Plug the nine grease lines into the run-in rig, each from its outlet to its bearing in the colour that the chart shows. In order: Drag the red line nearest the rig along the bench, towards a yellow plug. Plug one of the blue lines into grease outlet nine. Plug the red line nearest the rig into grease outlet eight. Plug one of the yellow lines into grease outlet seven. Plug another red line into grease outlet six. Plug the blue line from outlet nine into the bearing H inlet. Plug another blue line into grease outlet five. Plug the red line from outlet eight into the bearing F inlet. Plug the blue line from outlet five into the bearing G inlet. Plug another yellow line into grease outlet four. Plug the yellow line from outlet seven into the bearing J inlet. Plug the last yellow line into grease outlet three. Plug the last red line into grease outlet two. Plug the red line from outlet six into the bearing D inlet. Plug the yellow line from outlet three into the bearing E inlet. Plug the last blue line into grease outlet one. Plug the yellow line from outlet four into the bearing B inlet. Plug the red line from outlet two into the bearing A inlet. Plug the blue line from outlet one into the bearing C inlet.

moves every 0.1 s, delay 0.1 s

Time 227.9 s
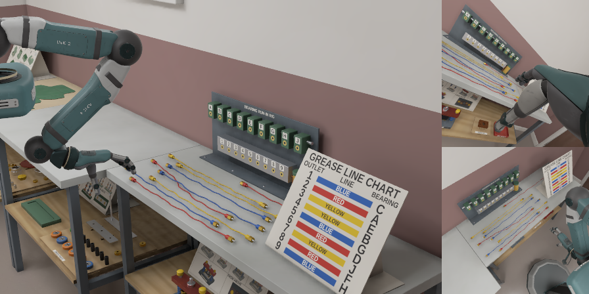C520 R416666651543588519584453527096t515488623i521606624m504606625e430570651

hold
Rm500498500
Ri498500500m500481499
Ri496500500m500456485
Ri495500500m501445462
Rm502458456
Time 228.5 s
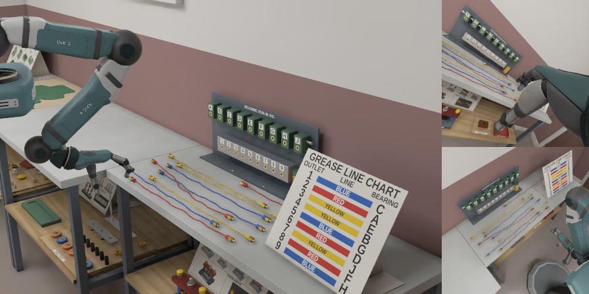C520 R416666651543588519584453527086t515488623i518605624m504573618e430570651

Ri498500500m502482469
Rm501496487
Rm500499494
Rm500500495
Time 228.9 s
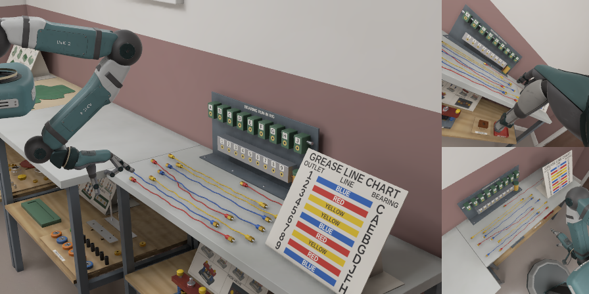C520 R416666651543588519584453527072t515488623i516605624m506544579e430570651

B503500505
B512500516
B524501532
B535501548
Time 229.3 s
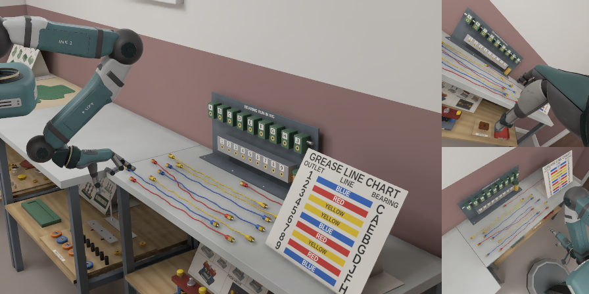C520 R417666653543588520584453528072t515488623i516605624m506544575e431570654

R502501502 B544502559
B549503567
B552503571
B552503570
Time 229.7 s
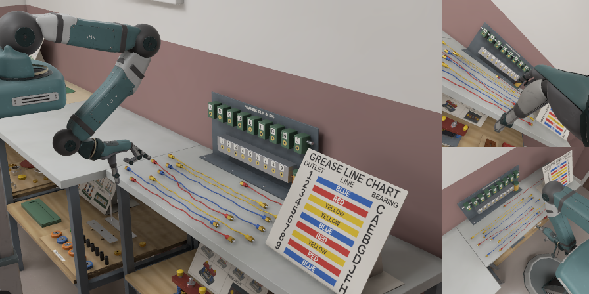C520 R428666676538588528577453544072t515488623i516605624m506544574e440570676

B548503566
B541503557
B533502543
B522501527
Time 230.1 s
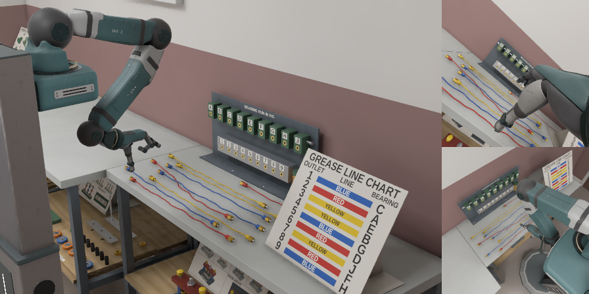C520 R433666700532589534567454558072t515488623i516605624m506544574e445570703

B510501511
R500499498
R499499498
hold
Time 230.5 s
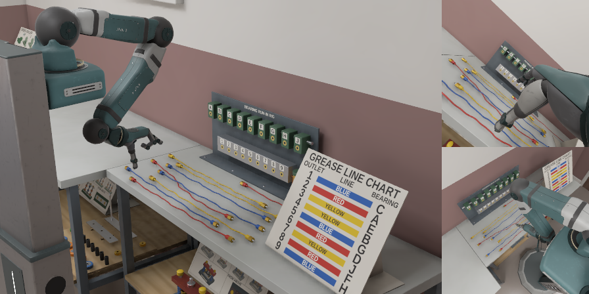C520 R434666704531588535565454560072t515488623i516605624m506544574e446570711

hold
hold
hold
hold
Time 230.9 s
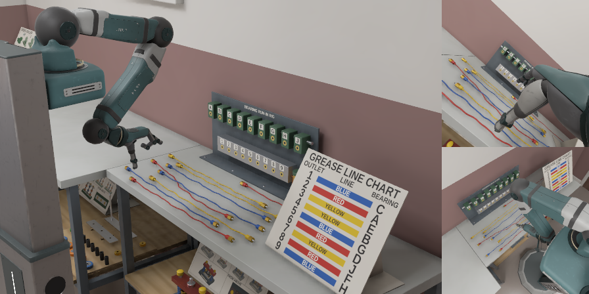C520 R434666704531588535565454560072t515488623i516605624m506544574e446570711

R525498510504508506500t500510501i499490501 B500500500
R551496520507516513500t500512501i499489501
R563494523509518515500t500513501i500487500
R562493522509517514500t500510497i500487491
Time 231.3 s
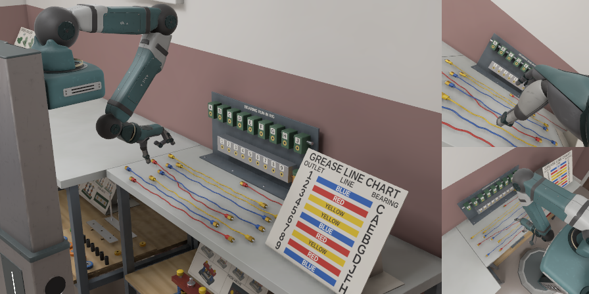C520 R444666709527589537576457549060t515496624i515597625m506544574e451560707

R561493522509516514500t500511490i500486485
R561493521509516514500t501513483i501489484
R562493521509515513500i501491490
R561494521509514513500t501511491i502490497
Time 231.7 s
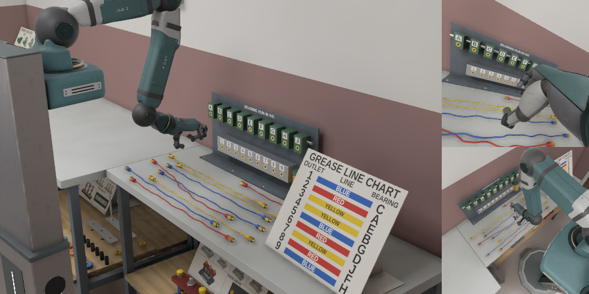C520 R470663719518588544592470523035t516511616i515579611m506544574e455542700

R561494520510514513500t501511496i501494499
R559495519510514512500i501495500
R553495517508512510500t499500499i500497499
R543496514506510508500t499504498i501490496m500500497
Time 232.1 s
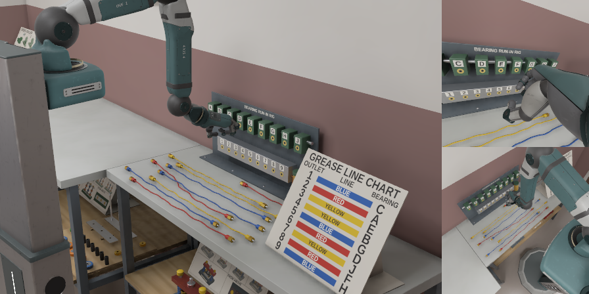C520 R499661730511583555599489497018t517524606i517570608m506544574e457535695

R525497507504506505500t500499500i500499500m500499500
R509499500t501502500m500500501
Rt501505500i501497500m500499500
Rt500501501i500502501m500500501
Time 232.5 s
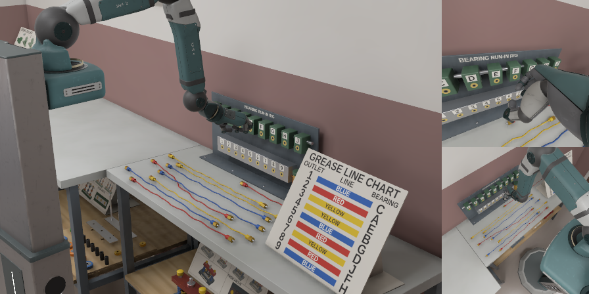C520 R507660733510581558599495489015t517525606i517567607m506543574e457534693

hold
R500500500
R500501500
R500506500e500507500
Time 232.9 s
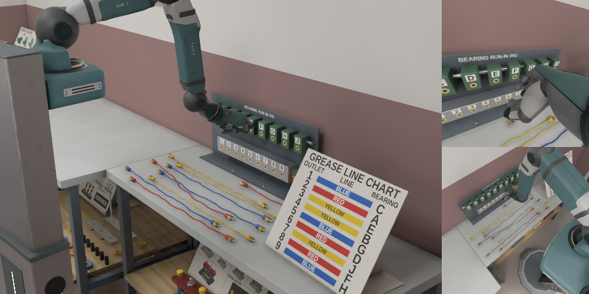C520 R508660733510581558599495489015t517526607i518568608m506543575e458534693

R500514500e500514500
R499521500e500521500
R500525500e501525501
R500524500e501524500
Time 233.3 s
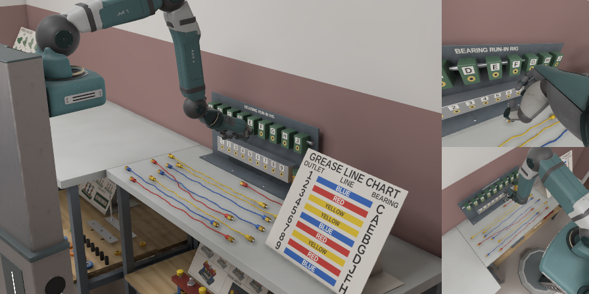C520 R507667733510581558599495489015t517526607i518568608m506543575e458540693

R500522500e500522500
R500522500e500522500
R500521500e500521500
R500520500e500520500
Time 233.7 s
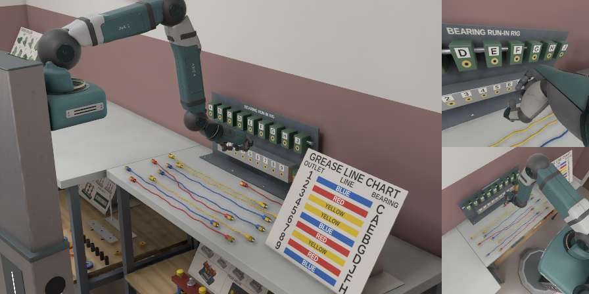C520 R507677733510581558599495490015t517526607i518568608m506543575e458550693

R500520500e500520500
R500519499e500520500
R500519500e500519500
R500518500e500518500
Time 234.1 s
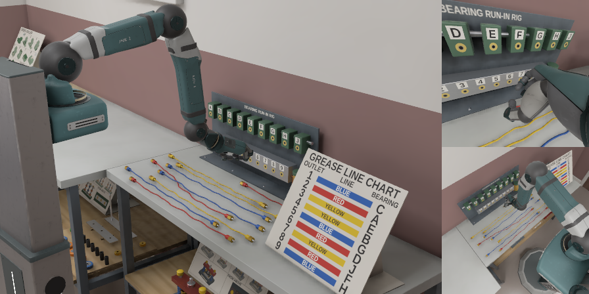C520 R507685733510581558599495489015t517526607i518568608m506543575e458559693

R500515500e499516500
R500509500e499510499
hold
hold
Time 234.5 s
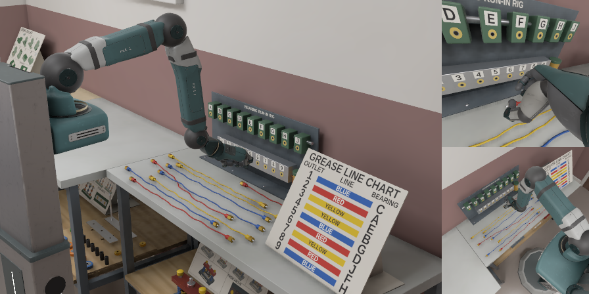C520 R507691733510581558599495489015t517526607i518568608m506543575e458565693

hold
hold
hold
R506510496500501500500
R512519493500502500500
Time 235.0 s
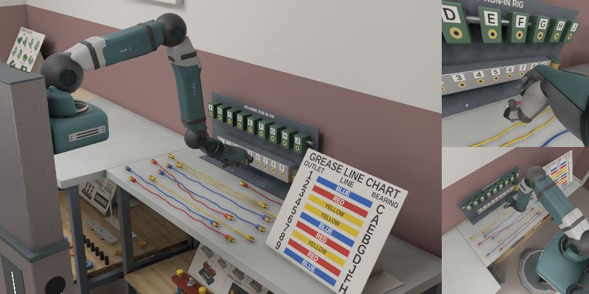C520 R507691733510581558599495490015t517526607i518568608m506543575e458565693

R515524492500502500500
R515523492499502500500
R510514494
R504505497500501500500
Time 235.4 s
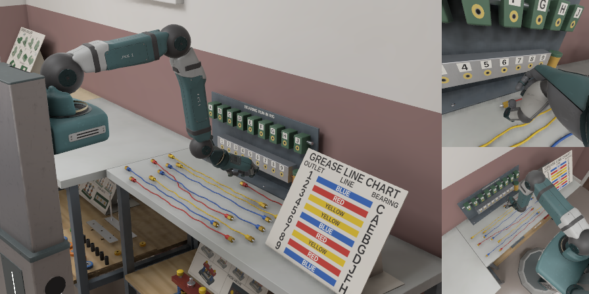C520 R513700730512581557599495487015t517526607i518568608m506543575e461575691

R501500499
hold
R500501500499499500500
R498505504495496500500
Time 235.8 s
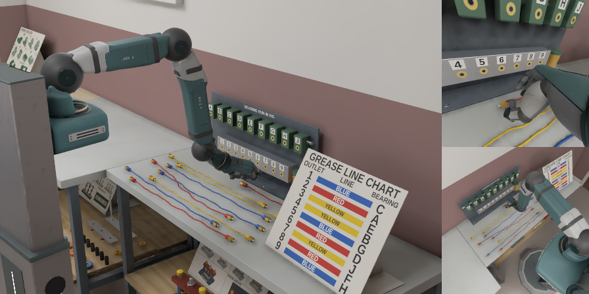C520 R514701729512581557599495486015t517526607i518568608m506543575e461576691

R496510508491492500500
R496515509490491500500
R497518508491492500500
R498518504495495501500
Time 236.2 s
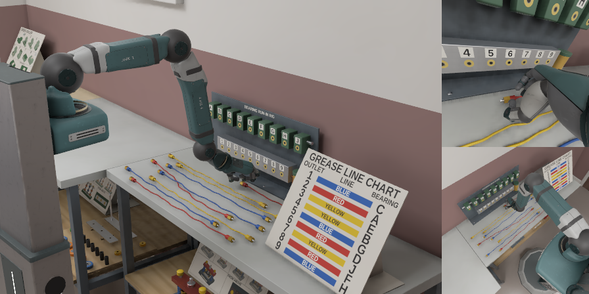C520 R513705732507587549600494496015t517526607i518568608m506543575e461578693

R499515501
R500508500
hold
R500504500
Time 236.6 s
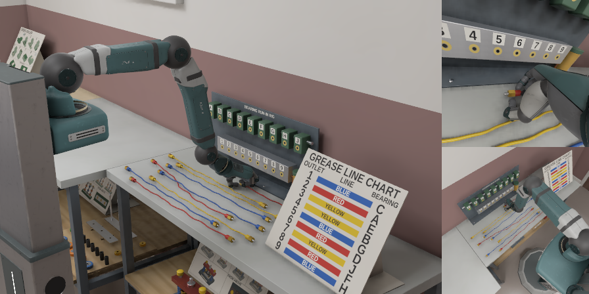C520 R512710733505589546600495500015t518526606i518568608m506543575e460582694

hold
Rt499504501i500495500
hold
Ri501495500
R501504500500500499500i501495500
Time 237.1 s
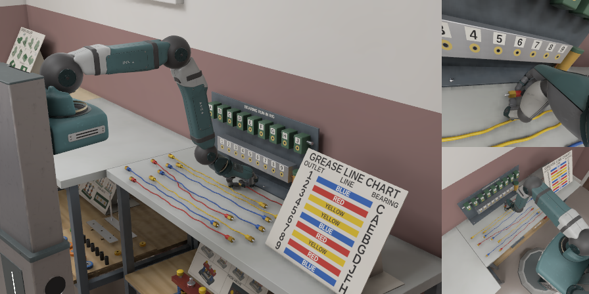C520 R512710733504589546600495500011t518528605i517565608m506543575e460582694

Ri500500499
Rt499502501
Rt499503501i499502500
Rt499504501
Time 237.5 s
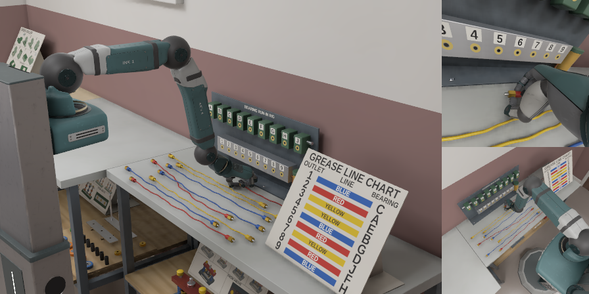C520 R512710733505589546600494501008t518530605i518563608m506543575e460582694

R501503499
Rt499503501
hold
Rt499499500i501497499m500500499
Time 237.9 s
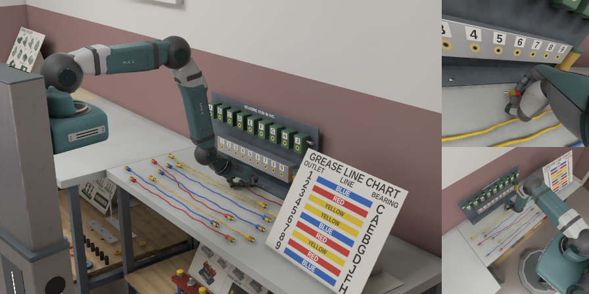C520 R512711733505589546600494501006t519533605i517564608m506543575e460582694

Rt499504498i501493497m500500497
Rt499508496i502489495
R499501500t499509496m500500497
R496493500500500500500t500510497i502491497m500500497
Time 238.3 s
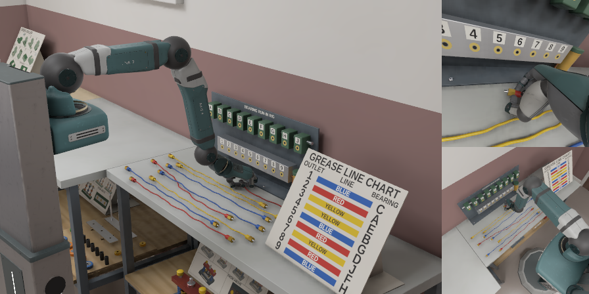C520 R512711733505589546600494501003t519534604i518561606m506543572e460582694

R490485502500499500500m500500497
R482485514500496500500t500506498i501495498m500500497
R476491528500493500500t500503499i500497499m500500497
R474497537500491500500m500500497
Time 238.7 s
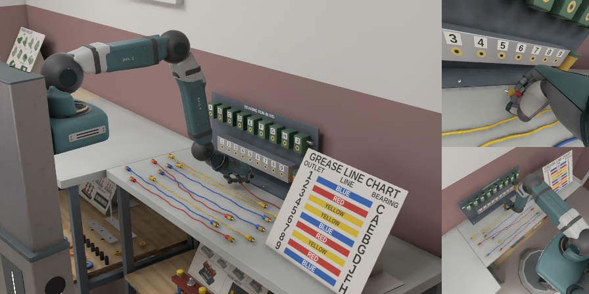C520 R508706735503589546600494503001t519536606i519560607m506543569e459577695

R473499539500491500500t500503498m500500497
R473499539500491500500t500505498i500495498m500500497
R473499539500491500500m500501498
R472500540500491500500m500501498
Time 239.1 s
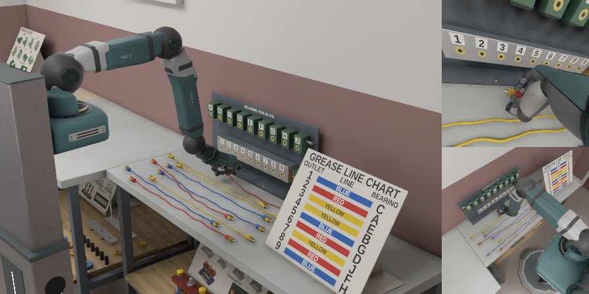C520 R497705751498589546598494516002t519535606i518561608m506543565e452577704

R472500540500491500500m500501499
R472499540500491500500m500501499
R472500539500492500500t500505497i501495498
R474501537501492500500
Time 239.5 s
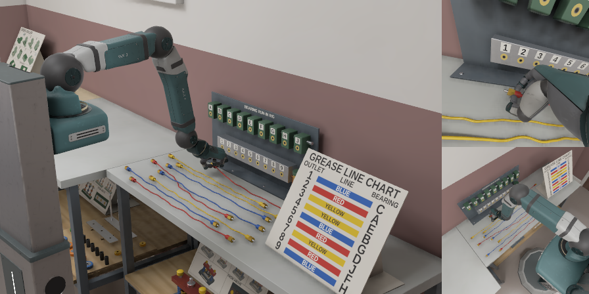C520 R485705767491589545595494530003t519535606i518561608m506545563e445578713

R477504532500493500500
R485510521t500504498
R493514510500498500500
R497510503
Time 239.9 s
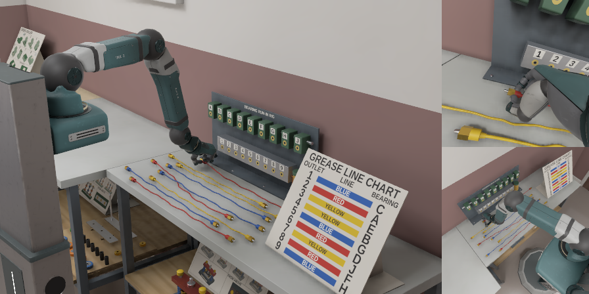C520 R476708780487589544592495539003t519535606i518561608m506545563e439581718

hold
hold
hold
R500501500
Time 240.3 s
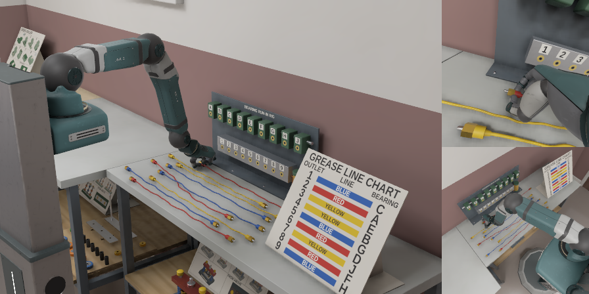C520 R475710781487589544592494539003t519535606i518561608m506545563e438584719

Ri500497499
Rt500501500i500499500
Rt500499500i500501500
Rt500496501i500503499
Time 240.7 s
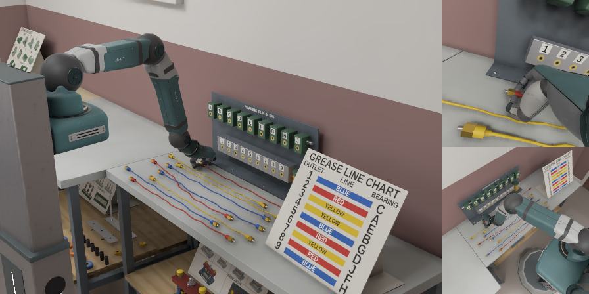C520 R475710781487589544592494539004t519535606i518561608m506545563e438584719

Rt500495501i500505499
Rt499491501i499507499m500499505
Rt498491501i499504500m500499506
Rt498492501m500500506
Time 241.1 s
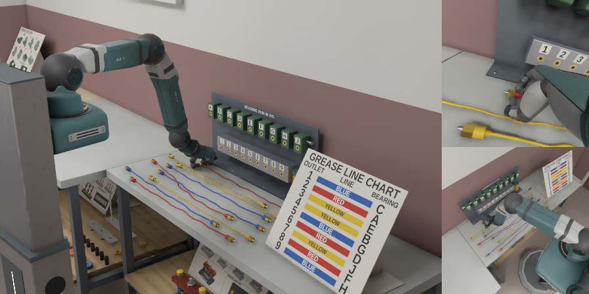C520 R475710781487589544592494539013t518528606i517568607m506544565e438584719

Rt498495500m500500506
Rm500500505
Rm500499504
hold
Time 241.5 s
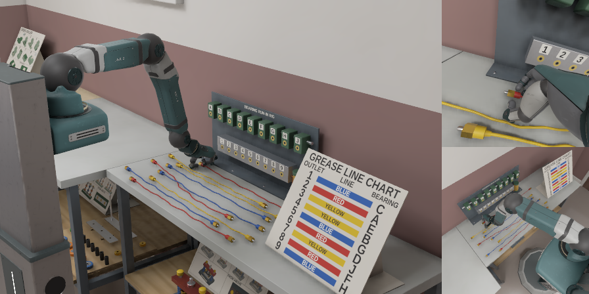C520 R475710781487589544592495539018t517523606i517568607m506544573e438584719

Rt499499500
R500498499t499500500
R500485499t499500501
R501468500t500502500
R500452500
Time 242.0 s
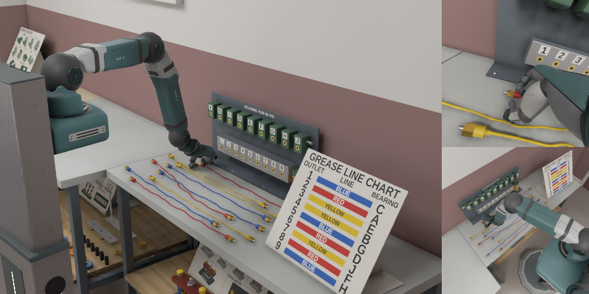C520 R475708781487589543592495539018t516523606i517568607m506543574e438582719

R500442500t501502500
R500438501
R500437501
R500437499
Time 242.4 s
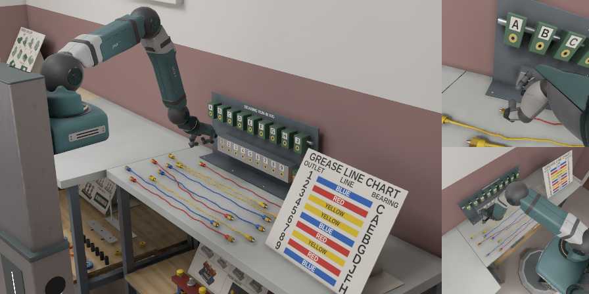C520 R475685781487589544592494539016t517525606i517568607m506543574e436560715

R502440494499499499500
R510455478496498495500
R517473462493496491500
R522494453491495489500
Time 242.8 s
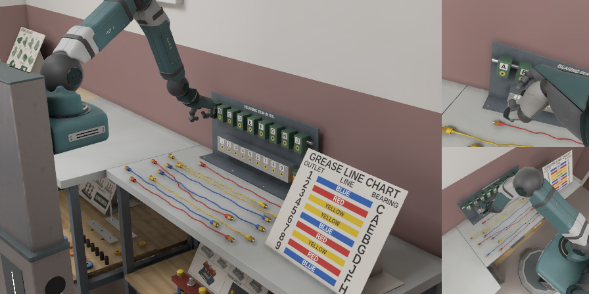C520 R477661776490590542591492540015t517525606i517568607m506543574e431540706

R524509449489495489500
R525516447489496489500
R525517446489496489500
R525518445488496489500
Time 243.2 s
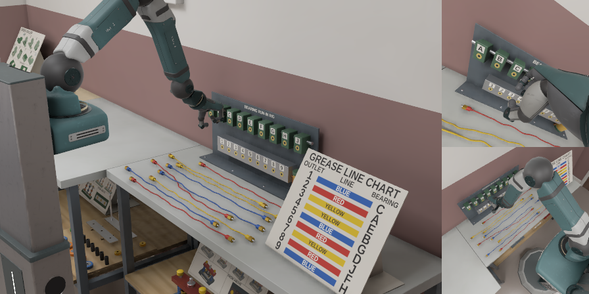C520 R487662755503596528586484548015t517525606i517568607m506543574e437537698

R525518446488497490500
R526517446487497490500
R526517445486497490500
R526517445486497491500
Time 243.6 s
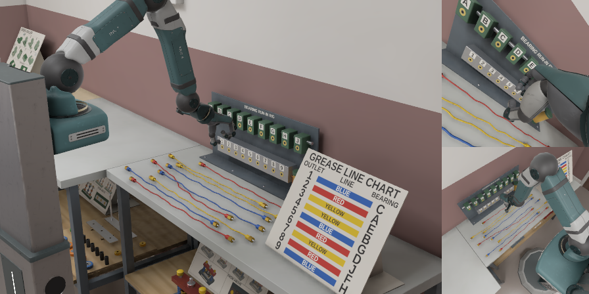C520 R498670731517598510580480556015t517525606i517568607m506543574e446540691

R526518445486498492500
R526518446486498492500
R525518445485497493500
R526517445485497493500
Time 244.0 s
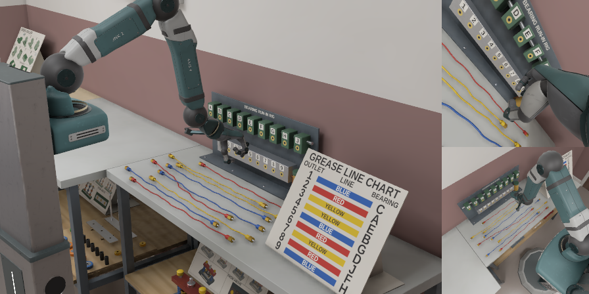C520 R508676711528596494576482562015t517525606i517568607m506543574e455546682

R526517445485497494500
R525518445485498495500
R525518446485497495500
R522515452486497496500
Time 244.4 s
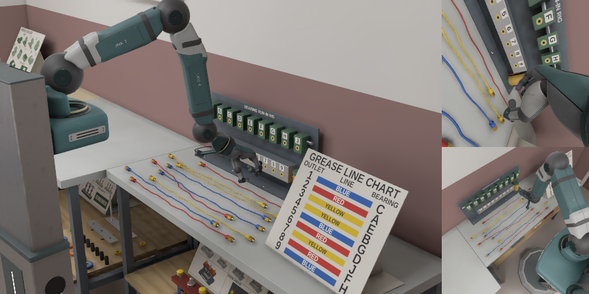C520 R520685684538588472572491569015t517525606i517568607m506543574e462553671

R518512461489498497500
R510507477493499499500
R503503491
hold
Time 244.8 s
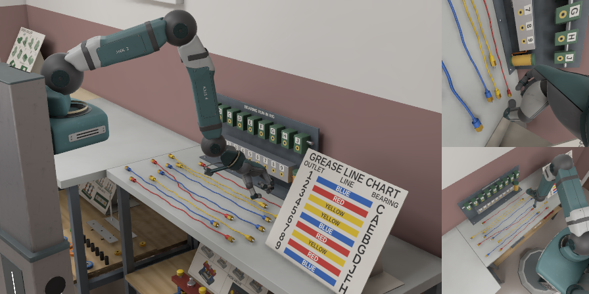C520 R527690669542581460569499572015t517525606i517568607m506543574e466560663

hold
hold
hold
R501517498500501499500
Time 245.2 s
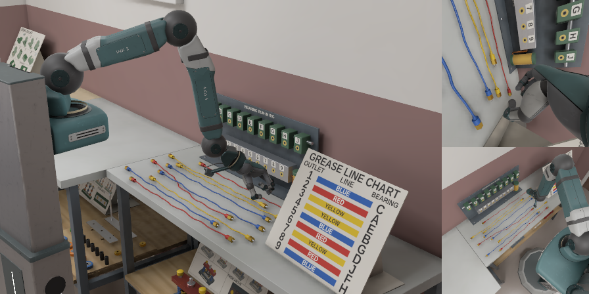C520 R528690668542581459569501572015t517525606i517568607m506543574e466560663

R502534496
R502540496
R501535498
R500527499
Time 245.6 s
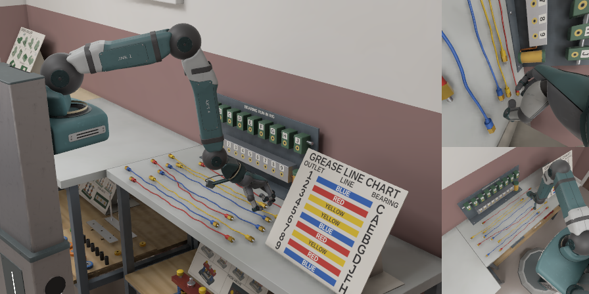C520 R529701666542581459570500572015t517525606i517568607m506543574e469570662

R499519500
R500510500
hold
hold
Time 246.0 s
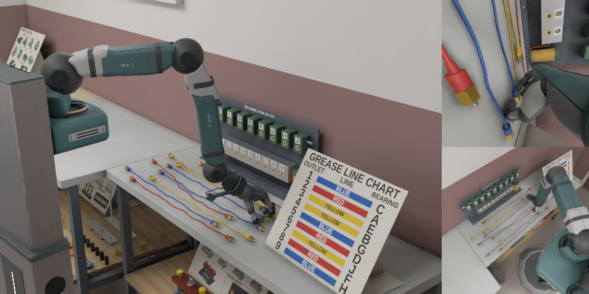C520 R529710666542581459570500572015t517526606i517568607m506543574e471579662

Rt501504501i501496501
hold
R499502500t501504500i501496500
Rt500503500i500495500
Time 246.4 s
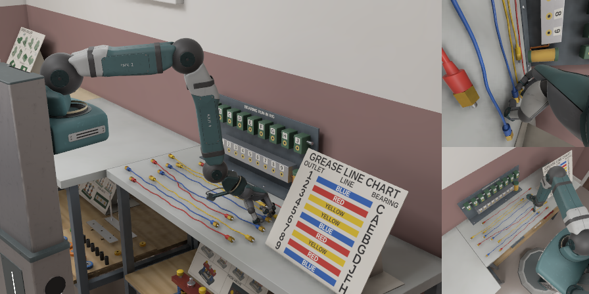C520 R529709666543581459570500572012t517528607i518566608m506543574e471579662

Ri500495500
Rt500502500
Rt500497500i500495500
Ri501495500
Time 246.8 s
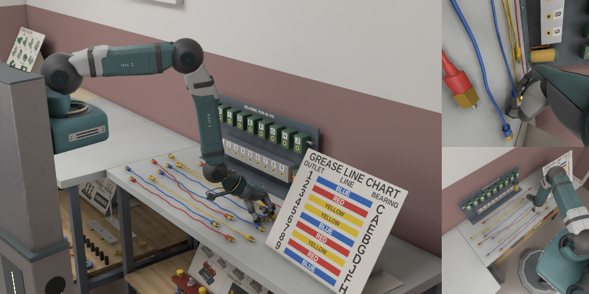C520 R529709666543581459570499572007t517531607i518562608m506543574e471579663

hold
Ri500495500
Ri500495500
hold
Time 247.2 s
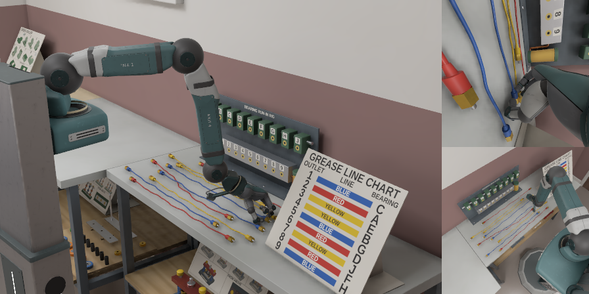C520 R529709666543581459570499572009t517528606i518559608m506543574e471579663

Ri501495500
hold
Ri500495500
Rt500503499i500498499
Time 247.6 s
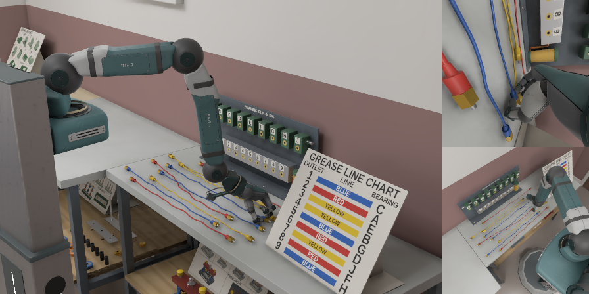C520 R529709666543581459570499572007t517527607i519555608m506543574e471579663

Rt501510496i501493495m500500498
Rt502517493i503487492m500500497
R499500499t502517492i503485491m500500497
R500490500499499501500t503517491i504483490m500500497
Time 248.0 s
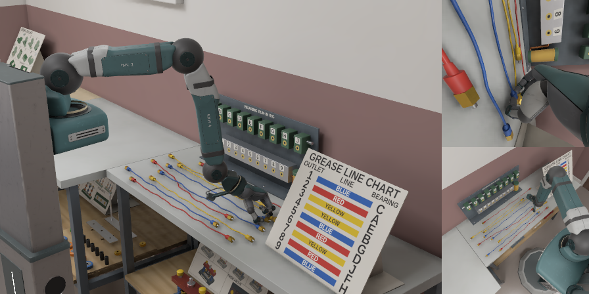C520 R528709666543581459570500572004t517531607i519555607m506543572e471579663

R499478502497497501500t502517490i504482488m500500497
R496469506492491503500t502515491i504483489m500500497
R492468509486486505500t501511493i503486492m500500497
R491471511484482506500t500508495i502489494m500500497
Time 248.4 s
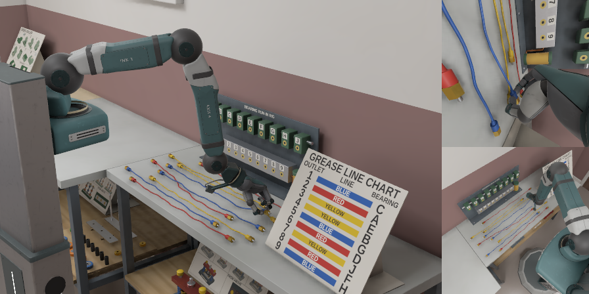C520 R528701667543579457565505576002t518532608i519555609m507543568e469570663

R492474511484482506500t500510494i503487493m500500497
R492475511484481506500t500512492i503486491m500500497
R491475511485481507500t500514492i503484490m500501498
R491476511485481507500t501515490i504483488m500501498
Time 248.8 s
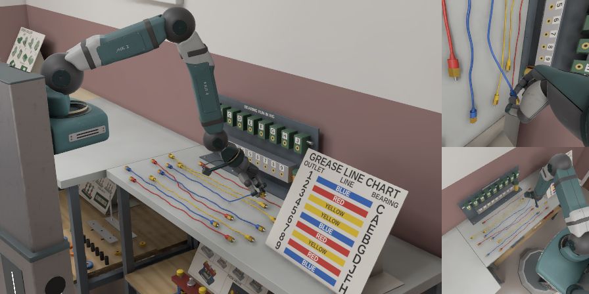C520 R524689672550572452541529586002t519532608i518555609m507543565e465556667

R492477512486480506500t501517489i504481487m500501499
R492481513487480506500m500501499
R493485515487479506500
R494490519488479505500
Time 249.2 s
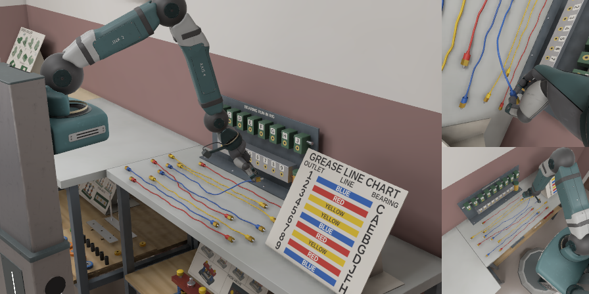C520 R521680677558567453512550586003t519532608i519555609m507545563e459546670

R496495522489479505500
R498502526489478505500t500513492i503484490
R501509530490478505500
R508517534491479504500t501515490i504483488
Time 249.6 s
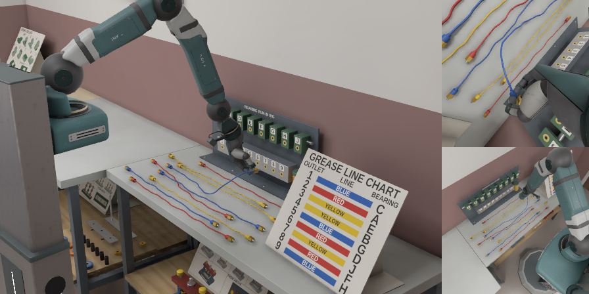C520 R519677687567564462481564574003t519532608i519555609m507545563e456544675

R516522536492481504500t501517489i504481487
R527525532495488503500
R535526526498495501500
R532520520500498500500
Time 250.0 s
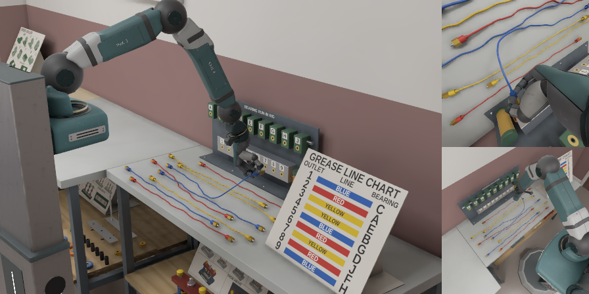C520 R527686701572564473459570559003t519532608i518555609m507545563e460556682

R523512516
R512505510
hold
Rt501515490i504483488
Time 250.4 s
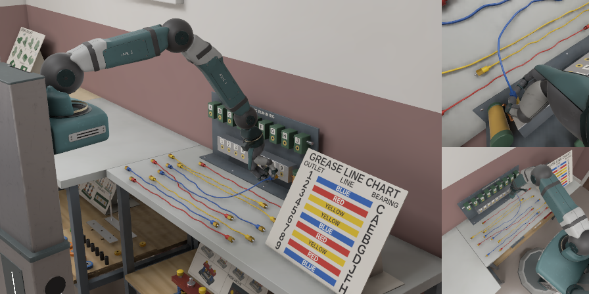C520 R537692708572565474458570558003t519532608i518555609m507545563e463568685

Rt500511493i503486491
R500500500500499499500t500507495i502489494m500500499
R501500502499497500500
R501500504498495501500
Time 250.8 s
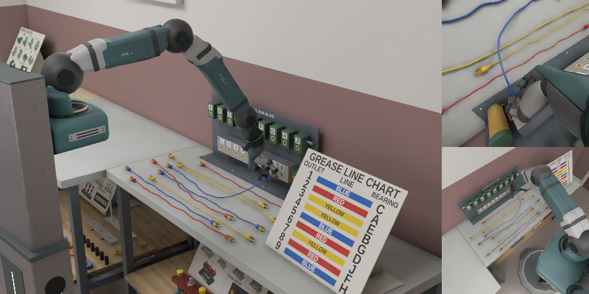C520 R537692708573564475458570558003t519532608i518555609m507545562e463568685

R501501505497494501500m500500501
R501501505497494501500
R502500504498496501500
R504500503
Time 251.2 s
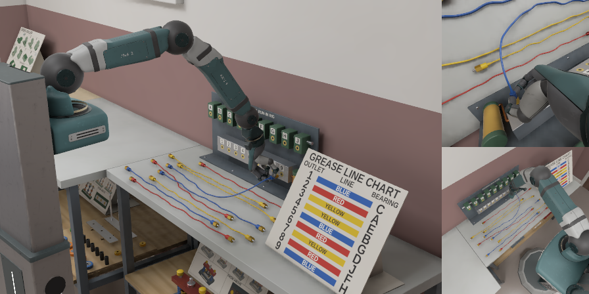C520 R538693710573564478453571552003t519532608i519555609m507545562e463570686

R505500504
R505500504
R505500503
R505499503
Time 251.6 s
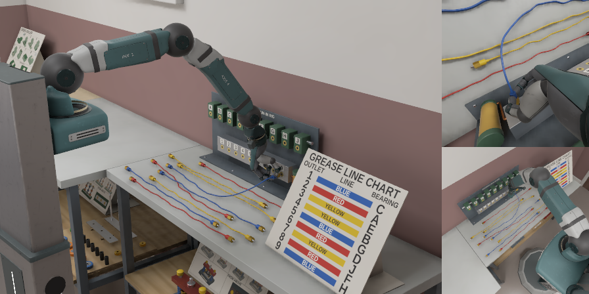C520 R539693711573565479452571551003t519532608i519555609m507545563e463572686

R506499504t499509494i503488492
R508498505t499511493i503486491
R511497506t499513492i503485490
R513497508501500499500t499514491i504483489
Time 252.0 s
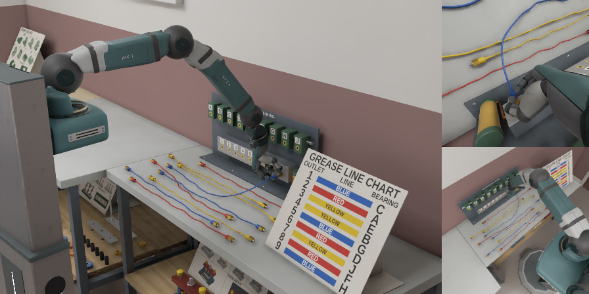C520 R541693712573565479451571551003t520532608i519555609m507545563e463574686

R512497507t499516490i504482488
Rt499517489
hold
hold
R505498503
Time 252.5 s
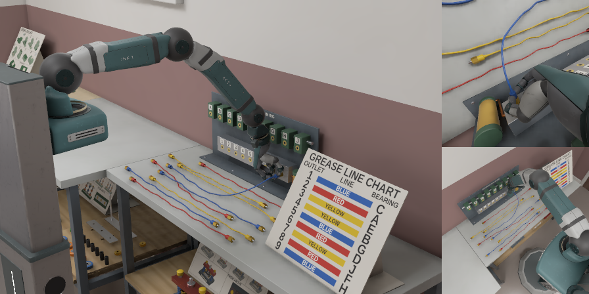C520 R542693713573565479451571551003t520532607i519555608m507545563e463575686

R501499501
R499499499
R498500499
R498500499
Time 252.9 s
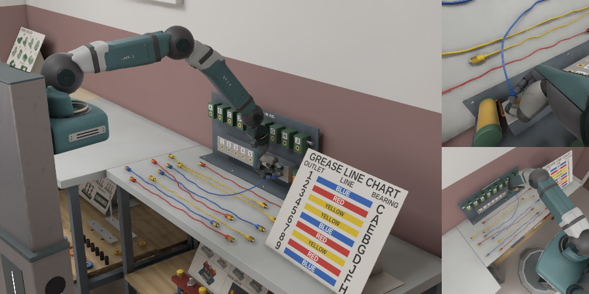C520 R542693713574564479452571551003t520532608i519555609m507545563e463573686

hold
hold
Rt500509495i502490494
Rt500499500i500499500
Rt500498500i500502500
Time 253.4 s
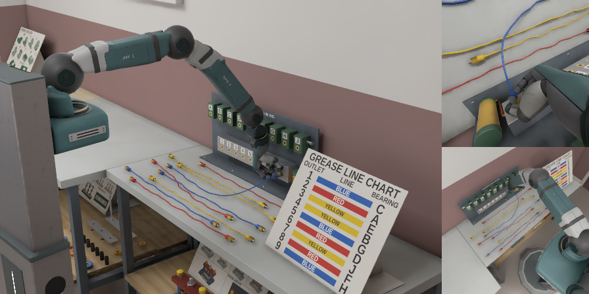C520 R542693713574564479452571551003t519532608i519555609m507545563e463573686

Rt500495500i499504499
Rt499492499i499512498m500499503
R500500499500500500500i499510499m500499506
Rt498500499i499506500
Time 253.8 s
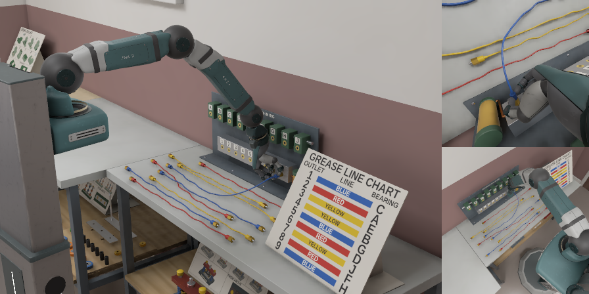C520 R541693712574564479452571551011t519527608i518560608m507545563e463573686

Rt499504499m500500506
Ri500499500m500500505
Rm500499505
hold
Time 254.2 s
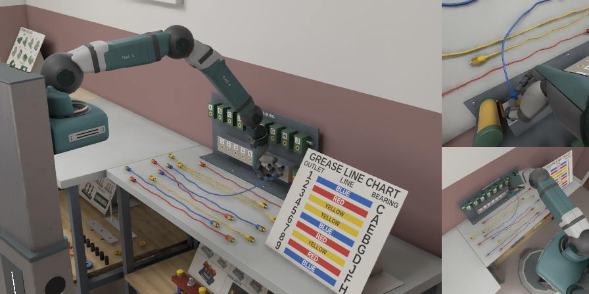C520 R541693712574564479452571551013t518527607i517566608m507544571e463573686

hold
R486490499t500498500i500502500
R475479497
R481463494502503499500
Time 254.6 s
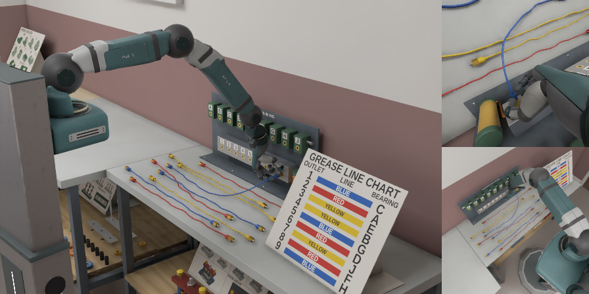C520 R539691712573565479452571551012t518528606i517566608m507543574e462570686

R494454489504510498500
R506457482508518497500
R513467476510523496500
R516473474512525495500
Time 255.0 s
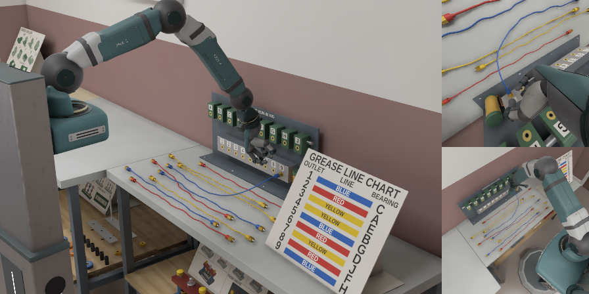C520 R535674707572564473462569562014t518526606i517568608m507543574e458553683

R517475474513526495500
R517476473513525495500
R517476473513525495500
R517476472514525495500
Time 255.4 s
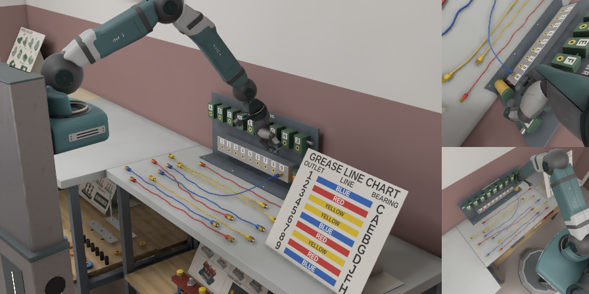C520 R541663696564565459494557582014t518526607i517568608m507543574e457545676

R517476472515524495500
R516482472515524494500
R516493472515523494500
R515515473515521494500
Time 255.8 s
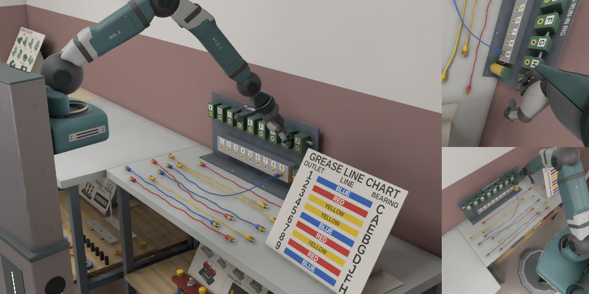C520 R548654684553570453530537588014t518526607i517568608m507543574e456540669

R514537476514519495500
R512553480511515496500
R510560484509512496500
R507563486509511496500
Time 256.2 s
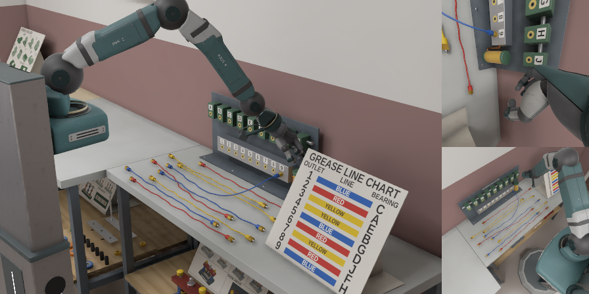C520 R553664675545576453554518582014t518526607i517568608m507543574e463551664

R506562487508510496500
R506556488507508496500
R505546490506507496500
R502527495
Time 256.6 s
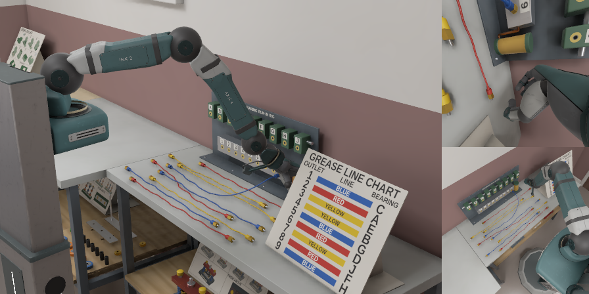C520 R557693668541580457569504573014t518526607i517568608m507543574e470573661

R500510500501501499500
hold
hold
hold
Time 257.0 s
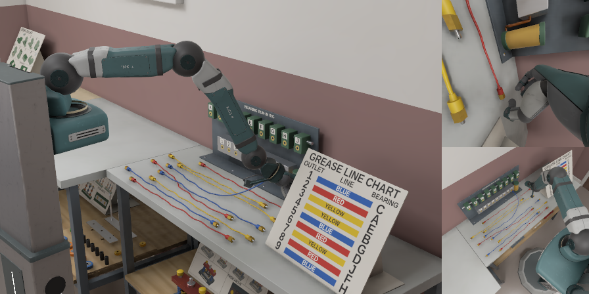C520 R557700666541581458571500570014t518526607i517568608m507543574e471580661

hold
R500513500
R500525501
R500527501
R500519501
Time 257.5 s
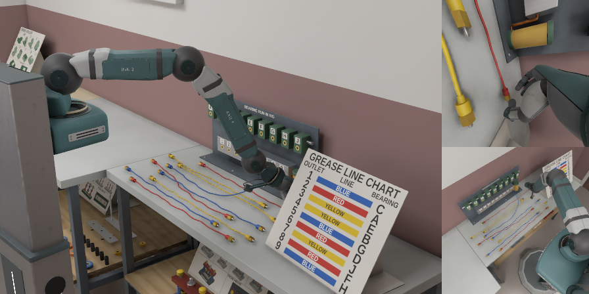C520 R557703667541581458571500570014t518526607i517568608m507543574e471585661

R499510500
hold
Ri500501500
Rt500499500
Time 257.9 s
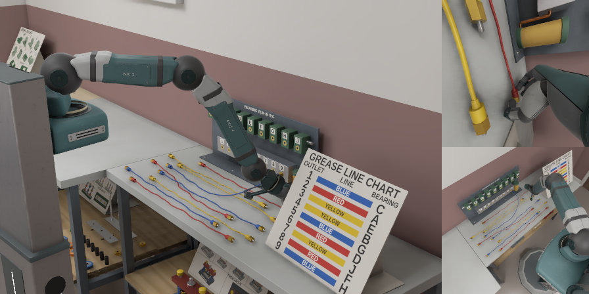C520 R558710667542581458571500570014t517526606i517567608m507543574e471590661

Rt500505500i500495500
hold
hold
Ri501495500
hold
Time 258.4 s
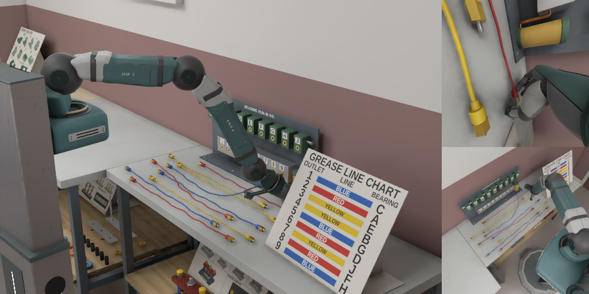C520 R558710667542581458571499570009t517530606i518565608m507543574e471590661

Rt501501500i501495500
Rt500502500i500496500
Rt500503500i500496500
Rt500503500i500496500
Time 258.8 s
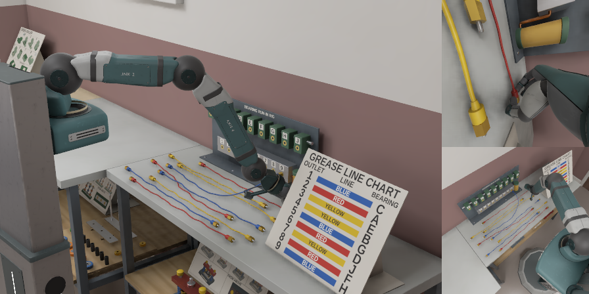C520 R558710667542581458571499570005t517532606i518560607m507543574e471590661

Rt501502499i501498499
Rt502508496i502492496m500500498
Rt502514492i503487492m500500497
R499501499t502515492i502486492m500500497
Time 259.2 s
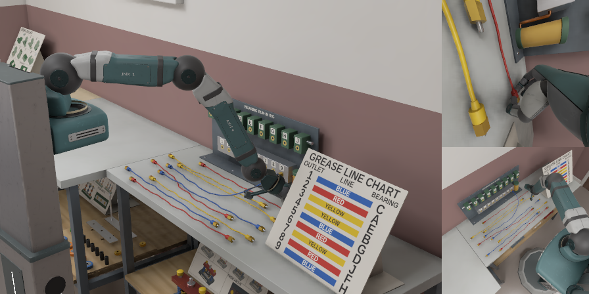C520 R558710667542581458571500570003t517533606i519559607m507543574e471590661

R497492500499499501500t502516492i502485492m500500497
R494481501497498502500i500485492m500500497
R487471505493493503500m500500497
R477469508488488505500t503513493i503486492m500500497
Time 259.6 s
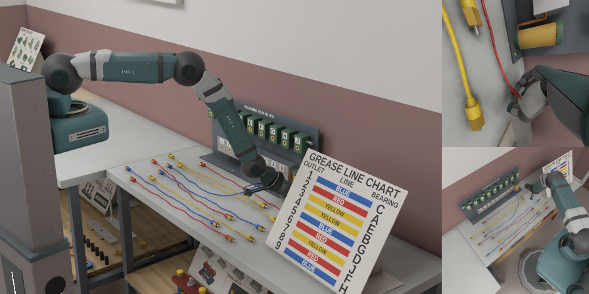C520 R557706667542580457570502571000t517535605i519558607m507543570e471585661

R472471509486484506500t503515492i503485491m500500497
R472474509485483507500m500500497
R471476509485483507500m500500497
R471476509486482507500i503485490m500501498
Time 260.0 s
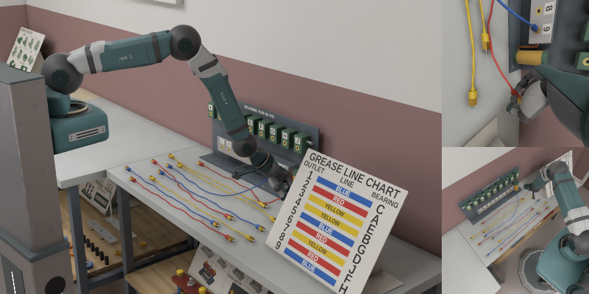C520 R546693671545575452553521582000t518535606i518558608m507543566e469568664

R471476509486482507500
R471477510487482507500
R472480511488481506500m500501499
R473482514488481506500
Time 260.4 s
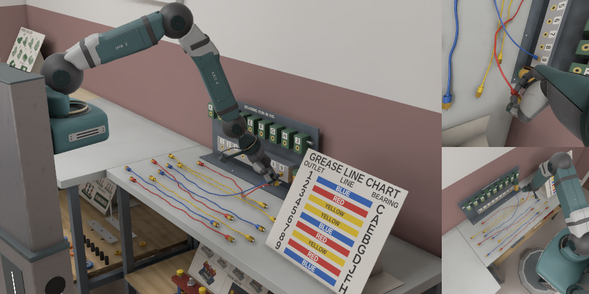C520 R534683675552570450527542587001t518535606i520558608m507544564e463553668

R475487518489480506500
R477492523489479506500
R479498527490479505500
R481502532491479505500t502513493i502486491
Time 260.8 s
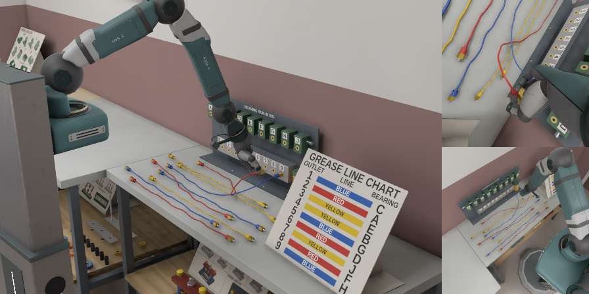C520 R523677683561566456497557582001t518535606i520558608m507545563e458545673

R484507537492479504500t501511494i501488492
R488511540493479504500t501509496i501490494m500500499
R497517542493481503500t502511495i501488493
R508523541494484503500t503512494i499487492
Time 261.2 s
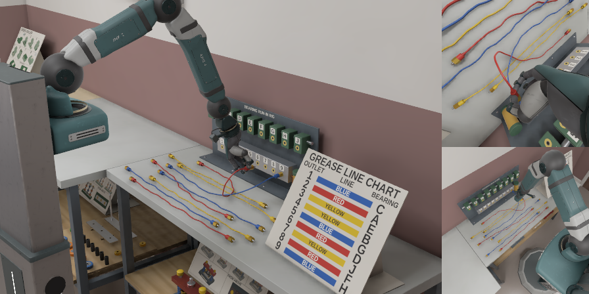C520 R517679698569565468469566569001t517535606i522557608m507545563e455546681

R521525534497490502500t503514492i503486490
R530523525t502515492i503485490
R529517519500499500500m500500501
R522510515
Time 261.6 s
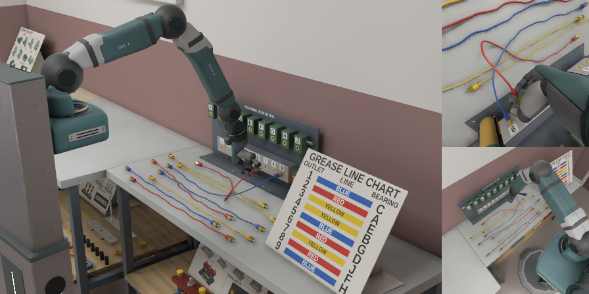C520 R525690713571566476457568559002t518535606i518557607m507545562e459561689

R511504509
hold
R500500500t501513493i503486491
Rt501509496i502490494m500500499
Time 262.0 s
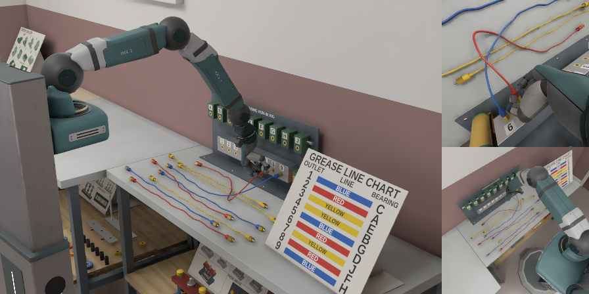C520 R531692717571566476457568559002t518535606i518558607m507545563e460567690

Rt500505498i501493496
R501500501499500502500
R502500502498501504500
R503501503498501506500t501506497
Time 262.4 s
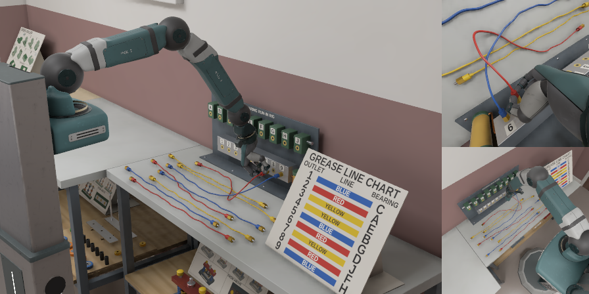C520 R531692717571566476456568558002t518534606i518557608m507545562e460568690

R503502503498501506500
R504501503
R504500503
R504499503500500500500
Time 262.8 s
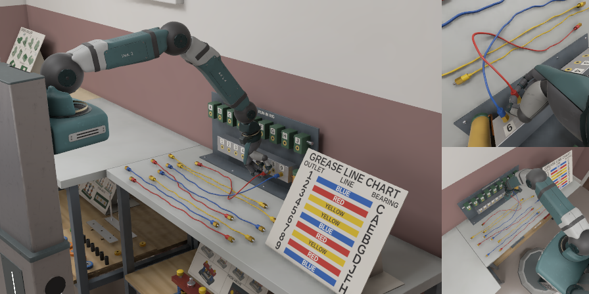C520 R533693718566570473452567557002t518534606i518557607m507545562e461572690

R505499504
R505500504
R506500503
R507499503t500508496i502492495m500500501
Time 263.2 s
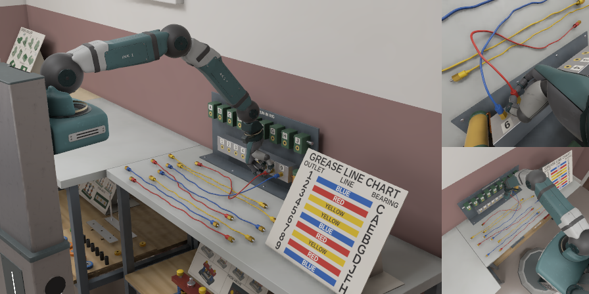C520 R534693719566570473452567557002t519534606i518557607m507545562e461573691

R508499504t499510496i502490494
R510498506t499511495i502489493
R512498507t499513494i502487492
R511498507t499514493i503486491
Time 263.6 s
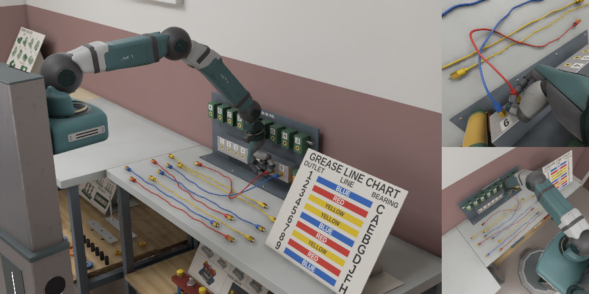C520 R536693720565571473452567557002t520534605i519557607m507545563e461575691

Rt499515493i503485490
Rt498515492i501485491
R507498504
R506498504
R503499502
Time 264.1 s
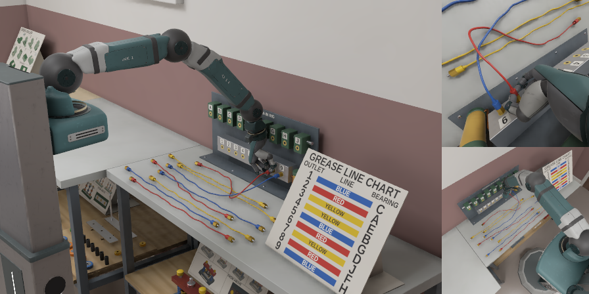C520 R537693721565571473452567557001t521535605i520558607m507545563e461577691

R500500500
R498501499500501500500
R497501498
hold
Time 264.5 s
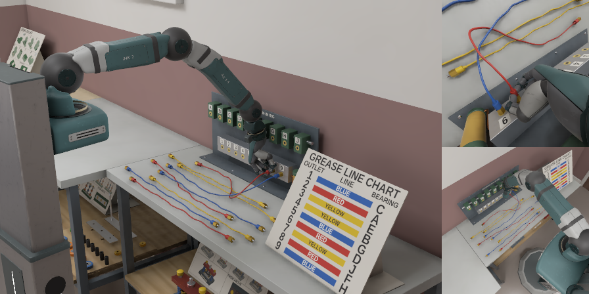C520 R537693721566570473452567557001t520535605i520557607m507545563e461575691

hold
R500500500500500500500
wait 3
R500500500
hold
hold
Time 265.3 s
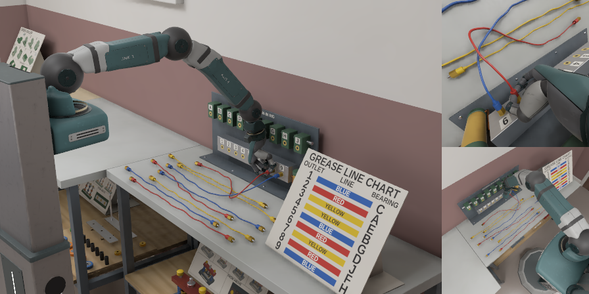C520 R536693720566570473453567558001t519535605i520557607m507545563e461575691

hold
Rt501514492i502486491
Rt500507496i500493496
Rt500499500i501500500
Rt500498500i500502500
Rt500495502i500504500
Rt499493501i499507499m500499503
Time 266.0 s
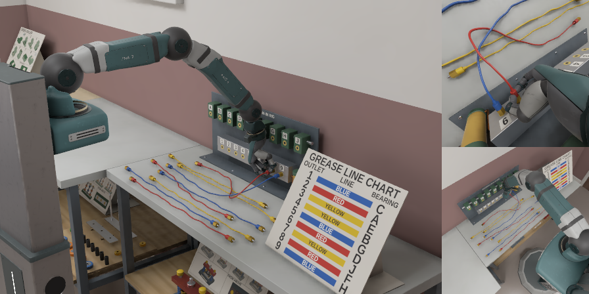C520 R536693720566570473453567558004t520533606i519559608m507545563e461575691

Rt498494501i499507500m500499506
Rt498498499i499504500
Rm500500506
Rm500500506
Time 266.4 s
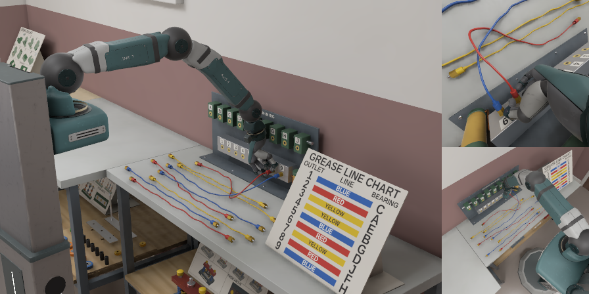C520 R536693720566570473453567558013t518527607i518566607m507544568e461575691

Rt500501500
hold
hold
R486490499500499500500t500498500i500502500
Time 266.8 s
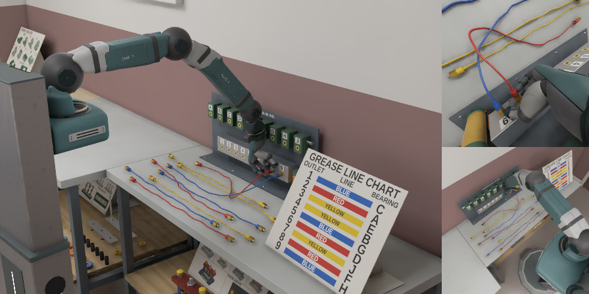C520 R536693720566570473453567558012t518528606i518566607m507544574e461575691

R474479497
R477469494502504499500
R488467490505511497500
R497479485509518495500
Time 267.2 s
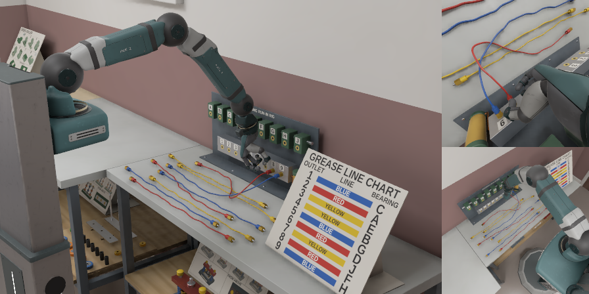C520 R529685719566570473454566559015t518526606i518568607m507544574e458563691

R500493482512523494500
R500501480514525494500
R500503480514525493500
R501504480515524493500
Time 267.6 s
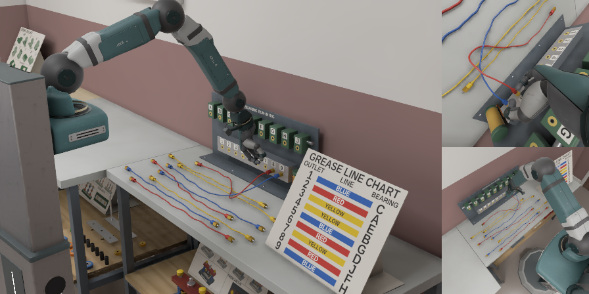C520 R528680713563570465477559577015t518526606i518568607m507544574e457554686

R501504479516523494500
R501503480516523494500
R501503479517522494500
R500504479517522494500
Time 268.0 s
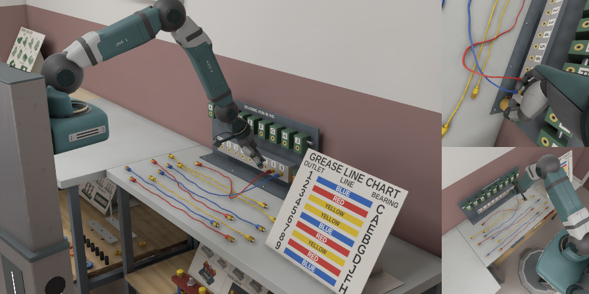C520 R528681704556573460513540591015t518526606i518568607m507544574e458552681

R500507479518521494500
R500517479518520494500
R500528480517518494500
R500537488511511496500
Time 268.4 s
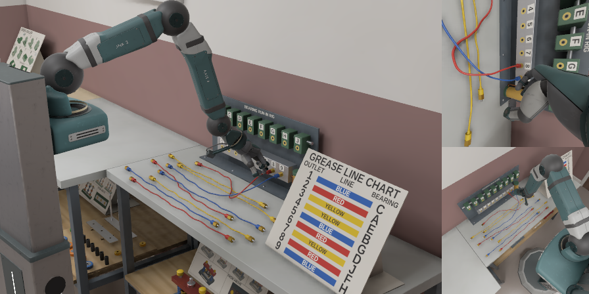C520 R528685694549579464548510587015t518526606i518568607m507544574e462556677

R501539495
R500526499
hold
hold
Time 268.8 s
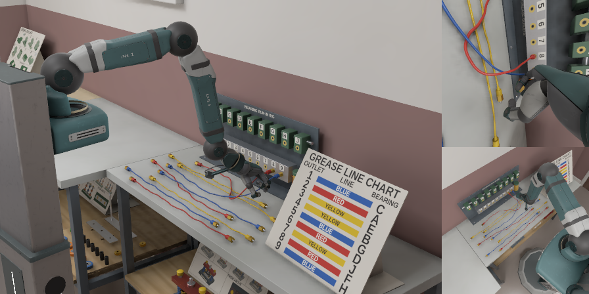C520 R528700691548581467557500582015t518526606i518568607m507544574e466570676

R500500500i499500500
hold
R501502501
R502513501
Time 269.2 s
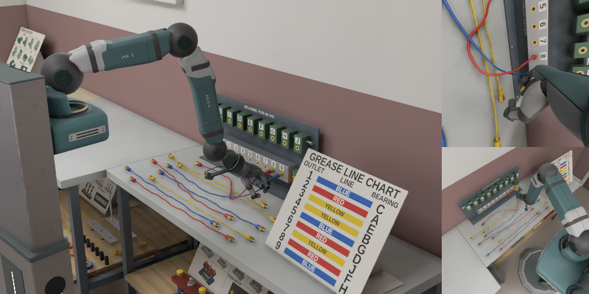C520 R528700691548581467557500582015t518526606i517568607m507544574e466570676

R504524502
R503526501
R501519500
R499510500
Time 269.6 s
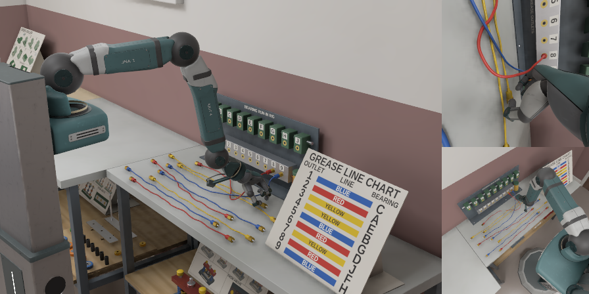C520 R529708692548581467557500582015t518526606i517568607m507544574e467578677

R499503500
Ri500500501
Rt500499501
Rt500504501i500496501
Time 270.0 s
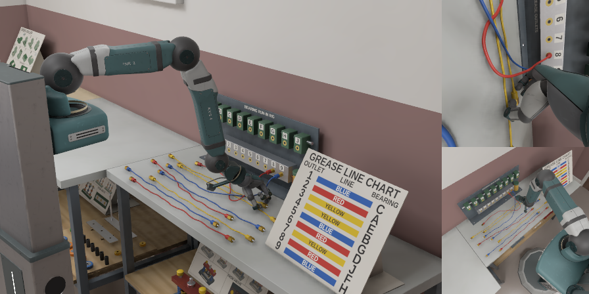C520 R529710692549581467557500582015t517526606i517568607m507544574e468580677

Ri501495501
hold
Rt501503500i501495500
Ri501495500
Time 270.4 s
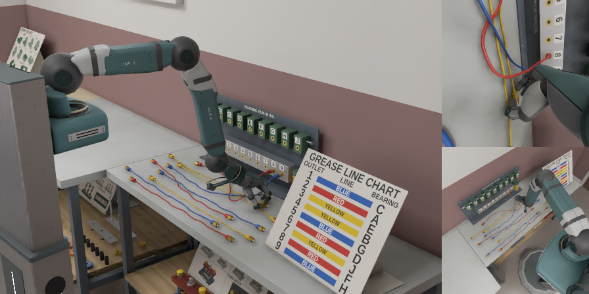C520 R529709692549581467557499582011t517529607i517565608m507544574e468580677

Rt501502500i500495500
Rt501497499i501495500
Ri501495500
Ri501495500
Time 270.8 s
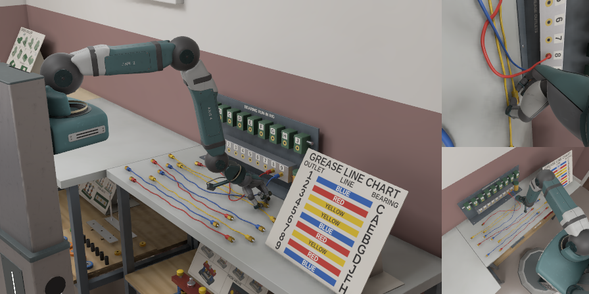C520 R529709692549581467557499582007t517530607i518561608m507544574e468580677

hold
Rt500499501i500496501
Ri500496501
Ri500500501
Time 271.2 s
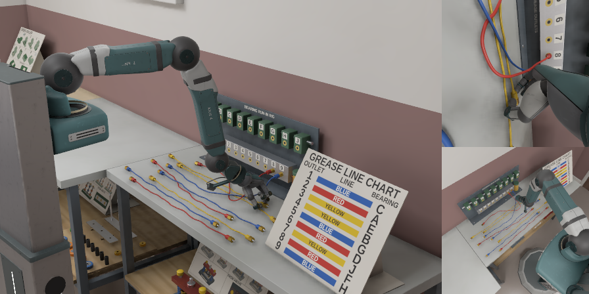C520 R529709692549581467557499582008t517528606i519557607m507544574e468580677

Rt501507498i501495498m500500499
Rt501514495i502489494m500500497
Rt502518492i503485491
R499502499t502517492i502485491m500500497
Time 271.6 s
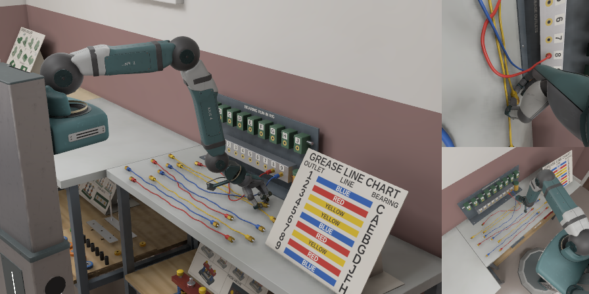C520 R529709692549581467557499582004t517530606i520555607m507544573e468580677

R497493499499499501500t502517491i502484490m500500497
R497481500497497501500i503483490m500500497
R493470502492492502500t502516491i503483490m500500497
R486467504487487503500t501513492i503485491m500500497
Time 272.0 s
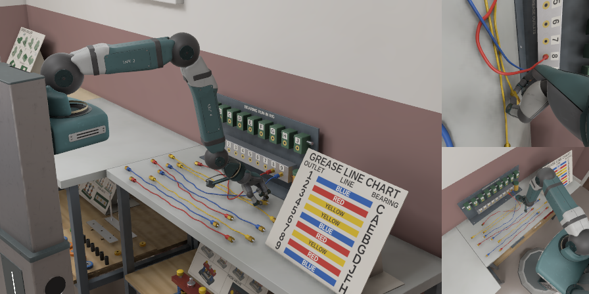C520 R528706692549581466555502583002t518532607i519556608m507544569e467575677

R483469505485485504500t501512493i503486492m500500497
R483472505484484505500t501514492i503485491m500500497
R482474505484483505500t501516491i503483490m500500497
R482475505485482504500t501517489i504482488m500501498
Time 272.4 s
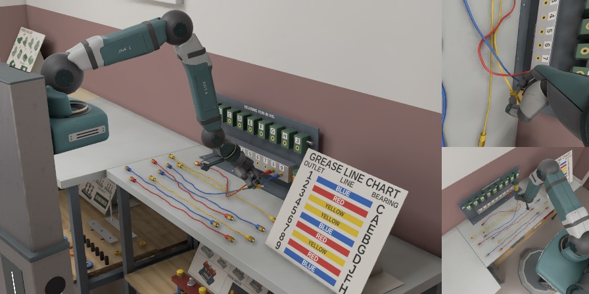C520 R522692694552576461536522591002t518532608i519555609m507544565e462560679

R482475505485482504500t502518488i504481487
R483477506486481505500
R485480508486481505500
R486484511487481505500
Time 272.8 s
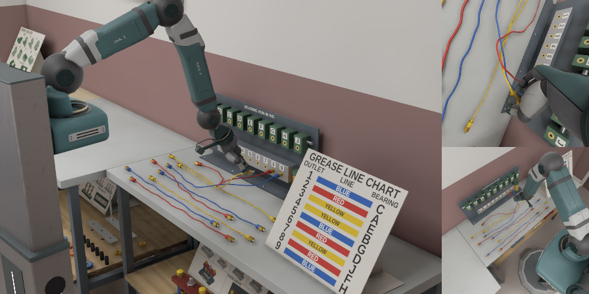C520 R514682697559570460509543590003t518532608i519555609m507545563e456547681

R487491515488481504500
R490497520489480504500
R493504525489480504500t501514491i503485490m500500499
R497510529490480504500t500511493i502487492
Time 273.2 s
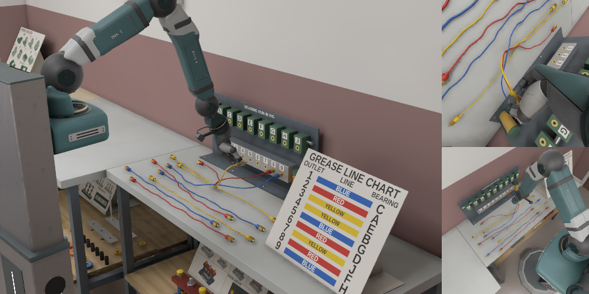C520 R509677703566567466481558579003t518532608i519555609m507545563e452543684

R506518532491482503500t501513492i503486491
R516524533493484503500t501515491i503484489
R526526529496491502500t502516490i503483488
R533524523t502518489i504481487
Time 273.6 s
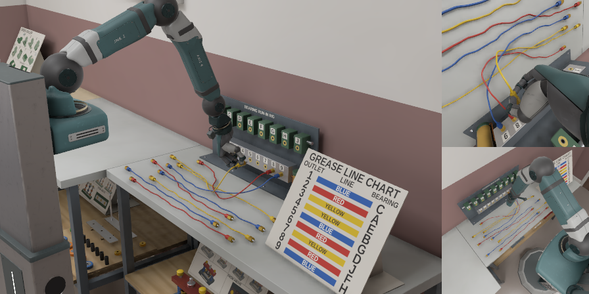C520 R512684716570567476458566562003t518533608i519555609m507545562e453552691

R529517519
R521510515
R511504509
hold
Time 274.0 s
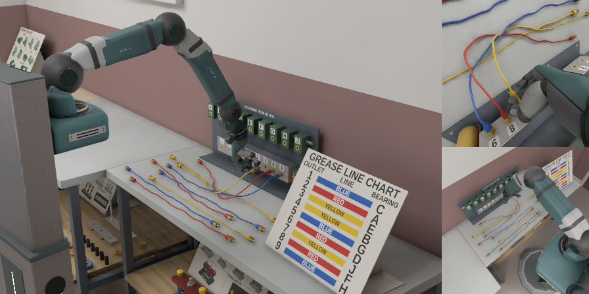C520 R524692725570568477456566560002t518533608i519555609m507545562e457566694

Rt502516490i504483488
Rt501512493i503486491
Rt500508495i502489494
R501500502499499502500
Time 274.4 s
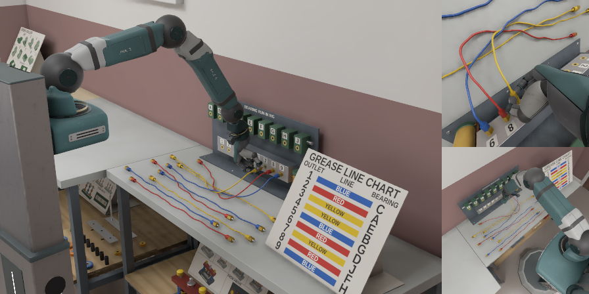C520 R525692725570567477456566561002t518533608i518555609m507545562e457567694

R501501503497498504500
R501501504496498505500
R501500504497499505500
R502500503498499503500
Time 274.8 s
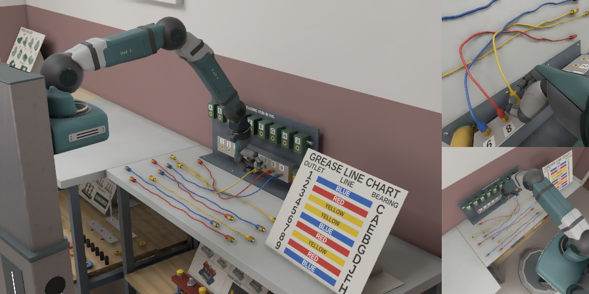C520 R525693726568570476452566557003t518533608i518555609m507545562e457569695

R504500503
R505500503
R505500503
R504500503
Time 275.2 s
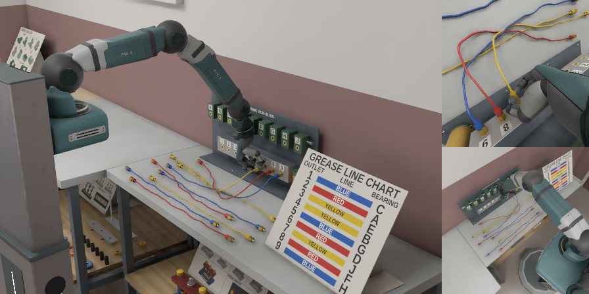C520 R527693728566571476450566556003t518533608i518555609m507545562e458571696

R505499504
R507499504t500510494i503488492
R509499505t499512493i503486491
R511498507t499514493i503485490
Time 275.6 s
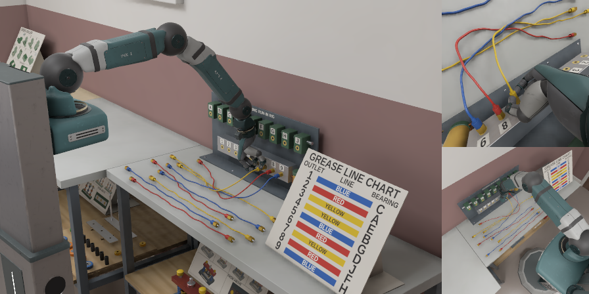C520 R528693729566571475449566555003t519533607i518555609m507545562e458573696

R513497508t499515492i504483489
R511498507t499517490i504482487
R510497506t500518489
R510497506501501499500i504482488
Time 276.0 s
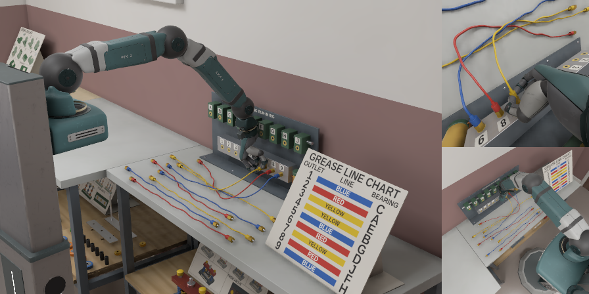C520 R529693729565572475449566555002t520533607i519555609m507545562e458575696

hold
hold
R505498503
R501499501
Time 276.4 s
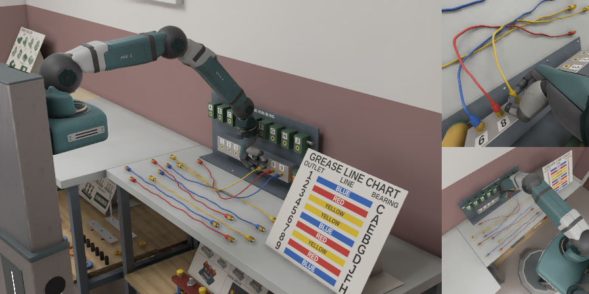C520 R529693729565572475449566556002t520533607i519555608m507545562e458575696

R499500500
R498500499
hold
hold
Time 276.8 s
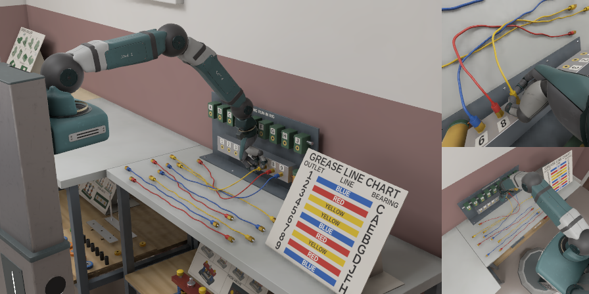C520 R529693729566571475450566556002t520533607i519555609m507545562e458573696

R499500499t500514492i503486491
Rt500505498i501495498
Rt500499500i500501500
Rt501496501i500503500
Rt501495500i500505499
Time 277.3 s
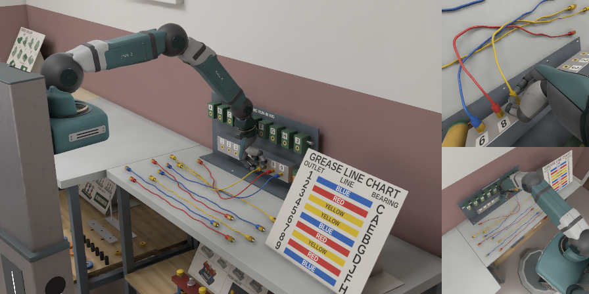C520 R529693729566571475450566556003t519532608i518556610m507545562e458573696

Rt499491500i499511498m500499505
Rt498495500i499509499m500499508
Rt498501498i499505499m500499509
Rt499504498m499500506
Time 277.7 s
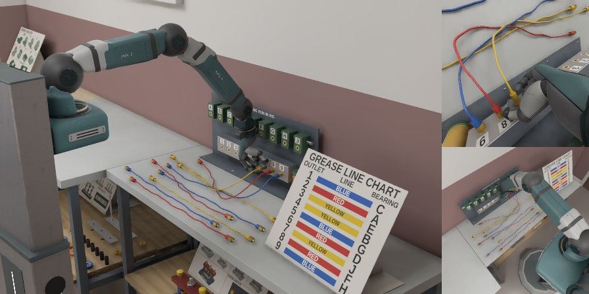C520 R529693729566571475450566556016t518524608i518566608m507544566e458573696

Ri500499500m499500504
hold
Rt500501500m500500502
hold
R498498500t500498500i500502500
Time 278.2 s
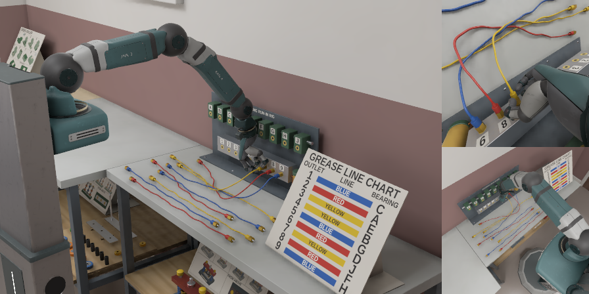C520 R529693729566571475450566556012t517528606i518566608m506543574e458573696

R487490499500498500500
R476479497
R476469490503504498500
R482466481506511497500
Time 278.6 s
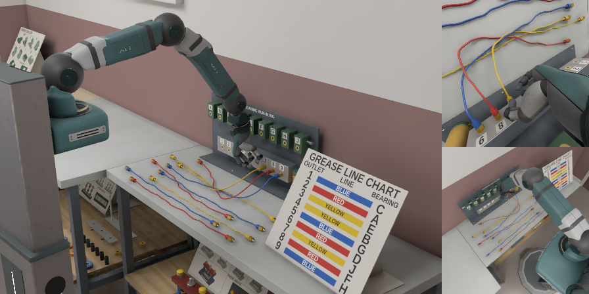C520 R522687728567571476450566556015t517526606i518568608m506543574e456566696

R486478471509518496500
R486492465511523495500
R486501462513525495500
R486503461513525495500
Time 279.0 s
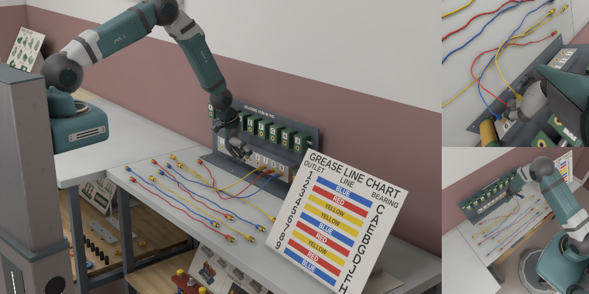C520 R515679715564570468473559576015t517526606i518568608m506543574e452550690

R486504461514524495500
R487504462514524494500
R487507462515524494500
R487509462515524494500
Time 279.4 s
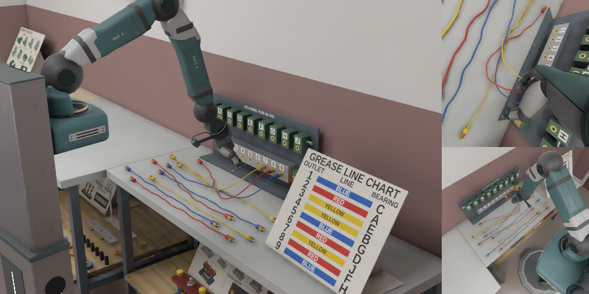C520 R509681699556573461509542590015t517526606i518568608m506543574e454545683

R487511461515524494500
R488513461516523494500
R488518462516523493500
R488523463515521494500
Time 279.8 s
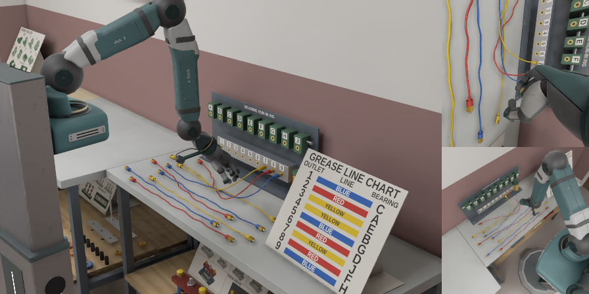C520 R503686683549578460544518588015t517526606i518568608m506543574e459549676

R490531470512517495500
R493534479509512496500
R497523489504506497500
R499508496
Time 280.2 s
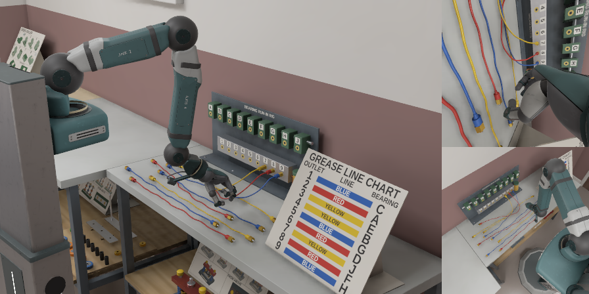C520 R499699672545581463563500577015t517526606i518568608m506543574e467564670

hold
hold
R502513496500501501500
R504526493500502501500
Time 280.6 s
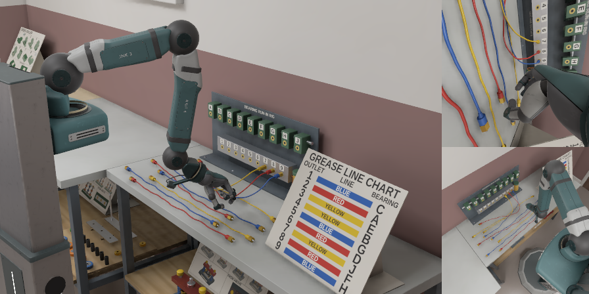C520 R499700672546581463564500577015t517526606i518568608m506543574e468567669

R503526495
R501519498
R500510500
hold
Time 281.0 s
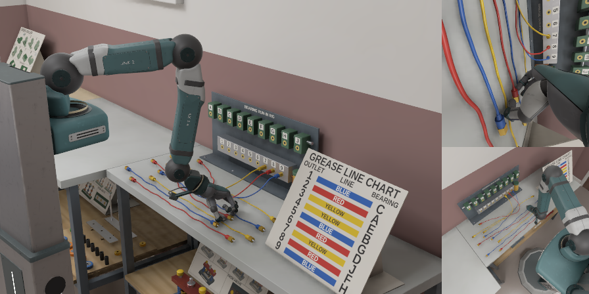C520 R500710670545581462565500576015t517526606i517568607m506543574e470577668

hold
Rt500505501i500496501
hold
Rt501504500i501496500
Rt501502500i501495500
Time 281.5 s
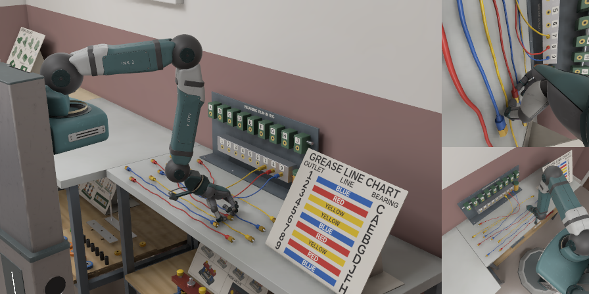C520 R500710670545581462565500576011t517529607i517566608m506543574e470577668

Rt501502500
Ri501495500
Rt501497500i501495500
hold
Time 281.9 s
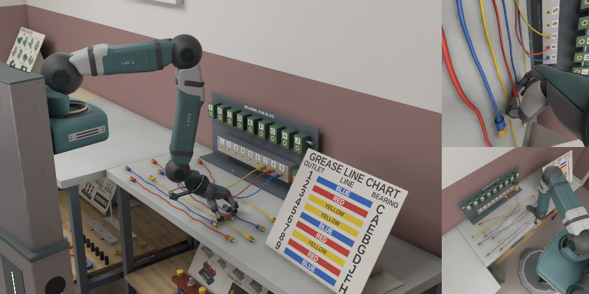C520 R500710670545581462565500576007t517531607i518563607m506543574e470577668

Ri500496501
R498503498i500496501
hold
Ri500495500
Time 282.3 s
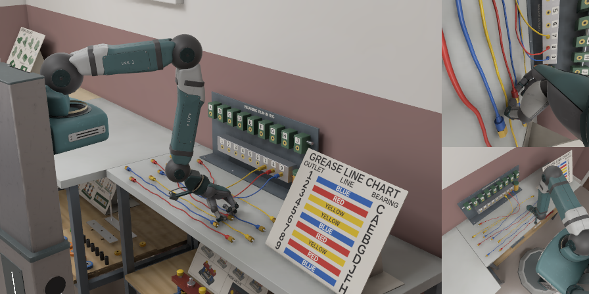C520 R500709670545581462565500576009t517528606i518560608m506543574e470577668

hold
Ri501495500
hold
Ri501496500
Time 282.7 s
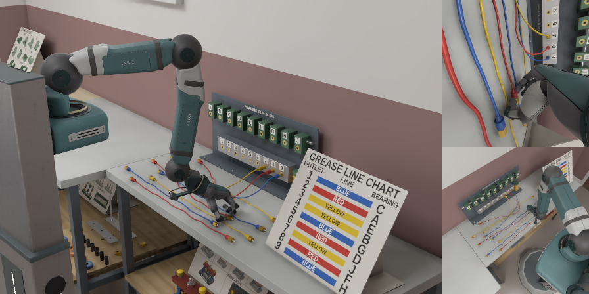C520 R500709670545581462565500576008t517528606i518558607m506543574e470577668

Ri500500501
Rt501507498i501495498m500500499
Rt501513495i502489494m500500497
Rt502517492i503485490
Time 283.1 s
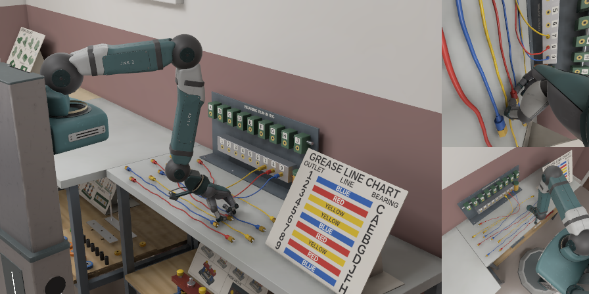C520 R500709670545581462565500576006t518529606i519556607m506543574e470577668

R498501499t502516492i503484491m500500497
R497492500499499501500t501515492m500500497
R497480501497497501500t501515492i503483490m500500497
R495471507493492503500t501514492i504484490m500500497
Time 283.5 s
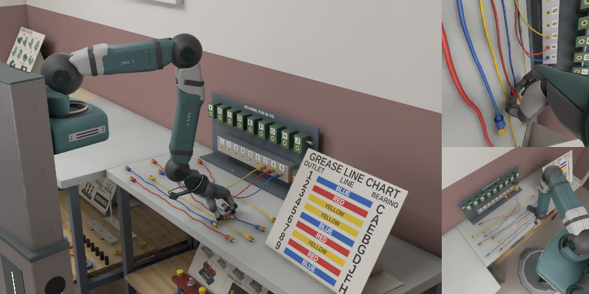C520 R500708670544581462565500576002t519533606i519556608m506544570e469575668

R491468512488486505500t500509495i502487493m500500497
R488470515486483505500t500507496i502490494m500500497
R488473515486482506500t500508495i502488493m500500497
R488474515486482506500t501510494i500487492m500500497
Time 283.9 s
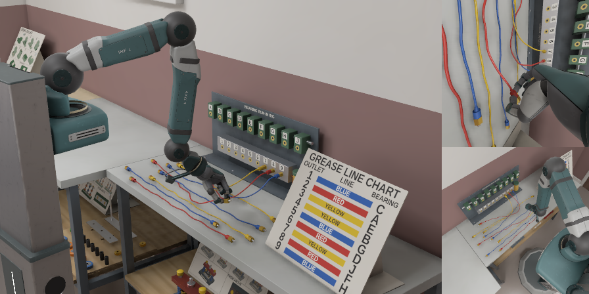C520 R496695674547577458550516585001t518534606i521556609m506544566e465560672

R488475516487481505500t502512493i503485491m500501498
R488476516487481505500t501514492i503484490
R490478517487481505500t501513493m500501499
R492480520488480505500t501514492
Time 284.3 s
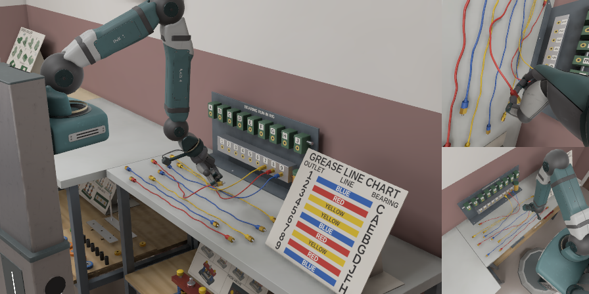C520 R491685681554573457523536590002t518534606i519556609m506544563e457545676

R495484523489480505500t501515491i503482488
R500489529490480504500
R505494535490479504500
R510500542491479504500
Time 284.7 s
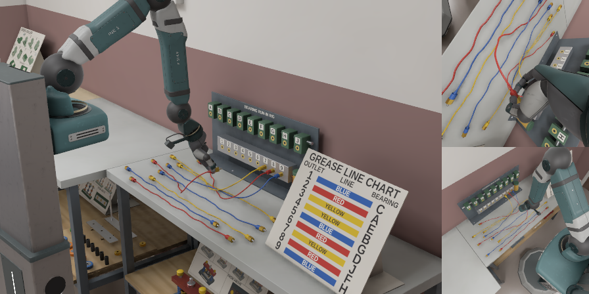C520 R490677691561570463493552585002t518534606i519556609m506545563e449537681

R515505548492480503500
R518510551493481503500
R521512551493483503500
R525516547495487502500
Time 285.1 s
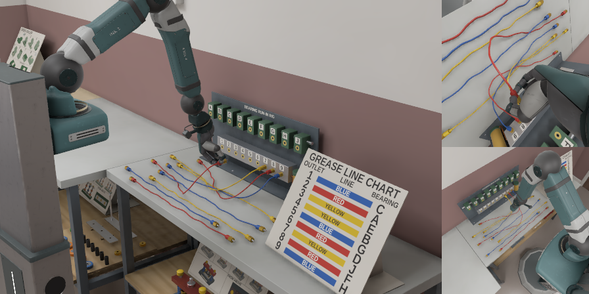C520 R496679710568569473466561571002t518534606i519556609m506545563e447541690

R530520541496490501500
R534523532
R535522525
R529517519
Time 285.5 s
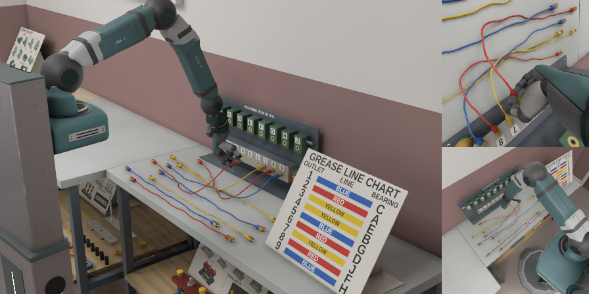C520 R509687728569569479454565561002t518534606i519556609m506545563e451556697

R521511514
R511505508
Rt502513492i503484489
Rt502512493i503485490
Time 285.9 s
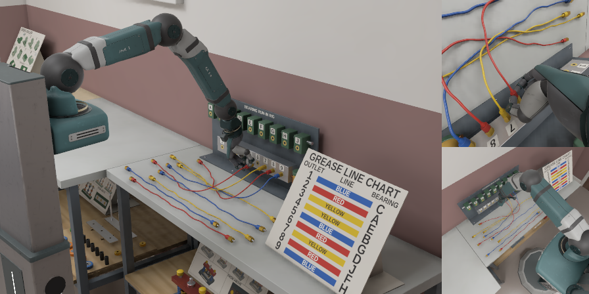C520 R519693734570569479455565561002t518534606i519556609m506545563e454566699

R500499500t501508496i502489494m500501499
Rt501506497i502491495
hold
Ri499490494
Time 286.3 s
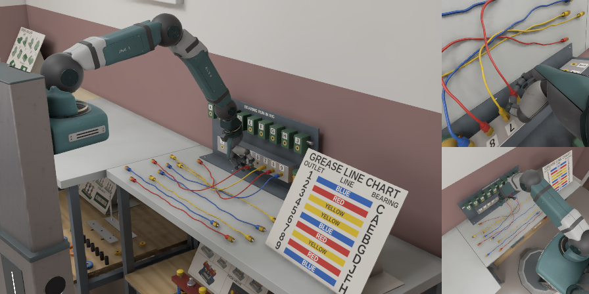C520 R519692734570568479455565562002t519533607i521556609m506546562e454566699

hold
hold
hold
R501500503497498503500
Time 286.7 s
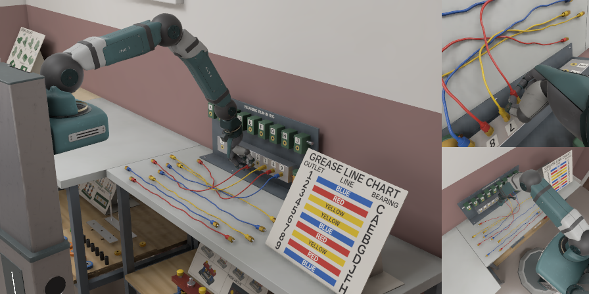C520 R519692734570568479455565562003t519533607i518556609m506546562e454566699

R502500506495497505500
R503500507496498504500
R504501505
R505500503
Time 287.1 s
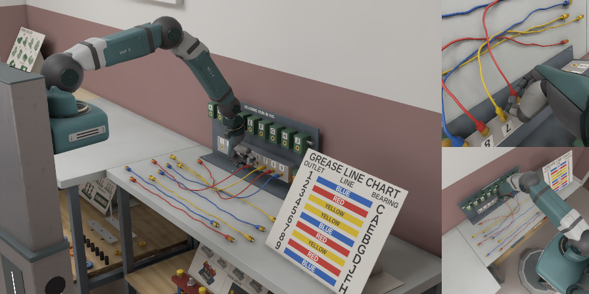C520 R520693735567571478450565558003t519533607i518556609m506546562e454569700

R505499503
R505500503
R505500504
R506499504t499507495m500499501
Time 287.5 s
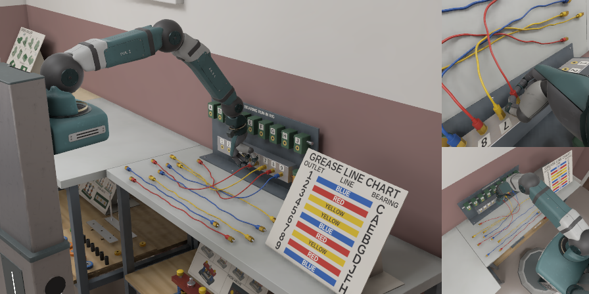C520 R522693737566571478450565557003t520533607i518556609m506546562e455571700

R508498504t499509495i503489493
R511498506t499511494i503487492
R512498507t498512493i502485491
R511498507t498514492i501484490
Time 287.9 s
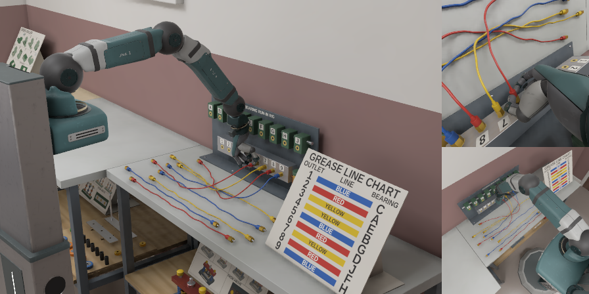C520 R523693738566571477449565557002t522533606i521556608m506545563e455573700

Rt498515492i503482489
hold
hold
R504499503501500499500
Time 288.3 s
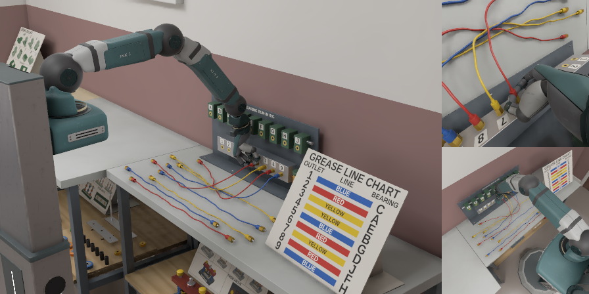C520 R524693738566571477449565557002t522534606i519556608m506545563e455574700

R500500501
R498500499
R498500499
R498500499
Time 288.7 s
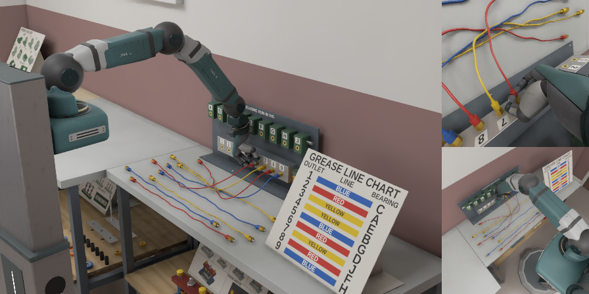C520 R524693738567571478450565557002t520533607i519556609m506545563e455573700

R499500499
hold
hold
Rt500508496i502491495
Rt501500500i500499500
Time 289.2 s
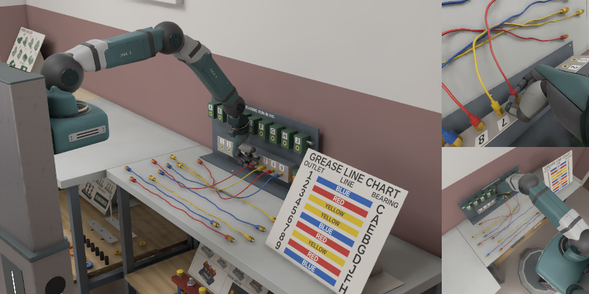C520 R524693738567571478450565557002t520533607i518556609m506545563e455572700

Rt500498500i500502500
Rt500495501i499504500
Rt499492499i499511498m500499503
Rt498492499m500499507
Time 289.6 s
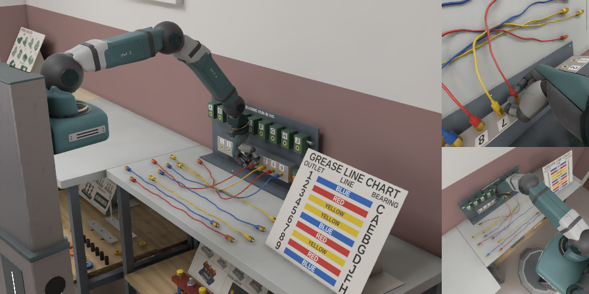C520 R523693738567571478450565557006t520531607i518558610m506545563e455572700

Rt497498499i499505499m500498507
Rt498503500m500500506
Rm500500505
hold
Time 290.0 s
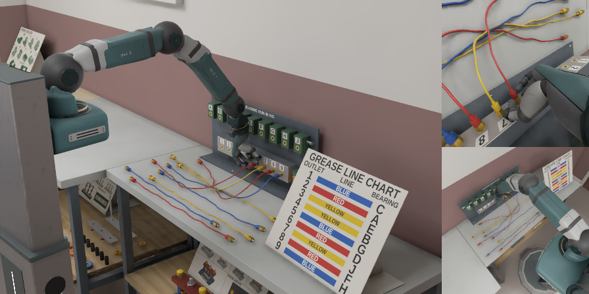C520 R523693738567571478450565557014t518526607i517566608m506543570e455572700

hold
R487490499500499500500t500498500i500502500m500500501
R475480499
R470470504503505500500
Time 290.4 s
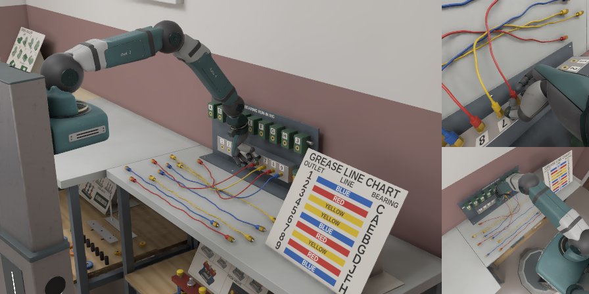C520 R521691738567571478449565557012t517528607i517567608m506543574e454570700

R470468509506512501500
R469482515508518502500
R468499519511523503500i500500499
R466508521512525504500
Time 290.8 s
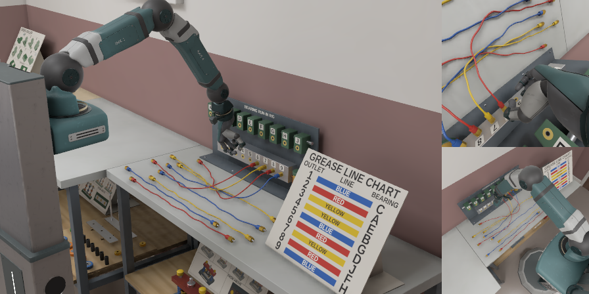C520 R508680741563574474459559569015t517526607i517568608m506543574e447555702

R466510521513524504500
R466511520513524505500
R466510520513524506500
R466510520513524507500
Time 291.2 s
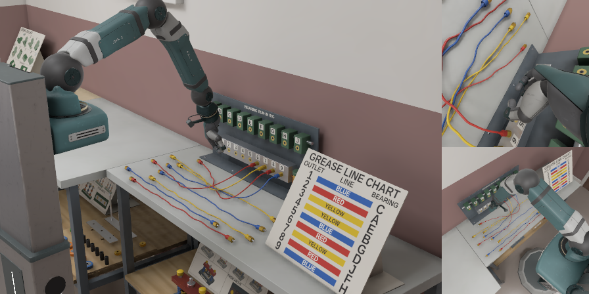C520 R493685749547582469485543589015t517526607i517568607m506543574e442554707

R466510520514523507500
R466511519514523507500
R467510519514522508500
R467511518514522509500
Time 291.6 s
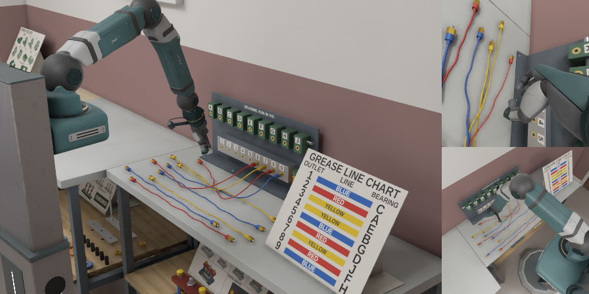C520 R479689758528592473514523596015t517526607i517568607m506543574e437555712

R466511518515522510500
R466511518515522511500
R467510517515521512500
R467511517515520512500
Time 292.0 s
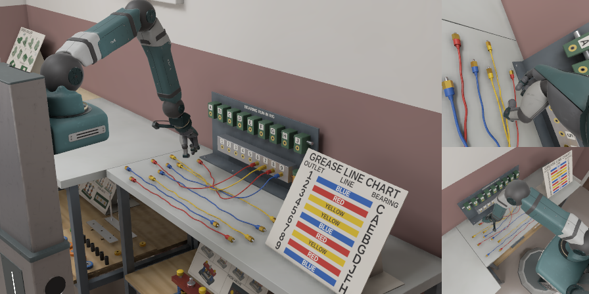C520 R464694766507599489543507590015t517526607i517568607m506543574e432558717

R467511517515520513500
R467511516514519514500
R470511514513516513500
R482507509508510508500
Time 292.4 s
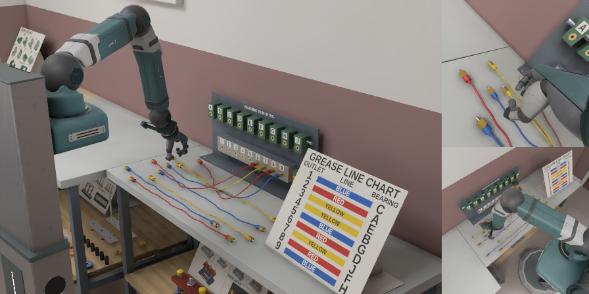C520 R452698773490599508564500577015t517526607i517568607m506543574e427563722

hold
hold
R499500500
hold
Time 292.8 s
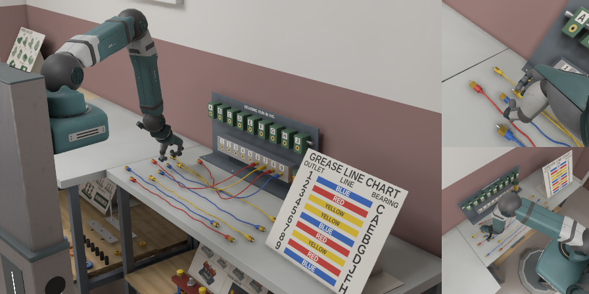C520 R445701776482597519573500568015t517526607i517568607m506543574e425566724

hold
R496505504502502502500
R492510508505504504500
R490514509505505504500
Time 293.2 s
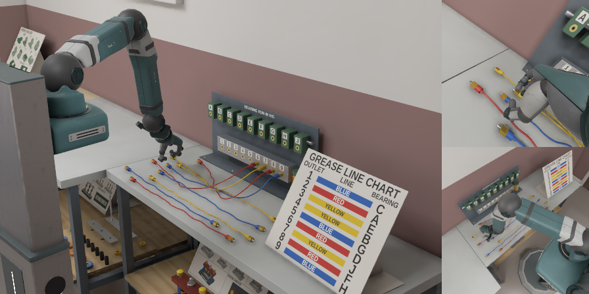C520 R444701777481596520574500567015t517526607i517568607m506543574e425567725

R491514508505504504500
R495515504503503502500
R499516499502502501500
R503512494
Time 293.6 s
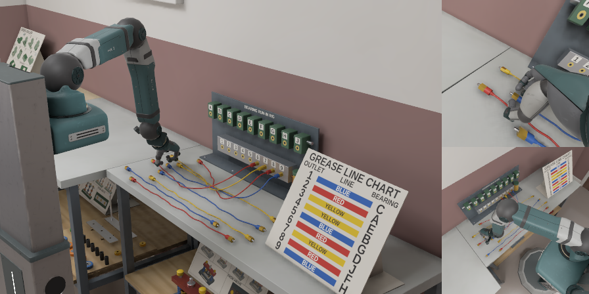C520 R441707780478594527578500563015t517526607i517568607m506543574e423574727

R505507490500502500500
R504504491t498500500
R502504495m500501501
Rt496499500
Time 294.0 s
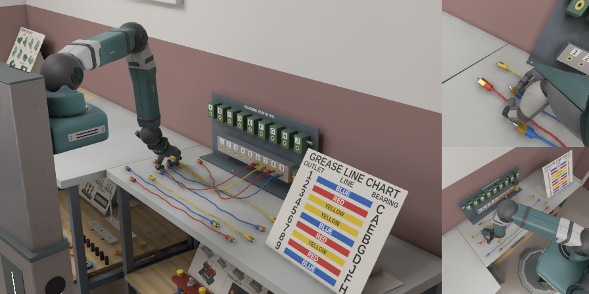C520 R442710778478593529579500561014t520527606i517568607m506543573e425576727

Rt496499501
Rt495499501
hold
Rt494498501
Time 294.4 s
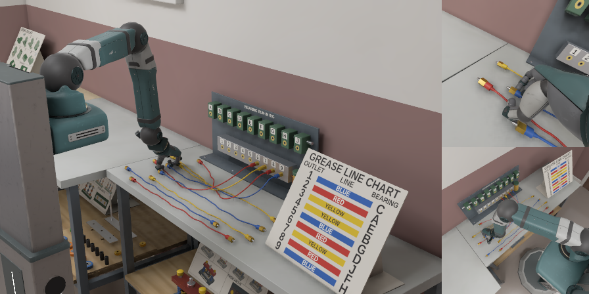C520 R442710778478593529579500561015t520526606i517568607m506544574e425576727

hold
R500504499t494498502
R500506498
Rt494499502
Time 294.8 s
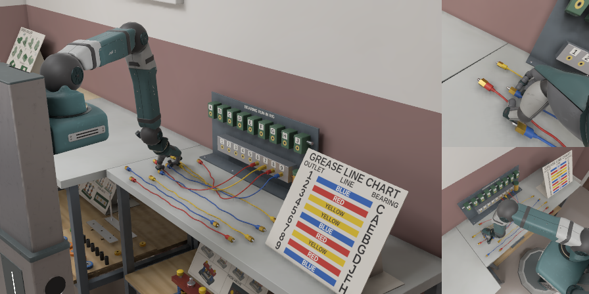C520 R442710778478593529579500561015t518526606i517568607m506544574e425576727

R500506498
hold
Rt493498502
Rt494500502i500498500
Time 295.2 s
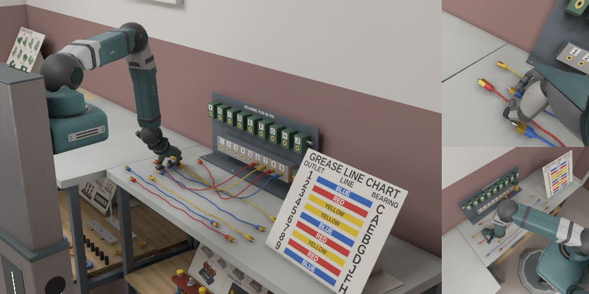C520 R442710778478593529579500561015t518526606i517568607m506544574e425577727

Rt498504501i500495500
Rt499504501
Rt498499500i500495500
Rt498498501i501495500
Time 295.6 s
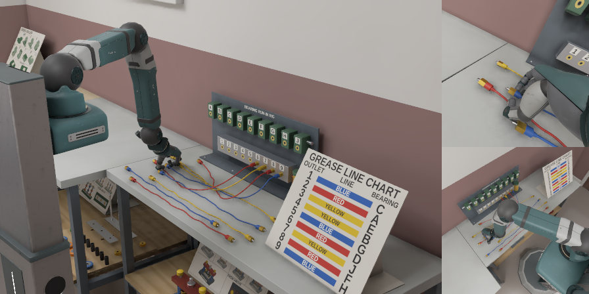C520 R442711778478593528579500561012t519528606i518564608m506544574e425577727

hold
Ri501496500
Ri500496500
Ri500496500
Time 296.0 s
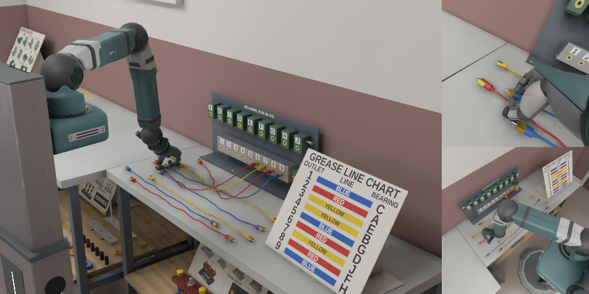C520 R442711778478593529579500561011t520526605i519560607m506544574e425577727

Ri500496501
Ri500496501
Ri501495500
Ri501495499
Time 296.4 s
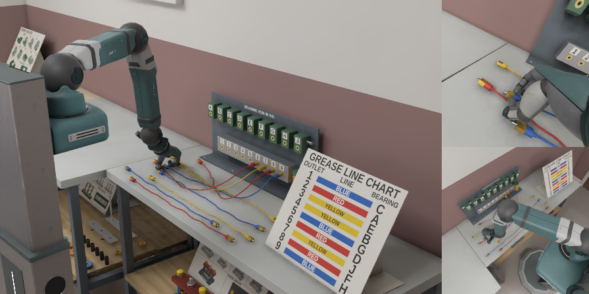C520 R442711778478593529579500561009t519526605i519555608m506544574e425577727

Rt498500501i500499499
Rt498508499i501494496m500500498
Rt499514496i502488492m500500497
Rt499517495i503485490m500500497
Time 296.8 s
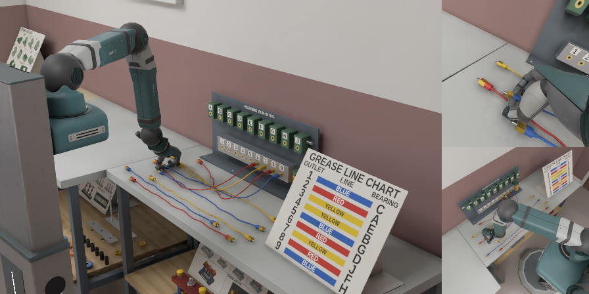C520 R442711778478593529579500561007t519527605i519553607m506544574e425577727

R502497500t499516494i503484490m500500497
R503486498500501500500t499516493i503482489m500500497
R508474488500505502500t500516491i504482488m500500497
R513464474499510505500t500511493i503485490m500500497
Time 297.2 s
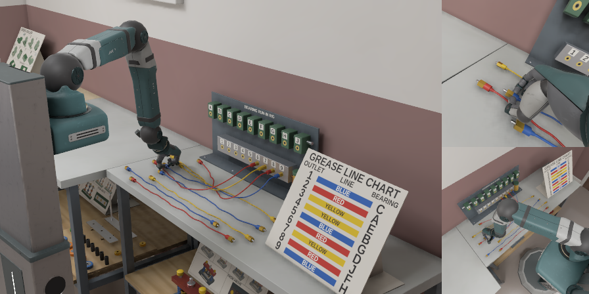C520 R442708777478593528580500560002t519532607i519554609m506544570e425574726

R518462464498513507500t499507495i502488493m500500497
R521464460498515508500t500508494i503487492m500500497
R521466459498517508500t500510493i503485490m500500497
R521466457498517508500t500512492i503484489m500500497
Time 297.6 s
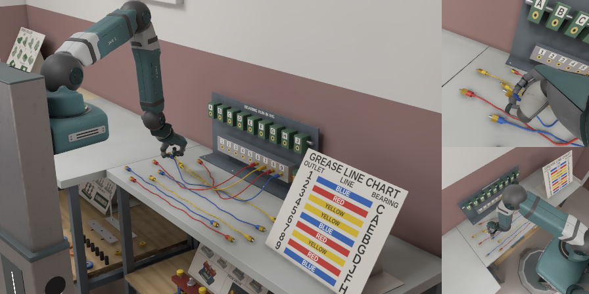C520 R449693764475592531589509545002t519532608i519554610m506544566e430557718

R522465456498518508500t500514491i504482488
R522466457498518509500t501515490i505481486m500501498
R522466457498519508500t501516490
R523466456498519508500
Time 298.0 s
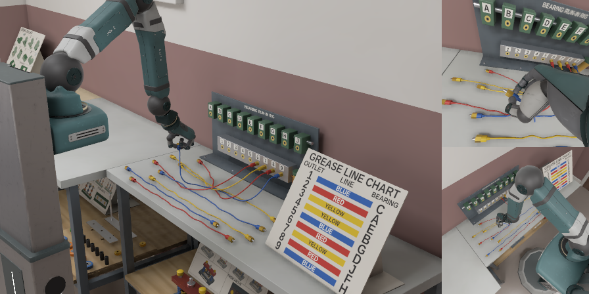C520 R458678746473589537596521520002t519532608i519554609m507544563e433540705

R525468455499520508500
R527471454499521508500
R530475454499522508500
R533479454499522507500
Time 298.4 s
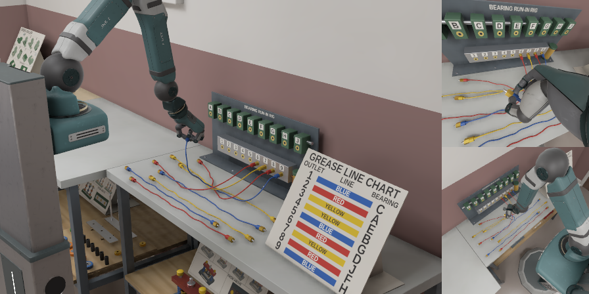C520 R467664728475586544594532491002t519532608i519554609m507545562e433527689

R535482453500522507500
R537485453500522507500
R538486453500522507500
R538486453501522506500
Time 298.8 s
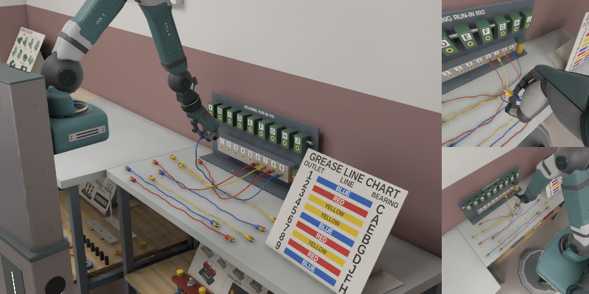C520 R481656710482584551583541462002t519532608i519554609m507545562e434521675

R538486453501522506500
R539487454501521506500
R543487461501519506500
R548487472501517507500
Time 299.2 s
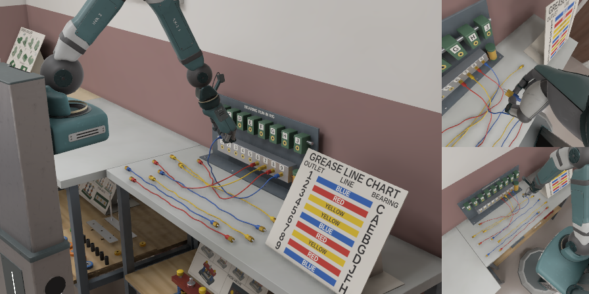C520 R497650692492582557562549439002t519532608i519554609m507545562e436519665

R548491495501512506500
R546496519501505505500
R540509532500500503500
R535523534500498502500
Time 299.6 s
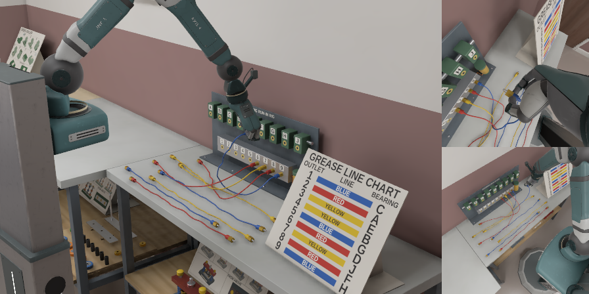C520 R517646689494580559546555430002t519532608i519554609m507545562e444525664

R530534530500498501500
R526538526500497500500
R523531521
R520520517501498498500
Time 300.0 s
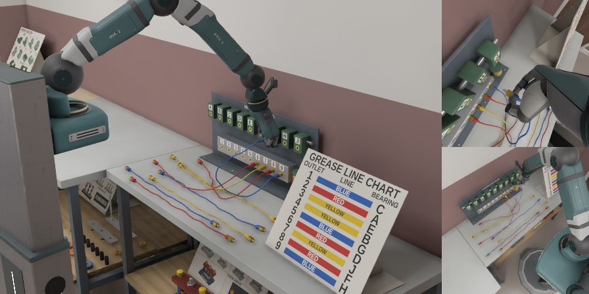C520 R531659702489580559547556432002t519532608i519554609m507545562e456542671

R513509511
R505503504
Rt500513491i504483488
R500500500t500509494i503486491
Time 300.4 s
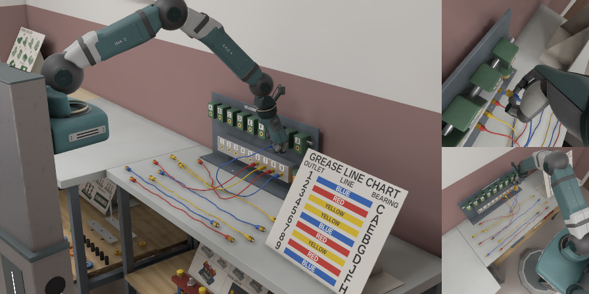C520 R536665707489580559549556433002t519532608i519554609m507545562e460550674

R500500500500500500500t499506495i502489493
R503500500500499500500
R506499500499497500500i502488493
R507500500
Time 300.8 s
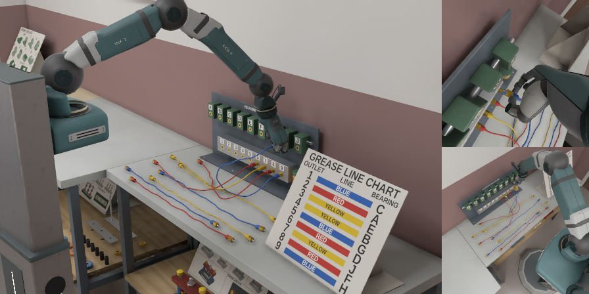C520 R537664707489580559549556433003t519532608i521554610m507545562e460550674

R506500502
R505500503
R504499504
R504500504
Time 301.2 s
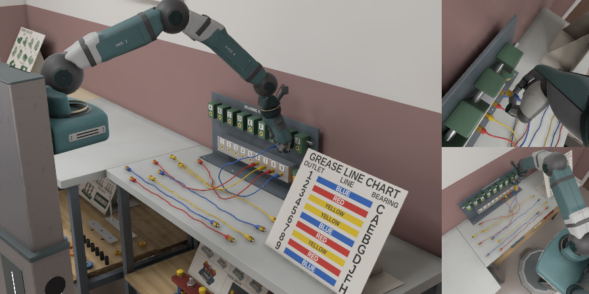C520 R540664708488581558551555434003t518532608i518554610m507545562e461553674

R505500504
R505499505t501507495i503487492
R506499506500499500500t501509494i503485490
R508498509t502511493i504484489
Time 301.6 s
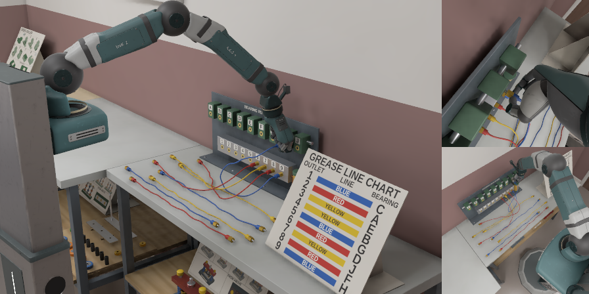C520 R541664709488580558550555434002t518532608i518554610m507545562e462555675

R510497511t502512492i504482488
R509498511t501514490i504481486
Rt501515490i504480486
R508498510
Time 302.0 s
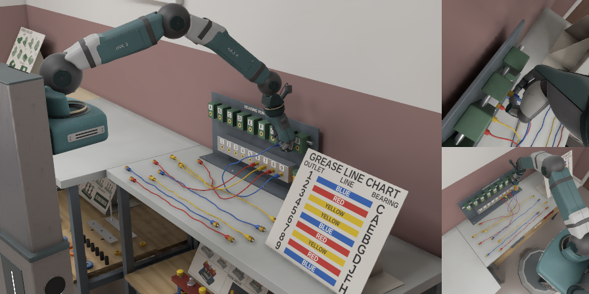C520 R542664710487580558550556434002t518533607i519555610m507545562e462557675

hold
Ri505480486
R505499506
R502500502500499499500
R500501500500500499500
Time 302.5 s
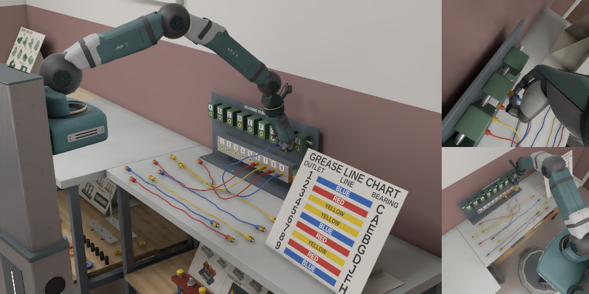C520 R542664710487580558550556434002t518533607i518555610m507545562e462556675

R499501498
R498501499
hold
R499500499t500514491i504481487
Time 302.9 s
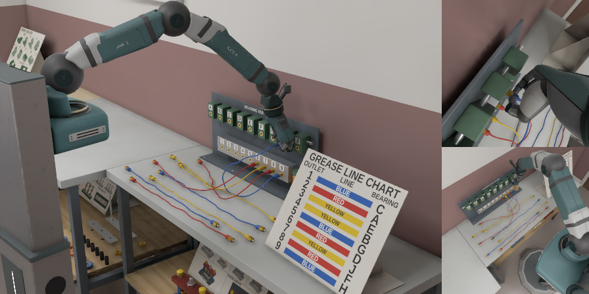C520 R542664710488580558550555434002t519533607i519554609m507545562e462555675

Rt500515490i505481486
Rt500515492i504482487
Rt500507496i502491495
R499500499t500499500i500501500
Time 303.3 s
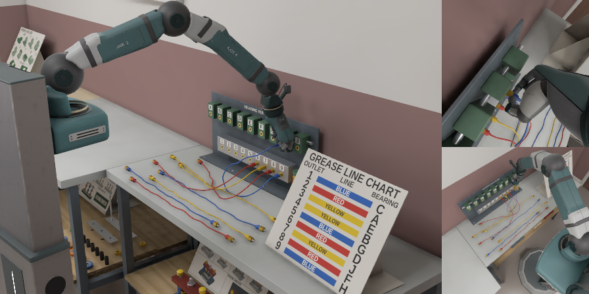C520 R542664710488581558551555434002t519533608i519554609m507545562e462555675

Rt500497500i499502500
Rt500495500i499504500
Rt498491499i498512498m500499504
R500500500m500499506
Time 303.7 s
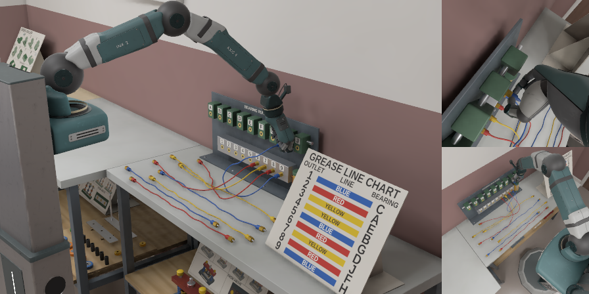C520 R541664709488580558550555434006t520530608i518556610m507545562e462555675

Rt498499499i499507499
Rt499504499i500501499m500500506
Rm500500506
Rt500503500
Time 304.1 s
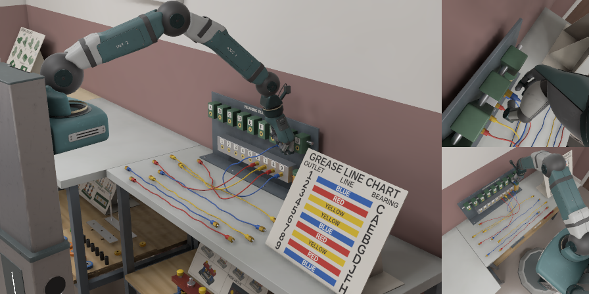C520 R541664709488580558550555434015t518525607i517567608m507544569e462555675

Rt500502500i500499500m500500503
hold
Rt500498500i500502500
R497492492500501500500
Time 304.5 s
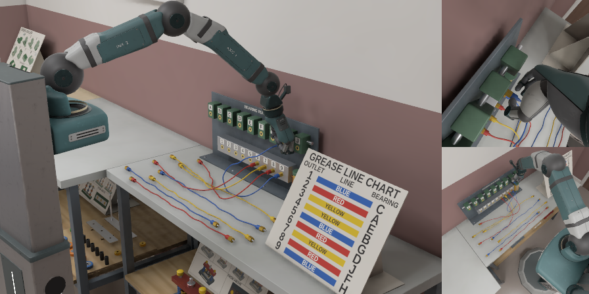C520 R541664709488580558550555434012t517528606i517566608m507544574e462555675

R494481481500503500500
R492473476499497498500
R492472477498489495500
R493482479496481493500
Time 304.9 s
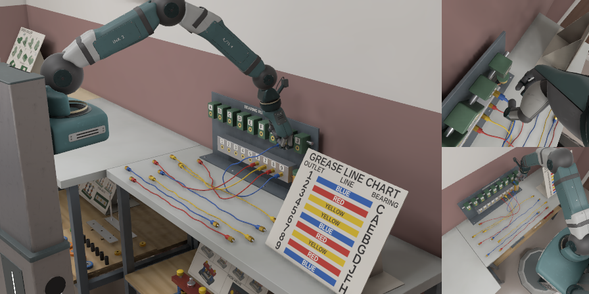C520 R539656702489581557554553435015t517526607i517568608m507544574e459547671

R493495478494477491500
R493503478493475490500
R493504477492474489500
R492505478491475489500
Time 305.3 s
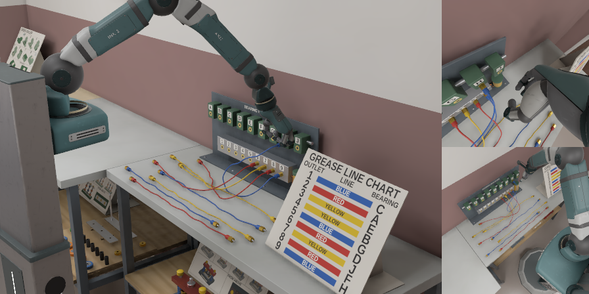C520 R536654692483588544579539453015t517526607i517568608m507544574e455539666

R492505478490475489500
R492505478489476490500
R492505479488476490500
R491506479487477489500
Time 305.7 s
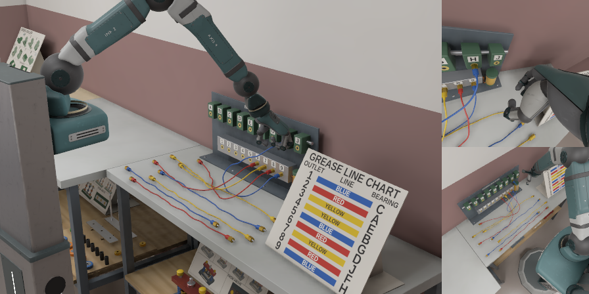C520 R532656682485596524596519481015t517526607i517568608m507544574e454536662

R490508479486477489500
R491510479485478489500
R491512479484478490500
R491515479483479490500
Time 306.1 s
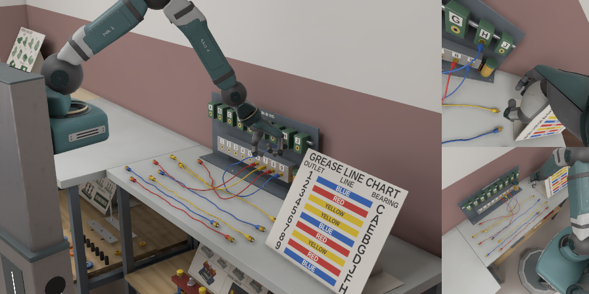C520 R529660672498600499599502513015t517526607i517568608m507544574e453534659

R490517479483480490500
R490518479482480490500
R490518479481481490500
R490523479480481490500
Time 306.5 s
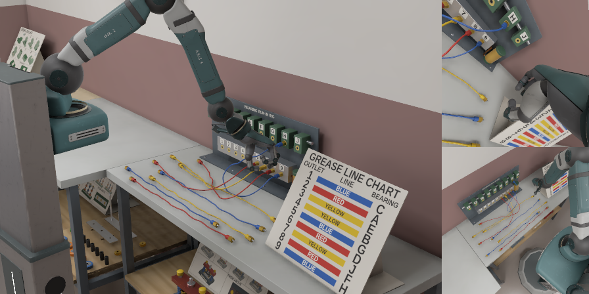C520 R526666663514597478592496539015t517526607i517568608m507544574e455537657

R490530479480482490500
R492542483483486492500
R495555488489491495500
R497557493494496497500
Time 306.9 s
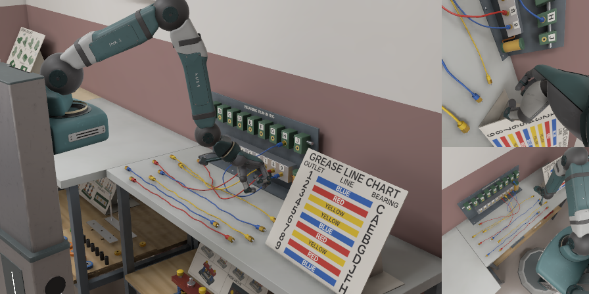C520 R522682654536583457578499563015t517526607i517568608m507544574e462548655

R499550497
R499532500
R499513501500500500500
hold
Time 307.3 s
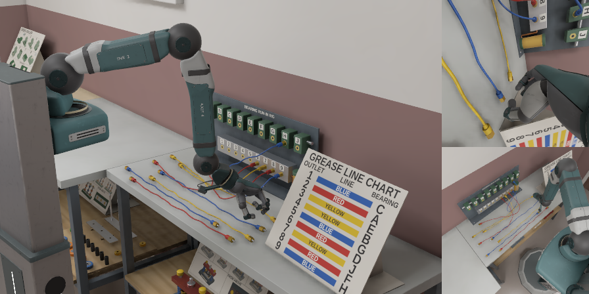C520 R522700653538581455576500564015t517526607i517568608m507544574e469567654

hold
hold
R503513496
R505525492500501500500
R503526494500501500500
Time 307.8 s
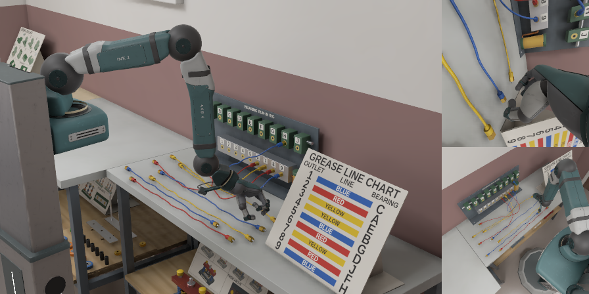C520 R522702652538581455576500564015t517526607i517568608m507544574e470570654

R501518498
R499509500
R499503500
hold
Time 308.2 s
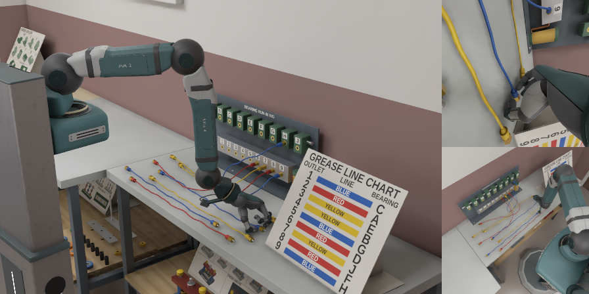C520 R523710650538581454577500564015t517526606i517568607m507544574e471577653

hold
Rt501505500i501496500
hold
hold
Ri500496501
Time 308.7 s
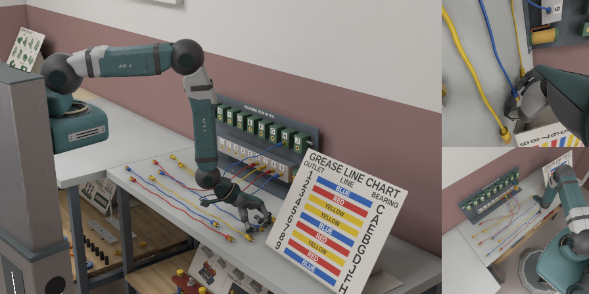C520 R523710650538581455577500564011t517529606i518566607m507544574e471578653

R499502500i500496501
Rt500497501i500496501
Rt500496500i501495500
hold
Ri500495500
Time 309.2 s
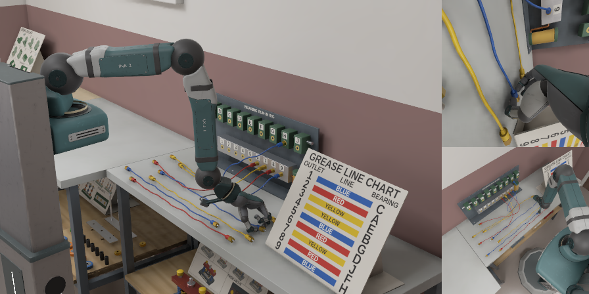C520 R523710651538581455577500564009t517529606i518562607m507544574e471577653

Ri500496501
Ri500496501
Ri500496501
Ri500495500
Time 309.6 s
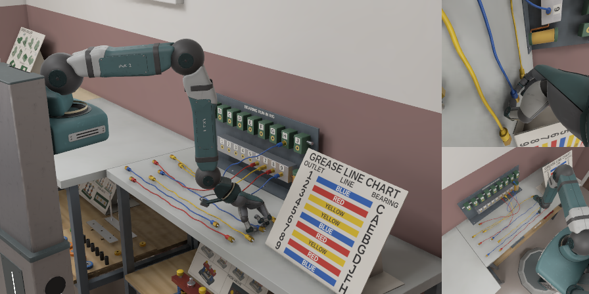C520 R523709651538581455577500564009t517527606i518558607m507544574e471577653

Ri501495500
Ri501495500
Ri500498500
Rt501506498i501496497m500500499
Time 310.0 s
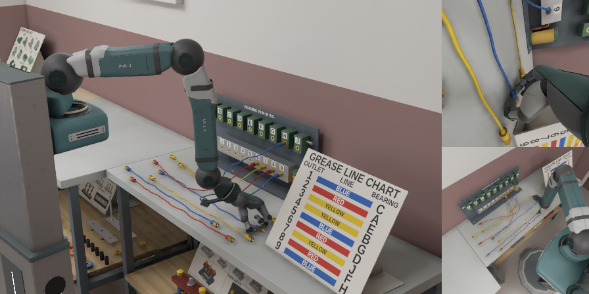C520 R523709651538581455577500564007t517527606i519554607m507544574e471577653

Rt501513495i502491494m500500497
Rt501517493i503486491
Rm500500497
R499497499t501513493m500500497
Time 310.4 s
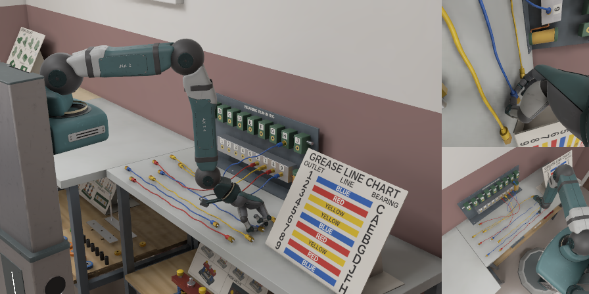C520 R523709650538581455577500564003t518532606i519556607m507544572e471577653

R498485499m500500497
R490474495498499501500t500509494m500500497
R474468490496498503500t500505496i503488492m500500497
R463468493493495505500t500502497i502490493m500500497
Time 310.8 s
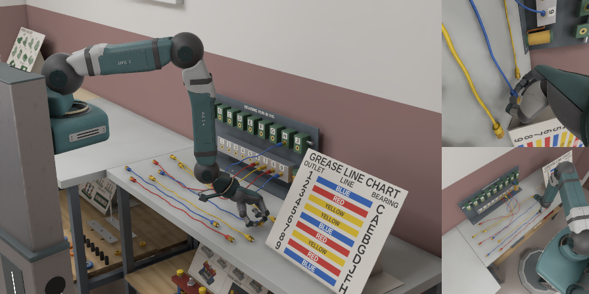C520 R521704650537581454577501564002t518533606i519556609m507544568e470571653

R459469503490490507500t500504496i503489492m500500497
R462471514489485508500t500506495i503487491m500500497
R469474523488481509500t500508495i503486491
R474477527488480509500t500509494i504484489m500501498
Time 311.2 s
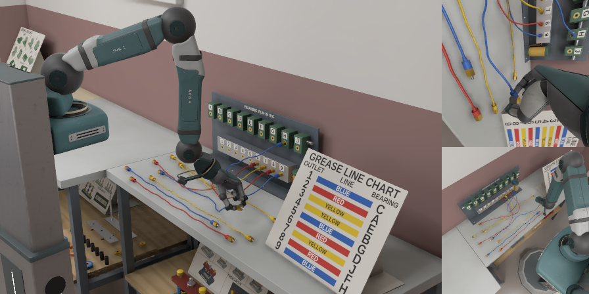C520 R505690651537578449566516573002t519533606i518556608m507544564e465554655

R476478528489479508500t500511493i504483488
R477479529489479508500
R478480530490478507500
R479482532490478506500
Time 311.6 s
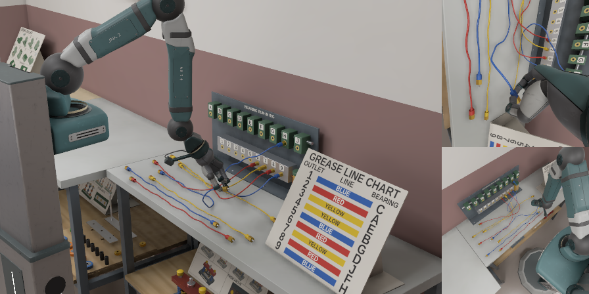C520 R495680663544574449539536585003t519533606i519556608m507545563e457541663

R480484535491478506500
R482487538492478506500
R484491542492477505500
R485494547493477504500
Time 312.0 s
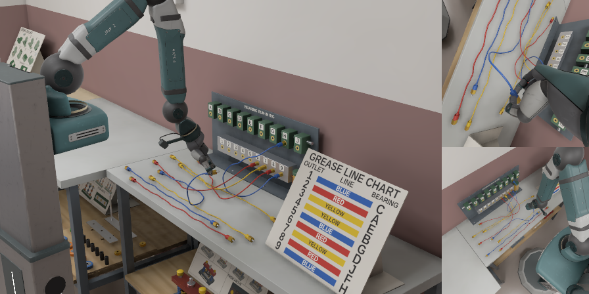C520 R487673677554571455506550587003t519533606i519556608m507545563e448532672

R486496551494477503500
R487499554494477503500
R488501557494476503500
R493503558494478503500
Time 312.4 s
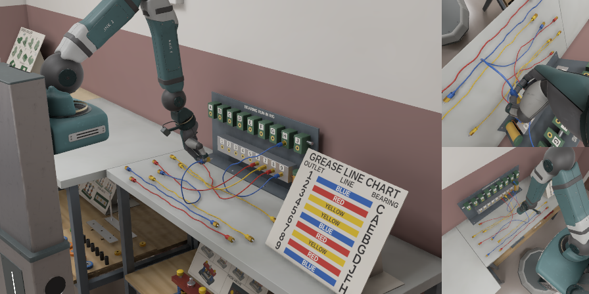C520 R482671698564570469475558578003t519533606i519556608m507545563e441530684

R500507558495481502500
R512512553496487501500
R526519545498493501500t499510493i504483487
R537523536
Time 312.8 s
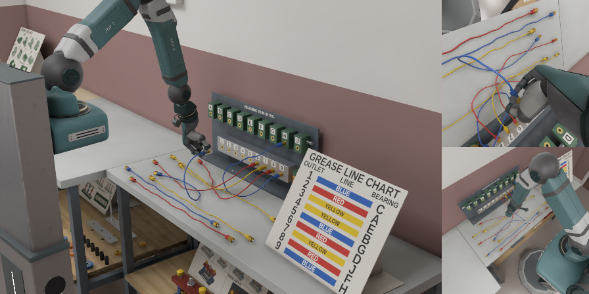C520 R483674722569570481454562563003t519533606i519556608m507545563e439536695

R542526530500501500500
R542527526
R541527523501502499500
R536522520501502499500
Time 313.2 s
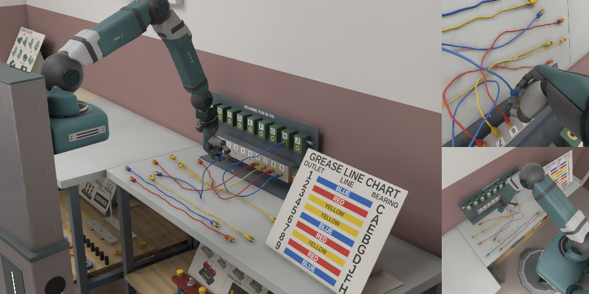C520 R498684734569570481452563561003t518533606i519556608m507545563e446553701

R528515517
R518508512
R508503506
Rt498508495i503484488
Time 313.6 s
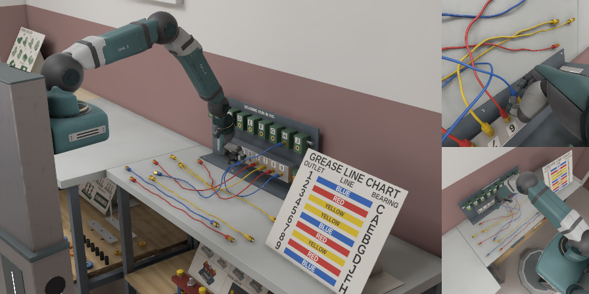C520 R513692742568570480454563563003t518533606i519556608m507545563e451566703

Rt498504497i503487491
Rt497500498i502490493m500500499
hold
hold
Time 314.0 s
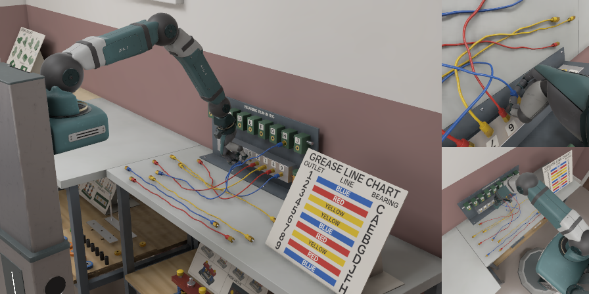C520 R513693743569570480454563563003t517533606i519556608m507545562e451567703

Rt500502499i501491494m500500501
hold
hold
hold
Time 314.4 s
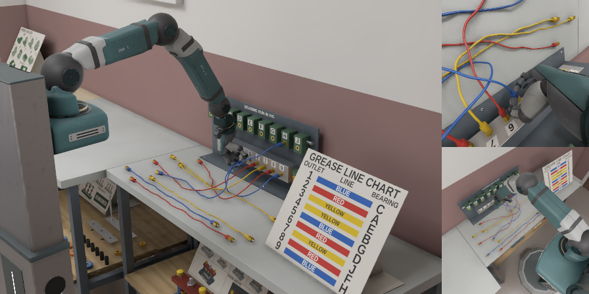C520 R513693743569570481454563563003t516532606i522555608m507545562e451567703

R500500501502503499500
R500500501505506498500
R500500502506507497500
R500500502506506497500
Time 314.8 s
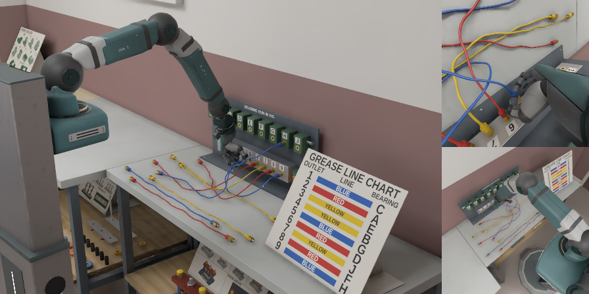C520 R513693743569570480458561567003t516532606i522555608m507545563e451566703

R501500502506506497500
R501501502506506498500
R502500503t502502499i499492495
R503500503
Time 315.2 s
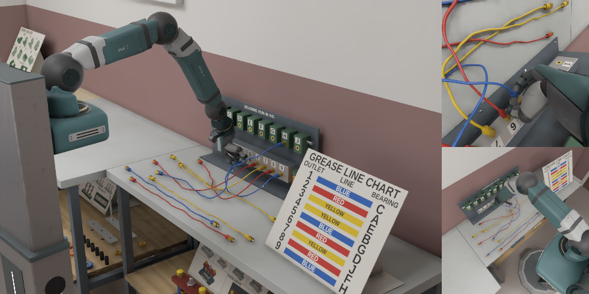C520 R514693744570569479467556576003t516532606i522555608m507545563e451566703

R505500503
R505500503
R505500503
R505500503501500499500
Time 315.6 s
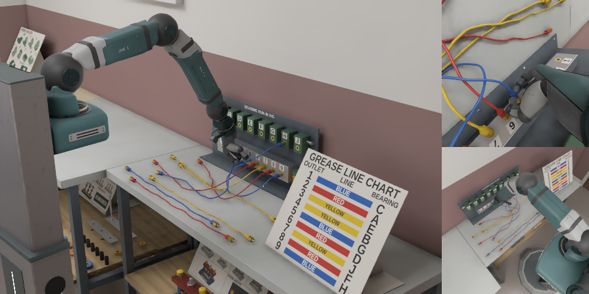C520 R515693745570569479467556576004t517532607i521555608m507545563e451567704

R504500502502497495500
R503499501503494491500t501503497i500491493
R504498502t501505497i500489493
R506497503t501507496i501488491
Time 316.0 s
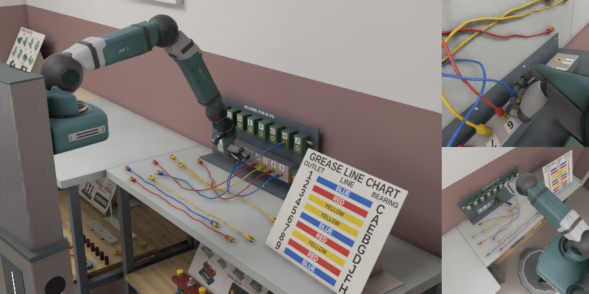C520 R517693746575564484468556576004t518532607i521555608m507545563e451568704

R510496506501500499500t501508496i501486491
R513495507t500509495i503484489
R512495506t499511493i504483489
R510496505501500499500t498511494
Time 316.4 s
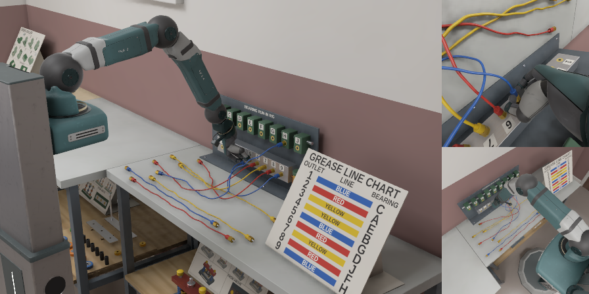C520 R518693747576563485468557576003t521534605i518557608m507545563e451569704

hold
hold
hold
hold
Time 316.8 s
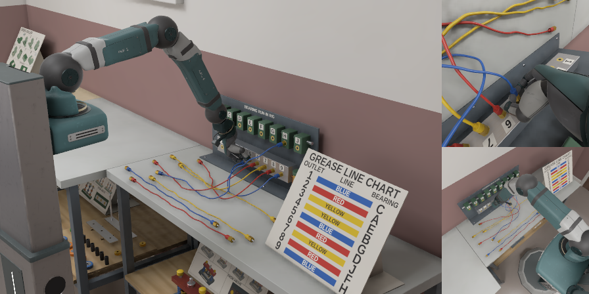C520 R518693747576563485468557576002t522534604i518557608m507545563e451569704

R504497501
R498498498
R493499494
R489500491500500500500
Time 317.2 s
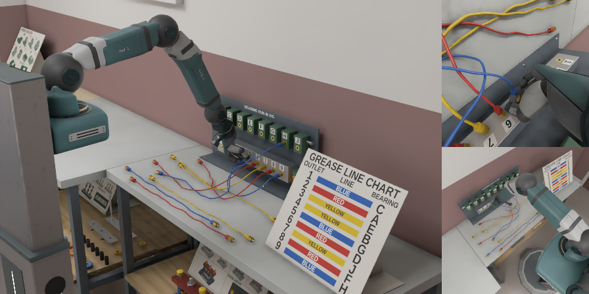C520 R517693746577563486468557576002t520534605i518558609m507545563e451568704

R490500493
Rt500506496i503486491
Rt500502498i502490494m500500499
Rt500501499i502491495
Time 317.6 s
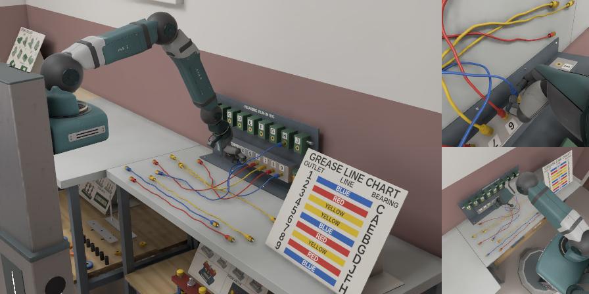C520 R514693744577563486468557576002t519534605i518557609m507545563e451566703

hold
hold
R500500500497498502500
R500500500494497504500
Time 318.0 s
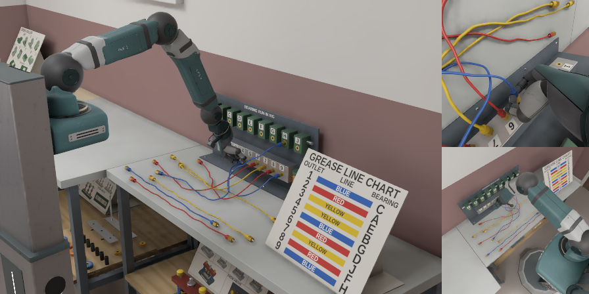C520 R514693744576563486468557576002t520534605i519557609m507545562e451566703

R501499500493496505500
R501499499493496505500
R501500499493495505500
R501500500494496504500
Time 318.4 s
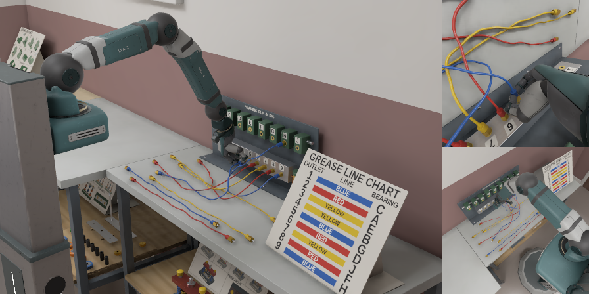C520 R514693744573567484459562567002t520534605i519557609m507545562e451566704

R502499501496497503500
R504499502
R505500503500500500500
R505500503
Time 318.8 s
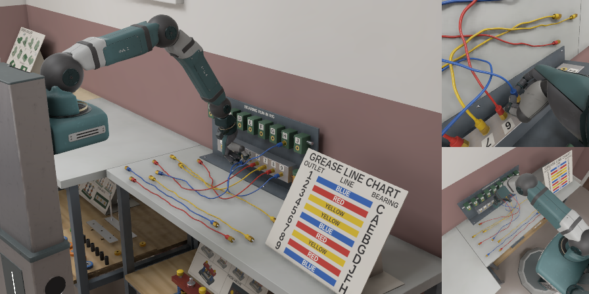C520 R516693745571568483454563562002t520534605i519557609m507545562e451568704

R505500504
R505500503
R506499503t500503498m500500501
R508498504t500505497i502490494
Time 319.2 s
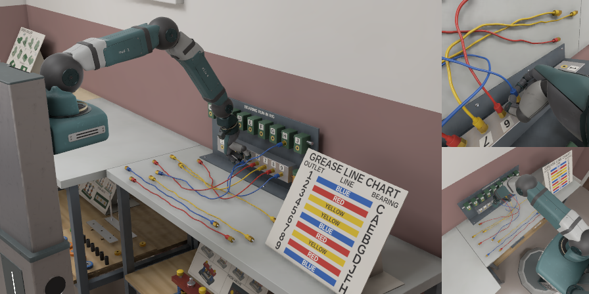C520 R517693745571568483455563563002t521534605i519556609m507545562e451570704

R509498505t500506497i502488493
R510498506t499508496i502487492
R509498505t498509495i501485490
Rt498510495i503484490
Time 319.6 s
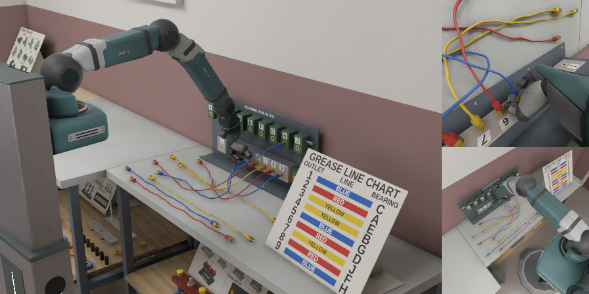C520 R519693747571568483454563562002t522535604i518557609m507545563e452571704

hold
hold
Ri503483489
hold
R503499501
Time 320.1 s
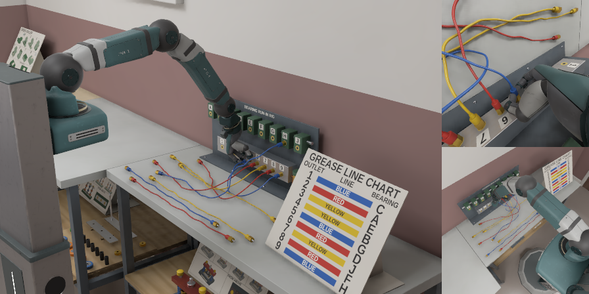C520 R519693747571568483454563562002t522535604i519557609m507545563e452571704

R500500500
R499500499
R499500499
R499500499
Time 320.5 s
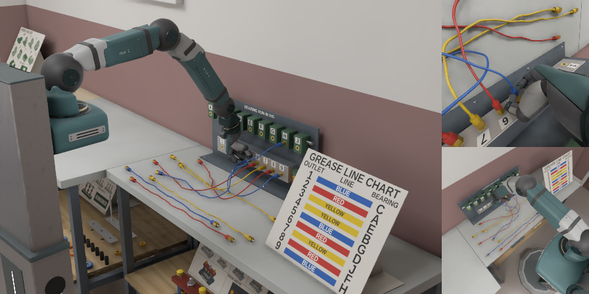C520 R519693746571568483455563563001t521535605i518557609m507545563e452571704

hold
hold
Rt501505499i502491495
Rt501500500i500499500
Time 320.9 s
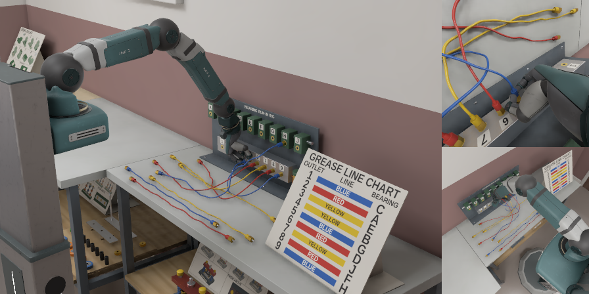C520 R518693746571568483455563563001t521535605i518557609m507545563e452571704

Rt500498500i500502500
R500500499t500496500i499504500
Rt499492501i499509498m500499503
Rt497492502i499509498m500499506
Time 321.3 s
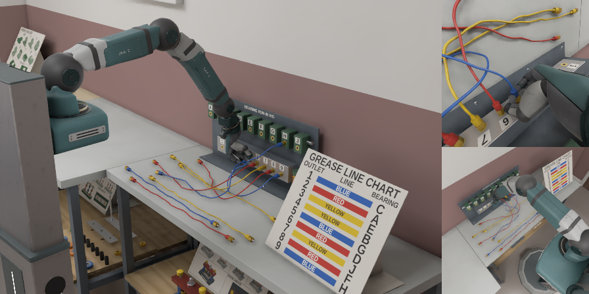C520 R518693746571568483455563563005t521532605i518559609m507545563e452570704

Rt497498501i499505499
Rt498502500i500501500m500500506
Ri500498500m499500505
Rm499499505
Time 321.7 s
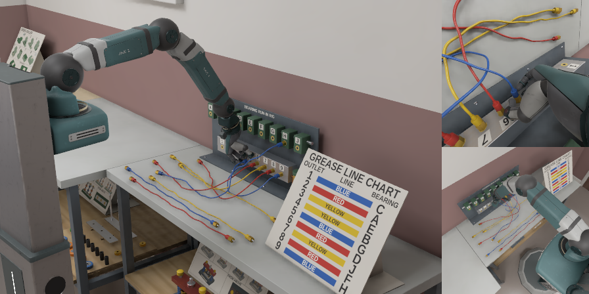C520 R518693746571568483455563563013t518528607i517567608m507544570e452570704

Ri500499500
Rm500500502
hold
R493494499t499497500i500502500
R480485497500498500500
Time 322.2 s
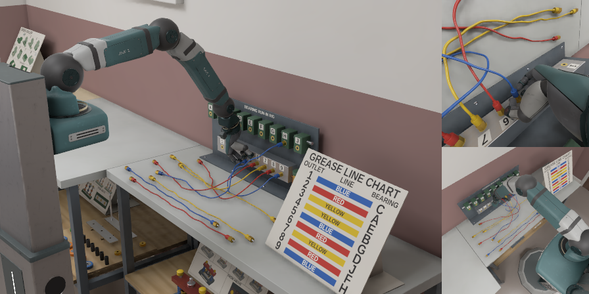C520 R518693746571568483455563563011t518529606i517566608m506543574e452570704

R474470499501500500500
R478455504504507501500
R484450509508515503500
R486456514511521505500
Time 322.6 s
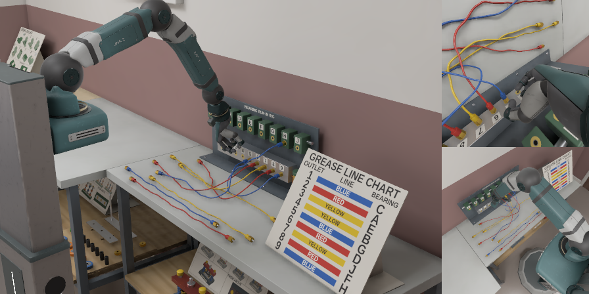C520 R509681746571569483456561566015t517526606i517568608m506544574e446556703

R486464517513525506500
R486467518514526506500
R485468517514525507500
R486469516515525507500
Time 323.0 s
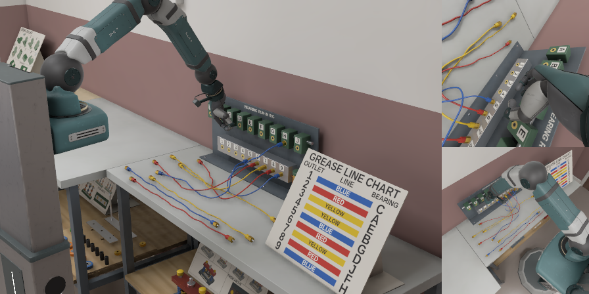C520 R502663754555579474483542589015t517526606i517568608m506544574e439543702

R486473517515525507500
R486478517515524508500
R486485516515524509500
R486492515516524509500
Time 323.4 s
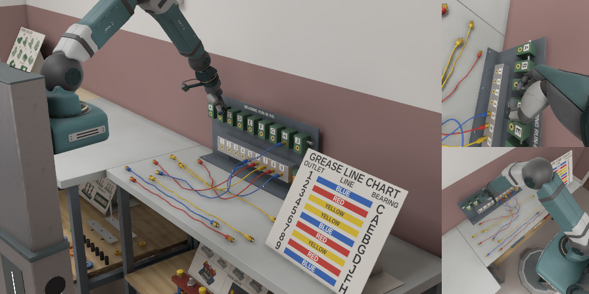C520 R496653760539589475510523597015t517526606i517568608m506544574e434536700

R486497514516523509500
R486500515516523510500
R485502515517523511500
R486503515517522511500
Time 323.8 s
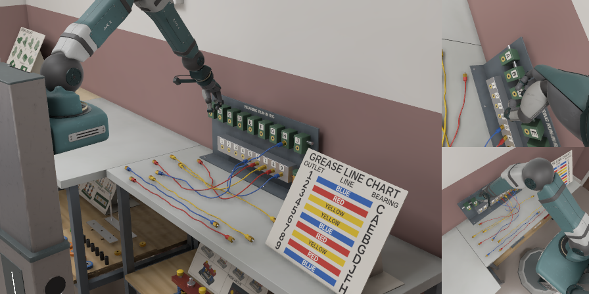C520 R489651767516598490545502589015t517526606i517568608m506544574e431534701

R486503514517521511500
R485503513517521512500
R485503513518521513500
R485504513518520513500
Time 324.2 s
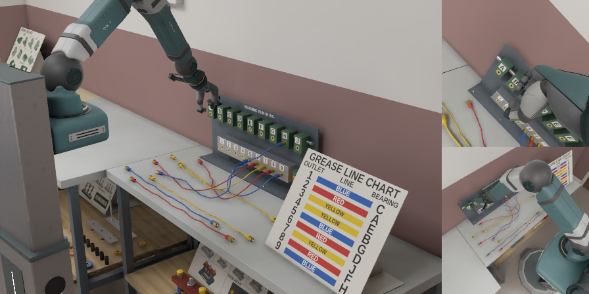C520 R482653774499599512572492569015t517526606i517568608m506544574e429534702

R486513513517519513500
R486527513517518514500
R489543511514514511500
R494557506508508506500
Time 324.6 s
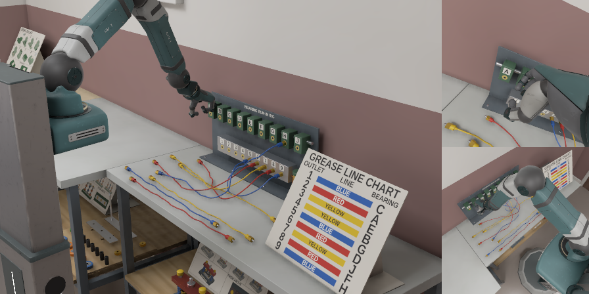C520 R476661781488591539589493544015t517526606i517568608m506544574e430539707

R498564501503503502500
R499566500501501501500
R500563499
R500555499
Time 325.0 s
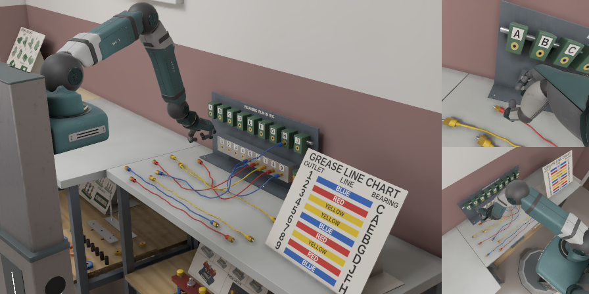C520 R474688782486589543592496540015t517526606i517568608m506544574e435560716

R501538499
R501517499
R501504499
hold
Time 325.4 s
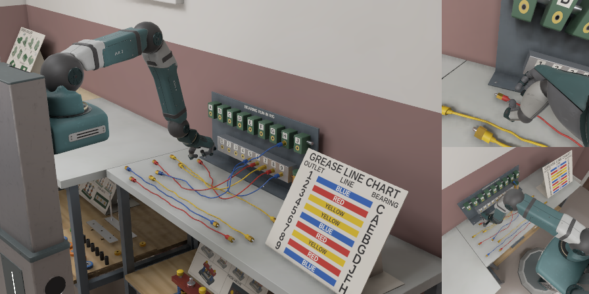C520 R474701782486589543592495540015t517526606i517568608m506544574e437575719

hold
R496511509500498499500
R492522517501497499500
R493525514500498500500
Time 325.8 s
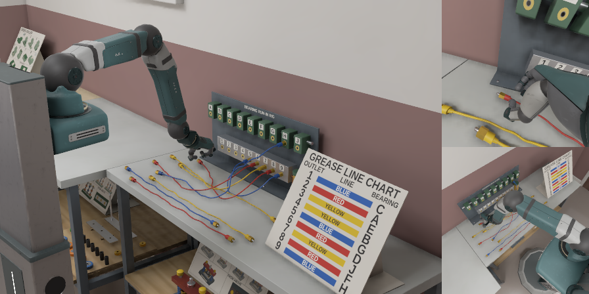C520 R473704784486589543591494542015t517526606i517568608m506544574e437577719

R497520506500499500500
R500511501
hold
R500503500
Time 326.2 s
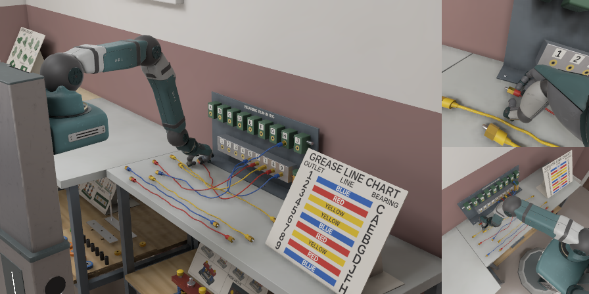C520 R472710787485589543590494543014t518526606i517568608m506544574e435586721

hold
Rt499504501i500495500
Rt500504501
Ri501495500
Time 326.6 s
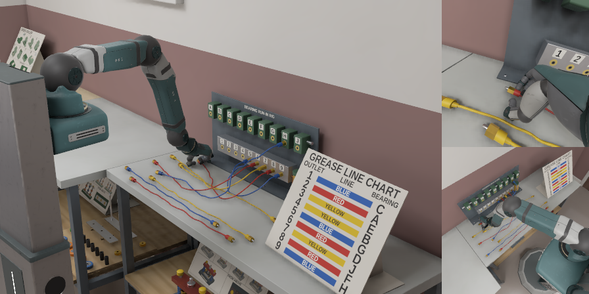C520 R472710787485589543590495543012t518527605i517566608m506544574e435586721

Ri501495500
Rt499502501i501495500
Rt499502501i500495500
Rt499503501i500495500
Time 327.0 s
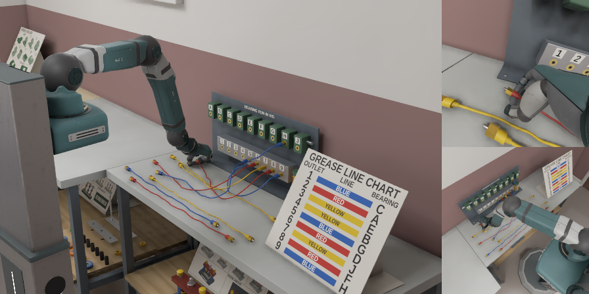C520 R472710787485589543590494543006t519531606i519560608m506544574e435586721

Rt499504501i501495500
Rt499502499i501497498
Rt500508496i502492494m500500497
Rt500514493i502487490
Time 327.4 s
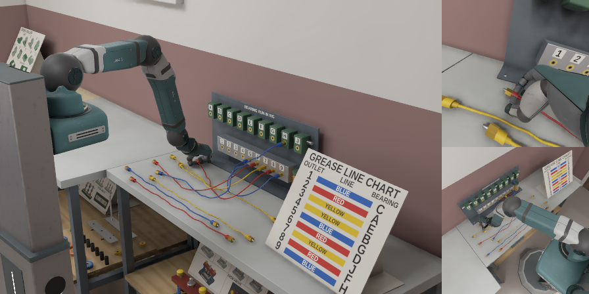C520 R472710787485589543590494543003t519532606i519557609m506544574e435586721

Rt500515493i502485490m500500497
R501500499t500515493i502484490m500500497
R500490498m500500497
R499478495500501501500t501515492m500500497
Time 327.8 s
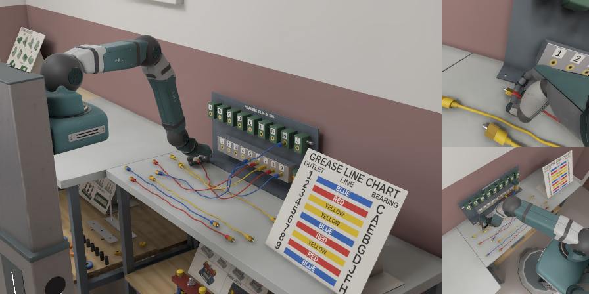C520 R472711787485589543590494543001t519534605i520557608m506544571e436586721

R498468483500505504500t502513493i502485491m500500497
R495464470500508507500t502512494i502487493m500500497
R493464462500511509500t502510495i502488494m500500497
R493465458499512510500t502512494i502487492m500500497
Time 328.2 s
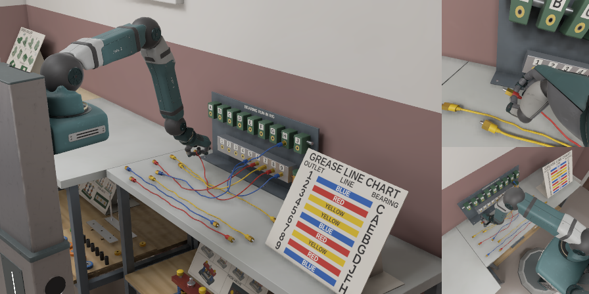C520 R470697778483588545594500535001t518534606i520557608m506544566e436572719

R492465456499513511500t502514492i503485490
R492465455499514511500t502515491i504484489m500501498
R492466455500514510500
R492466455500514510500
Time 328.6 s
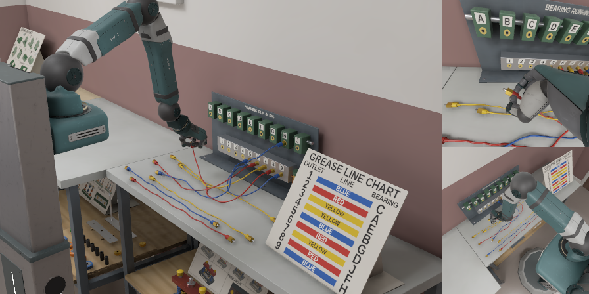C520 R467683762479585548597514519001t518534606i518556608m506544564e436551711

R493466455499515510500
R495466455499516510500
R501468454500518511500
R508471455500520511500
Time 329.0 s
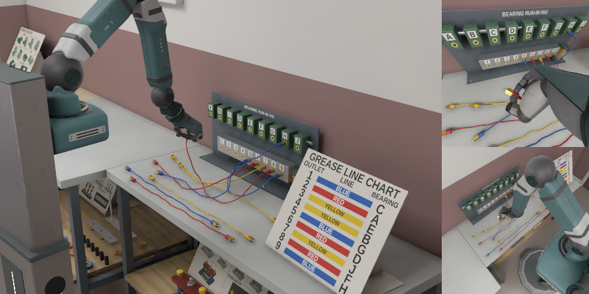C520 R464667740479581554596529494001t519534606i518556608m506545563e433534698

R516475458500521510500
R522478461500522510500
R527482462500522510500
R530483463500522509500
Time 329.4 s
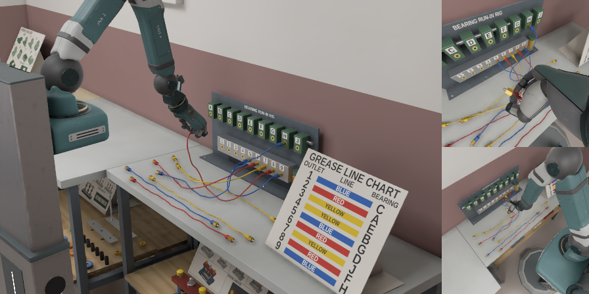C520 R471656724485578561584543466001t519534606i518556608m506545563e431522684

R532484465501522509500
R535484467501522509500
R540484476501522509500
R545486488501519509500
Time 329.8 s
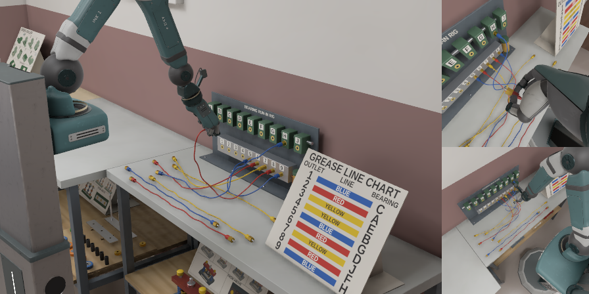C520 R485650711496576565562553442001t519534606i518556608m506545563e430518674

R546491508501513507500
R542500526500506505500
R537514534500502503500
R532527533500500502500
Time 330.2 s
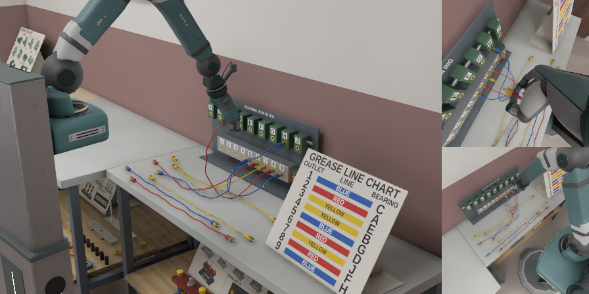C520 R501647715499575566547559434001t519535606i518556608m506545563e436522675

R528535527500499501500
R524536522
R521527518501499499500
R518516514
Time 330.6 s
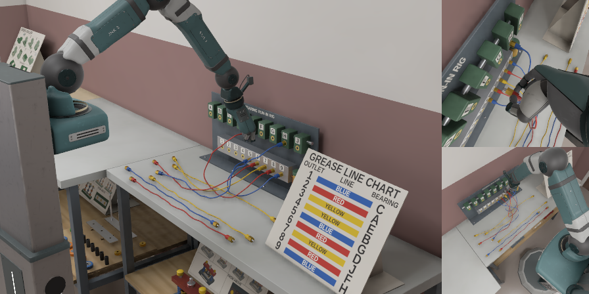C520 R515662728496575566546560434001t519535606i518556608m506545563e448537683

R511506508
hold
R500500500t501513493i503486491
Rt501509495i502489494m500501499
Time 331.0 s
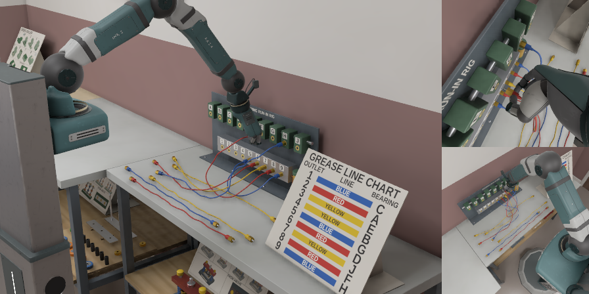C520 R519664731497575566547560435001t519535606i518556608m506545563e451544686

Rt500506497i501492496
R501500500500499499500
R503500501501497496500
R504501503502495494500i502492495
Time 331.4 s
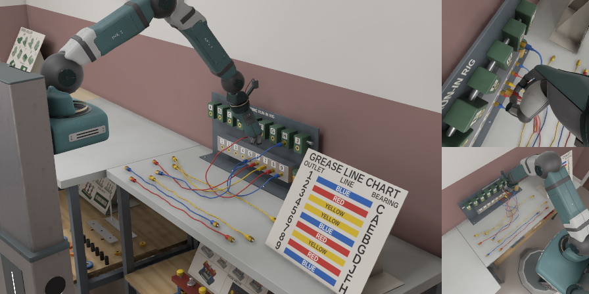C520 R519664731497575566549559436002t519534606i518557609m506546562e451544686

R504501504501496495500
R505500504
R505500503
R505500503
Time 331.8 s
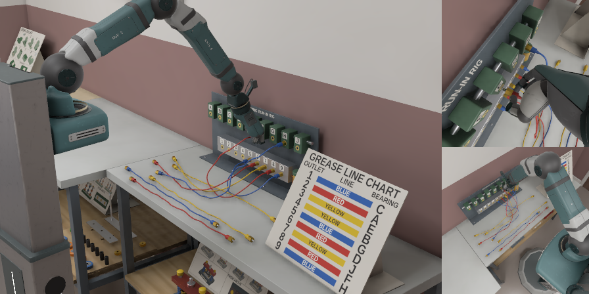C520 R521665733498574567555557439002t519534606i519557609m506546562e452544686

R505500503
R505500504
R505499506t501508496i501490494m500499501
R506498508t502509495i502488493
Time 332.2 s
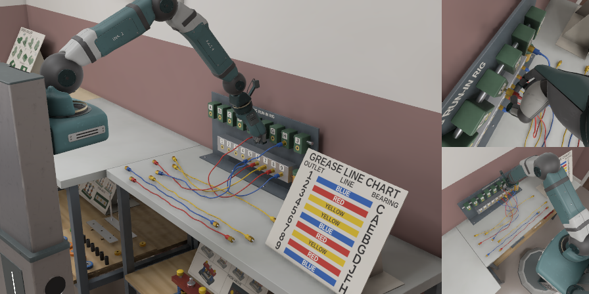C520 R523665734498574567554557439002t518535605i519557608m506546562e452546686

R508497510t503511495i503487493
R511497511t503512494i503486492
R510498510t501514493i503484490
R508498509500499499500
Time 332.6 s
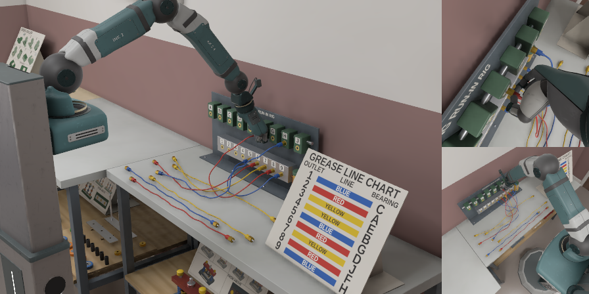C520 R524664735498574567554558438001t518535605i518557608m506545563e453547687

hold
hold
R505499504
R501501500500500499500
R499501499
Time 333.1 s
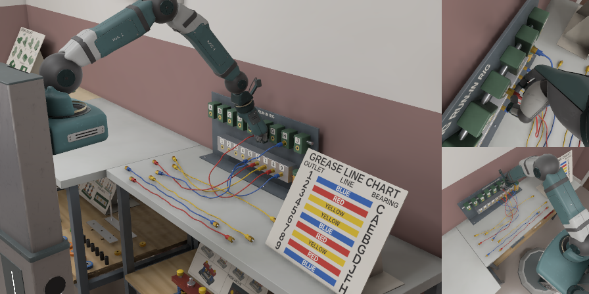C520 R524664735498574567554558438001t517535605i519557608m506545563e453547687

R498501498
hold
Rt502515492
hold
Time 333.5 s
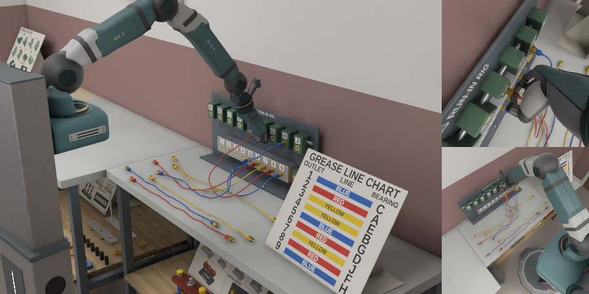C520 R524665735498574567554557438001t518535605i519557608m506545563e453546687

hold
Rt500508496i501491495
Rt499500500i500499500
Rt500498500i500502500
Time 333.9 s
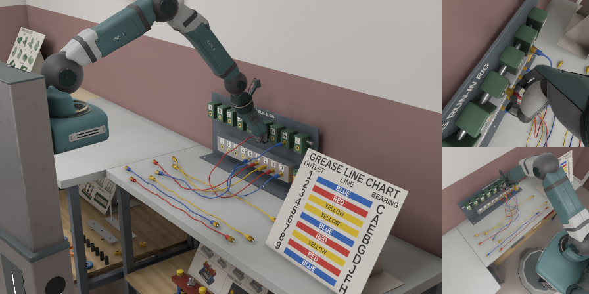C520 R524665735498574567554557438001t518535606i519557608m506545563e453546687

Rt500496500i500504500
Rt499493500i499508499m500499503
Rt499492501i499508499m500500506
Rt499497500i499505499m500500506
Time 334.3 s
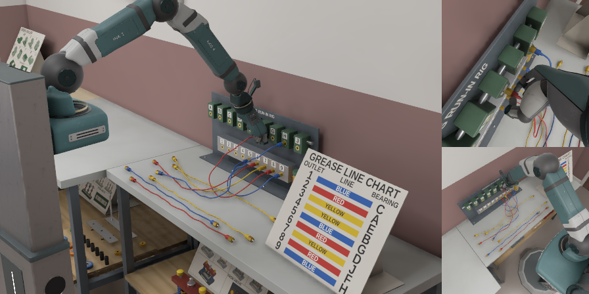C520 R523665734498574567554557438010t518529606i518563608m506544565e452546687

Rt500501500i500501500m500500506
Ri500499500m500499505
Rm500499504
hold
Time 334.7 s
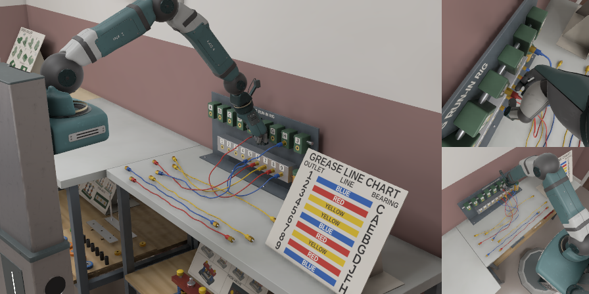C520 R523665734498574567554557438012t518528606i518566608m506543572e452546687

hold
R495490488500502500500t499498500i499503500m500500501
R489479479
R479469486500498497500t500498500
R469469501500492495500
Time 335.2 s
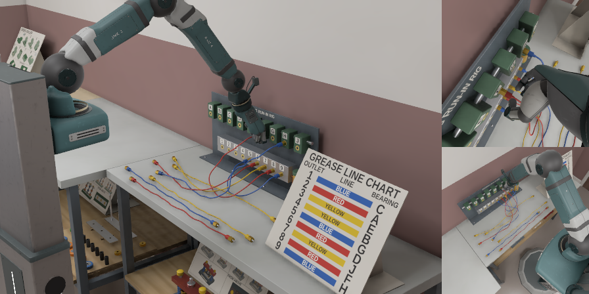C520 R521661730500574567553557437014t517527606i517568608m506543574e450541684

R457481516500485493500
R448495524500481491500
R444506526501479490500
R443512527501479489500
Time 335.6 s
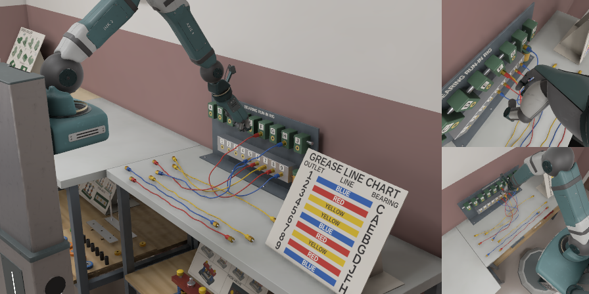C520 R504652734494574567570551450015t517526606i517569608m506543574e440529684

R444519527501479490500
R445523527501480490500
R446526526501480490500
R446528526502479490500
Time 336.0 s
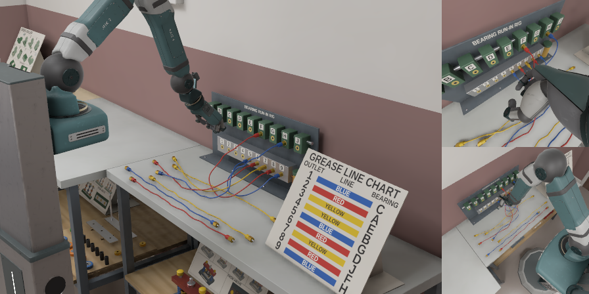C520 R480660745486575565589539475015t517526606i517569608m506543574e434530693

R446528526502479490500
R446528526502479490500
R447528525503479490500
R448528525504480490500
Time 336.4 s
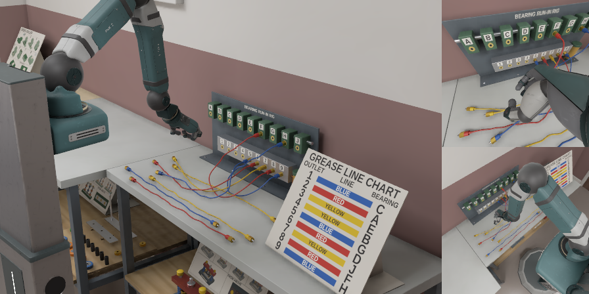C520 R458671755478577560597524505015t517526606i517569608m506543574e431540706

R453525522504482491500
R461520518503485492500
R476512511502491496500
hold
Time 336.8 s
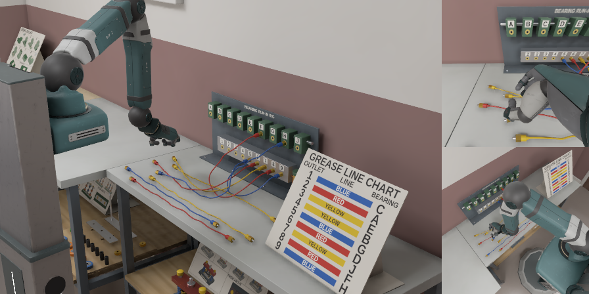C520 R440681763474578557595511529015t517526606i517569608m506543574e425552719

hold
hold
R503516496503503501500
R507532490505506502500
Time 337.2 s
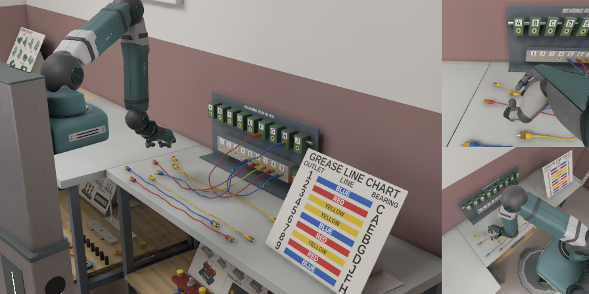C520 R436683764473578557594508533015t517526606i517569608m506543574e423554720

R510541487507508503500
R510539487507508502500
R506525491505505501500
hold
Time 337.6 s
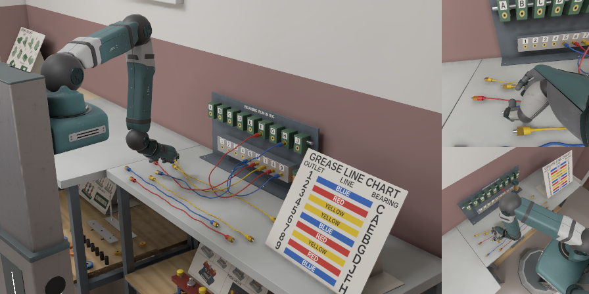C520 R440698760477571566597509525015t517526606i517569608m506543574e429572724

hold
hold
hold
hold
R495507504496496499500
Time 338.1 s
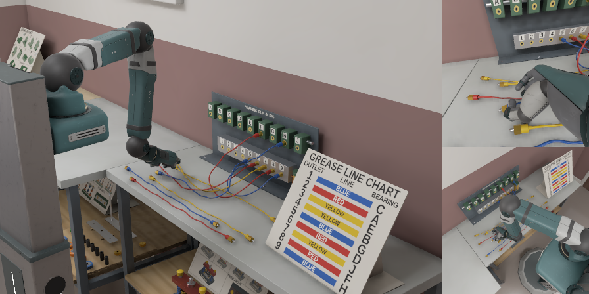C520 R440700759478570568597509523015t517526606i517569608m506543574e430575724

R490514508492493498500
R490518508492493498500
R493518505494494498500
R496516502
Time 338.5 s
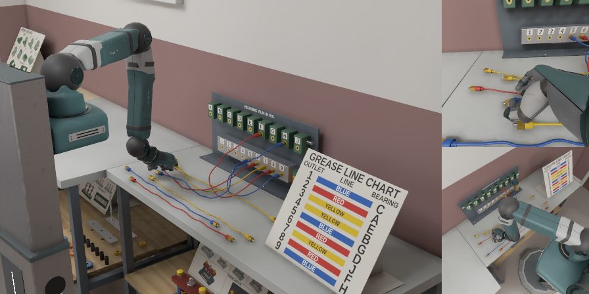C520 R437705762474576560595509530015t517526606i517569608m506543574e428577725

R499512501
R500508500
Ri500500501
Rm500501501
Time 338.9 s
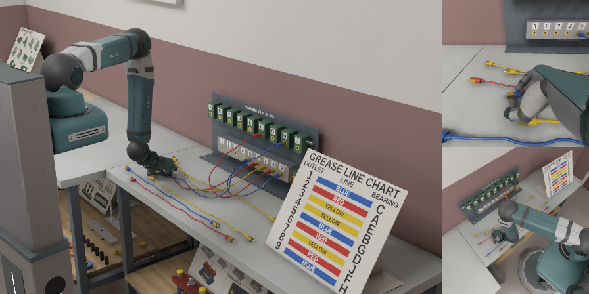C520 R437710762474577558594508533014t517526606i517568607m506543574e427581726

hold
Rm500502501
Ri499502502m500502502
Rt500505500i499497501m500501501
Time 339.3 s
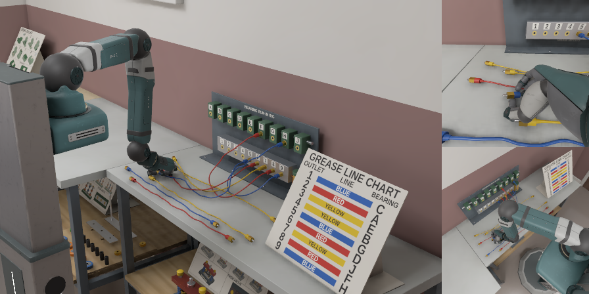C520 R437710762474578557594508533014t517526606i518567607m506543573e427581726

Ri500496501
Ri500496501
Rt500502500i500496501
Rt500502500i499501500
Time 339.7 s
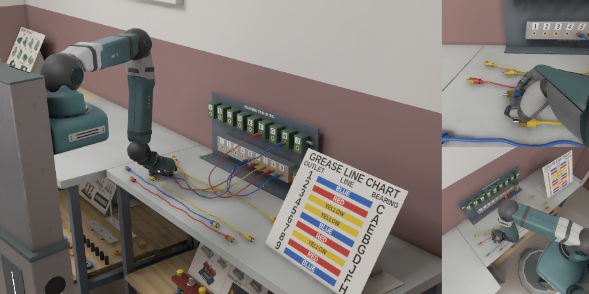C520 R437710762474578557594507533009t517530606i518565607m506543573e428581726

Rt500502500
Rt500500499i500497499
Rt501506497i502490497m500500498
Rt502512493i503485493m500500497
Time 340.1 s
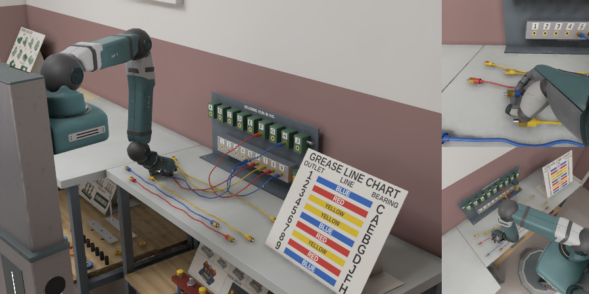C520 R437710762474578557594508533007t517532606i518565607m506544574e427581726

Rt502514493i503484493m500500497
R497500499t502513493m500500497
R498490498m500500497
R502477496500502502500t501514492i499487494m500500497
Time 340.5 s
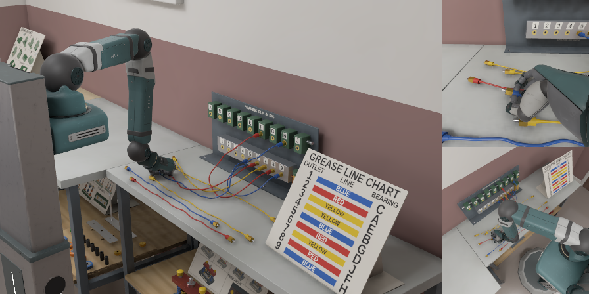C520 R437710762474578557594508533001t518535605i522558605m506544571e427581726

R510465486500507504500t501513493i498488495m500500497
R517460475499512507500t501509496i498492497m500500497
R522459468499515508500t501506497i499494498m500500497
R524460465500516508500t501508496i501492496m500500497
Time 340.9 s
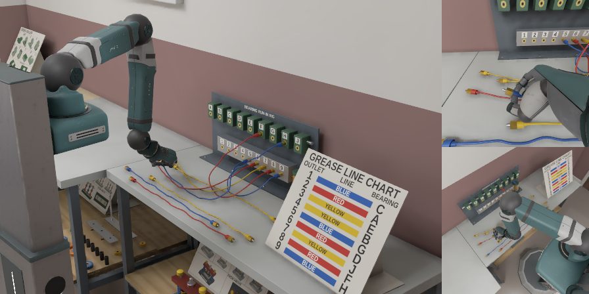C520 R441697756475577559596514523000t517535606i518558607m506544567e430567722

R525460464500517508500t501510494i502491495
R525460464500518508500t501512493i502489494m500501498
R526460463500518508500t502514492i503488493
R527462463500519508500t502515491i503487492
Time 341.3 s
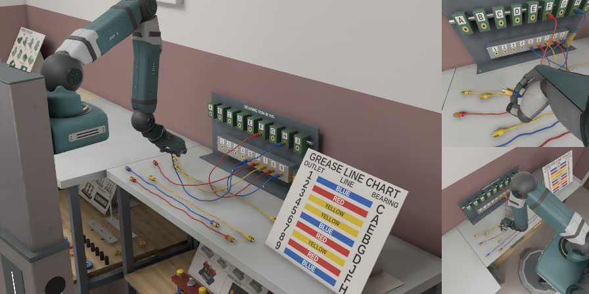C520 R451680741481574565597525499001t518535606i519558607m506544564e435548709

R529464462500520508500
R531467461500520508500t502516491i503485492
R534471460501521508500
R537475459501522507500
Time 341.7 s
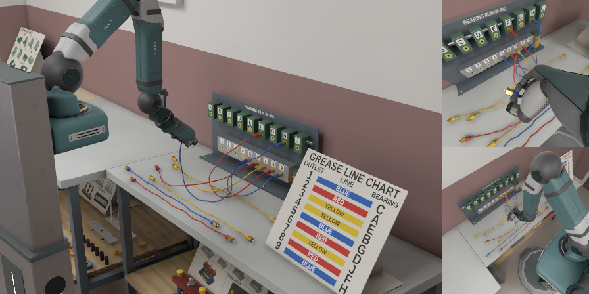C520 R463664726492572569589537473001t518535606i519557606m506545563e435530691

R540479459501522507500
R542481459501522507500
R543483458502522507500
R544483459502521506500
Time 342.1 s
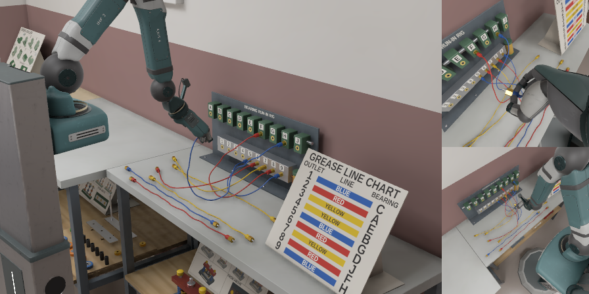C520 R479655710507570571571547448001t518535606i519557607m506545563e434521676

R548483467502519506500
R552484480502516506500
R551490503502510506500
R547498523501504504500
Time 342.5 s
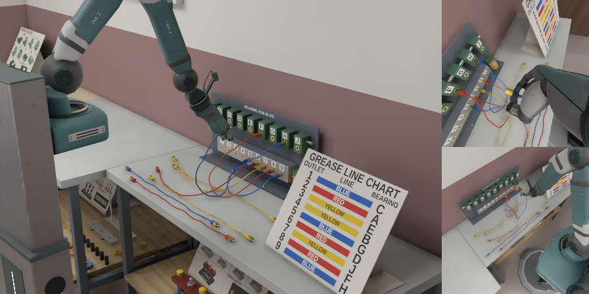C520 R499647697520569570550555433001t518535606i519557607m506545563e434518667

R542512533501500503500
R536525534500498501500
R531535530500497500500
R527537524
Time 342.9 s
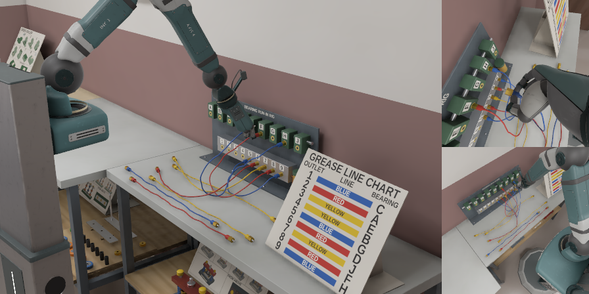C520 R517652710517569571545558432001t518535606i519557607m506545563e444528673

R523529519500498499500
R519517515
R511507509
R504502503
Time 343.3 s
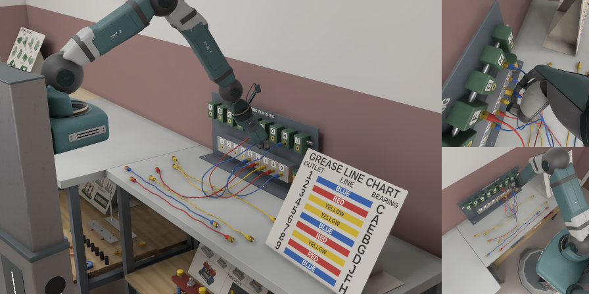C520 R527664719515569571548558434001t518535606i519557607m506545563e453542679

Rt502515492i503487493
Rt501511494i502490495m500501499
R500500500500500500500t500508496i501493497
hold
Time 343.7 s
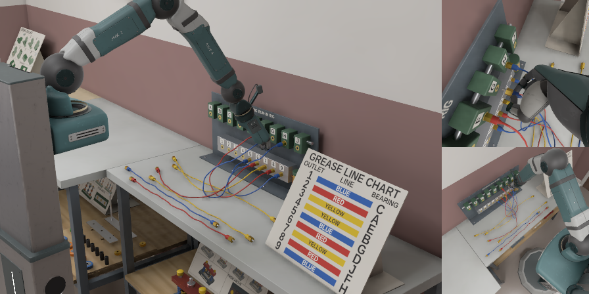C520 R528664719515568571548558434001t518535606i519557607m506545563e454543680

R501499500498500503500t501508496
R501500501497499507500
R501500501496499509500
R501500502496499509500
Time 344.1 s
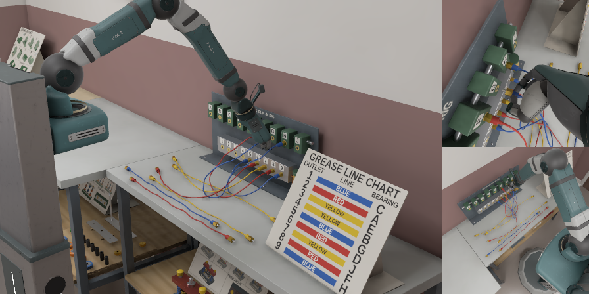C520 R528664719512571570545559433002t518534606i518557607m506546562e454544680

R501500502496499508500
R502500502496498508500m500499501
R503500502
R504500503
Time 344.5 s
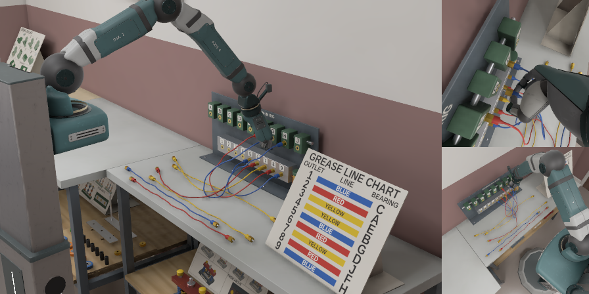C520 R528665720503575566539560430002t518534606i518557607m506546562e456546680

R504500503
R504500504
R505500504
R505500503500501500500
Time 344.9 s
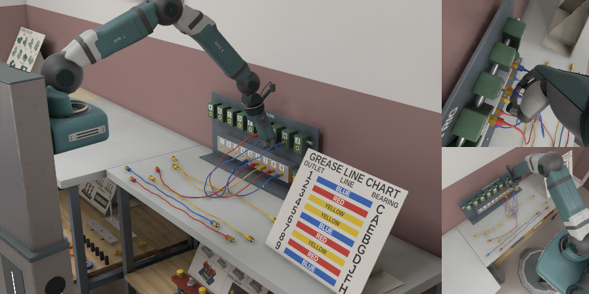C520 R530665721500576565538560430002t518534606i518557607m506545563e456548681

R505499503502503497500t501510496i502491496
R504499502505505494500t502512495i502490495
R503499502506507493500t502513493i502488493
R502499502506507493500t503515492i503486492
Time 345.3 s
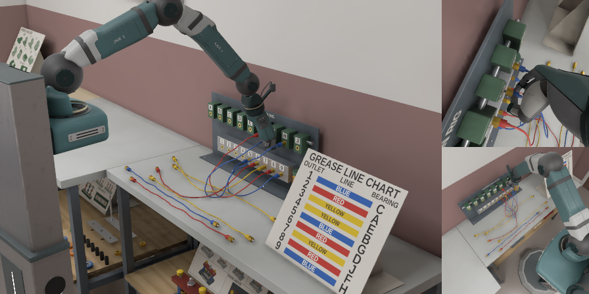C520 R531665722504574567538561430002t517535606i519558607m506545563e456548681

R503498504t503516491i503485491
R505498506t503517490
R509497508501500499500
R512496510i503484491
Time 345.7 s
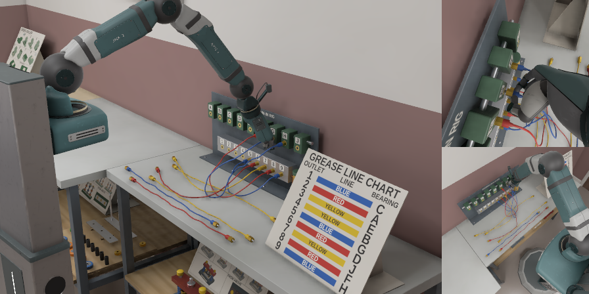C520 R532665723514570570537562431001t516535606i518558607m506545563e455547681

R511496509
hold
hold
R504499502
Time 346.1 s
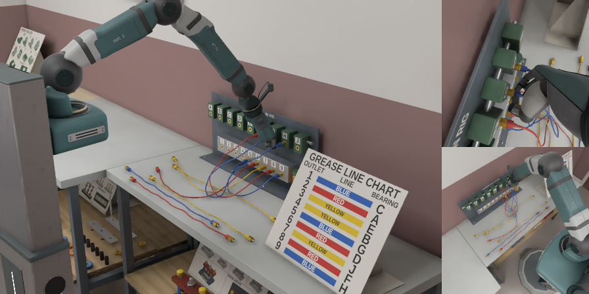C520 R533664724514569571536563431000t515537605i518559607m506545563e456548682

R501500499500500499500
R500501498
R499501497
R499500498
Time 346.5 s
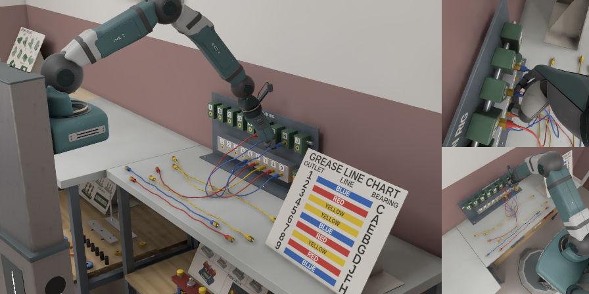C520 R533664723515569571537562431000t516536605i519558607m506545563e456547681

Rt503513493i502487493m500500499
R499500499
hold
Ri496487491
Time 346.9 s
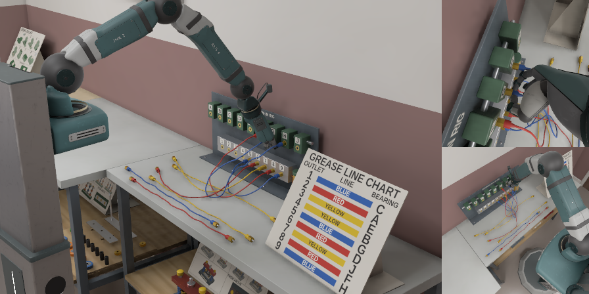C520 R532665723515569570536562431001t518536606i525558609m506545562e456547681

Rt501515491i495486490
Rt502517490i496484489m500500501
hold
hold
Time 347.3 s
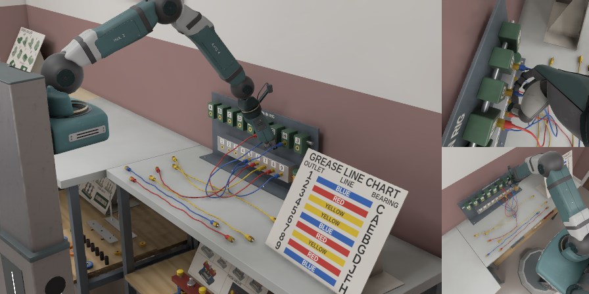C520 R533665723515569571537562431000t515536606i520558608m506545562e456547681

hold
Rt504514492i502486491
Rt502506497i501494497
Rt500499500i499500500
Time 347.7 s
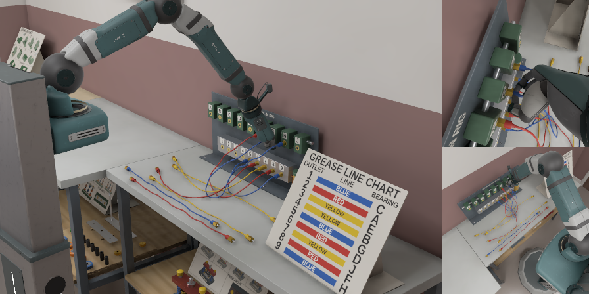C520 R533665723515569571537562431000t515536606i520558608m506545563e456547681

Rt500497501i498502500
Rt500495501i499504500
Rt501493500i499507499m500499504
Rt501493500i498507498m500498507
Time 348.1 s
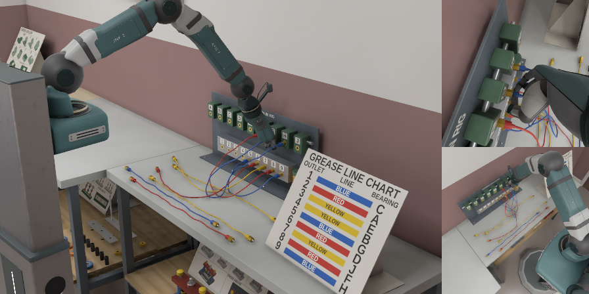C520 R533664723515569571537562431005t515533607i519561609m506545563e456547681

Rt502498500i499503499m500498507
Rm500500506
Rm500501505
hold
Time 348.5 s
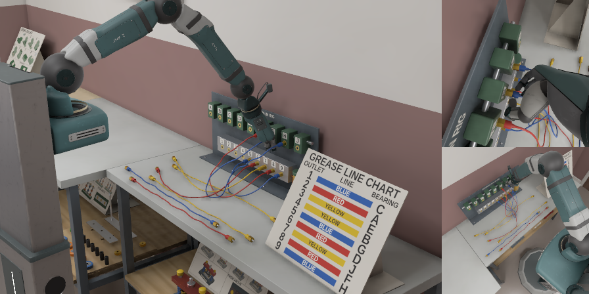C520 R533664723515569571537562431012t517528607i517566607m506543571e455547681

hold
R493490488500502500500t500497500i500503500
R488480477m500500501
R489469475498496498500
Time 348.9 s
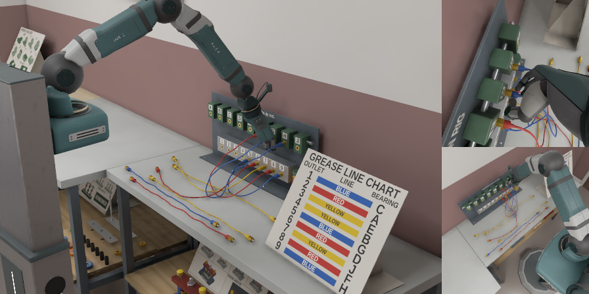C520 R532664722515569571537562431011t517528607i517566608m506544574e455545680

R496466478495489495500i499502500
R501478480492482493500i499500500
R503493481490477491500i500499500
R504501481489475490500i500499500
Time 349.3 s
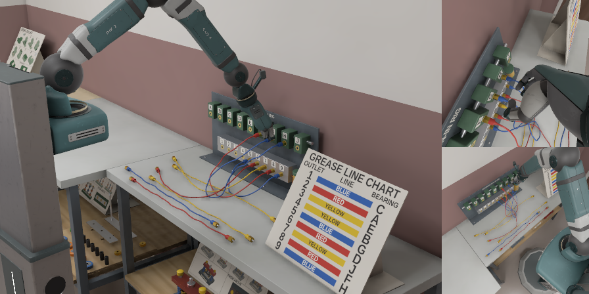C520 R529652712512572569547557432016t517526607i517569608m506543574e449534674

R504502481488475490500
R504502481487476490500
R503503481487476490500
R503503481486476490500
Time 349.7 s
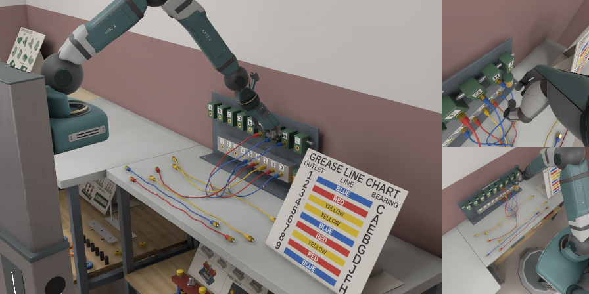C520 R530652703499583555579534449016t517525607i517568608m506543574e450533670

R502503482485476490500
R502502482485477490500
R502503482484477490500
R502503482484477491500
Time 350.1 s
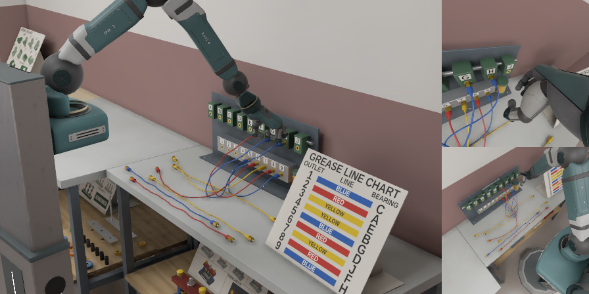C520 R531654694496594535596513476016t517525607i517568608m506543574e451533667

R502503483483478491500
R501503483483478490500
R500504483482478490500
R501505483482479491500
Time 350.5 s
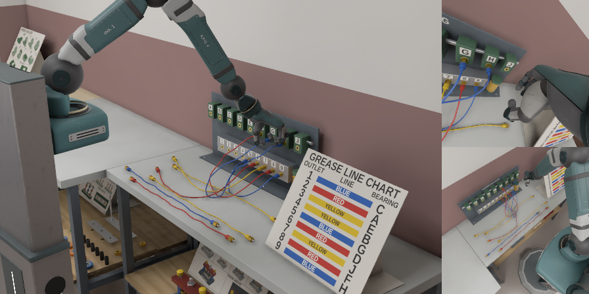C520 R532655687501599513600499504016t517525607i517568608m506543574e451533664

R501507483481480491500
R500509483481480491500
R500511483480480491500
R500515482480481491500
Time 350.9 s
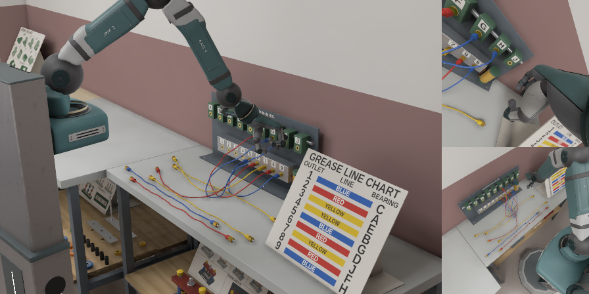C520 R533658678515598488593490536016t517525607i517568608m506543574e453534663

R500521482480482492500
R500534484481483492500
R500549486483486493500
R500560491489491496500
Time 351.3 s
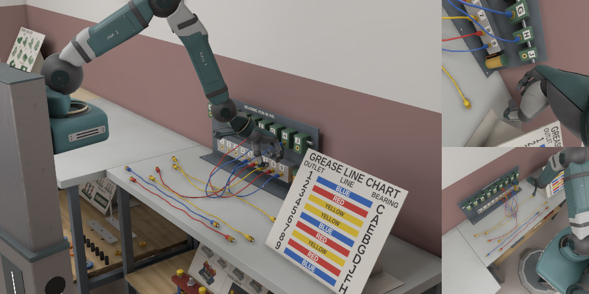C520 R533667669535587464576496565016t517525607i517568608m506543574e458542661

R500563496495496498500
R500558499
R499547500
R499527501
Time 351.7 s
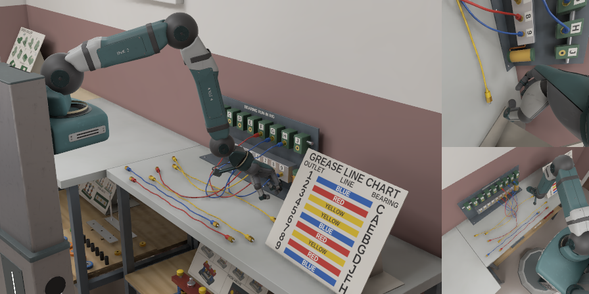C520 R534693667542581459570500571016t517525607i517568608m506543574e468564662

R499509501
hold
hold
hold
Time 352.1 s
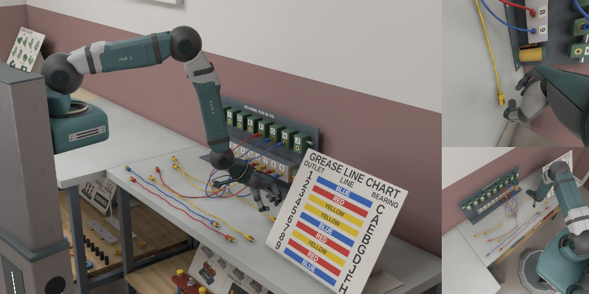C520 R533700667542581459570500571016t517525607i517568608m506543574e469570662

hold
R503513494500501500500
R506525489500502500500
R504526492
R502519497
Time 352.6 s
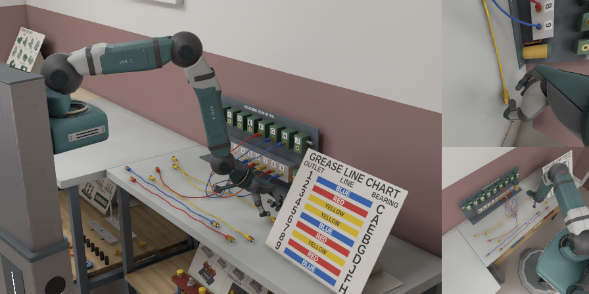C520 R534703665541581458571500571016t517525607i517568608m506543574e471575661

R500510500
hold
hold
Rt501505500i501496500
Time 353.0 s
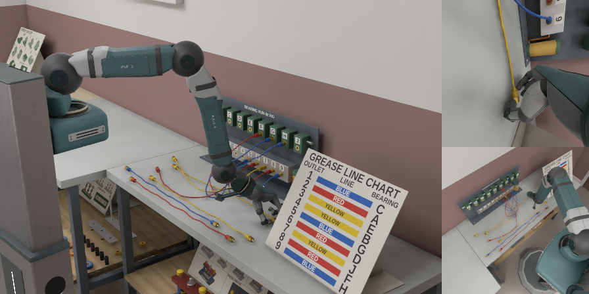C520 R535710664541581458572500570015t517525606i517568607m506543574e471580661

hold
Ri501495500
Ri500496500
Ri500496500
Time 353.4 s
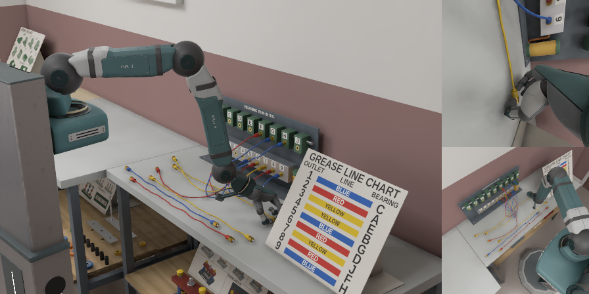C520 R535710664541581458572500570010t517529606i518565607m506543574e471580661

Rt500502501i500496501
Rt501503501i501496501
Rt501503500i501496500
R499503499t501503500i501495500
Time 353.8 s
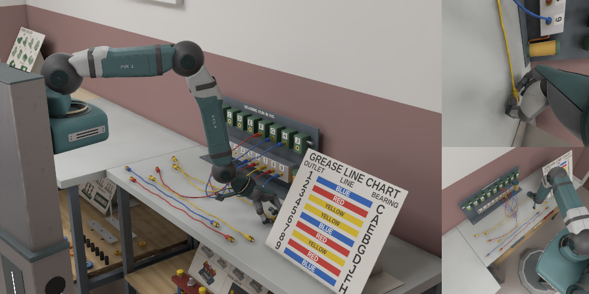C520 R535709664541581458571500570006t517531607i518562608m506543574e471580661

Rt501499500i500499500
Rt501504497i501495497m500500498
Rt502511494i502489494m500500497
R498501499t503516492i503486492m500500497
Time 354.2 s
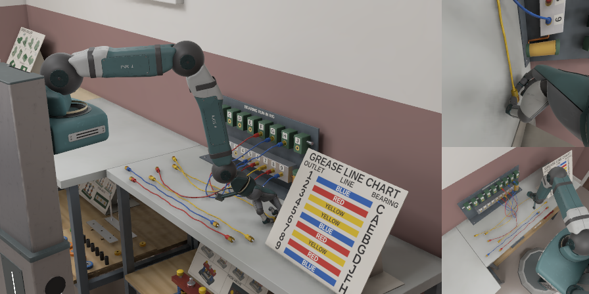C520 R535710664541581458572499570004t517532606i518560607m506543574e471580661

R496491498m500500497
R492479496499500500500t502515493i503486493m500500497
R478475488498500501500t500510495i502489495m500500497
R464477479497501502500t500507497i502491496m500500497
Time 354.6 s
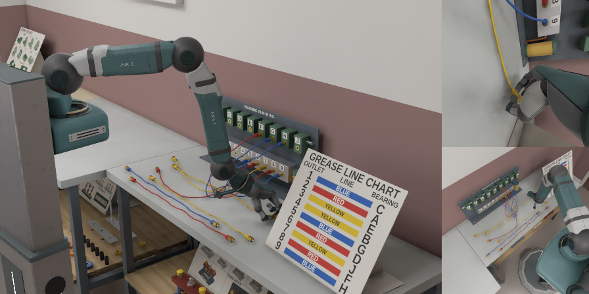C520 R534706663541581458571500570001t519535605i518558607m506544570e471576660

R455480475497501503500t500509495i502490494m500500497
R451481477496500503500t501511494i503488493m500500497
R450479488493495505500t501513493i502487492m500500497
R451476500490490507500t501514492i501486491
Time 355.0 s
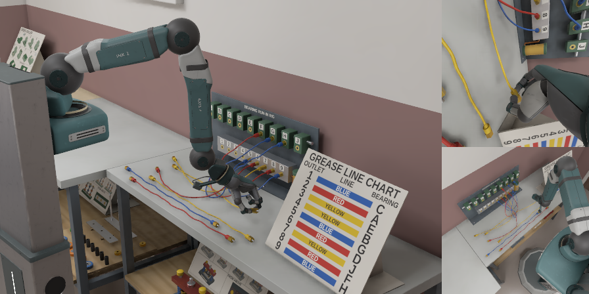C520 R515696655538580454572506569001t518535605i521558607m506544566e468563656

R458476514489485508500m500501498
R466477524489481508500t504515493i497485491
R472477530489479508500m500501499
R474478532489478508500
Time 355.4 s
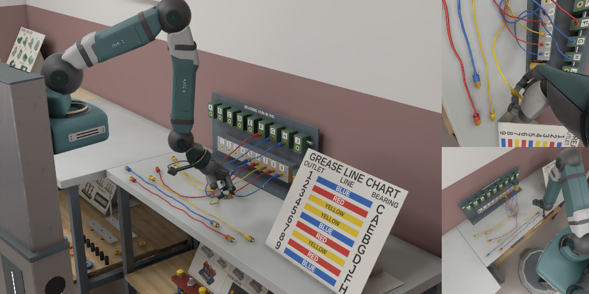C520 R498686660541577450555523580000t516536605i519558607m506544563e462549661

R475479533490478507500
R476481534490478506500
R478483537491477506500
R480486540491477505500
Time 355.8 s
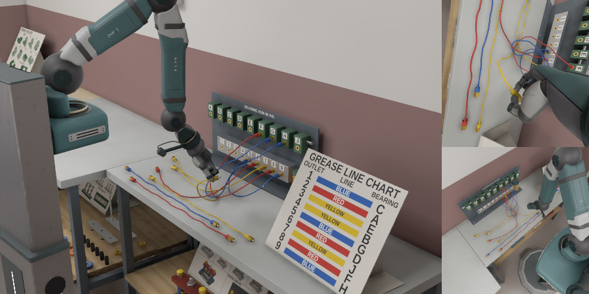C520 R487677673549573453524540588000t516536605i519558608m506545563e453537671

R481489543492477505500
R482492548493477504500
R483495553494476503500
R484499557494476503500
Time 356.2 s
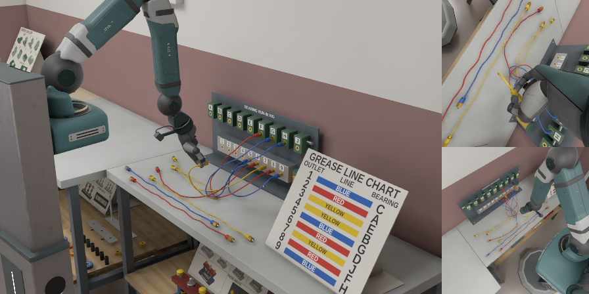C520 R480672691559572463491551585000t516536605i519558608m506545563e443530681

R486500559494477503500
R487501559494478502500
R493505560495480502500
R503509558496484501500
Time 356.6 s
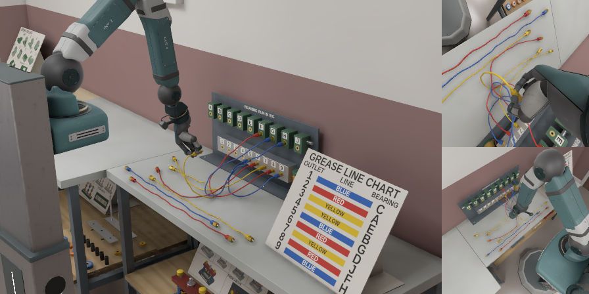C520 R475672712566571476465558574000t516536605i519558608m506545563e436531693

R518515550497491501500
R531521541
R540525534500501500500
R543527529500502500500t505515493i503484489
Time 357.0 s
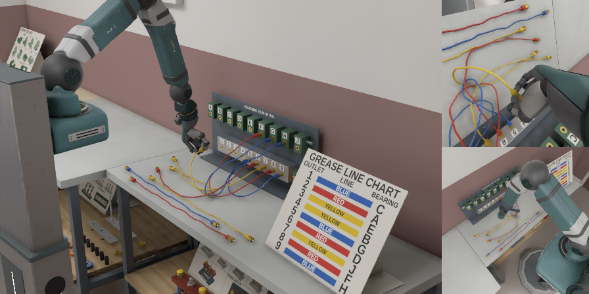C520 R482678736568572484450561562000t516536605i520558608m506545563e437542703

R542527525500503500500
R539525522501503499500
R532519519
R524512515
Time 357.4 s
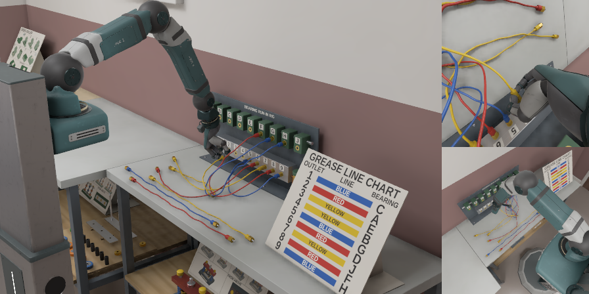C520 R500689747567572482452561564001t518535606i518557607m506545563e445560707

R513505509
R504501503
Rt502514493i503486491
Rt501509496i502490494m500501499
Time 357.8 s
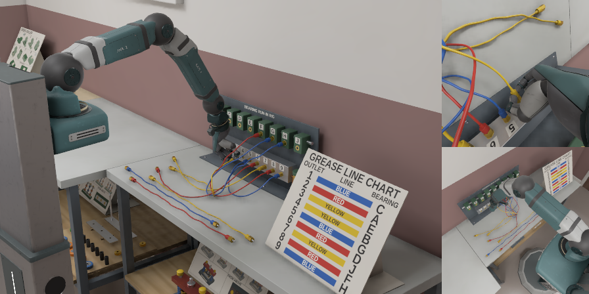C520 R507693751568571482453561564001t519535606i518557607m506545563e447567708

R500500500500500501500t501506498i501492496
R502500501497501503500
R503501502495502506500
R503501502494503508500
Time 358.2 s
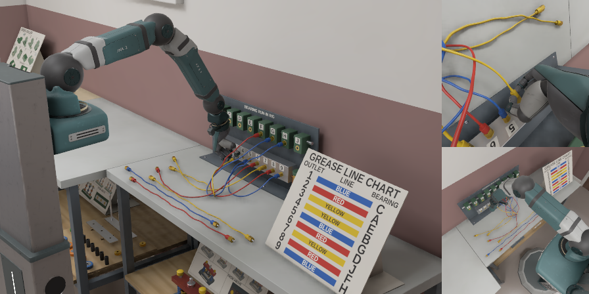C520 R507693751566572480452561563003t518534607i518557608m506546562e447568708

R502502502494502508500
R503501502496501505500m500499500
R504500503
R505499503
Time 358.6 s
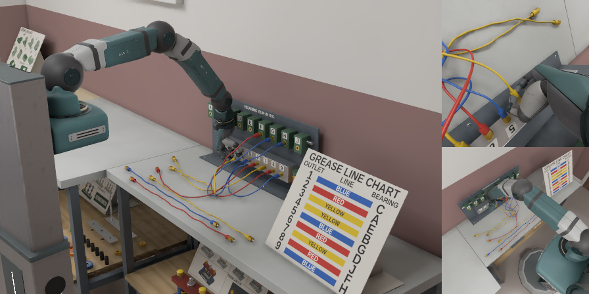C520 R508693752558577472448561560003t518534607i518557608m506546562e448574708

R505500503
R506500504
R505500503
R505499503501499498500t501510496i502491495
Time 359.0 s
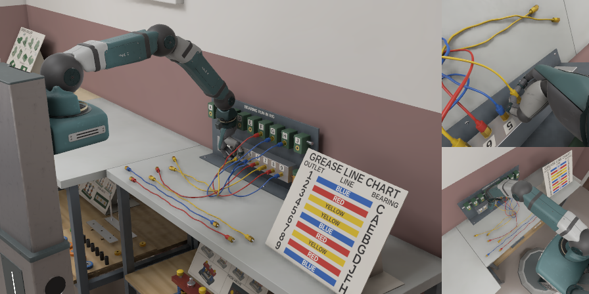C520 R510693753558577472448561560002t519534607i518557607m506545562e449576709

R505499503502498497500t500511494i502490494
R505498503t501513493i503488493
R507497504t501515492i503487492
R510496506t501516492i503486491
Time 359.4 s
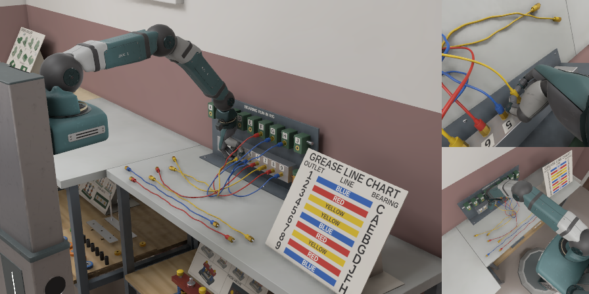C520 R511694753560576474448561559002t519534606i518557607m506545562e449576708

R513496508t501516491i503485490
Ri503485491
Rt500516491
hold
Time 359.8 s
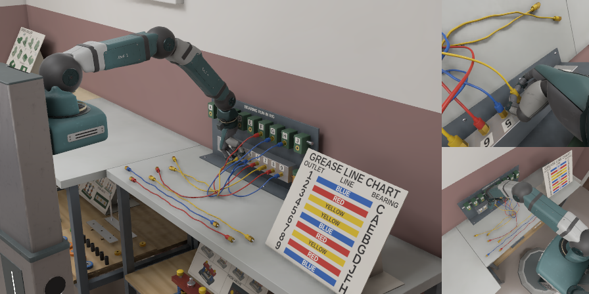C520 R511694754560576474448561559001t520535606i520558606m506545562e449578708

hold
R509497506
R508497505
R504498503
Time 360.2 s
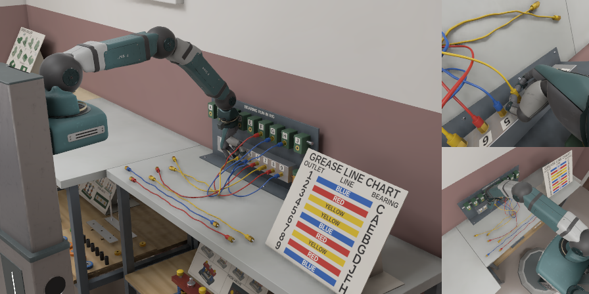C520 R512693754560576474448561559001t519536605i520558607m506545562e449578708

R500499500
R498500499
R497500498
R497500498t501514492i502486492
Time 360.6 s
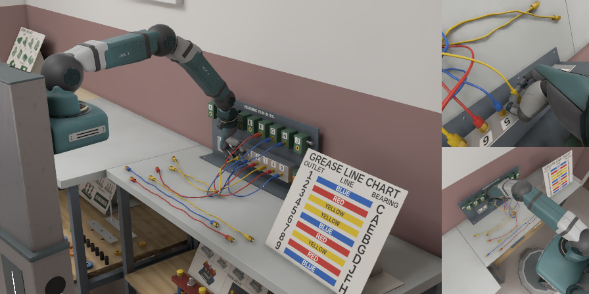C520 R512693754560576475448561560001t519536606i519558607m506545562e449576708

Rt501515491i502485491
Rt502516491i503484491
hold
hold
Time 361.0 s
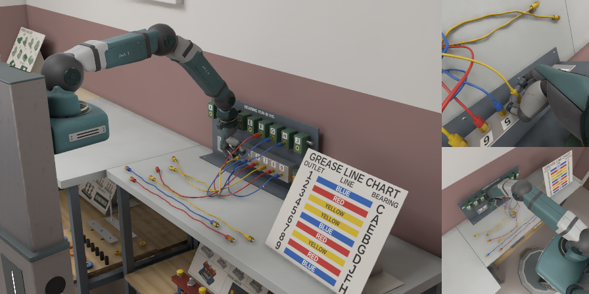C520 R512693754560576475449561560001t518536606i519558608m506545562e449575708

hold
R500500500500500500500
hold
hold
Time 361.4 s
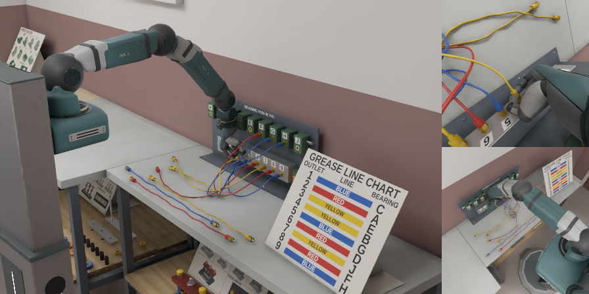C520 R511693754560576474448561560001t518536606i518558608m506545562e449575708

hold
Rt502514492i503486491
Rt501506497i501494497
Rt500499500i500501500
Rt500497500i500503500
Rt500495501i499504500
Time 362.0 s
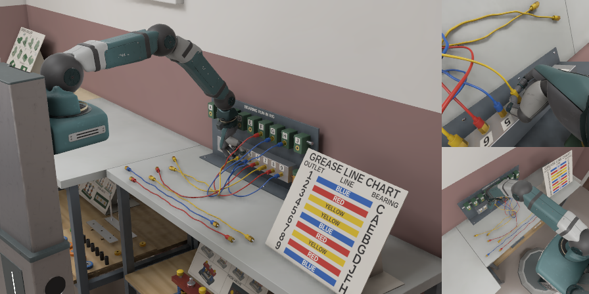C520 R511693754560576474449561560002t518534606i518558608m506545562e449575708

Rt500493501i499507499m500499504
Rm500498507
R500499500t500498500i500503500m500498508
Rt500501499m500500506
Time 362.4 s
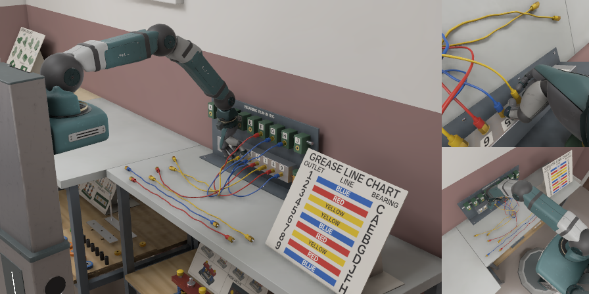C520 R511693754560576474448561560012t518527607i517566607m506543567e449575708

Rm500501505
hold
hold
R486490499500498500500t499497500i499502500m500500501
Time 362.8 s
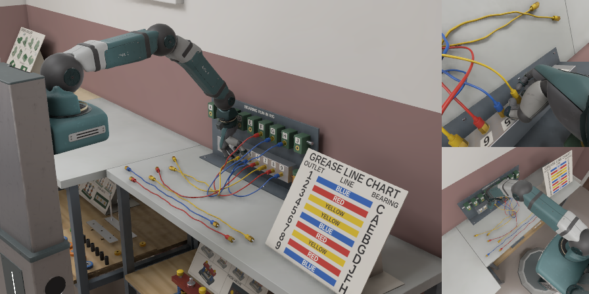C520 R511693754560576475448561560011t518528606i518566608m506544573e449575708

R473479499501499500500m500500501
R471470504504506500500
R475471510506515501500
R477484516509521502500
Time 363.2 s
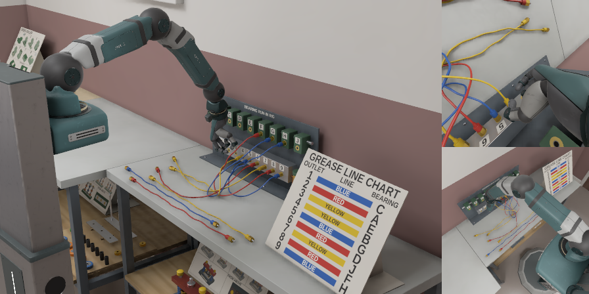C520 R501683755559576474452559565015t517526606i517568608m506544574e445563709

R477499518511525502500
R477506519513526503500
R477508518513526504500
R476509518514526505500
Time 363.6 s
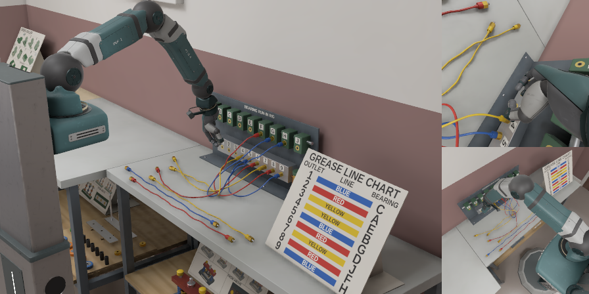C520 R491683762546583469478545587015t517525606i517568608m506544574e440558711

R477510518514525505500
R477509517514524506500
R477509517515524507500
R476509517515524508500
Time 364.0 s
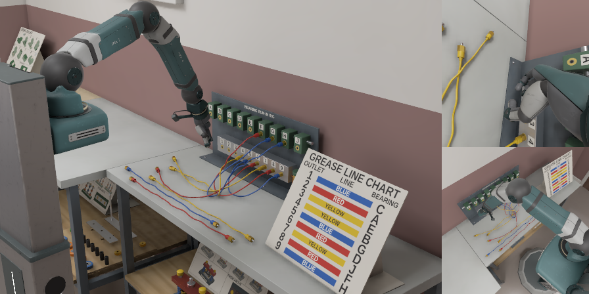C520 R481687770527592473510525596015t517525606i517568608m506544574e436559714

R477508516515524508500
R477508516516523509500
R478509516516522510500
R477510515516522511500
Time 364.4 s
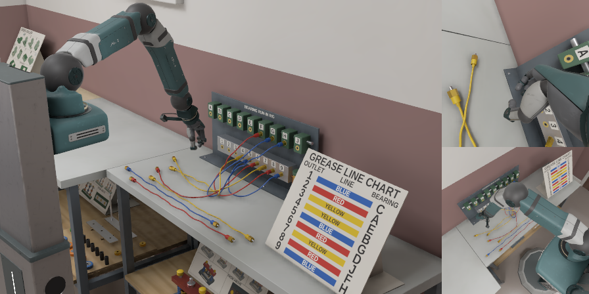C520 R471691777508599489542507591015t517525606i517568608m506544574e433561718

R477510515517522511500
R477510515517521512500
R477510514517520513500
R478510514517519514500
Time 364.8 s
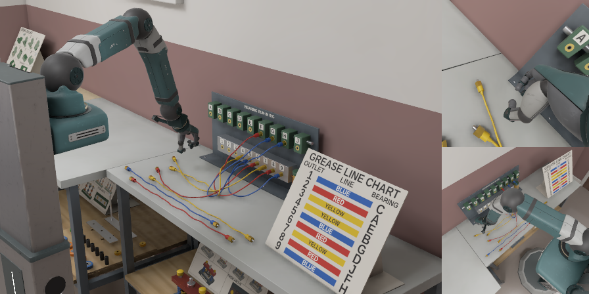C520 R462695784493599510565497576015t517525606i517568608m506544574e430565721

R477511514517519515500
R477511515517518516500
R478511513516516515500
R487507508510510510500
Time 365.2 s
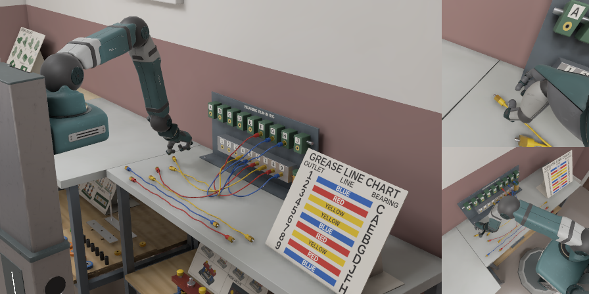C520 R452699791478590538584497554015t517525606i517568608m506544574e426572725

R495502503
hold
hold
R498513505501499499500
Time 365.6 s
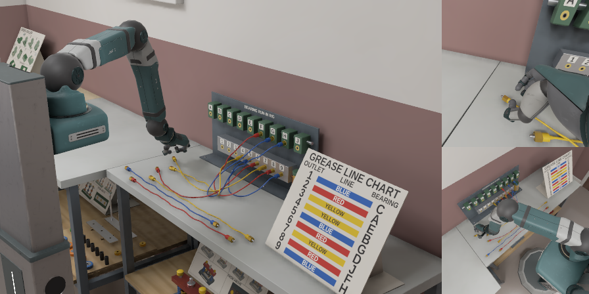C520 R448701793475584548589501546015t517525606i517568608m506544574e424575727

R497525510501498499500
R497526507
R499519503
R500510500
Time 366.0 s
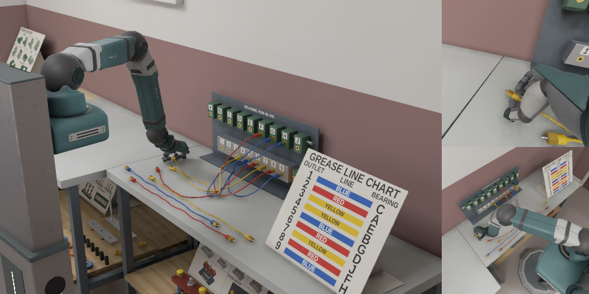C520 R447708796474584548588500547015t517525606i517568608m506544574e424583728

hold
hold
Rt500505500i501495500
hold
hold
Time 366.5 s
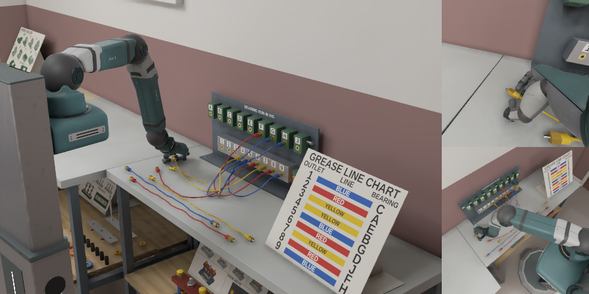C520 R447710797475584549588499547014t518526606i517567608m506544574e424586728

Ri500495500
Ri500495500
Rt499498500
Rt499497500i500495500
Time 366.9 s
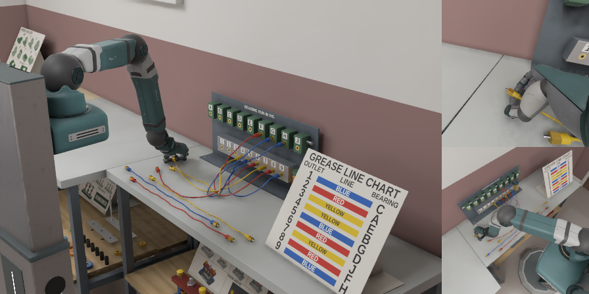C520 R447710797475584549588499547007t518530606i518561607m506544574e424586728

hold
Rt499498501i500496501
Rt500502500i501498499
Rt500509498i501493496m500500498
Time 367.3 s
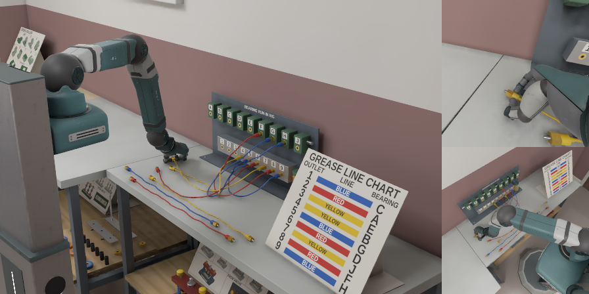C520 R448710797475584549588499547007t518528606i518557608m506544574e424586728

Rt501515494i503488492m500500497
R499495498t501515494i503488492m500500497
R498484497t501516492i503485491m500500497
R491476489499500501500t501514493i503486492m500500497
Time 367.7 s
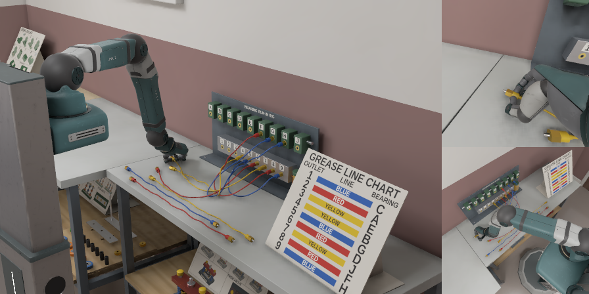C520 R447710796474584548588500547002t518533606i519556607m506544572e424585728

R479475474499500503500t500509495i502489494m500500497
R470477464499501504500t500506496i502491495m500500497
R466481459498500505500t500508496i501489494m500500497
R466483456498501505500t501510494i501487492m500500497
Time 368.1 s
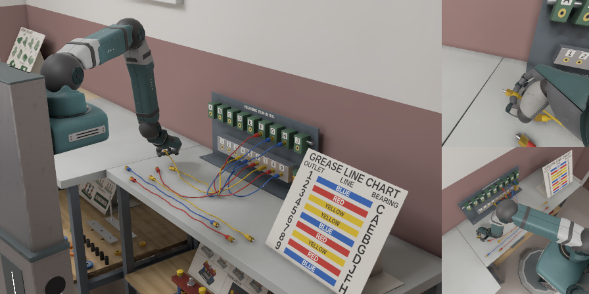C520 R440700786472583548588503547002t518533606i520556608m506544568e422571727

R470484453498502505500t501511493i503486491m500500497
R480484450498504505500t501513492i503485490m500500497
R494485448498507505500t502514491i504483489m500501498
R508487447498511505500t501514491
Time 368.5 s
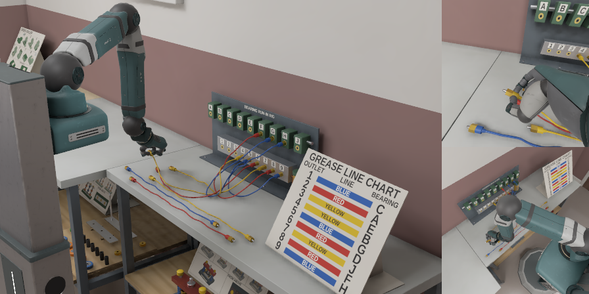C520 R428693766468583547589510544001t518534606i519556608m506544564e420560725

R521489449498514505500
R529490451499516504500
R533491451499518503500
R535491451499519504500
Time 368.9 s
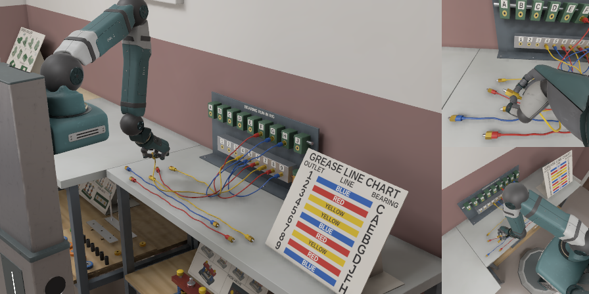C520 R435687745472582551595517525002t518534606i519556608m506545563e429554718

R535491451499519504500
R535491451499520503500
R535491451500520503500
R535491451500521503500
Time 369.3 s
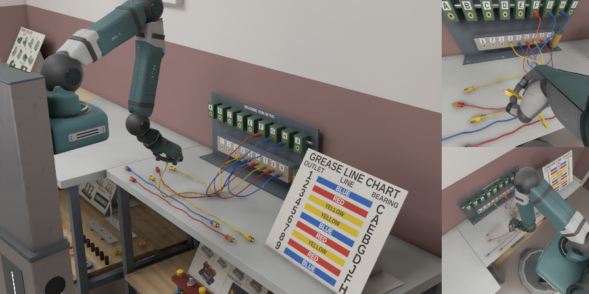C520 R450683725483581556598522498002t518534606i519556608m506545563e442550704

R535491451500521503500
R535491450500521503500
R535491450500521503500
R535491450500520503500
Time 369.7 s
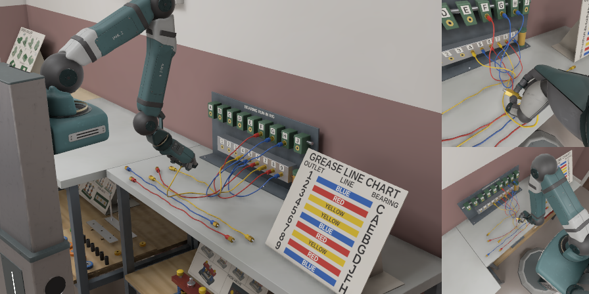C520 R464679705497580560591527469002t518534606i519556608m506545563e451545687

R535491449500520503500
R535490449500520503500
R535490449501519503500
R535491450501518503500
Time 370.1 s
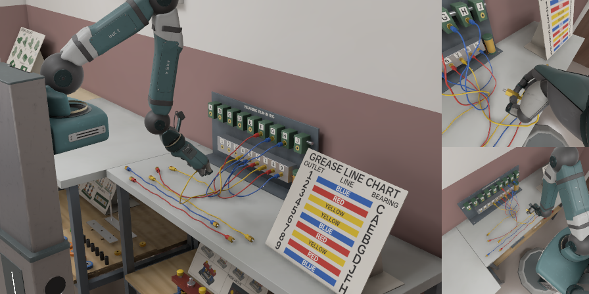C520 R479675685511579560577532445002t518534606i519556608m506545563e454538669

R535491450501518503500
R537488453502517503500
R541484460502514504500
R545478476502510504500
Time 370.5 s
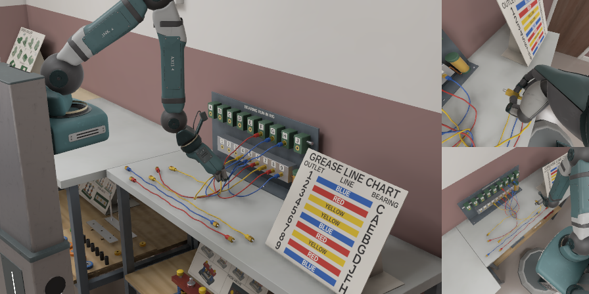C520 R494671666522578558559537428002t518534606i519556608m506545563e453533655

R545474498503505504500
R543471516503502505500
R540471528503499505500
R538473535502498504500
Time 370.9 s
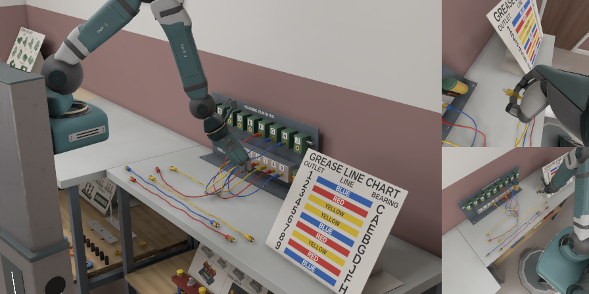C520 R513661664523578559549543424002t518534606i519556608m506545563e448528653

R537475537502498504500
R537485538502498504500
R538501539501497503500
R535519535501497502500
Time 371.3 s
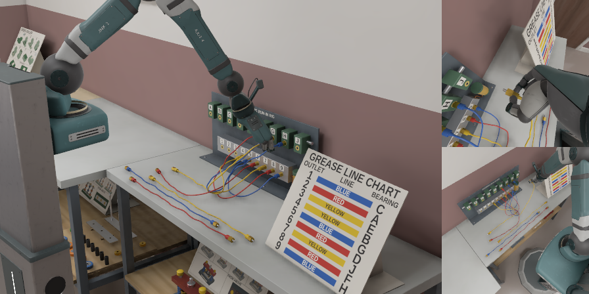C520 R529651679516577562548549427002t518534606i519556608m506545563e449529659

R530532529501497501500
R524532522500497500500
R521522518
R515512512500499499500
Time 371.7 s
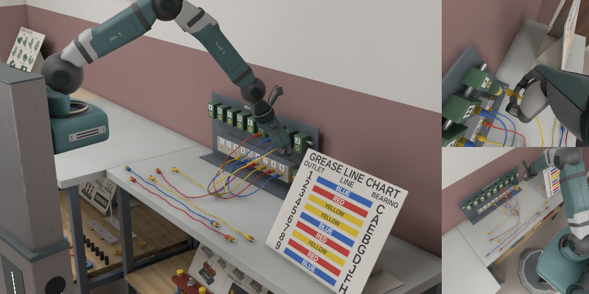C520 R542661692510577563550551430002t518534606i519556608m506545563e459544666

R507505505
Rt500513492i503485490
Rt500508495i502489494m500501499
Rt500505497i502492496
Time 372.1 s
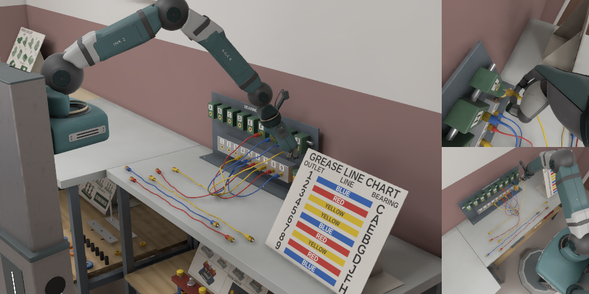C520 R546665695510577563551551430002t518534606i519556608m506545563e461549667

hold
hold
Ri501491495
hold
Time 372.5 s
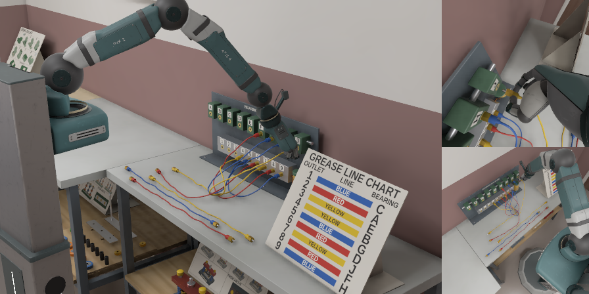C520 R546665695510577563551550430003t518534606i520556609m506546562e461549667

R502500501500500502500
R504500501499501505500
R504500502499501505500
R505499503
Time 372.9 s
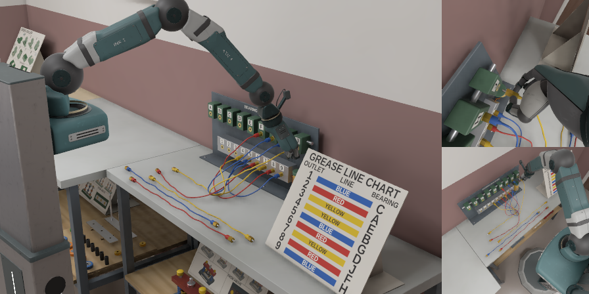C520 R547665695508577563549552430003t518534606i520556608m506546562e462550668

R504500504
R504500503500500500500
R505500503
R505500504
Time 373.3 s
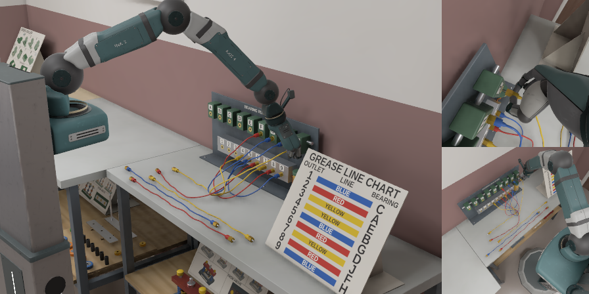C520 R548665697507578563547553430003t518534606i520556608m506546562e463552668

R506499505t501507496i501490495m500499501
R506498506500499500500t501508495i501488493
R508498509t502510494i502487492
R511497512t502511493i501485491
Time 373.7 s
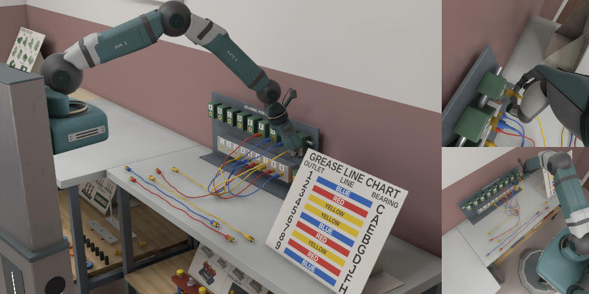C520 R550665697506578563547553430002t518534606i521557609m506545563e463554669

R511495513t502513492i500484489
Rt503514492i504483489
hold
R507498509
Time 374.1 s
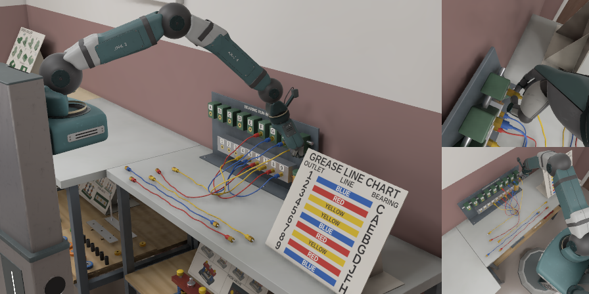C520 R551664699506578563547554430001t517535605i518557608m506545563e464555669

R507498509
R505499504500499499500
R502500500500500499500
R500501498
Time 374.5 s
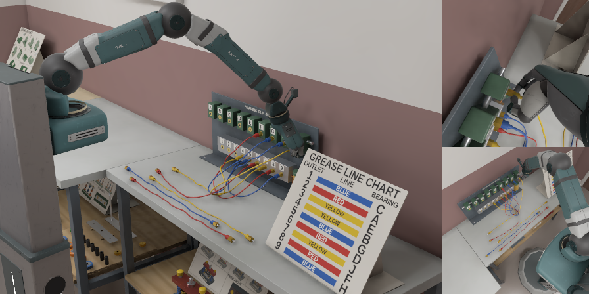C520 R551664699506577563547554430001t517535605i518557608m506545563e463555669

R498501498
R498500498
R499500497
hold
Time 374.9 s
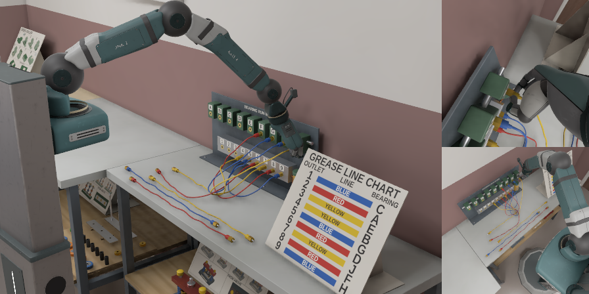C520 R550664698507577563547553430001t518534606i518556608m506545563e463554669

hold
R500500499500500500500 B500500500
hold
hold
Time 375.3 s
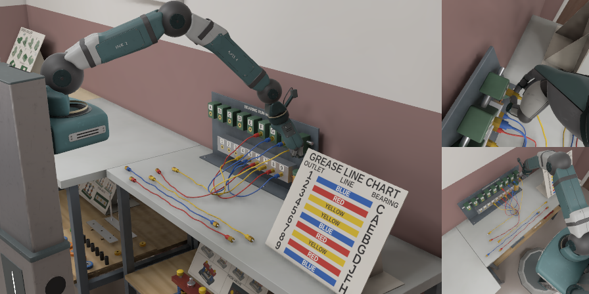C520 R550664698506578563547553430002t518534606i518556608m506545563e463554669

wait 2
Rt501508496i502491495
Rt500501500i500499500
Rt500498500i500502500
Rt500496500i499504500
Rt500492501i499509499m500499503
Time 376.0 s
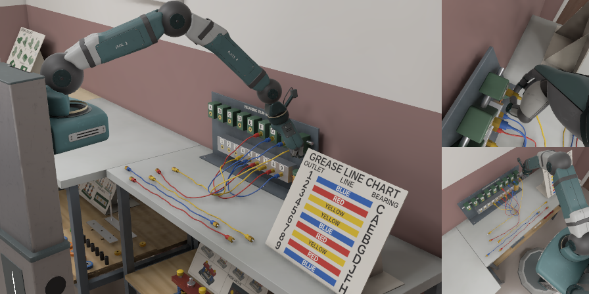C520 R550664698507578563547553430003t518533607i518558609m506545563e463554669

Rt499492501i499509499m500500506
Rt499498499i499505499m500500506
Rt500502499i500501500m500500506
Ri500499500m500499505
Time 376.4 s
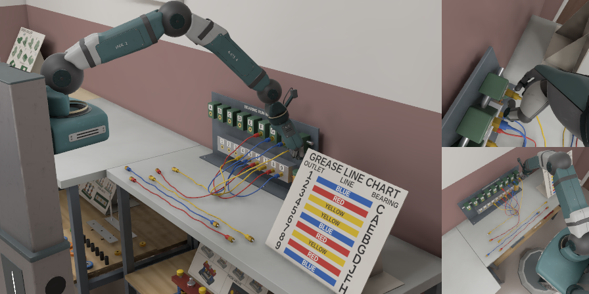C520 R550664698507578563547553430015t517525607i517566608m506544568e463554669

Rm500499504
hold
hold
R494490489500502500500t500498500i500502500m500500501
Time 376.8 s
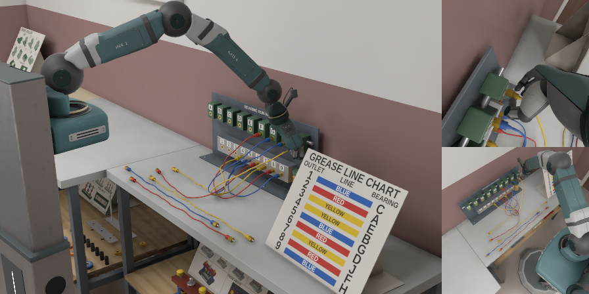C520 R550664698507578563547553430011t518528606i517566608m506543573e463554669

R488479477
R486472474498497498500
R487473477495489496500
R488485478492481495500
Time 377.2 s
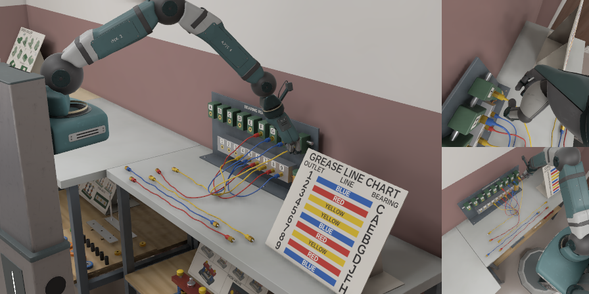C520 R546656689507579561550550430014t518526606i517568608m506543574e460545665

R487498478489477494500
R486505477488476493500
R486506477488476492500
R486506477487476493500
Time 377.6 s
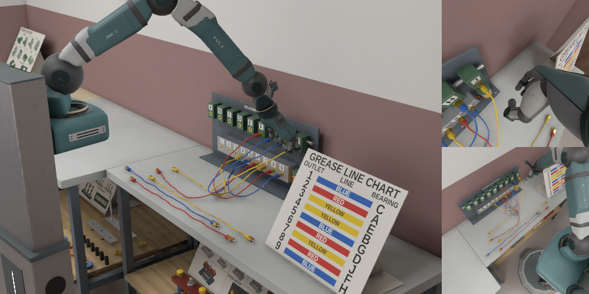C520 R540655679497587549576534444014t518526606i517568608m506543574e456538660

R486507478486476493500
R486510478486476493500
R486513478485477493500
R485517478485477494500
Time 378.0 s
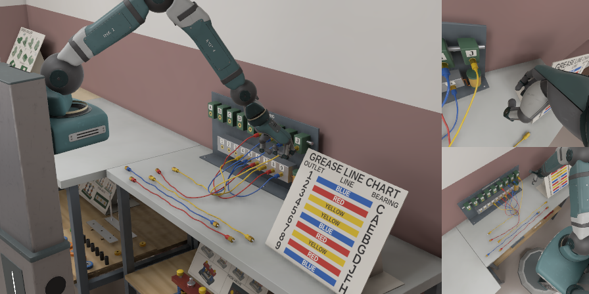C520 R533659669493596527594516470014t518526606i517568608m506543574e454536656

R485522478484478494500
R485527479484478494500
R485531479483478494500
R485533478482479494500
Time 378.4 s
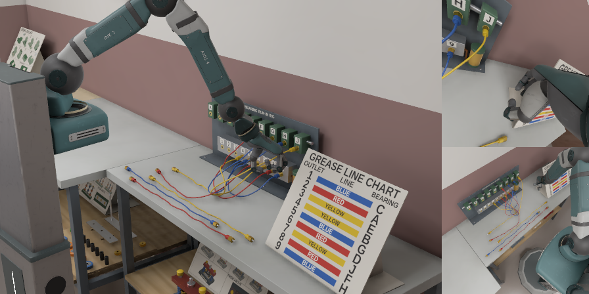C520 R527669659497600502600503500014t518526606i517568608m506543574e456538653

R484533478482479494500
R484533478481480494500
R484533478481480495500
R484533478480480495500
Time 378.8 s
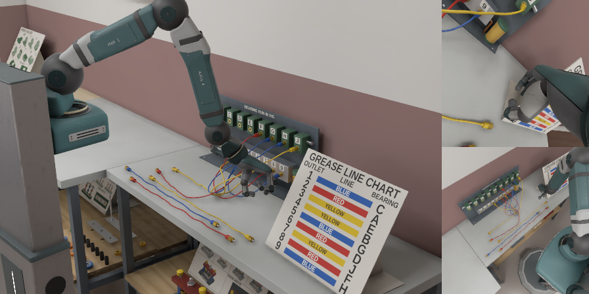C520 R521683649509596475595499531014t518526606i517568608m506543574e462547650

R484533478480481495500
R484533479480482496500
R486529481481484496500
R491518488488491497500
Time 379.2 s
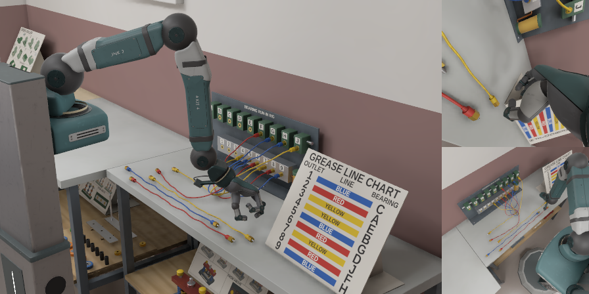C520 R515697639525585453583506555014t518526606i517568608m506543574e467559646

R497506495496497499500
hold
hold
R500500500
hold
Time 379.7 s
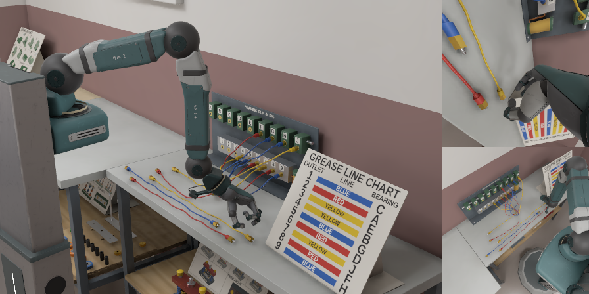C520 R514700637529581449580509559014t518526606i517568608m506543574e469565645

R501507499
R504520498501501499500
R505527498
R503523499501501499500
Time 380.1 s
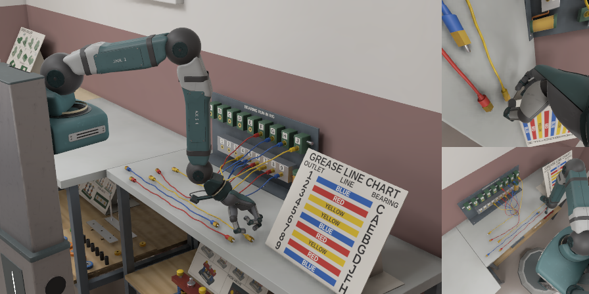C520 R514703636529581449581508559014t518526606i517568608m506543574e470569645

R500514501
R499506501
Ri500501501
hold
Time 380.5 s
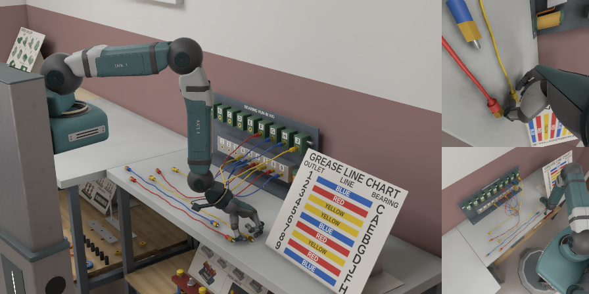C520 R515709636530581449582506558014t518526606i517567607m506543574e471575644

hold
Rt500505500i500496501
hold
hold
Rt500503500i501496501
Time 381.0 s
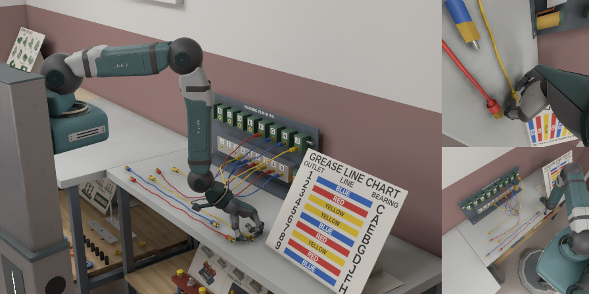C520 R516709636530581449581506558010t518529607i517565607m506543574e471575644

Ri501496501
Rt500498500i501496501
Rt500496500i501495501
hold
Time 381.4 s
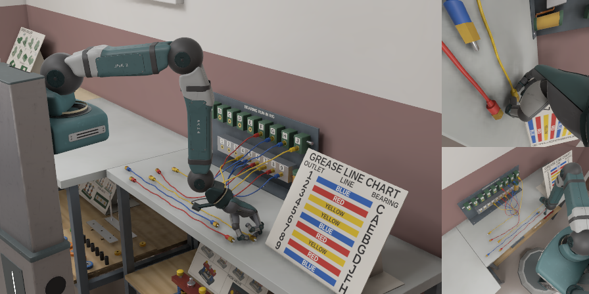C520 R516709637530581449581506558006t518532607i518563607m506543574e471575645

Ri501495500
Ri501495500
Ri500495500
hold
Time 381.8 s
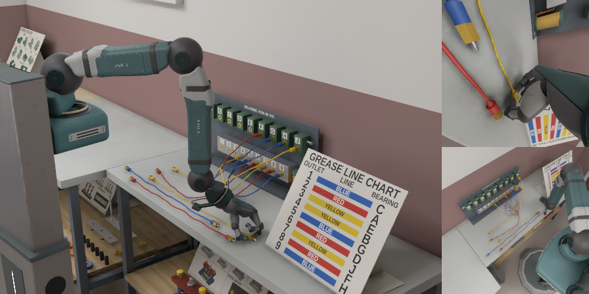C520 R516709637530581449581506558008t518528607i519559607m506543574e471575645

Ri500496501
Ri501496501
Ri501496501
Ri501495500
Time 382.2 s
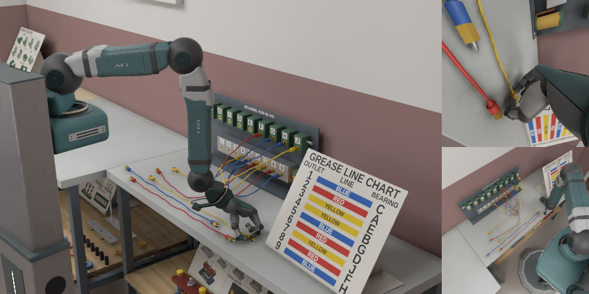C520 R516709637530581449581506558007t518528607i519556608m507543574e471575645

Rt500503499i500498499
Rt500510496i501492495m500500498
Rt501516493i502487492m500500497
Rt501516491i503485490m500500497
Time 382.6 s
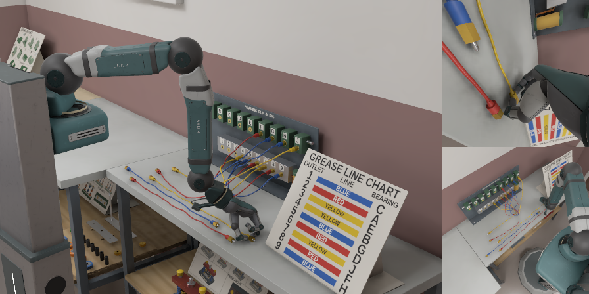C520 R515709636530581449581506558005t518530607i519555607m507543574e471575645

R498497500499499501500t501515491m500500497
R496487501m500500497
R493474509498495502500t501511493i503485490m500500497
R484466522495490504500t500507496i502488493m500500497
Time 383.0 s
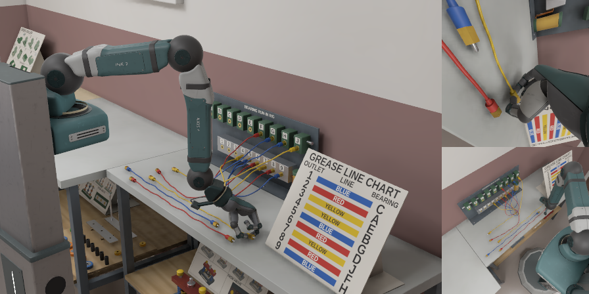C520 R515707637530581449581507558002t518533606i519556608m507543570e470572645

R477465533494486506500t500504497i502490494m500500497
R473467538493483507500t499506496i502489493m500500497
R472468540492481507500t500507495i503487492m500500497
R471468541492480507500t500509494i502486491
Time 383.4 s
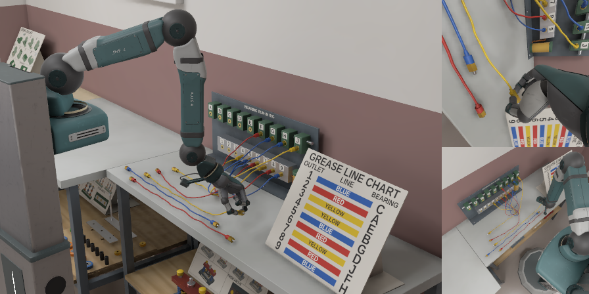C520 R506693649534579448567518572002t519533607i520556608m507543566e466556653

R471468541492480507500t500511493i502484489m500501498
R471468541493479506500t500512492i504483488
R471470542493478506500m500501499
R471473544493478505500m500501499
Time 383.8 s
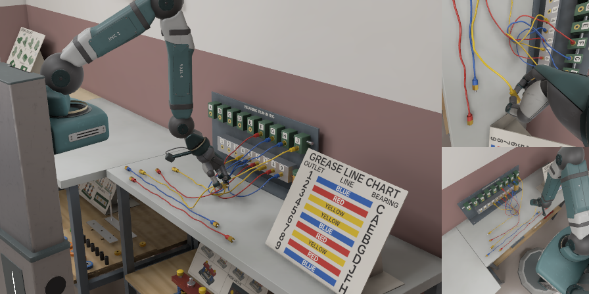C520 R494679666542576451541532585002t519533607i519556608m507544563e456539665

R473478546493477505500
R475484548493476504500
R477491551493476504500
R479497555494477504500
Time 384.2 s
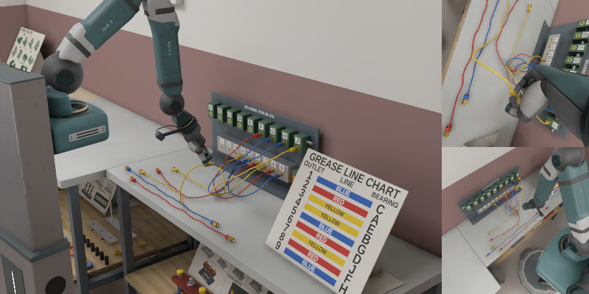C520 R484669685553574458509544589003t519533607i519556608m507545562e443528676

R481501557494477503500
R481504558494477502500
R480505559494477502500
R480506559494478502500
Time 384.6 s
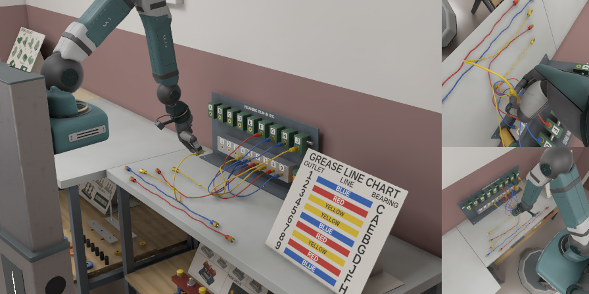C520 R476669708562573471477552582003t519533607i519556608m507545562e436528688

R483508559495480502500
R490510559495482501500
R502514554496486501500
R518520546
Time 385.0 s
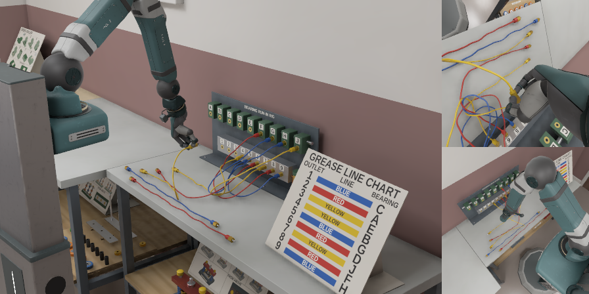C520 R471672733567573484453557567003t519533607i519556608m507545562e431533701

R532525538499499500500
R539528531500502500500
R541529526500503500500
R541528523501503499500
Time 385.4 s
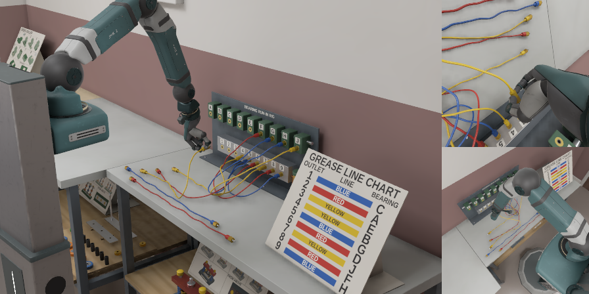C520 R483682749567573485449559563003t519533607i519556608m507545562e437549709

R536523521501503499500
R529515517
R519508512
hold
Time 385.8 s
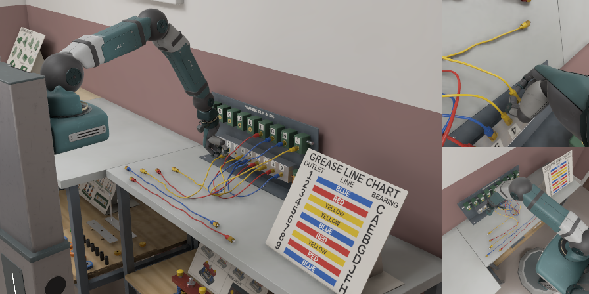C520 R499692758566573483452559565003t519533607i519556608m507545562e443566711

R501500501
Rt498508494i503486490
Rt497504497i502489493m500500499
Rt497502497i502490494
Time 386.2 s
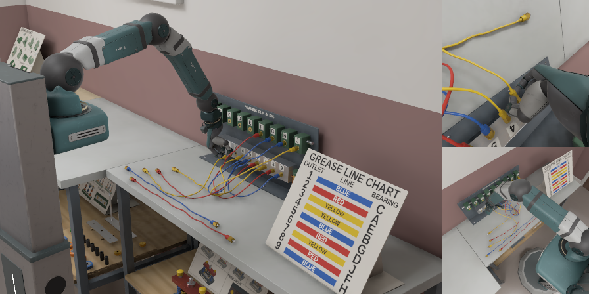C520 R501693759566573483452559565003t519533606i519556608m507545562e444568712

hold
Rm500500501
hold
R500500500500501500500
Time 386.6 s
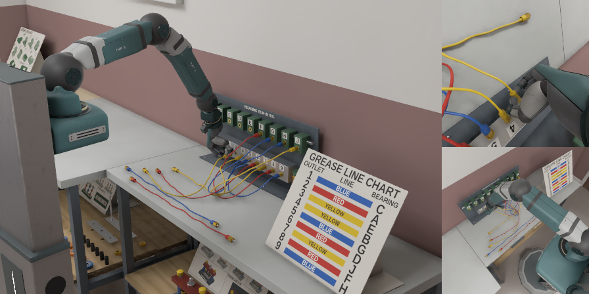C520 R501693759567573483452559565003t516533606i519556608m507545562e444568712

R502500503501504501500
R504500505502508503500
R504501505501507502500
R504501505
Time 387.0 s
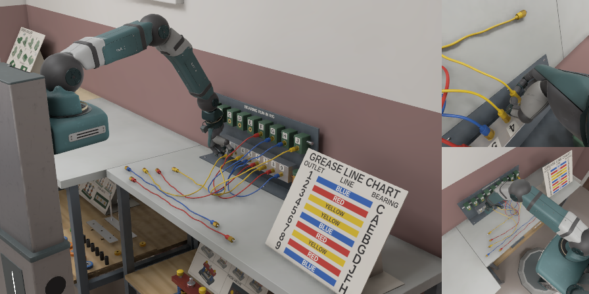C520 R501693760565574481454558568003t516533606i519556608m507545563e444569712

R504500504
R505499504500500500500t501503499
R505500503
R505500503
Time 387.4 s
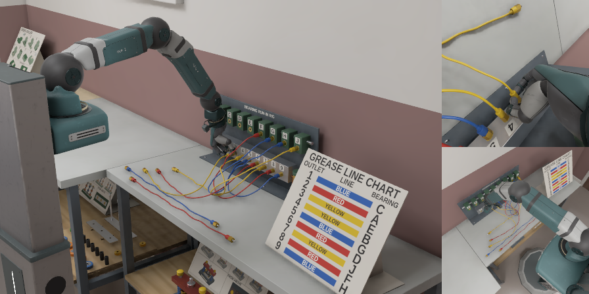C520 R503693762563575479457556570003t517532606i519556608m507545563e444571712

R505500503501498498500t500504497i502489493
R504499502503496495500t499506496i502488492
R505498502503497495500t499508495i503486490
R506497503t499510494i503485489
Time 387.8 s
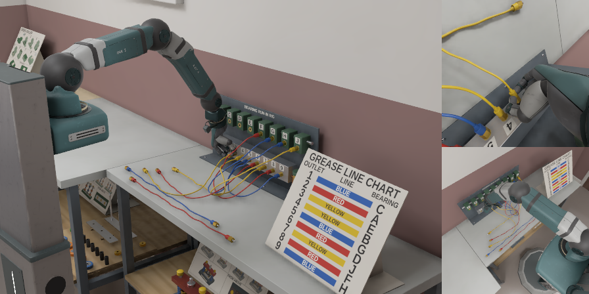C520 R504693763566573482456557570003t518533607i519556608m507545563e444571712

R509497506t499511493i502483488
R512497507
R511496507t500513492i503484489
hold
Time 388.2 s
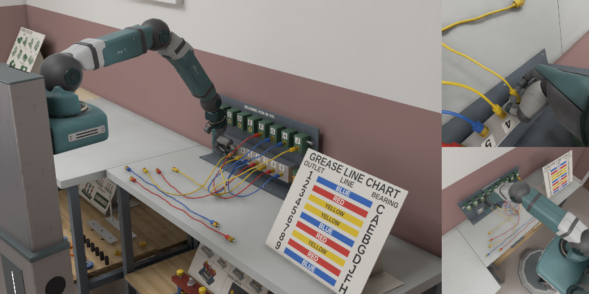C520 R505693763567572483456557570002t519533606i519556608m507545563e445572712

hold
R503499503
R500500500
R498500499
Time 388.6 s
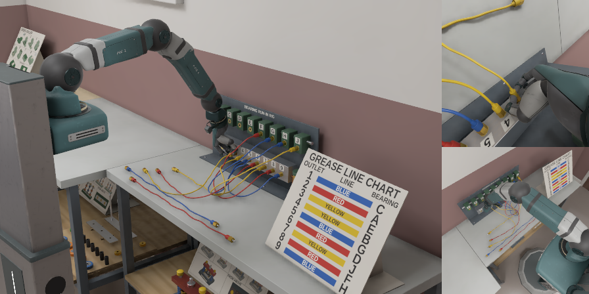C520 R506693764567572483456557570002t520534606i520556608m507545563e445572712

R497500498500500500500
Rt500509495i502487492
Ri502486491
Rt501511493i503485490
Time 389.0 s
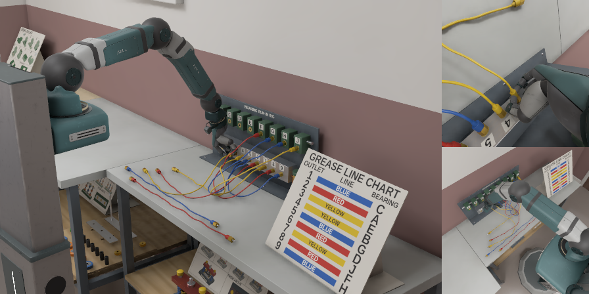C520 R505693763567572483457557570002t518534606i519557609m507545563e444571712

Rt502513492i504483488
Rt501510494i503487491
Rt500503498i501495497
Rt500499500i500501500
Rt500496500i500503500
Rt500494500i499505500
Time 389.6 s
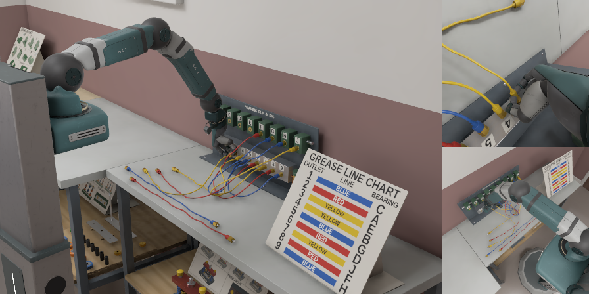C520 R505693763567572484457557570003t518533606i518557609m507545563e444571712

Rt500492500i499509499m500499505
Rt500496500i499507499m500499506
Rt500501500i500503499m500500506
Rm500500506
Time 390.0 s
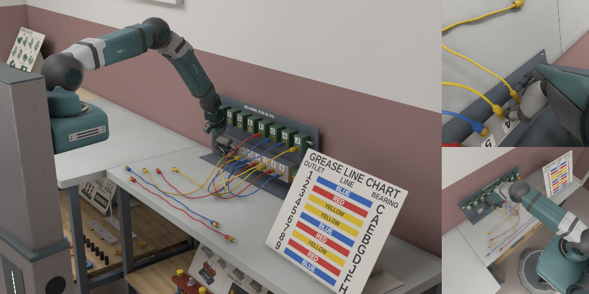C520 R505693763567572484456557570014t517526606i517566608m507544567e444571712

Rm500499505
Rm500499504
hold
hold
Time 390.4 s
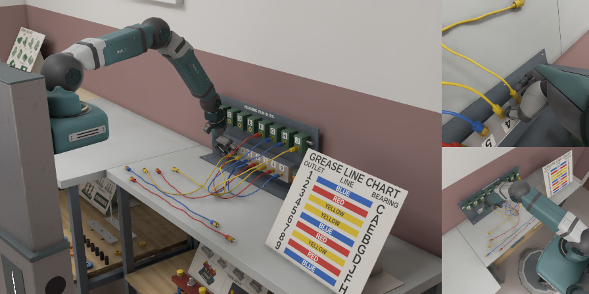C520 R505693763567572484457557570011t518528606i518566608m507543573e444571712

R487490498500498500500t500497500i500502500
R476478495
R479463488501500500500
R489453479502504500500
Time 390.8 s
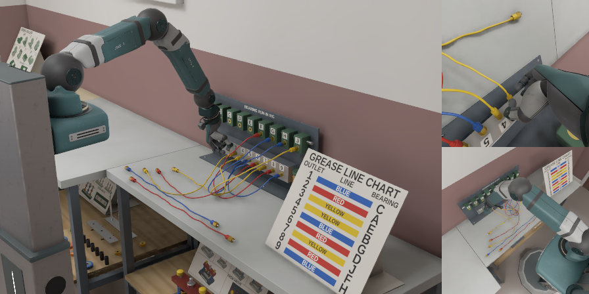C520 R499687762568572485455556569014t517526606i518567608m507543574e442564712

R498452467504509500500
R502457455505513500500
R502461449506516499500
R503463446507517499500
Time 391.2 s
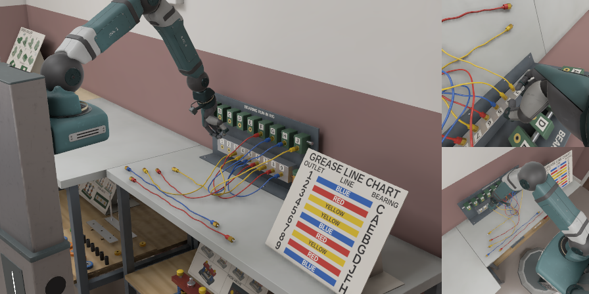C520 R497669749567572481464553577015t517526606i518568608m507543574e438543703

R504467444507518499500
R504472441507518499500
R504481439507520498500
R505490436508521498500
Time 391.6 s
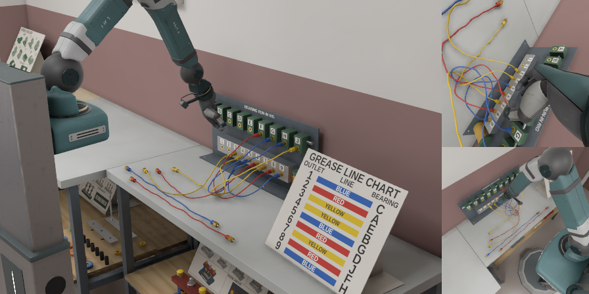C520 R497654723561574472490543590015t517526606i518568608m507543574e434527688

R505499435508522498500
R505506434508523497500
R504511434508523497500
R504514435508523497500
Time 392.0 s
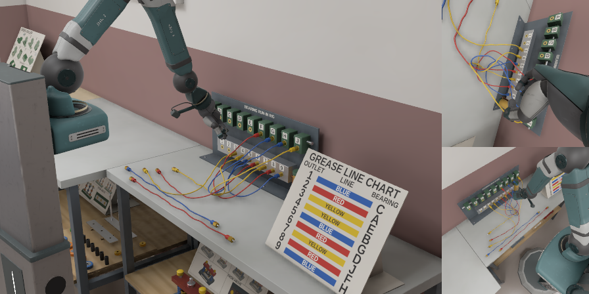C520 R497655696553576463522530593015t517526606i518568608m507543574e436522676

R504518437508523496500
R504522437508523495500
R504527438507522495500
R503532441507521495500
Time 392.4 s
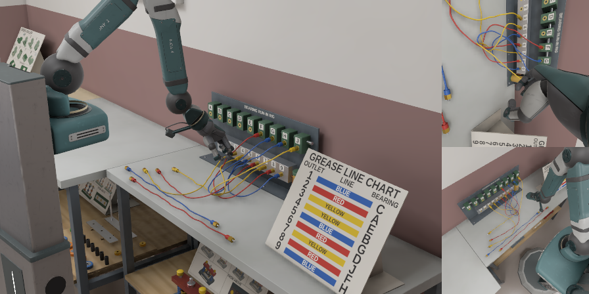C520 R498663670544579456553517583015t517526606i518568608m507543574e445526666

R502539446506520496500
R502545452505518496500
R502551458504515496500
R502554464504513496500
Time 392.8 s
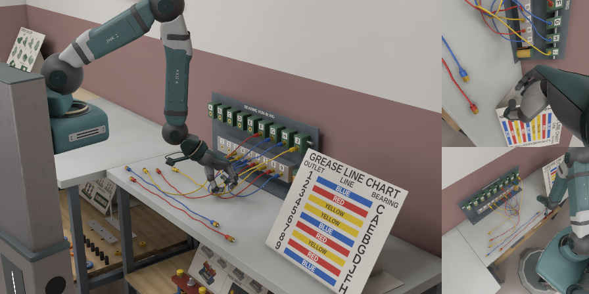C520 R498680649535581452575506566015t517526606i518568608m507543574e459542654

R501550471503510496500
R500541477502508497500
R500525487
R500509495
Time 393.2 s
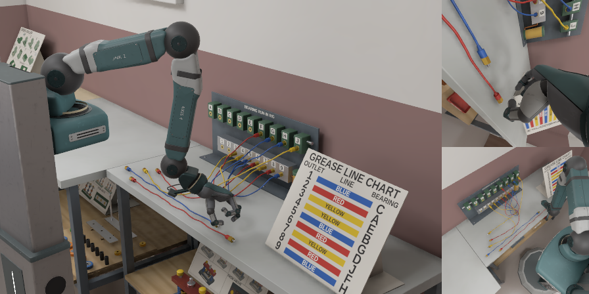C520 R499697639532581451583500555015t517526606i518568608m507543574e469565645

R500501499500500500500
R500500500
R500502499
R502513496500501500500
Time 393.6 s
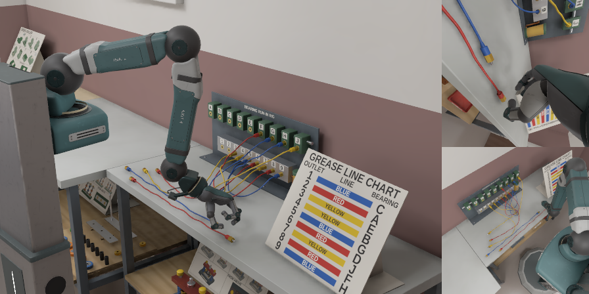C520 R499700638532581451584500554015t517526606i518568608m507543574e469567644

R504524493500502500500
R502525494
R501519498
R500510500
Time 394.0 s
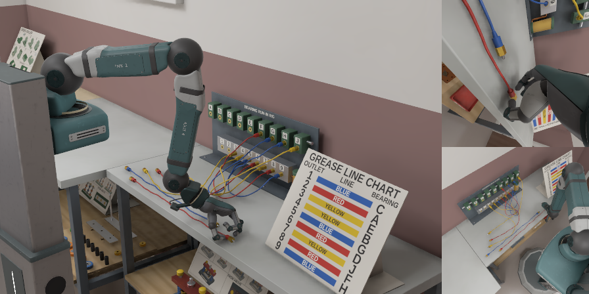C520 R500709635531581450585500553015t517526606i518568608m507543574e471575642

hold
hold
Rt500505501i500496501
hold
Rt501504500i501495500
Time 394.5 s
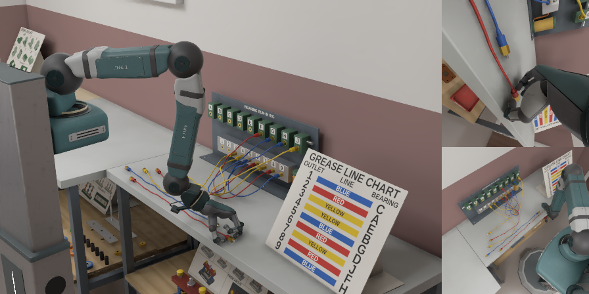C520 R500710635531581450585500553015t517526606i517567607m507543574e471577642

Rt501503500i501495500
Ri501495500
Ri501495500
Rt501502500
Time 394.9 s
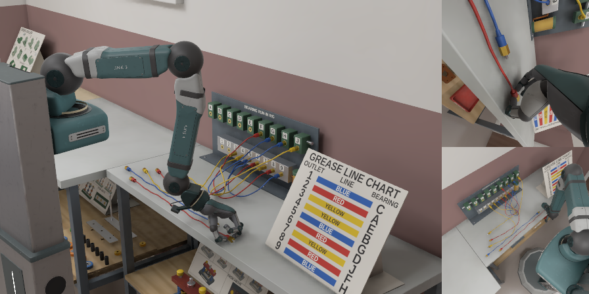C520 R500710635531581450585499553007t517531606i518563607m507543574e471577643

Rt501503500i500496501
Rt501503500i500496501
Rt501501499i500498499
Rt502508496i502492496m500500498
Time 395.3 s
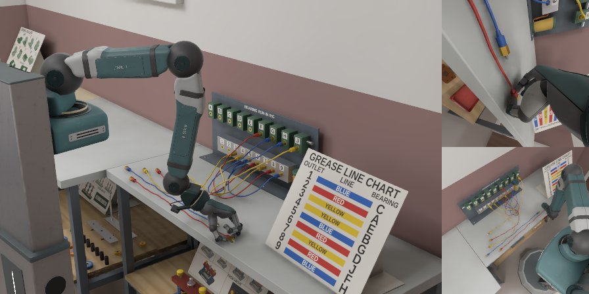C520 R500709635531581450585499553004t517533607i518560608m507543574e471577643

Rt502514492i503487492m500500497
R498501500t502515492i503486492m500500497
R497491502499499501500t502516492i502485492m500500497
R496479507498497501500m500500497
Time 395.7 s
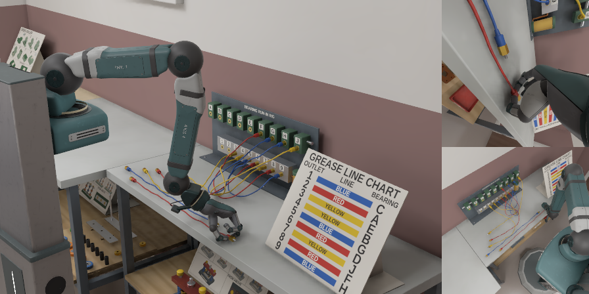C520 R500709635532581450585499553002t518534605i521558607m507543572e471577643

R492468520497492503500t502511495i503488493m500500497
R485465533495486506500t501506497i502492495m500500497
R482466542493482507500m500500497
R481468547492479507500t501507497i499491495m500500497
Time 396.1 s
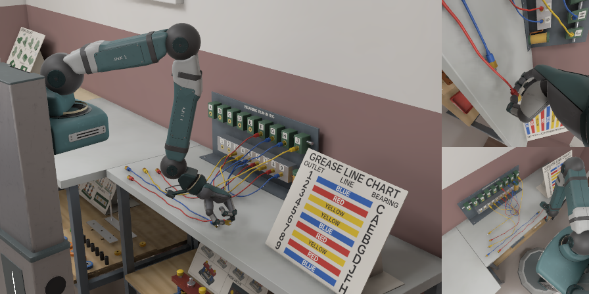C520 R496698643533580451578506562000t517535605i521558608m507543567e469564649

R481469548492478507500t502510496i501489494m500500497
R480469548492478507500t502511495i502488493m500501498
R480469548492477507500t502513494i502486491m500501498
R480469548492477506500t502514493i499485490m500501499
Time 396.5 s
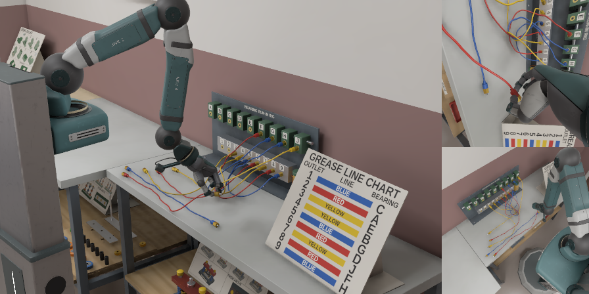C520 R489684663541578453554521582000t518535605i522558608m507544564e460546664

R480472549492477505500i498486490
R480475549492476505500
R480480551492476505500
R480486553493476504500
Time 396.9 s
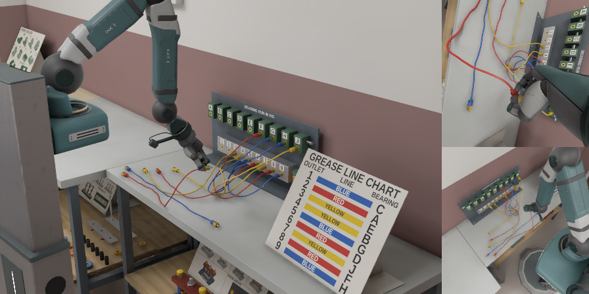C520 R481672683551576459521535591001t517535605i518558608m507545563e446532676

R480494556493476504500
R480499558493476503500
R480502559494477503500
R480504560494478502500
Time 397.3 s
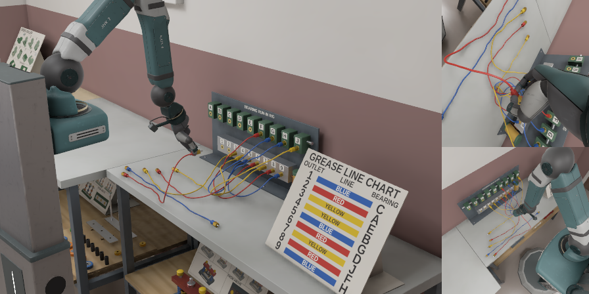C520 R474668706559575470487546588001t517535605i518558608m507545563e436527687

R480505560494478502500
R480506560494479502500
R484508560494481501500
R492512559495483501500
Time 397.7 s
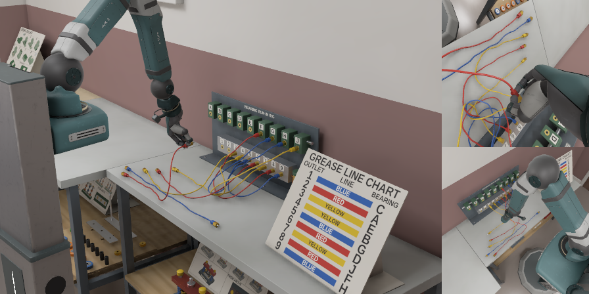C520 R467670730565574483459553574001t517535605i518558608m507545563e429531699

R508517553496490501500
R523523545498496501500
R535527536500501500500
R541529529500503500500
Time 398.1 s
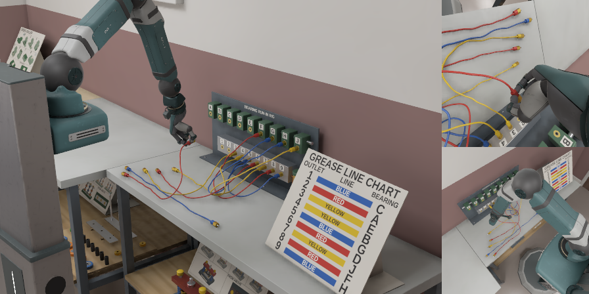C520 R470677753566574489447557563001t517535605i518558608m507545563e429542710

R542528525501504500500
R541527523501504499500
R534520519501503499500
R525512515
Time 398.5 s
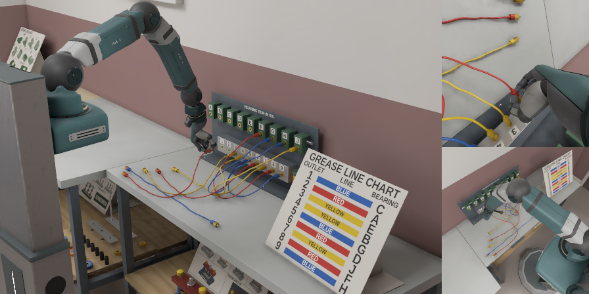C520 R488689764565574485450557566001t518535605i518558608m507545563e438562715

R513505508t502514494i504485489
R504501503
Rt502512495i503486490
Rt501508497i502490492m500501499
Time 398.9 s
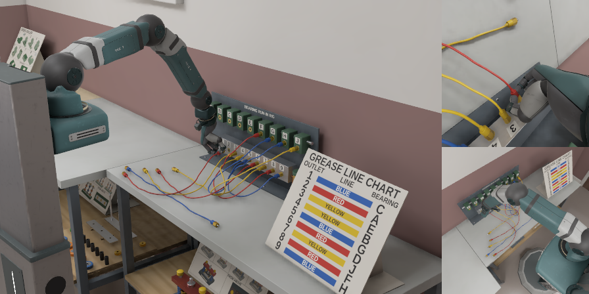C520 R495693768565574485451557567001t518535606i518558608m507545563e440569715

R500500500500501500500t501504499i502493494
R501501501499503502500
R502501501497504504500
R503501502496505505500
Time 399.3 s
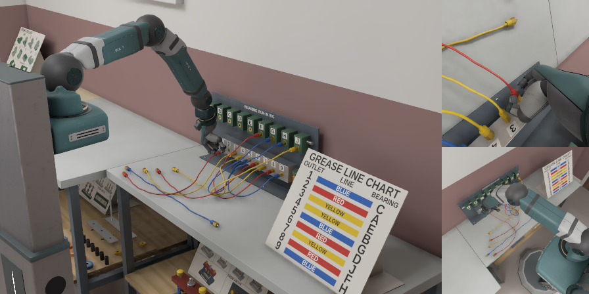C520 R495693768564575483452556567003t518534606i519558607m507546562e440570716

R503500502497505505500
R503500502498503503500
R504500503
R505500503
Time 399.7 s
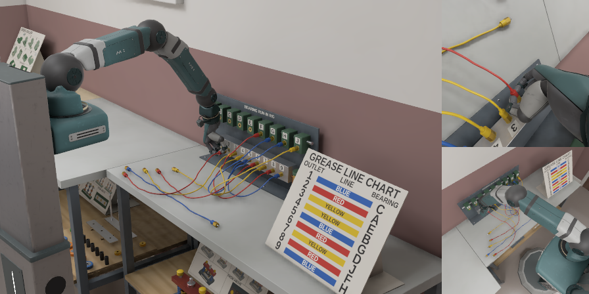C520 R496693769558578476453556568003t518534606i519558607m507546562e441573716

R505500503
R505499504
R505500503
R505500502502498497500t500507497
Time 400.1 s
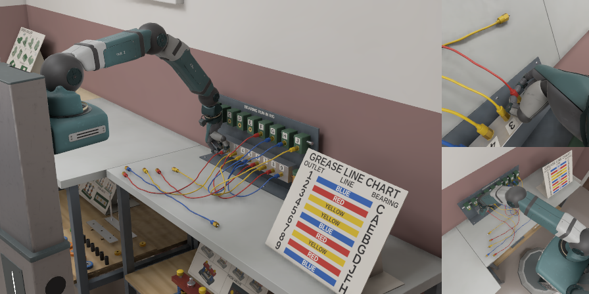C520 R498693770558578476453557567003t519534606i519558607m507546562e441576716

R504500502504497495500t499509496i501491495m500499501
R504498502t499510495i501489494
R506497504501499498500t500512495i502488493
R509497506t500513494i503486491
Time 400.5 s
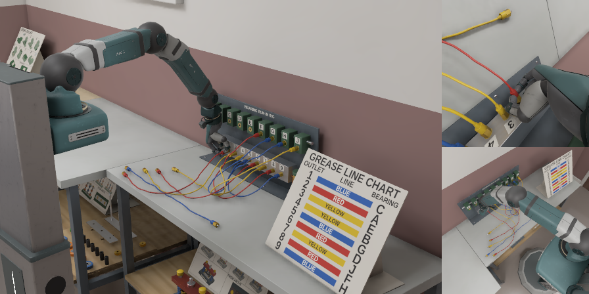C520 R498693771562576480453556568002t519534606i518558607m507545563e441575716

R511497507t500514493i503485490
R511497506
Rt499513494
Rt500515493i502485492
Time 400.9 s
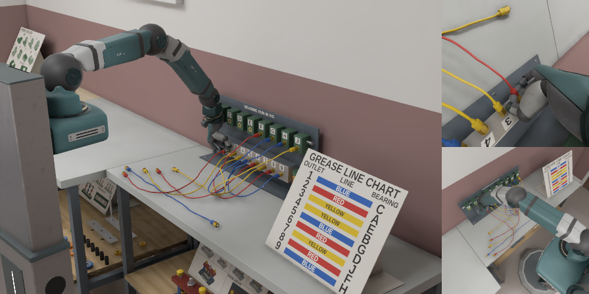C520 R500693772562576480453557567001t520535605i520558607m507545563e441576716

hold
hold
R503499502
R500500500
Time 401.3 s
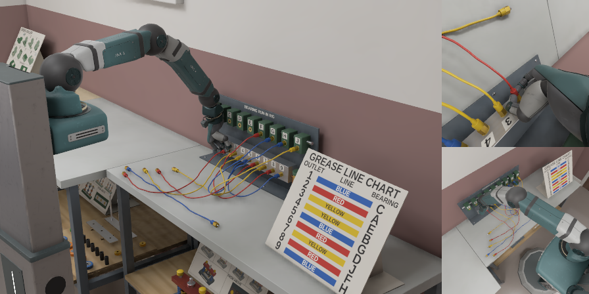C520 R500693772562576480452557567001t520535605i518558607m507545563e441576716

R499501499500500500500
R498501498
hold
Rt501513493i503487491
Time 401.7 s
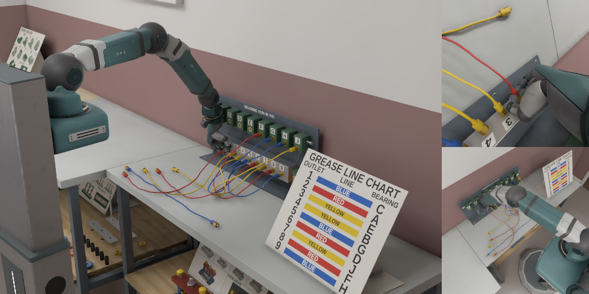C520 R500693771563576481453557567001t519536605i518558608m507545563e441575716

Rt501514492i503485490
hold
Rt501511494i502488493
Rt500504498i500496498
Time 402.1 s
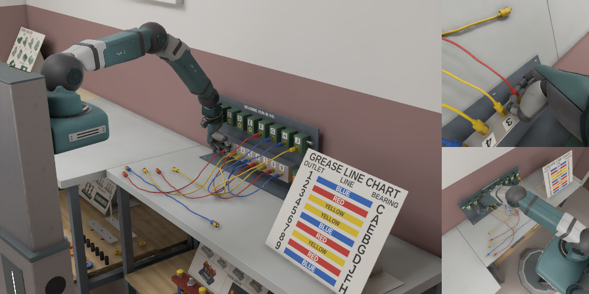C520 R500693771562576481453556568001t519536605i519558608m507545563e441575716

Rt500499500i499501500
R499500499t500497500i499503500
Rt500495500i499505499
Rt500493501i499507499m500499505
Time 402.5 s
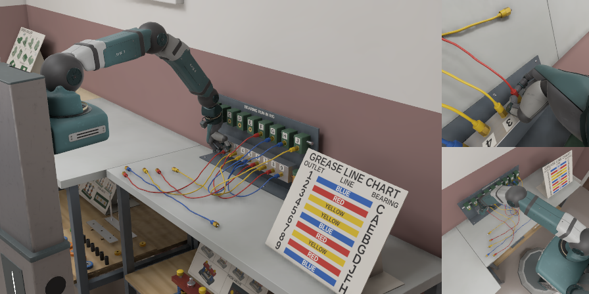C520 R499693771562576481453556567004t518534606i518560608m507545563e441575716

Rm500498507
Rt500498500i500502500m500499508
Rt500501500m500500506
Rm500501504
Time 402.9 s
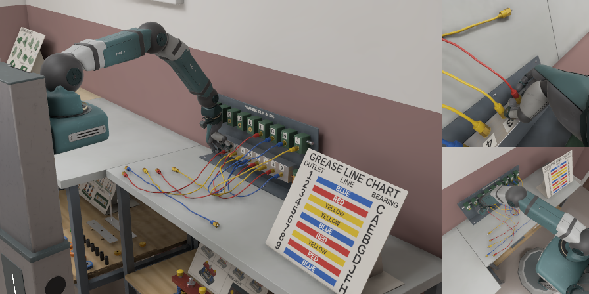C520 R499693771562576481452557567012t518527606i517566607m507543568e441575716

hold
hold
R487489499500499500500t499497500i499503500m500500501
R475477497501498500500
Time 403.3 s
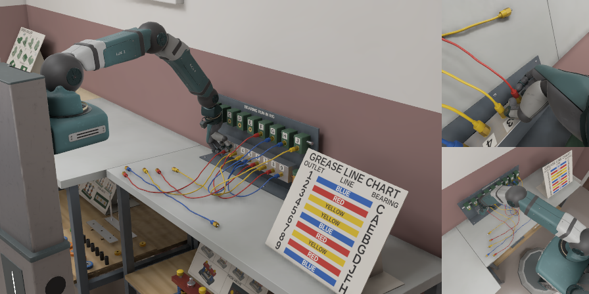C520 R499693771562576481452557567011t518529606i518566608m507544573e441575716

R472469497503505501500
R476470497506513503500
R478482498509520504500
R477496498511525506500
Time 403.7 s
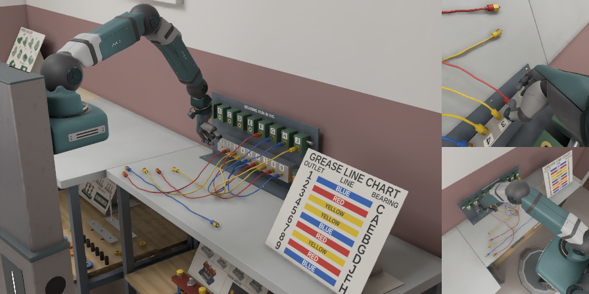C520 R488682770560577480457552574015t517526606i517568608m507544574e436559715

R475503498512526507500
R475504497512526507500
R475504497513526508500
R476504497513525508500
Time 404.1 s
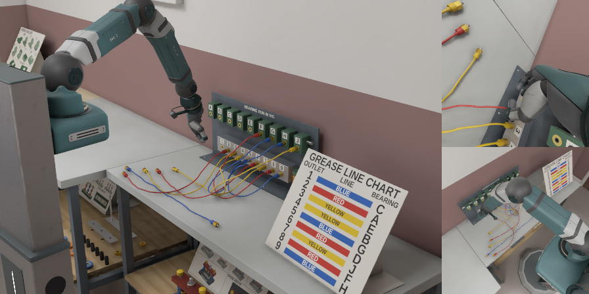C520 R478682769544586475485535592016t517526606i517569608m507544574e433553715

R476504497513525509500
R476504497514525510500
R475505496514524510500
R475505495514524510500
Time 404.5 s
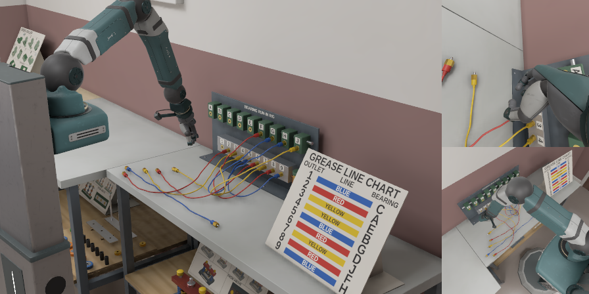C520 R467684768523595480518516597016t517526606i517569608m507544574e430550715

R476505495515523511500
R476505495515523512500
R475505495515522513500
R475506495515522513500
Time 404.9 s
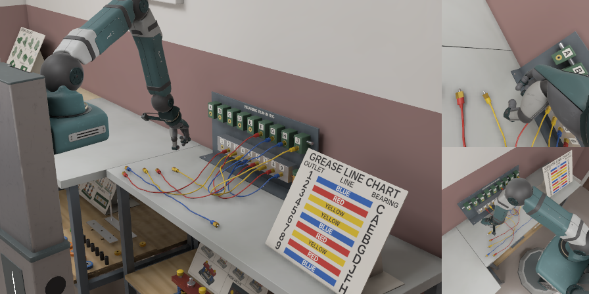C520 R455686766503600498549501587016t517526606i517569608m507544574e428550716

R475507495516521514500
R475509494516521515500
R474511494516520515500
R475516494515518515500
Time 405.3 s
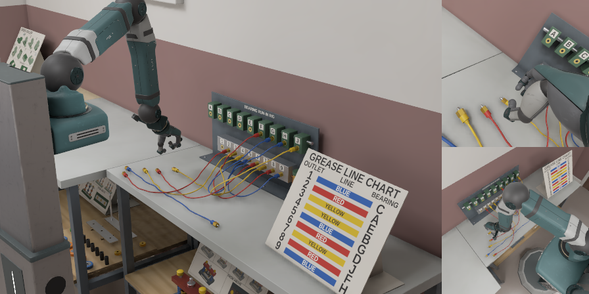C520 R444689765486596523575496566016t517526606i517569608m507544574e426553719

R481526496511513512500
R489533498507508508500
R495523499504504504500
R498508499
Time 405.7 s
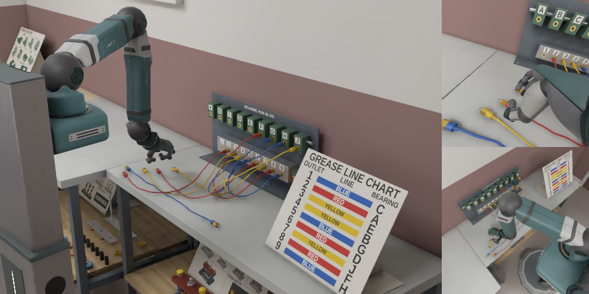C520 R436699764476587542587500549016t517526606i517569608m507544574e425566725

hold
hold
R499513504500499500500
R498526508500498500500
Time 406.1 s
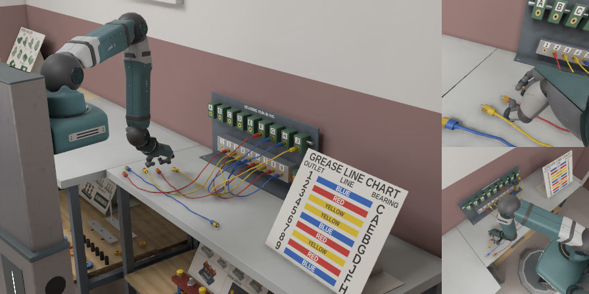C520 R435701764476586544588500548016t517526606i517569608m507544574e425569725

R498526506
R499518502
R500509499
R501503499
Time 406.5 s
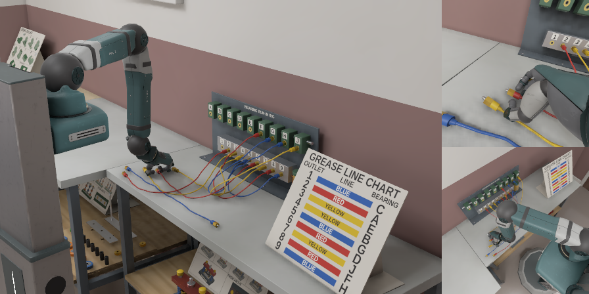C520 R434710766475587543587500550016t517526606i517569608m507544574e425578727

Rm499500500
hold
Rt500505501i501495501
hold
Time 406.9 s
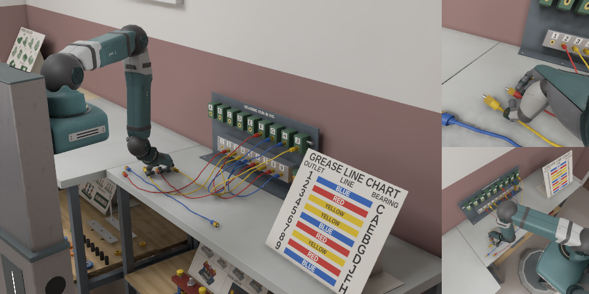C520 R434710766475587543587500550015t518526606i517568607m506544574e425578727

hold
Ri500495500
Ri500495500
Rt499503500i500495500
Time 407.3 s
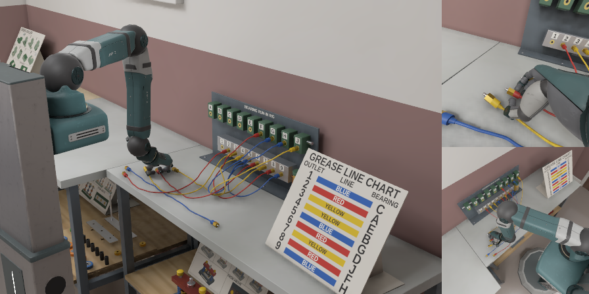C520 R434710766475587543587500550011t518528607i518564608m506544574e425578727

Rt499504500i500495500
Ri500495500
Rt499504500i501495500
Rt499502499i500497499
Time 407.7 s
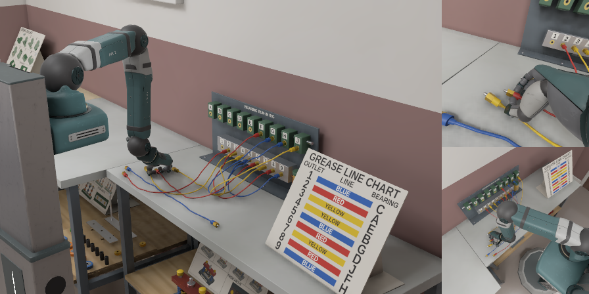C520 R434710766475587544587500550005t519531607i518558608m506543574e425579727

Rt500509495i502491495m501500498
Rt501516491i503486491m501500497
R500500499t501517491i503484491m500500497
R501490499m500500497
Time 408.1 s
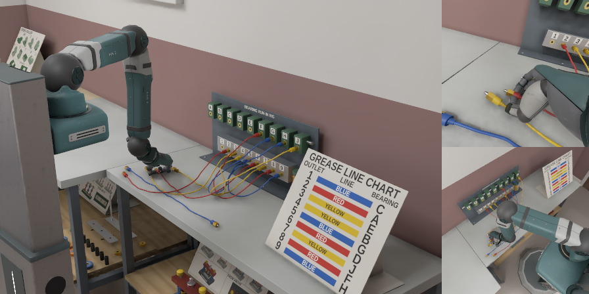C520 R435711766475587544587500550002t519533606i519557607m506543573e425579727

R503478498500502502500t501517491m500500497
R509467495500508506500t501514493i503487493m500500497
R515462491499514511500t500509495i501491495m500500497
R518462488499517514500t500510495m500500497
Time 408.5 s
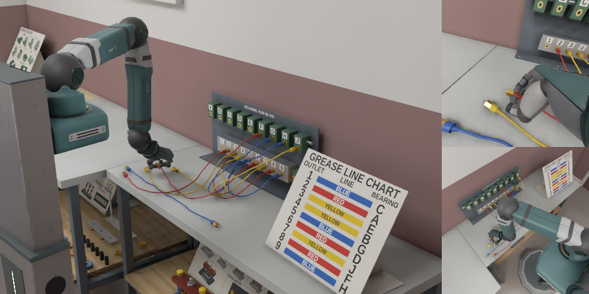C520 R435704765475586544588502547001t518534606i519556608m506544569e425570725

R520464487499519514500t500511494i502489494m500500497
R520465487499519514500t501513493i503487492m500500497
R521466487499519513500t501515492i503486491m500501498
R522467487500520513500t502516491i504484490m500501498
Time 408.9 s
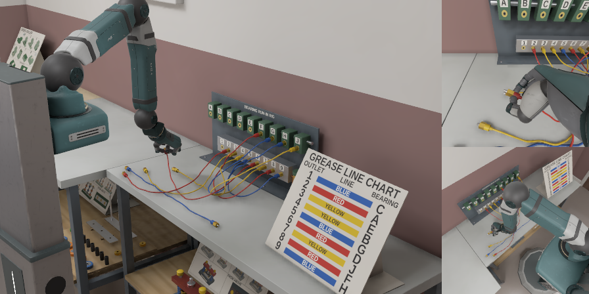C520 R444686760470580552595523520001t518534606i518556608m507544565e428552717

R523469487500520512500t502517490m500501499
R526471488499520512500
R528473489499520512500
R530475489500520511500
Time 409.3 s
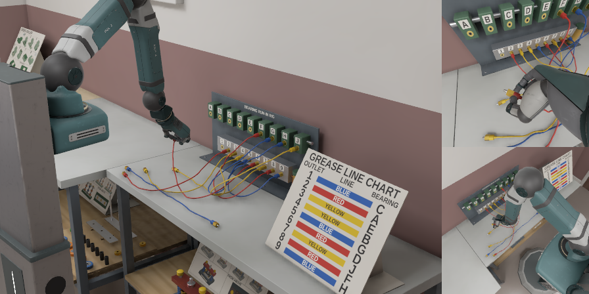C520 R454673755472575560591540492002t518534606i519556608m507545563e429538707

R532477490500521510500
R534478490500521510500
R535479490499521510500
R536479491499521510500
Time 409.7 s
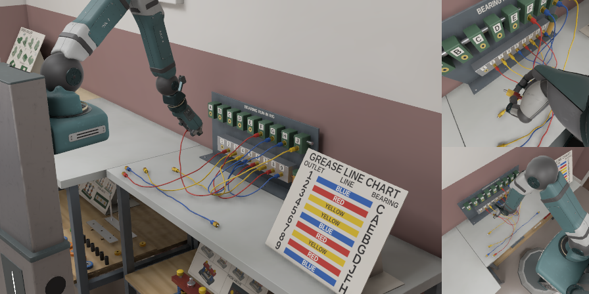C520 R467662751481571568577554465002t518534606i519556608m507545563e430530698

R537481492499521510500
R541489496500520509500
R544500502500518507500
R541515510500511505500
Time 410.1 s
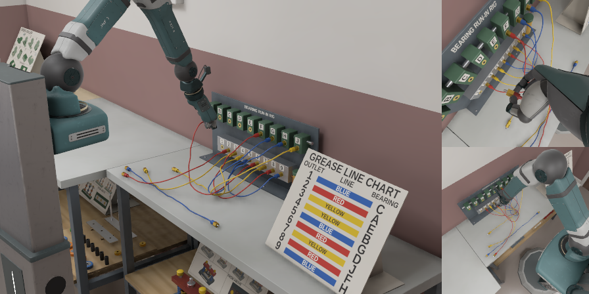C520 R483655748493569572554563444002t518534606i519556608m507545563e432528693

R535525515500505502500
R527523516
R521514513
R512505507
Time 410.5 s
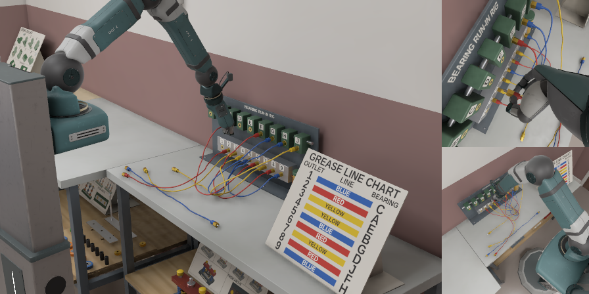C520 R498663754497569572544565439002t518534606i519556608m507545563e441540697

Rt502515492i503485491
Rt501511494i502489494m500501499
Rt501508496i502492496
R501501500
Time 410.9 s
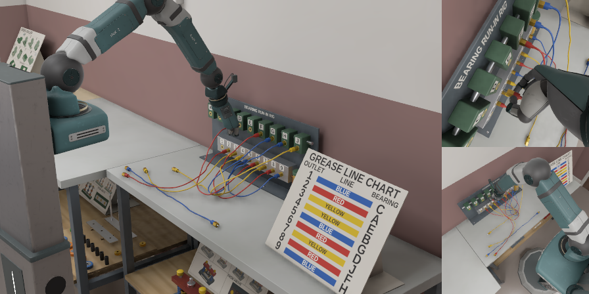C520 R501664756498569572544565439002t518534606i519556608m507545563e443543698

R503501501501502500500
R505501503502503499500
R506500504
R505500503
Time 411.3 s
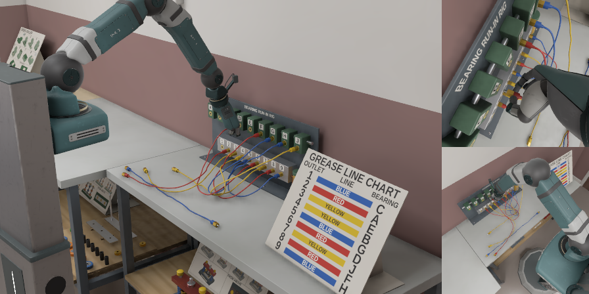C520 R503665757500568573543566439003t518534607i520557608m506546562e443544698

R505500503
R505500503500501500500
R505500504
R505499504500500500500i501491495m500499501
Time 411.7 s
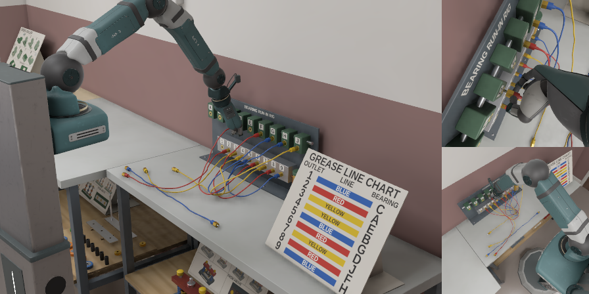C520 R505665758500568573543566439003t518534607i520557608m506546562e444545699

R506498506t502510495i501489494
R507497508t503512494i501487493
R508497510t503514492i501486491
R510497512t504515491i502485490
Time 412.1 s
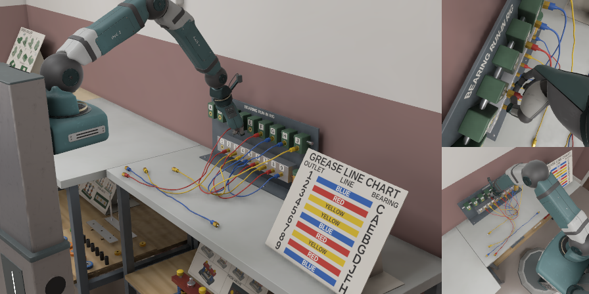C520 R506665759500568573542566438002t517534606i520557608m507545563e444546699

R508498510t503517491i503483490
Rt503516491
hold
R507498508500499499500
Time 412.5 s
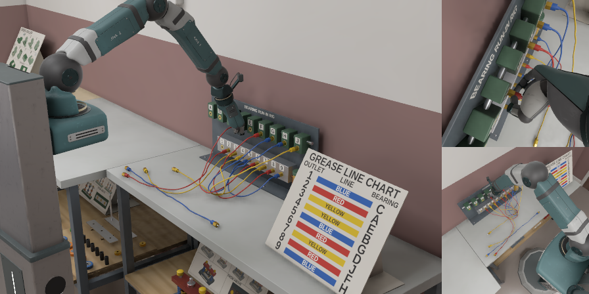C520 R507664760500568573542566438001t517535605i518557608m507545563e445547700

hold
R506498507
R504499503
R501500500
R500501498
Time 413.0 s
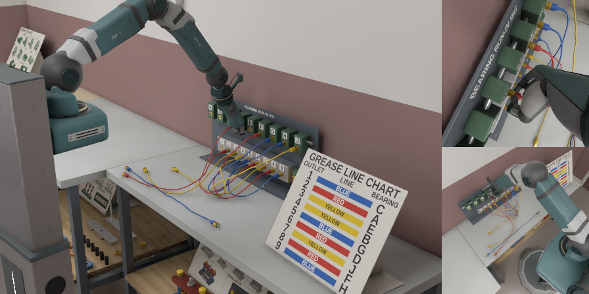C520 R507664760500568573543566439001t517535606i519557608m507545563e444547699

R499501498
R499500499500500500500
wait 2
Rt501509495i502491495
Rt499500500i500499500
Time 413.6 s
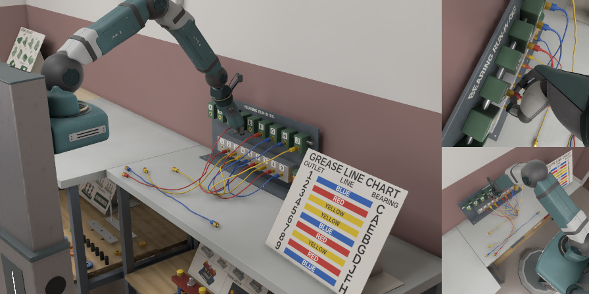C520 R507664759500568573543566439002t518534606i519556608m507545563e444546699

Rt500498500i500502500
Rt500495501i499504500
R499501500t499493499i498509499m500499503
Rt499493499i498509499m500500506
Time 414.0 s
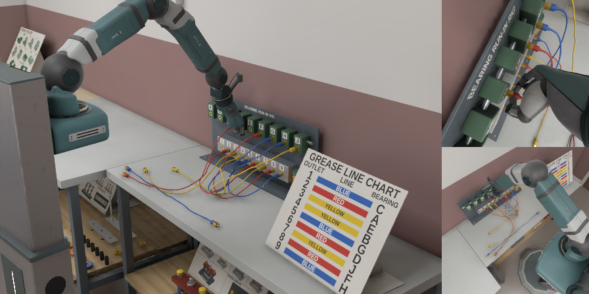C520 R506664759500568573543566439006t518531607i519559609m507545563e444546699

Rt500499499i499505499m500500506
Rt500502500m500500506
Ri500499500m500499505
Rm500499504
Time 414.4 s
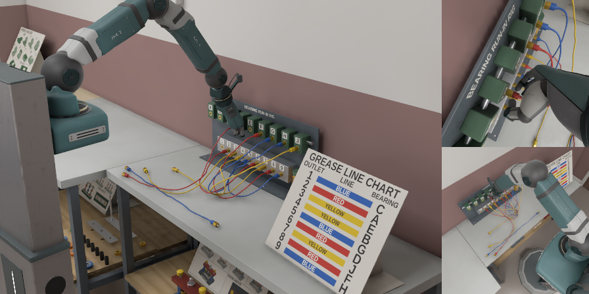C520 R506665759500568573543566439013t518527606i517566608m507544570e444546699

Rm500500503
hold
hold
R495491488500501500500t500497500i500502500
R489481478
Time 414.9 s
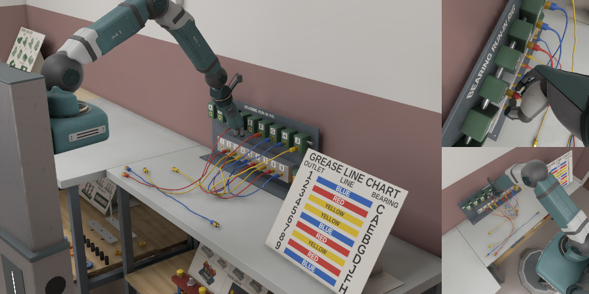C520 R506665759500568573543566439011t517528606i517566608m507544574e444546699

R481469482501497497500
R473465491501491494500
R462476500501484491500
R452491506502479488500
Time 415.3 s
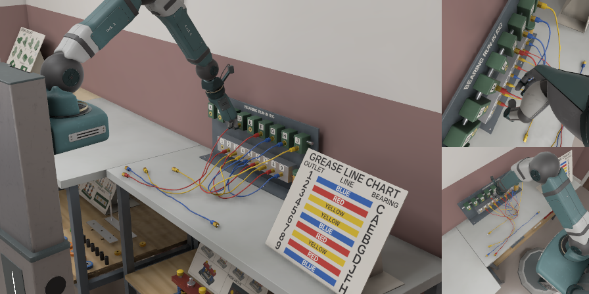C520 R499653752500567574549565442015t517526606i517568608m507544574e438533693

R448500509502477486500
R448504509502477486500
R449508509502478486500
R449513509503478486500
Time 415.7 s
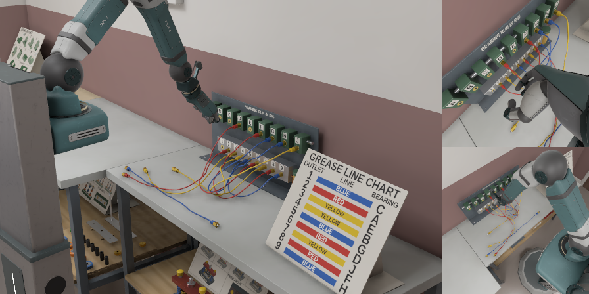C520 R478652755489566574576553464015t517526606i517568608m507544574e429526694

R451525509503479486500
R454537509503480487500
R457544508502482488500
R459546508503483488500
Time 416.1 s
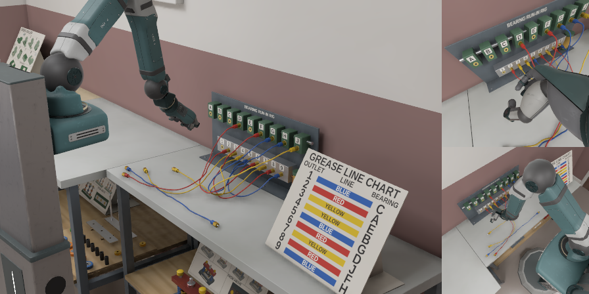C520 R457662758480567571593536492015t517526606i517568608m507544574e427533703

R460546507503483488500
R460547507503483488500
R460547507503483488500
R461547506504484488500
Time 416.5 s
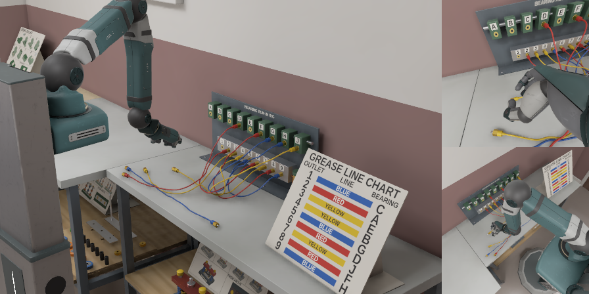C520 R442679760475569568597521515015t517526606i517568608m507544574e426554719

R466541505504486489500
R472533504503489491500
R484519502502493495500
R494506501
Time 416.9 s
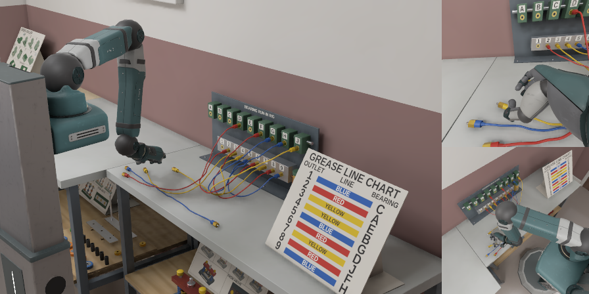C520 R426699763472571565592501539015t517526606i517568608m507544574e421577729

hold
R500500500
R499502502
R497512511500499501500
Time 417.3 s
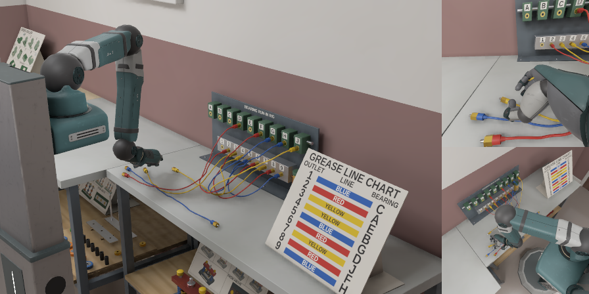C520 R424700763472571565591500540015t517526606i517568608m507544574e420579729

R494522519499497501500
R495524515
R498520506500499500500
R500511501
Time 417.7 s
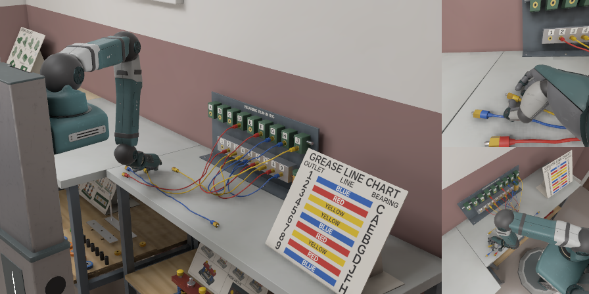C520 R422708769469571563590501543015t517526606i517568608m507544574e417585731

hold
R500503500
Rt499500500
Ri499501501
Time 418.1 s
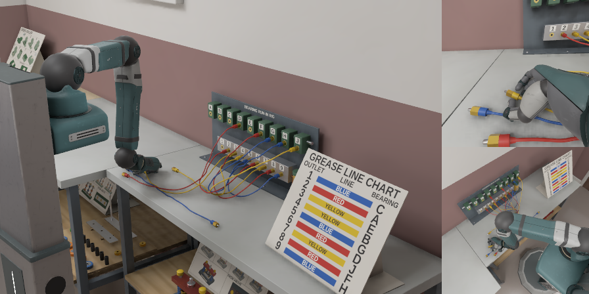C520 R422710769469570564590501543015t518526606i518568607m507544574e417588731

Rt498500500m499500500
R501505500
R501506499
R501506499
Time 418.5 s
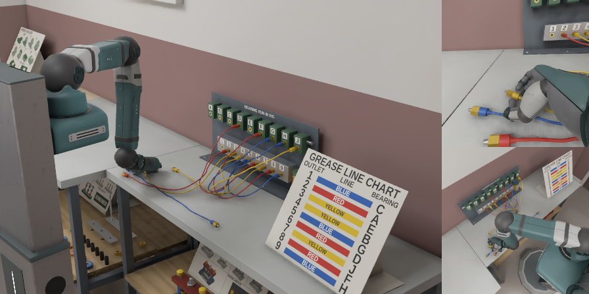C520 R422710769469570564590500543015t518526606i517568607m506544574e417588731

hold
Rm501500500
hold
Rt499505500i500496501
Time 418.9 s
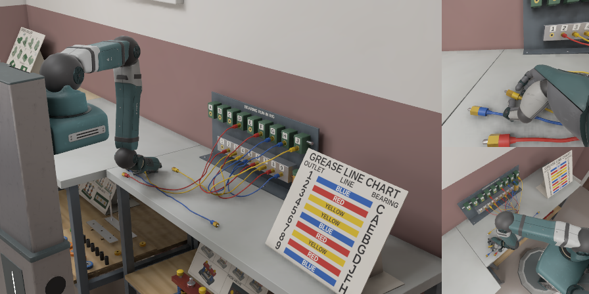C520 R422710769469570564590500543015t518526606i518568607m506544574e417588731

hold
Rt500505500
R500506500t499500500i500496501
Ri500496500
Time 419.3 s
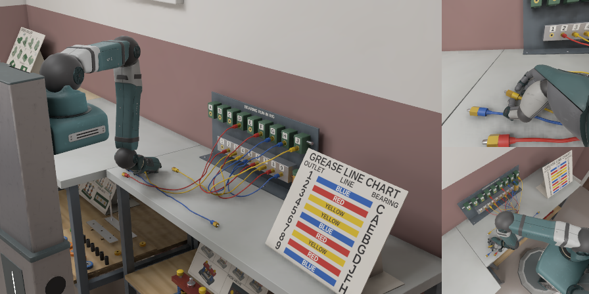C520 R422710769469571564590500543013t519527607i518565607m507544574e417588731

Ri500496500
Ri500496501
Ri500496501
Ri500496501
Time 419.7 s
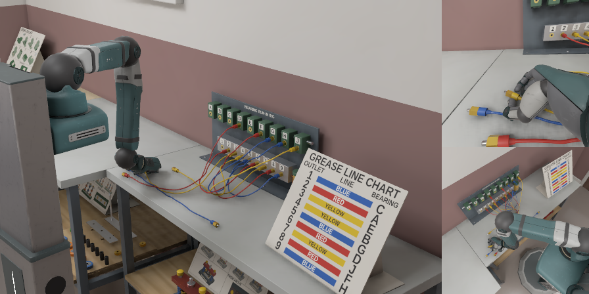C520 R422710769469570564590500543012t519526607i518562607m507544574e417588731

Ri500496501
Ri500496501
Ri500496501
Ri500496501
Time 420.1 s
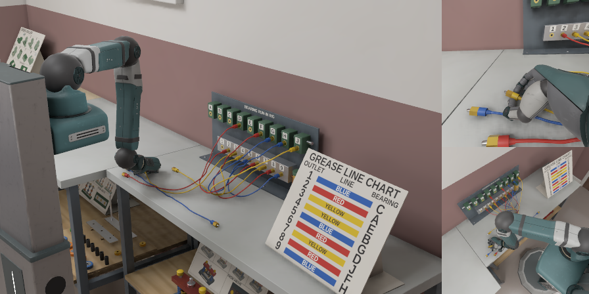C520 R422710769469570564590500543010t519526607i519558607m507544574e417588731

Ri500496501
Ri500496500
Ri500495500
Rt499503499i500498499
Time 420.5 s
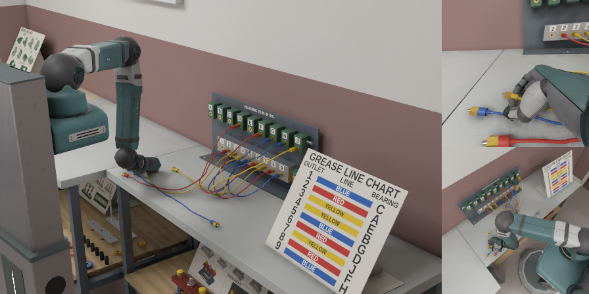C520 R422710769469570564590500543007t519526607i519554608m507544574e417588731

Rt499510497i501493496m500500497
Rt500517493i503488491
Rt500518492i503485490m500500497
R500504499t500518490i504483489m500500497
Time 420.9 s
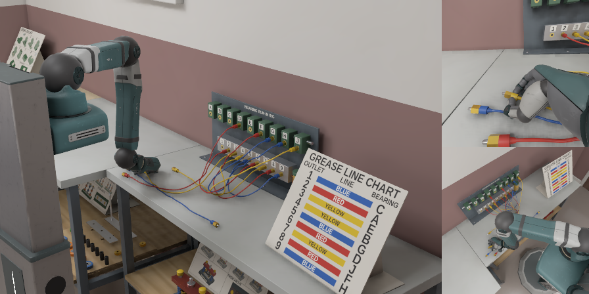C520 R422710769469571564590500543004t519529607i519554607m507544572e417588731

R501494499500501501500m500500497
R503481496499502502500t500518489i504482488m500500497
R509467488499506505500t500516490i504482488m500500497
R514459479499511509500t499511493i503485491m500500497
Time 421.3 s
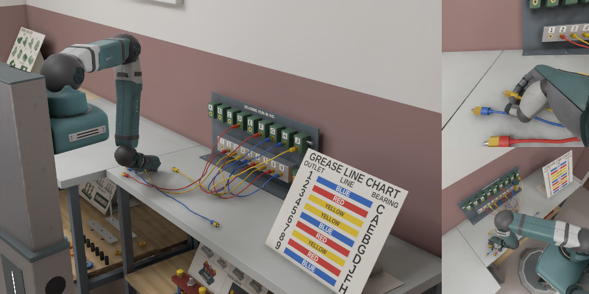C520 R423707768469571564591502542003t519532608i519555609m507544569e418584731

R518457473499514511500t499508494i503488493m500500497
R520457470499516512500t499510494i503486492m500500497
R521457469500517513500t499512492i503485490m500500497
R521457468500518513500t500514491i504483489m500501498
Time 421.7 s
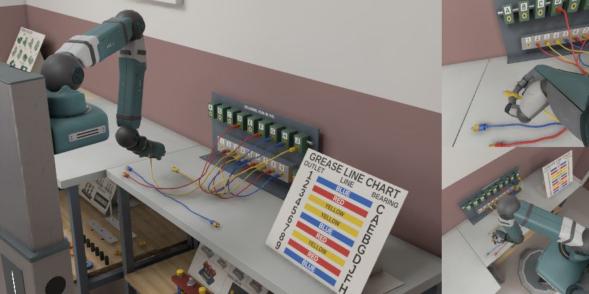C520 R430689758472567569596516524003t519532608i518555609m507544565e424564725

R522458467500519512500t500515490i504482487m500501498
R524459468500519512500t500517489i504480486
R527463469500520512500
R530467469500521512500
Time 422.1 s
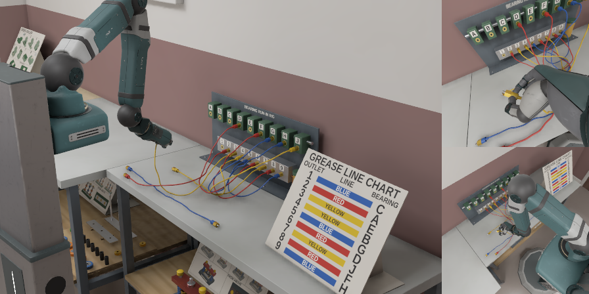C520 R439670744480562576594534498003t519532608i519555609m507545562e428543711

R535472471501522511500
R538477473501522510500
R540481472501522510500
R541482471501522510500
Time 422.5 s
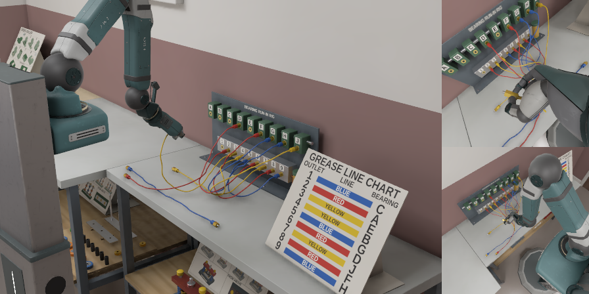C520 R452659734492559580584547473003t519532608i519555610m507545562e429527695

R543483471502522509500
R546483474502522509500
R550484485502521509500
R552486497502518509500
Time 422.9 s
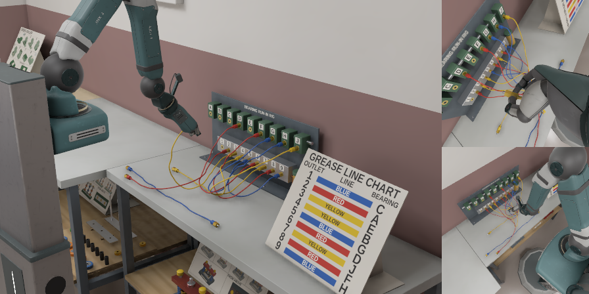C520 R472651722513557581561560448003t519532608i519555610m507545562e429519682

R550491515502512507500
R545499529501506505500
R539513534500502504500
R534526533
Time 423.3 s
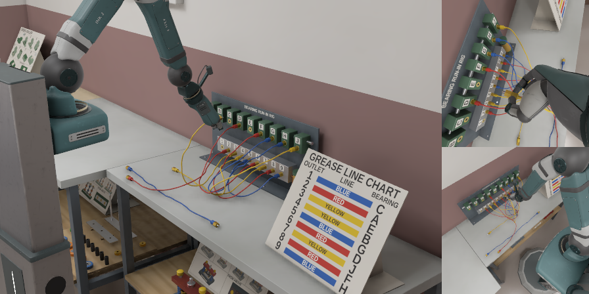C520 R492647727521556580543568441003t519532608i519555610m507545562e432521681

R529534528
R526536523501500500500
R522527519
R519516514
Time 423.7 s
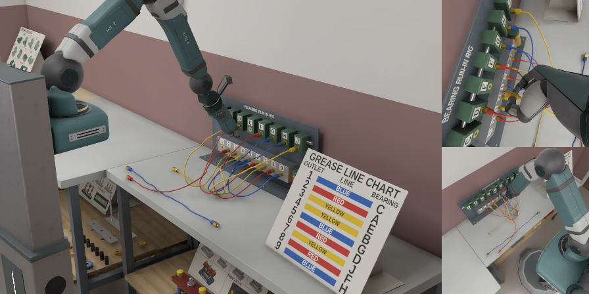C520 R505660740520557580541569441003t519532608i519555610m507545562e443536690

R511506507500499499500
R504502501
R500500499500500500500t500513492i504483489
Rt499509494i502487492
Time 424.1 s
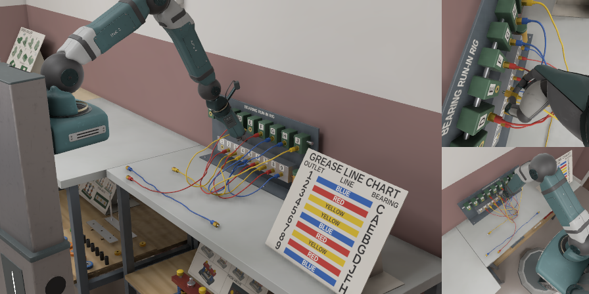C520 R511664744520557580542569441003t519532608i519555610m507545562e446542692

R500500500t499507495i502488493
R501500500i502488493
R503501500499498498500t499508494
R506501500499496497500
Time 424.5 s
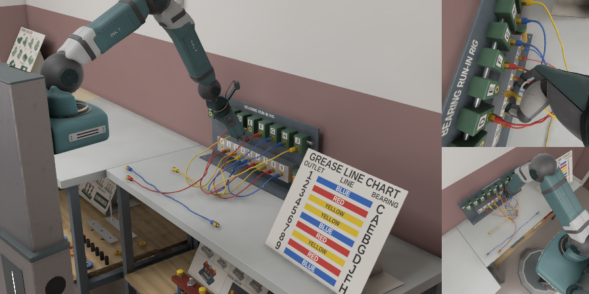C520 R511664744520557580542569441003t519532608i522555610m507545562e446542692

R506501502499497498500
R506500504
R505500504t500509494i501487492
R505500504t500511493i501485490
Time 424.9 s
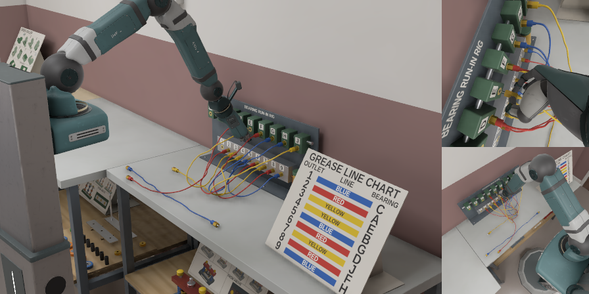C520 R513665745518557580546567442003t519532608i521555610m507545562e447543692

R505500504t500513492i502484489
R504500504t500508495i503487493
R504500504502501499500t501510494i503486492
R504500504503502498500t501512493i503484490
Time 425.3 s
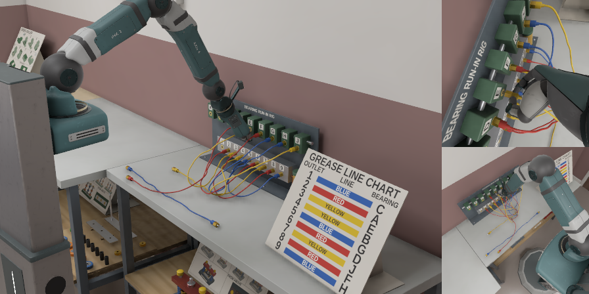C520 R514665746518557580546567442003t518532608i518555610m507545562e448544693

R505499506t502513492i504483489
R506498507t502515490i504481487
R509496511t502517489i504480486
R511496513i505479485
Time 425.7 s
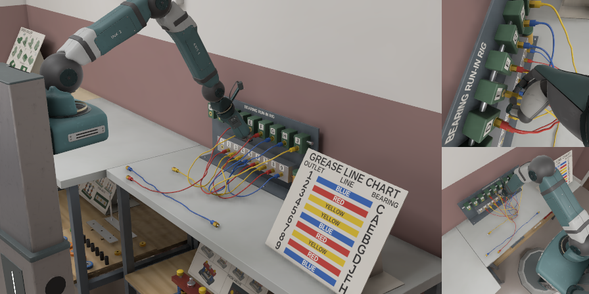C520 R515665746520555581546568442003t517532608i518555610m507545562e448545693

R511496513t503517489
hold
hold
hold
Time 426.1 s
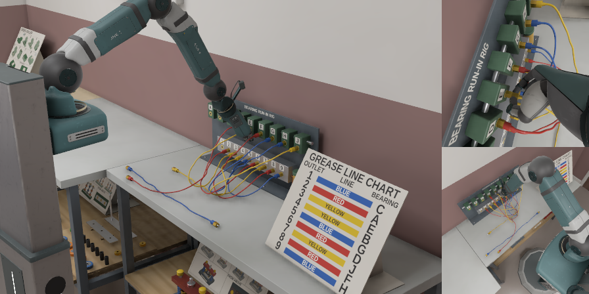C520 R516664747520555581545568442003t517533608i518555609m507545562e448545693

R505498506
R502500502
R500500501
R498500500
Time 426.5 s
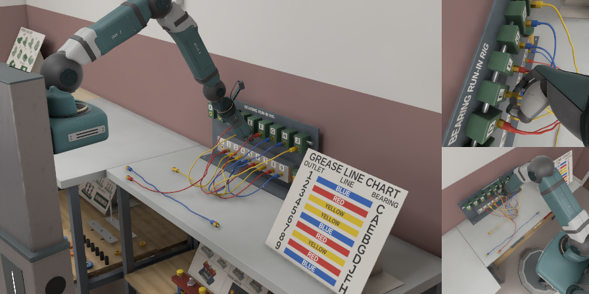C520 R516664747521555581546568442003t517532608i518555610m507545562e448545693

R498500501501500500500
R498500501
hold
hold
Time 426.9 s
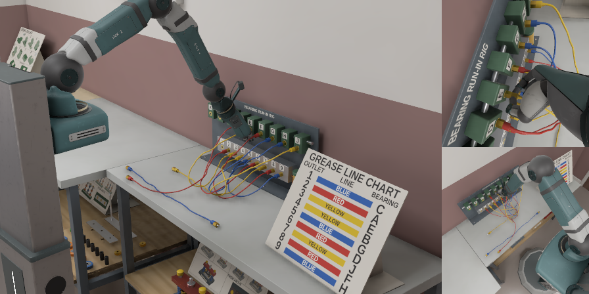C520 R516665747521555581546568442003t517532608i518554610m507545562e448545693

R500500499500500500500
hold
hold
hold
Ri504481486m500500501
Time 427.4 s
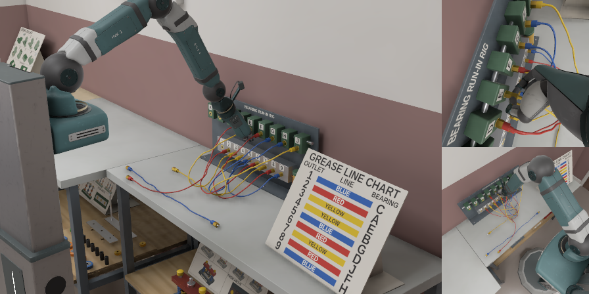C520 R516665746521555581546567442003t517532608i519554610m507545562e448545693

Rt501511494i502490492m500499504
Rt500502497i500504497m500499506
Rt499496499i498511498m500498508
Ri495511497m499500506
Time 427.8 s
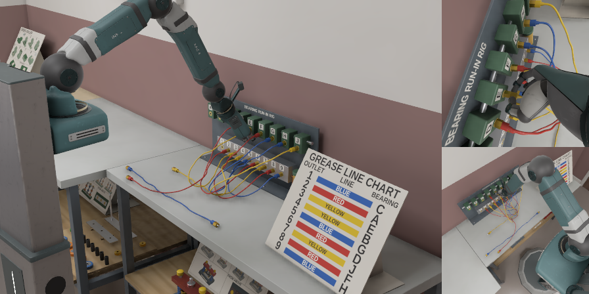C520 R516665746521555581546568442004t518532608i521557609m507544567e448545693

Rt500495500i497510499m499500506
Rt500497499i497507499
Rt500500499m500500502
R499500500i498503500
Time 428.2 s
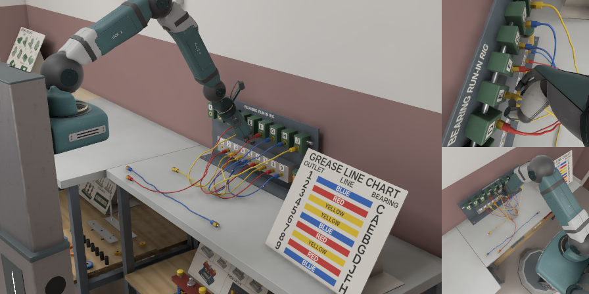C520 R516665746521555581546567442014t517527607i517567607m506544574e448545693

hold
Rt500501500i498500501
hold
Ri498499500
R496497495t500498500i498502500
R489490484501502500500
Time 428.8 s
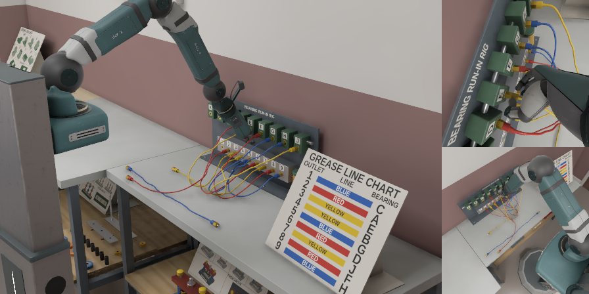C520 R516665746521555581546568442013t517528607i517568608m506544574e448545693

R484480475500501499500i498502500
R486466473497497497500
R490464475494491495500i499500499
R492480474490485492500i499499500
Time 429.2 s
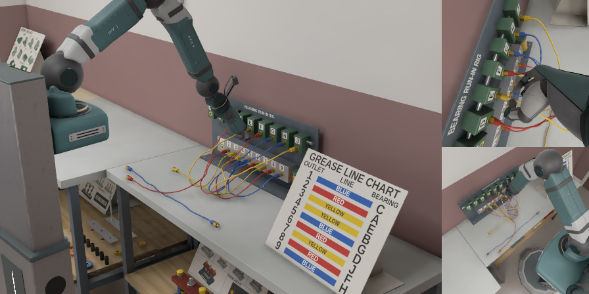C520 R511656738522555580548566442016t517526606i517570608m506544574e444535687

R493496472487480489500i500498500
R493503471486478488500
R493505471485479488500
R492505471485479488500
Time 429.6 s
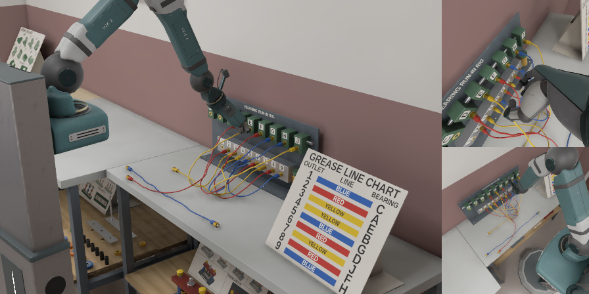C520 R507652726510567574571547448015t517526607i517569608m506544574e441528680

R492505471484479488500
R492505472483480489500
R492506472483480489500
R492506472483480489500
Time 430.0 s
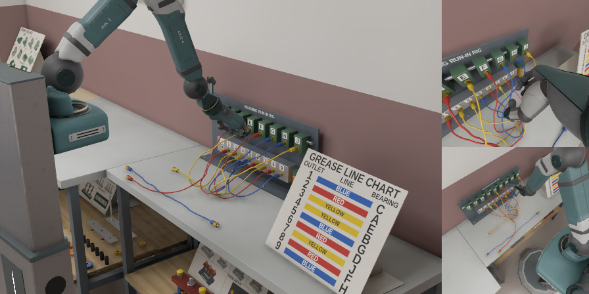C520 R503655713502582558591522465015t517526607i517568608m506544574e442527676

R491506472482480490500
R491506472482481490500
R491506473482481490500
R491506473481481490500
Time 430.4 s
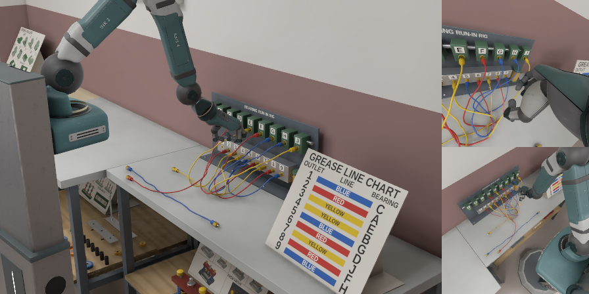C520 R499658700502594535600501491015t517526607i517568608m506544574e443526671

R491506473480481490500
R491508473480481491500
R491510473480482491500
R491512473480482491500
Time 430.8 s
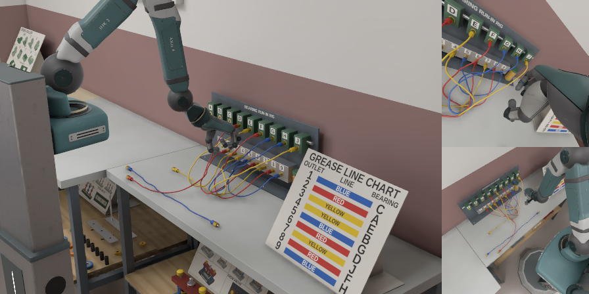C520 R496661688510599509597488521015t517526607i517568608m506544574e444526668

R490516472479483492500
R490519472479483492500
R490524473478483492500
R490531472478483492500
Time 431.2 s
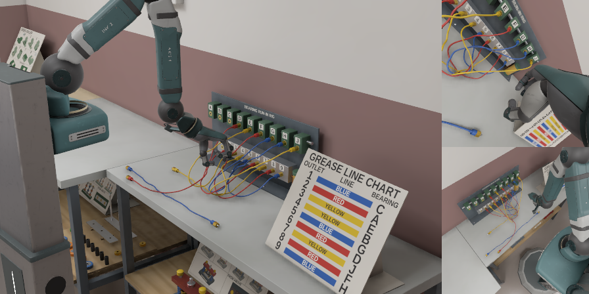C520 R492667675524596483586487549015t517526607i517568608m506544574e450531665

R490540474479485493500
R492550478483488495500
R495555484488492496500
R497552491493496498500
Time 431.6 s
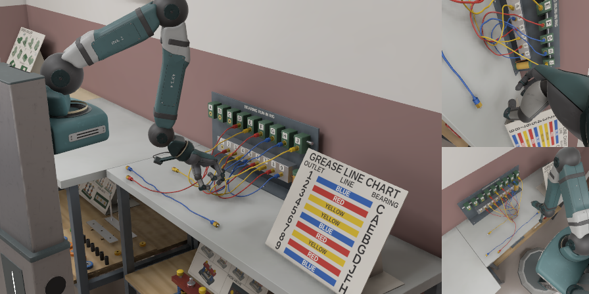C520 R489683664539584463572497569015t517526607i517568608m506544574e463550663

R499540497
R499520499
R499505500500500500500
hold
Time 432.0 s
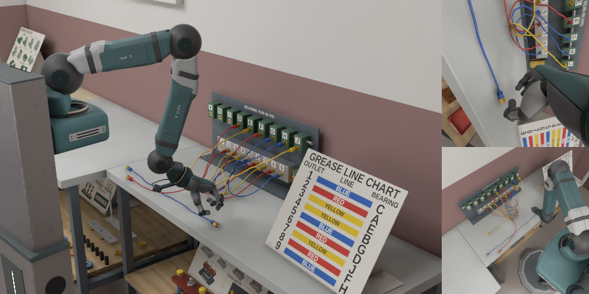C520 R488700661542581459570500572015t517526607i517568608m506544574e469569663

hold
hold
hold
R501499501
hold
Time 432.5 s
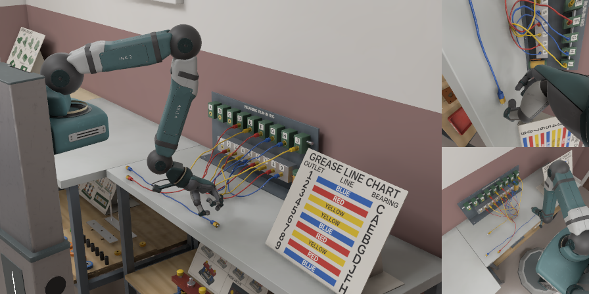C520 R488700661542581459570500572015t517526607i517568608m506544574e469569663

hold
hold
R502513495500501499500
R503526491500502499500
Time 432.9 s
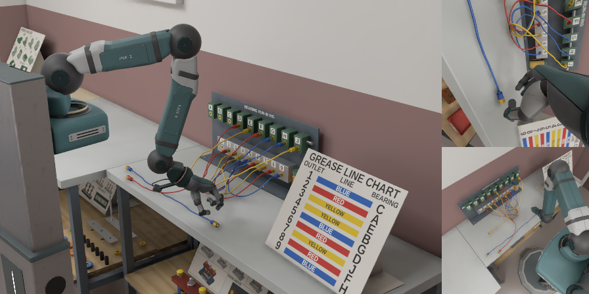C520 R488700661542581459570500572015t517526607i517568608m506544574e469569663

R503526493500502500500
R501518498
R500510500
hold
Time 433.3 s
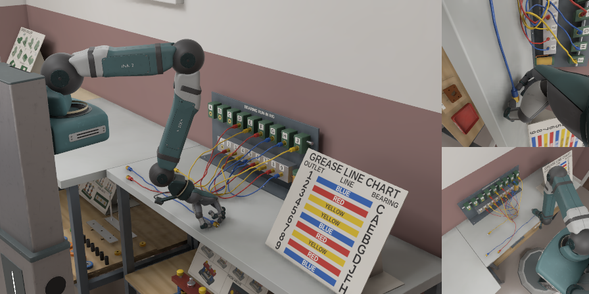C520 R489710659542581458571500570015t517526606i517568607m506544574e471579661

R499503500
hold
Rt501504501i500496501
Rt501504500
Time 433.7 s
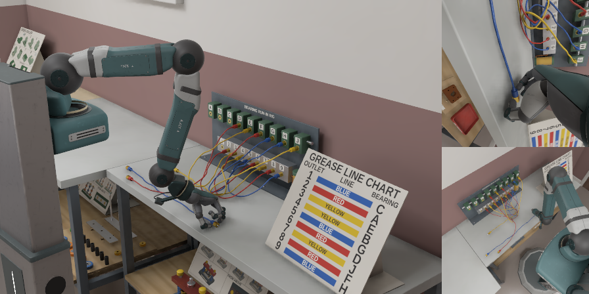C520 R489710659542581458571499570015t517526606i517568607m506544574e471579661

Ri500495500
Rt501503500i501495500
Ri501495500
hold
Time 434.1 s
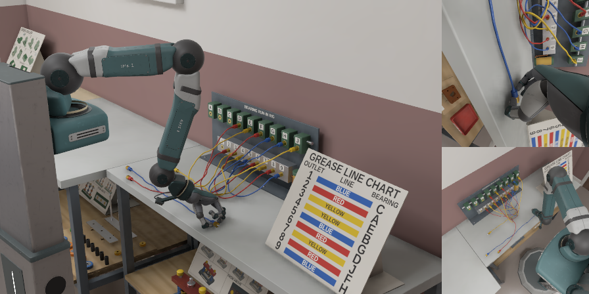C520 R490710659542581459571499570010t517530606i517566608m506544574e471579661

Rt500497500i500495500
hold
Ri500495500
hold
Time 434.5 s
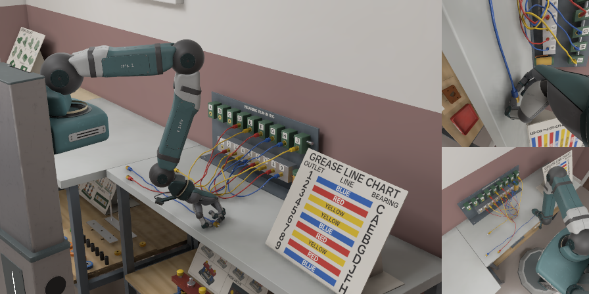C520 R489710659542581459571499570009t517529606i518562607m506544574e471579661

Ri500496501
Ri500496501
Rt501503499i500498499
Rt501510497i501492496m500500498
Rt502516494i503487493m500500497
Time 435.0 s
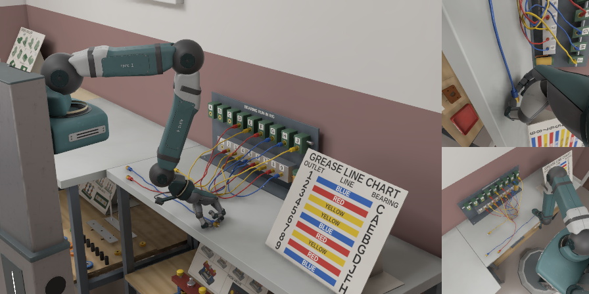C520 R489710659542581459571499570009t517528606i518560607m506544574e471579661

Rt502515493i503487493m500500497
R499500500t502514493i502486493m500500497
R498491502499499501500t502514494m500500497
R497477505498497501500m500500497
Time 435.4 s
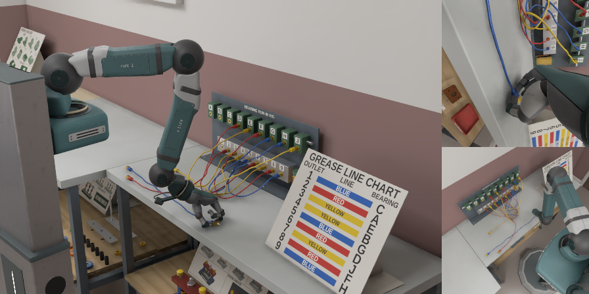C520 R489710659541581458571500570002t518534605i519558606m506544570e471579661

R491467517496491502500t501510496i502489494m500500497
R485463530493485504500t501505498i501492496m500500497
R481464539491481506500i500493496m500500497
R479465542491479506500t501506497i499491495m500500497
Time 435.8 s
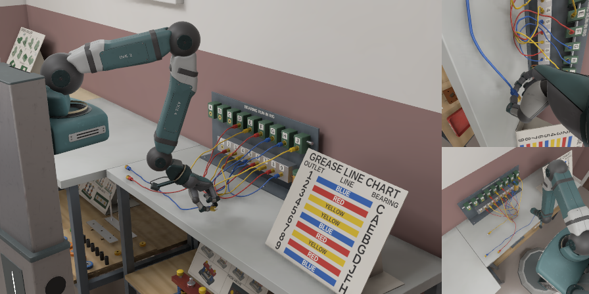C520 R486697666544580459562506578001t518534605i521557607m506544566e467565668

R478465543491478506500t501508495i500489493
R478466543491477505500t501510494i501488492m500501498
R478467544490477505500t501512493i503487491
R478468544491477505500t501513493i502485490
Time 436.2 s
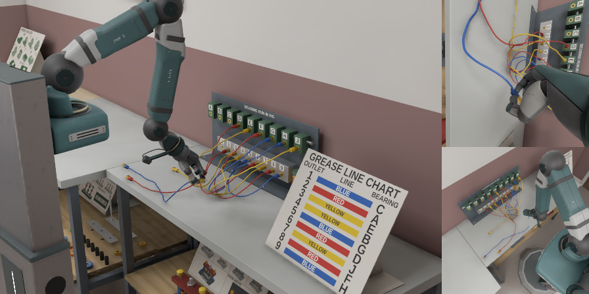C520 R477682684550578463533522592001t518534605i519557607m506544563e455545681

R479472546491477504500
R479478548491477504500t503512494
R481485552491477503500
R481492555492477503500
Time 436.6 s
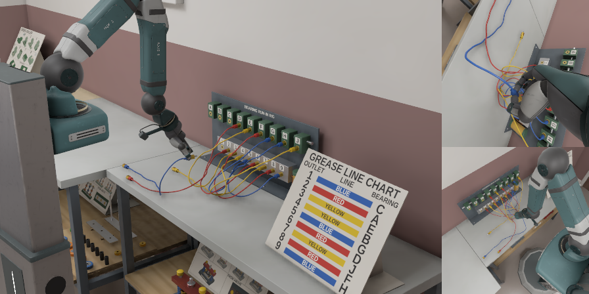C520 R470671701556577470503534594001t516535605i520557608m506545563e437530689

R482498558492477502500
R482503560493478502500
R482506560493479502500
R483506560493480501500
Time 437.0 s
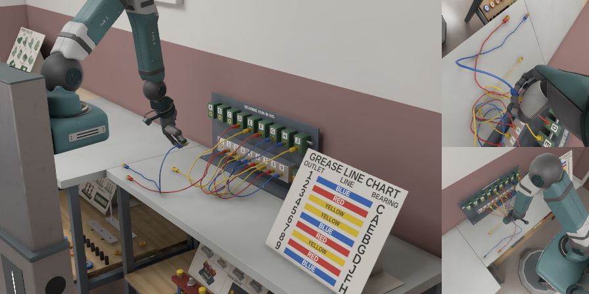C520 R462669727563576482468546583001t517535605i520557608m506545563e427528698

R487508560494482501500
R494512558495486501500
R510518552496492501500
R525523544498497500500
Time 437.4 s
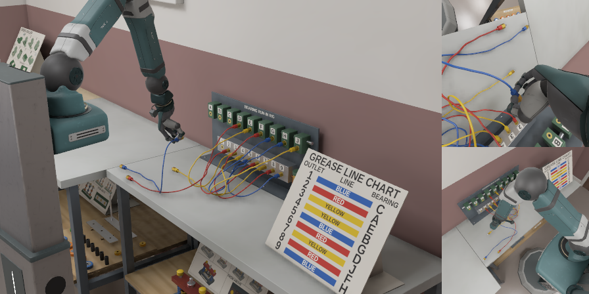C520 R458673752565575491448553566001t517535605i520557608m506545563e423536709

R536526535499501500500
R541528529500504500500
R542529525501505500500t504512494i502485489
R540527522501504499500
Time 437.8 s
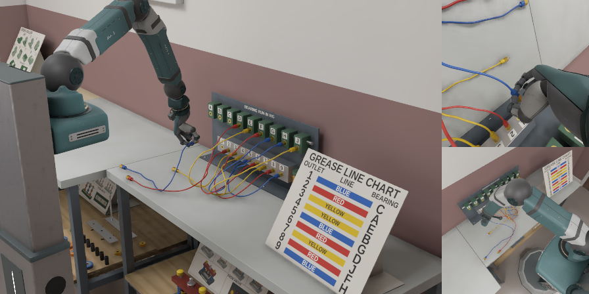C520 R473683768565576489447555565001t517535605i520557608m506545563e429553717

R534520518501503499500
R525512515501502499500
R514505508
hold
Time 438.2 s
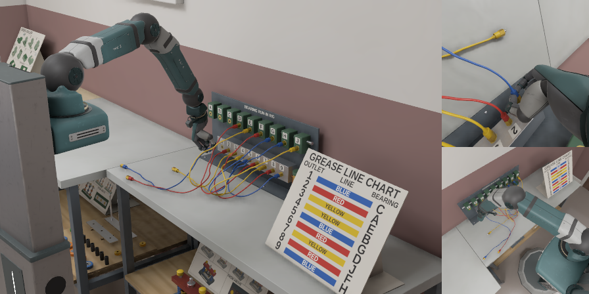C520 R487692776564575486450555567001t519535605i519557607m506545563e436569719

R500500500t501510495i503487491
R500500500t500506498i502490494m500501499
Rt499502499i501493495
R502500502497500503500
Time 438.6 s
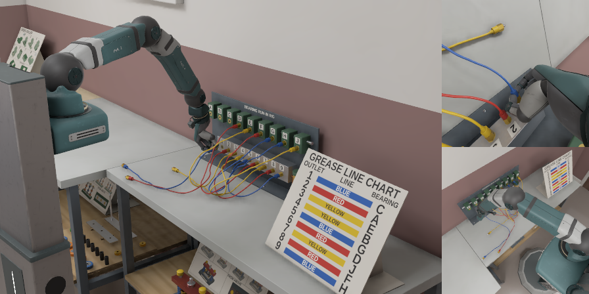C520 R488693776565575486451555568002t520534605i519557607m506545562e436571719

R503501503493500505500
R503502504491499506500m500500501
R504501504492499506500
R504500503495500504500t500504498i502492495
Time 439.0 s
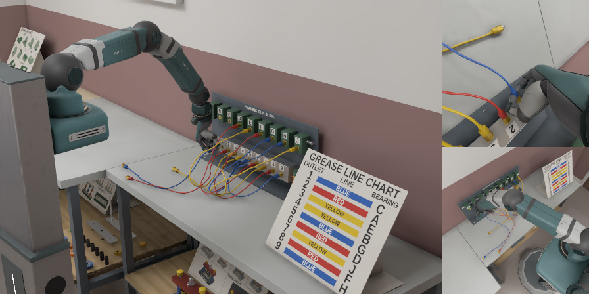C520 R489693777560577480447557563003t519534606i518557607m506546562e436576720

R504500503t500506497i502491494
R504500503500500500500t499503499i501493496
R505499503
R506500503
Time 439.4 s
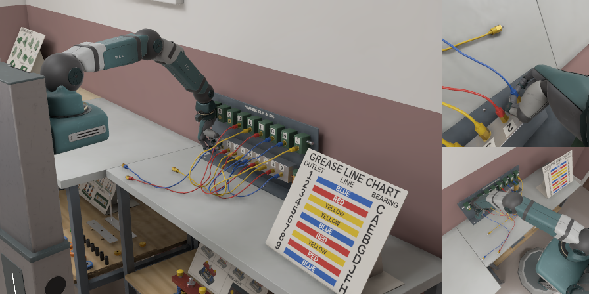C520 R491693779558578477445558560003t519534606i519557607m506546563e437581720

R506500503t499504498
R505500503501499499500t499506497i502492495
R504499503502498498500t499508496i502490494
R505499503t499509495i503489493
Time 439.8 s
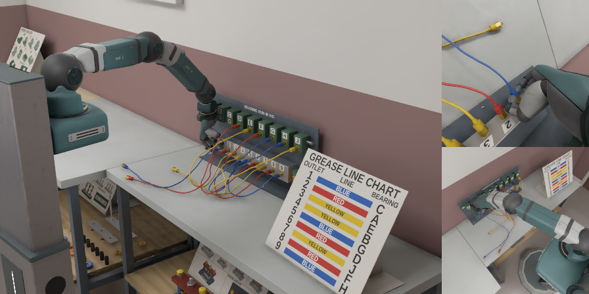C520 R492694779558578477445558560003t520534606i519557606m506546563e437583720

R507498504501500499500t498511495i502488492
R509498505t498512494i502486491
R510498506t498513494i500486491
R509499507
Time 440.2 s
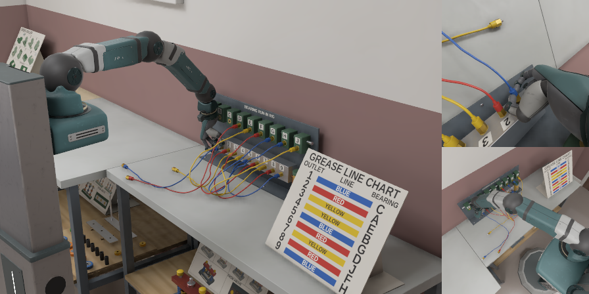C520 R493693780559578479445558560002t521534605i522557606m506546563e438583719

R507499505
Rt498513493i501486492
hold
R506499504
R503500502
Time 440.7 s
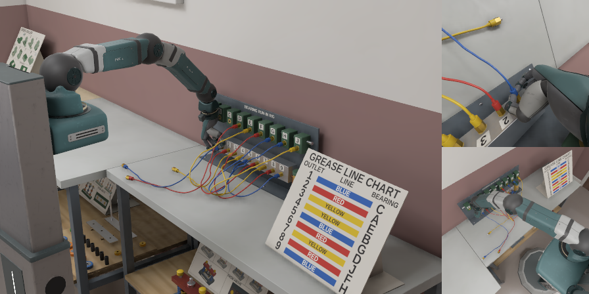C520 R494693780559578479445558560002t521535605i520557606m506546563e438584719

R499500500
R498501498500499500500
R497501498
hold
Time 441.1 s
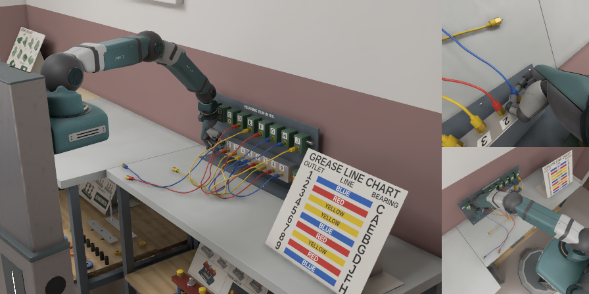C520 R493693780560577480445558560002t520535605i520557607m506546563e438582720

hold
R500500500500500500500
hold
hold
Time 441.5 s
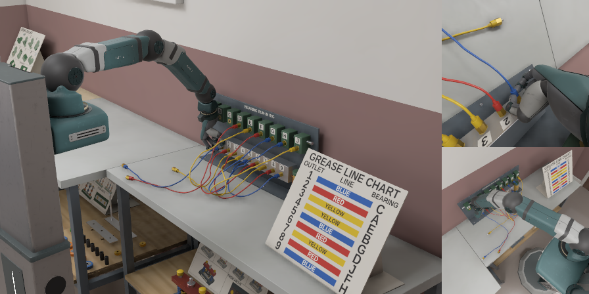C520 R493693780560577480445558560002t519535605i520557607m506546563e438582720

hold
R500500500
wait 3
Rt501513494
Rt500506497i500493497
Rt500499500i500500501
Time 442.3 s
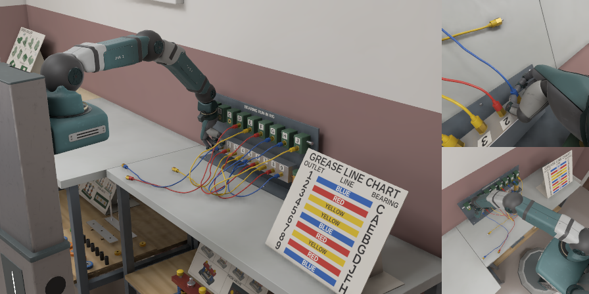C520 R493693780560577480445558560002t520535605i520557607m506546563e438582719

Rt500498500i500502500
Rt500496500i500504499
Rt499494500i500507499m500499503
Rt498494501i499507500m500498507
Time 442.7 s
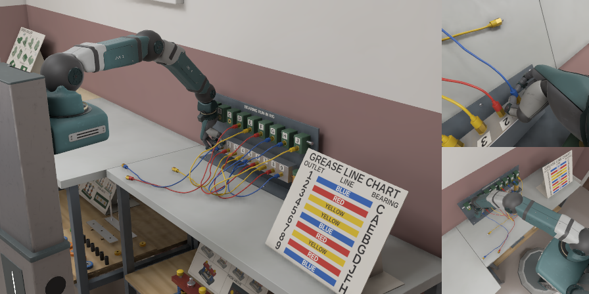C520 R493693780560577480445558560007t520531606i519560607m506546563e437582720

Rt498498501i498504501m500498507
Rm500499507
Rm500500505
hold
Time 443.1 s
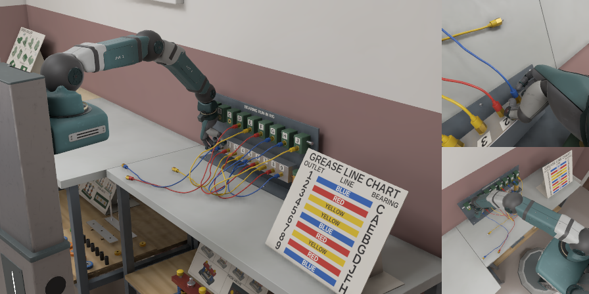C520 R493693780560577480445558560012t518528607i517566608m506543571e438582720

hold
Rm500500501
hold
hold
R500500499
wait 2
R498498500t500499500i500501500
R486489498500498500500t500498500i500502500
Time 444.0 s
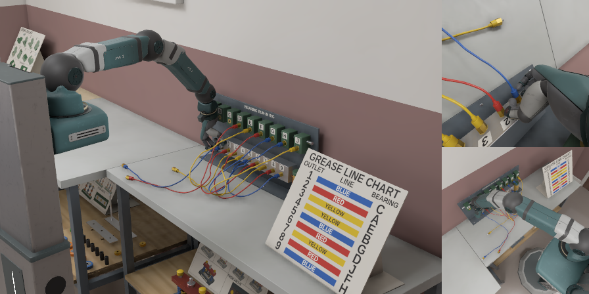C520 R493693780560577480445558560012t517528607i517566608m506543574e438582719

R475479497
R476470496502505501500
R482469496505513502500
R486480496507520502500
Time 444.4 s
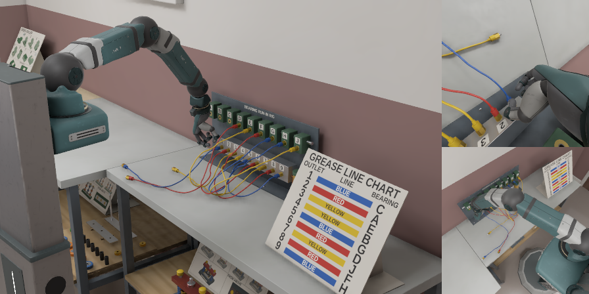C520 R485685779560578480445557561014t517527607i517568608m506543574e434569720

R487493496509525503500
R487499495510527504500
R487501495511527505500
R488502495511526505500
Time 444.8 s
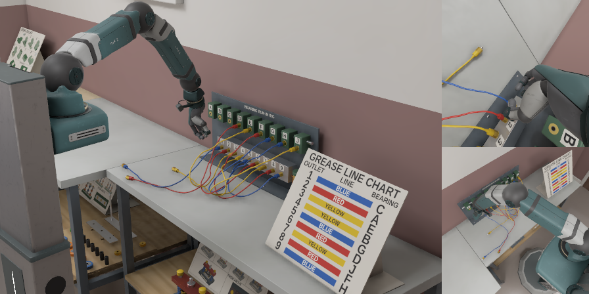C520 R479680776548583472468546583014t517526607i517568608m506543574e432559718

R488503494511526506500
R488502494512526506500
R487502493513526506500
R487501493513525507500
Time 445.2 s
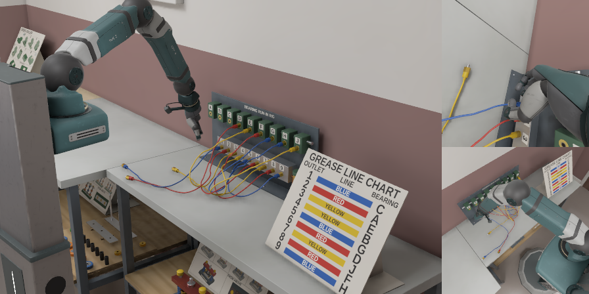C520 R473682774529591472501529596014t517526607i517568608m506543574e431554716

R487502493513525508500
R488503493513525508500
R488502492513524509500
R487502492514524509500
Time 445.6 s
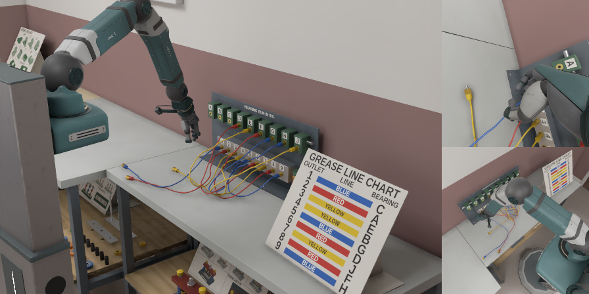C520 R467683772510598484535512593014t517526607i517568608m506543574e430551715

R487503492514523509500
R487503491515523510500
R487504491515523511500
R487504491515522511500
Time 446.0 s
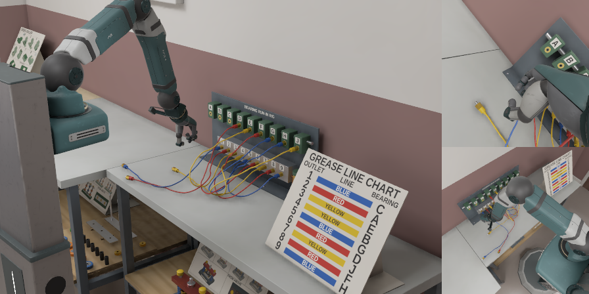C520 R461684769494600504564501577014t517526607i517568608m506543574e430550715

R487506491516521511500
R487515491516521512500
R487526492515519512500
R492536495510511507500
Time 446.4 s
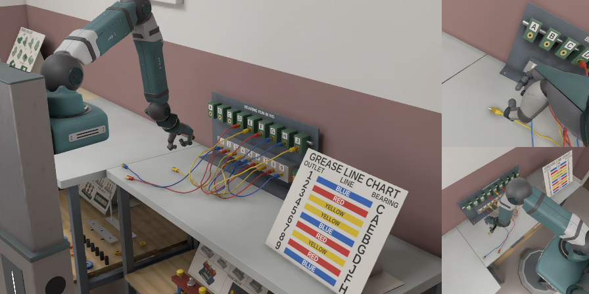C520 R455687766483593531585498552014t517526607i517568608m506543574e430553716

R497539498504504503500
R500526499
R500509499
hold
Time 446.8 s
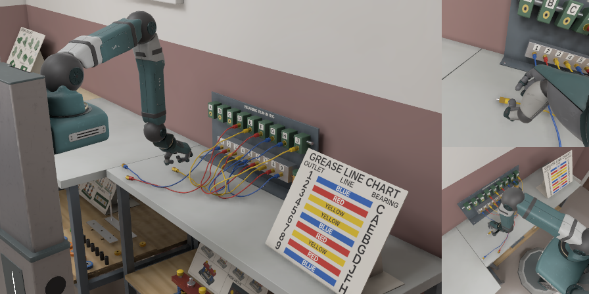C520 R452701765480589541591500542014t517526607i517568608m506543574e433568720

R500500500500500500500
R500502501
R498512507497496499500
R495523511495493497500
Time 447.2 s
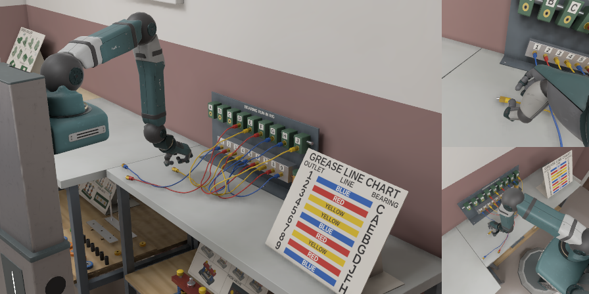C520 R452701765480589541591500543014t517526607i517568608m506543574e433568721

R496524509497494498500
R498519503
R500510500
R501503499500500500500
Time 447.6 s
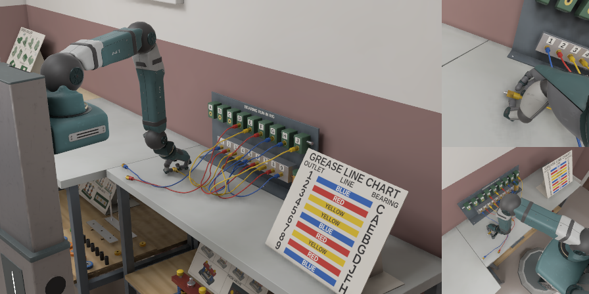C520 R451710769480591536587500549014t517526607i517568608m506543574e432576723

Rt499499500
hold
Rt499505500i500496500
Rt499505501
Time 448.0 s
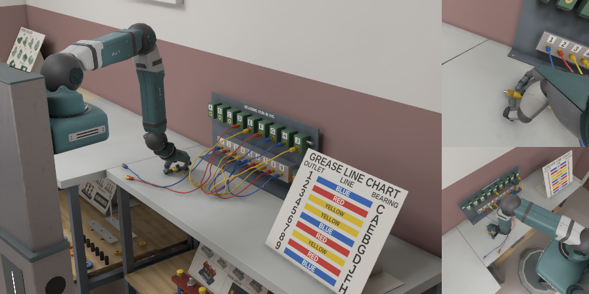C520 R451711769480591536587500549015t518526606i518567607m506543574e432577723

Ri500496501
Ri500496500
Rt499502500i500495500
Rt499502500
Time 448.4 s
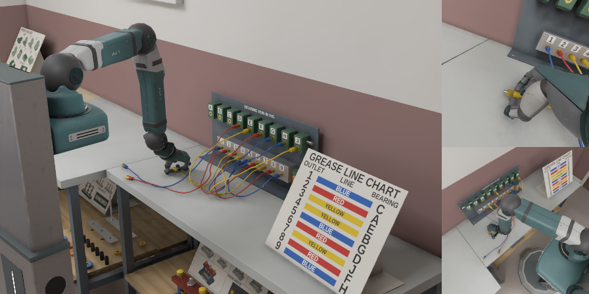C520 R451710768480591536587500549009t518530606i518563608m506543574e432577723

Rt499503500i500495500
Rt499504500i500495500
hold
Rt500502499i501498499
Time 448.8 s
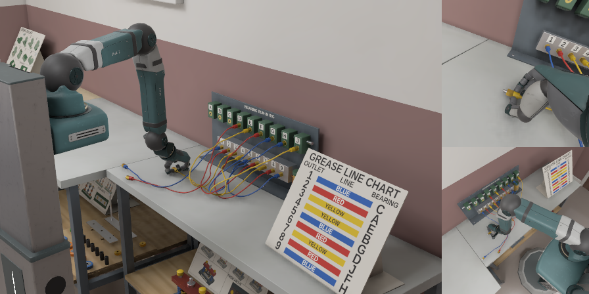C520 R451711768480591536587500549004t518532606i518559608m506543574e432577723

R499503500t501508496i502492495m500500497
Rt501514492i503487491
R500500500t501515492i502487492m500500497
R501488500500501501500t501516492i503486492m500500497
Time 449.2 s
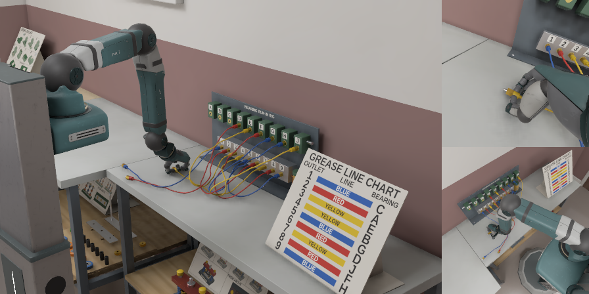C520 R451711768480591536587500549001t519534605i519557606m506543572e432577723

R502475500500503503500t501514494i502487494m500500497
R505465500501509508500t501509496i501490496m500500497
R508460499501515513500t501506497i501494497m500500497
R510460500501518515500t501508496i501492496m500500497
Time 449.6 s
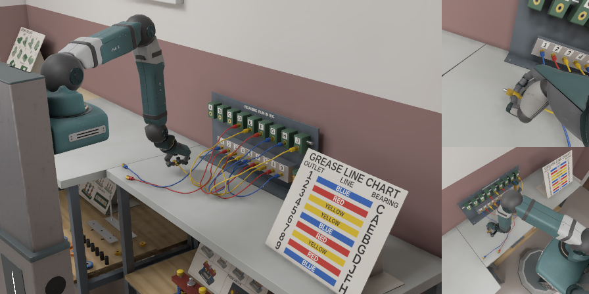C520 R452702768477590538590505543001t518534606i519557607m506543568e431568721

R511463500501519516500t501510495i501490495m500500497
R511465499500520516500t501512494i502489494m500500497
R511465500500520515500t501513493i502487493m500501498
R511467500500520515500t502515492i503486492
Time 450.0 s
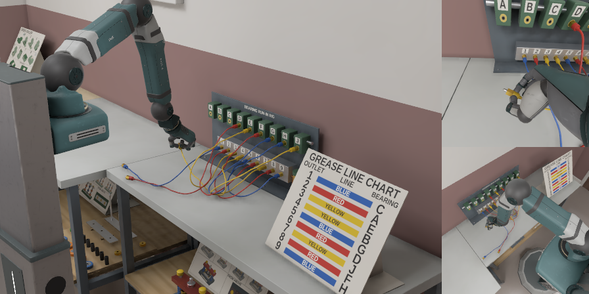C520 R456685769469583547595526517001t518534606i519557607m506543565e430552715

R511468500500521514500t502516491i501485490m500501499
R511470500500521514500m500501499
R511471500499521514500i502486491
R511473500499521513500
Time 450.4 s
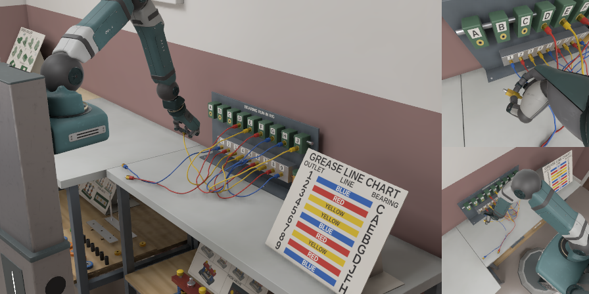C520 R460671769468576557588546488001t517534606i520556607m506545563e428540709

R510475500499522512500
R511476501498522512500
R512477502498522512500
R515482505498522511500
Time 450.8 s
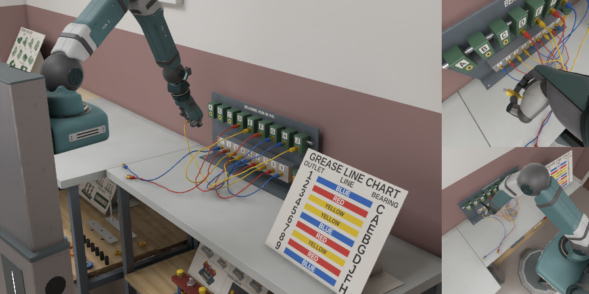C520 R465660770475571566569561461001t517534606i519556607m506545563e426533704

R519491508497521510500
R526510514498515507500
R531526519499509503500
R529525519
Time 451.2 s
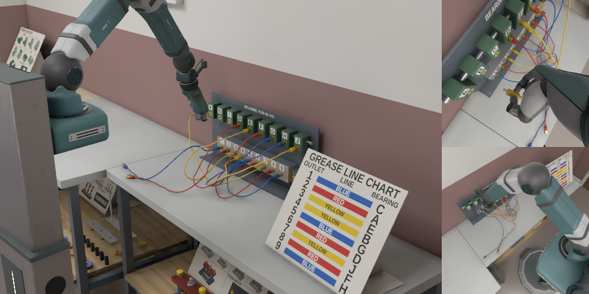C520 R474657773485570569546567442001t517534606i519556607m506545563e429536705

R523515516500502500500
R513506508
Rt503514492i502488493
Rt503512493i502489494
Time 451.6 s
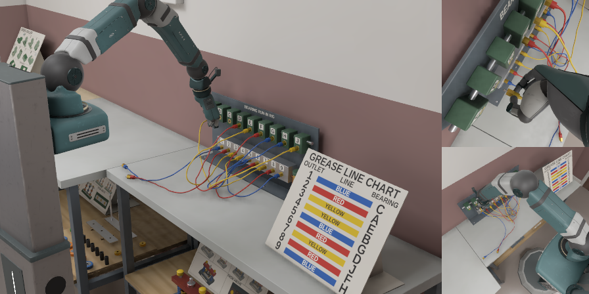C520 R483664780487571569543567439001t517534606i519556607m506545563e434548710

Rt502508496i500492496m500500499
Rt503507496i498494496
Ri499494497
Rm500500501
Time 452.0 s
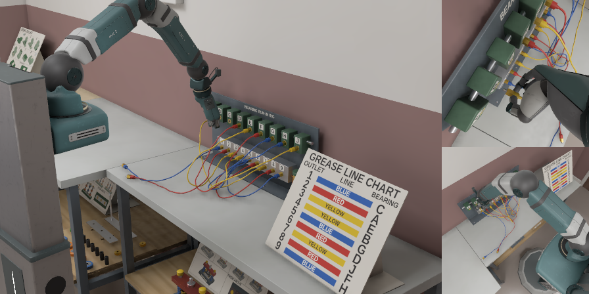C520 R483664780487571570543567440002t518534606i519557607m506545562e434547710

hold
hold
R502500502501500499500
R504500504502500499500
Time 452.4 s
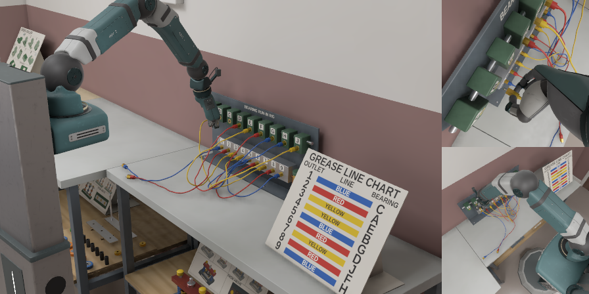C520 R483664780487571570543567440002t520534606i518557608m506545563e434547710

R505500504501501499500
R505500504
R505500503t500506497
R505500503
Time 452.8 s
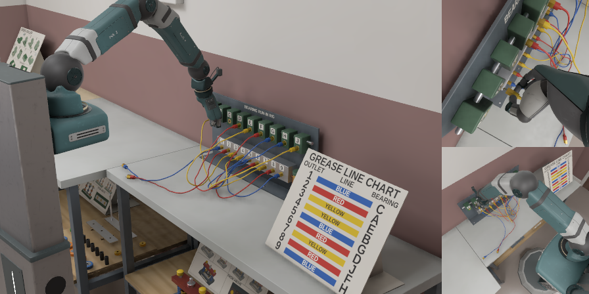C520 R485664782489569571543568441002t520534606i518557608m506545563e435549710

R505500503
R505500504
R506499506t501508496i501492495
R507498507t502510495i502490494
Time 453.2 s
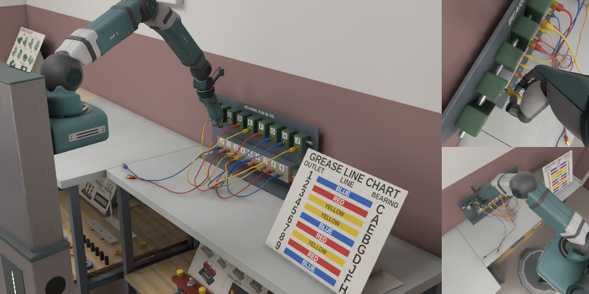C520 R487664783489570571543568440002t518534606i518557608m506545563e435550711

R508497510500499499500t502511494i502489493
R510497512t503513494i502487493
R509498510t503514493i503486492
Rt503514493i503484491
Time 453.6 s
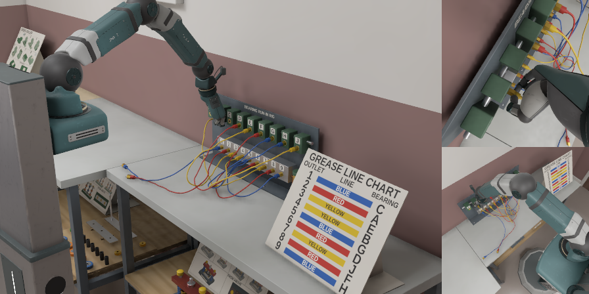C520 R488664784488570571544567440001t518535605i518558607m506545563e436552711

hold
hold
R501500504
R499502501
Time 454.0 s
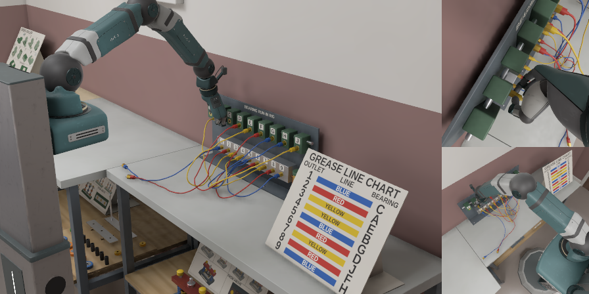C520 R490664784489570571544567441002t514535605i518558607m506545563e436552711

R498502500500500500500
R497502499
hold
Rt504516491i503485491
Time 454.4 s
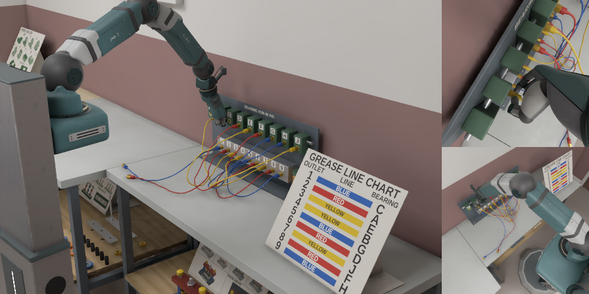C520 R489664784489569571544568441002t515534606i518557607m506545563e436551711

hold
R499501501
Rt502512493i502488493
Rt500504498i500496498
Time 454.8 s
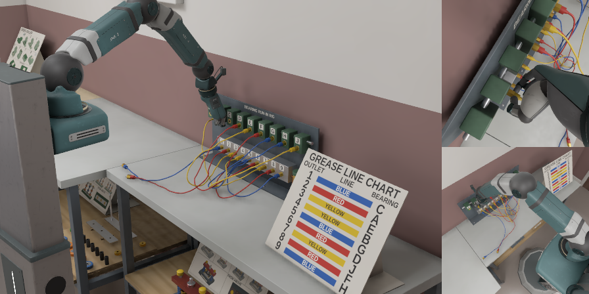C520 R489664784489569571544568441002t516534606i519557607m506545563e436551711

Rt500499500i500501500
Rt500496500i499503500
Rt500494500i500505500
Rt500493501i498508500m500499505
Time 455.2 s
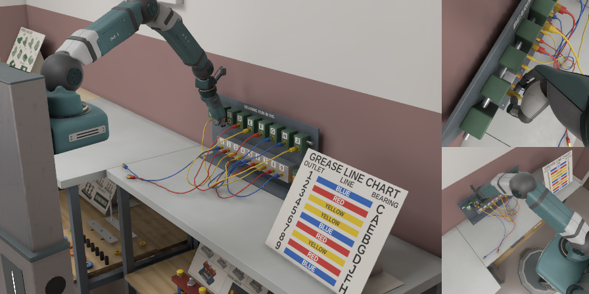C520 R489664784489570571544568441004t516533606i519559607m506545563e436551711

Rt501497500m500499506
Rt501500500i499503500m500500506
Rm500500506
Rm500499505
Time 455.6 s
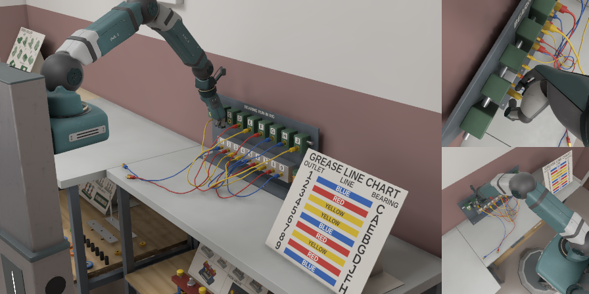C520 R489664784489570571544568441013t517527606i517566607m506544568e436551711

Rm500499504
Rm500500502
hold
R499498498t500497500i500502500
R496490487500501500500
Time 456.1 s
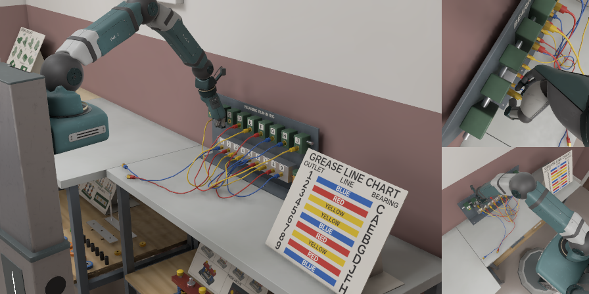C520 R489664784489570571544568441011t517528606i517566607m506543574e436551711

R492479477t500498500
R483469477501495497500
R474467481502488494500
R464479484503481490500
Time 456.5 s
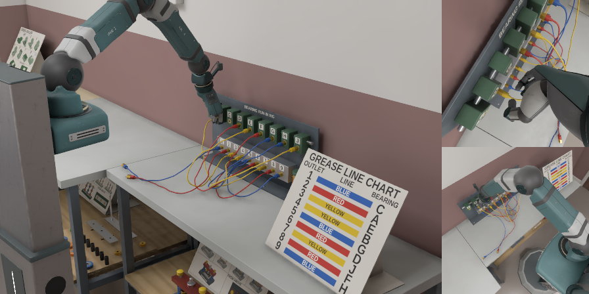C520 R485656776489569571546567442015t517526606i517568607m506544574e433540706

R457493484503476487500
R454501484503475486500
R454503484503475486500
R453505485503476485500
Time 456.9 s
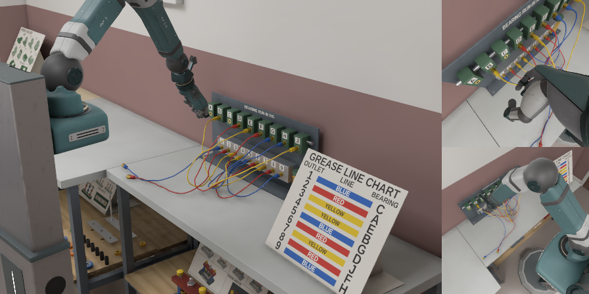C520 R470651770479569570570560461015t517526606i517568607m506544574e424528700

R453508486503476485500
R454512487503476484500
R454517487503476484500
R455526487503477484500
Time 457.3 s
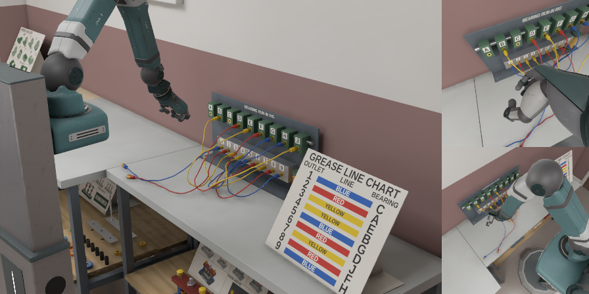C520 R450654763471572564590543493015t517526606i517568607m506544574e419525700

R457535487503478485500
R463546490503481487500
R468555492503484488500
R472559492502486490500
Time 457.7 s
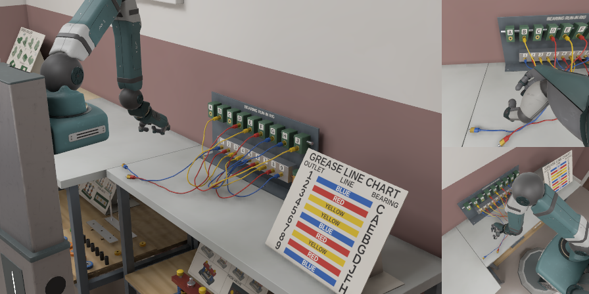C520 R431669756469577555594518529015t517526606i517568607m506544574e419538713

R475559492502488491500
R478553493502489492500
R482543494502491493500
R490525497502495496500
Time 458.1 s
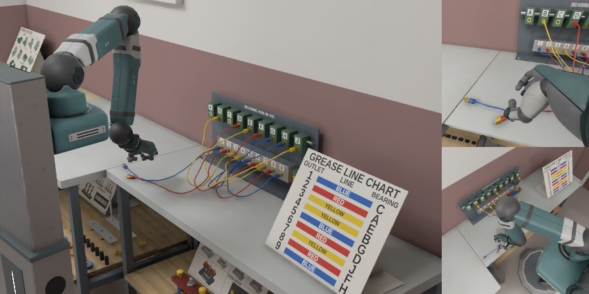C520 R420694753470581551588504547015t517526606i517568607m506544574e419566727

hold
hold
R500499500
R498502500
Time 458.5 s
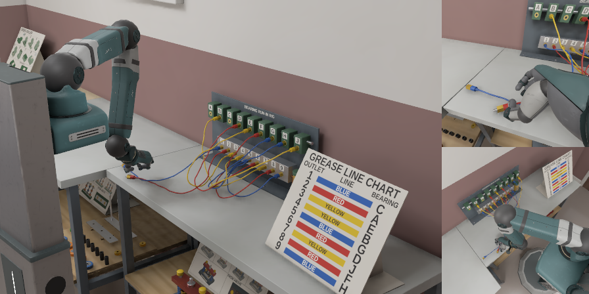C520 R417700752471581551586499551015t517526606i517568607m506544574e418575730

R490512503499497500500
R483522506499495500500
R486525505499496500500
R493521502
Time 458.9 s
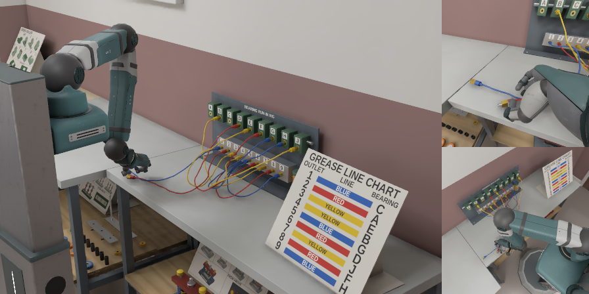C520 R413705753468581549584500554015t517526606i517568607m506544574e415579731

R498511500
R499504499
Ri499501502
R499503499m500500501
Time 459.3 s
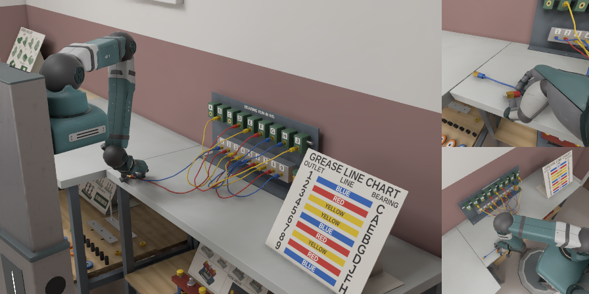C520 R412710754468581549583500555015t517526606i518567606m506544574e414584732

hold
R499505499
R499506499i498502502
R498506499i498502503
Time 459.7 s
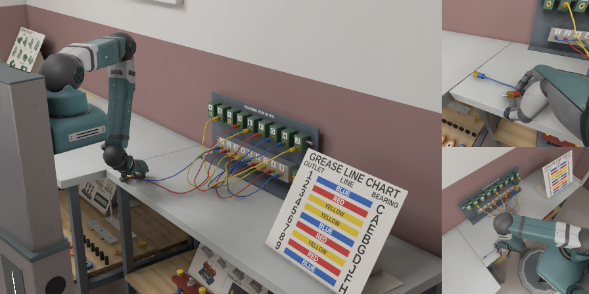C520 R412710754468581549583499556014t517526606i518567606m506543574e414585732

hold
hold
Ri498503503
Rt499499501
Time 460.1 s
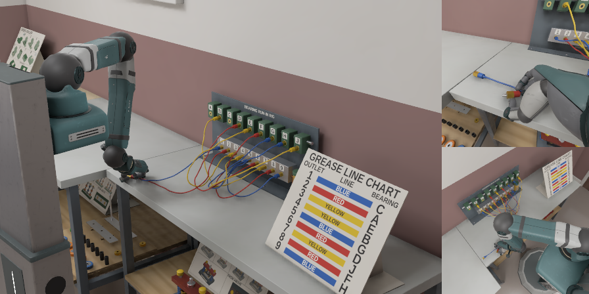C520 R412710754468581549583499556014t518526606i518567607m506543574e414585732

Rt500505501i500497502
Ri500496501
Ri500501501
hold
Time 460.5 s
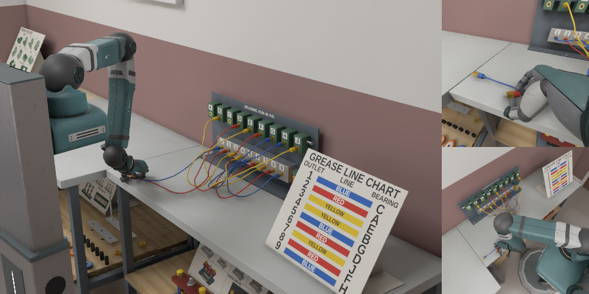C520 R412710754468581549583499556011t518529607i518566607m506543574e414585732

Rt499502500
R498506499t499498500i499501501
Rt499501499i499496500m500500499
Rt500507496i501491497m500500497
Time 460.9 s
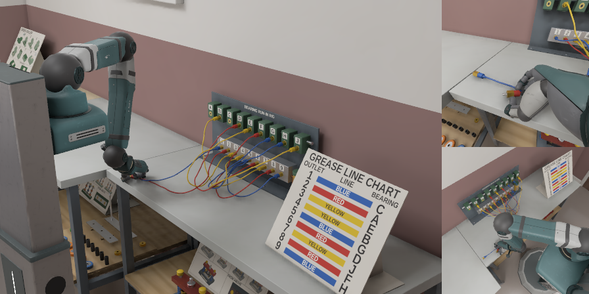C520 R412710754468581549583499556009t519531607i518567606m506544574e414585732

Rt501514494i502486495m500500497
Rt501514494i502486495m500500497
Rm500500497
Ri501488497m500500497
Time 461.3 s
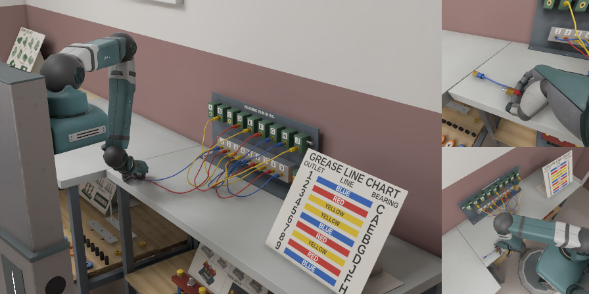C520 R412711754468581549583499556002t519536604i519562604m506543571e414585732

R498497499500501501500t501510494m500500497
R499486499500502502500t501511494i502487496m500500497
R502473499500506506500t500513493i502487495m500500497
R506462500499511512500t500510494i502490496m500500497
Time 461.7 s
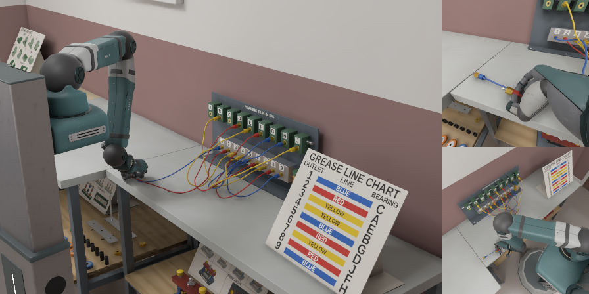C520 R412710754467581549583500555000t519537605i518560605m506543567e414582732

R508459500499515516500t499506496i501494498
R509462501499517517500t499506497m500501498
R510464501499518517500t500508496i501493497
R510465501499518517500t501510495i502491496m500501499
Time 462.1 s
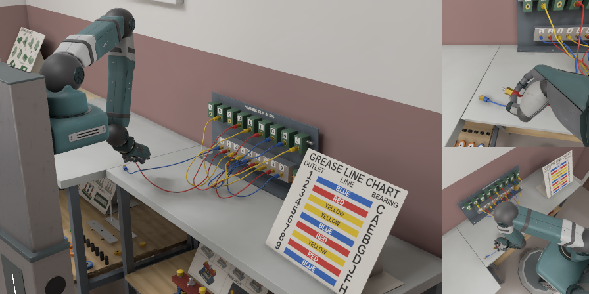C520 R415692754462574556591520536001t519536606i518559606m506544563e415563728

R511466502499519516500t501512493i502490495m500501500
R514468505499519516500t501513492i502488494
R518470508499520515500t501515491i502487493
R523472512499520514500
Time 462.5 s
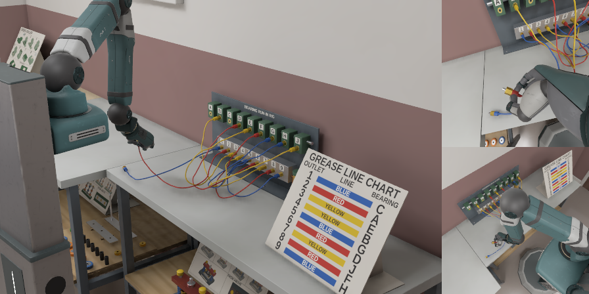C520 R419677756462565566590542510001t519536606i518559606m506545563e414545720

R529475517499520513500t501516491i503486493
R534478521499520513500
R537479524499521513500
R539479525499521512500
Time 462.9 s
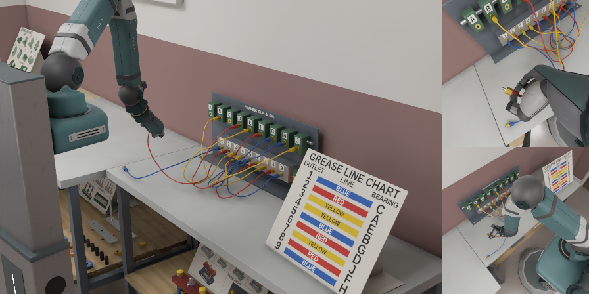C520 R431666763471559576578560484000t519537606i518559607m506545563e415533711

R541479526499521512500
R541480526499522512500
R543484528499521511500
R545492530499520509500
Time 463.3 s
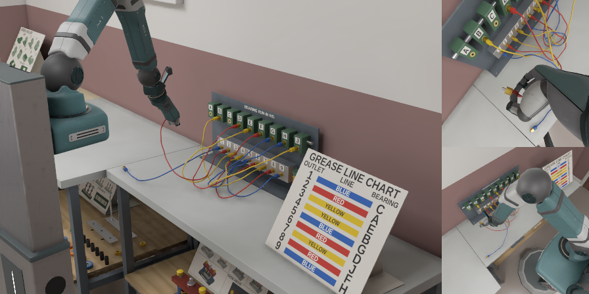C520 R448657775486555582557572461000t519537606i518559607m506545563e417530706

R544505529500516507500
R539521526500509503500
R533526521500504501500
R527520517500503500500
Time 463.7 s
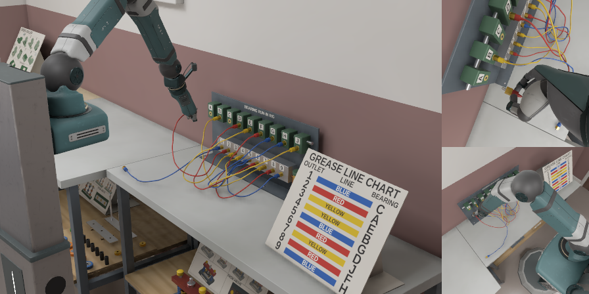C520 R467658787499555583538577449000t519537606i518559607m506545563e424539711

R518510511
R508503504
Rt501514492i503487493
Rt500510495i502490496m500500499
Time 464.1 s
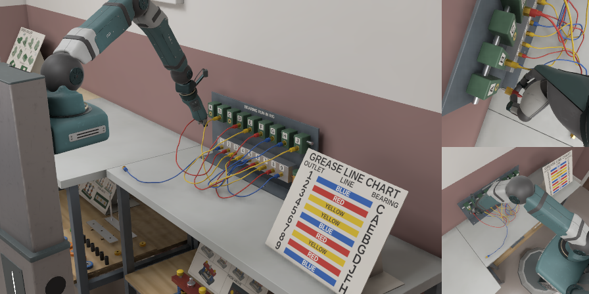C520 R475664793501556583537577448000t519537606i518559607m506545563e428547714

Rt500507496i500493497
hold
hold
Rm500500501
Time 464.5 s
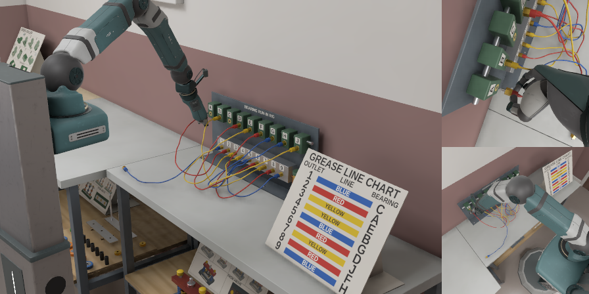C520 R475664792501555583537577448001t518536607i519559607m506545562e428547714

R500500500
R501500500497500502500
R501500501494499504500
R501499501492499504500
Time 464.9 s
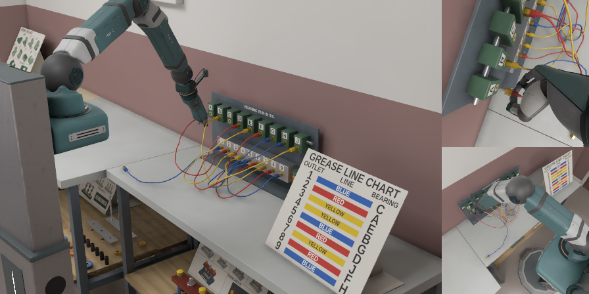C520 R475664792501557582536577447001t518536606i519559607m506545563e428548714

R500499501492499505500
R501499501492499505500
R501499501493499504500
R501499501493499504500
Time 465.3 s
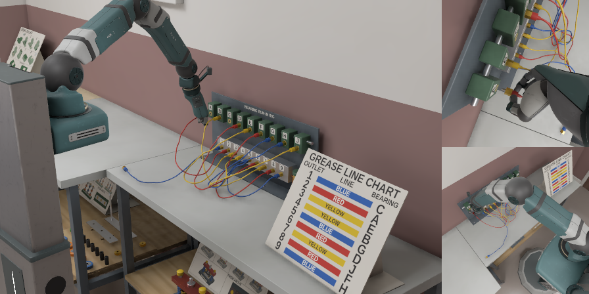C520 R475664793495566575532572439001t518536606i519559607m506545563e429550715

R501500501493499504500
R502500502
R504500503498500501500
R505500503
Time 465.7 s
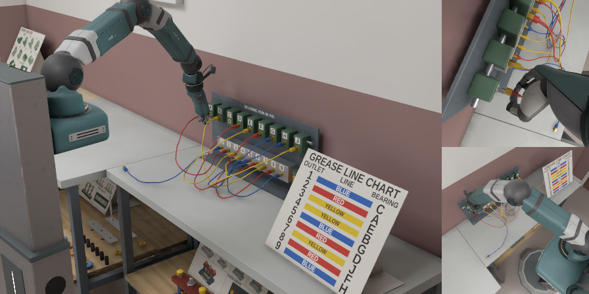C520 R475664793491571569529569433001t518536606i519559607m506545563e430553717

R505500503
R505500503
R505499503501501499500
R504500503505505498500t501509496i501492497
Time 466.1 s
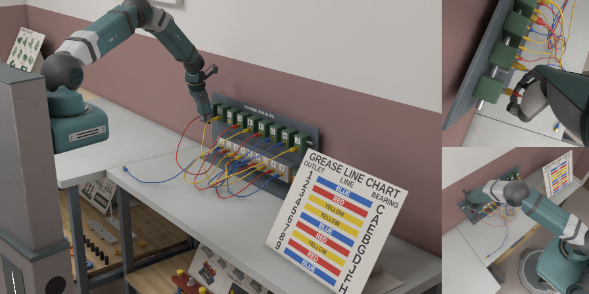C520 R477664794490572569529568433001t517536606i519559607m506545563e431555717

R503500503508507497500t502511495i502491496
R504499504506505497500t503512494i502489495
R505497506t503514492i502487493
R508497509t504515491i502486492
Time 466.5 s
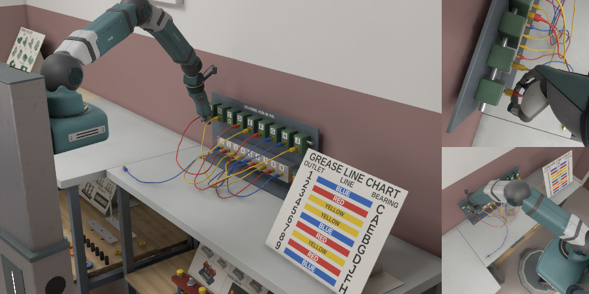C520 R478664795498567574526572436001t516537606i519559607m506545563e430554717

R510497510t504516490i503485491
R510497509
Ri503484491
hold
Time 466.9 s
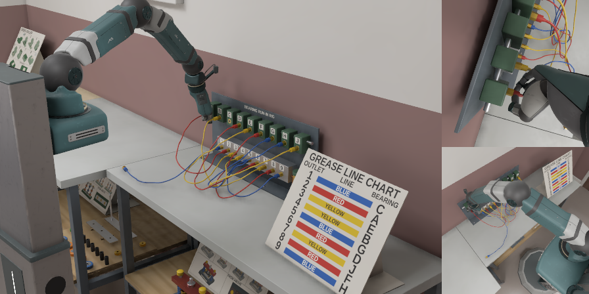C520 R479664796498567574526572436000t515538605i519560607m506545563e431555717

hold
R504499503
R501501500
R500501498
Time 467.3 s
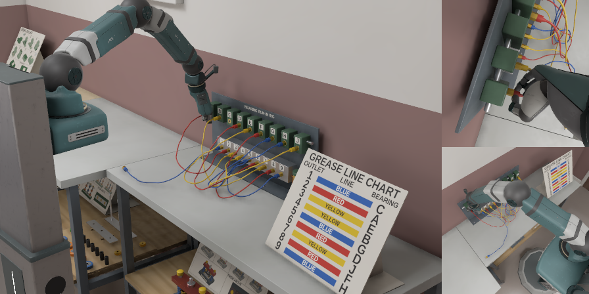C520 R479664796498567575526572436000t515538605i518560607m506545563e431555717

R499501498500499500500
hold
hold
hold
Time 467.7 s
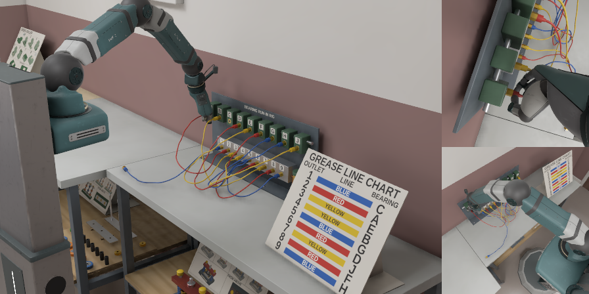C520 R479664796498566575527572436000t516537606i518559607m506545563e430554717

Rt503511493i502489494m500499502
Rt502501499i500498499m500498507
Rt502495500i500504500m500500508
Rt501494501i499505501m500501507
Rt501494501i499505501m500500502
Rt500497501i499504501m500500502
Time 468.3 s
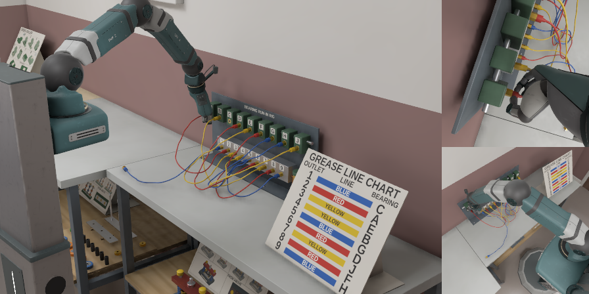C520 R479664796498567575527572436006t517532606i518562607m506544571e430554717

Rm500500502
Rt500501499
Rm500500502
hold
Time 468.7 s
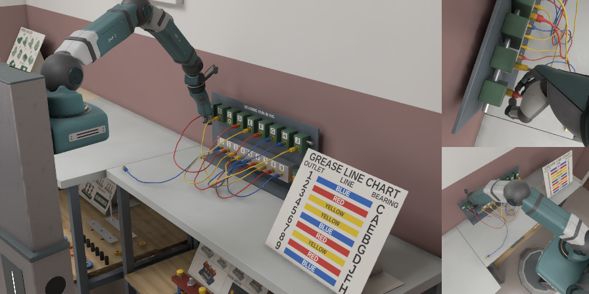C520 R479664796498567575527572436010t517530606i517565608m506544573e430554717

R499498497t500496500i500505499m500499501
R495490487500501500500
R489480477500500500500i500505499
R483469478502495497500i499503500
R477465485503489495500
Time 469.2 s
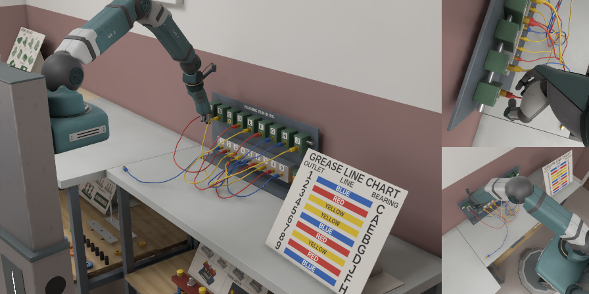C520 R477660791498566575527572436015t517527606i517569607m506543574e429547714

R468478492504482492500i500499500
R462494496505477489500i500498500
R459502497506475487500
R458503496506475486500i500498500
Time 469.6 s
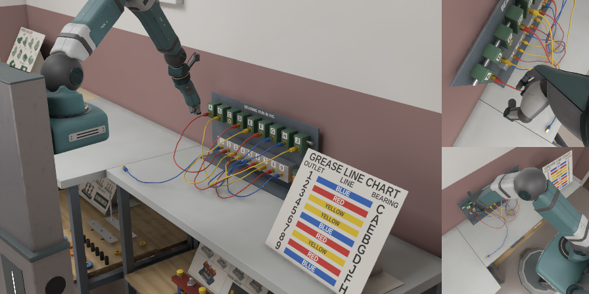C520 R464650786487563577549571450016t517526606i517570607m506543574e421534708

R457504496505475486500
R458504496505475485500
R458506497505476485500
R457508497506476485500
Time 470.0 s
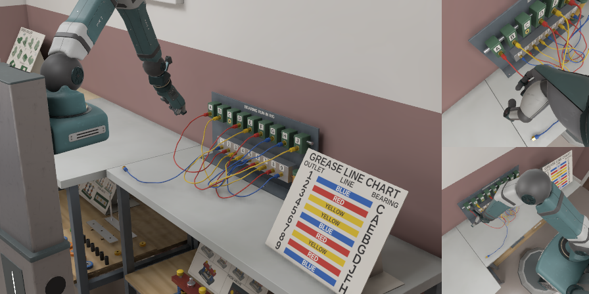C520 R448652785473561575574562476015t517526606i517568607m506543574e415530707

R457514497506477484500
R458521497506477484500
R458529497506478484500
R457535497506478483500
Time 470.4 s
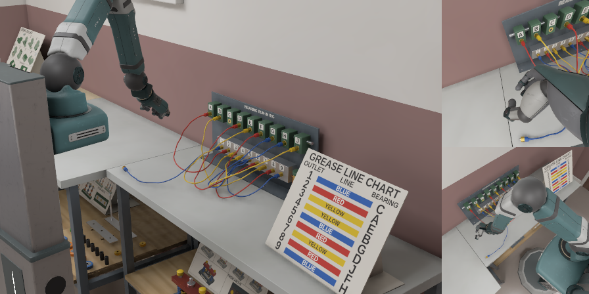C520 R428658782462563567591540514015t517526606i517568607m506543574e410533712

R457540497506478483500
R457541497507479483500
R461537497507481484500
R467531497506484486500
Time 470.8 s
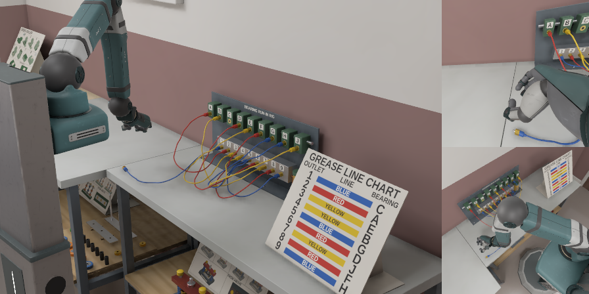C520 R410674781458568560588514546015t517526606i517568607m506543574e406549725

R480519498504491492500
R492507499502497498500
hold
hold
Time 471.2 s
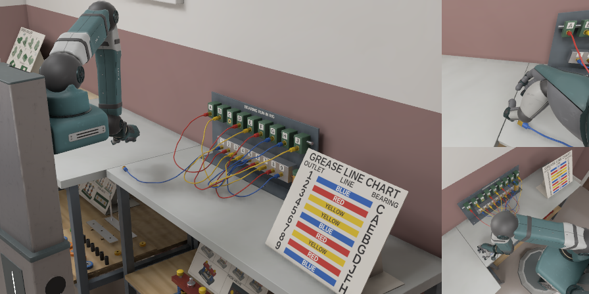C520 R401683780458571557581499559015t517526606i517568607m506543574e402560731

R502508494
R504518487500502500500
R506527481500502500500
R507531478499503500500
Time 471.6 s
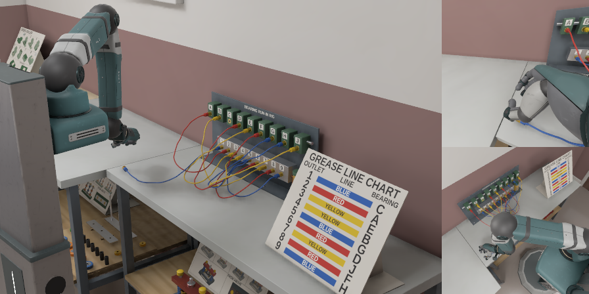C520 R402685778459571557581500559015t517526606i517568607m506543574e402564732

R507530479499503501500
R506525482500503500500
R504514489
hold
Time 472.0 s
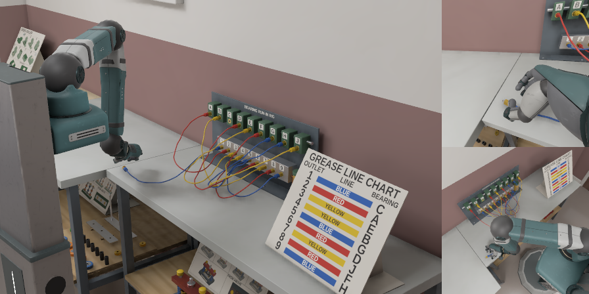C520 R405699769461571559583500555015t517526606i517568607m506543574e406577734

R500500500
R500500500
R500502501500500500500
R497509508500499500500
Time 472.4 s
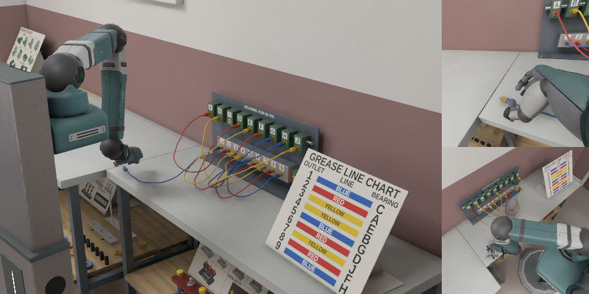C520 R405700768461571559583500555015t517526606i517568607m506543574e406578734

R493516515500498500500
R493519514500498500500
R496517509500499500500
R498514504
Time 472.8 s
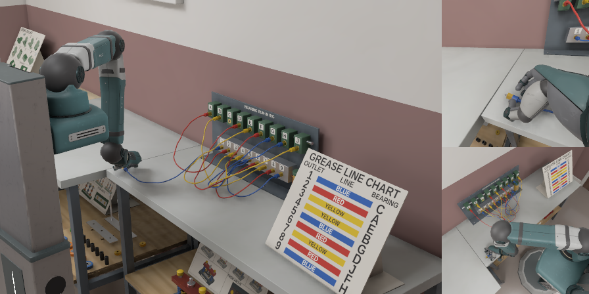C520 R402707773459571558582500557015t517526606i517568607m506543574e404584735

R500512501
R500507500
hold
R500503499499500500500i500501501
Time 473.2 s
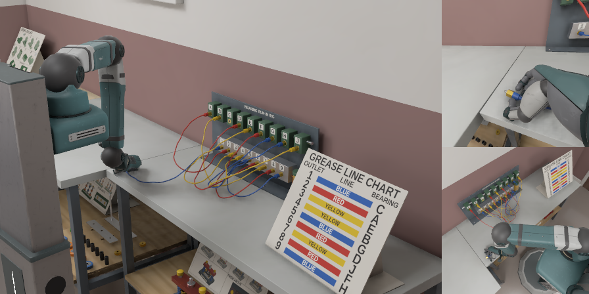C520 R402710774459570558582500558014t518526606i517568607m506543574e404588735

Rt498499500
Ri499501502
Rt499504501i500497502
Ri500496501
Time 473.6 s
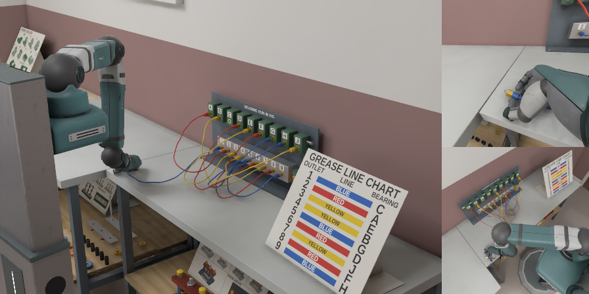C520 R402710774459571558582500558014t518526606i518567607m506543574e404588735

Rt499504500i500496501
Rt499503499i500495500
Ri500495500
Rt499502500
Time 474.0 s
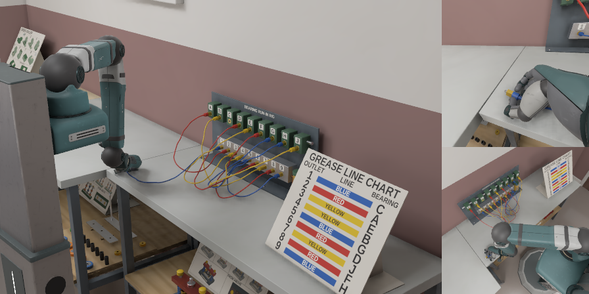C520 R403710774459571558582500558008t518530606i518563607m506543574e404588735

Rt499497500i500496500
Ri500496500
Ri500496501
Ri500496501
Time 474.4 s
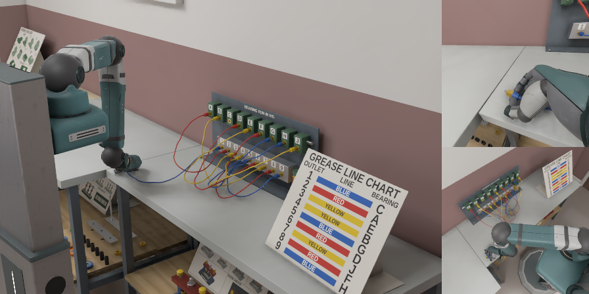C520 R403710774459571558582500558007t518529606i519559607m506543574e404588735

Ri500496501
Ri500496501
Ri500501500
Rt500506498i501496497m500500498
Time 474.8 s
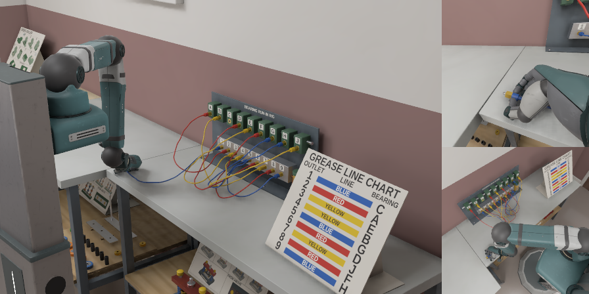C520 R403710774459571558582500558006t518528606i519555608m506543574e404588735

Rt500514495i502489493m500500497
R499502499t501517493i503485491
R500500499t501516492m500500497
R500490499500501501500t501517491i502483489m500500497
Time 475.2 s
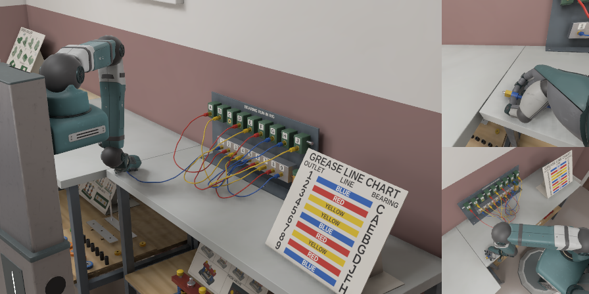C520 R402710773459571558582500558003t519532606i520556608m506544572e404588735

R502477497500502502500i503482489m500500497
R508464489499507507500t500512493i503485491m500500497
R514456480498512511500t499508495i502488494m500500497
R517454475497515514500m500500497
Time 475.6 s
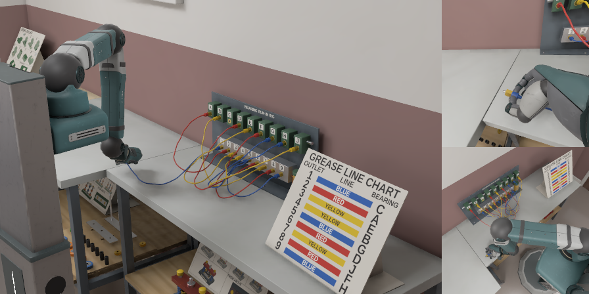C520 R405699770458569560585507551002t519533607i519556609m506544569e405579734

R518454473497517516500t500510494i501486492m500500497
R518455472497519516500t501512493i497485491m500500497
R519456472498519516500t502514491i498484489m500500497
R520458474498520515500t502515491i502482488
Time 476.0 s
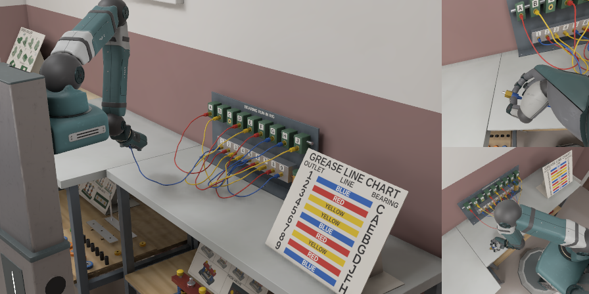C520 R412679759460562568592529528002t517533607i520555610m506544565e410556727

R523461476498520514500t502517489i503481486m500501498
R528466480499521513500
R533471483499521513500
R537477486499522512500
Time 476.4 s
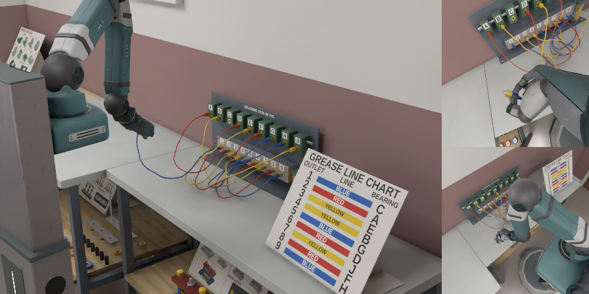C520 R423663750470555578588548500002t517533607i519556610m506545563e414536714

R541480487500522511500
R543483486500522511500
R544484486500522510500
R546484487500522510500
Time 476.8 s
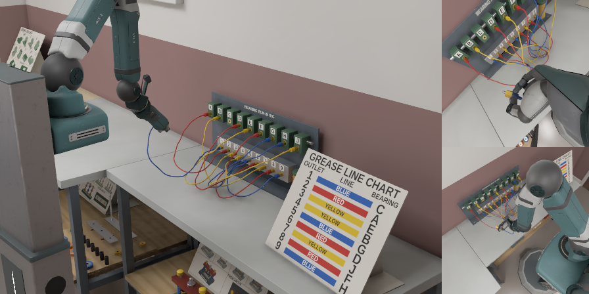C520 R441655745487552585574562473002t517533607i519556610m506545562e418525701

R549484491501523510500
R552485499501522510500t501516490
R553487509501519510500
R550492522501515508500
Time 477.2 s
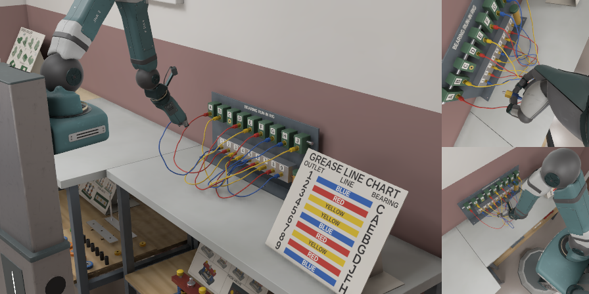C520 R461648743507550586552572454002t516533607i519556610m506545562e421519690

R545499533501510506500
R539512536500506504500
R535525535500504503500
R531534530
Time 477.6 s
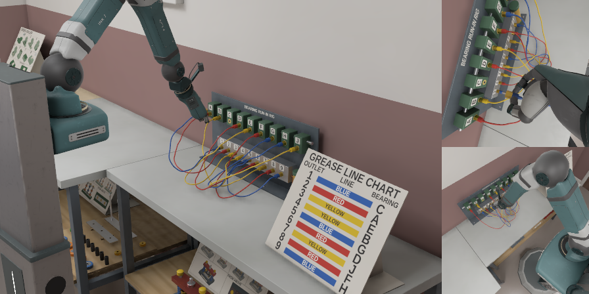C520 R480650757515550585539577448002t515533607i519556610m506545562e427525694

R527536525
R523527519
R519516514
R511507507
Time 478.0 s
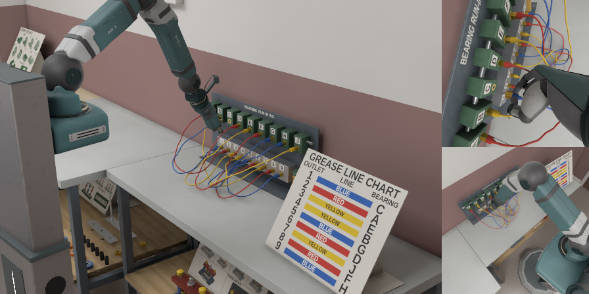C520 R491663768515550585537577448002t515533607i519556610m506545562e436540703

R504502502t501516490i504480485
Rt504516490i504481487
Rt504512493i503485491
R500500499500501500500t503508495i502488493m500500499
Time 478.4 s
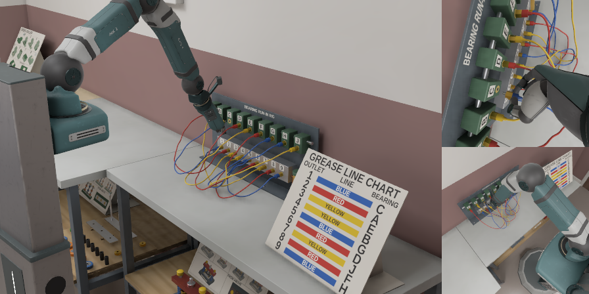C520 R493664769516550585538577448002t515533607i518555610m506545562e437543704

hold
R500500500500500500500
Rm500500501
hold
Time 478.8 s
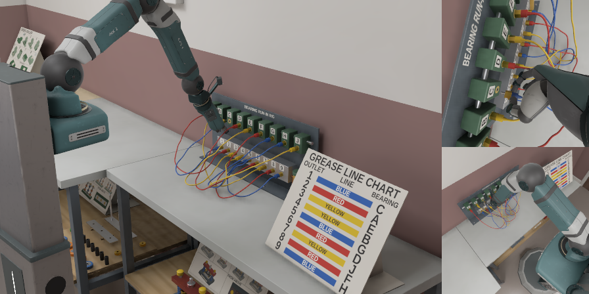C520 R493664769516550585537577448003t517533608i523555610m506545562e437543704

hold
hold
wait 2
R501499500496500504500
R501499499491500508500
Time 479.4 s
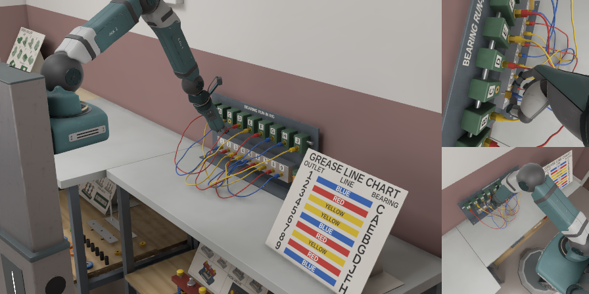C520 R493664769516550585537577448003t517533608i523555610m506545563e437543704

R501498499489500510500t502510494i498488492
R501498499489500511500t502509495i498488493
R501499499489500511500
R500499499490500510500
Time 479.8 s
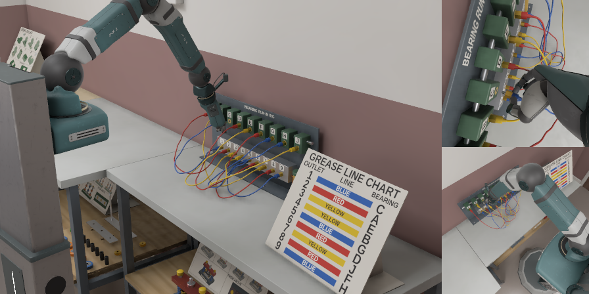C520 R493664768508563577527573437002t517533608i518555610m506545563e437544704

R500499499494500506500
hold
hold
hold
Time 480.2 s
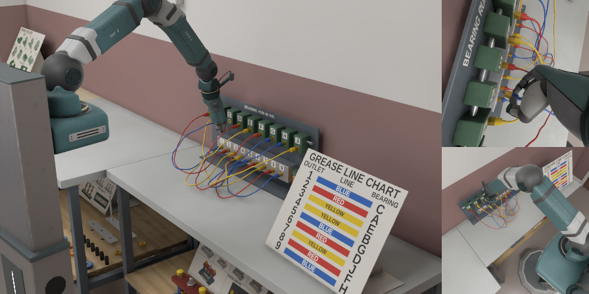C520 R493664767502571571520569430002t517533608i518555610m506545563e438546705

hold
hold
R501500500503498497500
R502501501505496494500
R502501501507496492500
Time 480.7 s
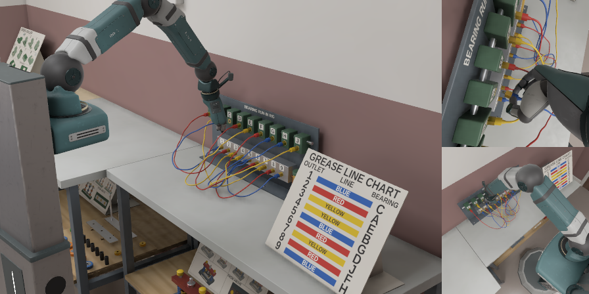C520 R493664768503569572524570432002t517533608i518555610m506545563e438545705

R502500500507496491500
R502500500507496491500
R502501500506497492500
R503501502504498495500
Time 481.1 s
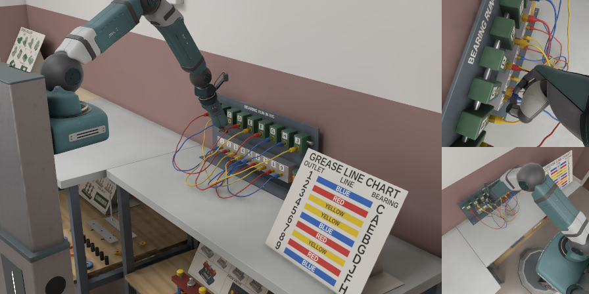C520 R494664768507561579537572441002t517533608i518555610m506545563e438544704

R504500503
R505500504
R505500504t502511494i503487492
R505500504t501513492i503485490
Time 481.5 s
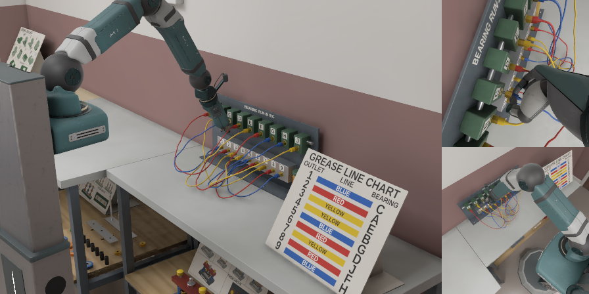C520 R496664769508559581539572443002t517533608i518555610m506545563e438544704

R505500504t502514492i504484489
R505500504503503499500t502516490i504482487
R504500504506505498500t503518489i504481486
R503500503507506498500i505480485
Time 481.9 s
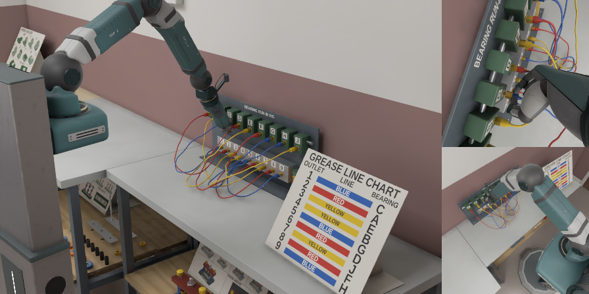C520 R497664770511556582538574444002t516533607i518555610m506545563e439545704

R502500504508506498500
R503499505505504499500
R504498507
R508497510
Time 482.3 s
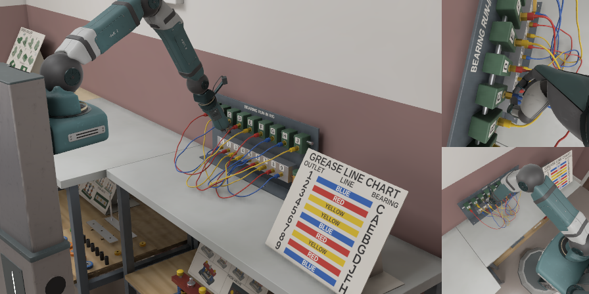C520 R498664770517550585536577447002t515533607i518555610m506545563e439545704

R510497513
R509498512
hold
hold
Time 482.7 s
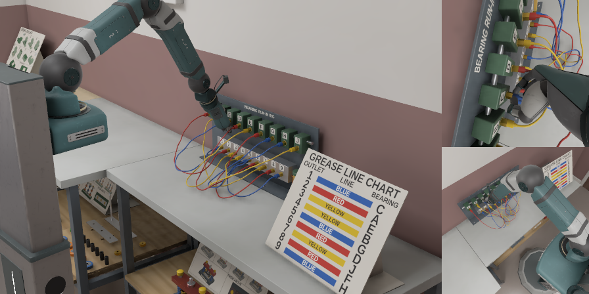C520 R499664771517550585535577447002t515533607i518556610m506545563e439546705

hold
R504499505
R501501502
R499501500
R498501499
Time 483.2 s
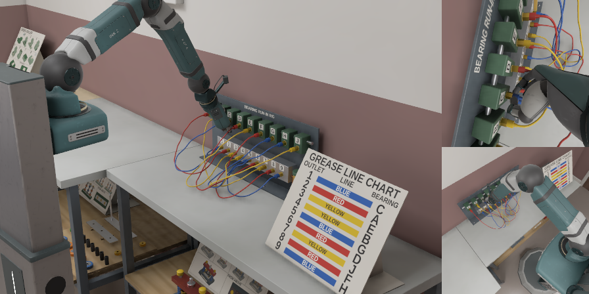C520 R499664771518550585536577447002t515533607i518555610m506545563e439546704

hold
R498501500
hold
hold
Rt503517490i504482487m500500501
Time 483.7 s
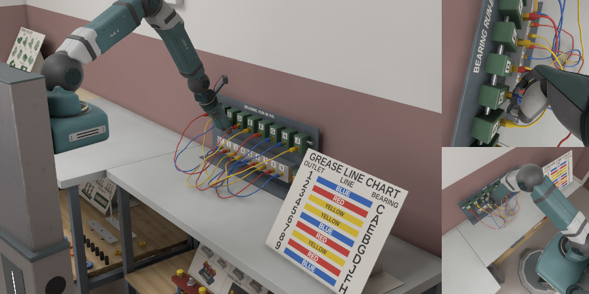C520 R498664771518550585536577448002t516533608i518555610m506545563e439545704

Rt503509494i502493493m500500502
Rt502499499i500506497m500500506
Rt501495499i499510498m500500508
Rt501494500i499511499
Rt500495500i498509500m500499505
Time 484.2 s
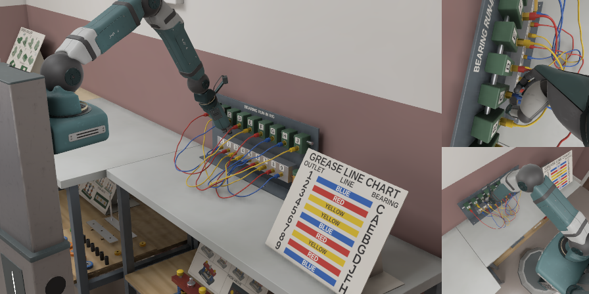C520 R498664771518550585536577448008t517530607i518561607m506545570e439545704

Rt500499500i498506500m500499504
Ri499504500
hold
hold
R492495486500501500500t500498500i499503500
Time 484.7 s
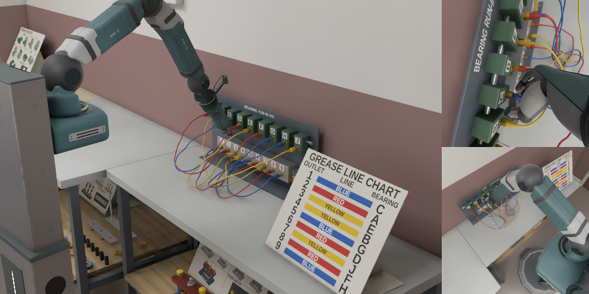C520 R498664771517550585536577448013t517528607i517568607m506544574e439546704

R486486475
R484468474500500499500
R484455479499496497500
R477461478495488494500i500499500
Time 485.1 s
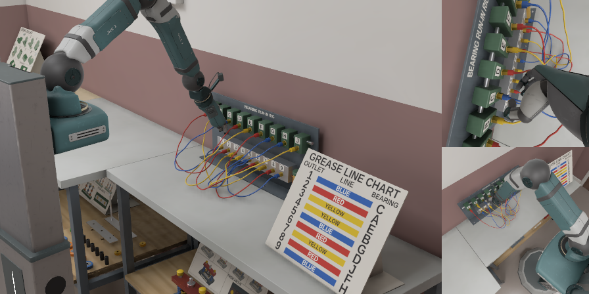C520 R494657763518549585537577448017t517526607i517571608m506544574e436537700

R468474474492480491500i500497500
R464484472491477489500
R464488471491477488500i500498500
R464489472491477488500
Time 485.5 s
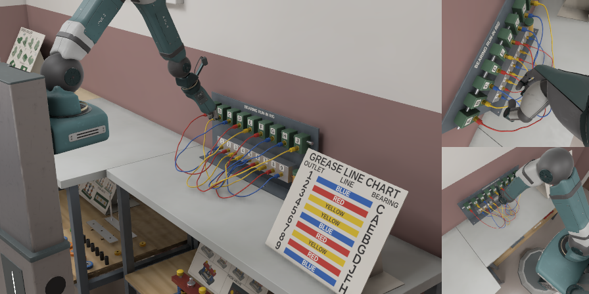C520 R481644752504556583558566452016t517526607i517569608m506544574e426522690

R463490473491477488500
R464490474491478489500
R468491477491480490500
R480495486494487494500
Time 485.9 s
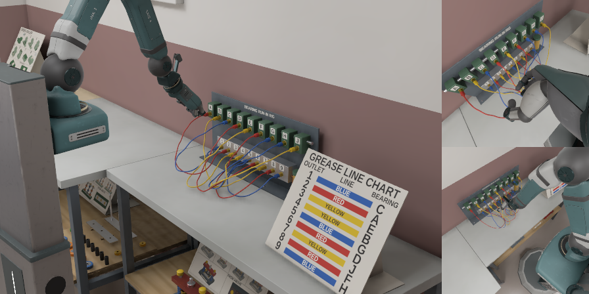C520 R466640739489567573582548468015t517526607i517568608m506544574e418514682

hold
R499500502500499500500
hold
hold
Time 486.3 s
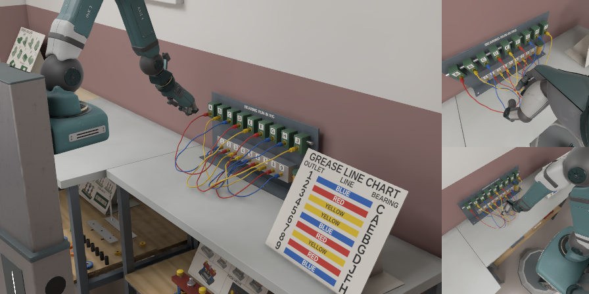C520 R460639736485572568588541476015t517526607i517568608m506544574e415511679

hold
hold
hold
R500500501
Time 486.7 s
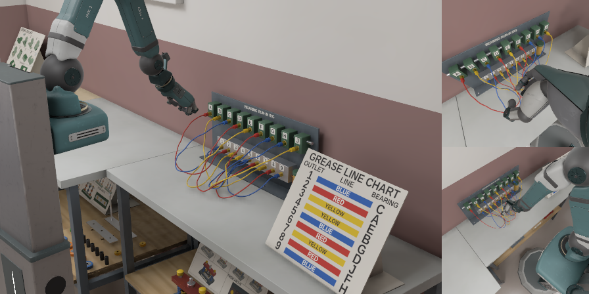C520 R460639736485572568588541476015t517526607i517568608m506544574e415511679

hold
hold
hold
hold
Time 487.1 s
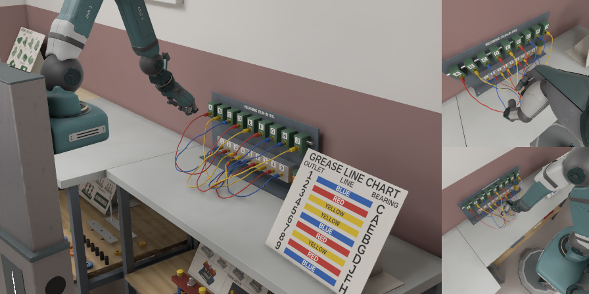C520 R460639736485572568588541476015t517526607i517568608m506544574e415512679

hold
hold
hold
hold
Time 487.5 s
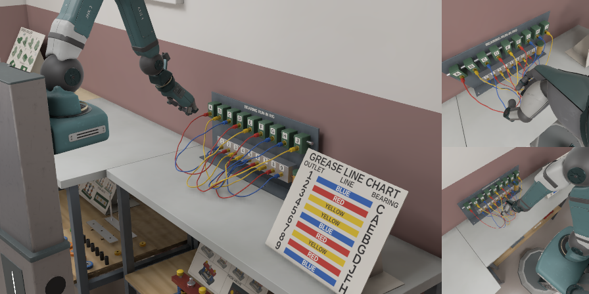C520 R460639736485572568588541476015t517526607i517568608m506544574e415512679

done
